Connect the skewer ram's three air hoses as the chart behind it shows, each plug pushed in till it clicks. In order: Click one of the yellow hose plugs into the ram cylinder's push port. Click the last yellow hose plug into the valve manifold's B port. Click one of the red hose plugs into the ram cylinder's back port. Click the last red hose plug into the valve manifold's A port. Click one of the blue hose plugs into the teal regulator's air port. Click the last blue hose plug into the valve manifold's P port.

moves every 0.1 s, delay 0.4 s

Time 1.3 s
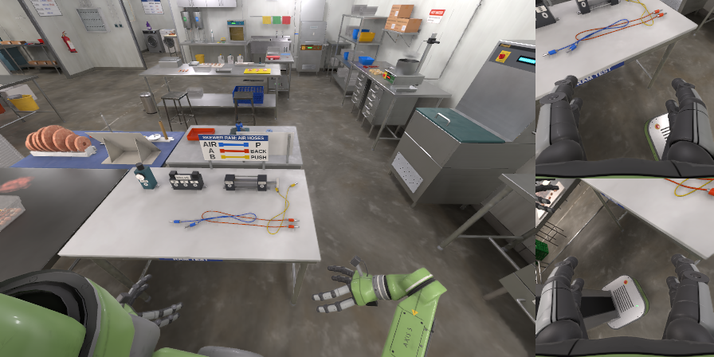C542 R548668306426563523556539573126t518426647i518574647m482574647r482426647e553651231 L418668299540560569585504447126t518574647i518426647m482426647r482574647e469633247

R500500499 L500500499
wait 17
R501500500500500499500 L498499500t500499500i500501500m500501500r500499500
R506505501502500496500t500506500i500494500m500494500r500506500 L488498501t500494500i500506500m500506500r500494500
R512512502503499492500t500512500i500489500m500489500r500511500 L475497502t500488500i500512500m500512500r500488500
R519518504504499487500t500511500i500489500m500489500r500511500 L461495503t500489500i500511500m500511500r500488500
R525523506505499483500t500509499i500490499m500490499r500510499 L451494504t500491500i500511500m500511500r500489500
R528523505505498482500t500506500i500489500m500489500r500511500 L448494505t500494500i500511500m500511500r500489500
R529522505505497481500t500505500i500489500m500489500r500511500 L449493506t500495500i500511500m500511500r500489500
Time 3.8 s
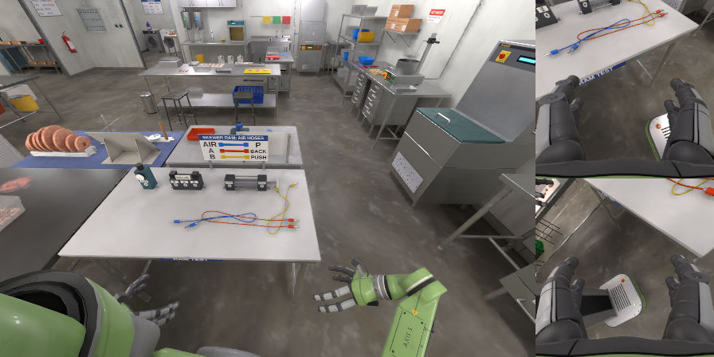C542 R551671306430567524558534574119t518433647i518567647m482567647r482433647e553651231 L412668300540560569585504447118t518567647i518433647m482433647r482567647e463633248

R530520505505497481500t500505500i500488500m500488500r500512500e499500499 L458490514t500495500i500511500m500511500r500489500e458499506
R532517504505497481500t500507500i500489498m500489498r500511498 L471488522t500493500i500511497m500511497r500489497e469500508
R533515504504497481500t500508500i500489493m500489493r500511493e499501499 L500488527499501501500t500492500i500511493m500511493r500489492e495502507
R533513504504497482500t500508500i500488487m500488487r500512487 L529488529498502502500t500492500i500512487m500512487r500488487
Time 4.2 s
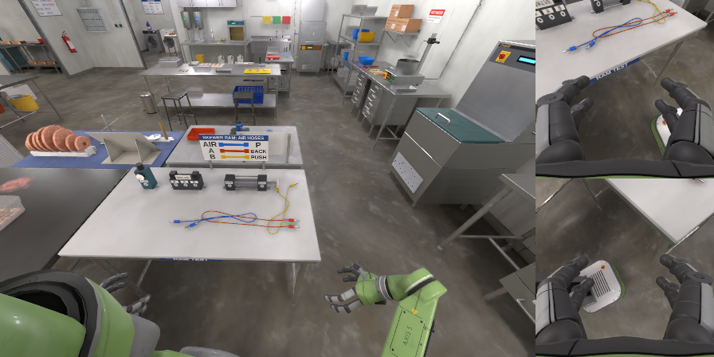C542 R564682309449581527561512578095t518443647i518554647m482554647r482446647e554651231 L391665302541560569585503447094t518557647i518447647m482447647r482553647e442631250

R535511504504496482500t500509497i500488486m500488486r500512486 L544489528498503503500t500491497i500512487m500512487r500489487
R536510503503496481500t500509493i500496493m500496493r500504493 L547490527497504502500t500491493i500504493m500504493r500496493
R534508503503496481500t500509490i500497496m500497496r500503496 L545491526497505502500t500491490i500503496m500503496r500497496
R532505504503496481500t500511487 L544492526497505502500t500489487
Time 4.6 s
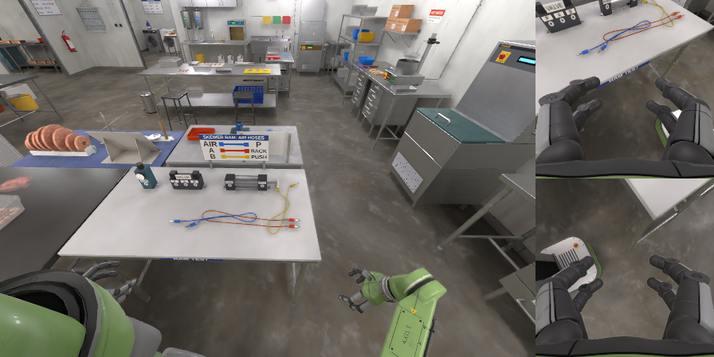C542 R577688311468590531558493581073t518451647i518540642m482540642r482460642e555651231 L388661312542561567584503446073t518549647i518460642m482460642r482539642e435631253

R532502504502495481500t500510496i500494498m500494498r500506498 L543491526497505501500t500490495i500506497m500506497r500494497
R532500503502495482500t500498501i500499499m500499499r500501499 L543491526498505501500t500502501i500501499m500501499r500499499
R532498503502495482500t500498499 L544491526498505502500t500502499r500501500
R532496504502495481500t500501495i500502500m500502500r500498500e499499499 L545492526497505502500t500499495r500502501e504504501
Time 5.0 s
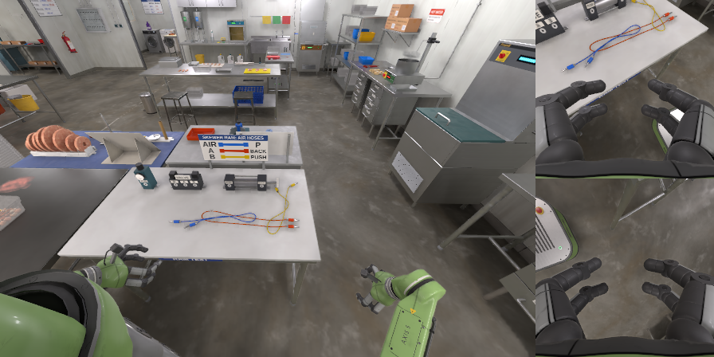C542 R594693314495594534547472584050t518465636i518531631m482531631r482469631e554651231 L409656326543567561580503440049t518535636i518469631m482469631r482531631e448632252

R531494504502495481500t500504498i500494498m500494498r500506498e500499499 L545491526497505501500t500495498i500507498m500507498r500493498
R530492504501495482500t500499500i500501500m500501500r500499500e500500500 L544491526498505502500t500501500i500499501m500499501r500500501
R529490504501495482500t500501499i500498500m500498500r500501500e500500500 L544492526498505502500t500500499i500498501m500498501r500502501
R528489504501494482500i500503501m500503501r500497501e500500499 L544491526498505502500
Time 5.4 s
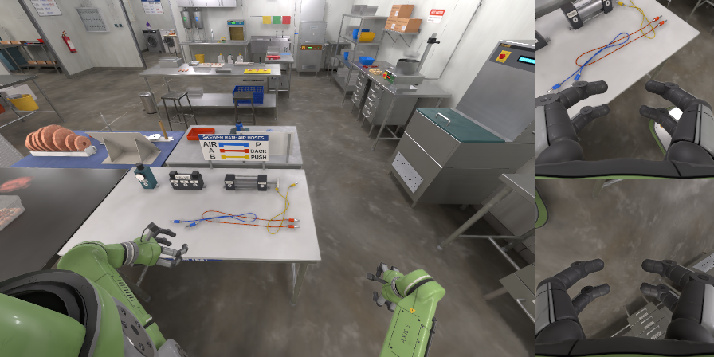C542 R608692315515592536532461586047t518467634i518530630m482530630r482470630e554651232 L426653336545570555575503434046t518533634i518471630m482471630r482530630e452632252

R527487504500494481500e500500499 L544491526497505502500
R526485504500495481500e500500500 L544491526497505502500
R524484505500494482500e500501500 L544491526498505502500
R523483504500494482500 L544491527498505502500
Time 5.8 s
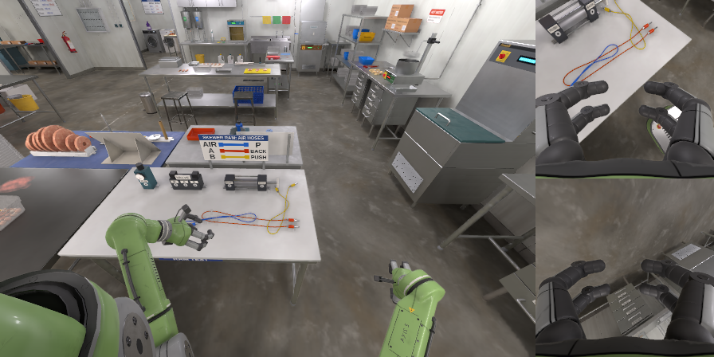C542 R623688318538583540510453588043t518469631i518528630m482528630r482471630e554651232 L448650349546575547569502428044t518531631i518470631m482470631r482530631e451633256

R521481505500494482500 L544491527498505502500
R519480505500495482500 L544491526498505503500
R518479505499495482500 L544491526498505503500
R517478506499494482500 L544491526498505502500
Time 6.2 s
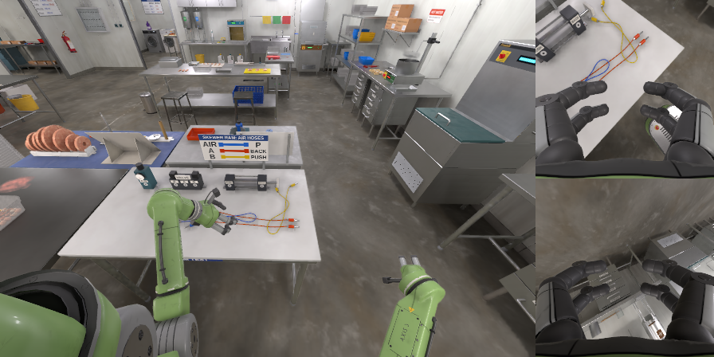C542 R635681320556570544488454588044t518470631i518530630m482530630r482470630e555651232 L468646361547579540564501423045t518531631i518470631m482470631r482530631e451630268

R515477506499494482500 L544491526498504502500
R512476506499494481500 L545491526498504503500
R510475506499494481500 L544491526498505503500
R509475506498495482500 L543490526498505503500
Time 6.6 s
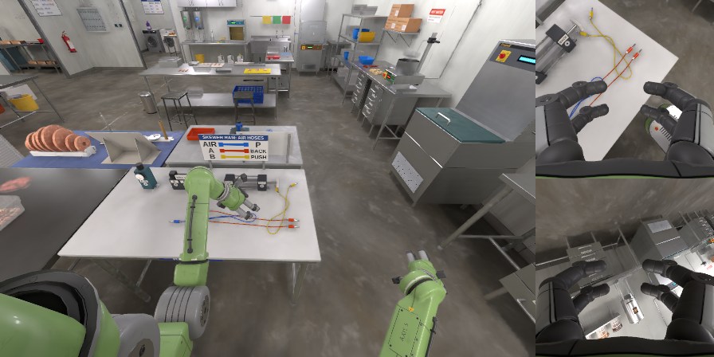C542 R644671324569554549469461587044t518470631i518530630m482530630r482470630e555651232 L487643373547582533557501418045t518531631i518470631m482470631r482530631e456625282

R508474507498495482500 L538491523499504503500
R506473508499494482500 L532493519499503502500
R503472507499494482500 L524494514500502501500
R501472506498495482500 L515495509
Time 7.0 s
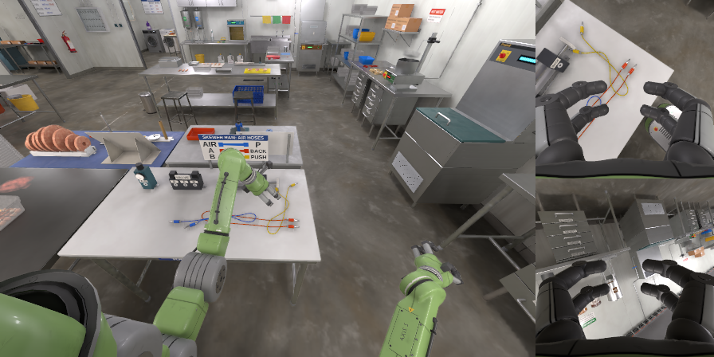C542 R649660327577535554452475584044t518470631i518530630m482530630r482470630e555651232 L507639384545585526551500414045t518531631i518470631m482470631r482530631e465615298

R499473506498495481500 L507497504
R497473507498495481500
R495473507498495482500
R494473507498494482500
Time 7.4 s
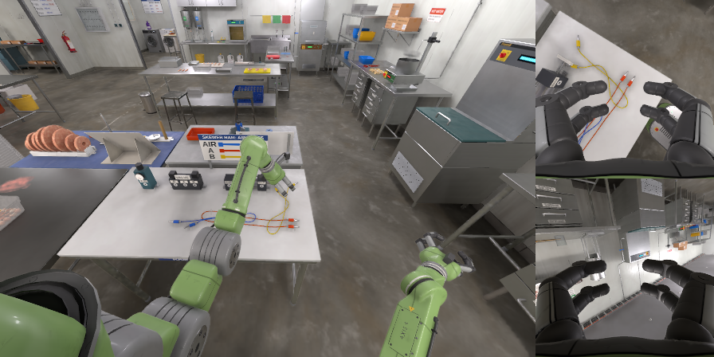C542 R651648330579516560440492580044t518470631i518530630m482530630r482470630e555651232 L518637391543587524548500413045t518531631i518470631m482470631r482530631e471608305

R493474507498494482500
R492474507498495482500
R490475507498495482500
R487476507498495481500
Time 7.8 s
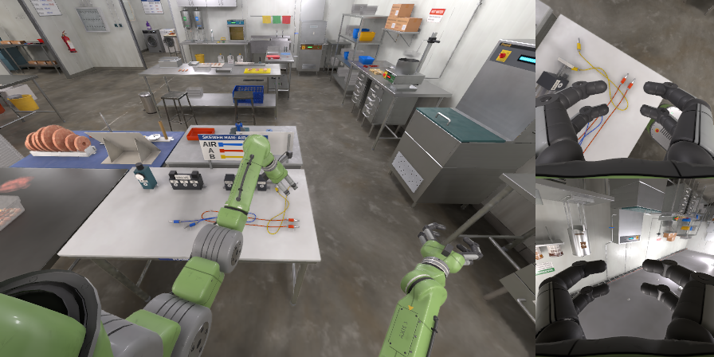C542 R649636334575496566435513575044t518470631i518530630m482530630r482470630e555651233 L519637391544587525549500413045t518531631i518470631m482470631r482530631e471608306

R485477506498495482500
R484478506498495482500
R483479506498495482500
R483479506498495482500
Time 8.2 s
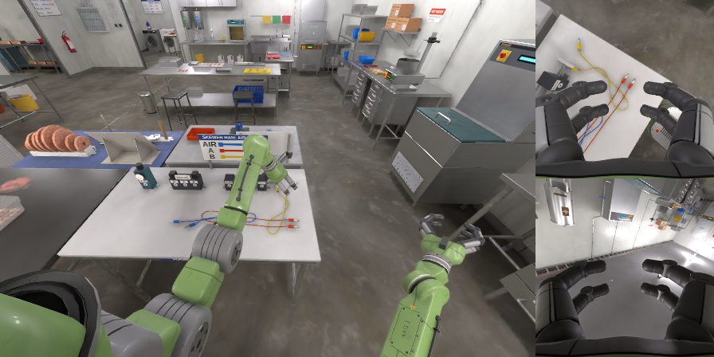C542 R645626338568481571435531570044t518470631i518530630m482530630r482470630e556651233 L519637391544587525549500413045t518531631i518470631m482470631r482530631e471608306

R481481506498495482500
R479483506498495481500
R478484505498495481500
R477486504498495482500
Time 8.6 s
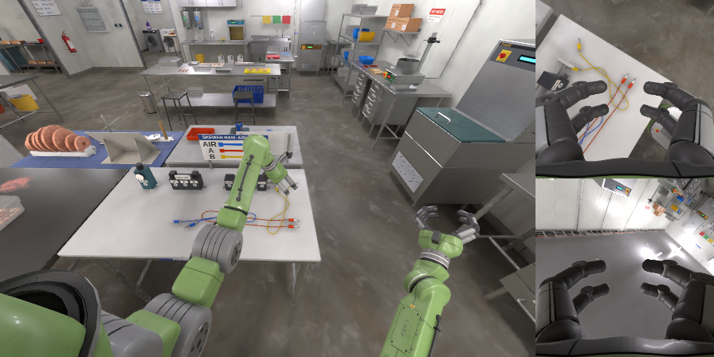C542 R638616341555467577442550564044t518470631i518530630m482530630r482470630e556651233 L519637391544587525549500413045t518531631i518470631m482470631r482530631e471608306

R476487504498495482500
R476488504498495482500
R476490504498495481500
R475492504499494481500
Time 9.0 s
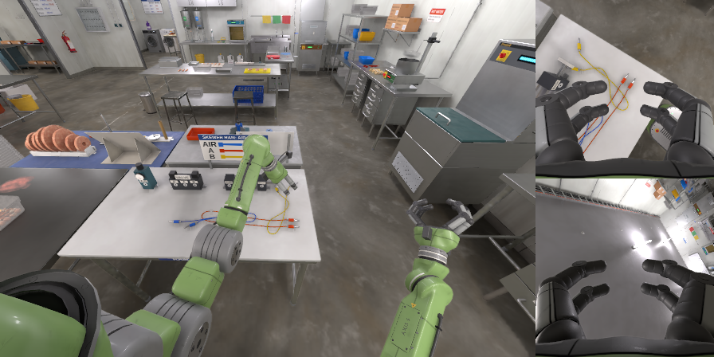C542 R627608345536456582456569557044t518470631i518530630m482530630r482470630e556651234 L519637391544587525549500413045t518531631i518470631m482470631r482530631e471608306

R474494503499494482500
R475495502498495482500
R475496501498496481500
R474498500499495481500
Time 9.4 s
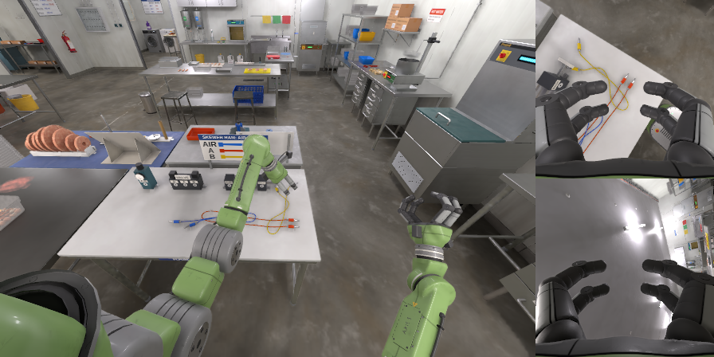C542 R616604347517450585473581552044t518470631i518530630m482530630r482470630e557650235 L519637392544587525549500413045t518531631i518470631m482470631r482530631e471608306

R474500500499495482500
R477500500499495483500
R486500500499497489500
hold
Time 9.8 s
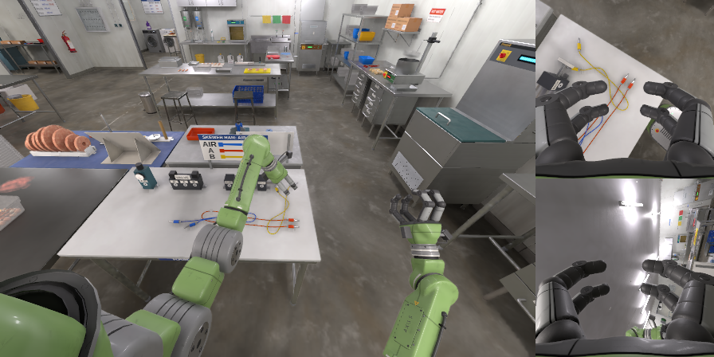C542 R604603348497451587494587549044t518470631i518530630m482530630r482470630e558650235 L519637391544587525549500413045t518531631i518470631m482470631r482530631e471608306

R499499499
hold
hold
hold
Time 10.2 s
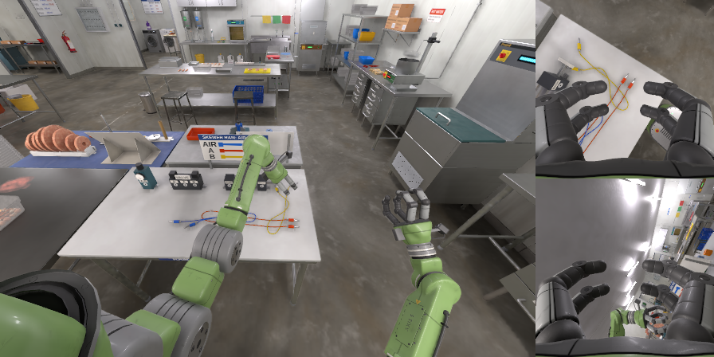C542 R598603349485454587506588548044t518470631i518530630m482530630r482470630e558650236 L519637391544587525549500413045t518531631i518470631m482470631r482530631e471608306

R498498498 L499499498
hold
L499499498
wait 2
R490502498500497492500
R480506498499495485500
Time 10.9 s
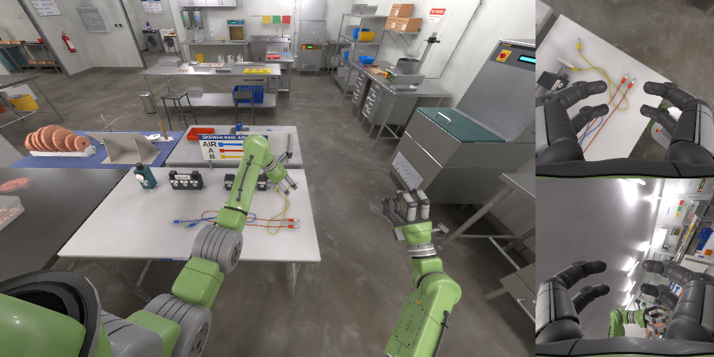C542 R597603348485454587506588548044t518470631i518530630m482530630r482470630e558650236 L519637391544587525549500413045t518531631i518470631m482470631r482530631e471608306

R477507498499495482500
R477507498499495481500
R477509497499495481500
R478510496499495482500
R480511496499495482500
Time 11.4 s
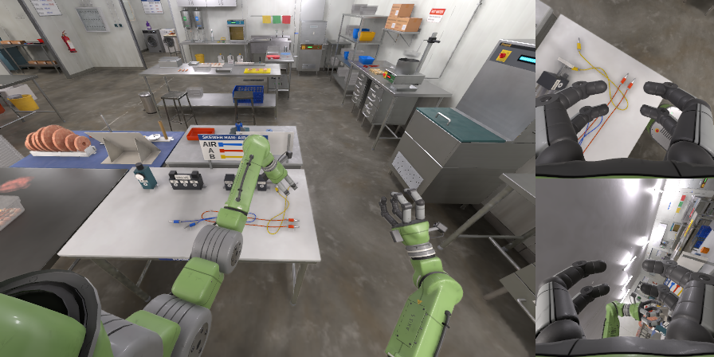C542 R592605348475457587517586547044t518470631i518530630m482530630r482470630e559650236 L519637391544587525549500413045t518531631i518470631m482470631r482530631e471608305

R482513495499494482500
R483514494499494482500
R484515494499494482500
R485516494499494481500
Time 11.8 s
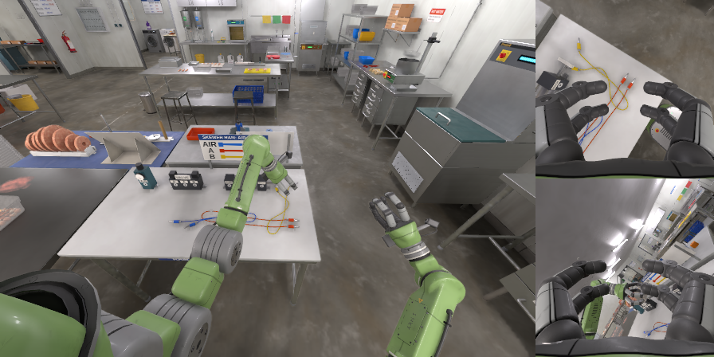C542 R583609347460466585535581548044t518470631i518530630m482530630r482470630e559650237 L519637391544587525549500413045t518531631i518470631m482470631r482530631e471608305

R486517494499495481500
R488517493499494482500
R490518492499494482500
R493519492499494482500
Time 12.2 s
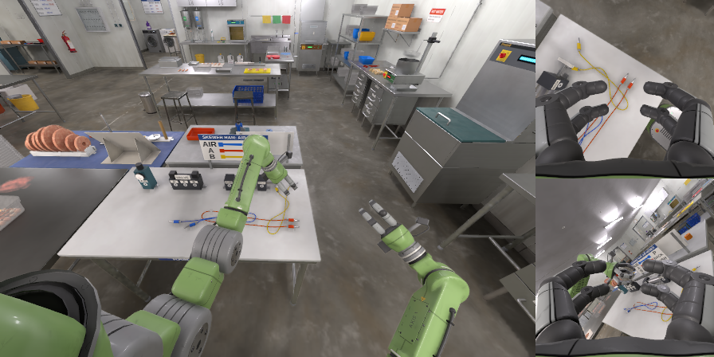C542 R574617345444483581553568551044t518470631i518530630m482530630r482470630e560650238 L519637391544587525549500413045t518531631i518470631m482470631r482530631e471608305

R494520491498494482500
R495520491498494482500
R497520490498493482500
R499520490499493482500
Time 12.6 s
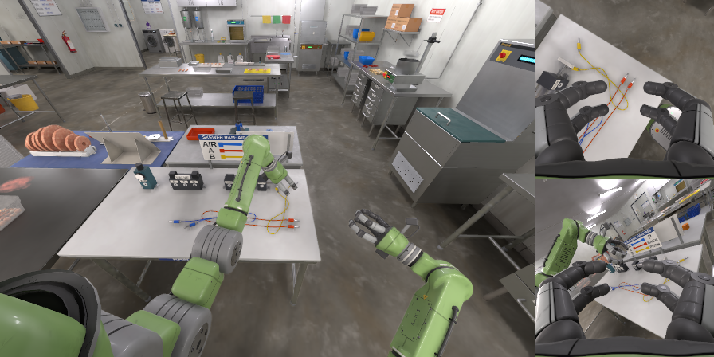C542 R569626342435501576566551555044t518470631i518530630m482530630r482470630e561649239 L519637391544587525549500413045t518531631i518470631m482470631r482530631e471608305

R500521490498493482500
R502521489498493483500
R505520489498493483500
R507520489498493482500
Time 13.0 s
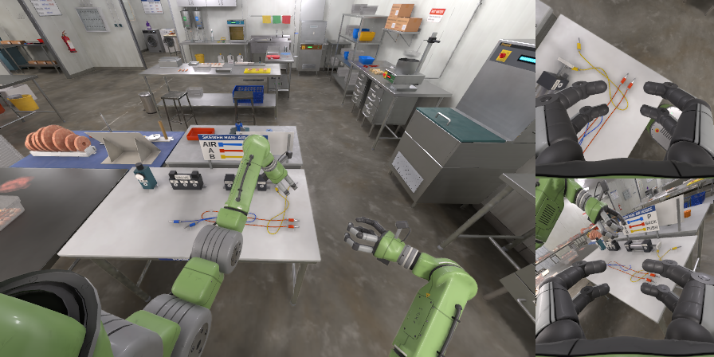C542 R568636338431521570572533561044t518470631i518530630m482530630r482470630e562649240 L519637391544587525549500413045t518531631i518470631m482470631r482530631e471608305

R508519488498493482500
R508516489497494485500
R507513491497495487500
R506510493498496490500
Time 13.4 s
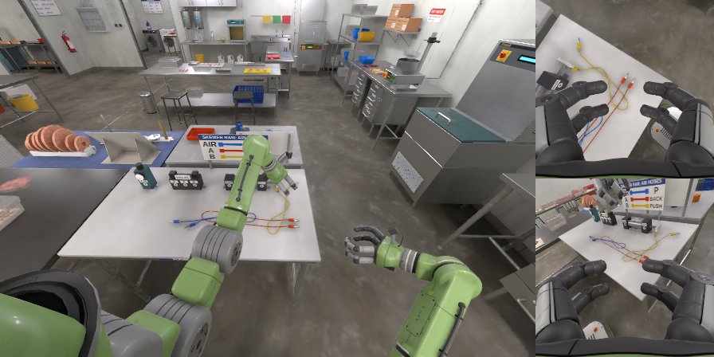C542 R569646333433541562572516568044t518470631i518530630m482530630r482470630e563648241 L519637391544587525549500413045t518531631i518470631m482470631r482530631e471608305

R504507495499497493500
R502503497
R500500498
hold
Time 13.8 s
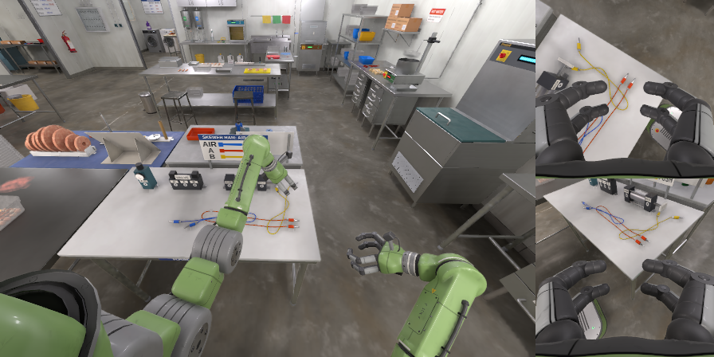C542 R573653329438556555568504573044t518470631i518530630m482530630r482470630e564648242 L519637391544587525549500413045t518531631i518470631m482470631r482530631e471608305

hold
hold
B504499501
B512497504
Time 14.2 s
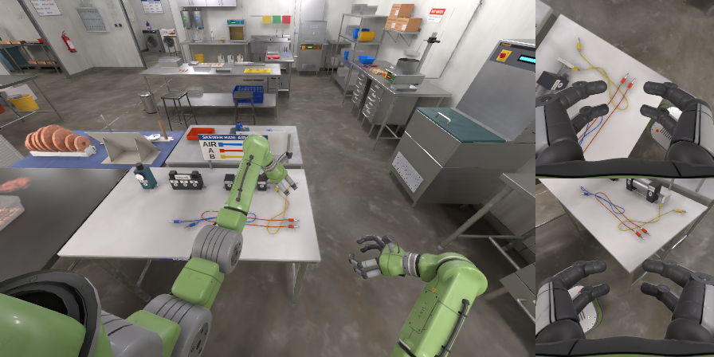C542 R574655328440560553566500575044t518470631i518530630m482530630r482470630e564648242 L519637391544587525549500413045t518531631i518470631m482470631r482530631e471608305

B521494506
B529491508
B536490510
B542488513
L500500501 B546487514
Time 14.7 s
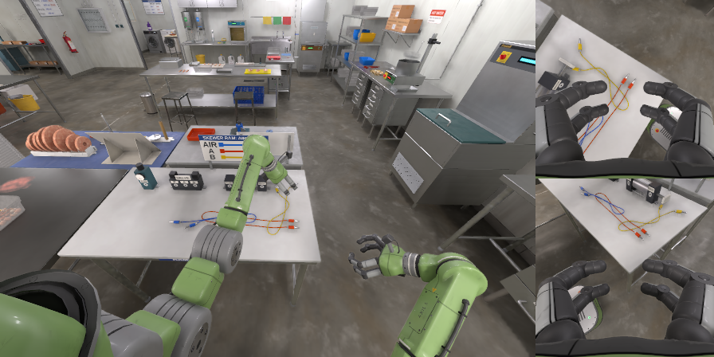C542 R575655329440560553566500575044t518470631i518530630m482530630r482470630e565648244 L519636392544586525549501413045t518531631i518470631m482470631r482530631e472608307

B550486514
B551487514
B550487515
B549487515
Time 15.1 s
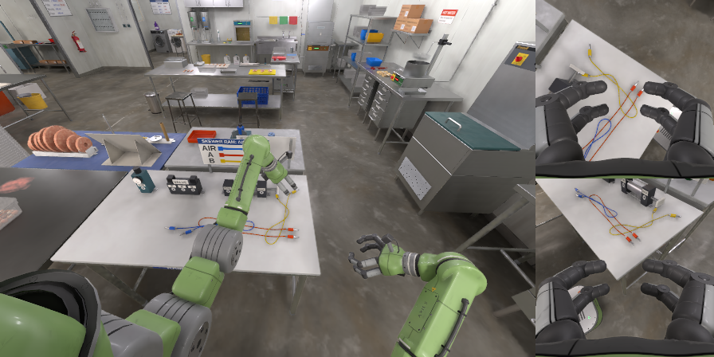C542 R574655329440560553566500575044t518470631i518530630m482530630r482470630e566648245 L519637392544587525549500413045t518531631i518470631m482470631r482530631e472608308

B546487514
B542488512
B537490511
B530492509
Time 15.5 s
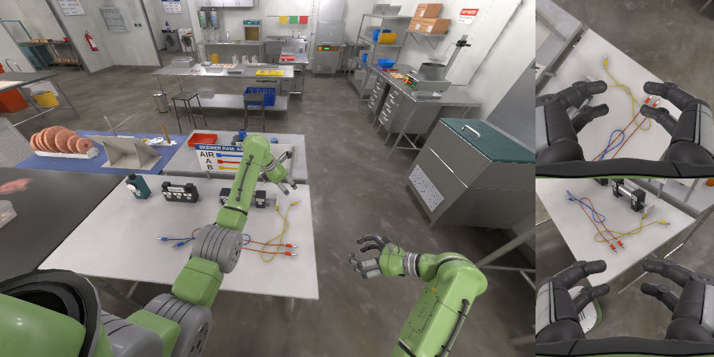C542 R574655328440560553566501575044t518470631i518530630m482530630r482470630e565648245 L519637391544587525549500413045t518531631i518470631m482470631r482530631e472608308

B522494506
R497498497 B513496504
hold
hold
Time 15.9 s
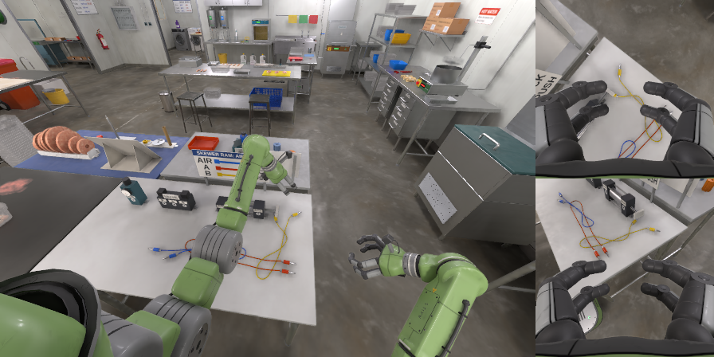C543 R574656327440560553566501575044t518470631i518530630m482530630r482470630e564648241 L519637391543587524549500413045t518531631i518470631m482470631r482530631e470608304

hold
hold
hold
hold
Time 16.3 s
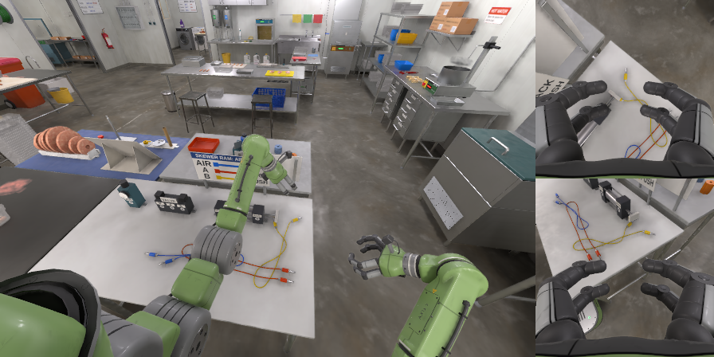C543 R574655327440560553566501575044t518470631i518530630m482530630r482470630e563648240 L518637390544587524549500413045t518531631i518470631m482470631r482530631e471608304

R500502500 L500502501
R499505498e500506500 L499505498e500506500
R499511497e501514501 L498511496e500514501
R499518498e501520501 L499518497e500519501
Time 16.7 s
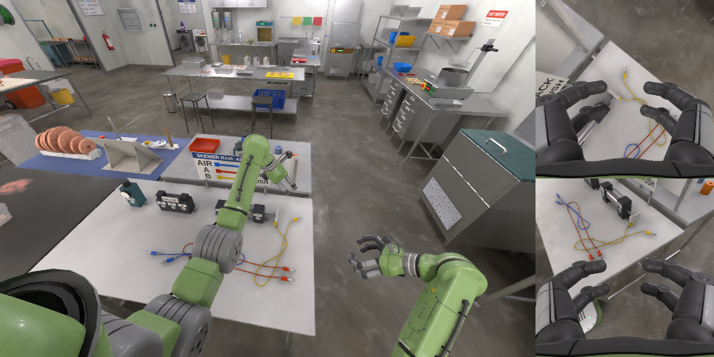C542 R574655328440560553566500575044t518470631i518530630m482530630r482470630e565648243 L519637392544587525549500413045t518531631i518470631m482470631r482530631e471608306

R499524499e500521500 L499523499e500521501
R499526500e499521500 L499526500e500522501
R499522500e500520500 L499522500e500521501
R499519499e501520501 L500519499e500520501
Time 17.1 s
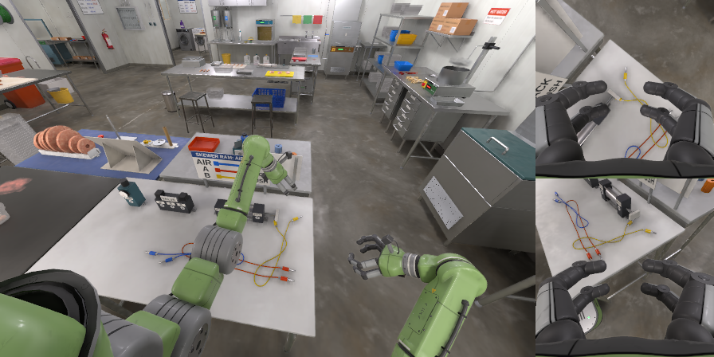C542 R574656328440560553566500575044t518470631i518530630m482530630r482470630e564648242 L519637391544587525549500413045t518531631i518470631m482470631r482530631e471608305

R499518499e501520501 L500517498e500519501
R500518499e501520501 L499518498e500519501
R500519499e501520501 L499519499e500520501
R499520499e501520501 L499520499e500520502
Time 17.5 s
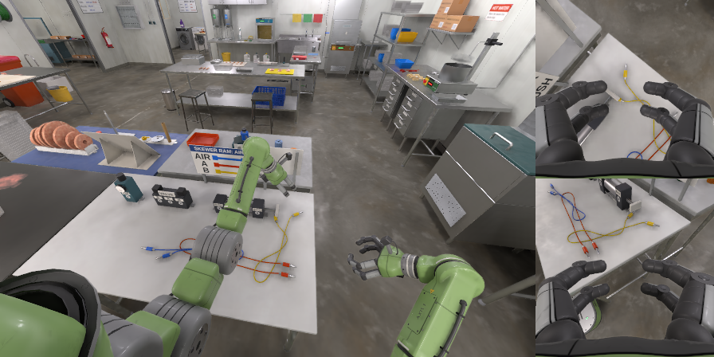C542 R574657328440560553566500575044t518470631i518530630m482530630r482470630e564649241 L519638391544587525549500413045t518531631i518470631m482470631r482530631e471610305

R499520499e500520501 L499520499e500520501
R499518499e501520501 L499519499e500519501
R500516499e501520502 L499516499e500518502
R500511499e502518503 L499511499e501515503
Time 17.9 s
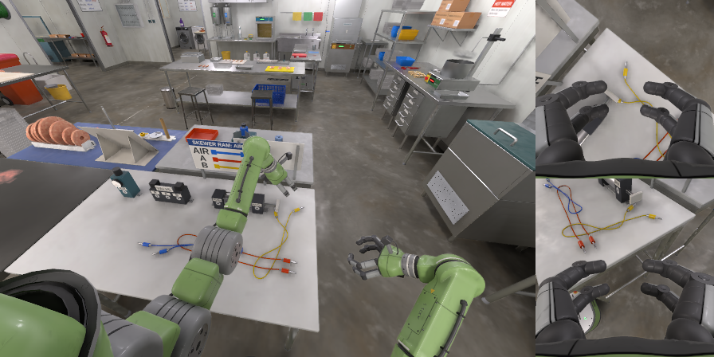C542 R574657328440560553566500575044t518470631i518530630m482530630r482470630e564649242 L519638391544587525549500413045t518531631i518470631m482470631r482530631e471610305

R499505499
R499500499
hold
hold
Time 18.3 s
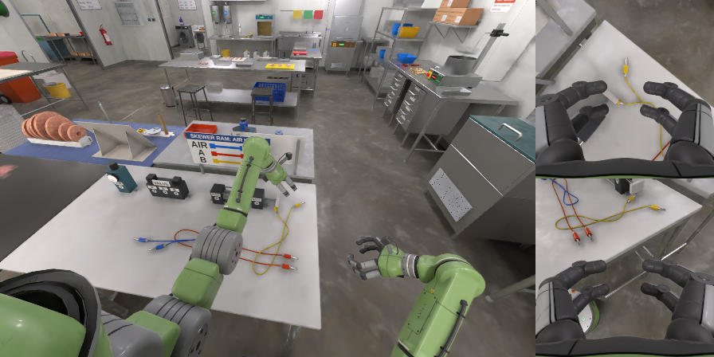C542 R574656328440560553566501575044t518470631i518530630m482530630r482470630e564649242 L519637391544587525549500413045t518531631i518470631m482470631r482530631e471609305

hold
Lm500505503r500495503
L500500499
Lm500505503r500495503
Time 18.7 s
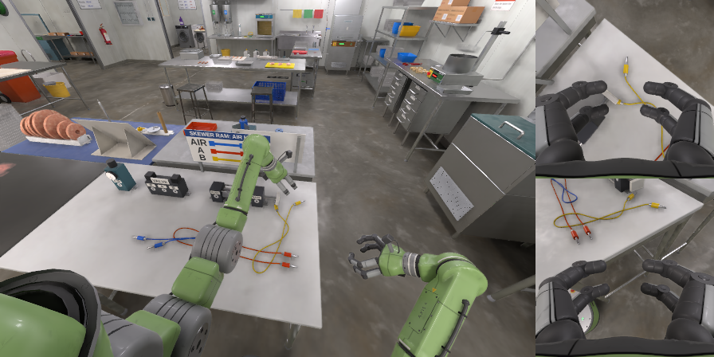C542 R574655328440560553566500575044t518470631i518530630m482530630r482470630e564648242 L519636391544587525549500413045t518531631i518470631m482470631r482530631e471608306

Lm500505503r500495503
Lm500505503r500495503
Lm500505502r500495502
Lm500506502r500494502
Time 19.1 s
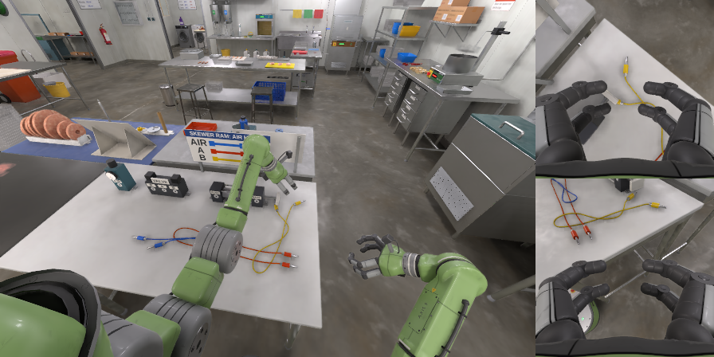C542 R574655328440560553566500575044t518470631i518530630m482530630r482470630e564648242 L519637391544587525549500413045t518531631i518470631m482474633r482527633e471608306

Lm500506502r500494502
Lm500506502r500494502
Lm500506502r500494502
Lm500506502r500494502
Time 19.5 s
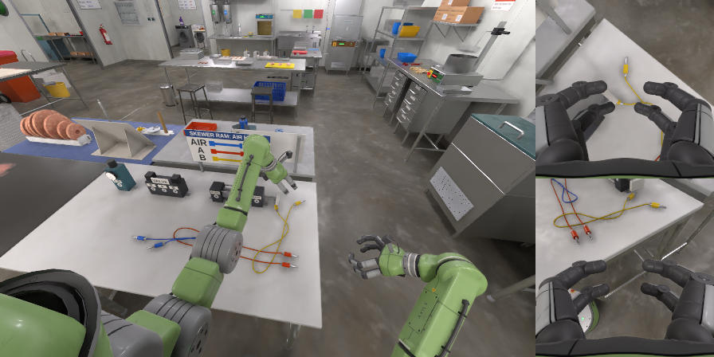C542 R574655328440560553566500575044t518470631i518530630m482530630r482470630e564648242 L519637391544587525549500413044t518531631i518470631m482480637r482521637e471608306

Lm500506502r500494502
L500501500m500503502r500496502
L504509502m500500502r500499502
L510520505500501500500m500498503r500502503
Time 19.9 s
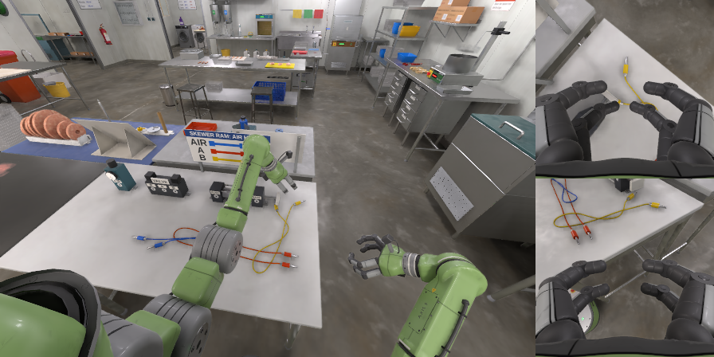C542 R574655328440560553566500575044t518470631i518530630m482530630r482470630e564648242 L519637391544587525549500413044t518531631i518470631m482486639r482515640e471608306

L517530508500503500500m500497503r500503503
L520537510500505500500m500497503r500504503
L519536510501504499500m500497503r500504503
L516530508501503499500
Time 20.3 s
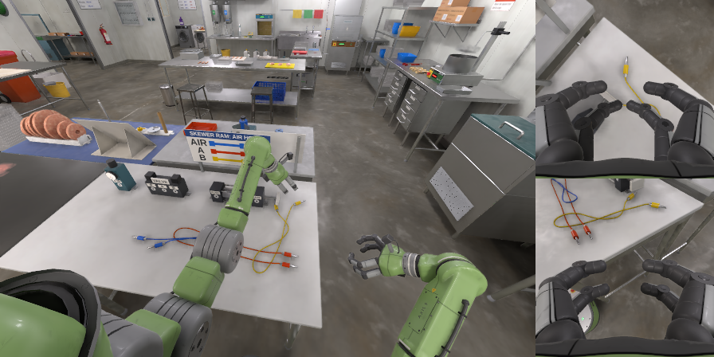C542 R574655328440560553566500575044t518470631i518530630m482530630r482470630e564648242 L521641393544587524548500412044t518531631i518470631m482488643r482511643e472609307

L512522505r500501501
L508515503501501500500
L503508501
hold
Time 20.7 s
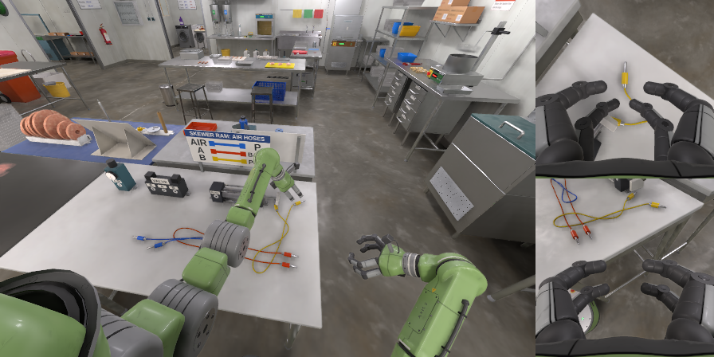C542 R574655328440560553566500575044t518470631i518530630m482530630r482470630e564648242 L530657397545587521542500409044t518531631i518470631m482484647r482516647e476609311

L499499499
hold
L500500499
L501506499
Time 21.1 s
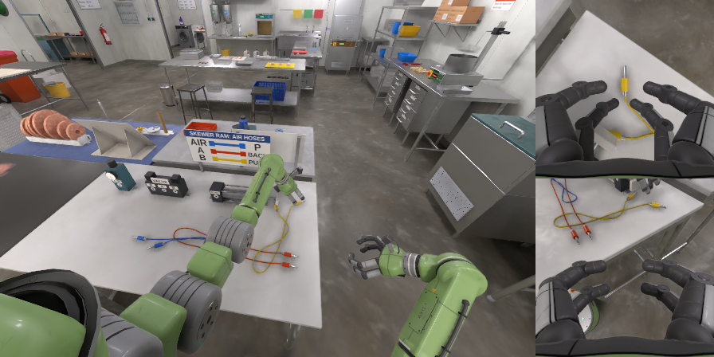C542 R574655328440560553566500575044t518470631i518530630m482530630r482470630e564648242 L532661398545587521542500409044t518530631i518470631m482484647r482516647e477609312

L502512500
L503516501
L504517501
L503516500500501500500
L502512500
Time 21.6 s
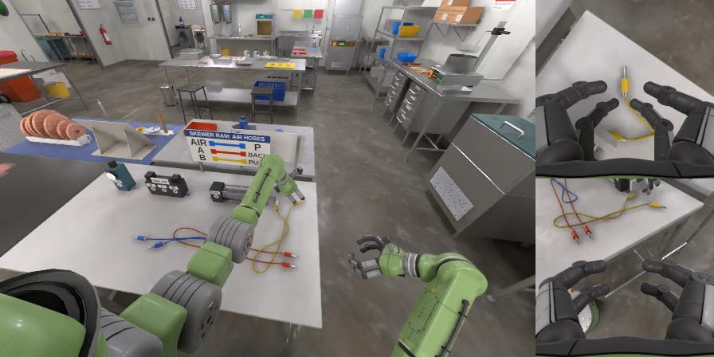C542 R574655328440560553566500575044t518470631i518530630m482530630r482470630e564648242 L533663398545587521542500409044t518531631i518470631m482484647r482516647e478609312

L501508500
L501506499
Lm500499500
Lm500498500
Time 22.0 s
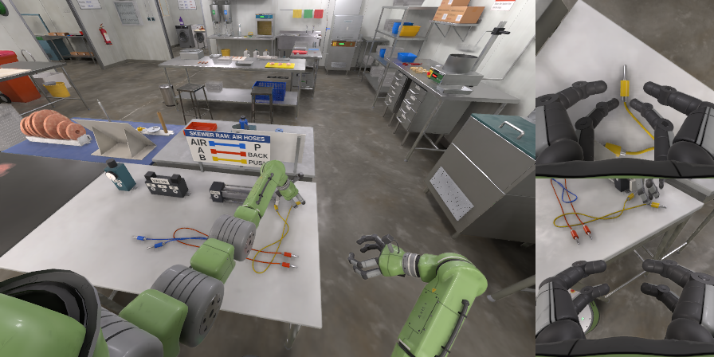C542 R574655328440560553566500575044t518470631i518530630m482530630r482470630e564648242 L534670399545587520541500409044t518531631i518470631m482484647r482516647e479609314

L499502498r500501500
Lm500497500r500502500
Lm500497501r500503501
L498500498500499500500r500504502
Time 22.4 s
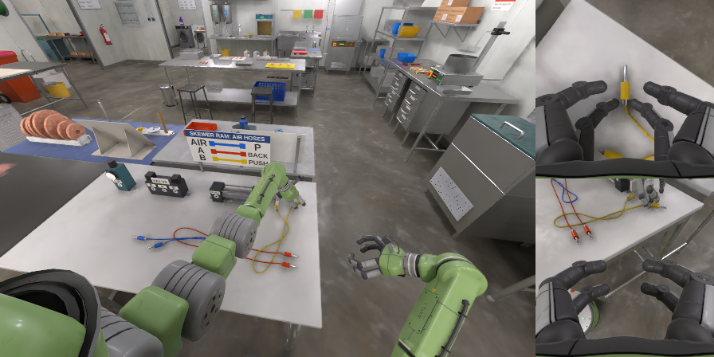C542 R574655328440560553566500575044t518470631i518530630m482530630r482470630e564648242 L535672400546587521541500409044t518531631i518470631m482484646r482515646e480608315

L498498497
L498498497500499500500
Lm500502500r500499499
Lr500497498
Lr500496498
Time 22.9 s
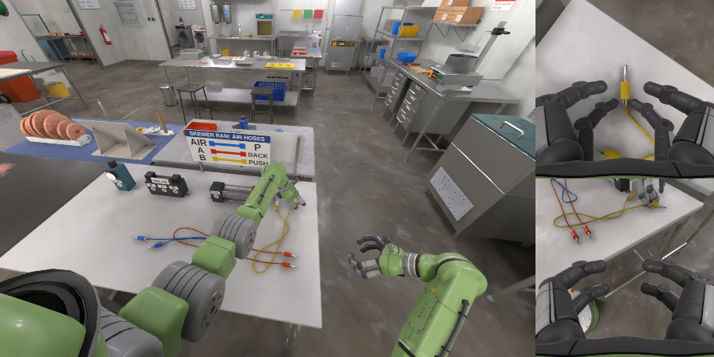C542 R574655328440560553566500575044t518470631i518530630m482530630r482470630e564648242 L535672399545587521542500409045t518531631i518470631m482482647r482517647e479609314

Lr500499500
hold
Lm500507500r500494501
hold
Lm500507500r500493500
hold
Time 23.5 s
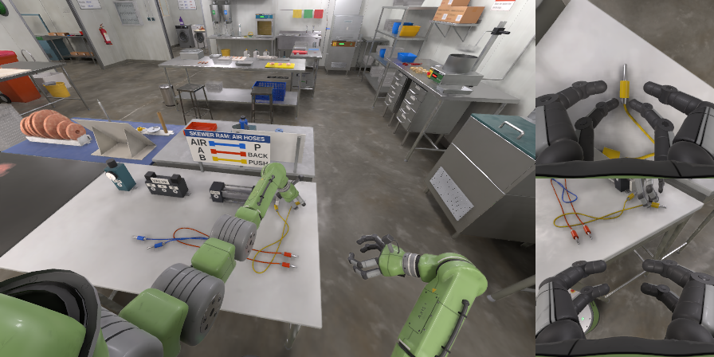C542 R574655328440560553566500575044t518470631i518530630m482530630r482470630e564648242 L534672399545587521542500409044t518531631i518470631m482484647r482515646e479609314

Lm500505499r500496499
Lm500507498r500494499
Lm500509496r500492498
Lm500511495r500490497
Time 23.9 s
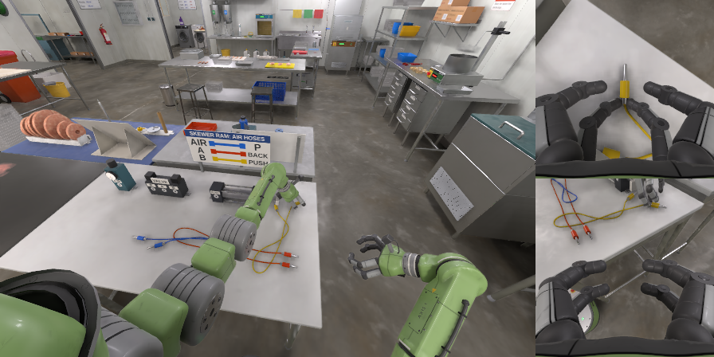C542 R574655328440560553566500575044t518470631i518530630m482530630r482470630e564648242 L534672399545587521542500409044t518531631i518470631m482489648r482510647e479609314

Lm500511495r500489495
Lm500512495
hold
hold
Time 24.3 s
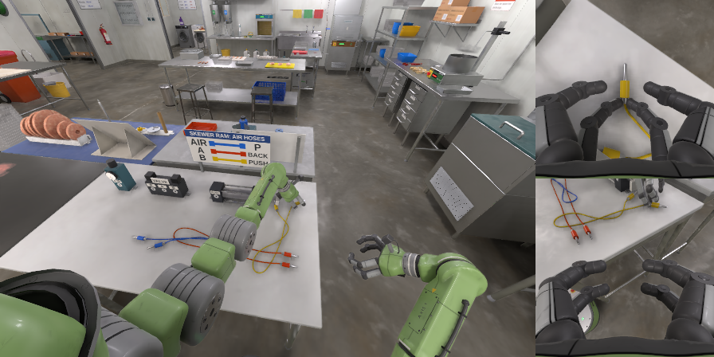C542 R574655328440560553566500575044t518470631i518530630m482530630r482470630e564648242 L534672399545587521542500409045t518531631i518470631m482491647r482510648e479609314

L497488495500499500500
L494477490500498500500
L487474478500494500500
L479477465500490500500
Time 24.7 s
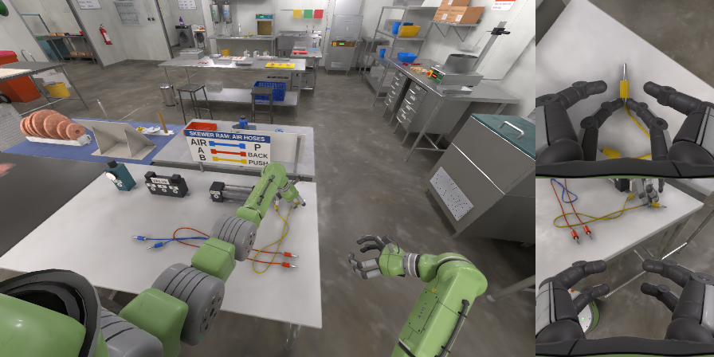C542 R574655328440560553566500575044t518470631i518530630m482530630r482470630e564648242 L534672399545587521542500409044t518531631i518470631m482491647r482509647e479609314

L473481458500488500500
L470486457500487500500
L465490461499487500500
L459493468499487500500
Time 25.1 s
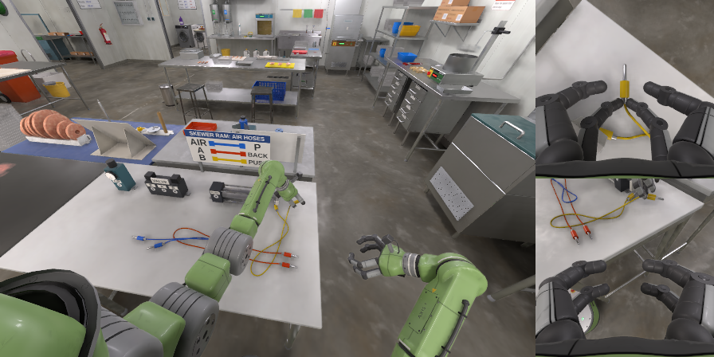C542 R574655328440560553566501575044t518470631i518530630m482530630r482470630e564648242 L529662390543587526550501414044t518531631i518470631m482491647r482509647e475617302

L453495478499487500500
L449497488499487500500
L447498496499487500500e485506486
L446500501499487500500e487506491
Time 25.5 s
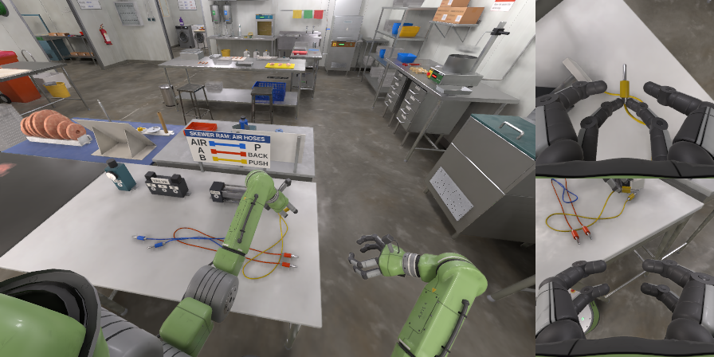C542 R574655328440560553566500575044t518470631i518530630m482530630r482470630e564648242 L514657374537586534566501425044t518531631i518470631m482491647r482509647e467626283

L447500504500487500500e488503493
L447499504500487501500e489501495
L447500503500487501500e489501497
L447500503500487500500e489501498
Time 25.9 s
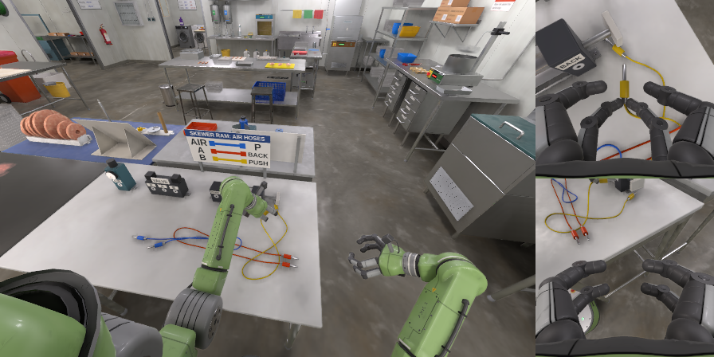C542 R574655328440560553566501575044t518470631i518530630m482530630r482470630e565648243 L491656372531586540580500440044t518531631i518470631m482491647r482509647e459628275

L447500504500487500500e490500500
L447500504500488501500e490499502
L449501506500488501500e490499505
L451503509500487501500e489499509
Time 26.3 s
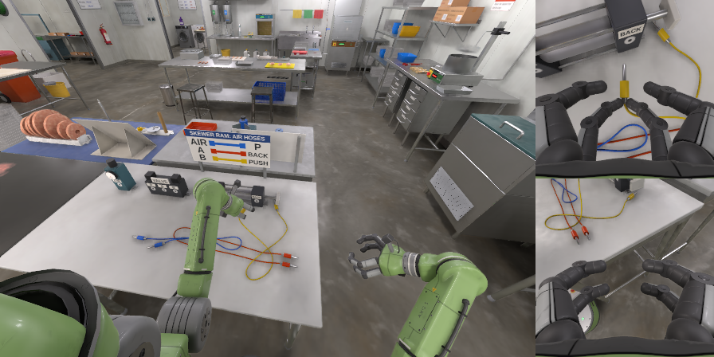C542 R574655328440560553566500575044t518470631i518530630m482530630r482470630e565648242 L468656374522586545590499456044t518531631i518470631m482491647r482509647e454629273

Re501500501 L460508515500488501500e491500514
L473510520500490501500
L487511520500494501500
L497509516501497500500
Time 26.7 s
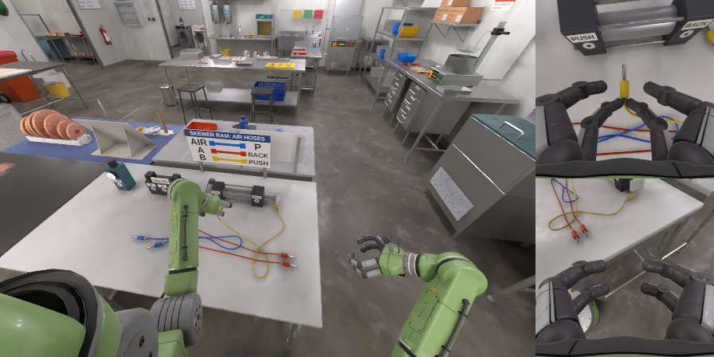C542 R574655328440560553566500575044t518470631i518530630m482530630r482470630e565648242 L448657376515587548596499472044t518531631i518470631m482491647r482509647e451628274

L501505509
hold
L501499499
hold
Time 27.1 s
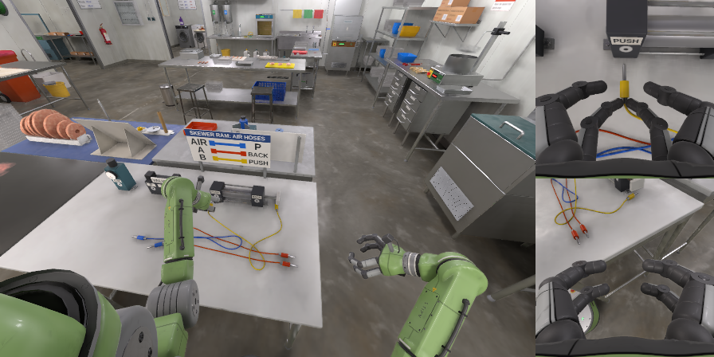C542 R574655328440560553566500575044t518470631i518530630m482530630r482470630e565648242 L437661385508587549599500483044t518531631i518470631m482491647r482509647e448628281

hold
hold
hold
L501499499
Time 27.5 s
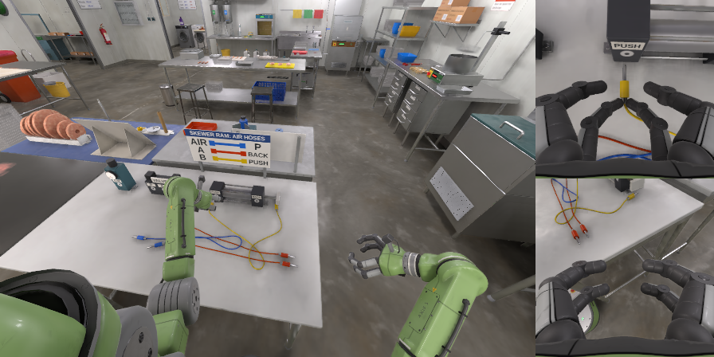C542 R574655328440560553566500575044t518470631i518530630m482530630r482470630e565648242 L437662386508586550599500484044t518531631i518470631m482491647r482509647e448628282

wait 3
L502503502496500501500
L504505505493500501500
L503503507495500501500
L501500507
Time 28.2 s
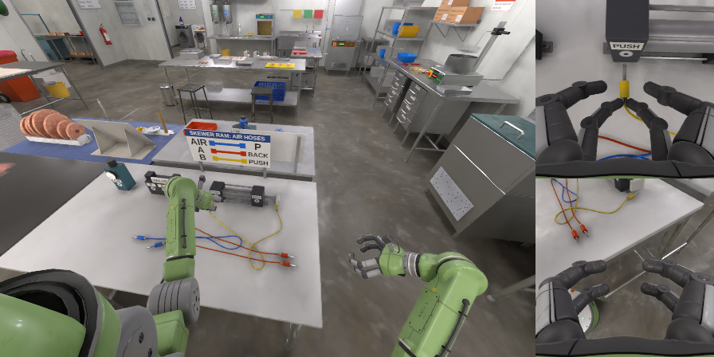C542 R574655328440560553566500575044t518470631i518530630m482530630r482470630e565648242 L438662386508586550599500484044t518531631i518470631m482491647r482509647e448628282

L501499506
L501499506
L501499506
L501499505
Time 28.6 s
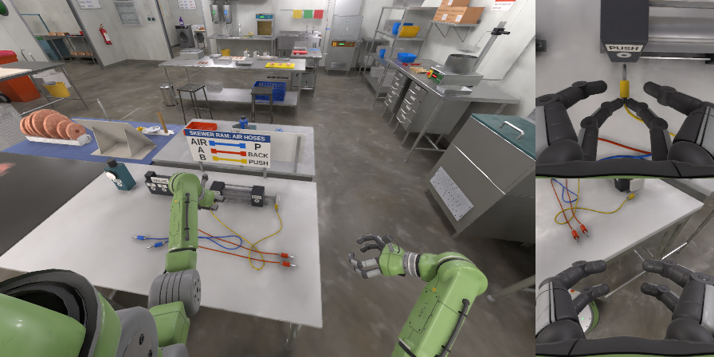C542 R574655328440560553566500575044t518470631i518530630m482530630r482470630e565648242 L439664389507590543599500484044t518531631i518470631m482491647r482509647e448625288

hold
L501499503
L501500503m500501499r500498499
Lm500502499r500497498
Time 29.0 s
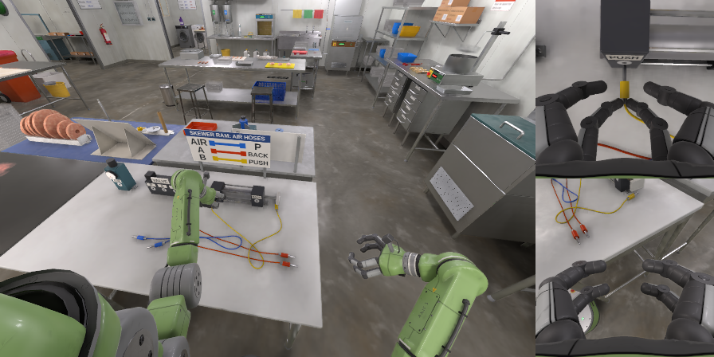C542 R574655328440560553566500575044t518470631i518530630m482530630r482470630e565648243 L439664392507590543599500484044t518531631i518470631m482491647r482509647e448624291

Lm500503499r500495498
Lm500504499r500494498
Lm500505499r500493498
Lm500507498r500492498
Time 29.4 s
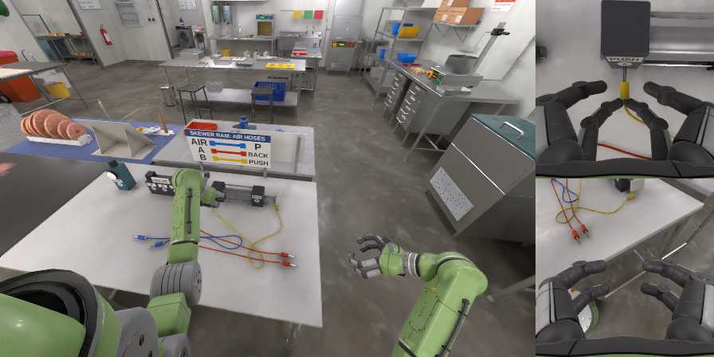C542 R574655329440560553566500575044t518470631i518530630m482530630r482470630e565648243 L439664392507590543599500484044t518531631i518470631m482491647r482510647e448624291

L500500500
hold
L500499499
L500499499
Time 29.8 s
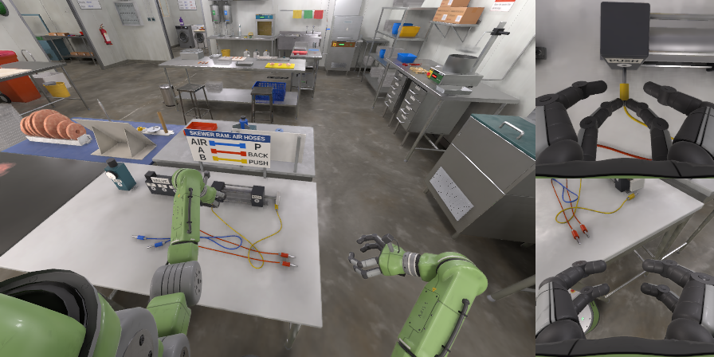C542 R574655328440560553566500575044t518470631i518530630m482530630r482470630e565648243 L439664392507590543599500484044t518531631i518470631m482490647r482509647e448624291

L500500498
L499499497
L499498495502500499500
L499497495505500499500m500502499r500499499
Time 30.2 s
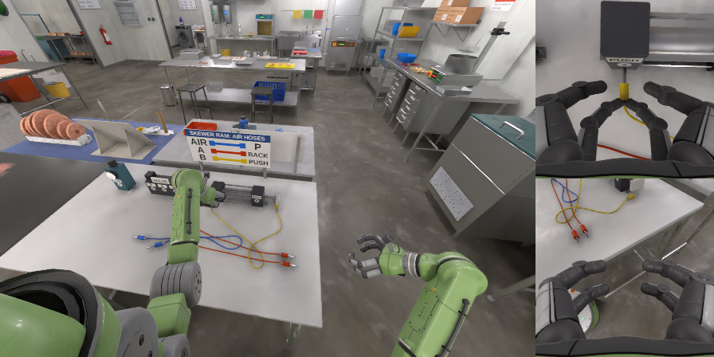C542 R574655328440560553566500575044t518470631i518530630m482530630r482470630e565648243 L439664392507590543599500484045t518531631i518470631m482491647r482509647e448624290

L499497495508500499500m500503498r500499498
L499496496508500499500m500505497
L500496498506500499500m500501500
L500498502m500499501r500500501
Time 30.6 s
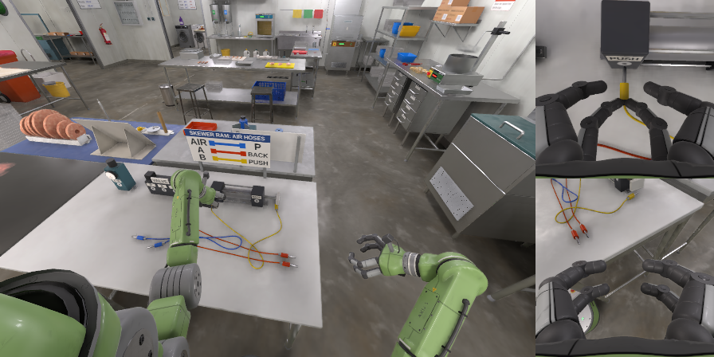C542 R574655328440560553566500575044t518470631i518530630m482530630r482470630e565648242 L439664390508589545599500484045t518531631i518470631m482491647r482509647e448625287

L500500502501500500500
hold
hold
hold
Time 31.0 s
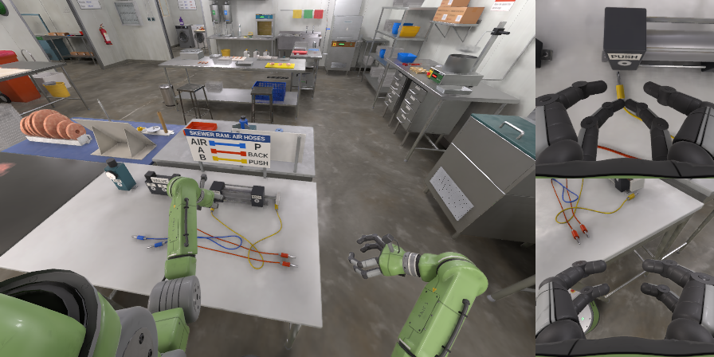C542 R574655328440560553566500575044t518470631i518530630m482530630r482470630e565648243 L439662390509584554599500484044t518531631i518470631m482493646r482508646e448628283

Lm500493500r500506500
hold
Lm500493500r500507500
hold
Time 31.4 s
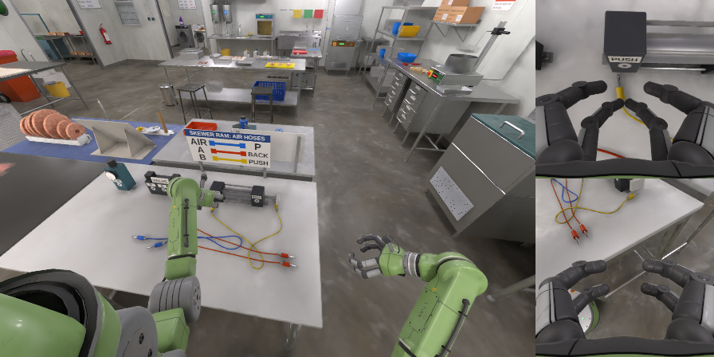C542 R574655328440560553566500575044t518470631i518530630m482530630r482470630e565648242 L439662391509584554599500484045t518531631i518470631m482492647r482508647e448628283

Lr500503500
hold
hold
hold
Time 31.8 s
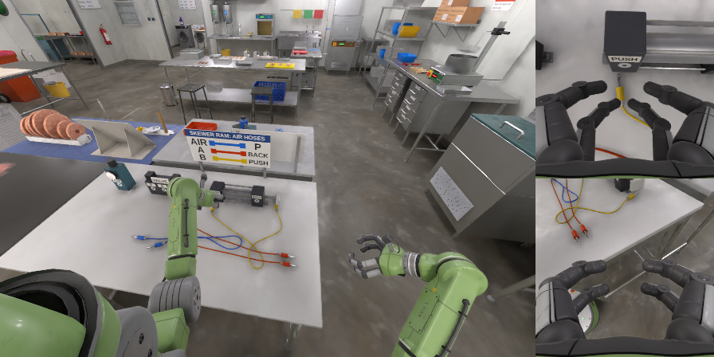C542 R574655328440560553566500575044t518470631i518530630m482530630r482470630e565648242 L439662391509584554599500484045t518531631i518470631m482485647r482514647e448628283

hold
L499502497505498499500
L497505494509496499500
L496507493512495499500
L497508493514495498500
L498509494514495499500
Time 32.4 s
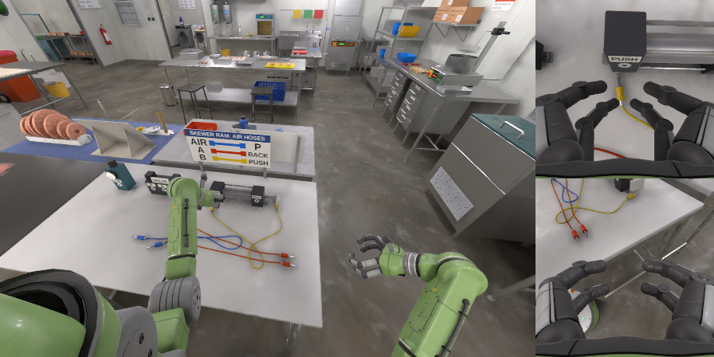C542 R574655328440560553566500575044t518470631i518530630m482530630r482470630e565648242 L439662391509583555599500485045t518531631i518470631m482484647r482516647e448629281

L499509496514494499500
L499509498512495499500
L499509498508497500500
L500507499
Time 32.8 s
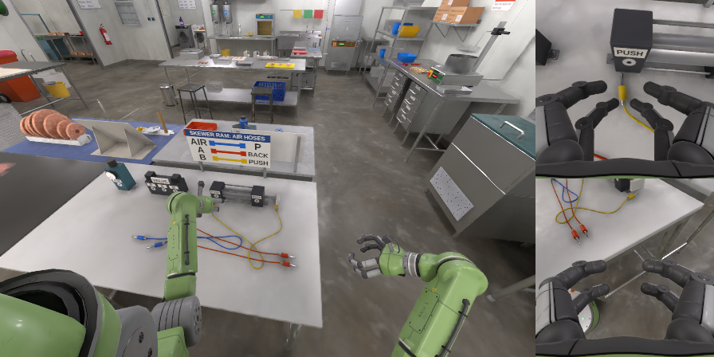C542 R574655328440560553566500575044t518470631i518530630m482530630r482470630e565648242 L437665389506573568600500491045t518531631i518470631m482484647r482516647e450635272

L500505500
hold
hold
L500500499
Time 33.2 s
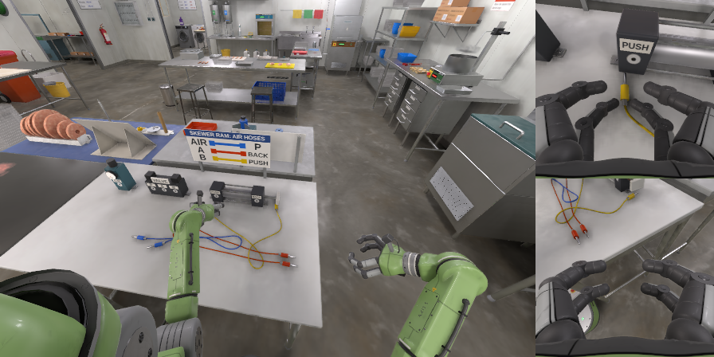C542 R574655328440560553566500575044t518470631i518530630m482530630r482470630e565648243 L437669388502561580600500498045t518531631i518470631m482484647r482516647e452639263

hold
Lm500507500r500493500
hold
Lm500507500r500493500
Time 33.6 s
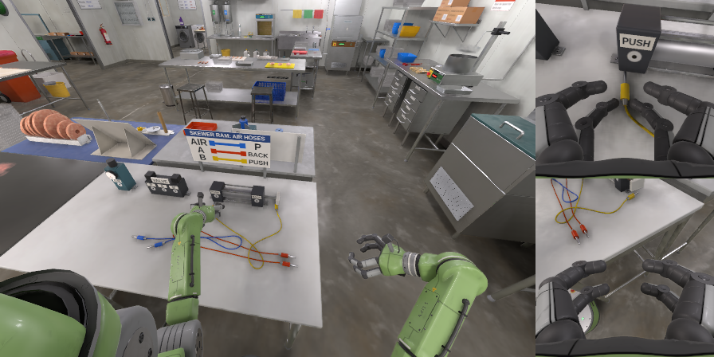C542 R574655328440560553566500575044t518470631i518530630m482530630r482470630e565648242 L437670389501560580600500498045t518531631i518470631m482484647r482516647e452640263

hold
Lm500505499r500494499
Lm500508498r500491497
Lm500509497r500489496
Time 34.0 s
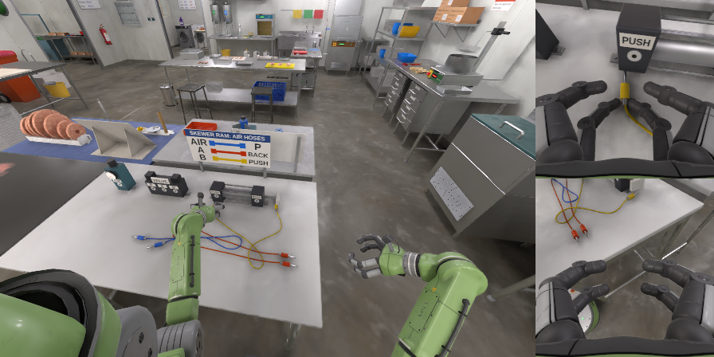C542 R574655328440560553566500575044t518470631i518530630m482530630r482470630e565648242 L437671388501560580600500498045t518531631i518470631m482488647r482512647e452640263

Lm500511495r500487494
Lm500512495
hold
hold
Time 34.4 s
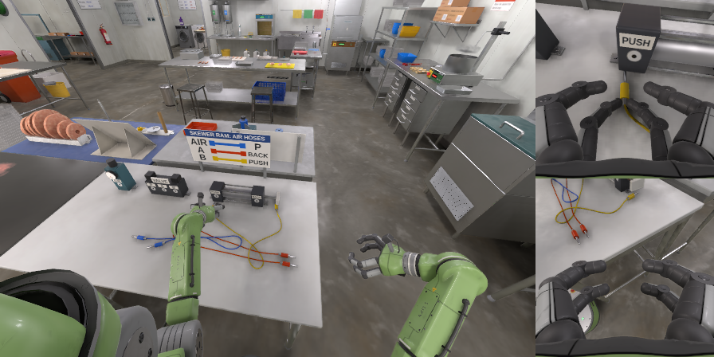C542 R574655328440560553566500575044t518470631i518530630m482530630r482470630e565648243 L437671389502560580600500498045t518531631i518470631m482490648r482510648e452640263

L500495498501501500500
L500491496501502500500
L500487493500505500500
L500485492500508500500
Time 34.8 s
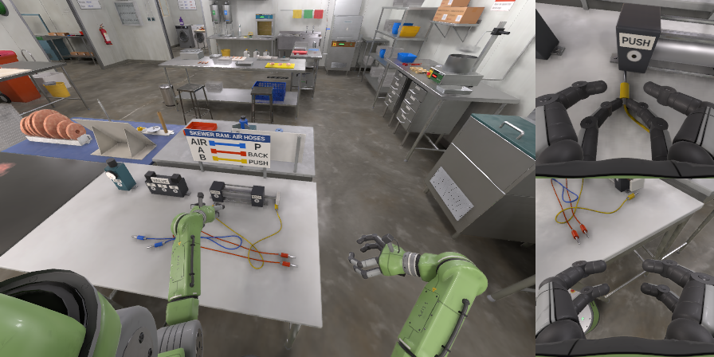C542 R574655328440560553566500575044t518470631i518530630m482530630r482470630e565648243 L437671389502561580600500498045t518531631i518470631m482490648r482509647e452640263

L500486493500508500500
L500488494500506500500
L500491495500504500500
L500493496
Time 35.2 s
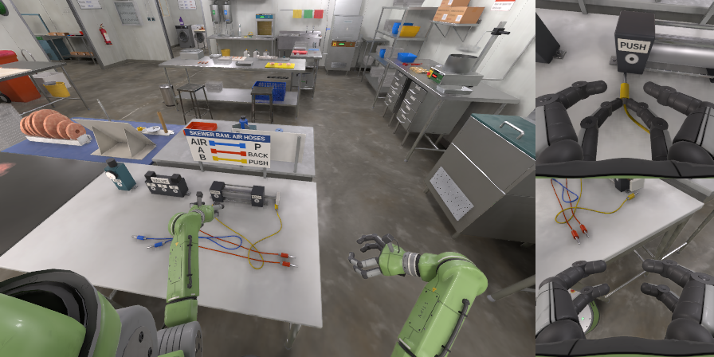C542 R574655328440560553566500575044t518470631i518530630m482530630r482470630e565648242 L437667386506560580600500492044t518531631i518470631m482490648r482509647e451639262

L500496498500501499500
hold
L500499499
hold
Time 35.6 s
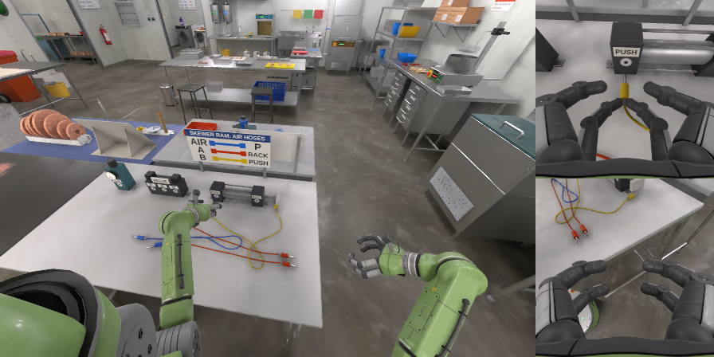C542 R574655328440560553566500575044t518470631i518530630m482530630r482470630e565648242 L438662384512560579599500484044t518531631i518470631m482490648r482509647e451638262

hold
L500498503
L500498507
L501499508
L501500508
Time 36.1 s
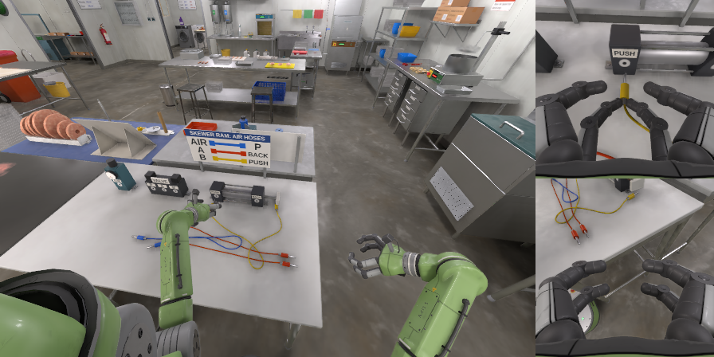C542 R574655328440560553566500575044t518470631i518530630m482530630r482470630e565648242 L438661384513560579599500484044t518531631i518470631m482490648r482509647e451638262

L501499507
L501499505
L501499505
L501499505
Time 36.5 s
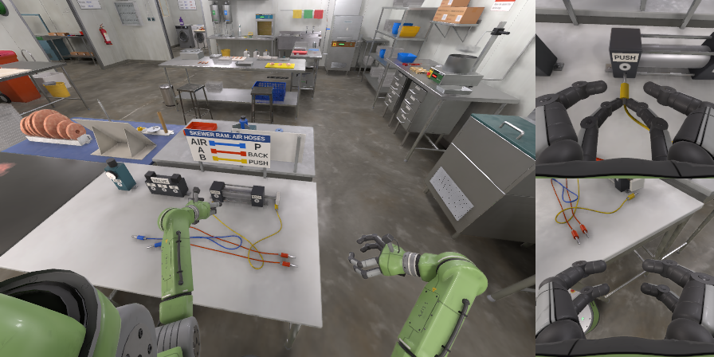C542 R574655328440560553566500575044t518470631i518530630m482530630r482470630e565648242 L438661387513560579599499484044t518531631i518470631m482490648r482509647e450638265

L500499503
hold
hold
L500499499
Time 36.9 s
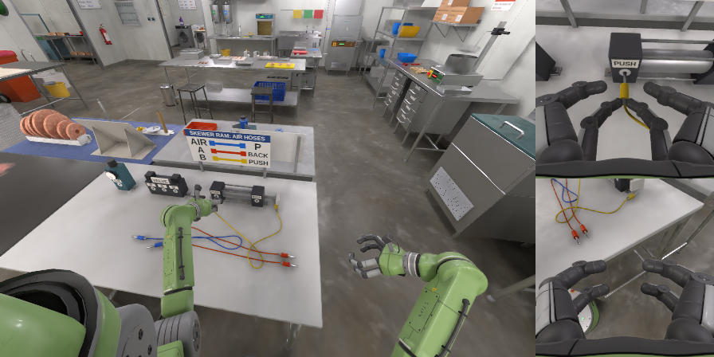C542 R574655328440560553566500575044t518470631i518530630m482530630r482470630e565648242 L438661390513560579599500484044t518531631i518470631m482490648r482509647e450637268

hold
L501499503
L501499506
L501499507
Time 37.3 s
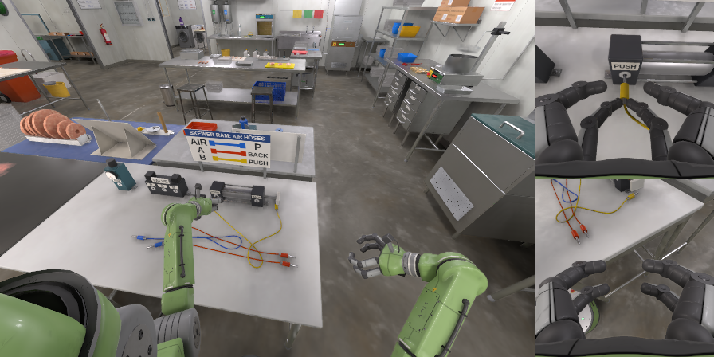C542 R574655328440560553566500575044t518470631i518530630m482530630r482470630e565648242 L438661391513560579599500484044t518531631i518470631m482490648r482509647e450637268

L501499509
L502499510
L502499510
L502498511m500502499r500498500
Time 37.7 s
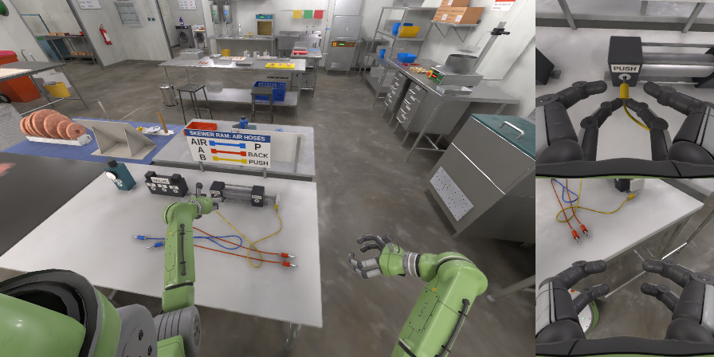C542 R574655328440560553566500575044t518470631i518530630m482530630r482470630e565648243 L439661393513560579599500484044t518531631i518470631m482490648r482509647e449637270

L502498512m500503498r500497499
L502499513m500505498r500495499
L502498512m500507498r500493499
L502497509m500508498r500491499
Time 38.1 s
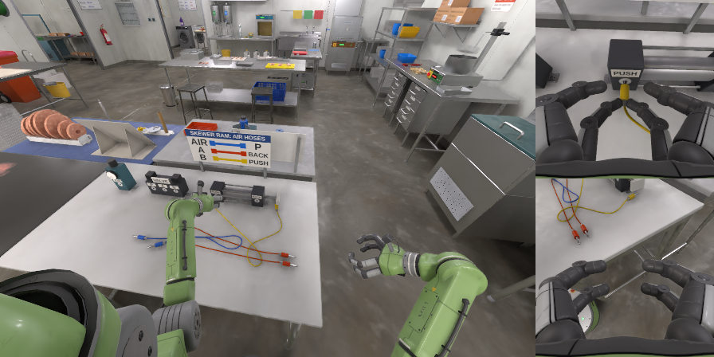C542 R574655329440560553566500575044t518470631i518530630m482530630r482470630e565648244 L439661396513561578599500484044t518531631i518470631m482490647r482510647e449636274

L501497509502500500500m500508499r500492499
hold
L501498509
hold
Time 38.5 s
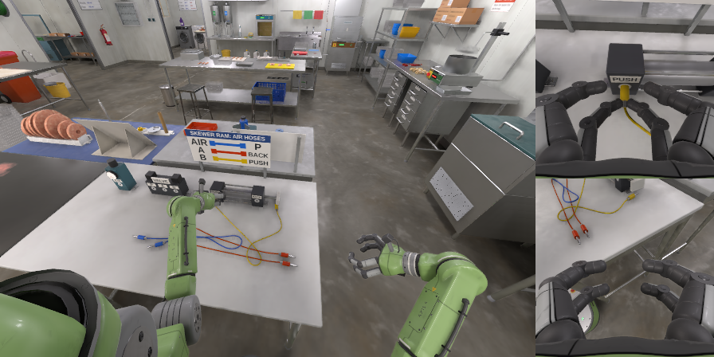C542 R574655329440560553566500575044t518470631i518530630m482530630r482470630e565648244 L440662399513561578599500484044t518531631i518470631m482490646r482510647e449635276

L501498505
L500499501
L499499498
L499500495m500502499r500497498
L500500496m500504497
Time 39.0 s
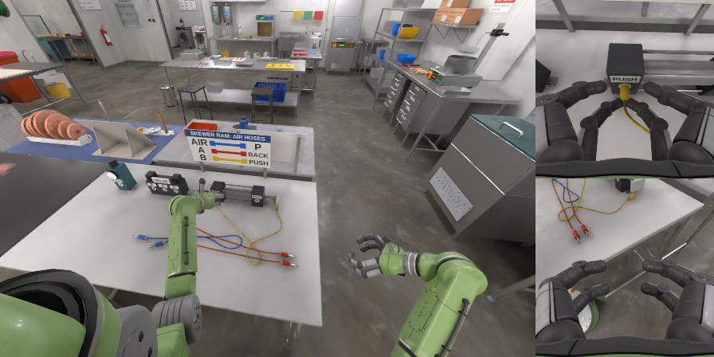C542 R574655329440560553566500575044t518470631i518530630m482530630r482470630e565648244 L440661399513562578599500484045t518531631i518470631m482490647r482510648e449635276

Lm500504497
Lm500506497r500494497
Lm500508496r500493496
Lm500499498r500502498
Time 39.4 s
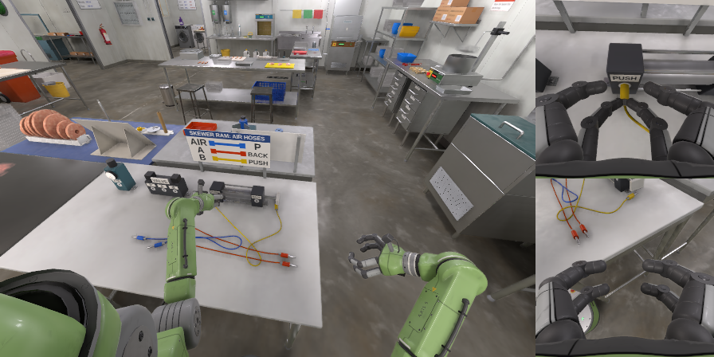C542 R574655328440560553566501575044t518470631i518530630m482530630r482470630e565648242 L439661396513560579599500484045t518531631i518470631m482489648r482510648e449636272

Lm500494499r500506499
Lm500494499r500507500
Lm500492501r500507501
Lm500497501r500503501
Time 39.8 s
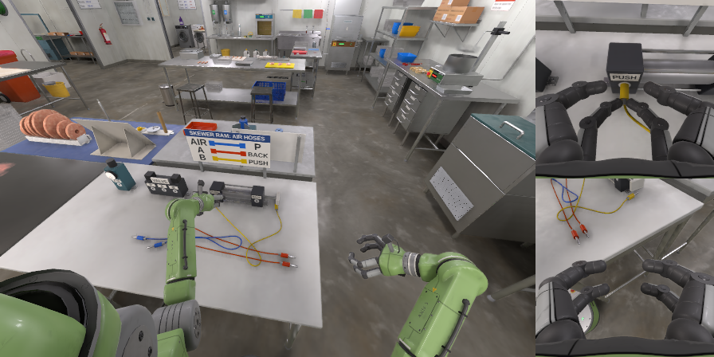C542 R574655328440560553566500575044t518470631i518530630m482530630r482470630e565648242 L439661396513560579599500484044t518531631i518470631m482490647r482510647e449636272

L500499499m500500501r500500501
Lr500499500
hold
hold
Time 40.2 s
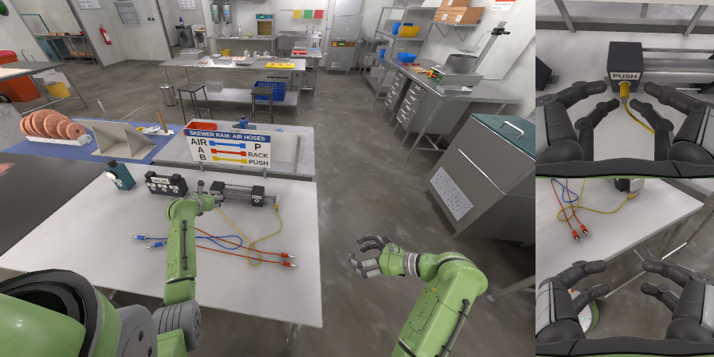C542 R574655328440560553566500575044t518470631i518530630m482530630r482470630e565648242 L439661396513560579599500484045t518531631i518470631m482484646r482516646e449636272

hold
L499492489
L500485479
L511480471500499500500
L524479470500498500500
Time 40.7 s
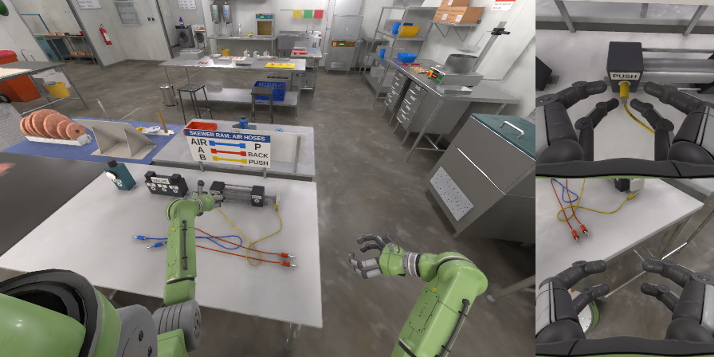C542 R574655328440560553566500575044t518470631i518530630m482530630r482470630e565648242 L439661396513560579599500484044t518531631i518470631m482484647r482517647e449636272

L538485478501497500500
L548493488501497500500
L551499495500497500500
L552501498500497500500
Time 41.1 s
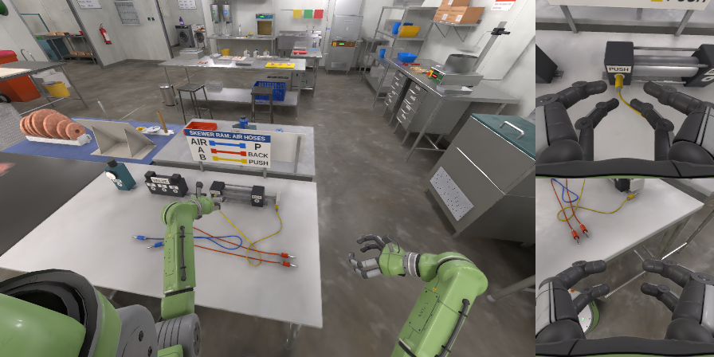C542 R574655328440560553566500575044t518470631i518530630m482530630r482470630e565648242 L443655386512560579599500485044t518531631i518470631m482484647r482517647e451636265

L552501499500497499500
L551501499501497499500
L551501498501498500500
L552501498500498500500e512501512
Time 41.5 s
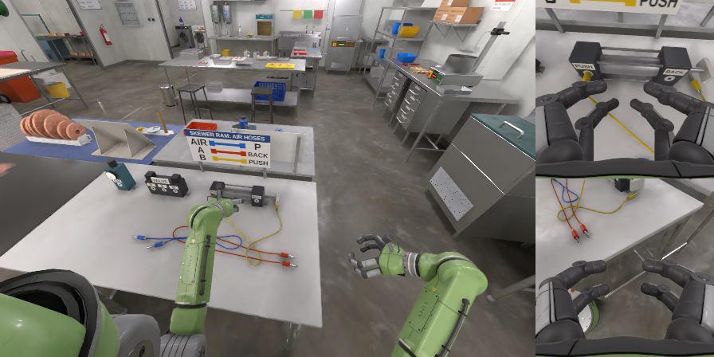C542 R574655328440560553566500575044t518470631i518530630m482530630r482470630e565648243 L466653382507560580600501491045t518531631i518470631m482484647r482517647e456636258

L551502498500497499500e515501515
Re501501501 L550503499500497499500e517500516
L544506499500498500500
L535509498500498500500
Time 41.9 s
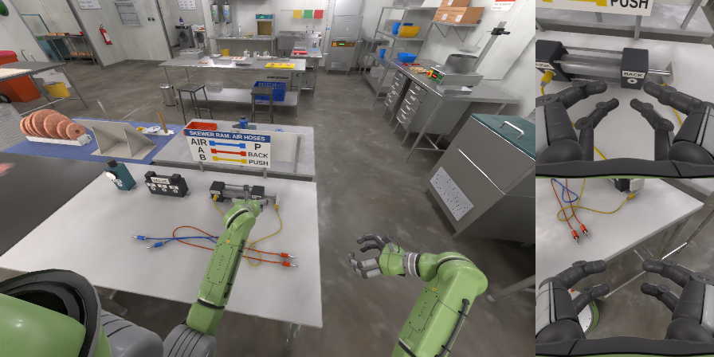C542 R574655328440560553566500575044t518470631i518530630m482530630r482470630e565648243 L489653382504559581600501495045t518531631i518470631m482484647r482517647e460636262

L521513498
L510514499
L502508499
hold
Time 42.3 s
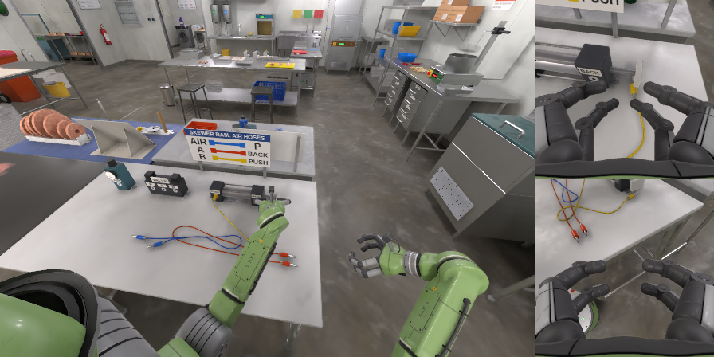C542 R574654328440560553566500575044t518470631i518530630m482530630r482470630e564648243 L508655381500559581600501500045t518531631i518470631m482484647r482517647e467635267

L499500499
hold
hold
hold
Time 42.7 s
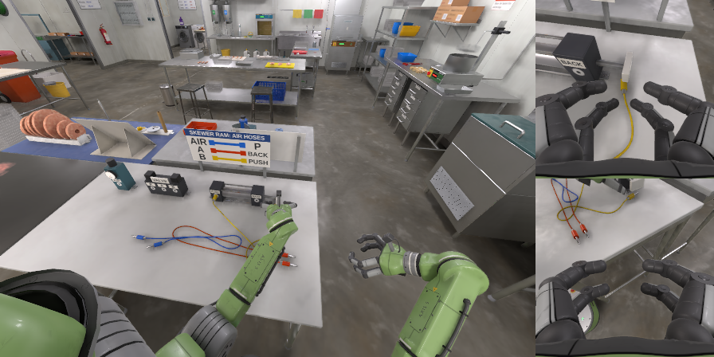C542 R574654328440560553566500575044t518470631i518530630m482530630r482470630e565648243 L511659381500559581600500500045t518531631i518470631m482484647r482517647e468636268

L498499499
hold
hold
L499499500
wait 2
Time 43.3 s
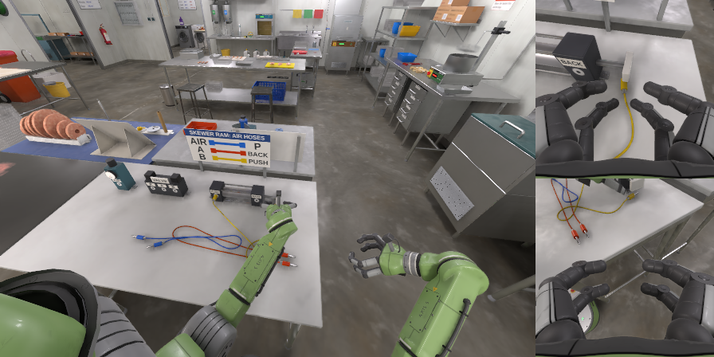C542 R574654328440560553566500575044t518470631i518530630m482530630r482470630e565648243 L511659381500559581600500500044t518531631i518470631m482484647r482517647e468636268

L499504506501499500500
L499508513501497500500
L500511516500496499500
L500515516500497499500
L499515513500498500500
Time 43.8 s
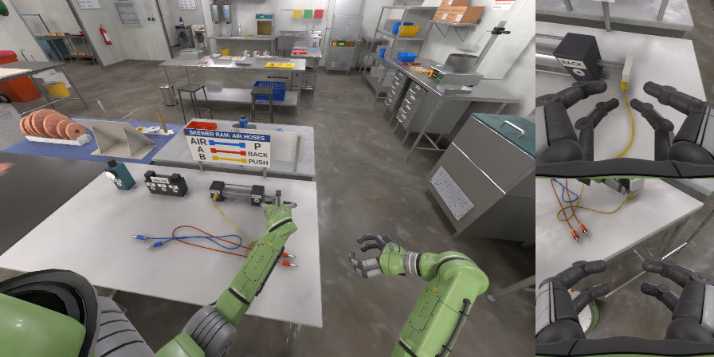C542 R574654328440560553566500575044t518470631i518530630m482530630r482470630e565648243 L511660382500559581600500500044t518531631i518470631m482484647r482517647e468636268

L499513508
L499509503
L499506501
L499503500
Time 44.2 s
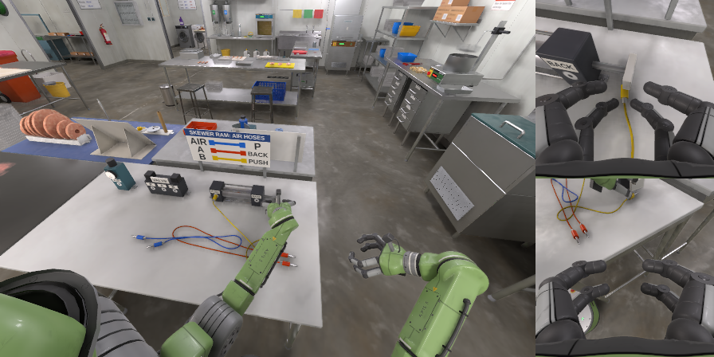C542 R574654328440560553566500575044t518470631i518530630m482530630r482470630e564648242 L511667389496559581600500505044t518531631i518470631m482484647r482517647e471635274

hold
hold
hold
Lm500507500r500493500
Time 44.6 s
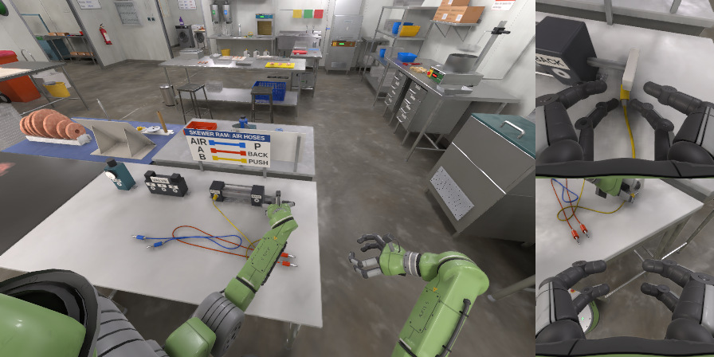C542 R574654328440560553566500575044t518470631i518530630m482530630r482470630e565648243 L511670391496559581600500505044t518531631i518470631m482484647r482517647e472636275

hold
Lm500507500r500493500
Lr500496500
Lm500506499r500494499
Lm500508498r500491498
Lm500510497r500490497
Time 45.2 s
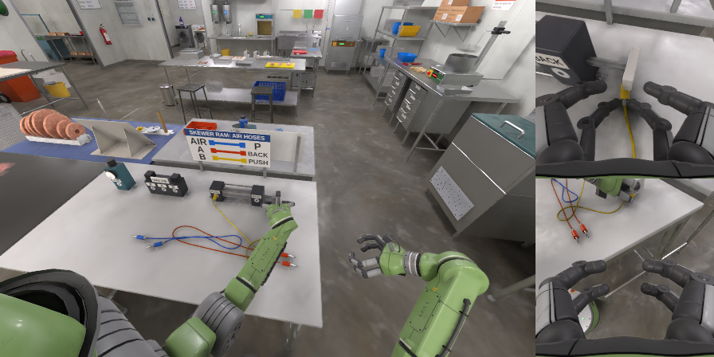C542 R574654328440560553566500575044t518470631i518530630m482530630r482470630e565648243 L511670391496559581600500505044t518531631i518470631m482488647r482512647e472636275

Lm500512495r500488496
L499499499500499500500m500513494r500487494
hold
hold
L500498488
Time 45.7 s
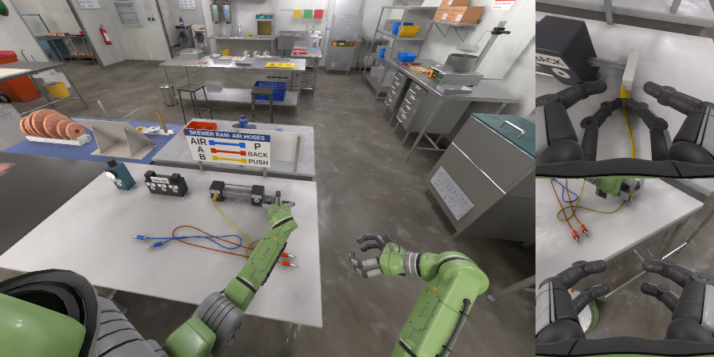C542 R574654328440560553566500575044t518470631i518530630m482530630r482470630e565648243 L511670391496559581600500505045t518531631i518470631m482490648r482510648e472636275

L500496474
L499488463
L497478459
L488471466500501500500
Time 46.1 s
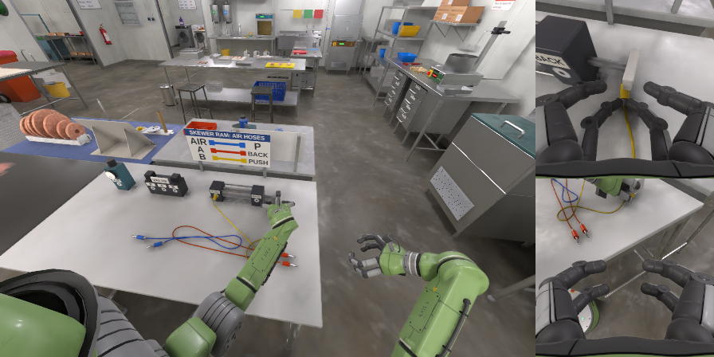C542 R574654328440560553566500575044t518470631i518530630m482530630r482470630e564648242 L511670390495559581600500506045t518531631i518470631m482490648r482510648e471636273

L477468477500502500500
L463476489500502500500
L452487498500502500500
L447495503500502500500
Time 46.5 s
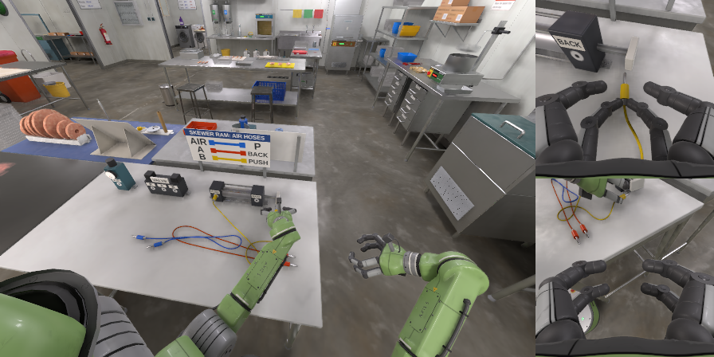C542 R574654328440560553566500575044t518470631i518530630m482530630r482470630e565648243 L510663374496559581600500505044t518531631i518470631m482490648r482510648e465637262

L447498504500502500500
L447499505501502500500
L447499505501502500500
L447500505
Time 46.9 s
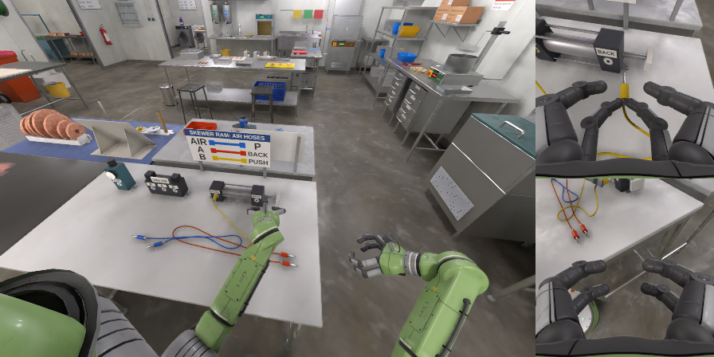C542 R574654328440560553566500575044t518470631i518530630m482530630r482470630e565648243 L493654371499559581600500502044t518531631i518470631m482490648r482510648e457637253

L448500505500501501500
L448500505500502501500
L448499505500502500500
L448499505500502500500
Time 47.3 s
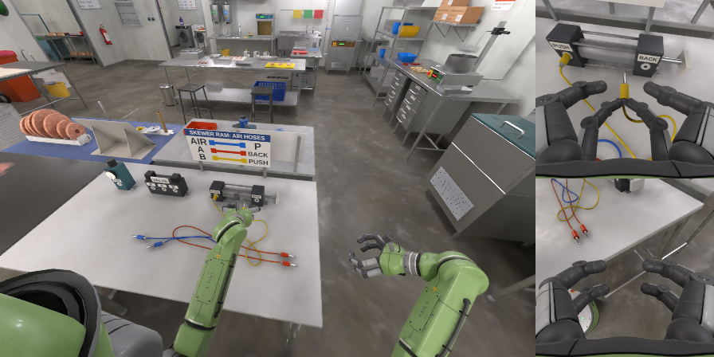C542 R574654328440560553566500575044t518470631i518530630m482530630r482470630e565648243 L470654373502558581600499498044t518531631i518470631m482490647r482510648e455637249

L448500505500502501500
L448500505500502501500
L448499505500502500500
L448499505500502500500
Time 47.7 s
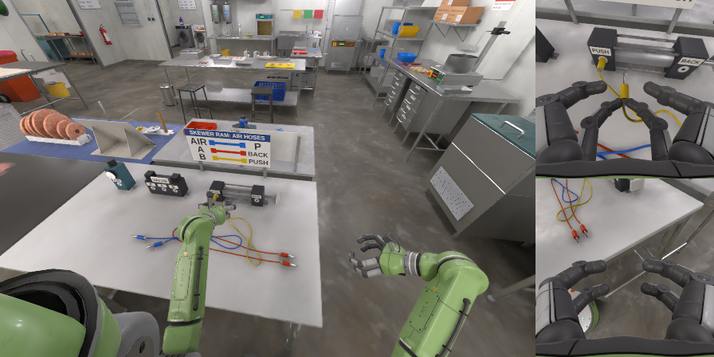C542 R574654328440560553566500575044t518470631i518530630m482530630r482470630e565648243 L447654376505559581600499495044t518531631i518470631m482490647r482510648e454637252

L448500505500502500500
L448500504500502500500
L448500505
L449501508500501501500
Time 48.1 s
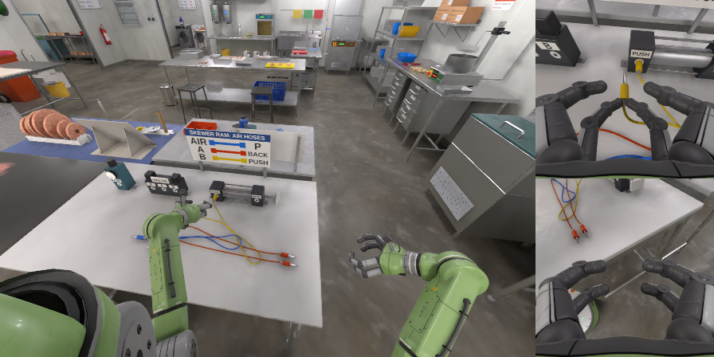C542 R574654328440560553566500575044t518470631i518530630m482530630r482470630e565648243 L424655378508559581600499491044t518531631i518470631m482491647r482510648e449636261

L452503511500502501500
L463507517
L476511521500501500500
L489511519
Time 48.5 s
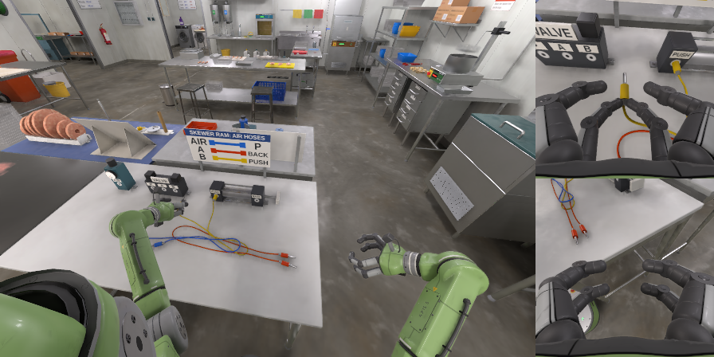C542 R574654328440560553566500575044t518470631i518530630m482530630r482470630e565648243 L404655381510558581599499488044t518531631i518470631m482491647r482510648e441634268

L498508515500500501500
L503505507
L502501501
hold
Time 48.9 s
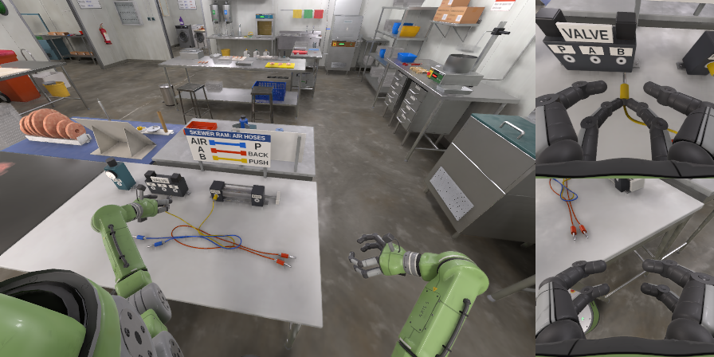C542 R575654328440560553566500575044t518470631i518530630m482530630r482470630e565648243 L387659389513558580599499485044t518531631i518470631m482491647r482510648e428629281

L501498499
hold
hold
hold
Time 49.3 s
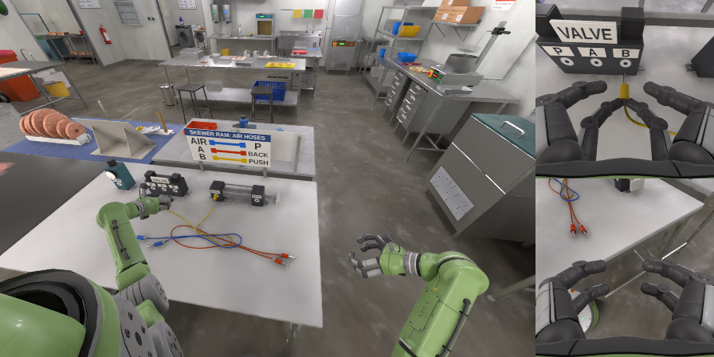C542 R574654328440560553566500575044t518470631i518530630m482530630r482470630e565648242 L387661392512559580599500485044t518531631i518470631m482491647r482510648e427628282

L502498499
hold
L501499499
hold
hold
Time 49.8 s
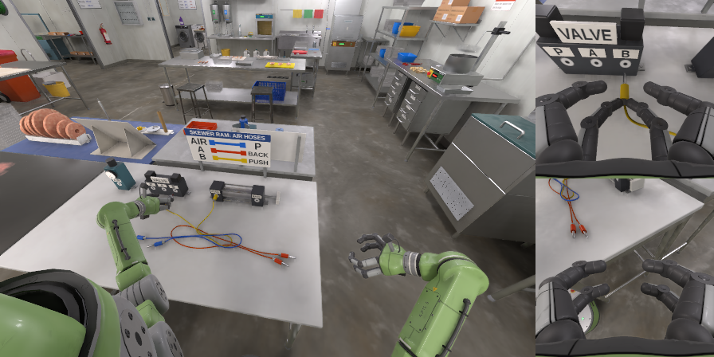C542 R574654328440560553566500575044t518470631i518530630m482530630r482470630e565648243 L387661392512559580599500485044t518531631i518470631m482491647r482510648e428628282

L501498502
L501496506
L501497508
L502498507
L502499506
L501499506
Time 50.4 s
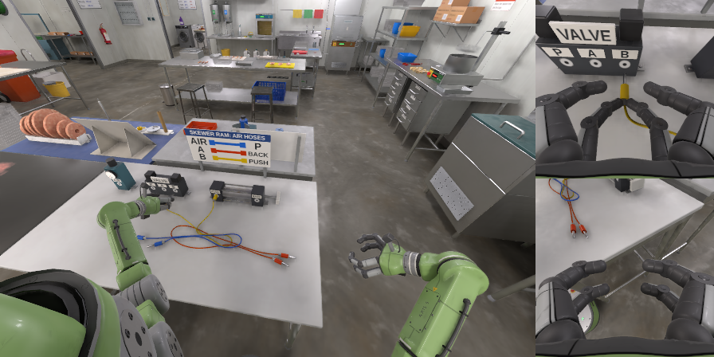C542 R574654328440560553566500575044t518470631i518530630m482530630r482470630e565648243 L387661393512559580599500485044t518531631i518470631m482491647r482510648e428628282

L501499506
L501498505
L501498502
hold
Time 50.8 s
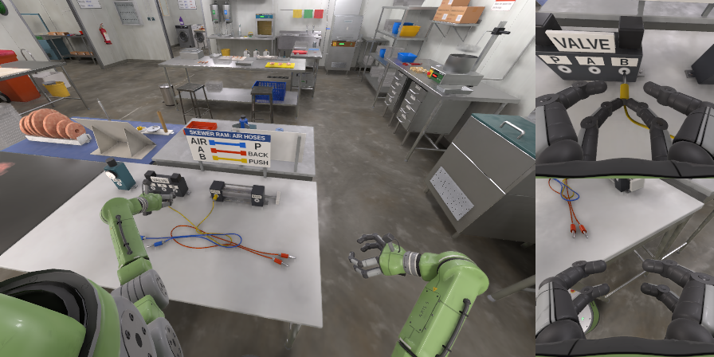C542 R574654328440560553566500575044t518470631i518530630m482530630r482470630e565648242 L388660397512559580599500485044t518531631i518470631m482491647r482510648e427627285

L501499499
hold
hold
L501500502
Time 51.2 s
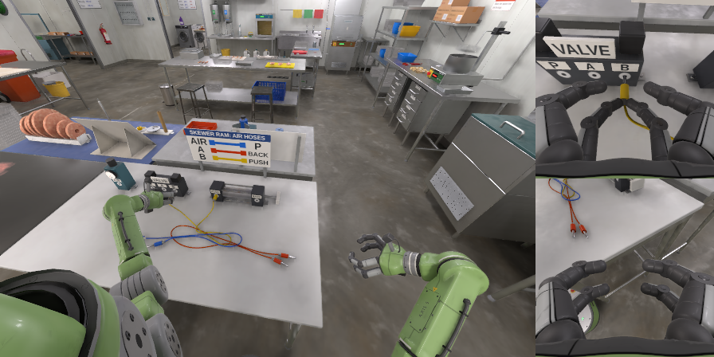C542 R574654328440560553566500575044t518470631i518530630m482530630r482470630e565648242 L388660399512559580599500485044t518531631i518470631m482491647r482510648e426626287

L501499506
L502499508
L502498509
L502498509m500502499r500497498
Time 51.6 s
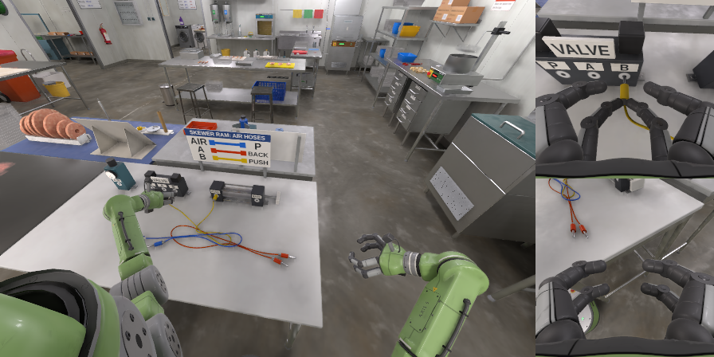C542 R574654328440560553566500575044t518470631i518530630m482530630r482470630e565648243 L388660399512559580599500485044t518531631i518470631m482491647r482510648e426626287

L502498509m500503498r500495497
L503498511m500504498r500493497
L503498513m500505499r500491497
L503498514m500507499r500491498
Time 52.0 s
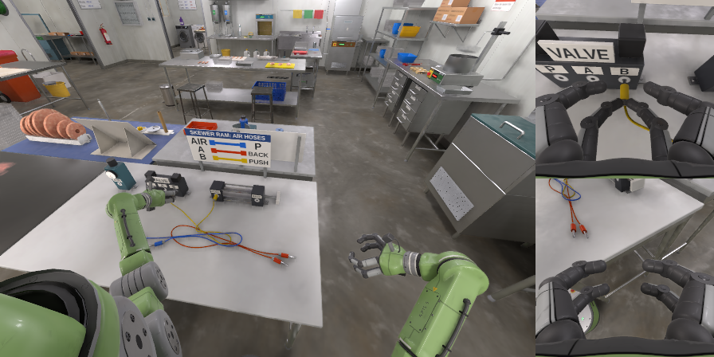C542 R575654328440560553566500575044t518470631i518530630m482530630r482470630e565648243 L389661402512559580599500485044t518531631i518470631m482491647r482510647e426625289

L503498512m500507500r500492499
L503497510m500503501r500498501
Lm500504500r500496500
Lm500505499r500494500
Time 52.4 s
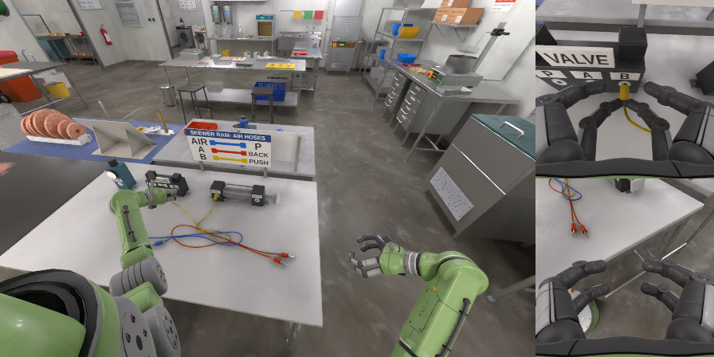C542 R575654329440560553566500575044t518470631i518530630m482530630r482470630e565648243 L389661406512559579599500485044t518531631i518470631m482490646r482510646e425623293

Lm500506499r500492499
L503497509m500507498
L502498506m500509498r500491499
L501499502
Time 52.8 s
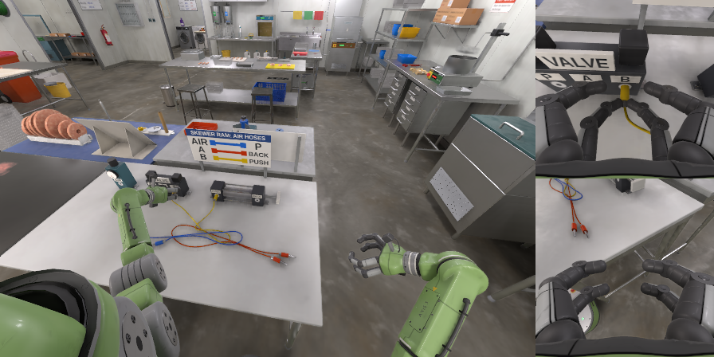C542 R575654329440560553566500575044t518470631i518530630m482530630r482470630e565648244 L389661407512560579599500485045t518531631i518470631m482491647r482510647e425623295

L500499498
L500500496
L500501497m500503498r500500498
Lm500504497r500503499
Lr500505499
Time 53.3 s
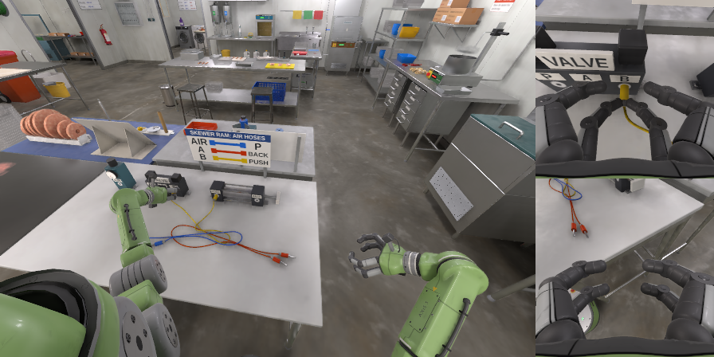C542 R575654329440560553566500575044t518470631i518530630m482530630r482470630e565648243 L389661405512560579599500485045t518531631i518470631m482490648r482509648e425624292

Lm500506496r500502498
Lm500497498r500504499
L501498498m500494499r500503500
Lm500492500r500502501
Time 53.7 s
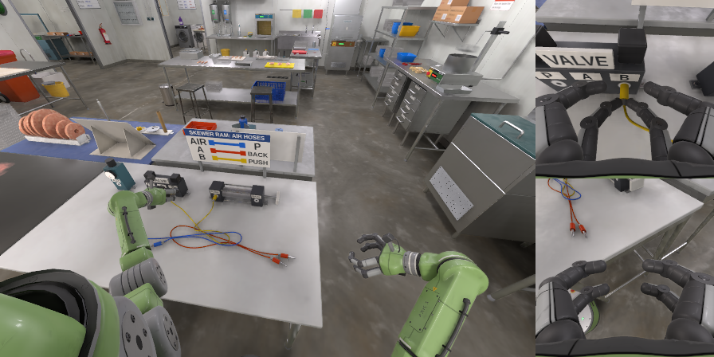C542 R574654328440560553566500575044t518470631i518530630m482530630r482470630e565648242 L389661404512559580599500485045t518531631i518470631m482489647r482511648e425624290

Lm500494502
Lm500498501
hold
Lm500501500r500501499
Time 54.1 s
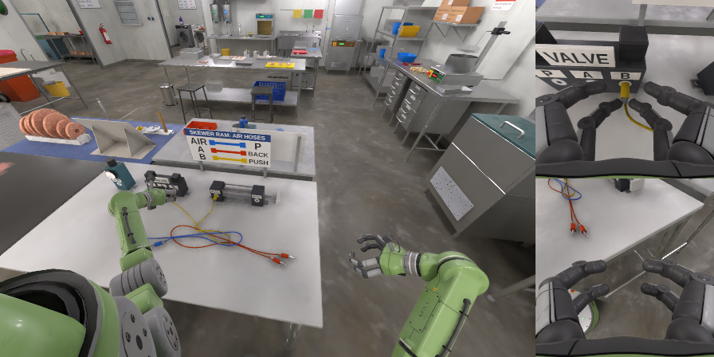C542 R574654328440560553566500575044t518470631i518530630m482530630r482470630e565648242 L389661404512559580599500485044t518531631i518470631m482487645r482515647e425624290

hold
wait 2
R506499491500502500500 L500492489
R512499482500504500500 L500484478500501500500
R518499474500509500500 L508479467500507500500
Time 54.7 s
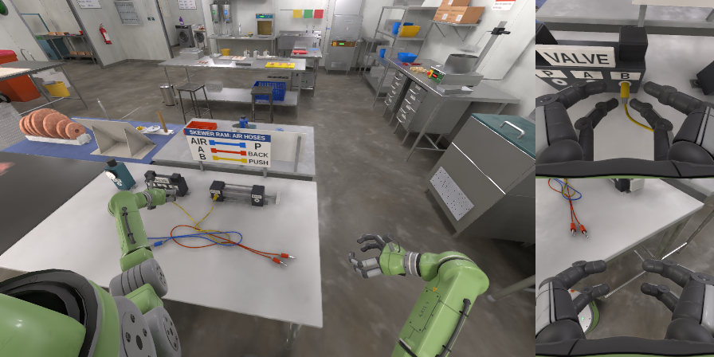C542 R574654328440560553566500575044t518470631i518530630m482530630r482470630e565648242 L389661404512559580599500485045t518531631i518470631m482483647r482516647e425624290

R521499469500515500500 L519477462500513500500
R522500467500517500500 L531483466500516500500
R522500467500517500500 L540490473500517499500
R523500468500517500500 L546495479500518499500
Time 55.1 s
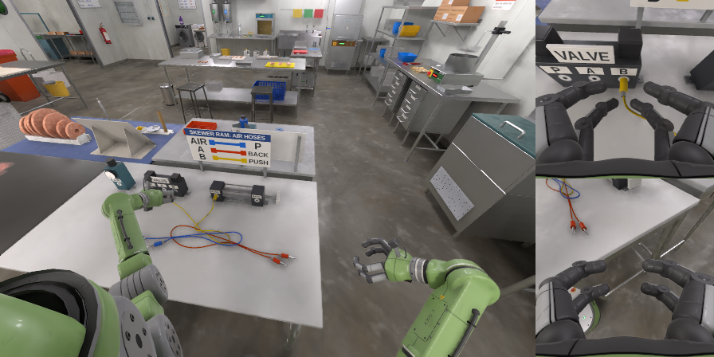C542 R579654321444560557572500569044t518470631i518530630m482530630r482470630e563648238 L390655395515559580598500481044t518531631i518470631m482483647r482516647e427626284

R523500469500517500500 L549497482500518500500
R523500468500517500500 L550498482499518500500
R522500467500517500500 L550498482499518499500
R522500467499517500500 L550498482500518499500
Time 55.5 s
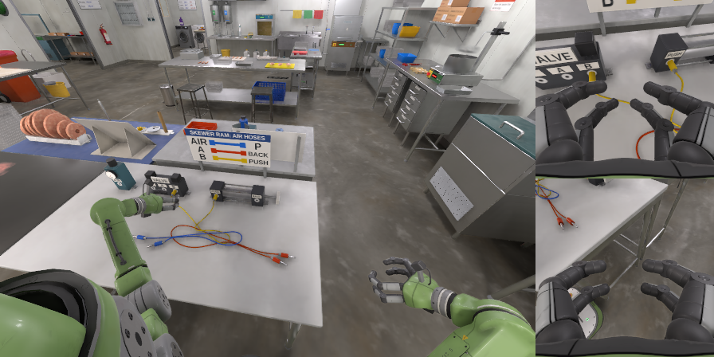C542 R590654308461560570588500548044t518470631i518530630m482530630r482470630e554650230 L406650383534559574591500458045t518531631i518470631m482483647r482516647e432628278

R522500468499517499500 L550498482500518500500
R520500472500515499500 L549498482500518500500
R517500476500512500500e494498501 L549498482500518499500e510507498
R513500481500507500500 L550498482499518499500
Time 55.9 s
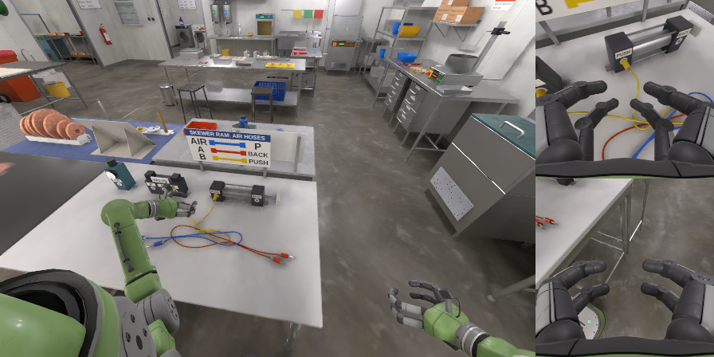C542 R600654294480560578597501524044t518470631i518530630m482530630r482470630e545649226 L428650375551559562577500436045t518531631i518470631m482483647r482516647e438629274

R510500487500503500500 L550498482499518500500
R506500493 L550498482500518500500
R502500497 L550498482500518499500
L550498481500518499500
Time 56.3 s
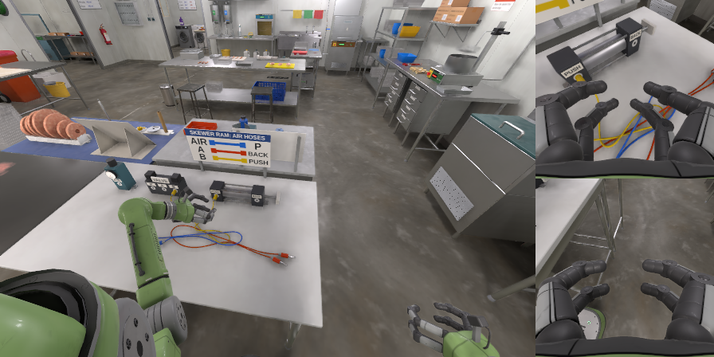C542 R608654284495560580600500506044t518470631i518530630m482530630r482470630e542649227 L450649368565559547558500419045t518531631i518470631m482483647r482516647e443631271

L549498481500518499500
L549498482499518500500
L550498482499518500500
L550498482500518499500
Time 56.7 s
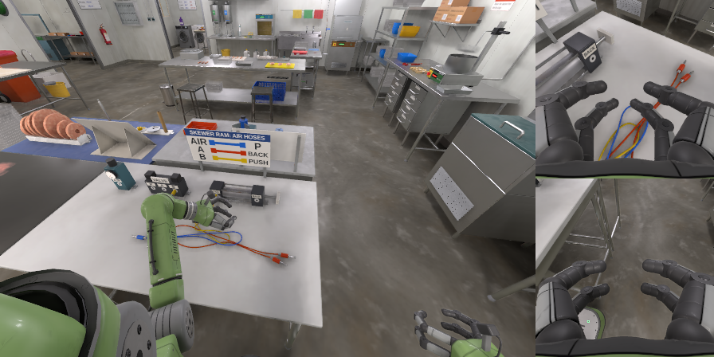C542 R609654282495560580600500506044t518470631i518530630m482530630r482470630e542649228 L472648359575560529535501406045t518531631i518470631m482483647r482516647e448630270

L550498482500518499500
L549498482500518500500
Re500499500 L549497482500517500500e513499512
L549497482500517500500
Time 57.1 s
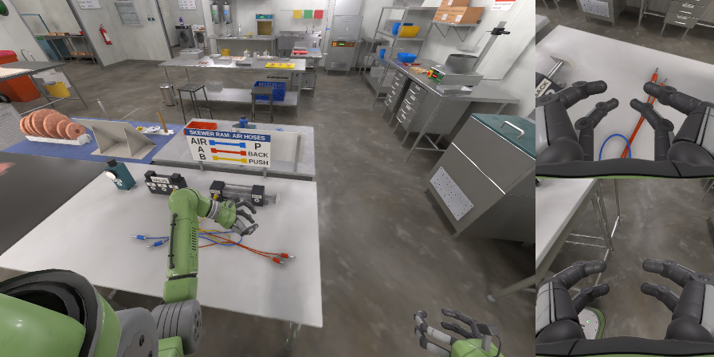C542 R609654282495560580600500506044t518470631i518530630m482530630r482470630e542649228 L491648352579560510513500401045t518531631i518470631m482483647r482516647e451629271

L549498481500517499500
L549498481500517499500
L549498482500517500500
L549497482500517500500
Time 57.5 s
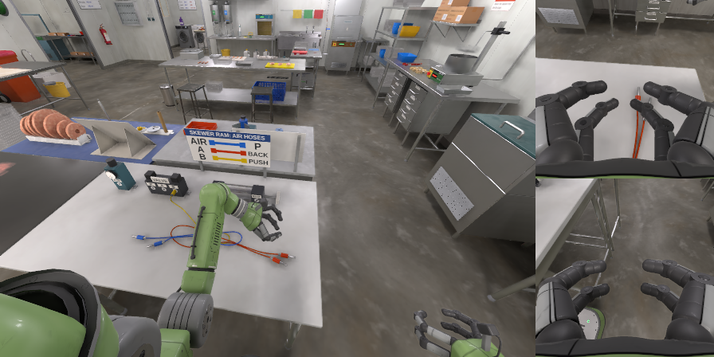C542 R609654282495560580600500506044t518470631i518530630m482530630r482470630e542649228 L513647344579560489487500401045t518531631i518470631m482483647r482516647e456628275

L549497482500517500500
L549498482500517499500
L548498482501517499500
L543498484501515500500
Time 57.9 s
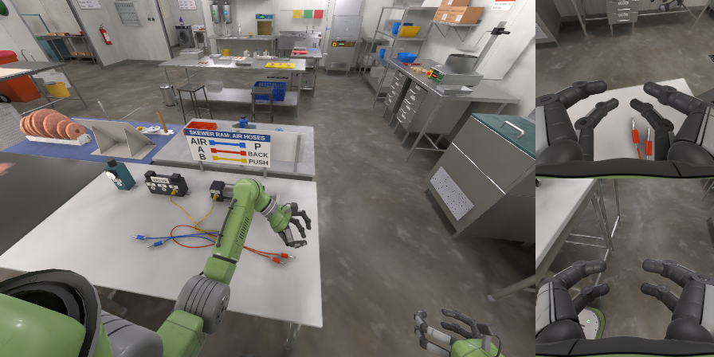C542 R609654282495560580600500506044t518470631i518530630m482530630r482470630e542649228 L538646334572560466458500409045t518531631i518470631m482483647r482516647e467624284

L536498487500512500500
L526498490500507500500
L517498493
L508499496501500499500
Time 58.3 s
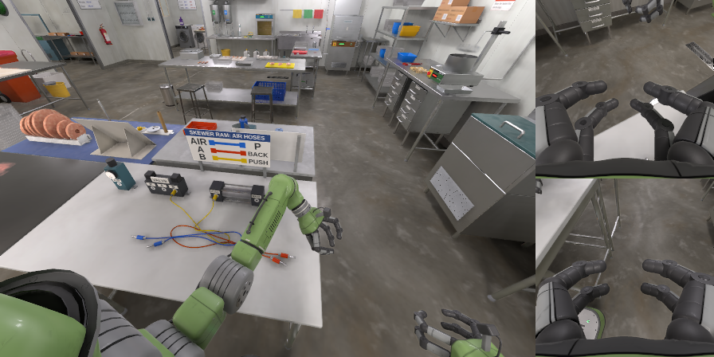C542 R609654282495560580600500506044t518470631i518530630m482530630r482470630e542649228 L558646326561560449436500423045t518531631i518470631m482483647r482516647e481618292

hold
L499499499500500500500
R499499499
hold
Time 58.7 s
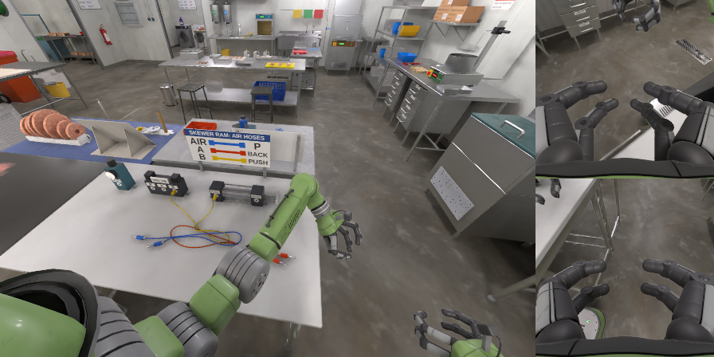C542 R609654282495560580600500506044t518470631i518530630m482530630r482470630e542649228 L567645323558561445431500428045t518531631i518470631m482483647r482516647e487615295

hold
hold
L498499499
L497500499
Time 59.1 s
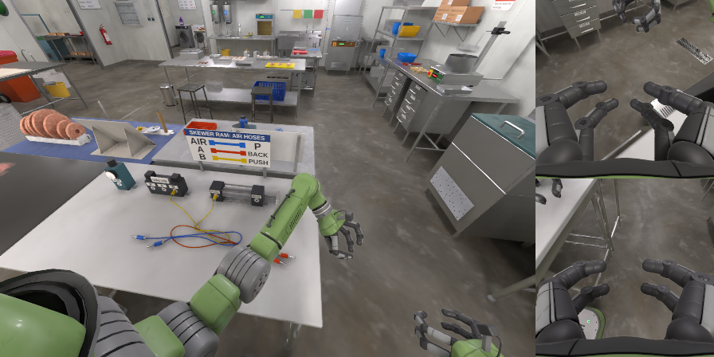C542 R609654282495560580600500506044t518470631i518530630m482530630r482470630e542649228 L567645323557561445431500428045t518531631i518470631m482483647r482516647e487615295

L497500500
hold
hold
hold
B500503503
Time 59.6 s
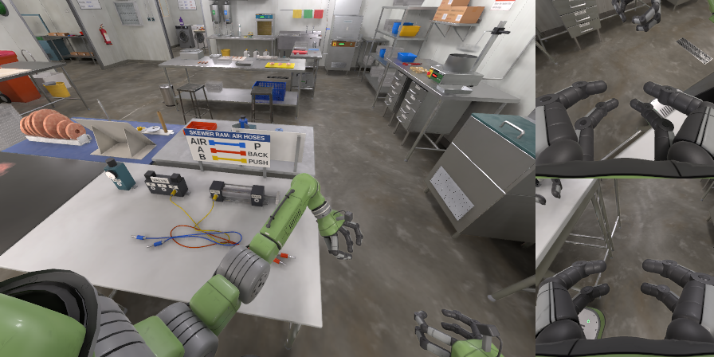C542 R609654282495560580600500506044t518470631i518530630m482530630r482470630e542649228 L567646323558561445431500428045t518531631i518470631m482483647r482516647e487615295

B500513513
B499527528
B498541541
B497551551
B496557556
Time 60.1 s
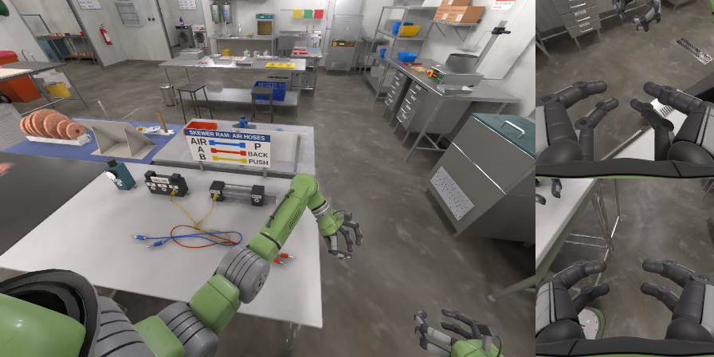C542 R608654282495560580600501506044t518470631i518530630m482530630r482470630e539649229 L566646323557561445431500428045t518531631i518470631m482483647r482516647e484615295

L498498498 B496557557
B496551552
B497542543
B498530531
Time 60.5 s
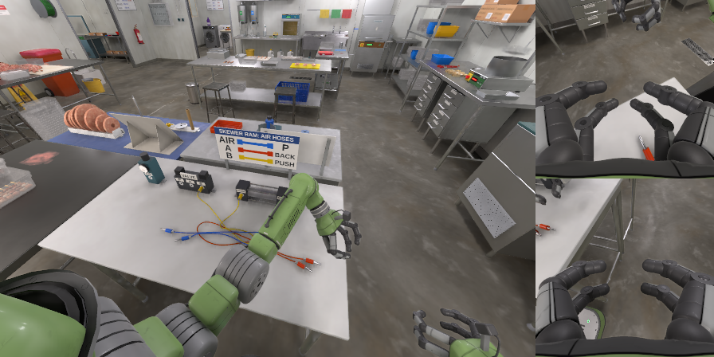C542 R607654282495560580600500506044t518470631i518530630m482530630r482470630e537648229 L565646323558560445431500428045t518531631i518470631m482483647r482516647e480615294

B499515516
hold
hold
hold
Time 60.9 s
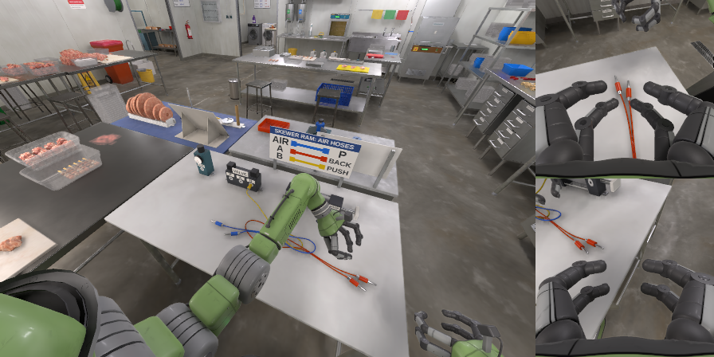C543 R610653281496560580600500506044t518470631i518530630m482530630r482470630e544648227 L568645323558560445431500428045t518531631i518470631m482483647r482516647e489615294

hold
hold
hold
hold
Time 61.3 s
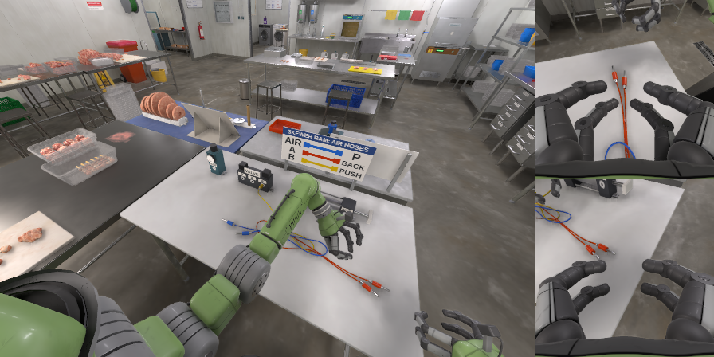C542 R609654282495560580600500506044t518470631i518530630m482530630r482470630e541649228 L567646323557561445431500428045t518531631i518470631m482483647r482516647e486615295

hold
hold
L501501498
L503508495
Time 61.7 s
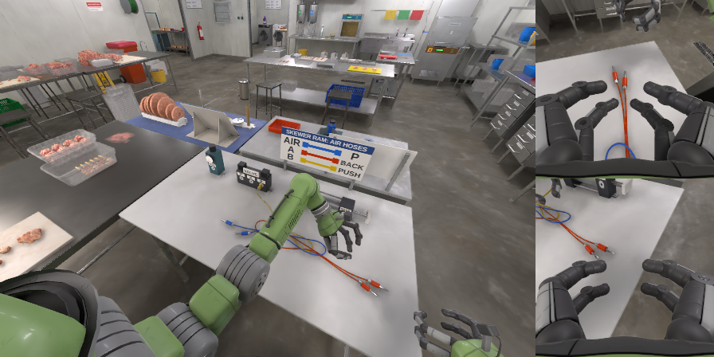C542 R609654282495560580600500506044t518470631i518530630m482530630r482470630e542649228 L567645323558560445431500428045t518531631i518470631m482483647r482516647e487615294

L507517491500501500500
L510523488
L512525488500501499500
L510521489500501499500
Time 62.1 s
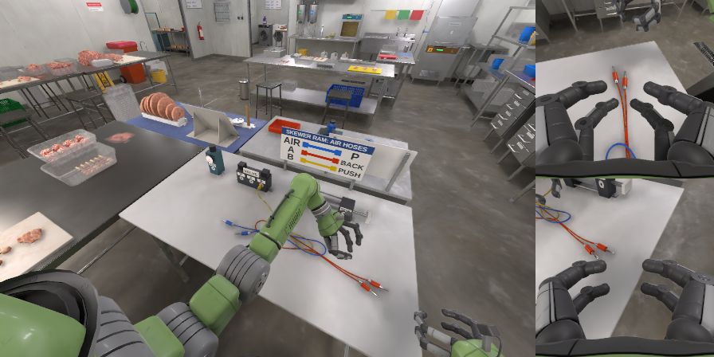C542 R609654282495560580600500506044t518470631i518530630m482530630r482470630e542649228 L567646323557561445431500428045t518531631i518470631m482483647r482516647e486615294

L507514492
L503507496
hold
hold
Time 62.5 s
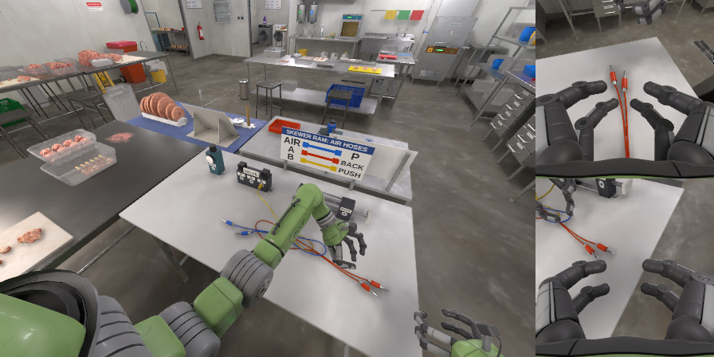C542 R609654282495560580600500506044t518470631i518530630m482530630r482470630e542649228 L572657318557560443429500429045t518531631i518470631m482483647r482516647e489619292

L502503494
L507508489
L509513487
L509514487
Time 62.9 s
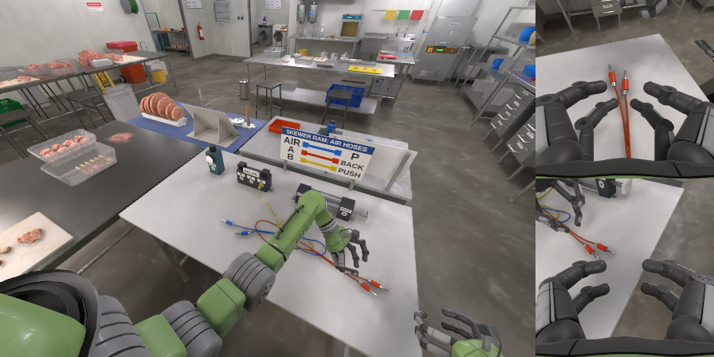C542 R609654282495560580600500506044t518470631i518530630m482530630r482470630e542649228 L574659317557560444429500429045t518531631i518470631m482483647r482516647e490620292

L507514489501501500500
L504513493
L502510496500500500500
L500506497
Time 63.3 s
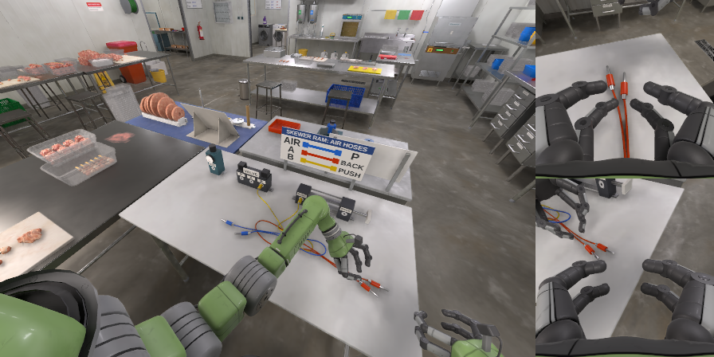C542 R609654282495560580600500506044t518470631i518530630m482530630r482470630e542649228 L577664312557560443429500429045t518531631i518470631m482483647r482516647e491622290

L499502499
L499501499
hold
hold
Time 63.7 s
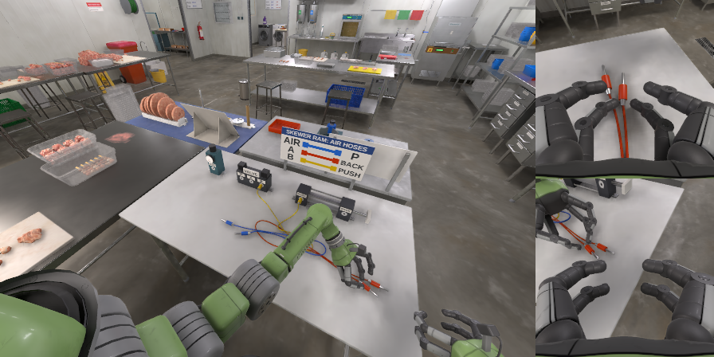C542 R609654282495560580600500506044t518470631i518530630m482530630r482470630e542649228 L579669310556560443429500430045t518531631i518470631m482483647r482516647e492623289

hold
hold
Lm500507500r500493500
hold
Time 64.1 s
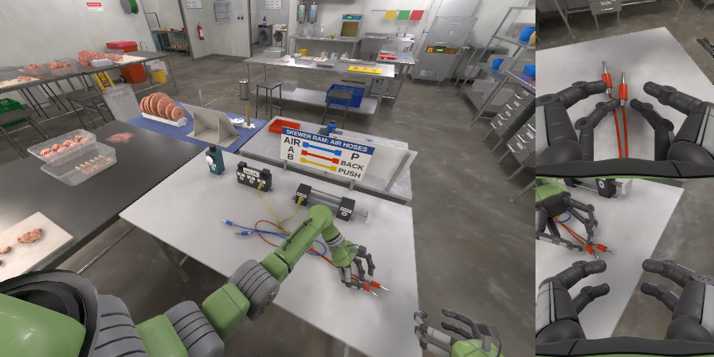C542 R609654282495560580600500506044t518470631i518530630m482530630r482470630e542649228 L579670310556560443429500430045t518531631i518470631m482484647r482516647e492623289

Lm500508500r500493500
hold
Lm500506499r500497500
Lm500509497r500495499
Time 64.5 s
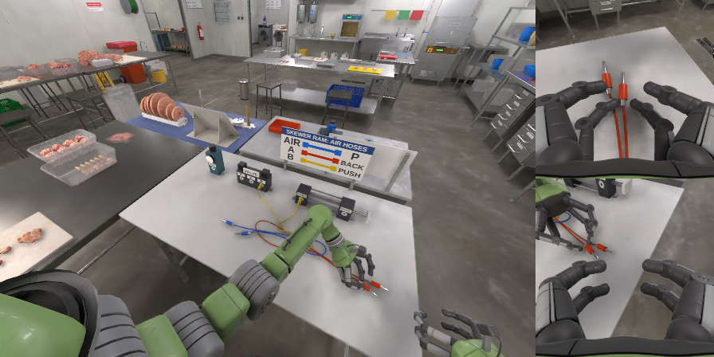C542 R609654282495560580600500506044t518470631i518530630m482530630r482470630e542649228 L579670310556560443429500430045t518531631i518470631m482485647r482514647e492623289

Lm500512496r500493498
Lm500513495r500491497
Lm500513494r500490496
Lr500488495
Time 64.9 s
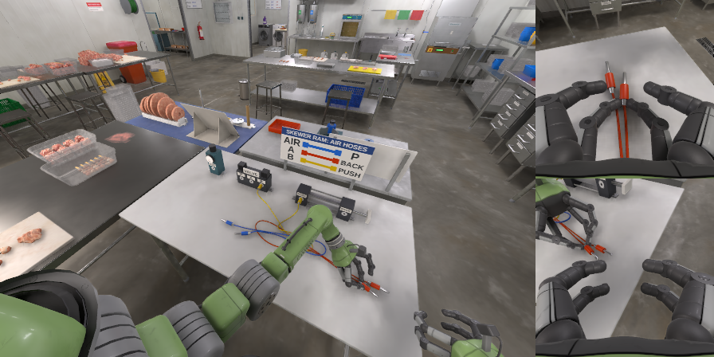C542 R609654282495560580600500506044t518470631i518530630m482530630r482470630e542649228 L579670310556560444429500430045t518531631i518470631m482489648r482510647e492623289

Lr500487494
hold
L499498499
L499489500500499500500
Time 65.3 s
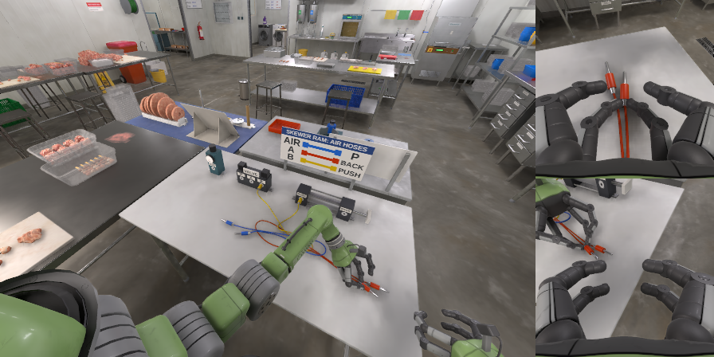C542 R609654282495560580600500506044t518470631i518530630m482530630r482470630e542649228 L579670310556560443429500430045t518531631i518470631m482491647r482510648e492623289

L498479501500496500500
L498477503500490500500
L497481504500485500500
L497484507500482499500
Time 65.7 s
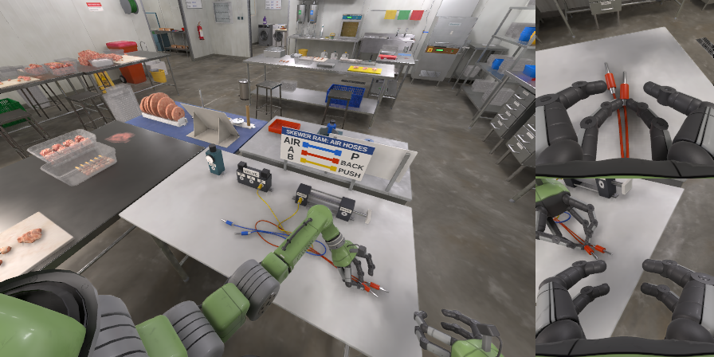C542 R609654282495560580600500506044t518470631i518530630m482530630r482470630e542649228 L579669310556560443429500430044t518531631i518470631m482491647r482509647e492623289

L496485509500481499500
L496488512500481500500
L496490514500481500500
L495492515500481500500
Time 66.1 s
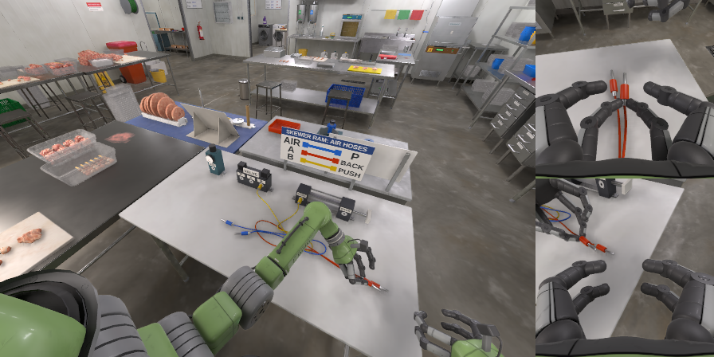C542 R609654282495560580600500506044t518470631i518530630m482530630r482470630e542649228 L579660312565561454442500418044t518531631i518470631m482491647r482509647e485626283

L494495515500482499500
L494496515500482499500
L495497515500481500500
L495498516501481500500
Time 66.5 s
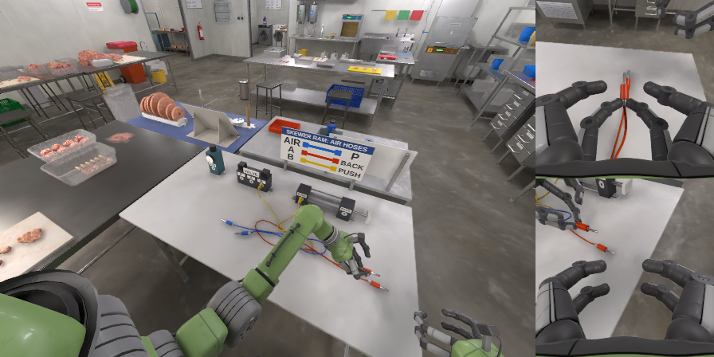C542 R609654282495560580600500506044t518470631i518530630m482530630r482470630e542649228 L578656319575561475469500405044t518531631i518470631m482491647r482509647e479629276

L495500516501481500500
L495500516500481500500
L495499516500481500500
L495499516501481500500
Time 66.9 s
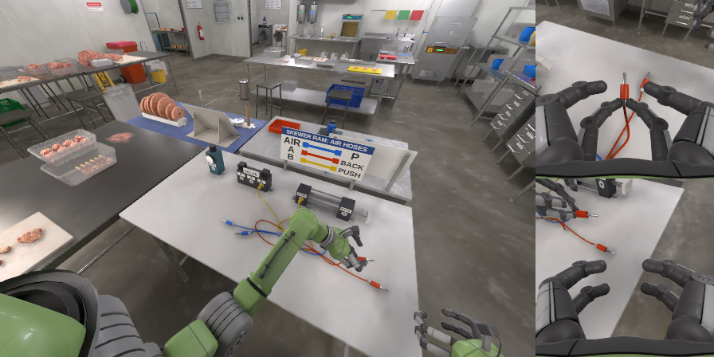C542 R609654282495560580600500506044t518470631i518530630m482530630r482470630e542649228 L576654327579561497497500400044t518531631i518470631m482491647r482509647e475632271

L495500515501481500500e499505493
L496500516500481500500e501504495
L496501516500481500500e503501497
L497501516501481500500e504499498
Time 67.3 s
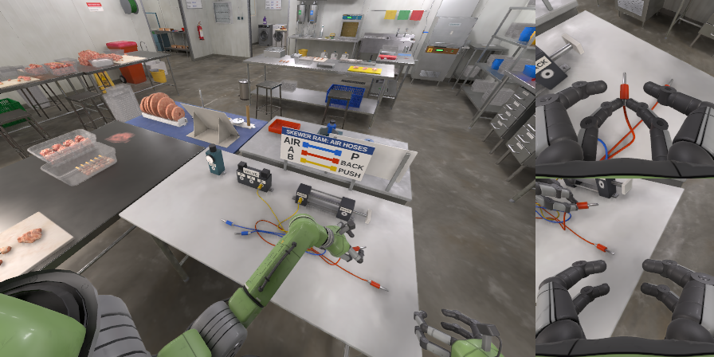C542 R609654282495560580600500506044t518470631i518530630m482530630r482470630e542649228 L574654334578561517522500402044t518531631i518470631m482491647r482509647e474633269

L498502516501481500500e506499499
L498502516501481500500e509499501
L499503516500481500500e511498503
Re500499500 L500504516500481500500e514498504
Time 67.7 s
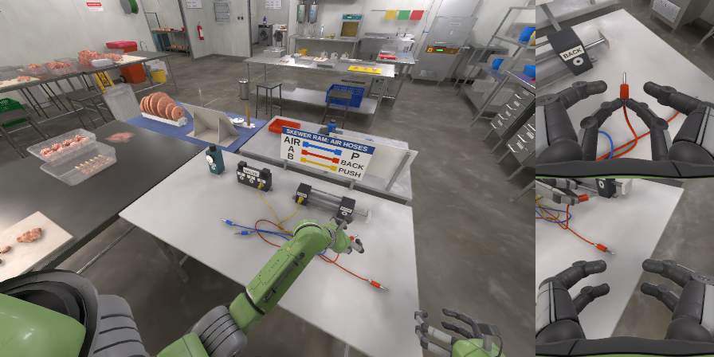C542 R609653282495560580600500506044t518470631i518530630m482530630r482470630e542649228 L573654342569561539549500413044t518531631i518470631m482491647r482509647e474633267

L501505515501481500500
L502505513501483500500
L502505510500486500500
L503505510500491500500
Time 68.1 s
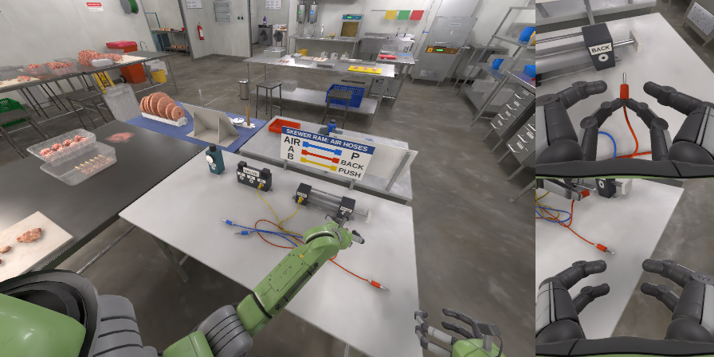C542 R609653282495560580600500506044t518470631i518530630m482530630r482470630e542648228 L572656351554561559574500433044t518531631i518470631m482491647r482509647e480632268

L503505510
L501504506500499500500
hold
L499499499
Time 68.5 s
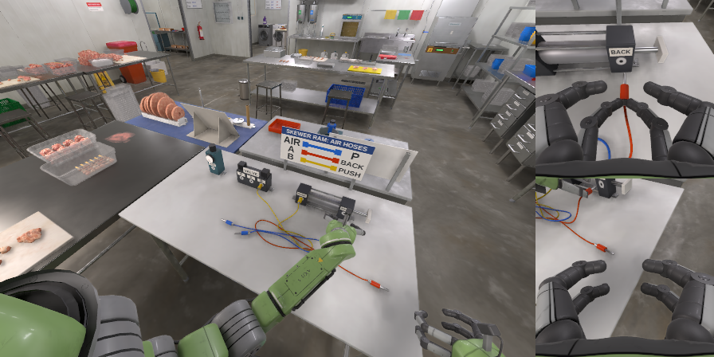C542 R609653282495560580600500506044t518470631i518530630m482530630r482470630e542648228 L573659357538560570588500452044t518531631i518470631m482491647r482509647e486630270

hold
hold
L501498502
L503497506
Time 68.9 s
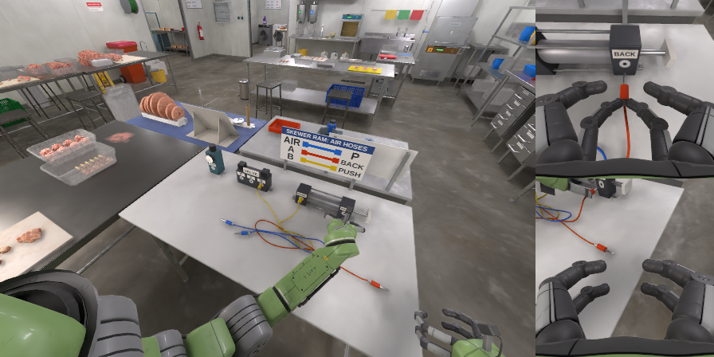C542 R609653282495560580600500506044t518470631i518530630m482530630r482470630e542648228 L574660360537560571588500453044t518531631i518470631m482491647r482509647e487630271

L504498508
L504499507
L503499506
L502499505
L501498505
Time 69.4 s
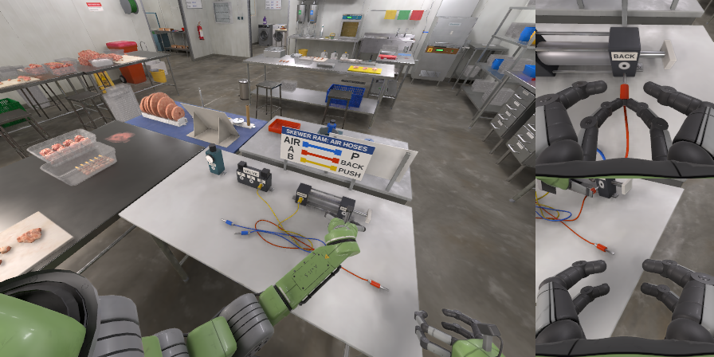C542 R609653282495560580600500506044t518470631i518530630m482530630r482470630e542648228 L575660362537561571588500453044t518531631i518470631m482491647r482509647e489629273

L501498505
hold
L500499501
hold
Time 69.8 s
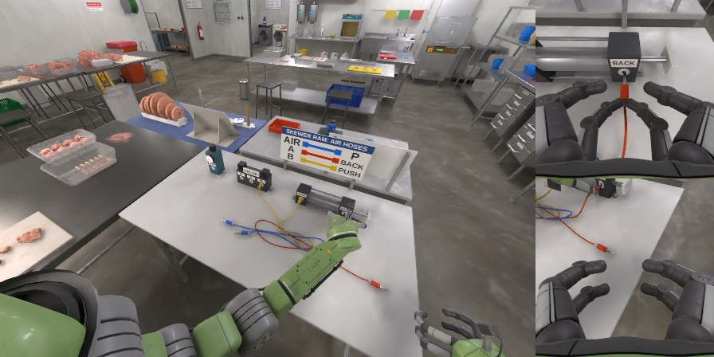C542 R609653282495560580600500506044t518470631i518530630m482530630r482470630e542648228 L577660365537560571588500453044t518531631i518470631m482491647r482509647e491627275

hold
hold
L500499502
L502499505
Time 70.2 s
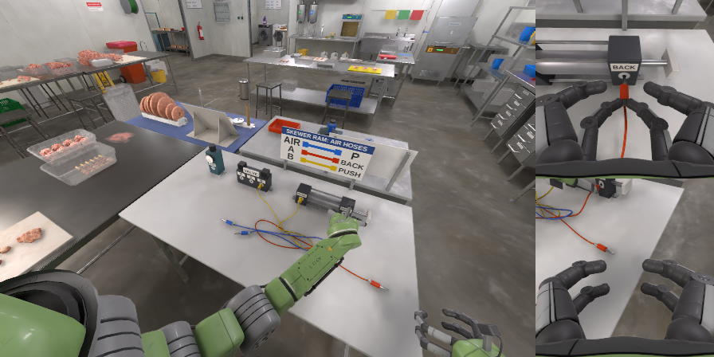C542 R609653282495560580600500506044t518470631i518530630m482530630r482470630e542648228 L577659366537561571588500453044t518531631i518470631m482491647r482509647e492627276

L503499507
L503499508m500502499r500498499
L504499509m500503499r500497499
L504498509m500504499r500496499
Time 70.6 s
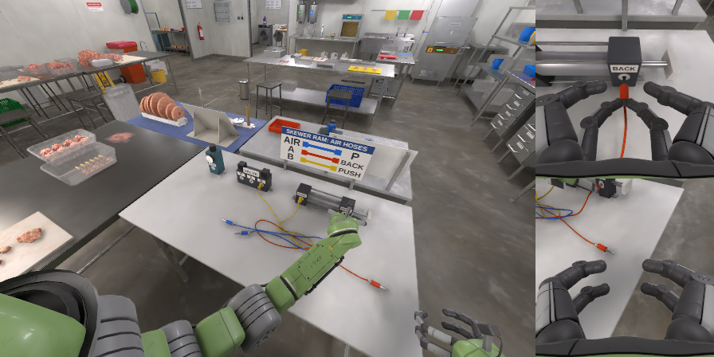C542 R609653282495560580600500506044t518470631i518530630m482530630r482470630e542648228 L578659367537561571588500453044t518531631i518470631m482491647r482509647e492627276

L504497510m500506499r500494498
L505498512m500507499r500492498
L506498513m500508499r500490497
L505498511
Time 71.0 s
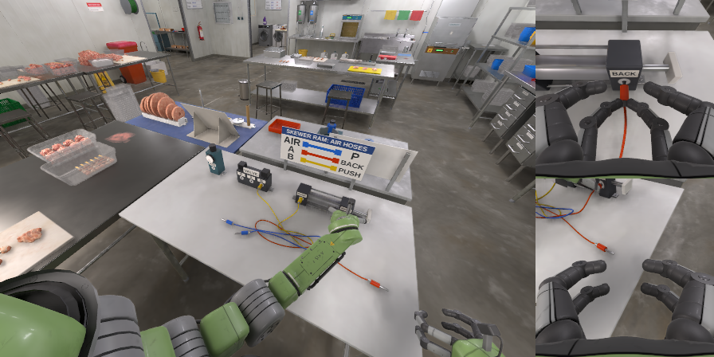C542 R609653282495560580600500506044t518470631i518530630m482530630r482470630e542648229 L579660370536561570588501453044t518531631i518470631m482491646r482510647e495625280

L505497510m500502500r500497500
Lr500496499
Lm500503499r500494499
Lm500505499r500493498
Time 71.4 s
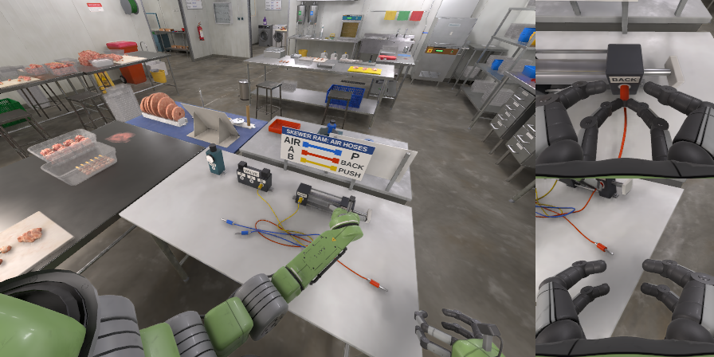C542 R609653283495560580600500506044t518470631i518530630m482530630r482470630e543648229 L580660372536562570588501453045t518531631i518470631m482491647r482510647e497623282

L504497509m500506499r500492498
L502498506m500507500r500491498
L500498502
L498499498
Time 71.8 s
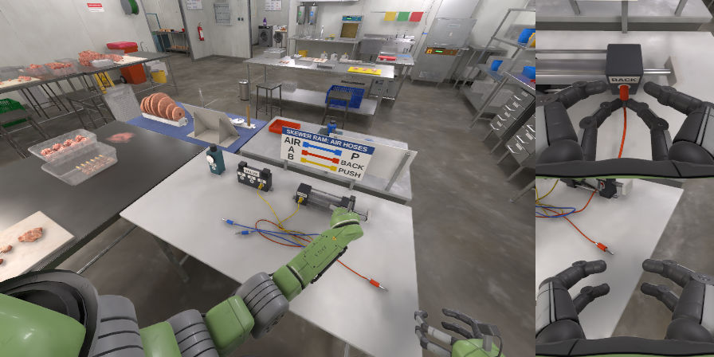C542 R609653283495560580600500506044t518470631i518530630m482530630r482470630e543649229 L581660373536562569588501453045t518531631i518470631m482490646r482509647e497623283

L497500495m500503499r500499499
Lm500504497r500498497
L498500497m500503497r500499498
Lm500504497r500496497
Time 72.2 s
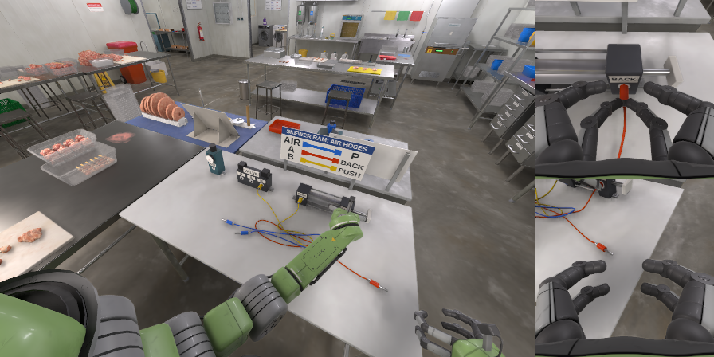C542 R609653282495560580600500506044t518470631i518530630m482530630r482470630e542648228 L580660371537561570588500453045t518531631i518470631m482490648r482509648e495624280

Lm500506496r500494497
Lm500498498r500503498
Lm500494499r500506499
Lm500493500r500507500
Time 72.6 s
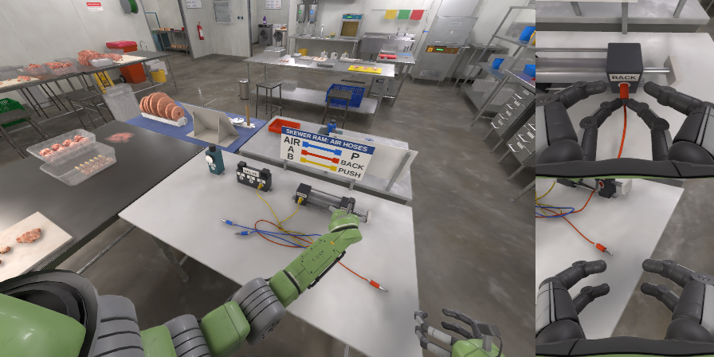C542 R609653282495560580600500506044t518470631i518530630m482530630r482470630e542648228 L579660370537561571588500453045t518531631i518470631m482490647r482510647e495625279

Lm500493502r500506502
Lm500497502r500503502
Lm500500501r500501501
Lm500501500
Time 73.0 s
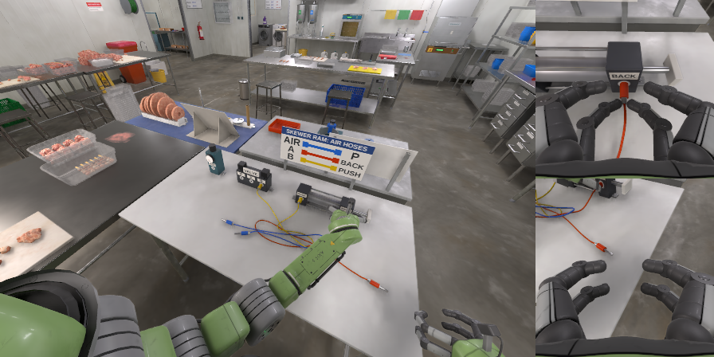C542 R609653282495560580600500506044t518470631i518530630m482530630r482470630e542648228 L579660370537561571588500453045t518531631i518470631m482486645r482514645e494625279

hold
hold
hold
hold
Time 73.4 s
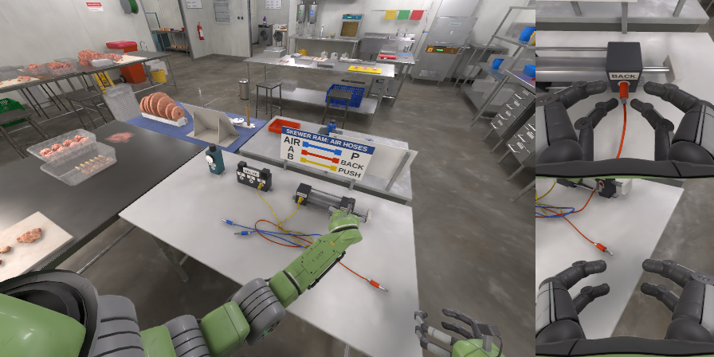C542 R609653282495560580600500506044t518470631i518530630m482530630r482470630e542648228 L579660370537560571588500453044t518530631i518470631m482483647r482517647e494625279

hold
L495492489
L491486480500501500500
L490486479500507500500
L492489481500514500500
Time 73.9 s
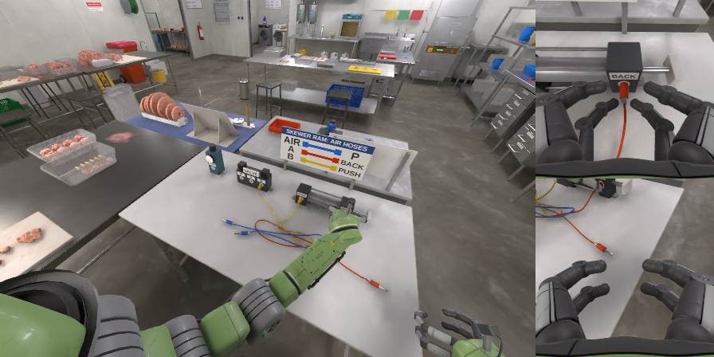C542 R609653282495560580600500506044t518470631i518530630m482530630r482470630e542648228 L579660370537560571588500453045t518531631i518470631m482484647r482517647e494625279

L494491483500518499500
L495493484501519499500
L496494484501519500500
L497495483500519500500
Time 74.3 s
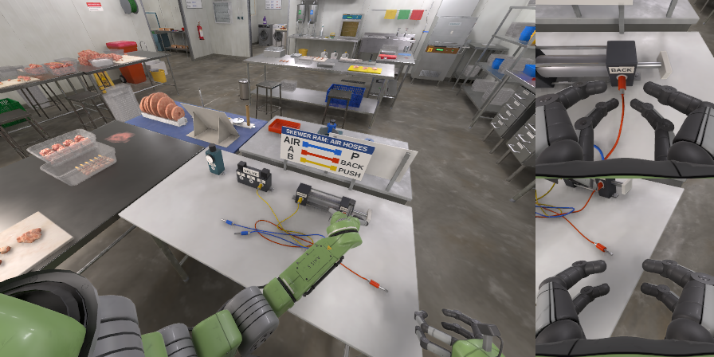C542 R609653282495560580600500506044t518470631i518530630m482530630r482470630e542648228 L576655362542560568585500447044t518531631i518470631m482484647r482517647e487628274

L498496482500519500500
L499496482500519500500
L499497482499519499500
L499498483499519499500
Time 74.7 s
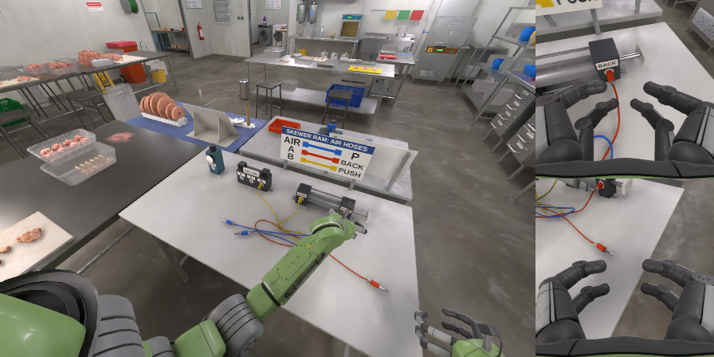C542 R609653282495560580600500506044t518470631i518530630m482530630r482470630e542648228 L575652355560560553566501425044t518531631i518470631m482484647r482517647e480630271

L500499483500519500500
L501500483500519500500
L501500482500519500500
L501500483500519500500
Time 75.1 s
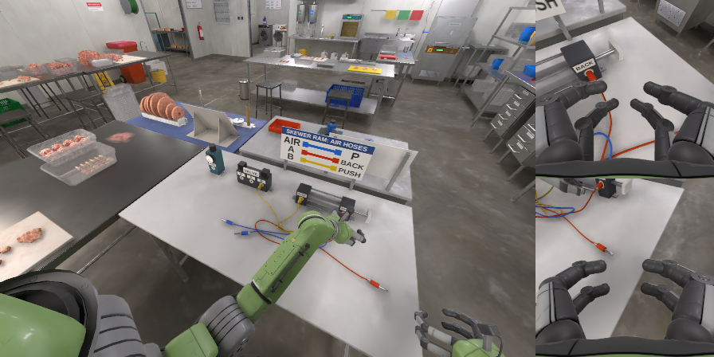C542 R609653282495560580600500506044t518470631i518530630m482530630r482470630e542648228 L576651346573559534542500409045t518531631i518470631m482484647r482517647e477631272

L502501483499519499500
L502501483499519499500
L502501482500519500500
L501501482500518500500
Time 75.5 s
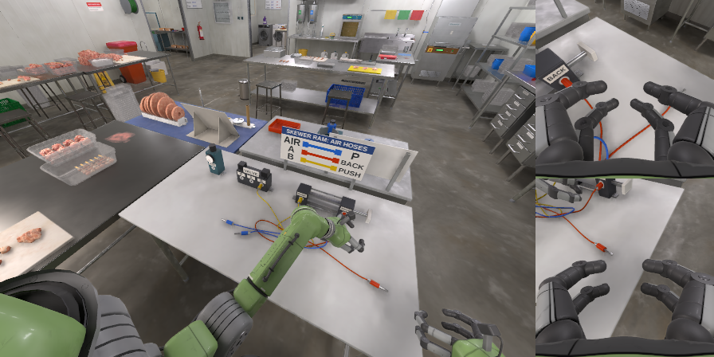C542 R609653282495560580600500506044t518470631i518530630m482530630r482470630e542648228 L577651338579559512515501401045t518531631i518470631m482484647r482517647e477630274

L501502483500518500500
L502503483500519500500
L502504483499519500500
L501505484499519500500
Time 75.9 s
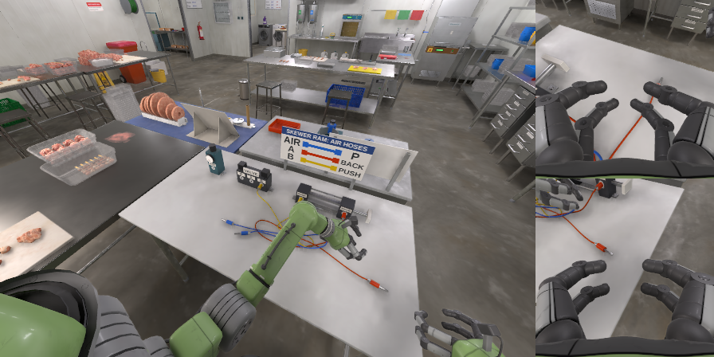C542 R609653282495560580600500506044t518470631i518530630m482530630r482470630e542648228 L578652330580559489486501401045t518531631i518470631m482484647r482517647e479628279

L501505487500517500500
L501506489500513500500
L500509491500508500500
L500511494500504500500
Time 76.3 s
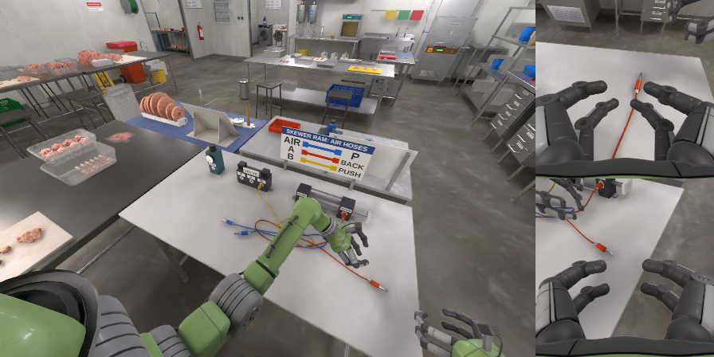C542 R609653282495560580600500506044t518470631i518530630m482530630r482470630e542648228 L579654322574559467459500409045t518531631i518470631m482484647r482517647e484624284

L499507497
hold
hold
hold
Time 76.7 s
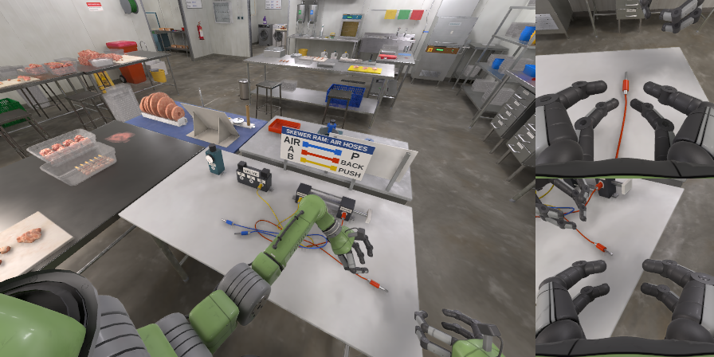C542 R609653282495560580600500506044t518470631i518530630m482530630r482470630e542648228 L579658317567559455444500417045t518531631i518470631m482484647r482517647e487623287

L505504496
L512508492500501500500
L515511490
L514514490
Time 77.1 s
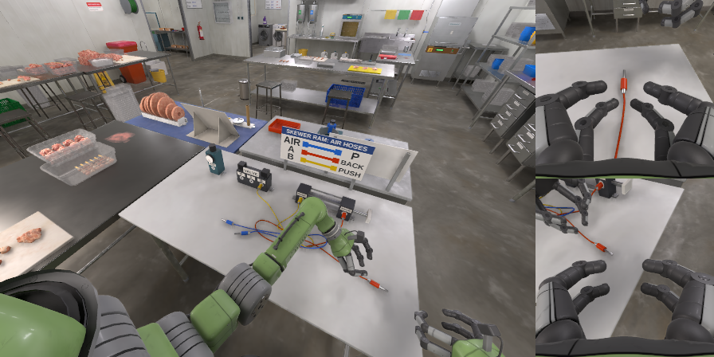C542 R609653282495560580600500506044t518470631i518530630m482530630r482470630e542648228 L579659317567559454443500418045t518531631i518470631m482484647r482517647e487623287

L510515492500500500500
L507513495
L503510496
L501506498
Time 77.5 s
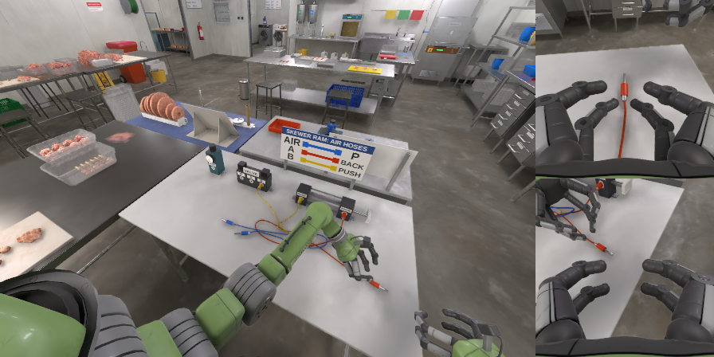C542 R609653282495560580600500506044t518470631i518530630m482530630r482470630e542648228 L585663314566559453442500418045t518531631i518470631m482484647r482517647e490623287

hold
L499500499
hold
hold
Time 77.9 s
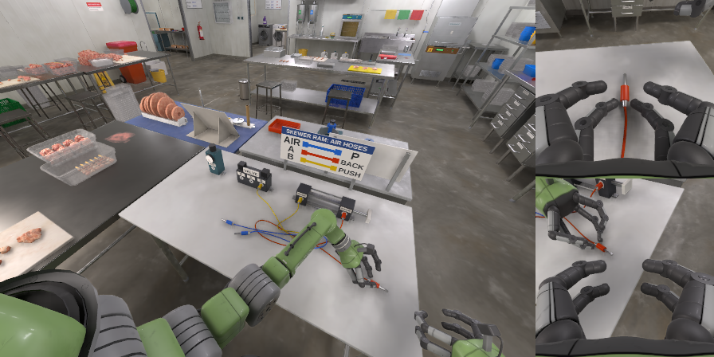C542 R609653282495560580600500506044t518470631i518530630m482530630r482470630e542648228 L588669312566559453442500418045t518531631i518470631m482484647r482517647e492624287

Lm500507500r500493500
hold
Lm500507500r500493500
hold
Lm500507499r500493499
Lm500509498r500491498
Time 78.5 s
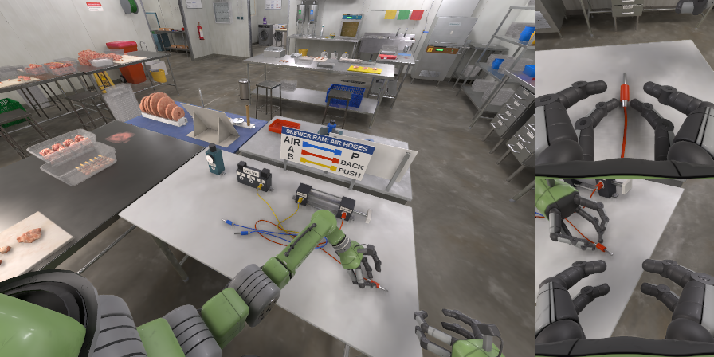C542 R609653282495560580600500506044t518470631i518530630m482530630r482470630e542648228 L588669312566559453442500418045t518531631i518470631m482486647r482514647e492624287

Lm500510497r500491498
Lm500512495r500489496
Lm500512495r500487495
hold
hold
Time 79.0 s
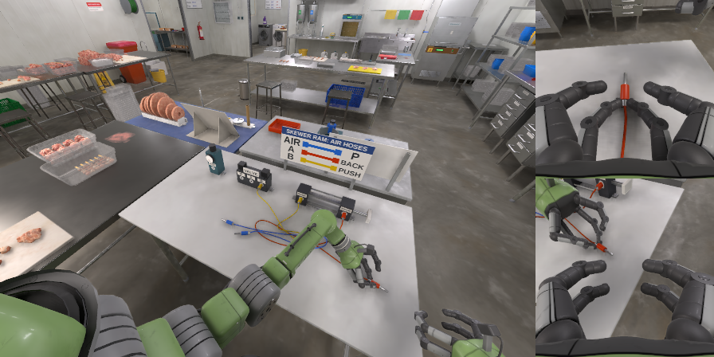C542 R609653282495560580600500506044t518470631i518530630m482530630r482470630e542648228 L588669312566559453442500418045t518531631i518470631m482490648r482511648e492624287

L498488500
L496475502500498500500
L486466509500492500500
L474467516500486500500
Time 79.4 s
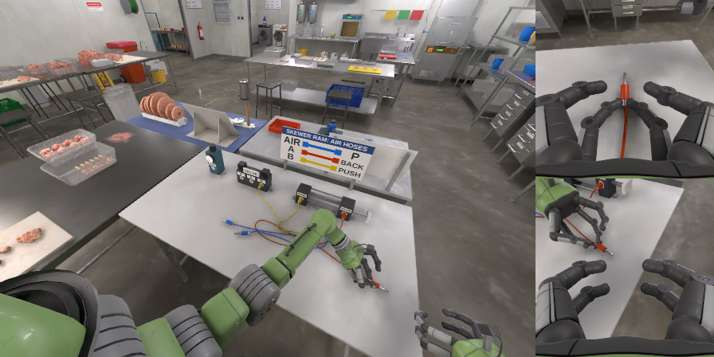C542 R609653282495560580600500506044t518470631i518530630m482530630r482470630e542648228 L588669312566559453442500418045t518531631i518470631m482490648r482510648e492624287

L465476522500484500500
L460487527500484500500
Re500499500 L458495529500484499500e474513490
L458499530500484499500
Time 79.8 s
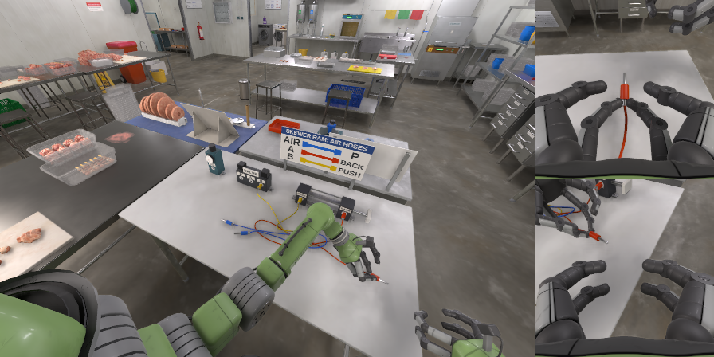C542 R609653282495560580600500506044t518470631i518530630m482530630r482470630e542648228 L582657316571559462453500412045t518531631i518470631m482490648r482510648e485625283

L458501530500484500500
L459500529500484500500
L458499529500484500500
L458500529500484500500
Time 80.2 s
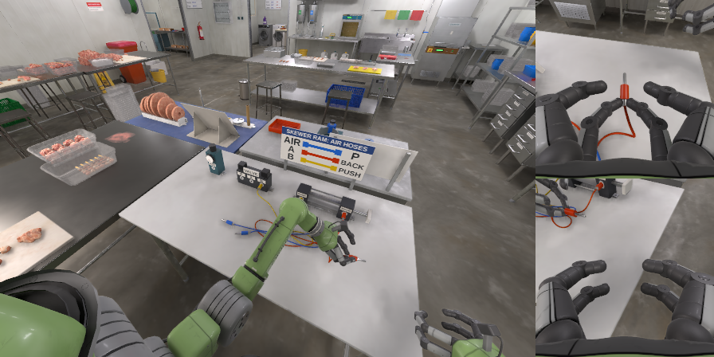C542 R609653282495560580600500506044t518470631i518530630m482530630r482470630e542648228 L567653328578559478473500404045t518531631i518470631m482490648r482510648e477628279

L458500529500484500500
L458500529500484500500
L459500529500484501500
L459499529500484501500
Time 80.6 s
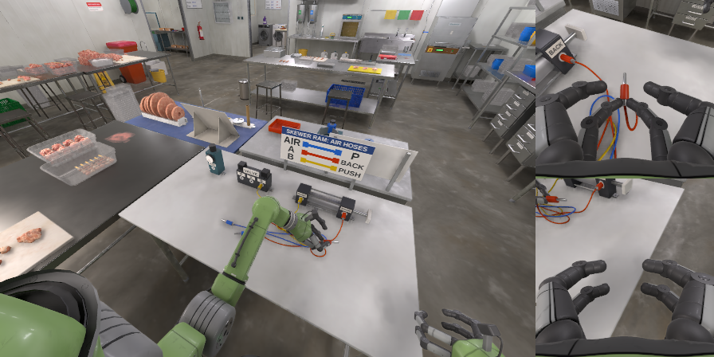C542 R609653282495560580600500506044t518470631i518530630m482530630r482470630e542648228 L549653342581559498497500400045t518531631i518470631m482490648r482510648e467631275

L459500529501484500500
L459500529501484500500
L459499529500484500500
L459499529500483500500
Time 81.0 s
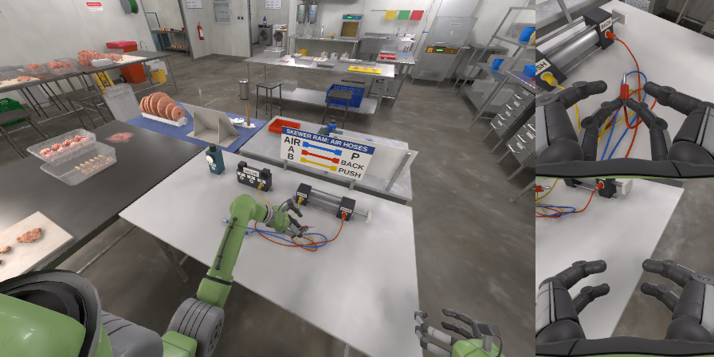C542 R609653282495560580600500506044t518470631i518530630m482530630r482470630e542648228 L530654356579559517521500402045t518531631i518470631m482490648r482510648e462632272

L459500529500483501500
L459499529501484501500
L459499528501484500500
L459500528500483500500
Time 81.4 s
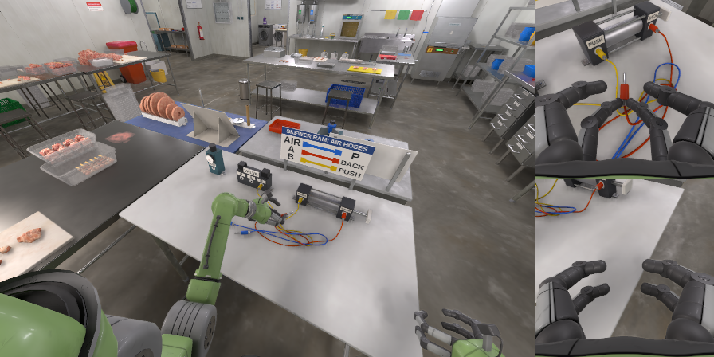C542 R609653282495560580600500506044t518470631i518530630m482530630r482470630e542648228 L509654371572559538547499412045t518531631i518470631m482490648r482510648e457633272

L459499529500483501500
L460500530501484501500
L462502532501484500500
L467504533500484500500
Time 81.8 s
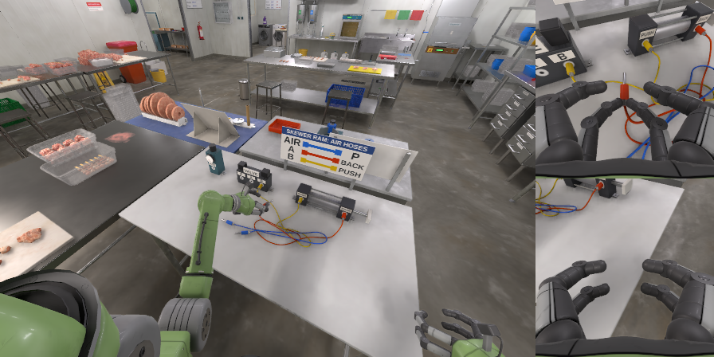C542 R609653282495560580600500506044t518470631i518530630m482530630r482470630e542648228 L491654385560559554567499426045t518531631i518470631m482490648r482510648e454632275

L477507533500485501500
L489510531501488501500
L499511523501492501500
L505509515
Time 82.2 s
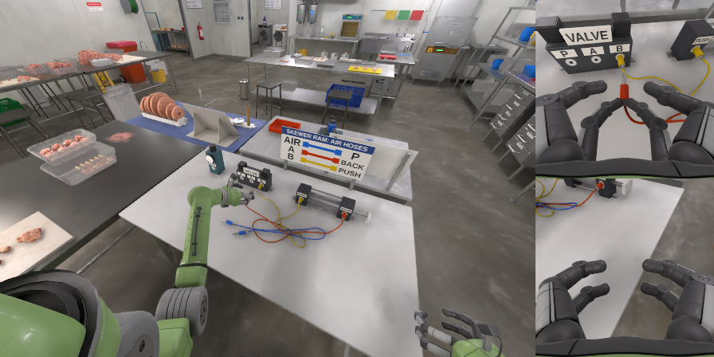C542 R609653282495560580600500506044t518470631i518530630m482530630r482470630e542648228 L474655399546559567583499444045t518531631i518470631m482490648r482510648e452630282

L505505507500499500500
hold
hold
hold
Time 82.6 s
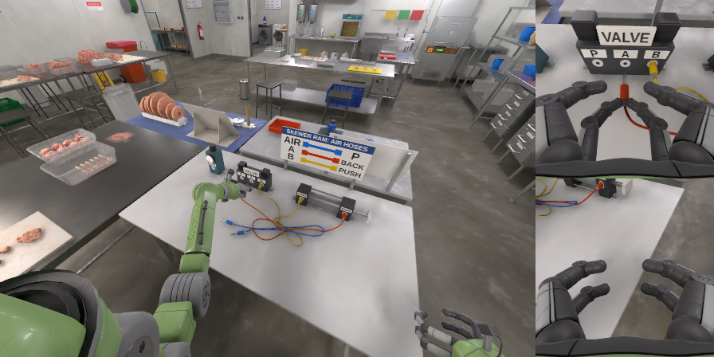C542 R609653282495560580600500506044t518470631i518530630m482530630r482470630e542648228 L471660410536559572589500455045t518531631i518470631m482490648r482510648e453629288

hold
hold
hold
L501499499
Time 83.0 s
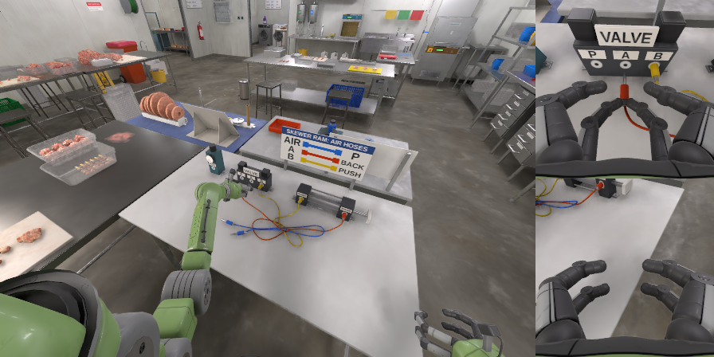C542 R609653282495560580600500506044t518470631i518530630m482530630r482470630e542648228 L472660411536559572589500455045t518531631i518470631m482490648r482510648e453629289

hold
hold
hold
L501498502
L503498504
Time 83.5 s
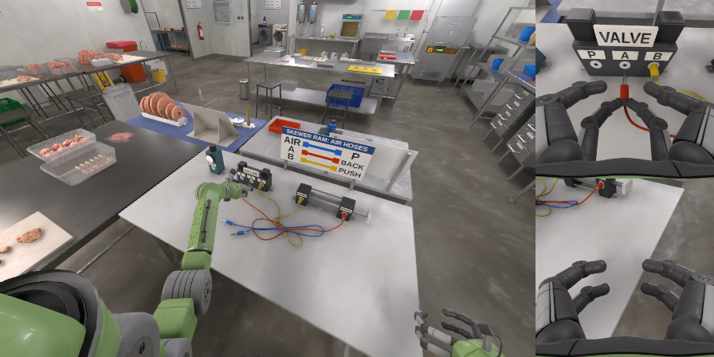C542 R609653282495560580600500506044t518470631i518530630m482530630r482470630e542648228 L472660411536559572589500455045t518531631i518470631m482490648r482510648e453629289

L504498506
L503498507
L503499506
L503499505
L502499505
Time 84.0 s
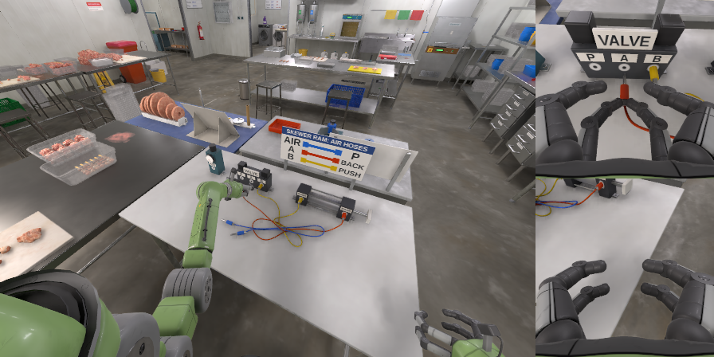C542 R609653282495560580600500506044t518470631i518530630m482530630r482470630e542648228 L473660413537559572589500455045t518531631i518470631m482490648r482510648e453628291

L502499505
hold
L501499500
hold
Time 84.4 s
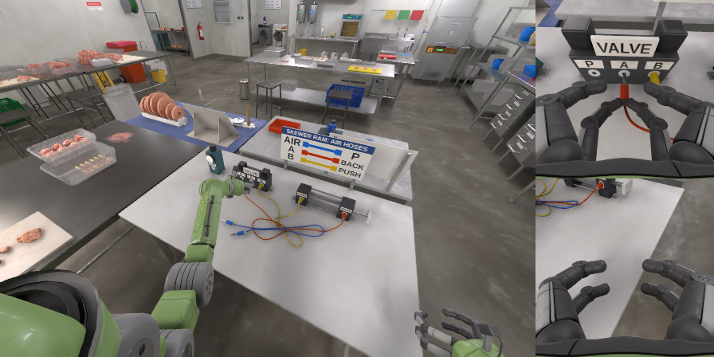C542 R609653282495560580600500506044t518470631i518530630m482530630r482470630e542648228 L475660416536559572589500455045t518531631i518470631m482490648r482510648e454627293

hold
hold
L501499502
L503499505
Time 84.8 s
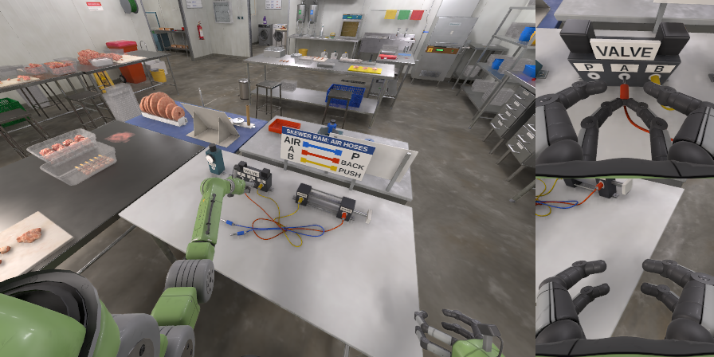C542 R609653282495560580600500506044t518470631i518530630m482530630r482470630e542648228 L475660417536559572589500455045t518531631i518470631m482490648r482510648e454626294

L504499507
L504499508
L504499509m500503498r500497497
L505498509m500504497
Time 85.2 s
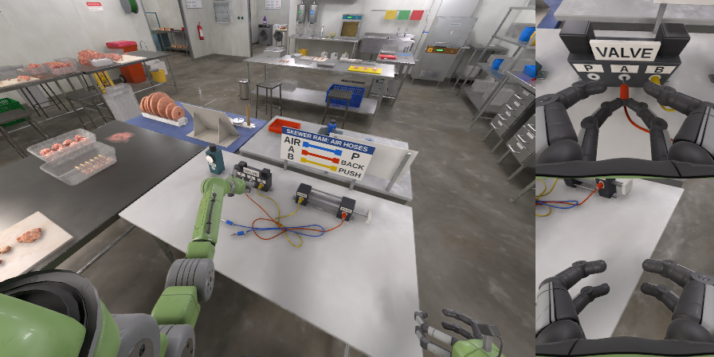C542 R609653282495560580600500506044t518470631i518530630m482530630r482470630e542648228 L476660418536559572589500455045t518531631i518470631m482491648r482510648e454626296

L506497510r500496497
L506498511m500505498r500492497
L507497512m500507499r500491498
L507497511r500492499
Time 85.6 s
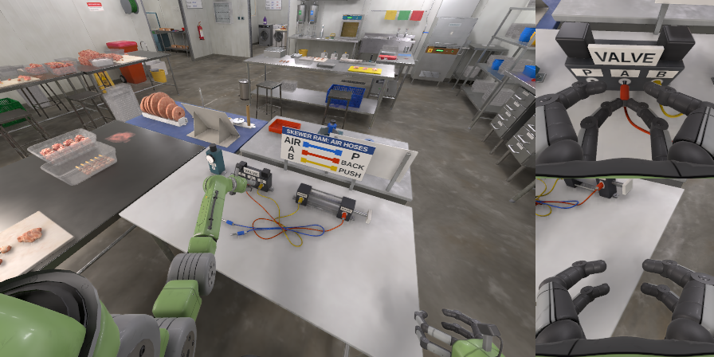C542 R609653282495560580600500506044t518470631i518530630m482530630r482470630e543648228 L477660420536560572589500455045t518531631i518470631m482491647r482511647e455625298

L506496509m500502501r500497501
Lm500504501r500494501
Lm500506501
hold
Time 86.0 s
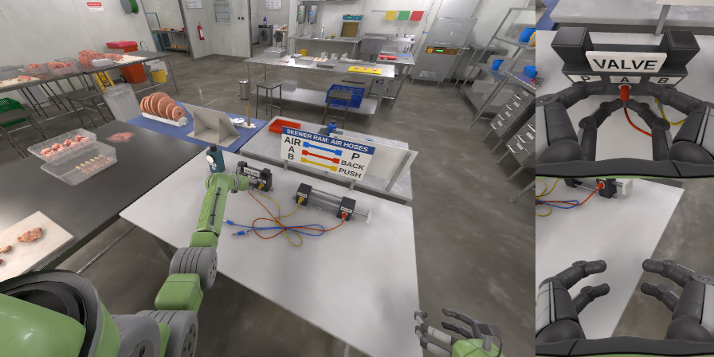C542 R609653282495560580600500506044t518470631i518530630m482530630r482470630e543648229 L478660423536560571589500455045t518531631i518470631m482490646r482510646e456623302

L505497509m500507499r500492499
L504498506m500508498r500491498
L502499502
L500500499
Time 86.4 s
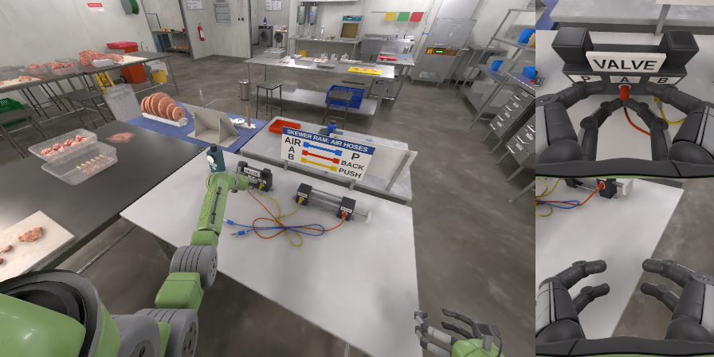C542 R609653283496560580600500506044t518470631i518530630m482530630r482470630e543648229 L478660424536561571589500455045t518531631i518470631m482491648r482510648e456622303

L498500496
L498500496m500502498r500499498
L499501497m500501498r500501498
Lm500500498r500502498
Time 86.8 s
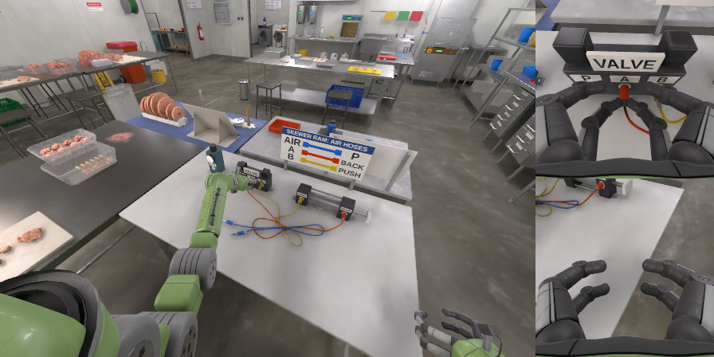C542 R609653282495560580600500506044t518470631i518530630m482530630r482470630e543648228 L477660422536560572589500455045t518531631i518470631m482490648r482510648e455623300

Lm500503497r500499498
Lm500497499r500504499
Lm500494500r500504500
Lm500492501r500505501
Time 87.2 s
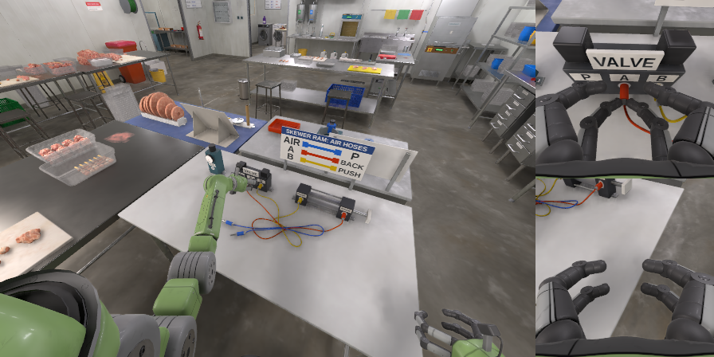C542 R609653282495560580600500506044t518470631i518530630m482530630r482470630e542648227 L477660421536559572589500455045t518531631i518470631m482489648r482511647e454624298

Lm500497501r500502501
hold
Lm500501500
Lm500501499
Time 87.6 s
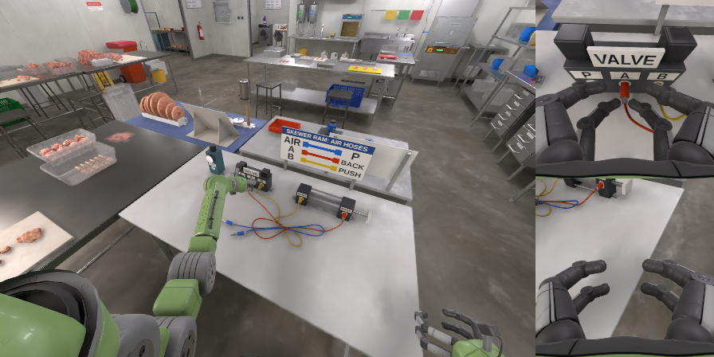C542 R609653282495560580600500506044t518470631i518530630m482530630r482470630e542648228 L477660421536559572589500455044t518531631i518470631m482484647r482515647e455624298

Lr500500499
hold
Lr500501500
Lr500501500
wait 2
R489499506500498500500 L496493491
R478499514500494500500 L491486483
R467499521500489500500e495498497 L485483474e495511479
R459499526500484500500e493498491 L480482468500500500500
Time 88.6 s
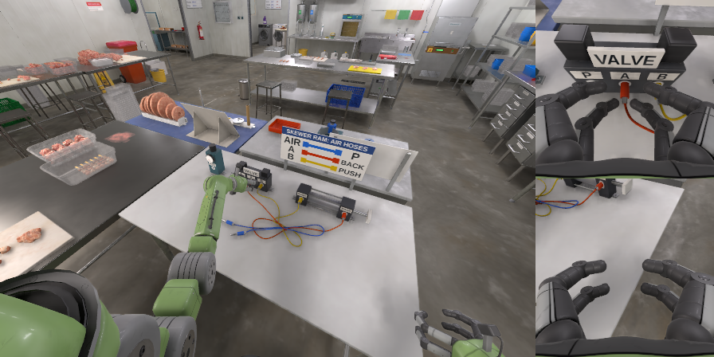C542 R609653282495560580600500506044t518470631i518530630m482530630r482470630e542648228 L477660421536559572589500455045t518531631i518470631m482484646r482516647e455624298

R456499528500482500500e497498489 L475484466
R456499528499482500500e502499490 L473487467
R457500529499482500500e508501492 L471493467
R456499529500481500500e513502496 L470496467
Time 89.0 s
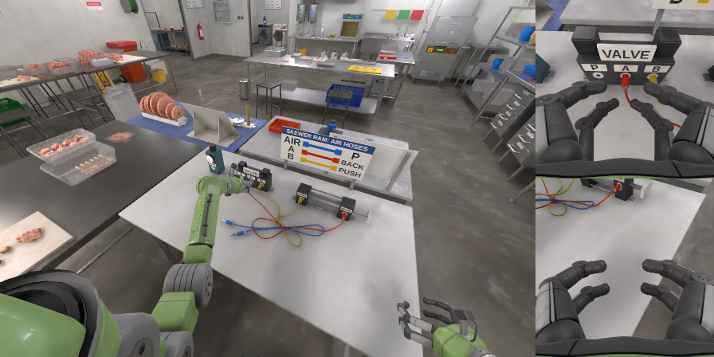C542 R595653291483561578598500521044t518470631i518530630m482530630r482470630e538648225 L471654410536559572589500455045t518531631i518470631m482484646r482516646e453628289

R456499529500481500500e516503500 L469497468
R456499529500481500500e520503505 L468498468
R456499529500481500500e521502511 L467499468
R456499529500482500500e520501517 L468500468499500500500
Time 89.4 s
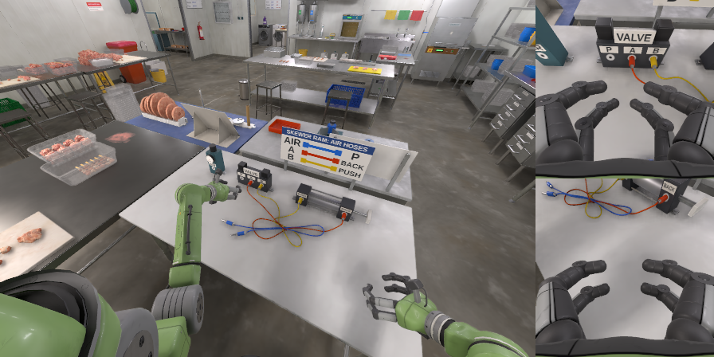C542 R575653304463562569588500547044t518470631i518530630m482530630r482470630e541648221 L458650396536559572590500455045t518531631i518470631m482484646r482516646e450631277

R456499530500482500500e519501523 L468499469
R456499530500481500500e517500530 L468499469
R456499530500481500500e514498536 L468499468
R456499529500482500500e510496538 L467499468
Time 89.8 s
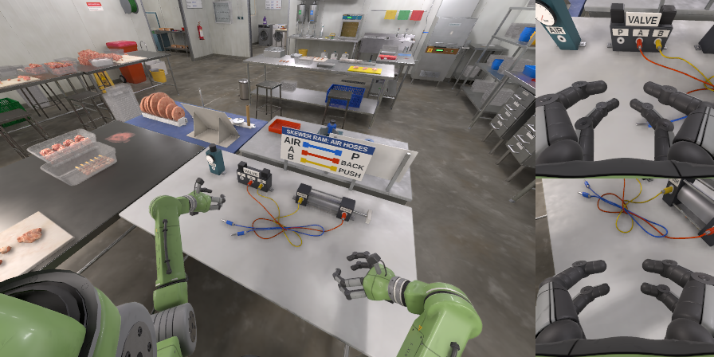C542 R555654317446563556572500570044t518470631i518530630m482530630r482470630e550649226 L444650382536559572590500455045t518531631i518470631m482484646r482516646e448633267

R456498529500482500500e506494542 L467499468
R456498530500481500500 L468499468
R455498530500481500500 L468499468
R455498530501482499500 L467499468
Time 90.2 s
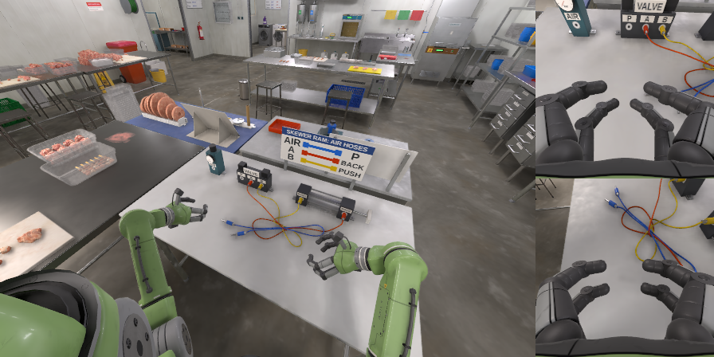C542 R535654330433564538549500587044t518470631i518530630m482530630r482470630e556648240 L430649368536559572590500456045t518531631i518470631m482484646r482516646e447633261

R456498530501482499500 L467499468499501501500
R456498530500482500500 L469499467
R456499530500482500500 L472499465
R457500529501482499500 L479501462
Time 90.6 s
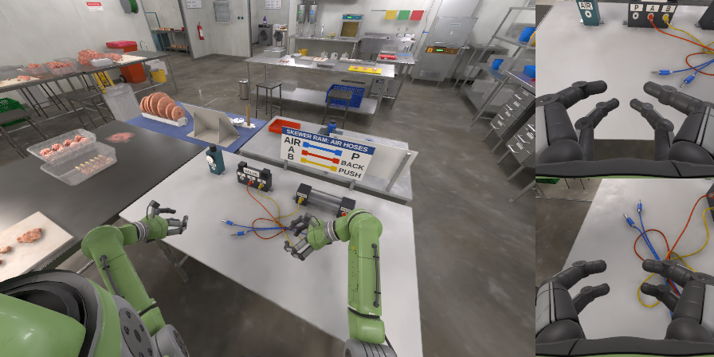C542 R515653342426565517522500597044t518470631i518530630m482530630r482470630e555643261 L415649355536559572590500456045t518531631i518470631m482484646r482516646e446632257

R462504526501484499500 L496503461
R469507520501487499500 L514505462
R482510512501493500500e491481517 L528505468500500500500e533505482
R493512506501497500500e495488509 L536506474
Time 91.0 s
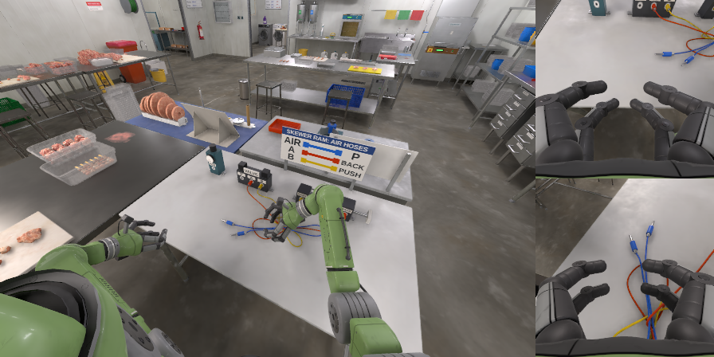C542 R496654355424565495494501600044t518470631i518530630m482530630r482470630e548630283 L404649339536560572589500455045t518531631i518470631m482484646r482516646e445630255

R498509502 L536506480
L530505484
L522504488
L516502491
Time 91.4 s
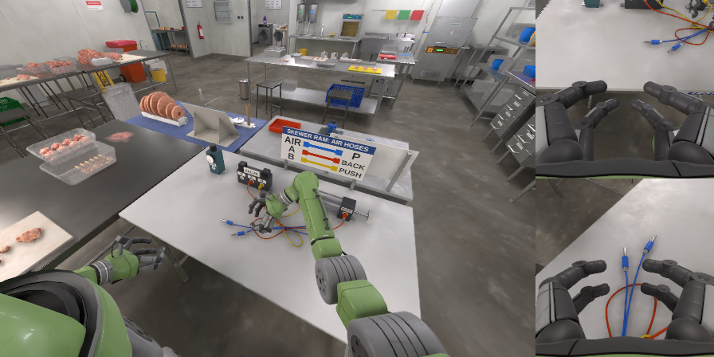C542 R486658361426565485480501598044t518470631i518530630m482530630r482470630e543619294 L414651326535560572590501456045t518531631i518470631m482484646r482516646e459631246

R501499499 L509501495
hold
hold
hold
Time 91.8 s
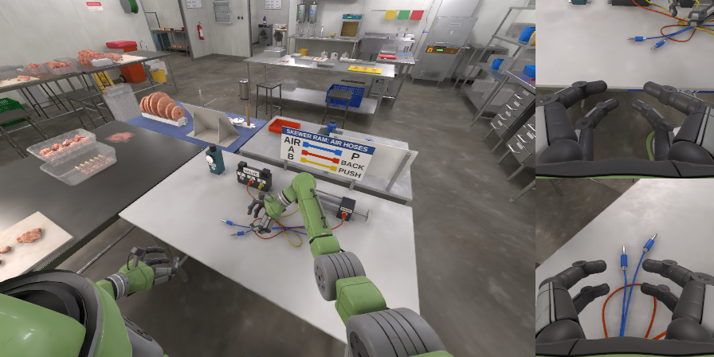C542 R486659361426566485480500598044t518470631i518530630m482530630r482470630e543618294 L424653321535560572590501456045t518531631i518470631m482484646r482516646e469630241

hold
hold
R501499499
hold
hold
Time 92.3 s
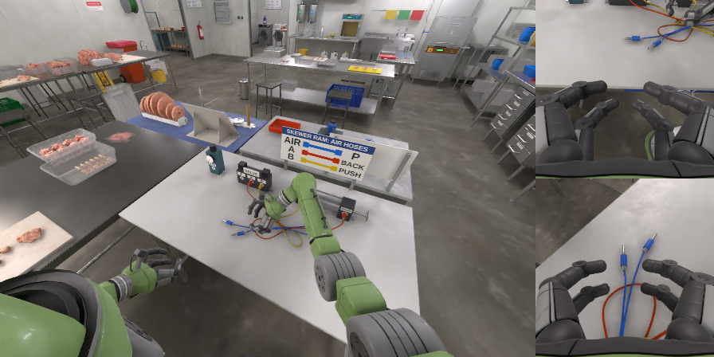C542 R486659361426566485480500598044t518470631i518530630m482530630r482470630e543619294 L424653320536560572589500455045t518531631i518470631m482484646r482516646e470630241

hold
Rm500495503r500505503
hold
Rm500495503r500505503
Rm500495503r500505503
Rm500495502r500505502
Rm500495502r500505502
Rm500494502r500506502
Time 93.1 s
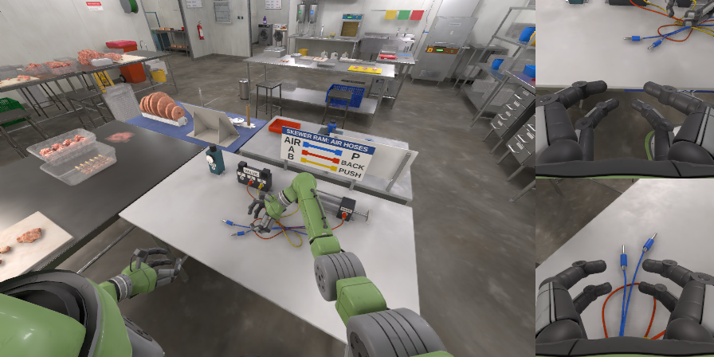C542 R486659361426566485480500598044t518470631i518530630m482526633r482474633e543618294 L424653320536560572589500455045t518531631i518470631m482484646r482516646e470630241

Rm500494502r500506502
Rm500494502r500506502
Rm500494502r500506502
Rm500494502r500506502
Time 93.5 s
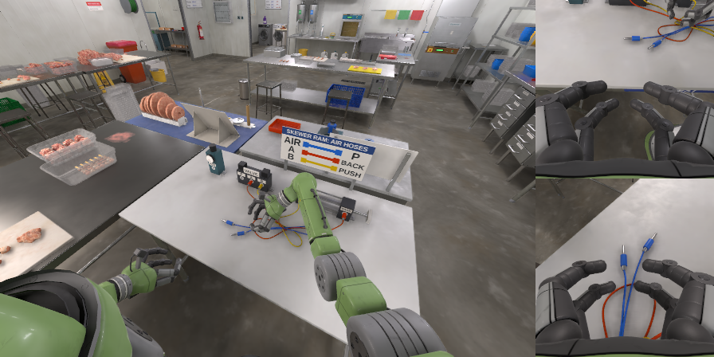C542 R486659361426566485480500598044t518470631i518530630m482520636r482480636e543618294 L424653320536560572589500455045t518531631i518470631m482484646r482516646e470630241

Rm500494501r500506501
R500500498m500496502r500504502
R495503497m500499502r500501502
R488508495m500501503r500499503
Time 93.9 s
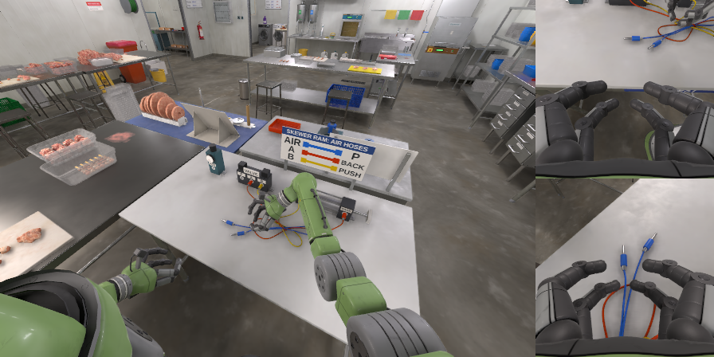C542 R486659361426566485480500598044t518470631i518530630m482513639r482487639e543618294 L424653320536560572589500455045t518531631i518470631m482484646r482516646e470630241

R484512494501499500500m500503503r500497503
R484514494m500503503r500497503
R488514495m500504503r500496503
R493514497m500504503r500496503
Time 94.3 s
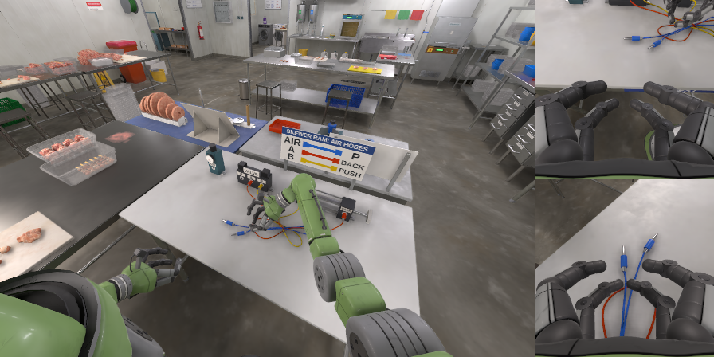C542 R483661360426566485480500598044t518470631i518530630m482511642r482489642e541619293 L424653320536560572589500455045t518531631i518470631m482484646r482516646e469630241

R496509498
R498506498m500501501
R500503499
hold
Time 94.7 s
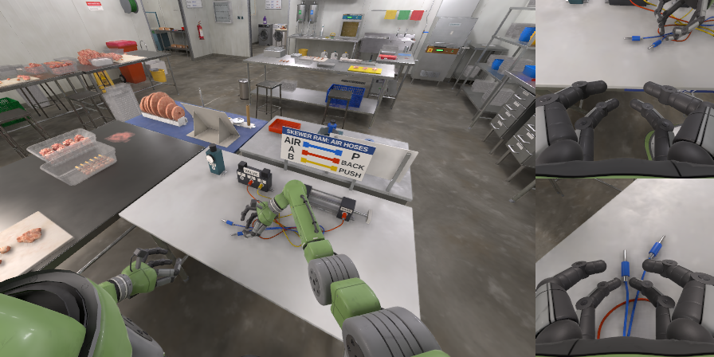C542 R478668359426566485479500598044t518470631i518530630m482515646r482485646e539619293 L425653320536560572589500455045t518531631i518470631m482484646r482516646e470630241

hold
hold
Rm500493500r500507500
hold
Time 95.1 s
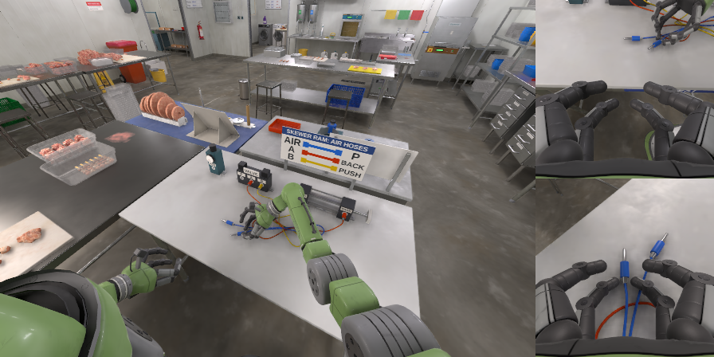C542 R477670359426566485480500598043t518470631i518530630m482516647r482484647e539619293 L424653320536560572589500455045t518531631i518470631m482484646r482516646e470630241

Rm500493500r500507500
hold
Rm500496499r500505499
Rm500494498r500507498
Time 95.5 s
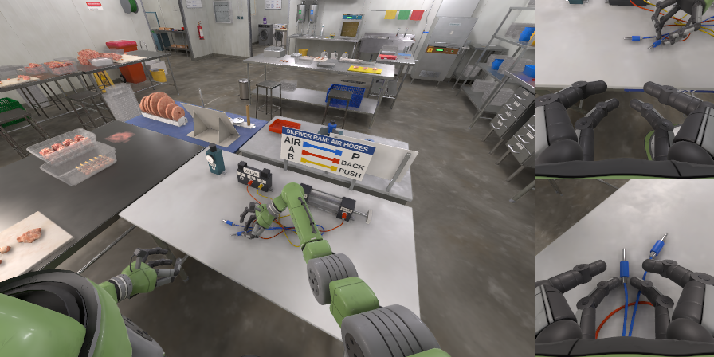C542 R477670359426566485480500598044t518470631i518530630m482512647r482488647e539619293 L424653320536560572589500455045t518531631i518470631m482484646r482516646e470630241

Rm500492497r500509497
Rm500490496r500511496
Rm500489496r500512495
Rm500488496
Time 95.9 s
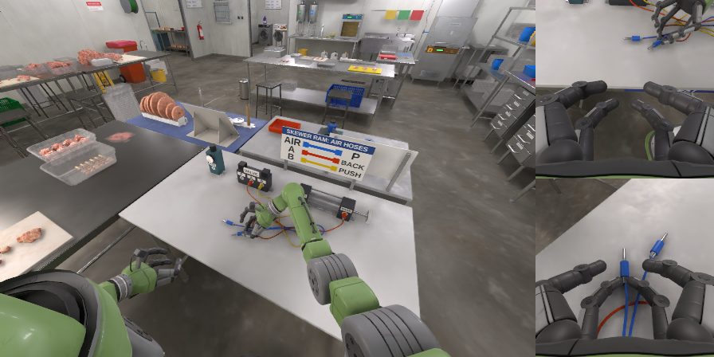C542 R477669359426566485480500598044t518470631i518530630m482510647r482490647e539619293 L424653320536560572589500455045t518531631i518470631m482484646r482516646e470630241

hold
hold
R500489498
R500480498500503500500
R500482499500509500500
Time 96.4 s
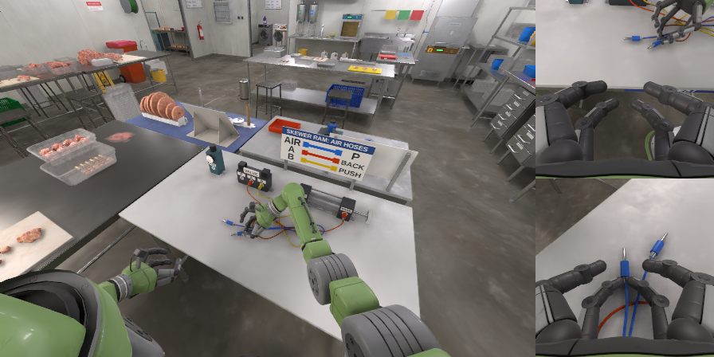C542 R477669359426566485480500598044t518470631i518530630m482509647r482491647e539619293 L424653320536560572589500455045t518531631i518470631m482484646r482516646e470630241

R500487499500514500500
R499488498500516501500
R499489499500517501500
R498490499500518500500
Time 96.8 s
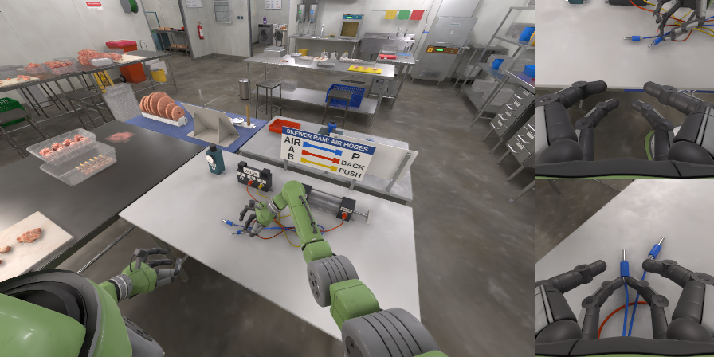C542 R477664359426566488484500599044t518470631i518530630m482509648r482491647e539623290 L424653320536560572589500455045t518531631i518470631m482484646r482516646e470630241

R498489499500518500500
R497490499500517501500
R497490500500517501500
R497490500500517500500
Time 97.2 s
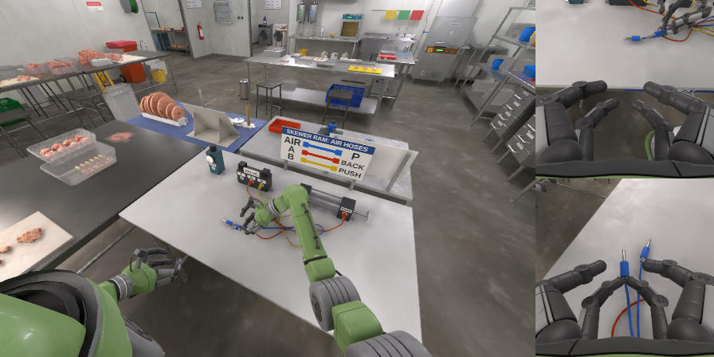C542 R476660359425566504505500600044t518470631i518530630m482509648r482491647e540630282 L424653320536560572589500455045t518531631i518470631m482484646r482516646e470630241

R496491499500517500500
R495492499500517500500
R494491500501517500500
R494492500501515500500
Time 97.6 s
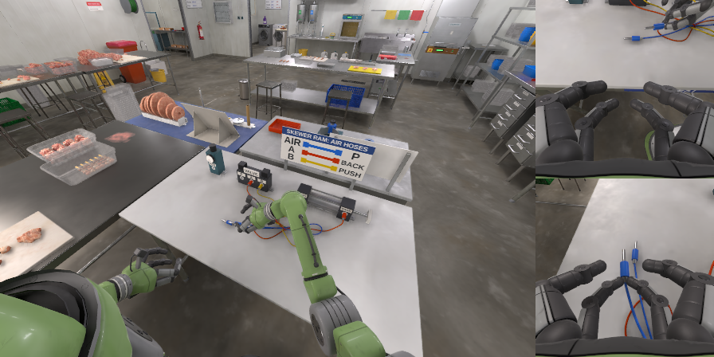C542 R475655360429566526535500594044t518470631i518530630m482509648r482491647e539636272 L424653320536560572589500455045t518531631i518470631m482484646r482516646e470630241

R495494500500512501500
R493493500500508501500
R491493500500504500500
R494495500
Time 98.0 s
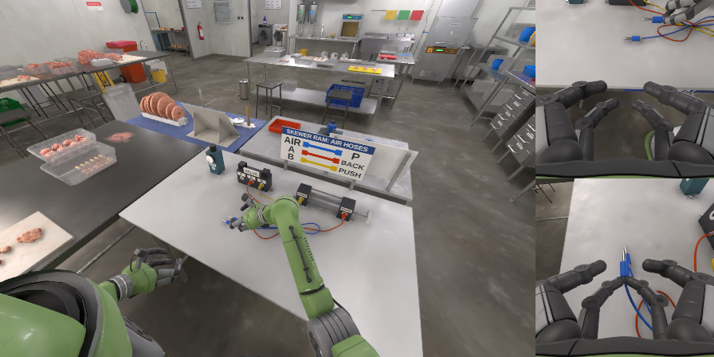C542 R473652361439566543558500582044t518470631i518530630m482509648r482491647e537638266 L424653321536560572589500455045t518531631i518470631m482484646r482516646e470630241

hold
R500499499
hold
hold
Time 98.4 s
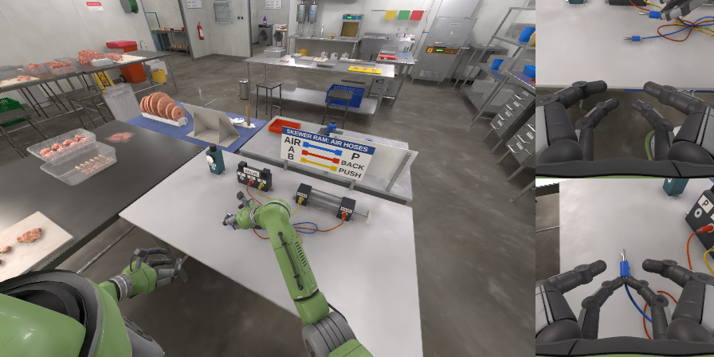C542 R470649362443566549566500575044t518470631i518530630m482509648r482491647e535638266 L424653321536560572589500455045t518531631i518470631m482484646r482516646e470630241

B500504499
B501509496
L499500499 B501516492
B501523490
B502529487
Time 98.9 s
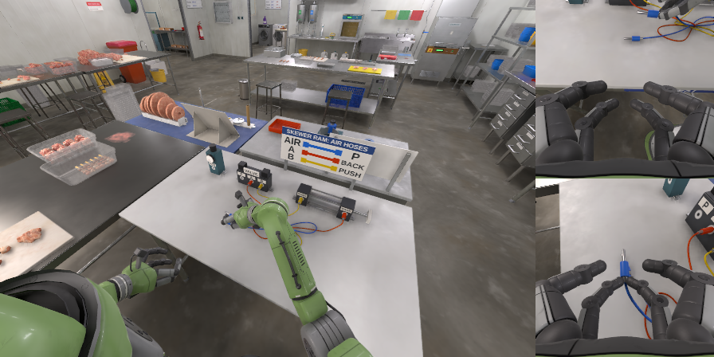C542 R469649362443566549566500575044t518470631i518530630m482509648r482491647e534638266 L424653321536560572589500455045t518531631i518470631m482484646r482516646e469630241

B503535484
B503540482
B503545480
B503549477
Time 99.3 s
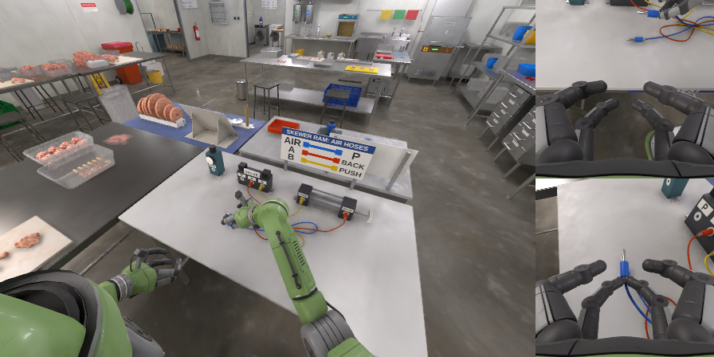C542 R469649362443566549566501575044t518470631i518530630m482509648r482491647e532638267 L424653321536560572589500455045t518531631i518470631m482484646r482516646e467630242

B504553475
B504556474
B505559474
B505561473
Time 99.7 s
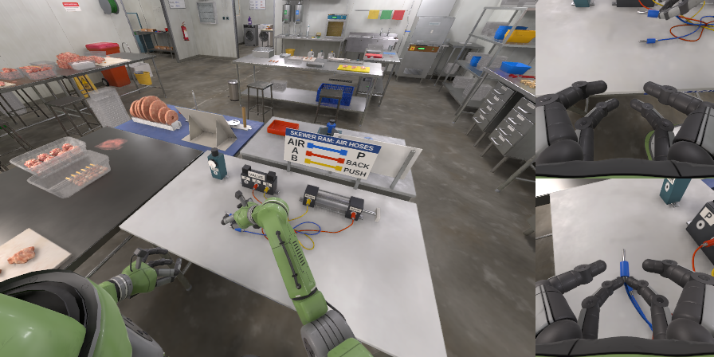C542 R469649362443566549566501575044t518470631i518530630m482509648r482491647e534638267 L424653321536560572589500455045t518531631i518470631m482484646r482516646e469630241

B505563471
B505564471
B505564471
B505562471
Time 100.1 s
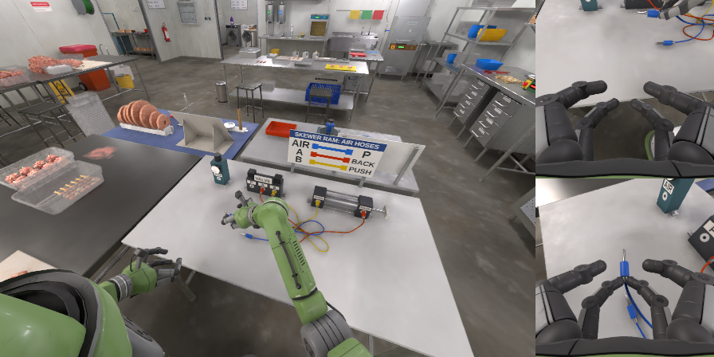C542 R469649362443566549566500575044t518470631i518530630m482509648r482491647e534638267 L424653321536560572589500455045t518531631i518470631m482484646r482516646e469630242

B505561472
B505559473
B505557474
B504553476
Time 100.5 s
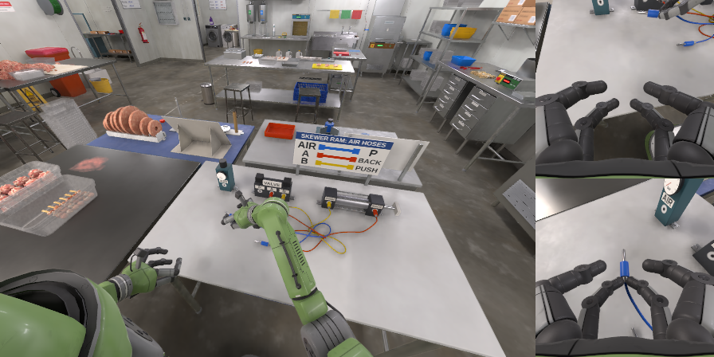C542 R469649362443566549566500575044t518470631i518530630m482509648r482491647e532638267 L425654321536560572589500455045t518531631i518470631m482484646r482516646e467630243

B503549478
B503545479
R502499498 B503540481
B502534484
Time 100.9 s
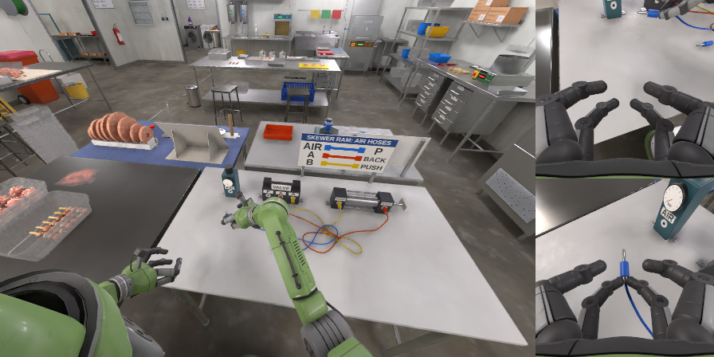C542 R470649362443566549566500575044t518470631i518530630m482509648r482491647e535638267 L425653321536560572589500455045t518531631i518470631m482484646r482516646e470630241

B502529487
B502523490
B501516493
B500510496
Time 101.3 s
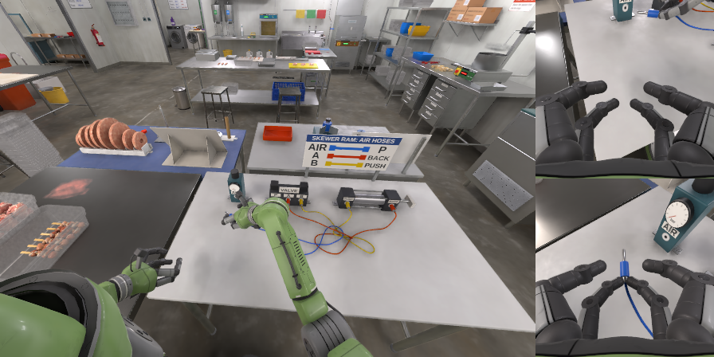C542 R470649362443566549566500575044t518470631i518530630m482509648r482491647e534638266 L425653320536560572589500455045t518531631i518470631m482484646r482516646e469630242

hold
hold
hold
hold
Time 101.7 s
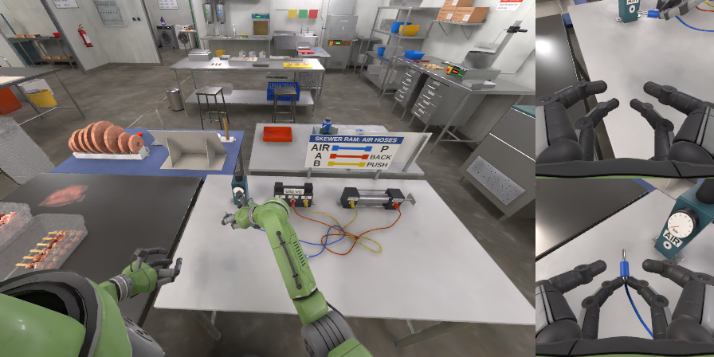C542 R470650362443566549566500575044t518470631i518530630m482509648r482491647e535638266 L425654320536560571589500455045t518531631i518470631m482484646r482516646e471630241

hold
hold
hold
hold
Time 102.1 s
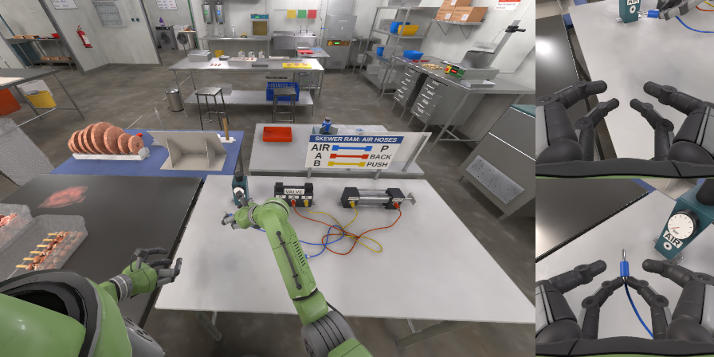C542 R470649362443566549566500575044t518470631i518530630m482509648r482491647e535638266 L425653320536560572589500455045t518531631i518470631m482484646r482516646e470630241

hold
hold
R500501501500504500500
R499503503500509500500
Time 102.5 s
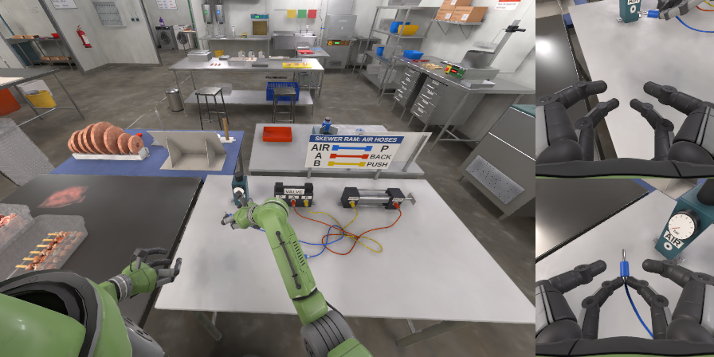C542 R469649362443566549566500575044t518470631i518530630m482509648r482491647e535638266 L425654320536560572589500455045t518531631i518470631m482484646r482516646e470630241

R499505504500514500500
R498505505501518500500
R498506507501519500500
R499506507500519500500
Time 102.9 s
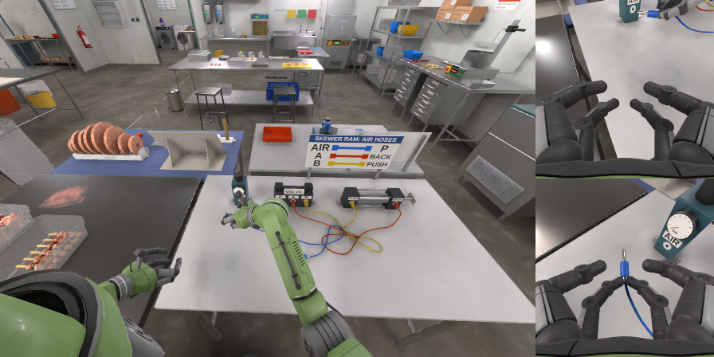C542 R469650363444566551568500574044t518470631i518530630m482509648r482491647e534638266 L424653320536560572589500455045t518531631i518470631m482484646r482516646e469630241

R499505507500519500500
R499505508501519500500
R499505508501519500500
R500505507500520500500
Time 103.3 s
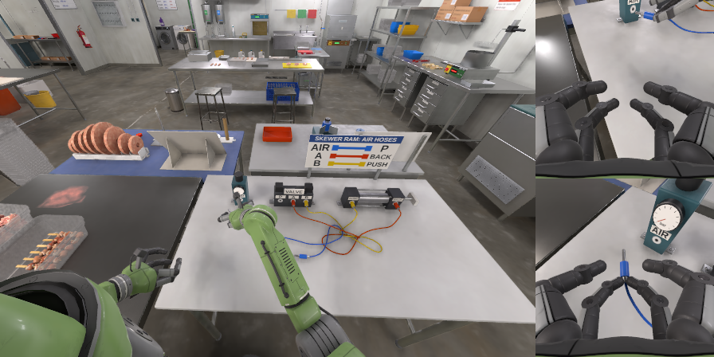C542 R469653366461566564585500552044t518470631i518530630m482509648r482491647e530638264 L424653321536560572589500455045t518531631i518470631m482484646r482516646e470630241

R501505507500519500500
R500505508501518500500
R500504507500517500500
R500503506500514500500
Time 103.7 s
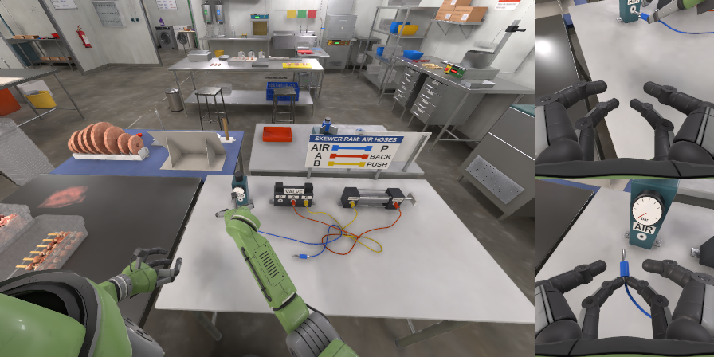C542 R469656371481566573597500525044t518470631i518530630m482509648r482491647e524635265 L425653320536560572589500455045t518531631i518470631m482484646r482516646e470630241

R501505507500509500500
R501506508
R502503506500501500500
hold
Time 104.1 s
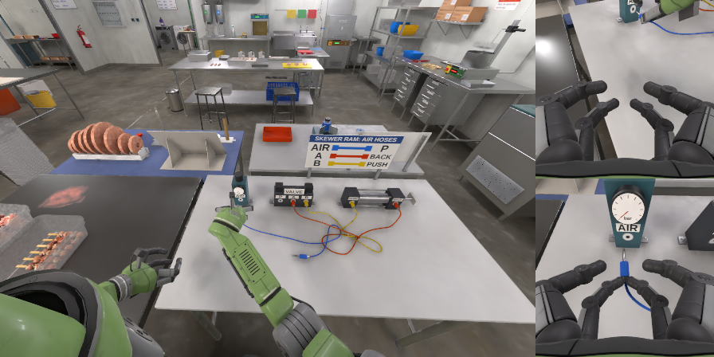C542 R469658374501566575600500499044t518470631i518530630m482509648r482491647e517630269 L425653320536560572589500455045t518531631i518470631m482484646r482516646e470630241

hold
hold
R499498502
R499498505
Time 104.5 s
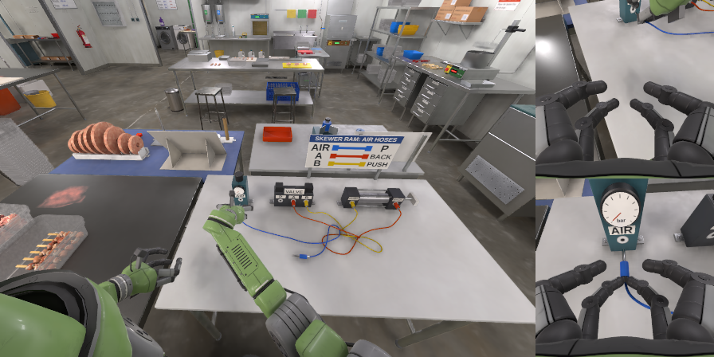C542 R470660378506566575600500493044t518470631i518530630m482509648r482491647e516628272 L425653320536560572589500455045t518531631i518470631m482484646r482516646e470630241

R500498507
R501499508
R501498507
R502498506
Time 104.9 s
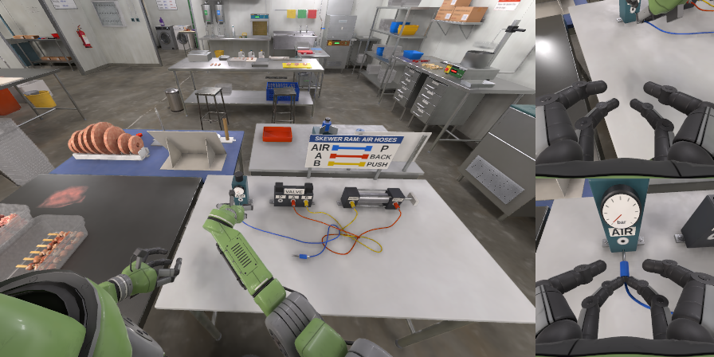C542 R469660379505566575600500493044t518470631i518530630m482509648r482491647e515627273 L425653320536560572589500455045t518531631i518470631m482484646r482516646e470630241

R501499505
R501499505
hold
hold
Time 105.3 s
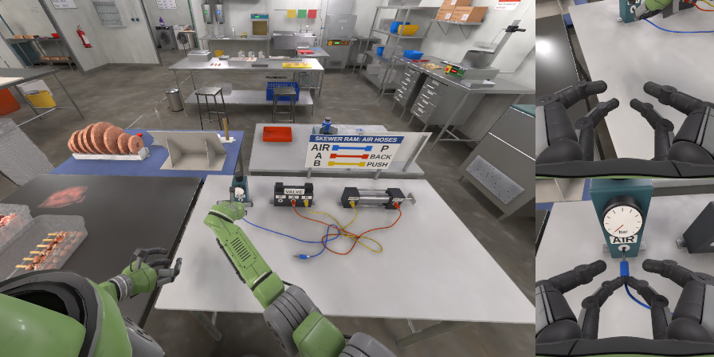C542 R469660382505566575600500493044t518470631i518530630m482509648r482491647e514625275 L425653320536560572589500455045t518531631i518470631m482484646r482516646e470630241

R500499499
hold
hold
R501499502
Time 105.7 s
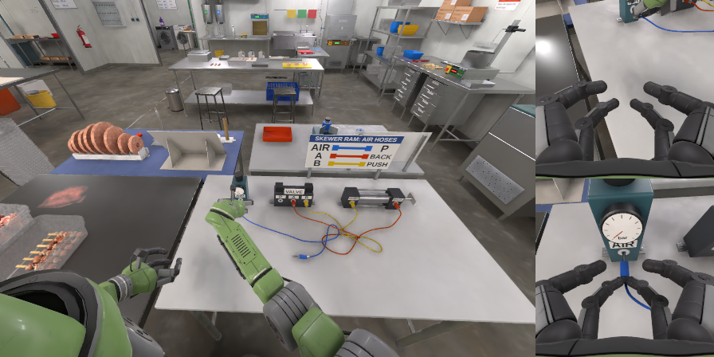C542 R470660384505566575600500493044t518470631i518530630m482509648r482491647e514624276 L425653320536560572589500455045t518531631i518470631m482484646r482516646e470630241

R501499506
R501499507
R501499508
R501498510
R502498510
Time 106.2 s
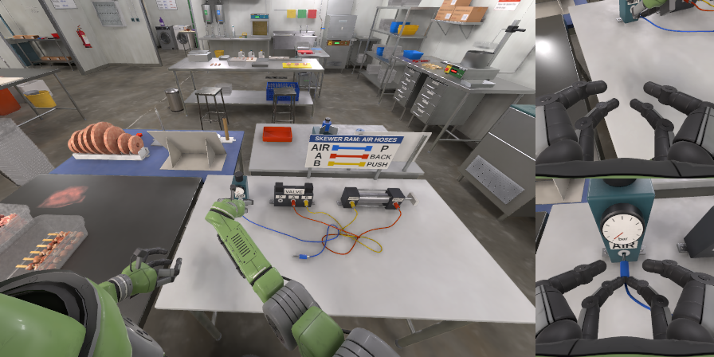C542 R470660385505566575600500493044t518470631i518530630m482509648r482491647e514623277 L425653320536560572589500455045t518531631i518470631m482484646r482516646e470630241

R502498510m500498498r500501499
R502498512m500497498r500502499
R502498514m500496497
R501498515m500494498r500503500
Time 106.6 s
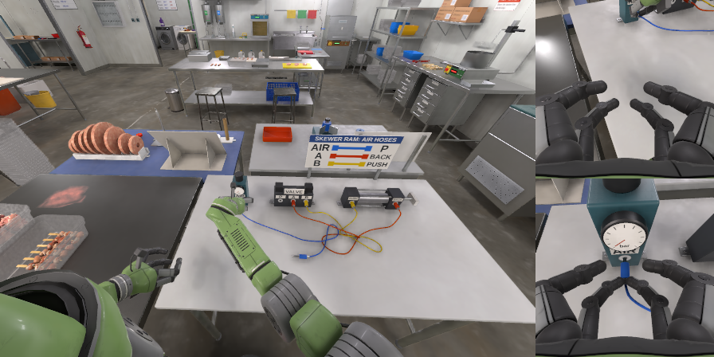C542 R469660389505566575600500493044t518470631i518530630m482509648r482491647e513620281 L425653321536560572589500455045t518531631i518470631m482484646r482516646e470630242

Rm500491498
R502497507m500492499r500503501
hold
hold
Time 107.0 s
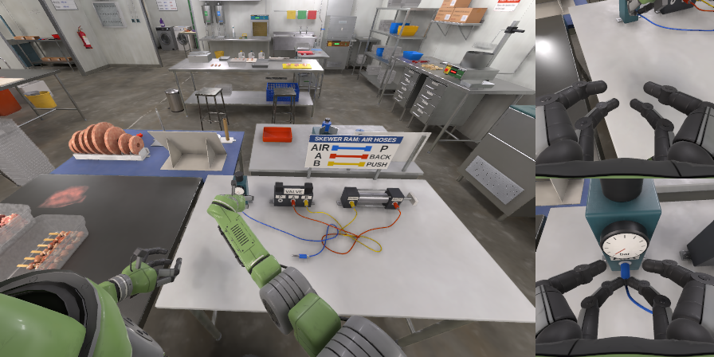C542 R469660392506567574600499493044t518470631i518530630m482511646r482492646e512617284 L425653321536560572589500455045t518531631i518470631m482484646r482516646e470630242

R501499500
R500499494
R500500494m500496499r500500499
Rm500494498r500500498
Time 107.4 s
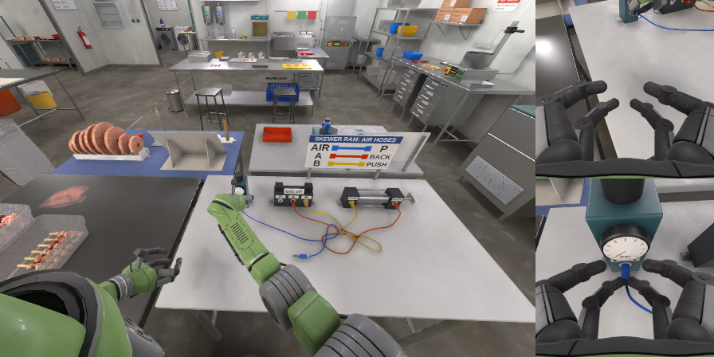C542 R469660392506567574600499493044t518470631i518530630m482511647r482492647e512616284 L425653321536560572589500455045t518531631i518470631m482484646r482516646e470630242

R500499496m500492497r500499498
Rm500490496r500501498
Rm500500498r500494499
Rm500506499r500493500
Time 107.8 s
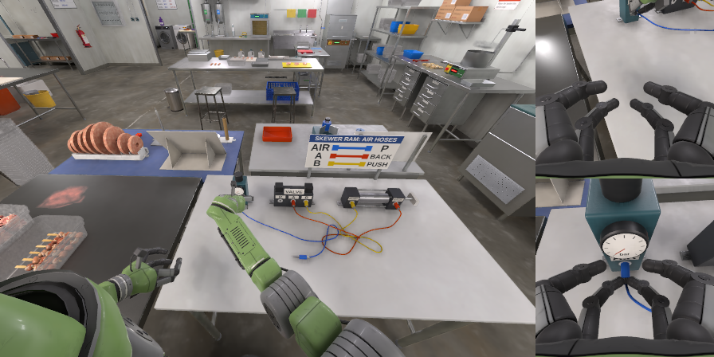C542 R469660389505566575600500493044t518470631i518530630m482510648r482491647e512619280 L425654320536560571589500455045t518531631i518470631m482484646r482516646e470630241

Rr500494501
Rm500508500
Rm500504501
Rm500501501
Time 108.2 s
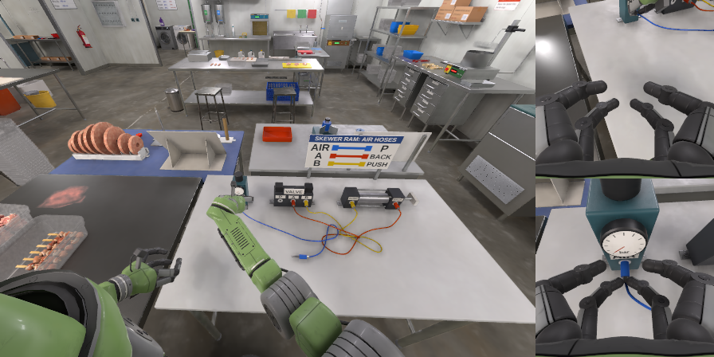C542 R469660389505566575600500493044t518470631i518530630m482511646r482487645e512619280 L424653320536560572589500455045t518531631i518470631m482484646r482516646e470630241

Rm500499500
hold
hold
hold
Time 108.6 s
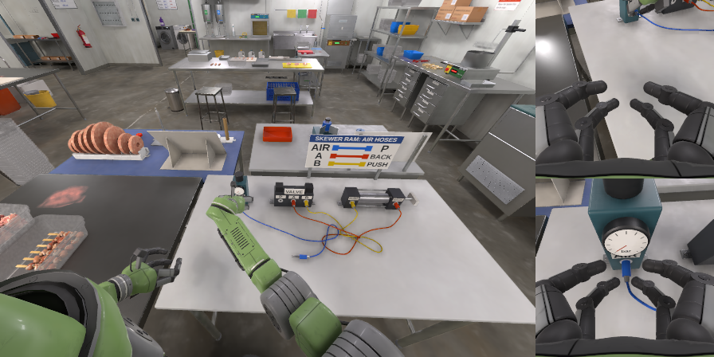C542 R469660389505566575600500493044t518470631i518530630m482517647r482485646e513619280 L425653320536560572589500455045t518531631i518470631m482484646r482516646e470630241

R500492489r500499500
R500484478
R501477469501500500500
R501474465502499501500
R504483474506497505500
R507493487510495509500
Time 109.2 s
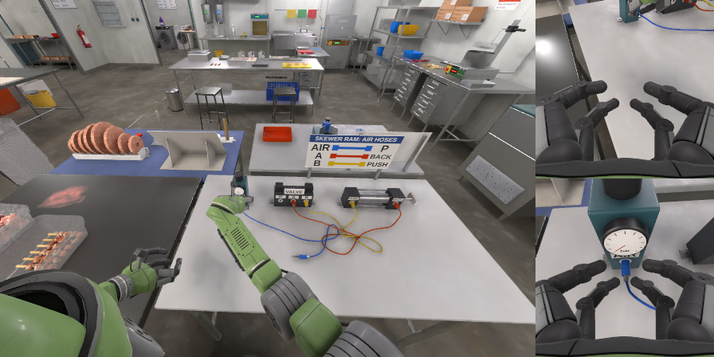C542 R469658386505566575600500493044t518470631i518530630m482516647r482484646e514623277 L425654320536560572589500455045t518531631i518470631m482484646r482516646e470630241

R513497491510494509500
R519495488507493506500
R530491480502491501500
R538487473497488496500
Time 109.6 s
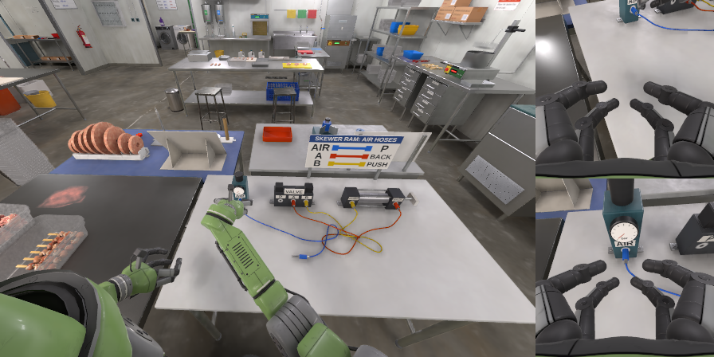C542 R470650375499561579600506497044t518470631i518530630m482516647r482484646e520633267 L425653321536560572589500455045t518531631i518470631m482484646r482516646e470630241

R541488471495486493500
R541490472495485492500
R541493475495485492500e521507486
R540495477496485491500e518506489
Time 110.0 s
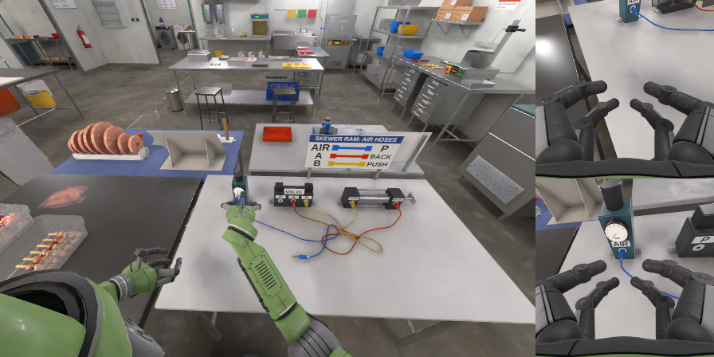C542 R480647368485555582599512510044t518470631i518530630m482516647r482484646e532641257 L425653320536560572589500455045t518531631i518470631m482484646r482516646e470630241

R539498479496485490500e516503491
R538501481495485490500e514500494
R538505482495485491500e513500496
R538509484495485491500e512501498
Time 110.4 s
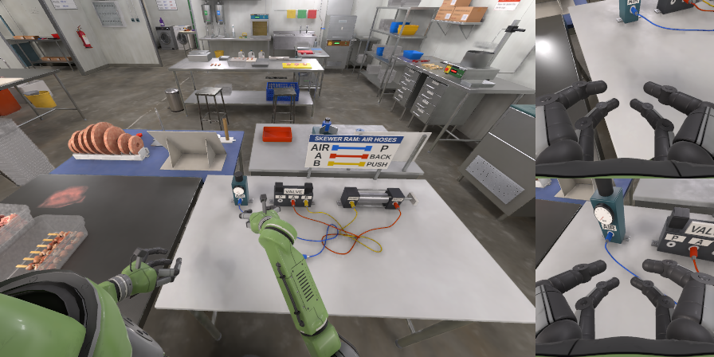C542 R497643357474563573595502531044t518470631i518530630m482516647r482484646e542644250 L424653321536560572589500455045t518531631i518470631m482484646r482516646e469630242

R537511485494484492500
R535513486493484493500
R533515487493484494500
R530516488493484496500
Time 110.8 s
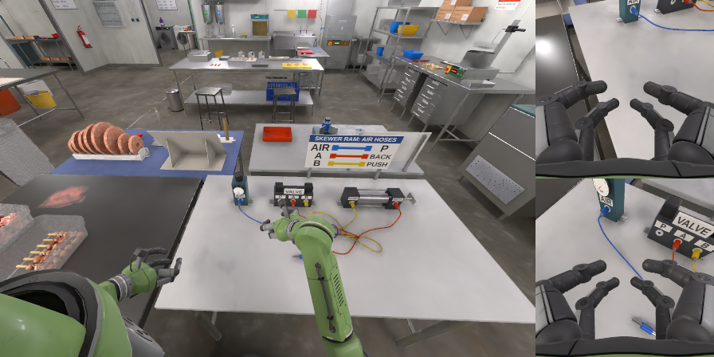C542 R513644348468571563585492553044t518470631i518530630m482516647r482484646e548644247 L424653321536560572589500455045t518531631i518470631m482484646r482516646e469630241

R526515489494483498500
R523514490495483499500
R520513491495483501500
R517512493496483503500
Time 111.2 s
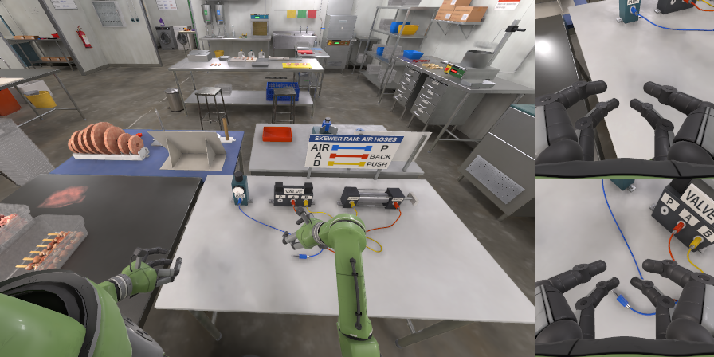C542 R528650342461579547568491572044t518470631i518530630m482516647r482484646e552643248 L424653321536560572589500455045t518531631i518470631m482484646r482516646e469630241

R514509494497483504500
R512507494497484506500
R511505495498484507500
R510503497500484508500
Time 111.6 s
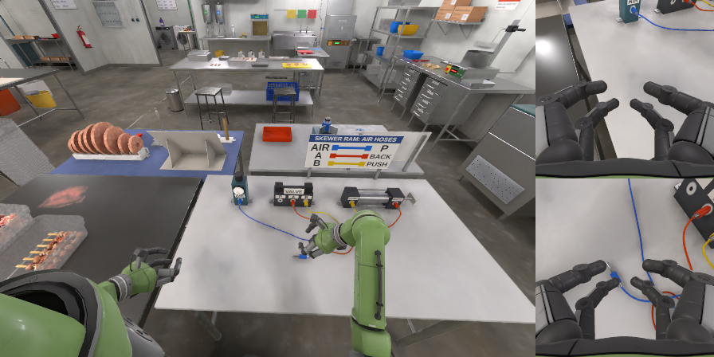C542 R537657337450582529547497588044t518470631i518530630m482516647r482484646e557641252 L424653321536560572589500455045t518531631i518470631m482484646r482516646e469630241

R509502499501485510500
R509500501502487510500
R509498502503489509500
R507497502503491508500
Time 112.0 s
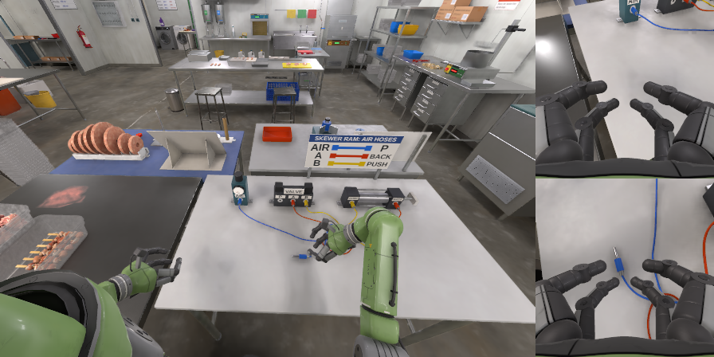C542 R542660335437577513523503597044t518470631i518530630m482516647r482484646e561638258 L424653321536560572589500455045t518531631i518470631m482484646r482516646e469630241

R505497501502493507500
R503497501501495505500e505489507 Le500501500
hold
hold
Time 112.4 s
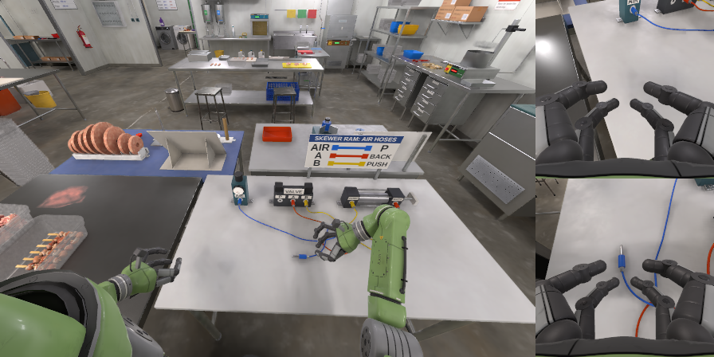C542 R545660335425566502504502600044t518470631i518530630m482516647r482484646e566634264 L424653320536560572589500455045t518531631i518470631m482484646r482516646e469630241

R500500499501500500500
R500499499
hold
R499500499
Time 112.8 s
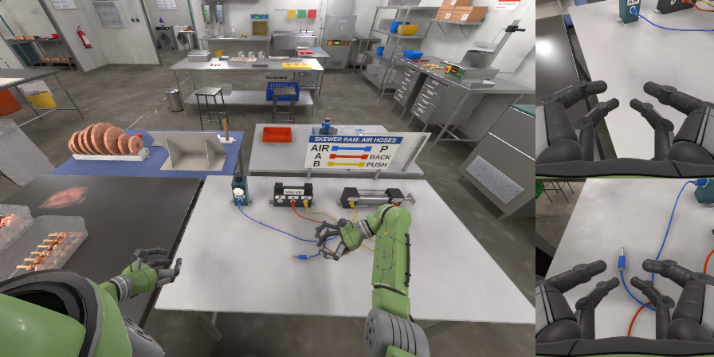C542 R546660336421562498498500600044t518470631i518530630m482516647r482484646e567632266 L424654320536560572589500455045t518531631i518470631m482484646r482516646e469631241

R493504497499501500500
R487508495499503500500e493506490 Le500501500
R483512494500504500500
R483514494500504500500
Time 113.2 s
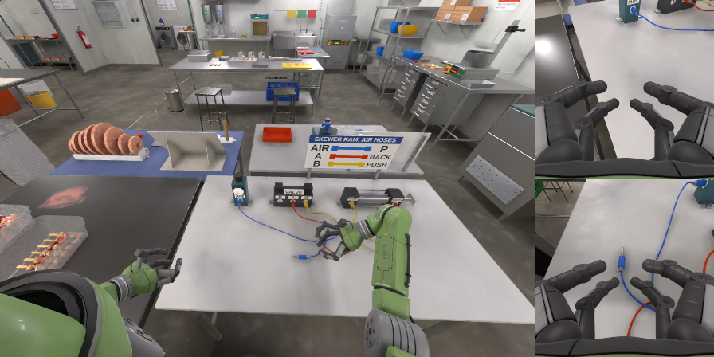C542 R546660336421562498498499600044t518470631i518530630m482516647r482484646e567632266 L424654320536560572589500455045t518531631i518470631m482484646r482516646e469631241

R486515495500503500500
R491514497500502500500
R495510499
R498506499
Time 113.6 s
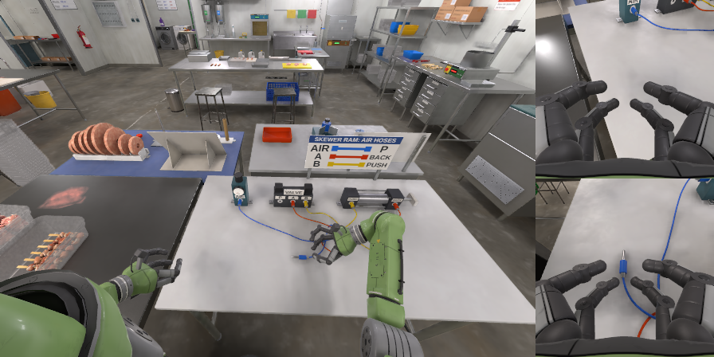C542 R540665334421562502503500600044t518470631i518530630m482516647r482484646e563637261 L424654320536560572589500455045t518531631i518470631m482484646r482516646e469632241

R499503499
hold
R500499499
hold
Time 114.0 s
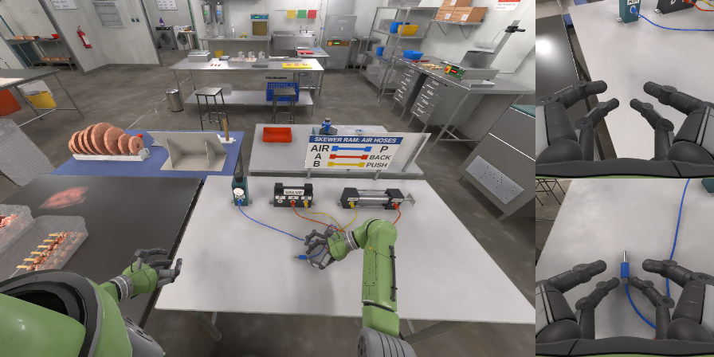C542 R537670333421562503504501600044t518470631i518530630m482516647r482484646e562639259 L424654321536560572589500455045t518531631i518470631m482484646r482516646e469632241

Rm500493500r500506501
hold
Rm500493500r500507500
hold
Rm500496499r500505499
Rm500495498r500507498
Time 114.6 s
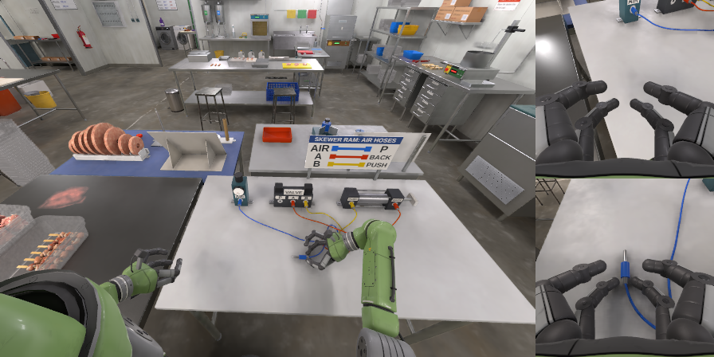C542 R537670333421562503504501600044t518470631i518530630m482513647r482486647e562639259 L424654321536560572589500455045t518531631i518470631m482484646r482516646e469632241

Rm500493498r500509498
Rm500491497r500511497
Rm500489496r500511496
Rm500488495r500511495
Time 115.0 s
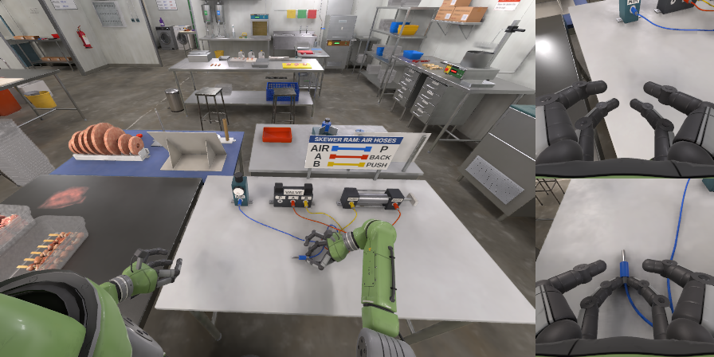C542 R537670333421562503504501600044t518470631i518530630m482510647r482490647e562639259 L424654321536560572589500455045t518531631i518470631m482484646r482516646e469632241

hold
hold
hold
R499489500500501500500
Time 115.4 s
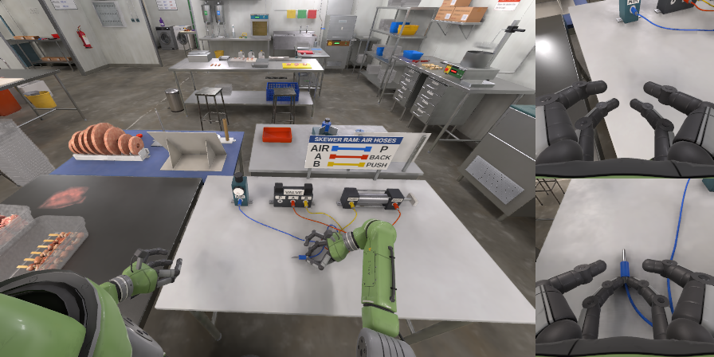C542 R537670333421562503504501600044t518470631i518530630m482510647r482491648e562639259 L424654321536560572589500455045t518531631i518470631m482484646r482516646e469632241

R499478501500503500500
R497476502500510500500
R495479504500516500500
R493482507500518500500
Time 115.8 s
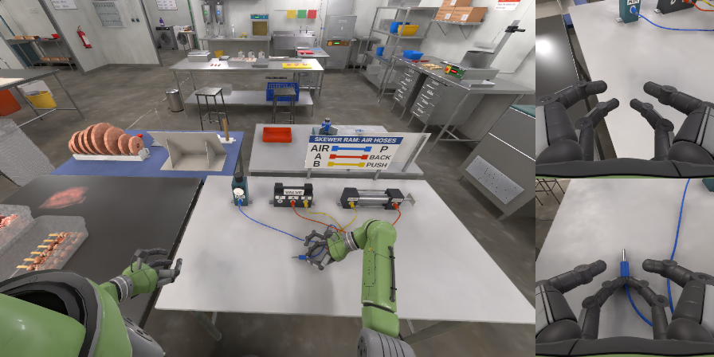C542 R537668334421562504505501600044t518470631i518530630m482510647r482491647e562639259 L424654320536560572589500455045t518531631i518470631m482484646r482516646e469632241

R491484510501519501500
R489488512501519501500
R487492514500519500500
R487494515500519500500
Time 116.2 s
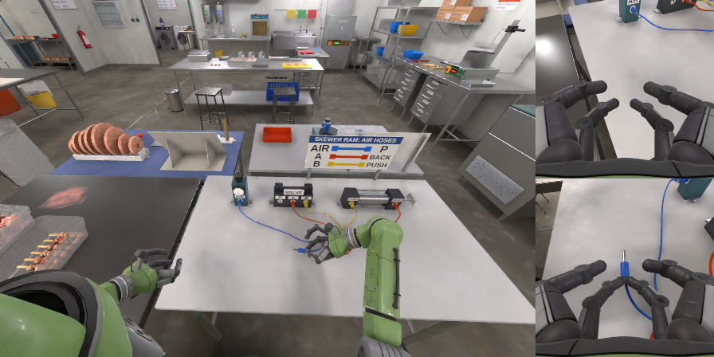C542 R536660336423562517522501598044t518470631i518530630m482510647r482491647e561639255 L424654320536560572589500455045t518531631i518470631m482484646r482516646e469632241

R486495514501519500500
R486497514501519500500
R487499514501519500500
R487500515501519500500
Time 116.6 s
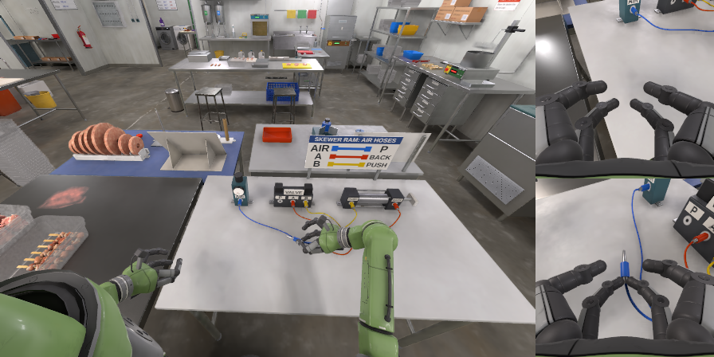C542 R530655343433562540552501585044t518470631i518530630m482510647r482491647e556642247 L424654321536560572589500455045t518531631i518470631m482484646r482516646e469632241

R486500515500519500500
R486500515500519500500
R487501516500519500500
R487502516500519500500e493504505
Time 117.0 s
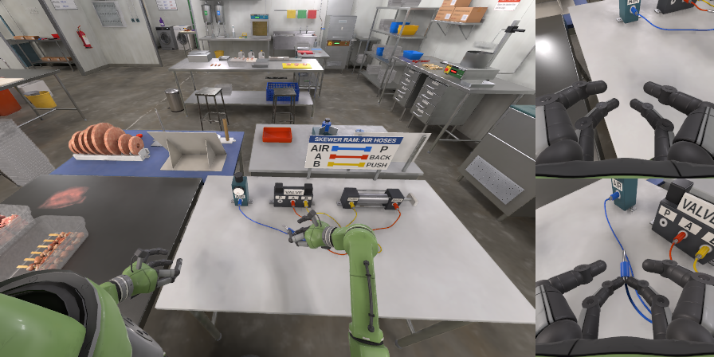C542 R525655351447562558574500567044t518470631i518530630m482510647r482491647e553643243 L424654321536560572589500455045t518531631i518470631m482484646r482516646e469632242

R487502516501519500500 Le500498500
R488502517501519500500
R490503518500519500500
R491506517500519500500
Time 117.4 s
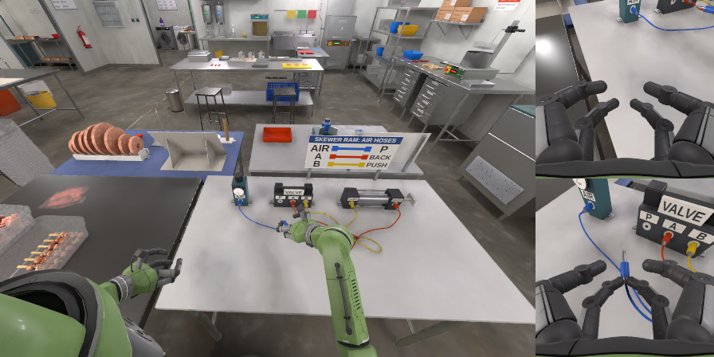C542 R519655359466562571590500543044t518470631i518530630m482510647r482491647e550643243 L424654321536560572589500455045t518531631i518470631m482484646r482516646e469631242

R492506517500519500500
R495506515500517499500
R497505513500514499500
R499506512501508500500
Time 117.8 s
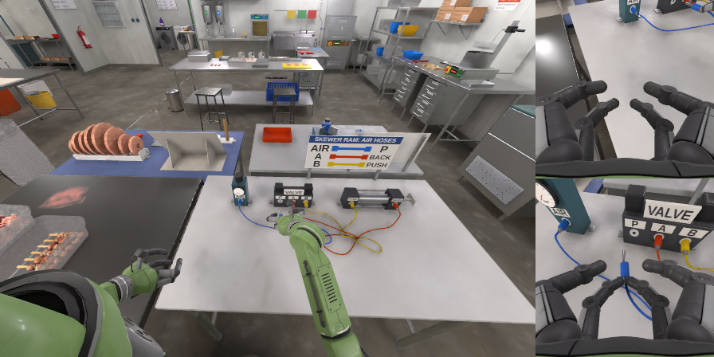C542 R515657367487562578599501515044t518470631i518530630m482510647r482491647e545642249 L424654321536560572589500455045t518531631i518470631m482484646r482516646e469631241

R500506510501504500500
R501504505
R501500501
hold
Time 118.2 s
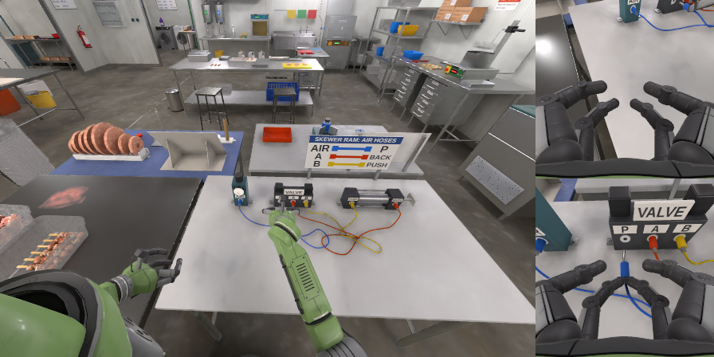C542 R514660374504562579600500495044t518470631i518530630m482510647r482491647e541640256 L425654321536560572589500455045t518531631i518470631m482484646r482516646e470631241

hold
R501498503
R502498507
R502499508
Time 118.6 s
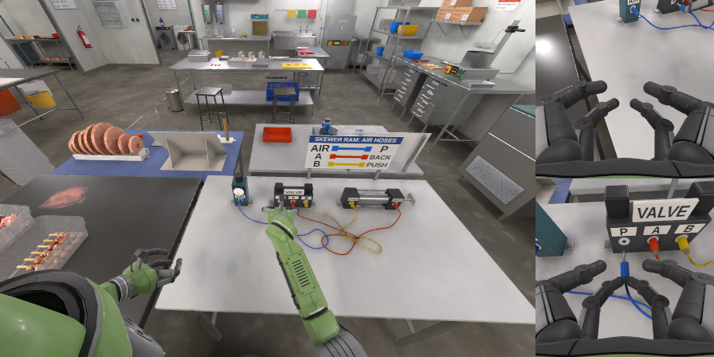C542 R514661376505561579600500494044t518470631i518530630m482510647r482491647e540640257 L424654320536560572589500455045t518531631i518470631m482484646r482516646e470631241

R501499508
R501499507
R501499506
R500499505
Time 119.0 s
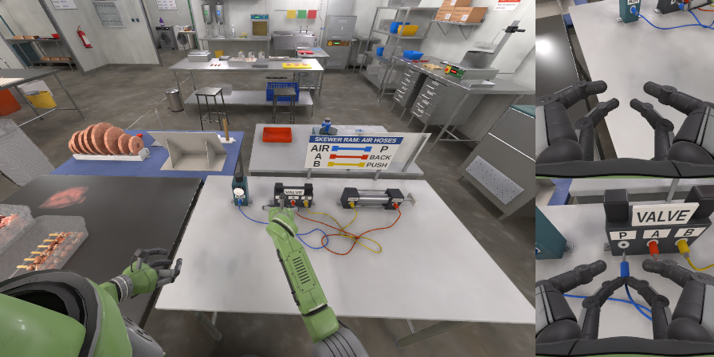C542 R515661378505561579600500494044t518470631i518530630m482510647r482491647e540639259 L424654321536560572589500455045t518531631i518470631m482484646r482516646e470631241

R500499505
R501499503
R501499500
hold
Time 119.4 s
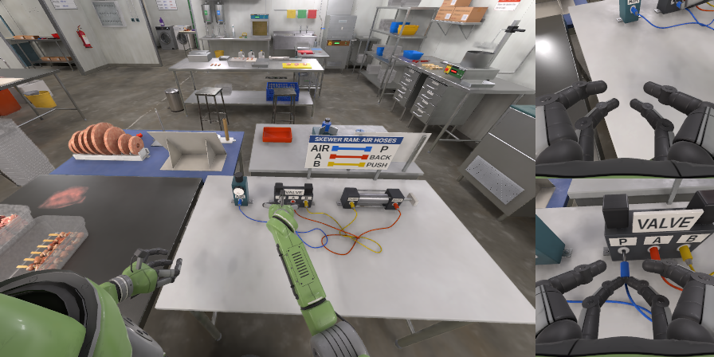C542 R515661382505561579600500494044t518470631i518530630m482510647r482491647e539638262 L424654320536560572589500455045t518531631i518470631m482484646r482516646e470631241

hold
R501499502
R501499506
R501499508
R500499509
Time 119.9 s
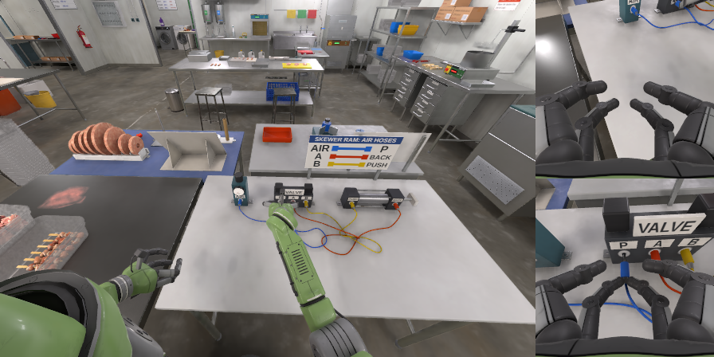C542 R515661383505561579600500494044t518470631i518530630m482510647r482491647e539638263 L424654320536560572589500455045t518531631i518470631m482484646r482516646e470631241

R500500509
R501499509
R501498511m500498499r500502499
R501498513m500497499
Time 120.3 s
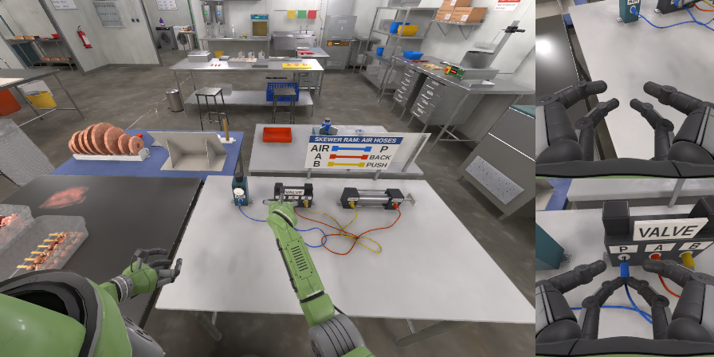C542 R515661386505562579600500494044t518470631i518530630m482510647r482491647e538636266 L424654321536560572589500455045t518531631i518470631m482484646r482516646e470631242

R501499515m500495499r500503498
R501499513m500493498r500504498
R501498509m500491498r500505499
Rm500492499r500506500
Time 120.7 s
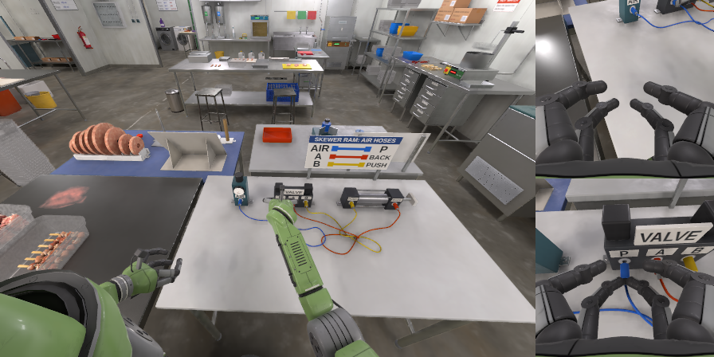C542 R515661389505562578600500494044t518470631i518530630m482510647r482491647e538635269 L424654321536560572589500455045t518531631i518470631m482484646r482516646e470631242

hold
hold
R500499506502500501500
R500499502
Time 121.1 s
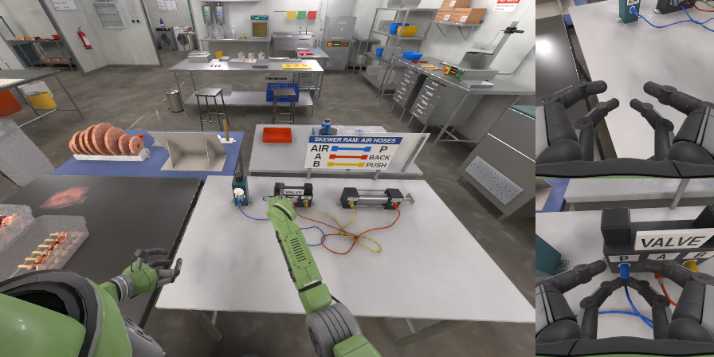C542 R515661391505563578600499494044t518470631i518530630m482509647r482490646e537634271 L424654321536560572589500455045t518531631i518470631m482484646r482516646e470631243

R500500498
R500500495m500498498r500501499
R500500495m500497497r500502498
Rr500503497
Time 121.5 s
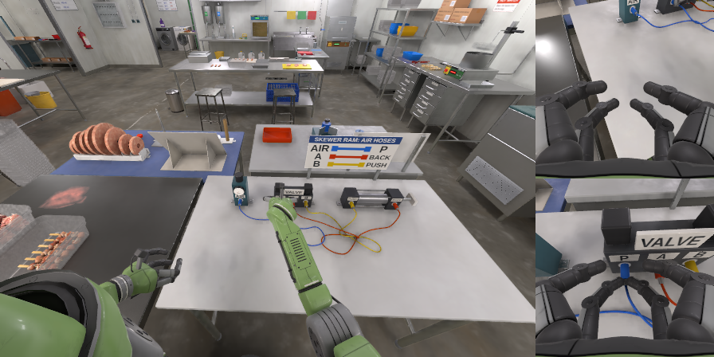C542 R515661390505563578600500494044t518470631i518530630m482510648r482491647e537634270 L424654321536560572589500455045t518531631i518470631m482484646r482516646e470631242

Rm500494496r500505497
Rm500492497r500506498
Rm500501498r500495499
Rm500506499r500494499
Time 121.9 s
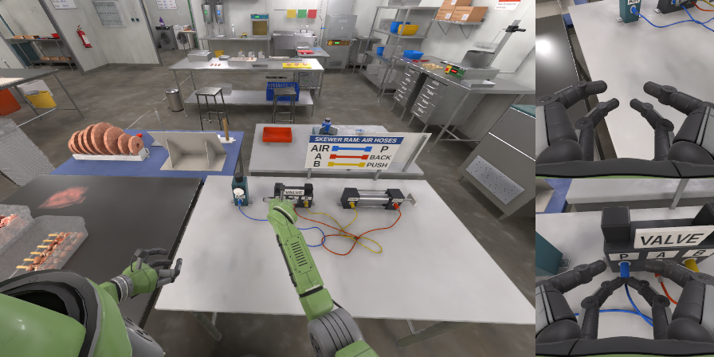C542 R515661388505562579600500494044t518470631i518530630m482510647r482491646e538636267 L424654320536560572589500455045t518531631i518470631m482484646r482516646e470631241

Rr500494499
Rm500508501r500494501
Rm500503501r500497501
Rm500501501r500498501
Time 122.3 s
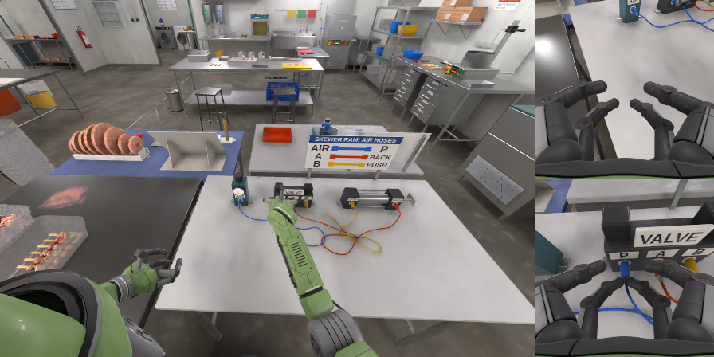C542 R515661388505562579600500494044t518470631i518530630m482511645r482489645e538636267 L424654320536560572589500455045t518531631i518470631m482484646r482516646e469631241

Rm500499501r500500501
hold
hold
hold
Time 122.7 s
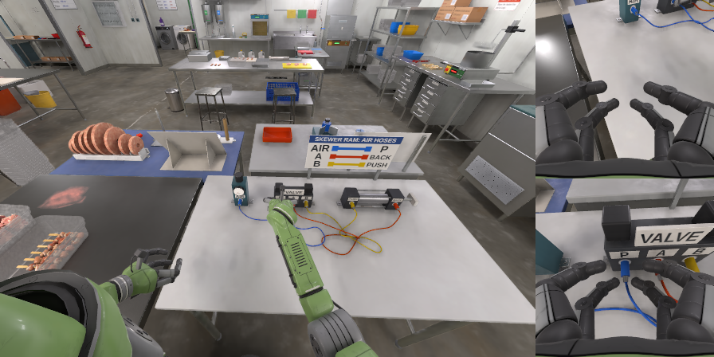C542 R515661388505562579600500494044t518470631i518530630m482517646r482484646e538636267 L424654320536560572589500455045t518531631i518470631m482484646r482516646e470631241

R500492490t500489512i500513514m500526498r500474498e501506494
R500484479t500484515i500515515m500532500r500468500
R500476468t500481512i500519512m500533500r500467500
R500468462t500486505i500513505
R500466461t500492501
R499465463
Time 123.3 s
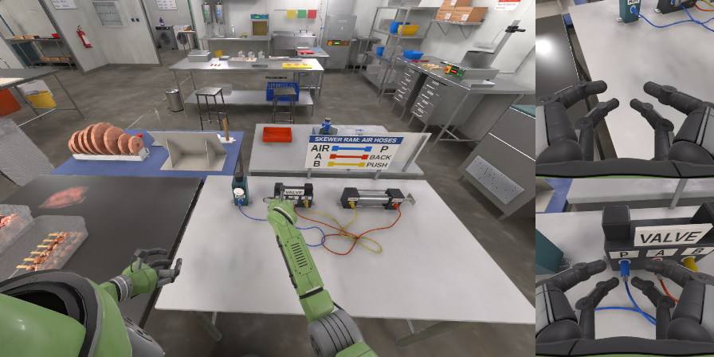C542 R515658385505561579600500494058t518464639i518537639m482528647r482472647e538637264 L424654320536560572589500455045t518531631i518470631m482484646r482516646e469631241

R500468468i500501500
R500473474
R500479480
R500485485
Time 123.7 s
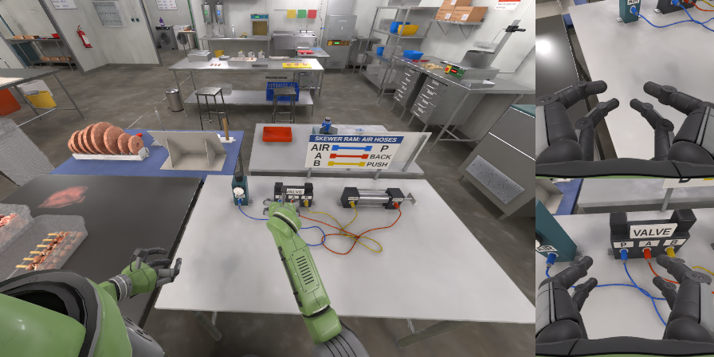C542 R515645369505561579600500494091t518447647i518554647m482553647r482447647e540638255 L424653321536560572589500455045t518531631i518470631m482484646r482516646e469631242

R500492492
R500496497
hold
hold
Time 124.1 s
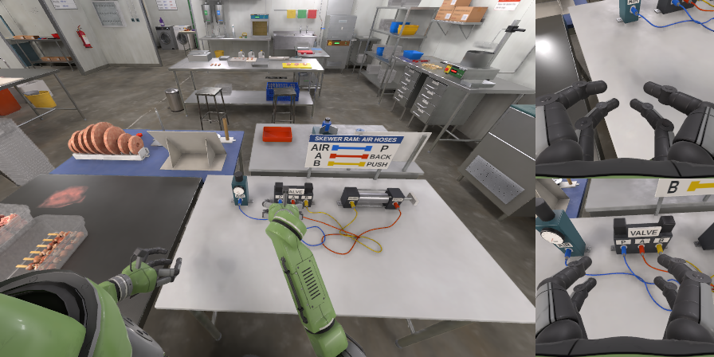C542 R514634359505561579600500494092t518446646i518554647m482554647r482446647e540637251 L424653321536560572589500455045t518531631i518470631m482484646r482516646e469631241

hold
hold
hold
hold
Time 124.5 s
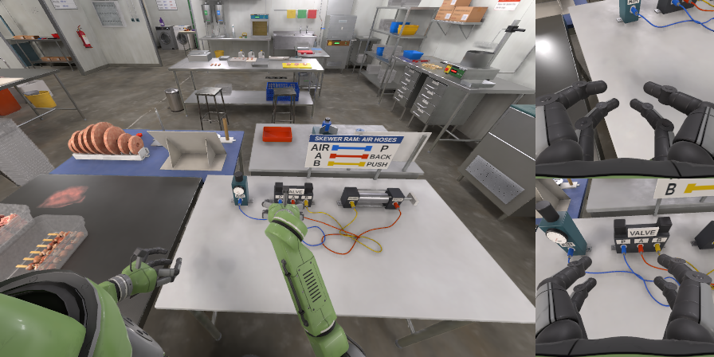C542 R514633358505561579600500494092t518446646i518554647m482554647r482446647e540637251 L424653321536560572589500455045t518531631i518470631m482484646r482516646e469631241

hold
hold
hold
hold
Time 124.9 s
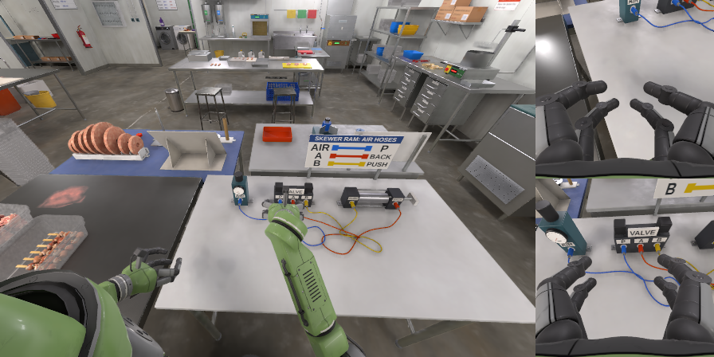C542 R514633358505561579600500494092t518446646i518554647m482554647r482446647e540637251 L424653321536560572589500455045t518531631i518470631m482484646r482516646e469631241

hold
hold
hold
hold
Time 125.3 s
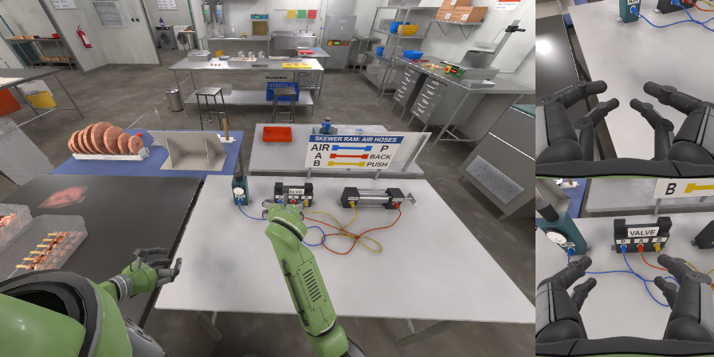C542 R514633358505561579600500494092t518446646i518554647m482554647r482446647e540637251 L424653321536560572589500455045t518531631i518470631m482484646r482516646e469631241

done
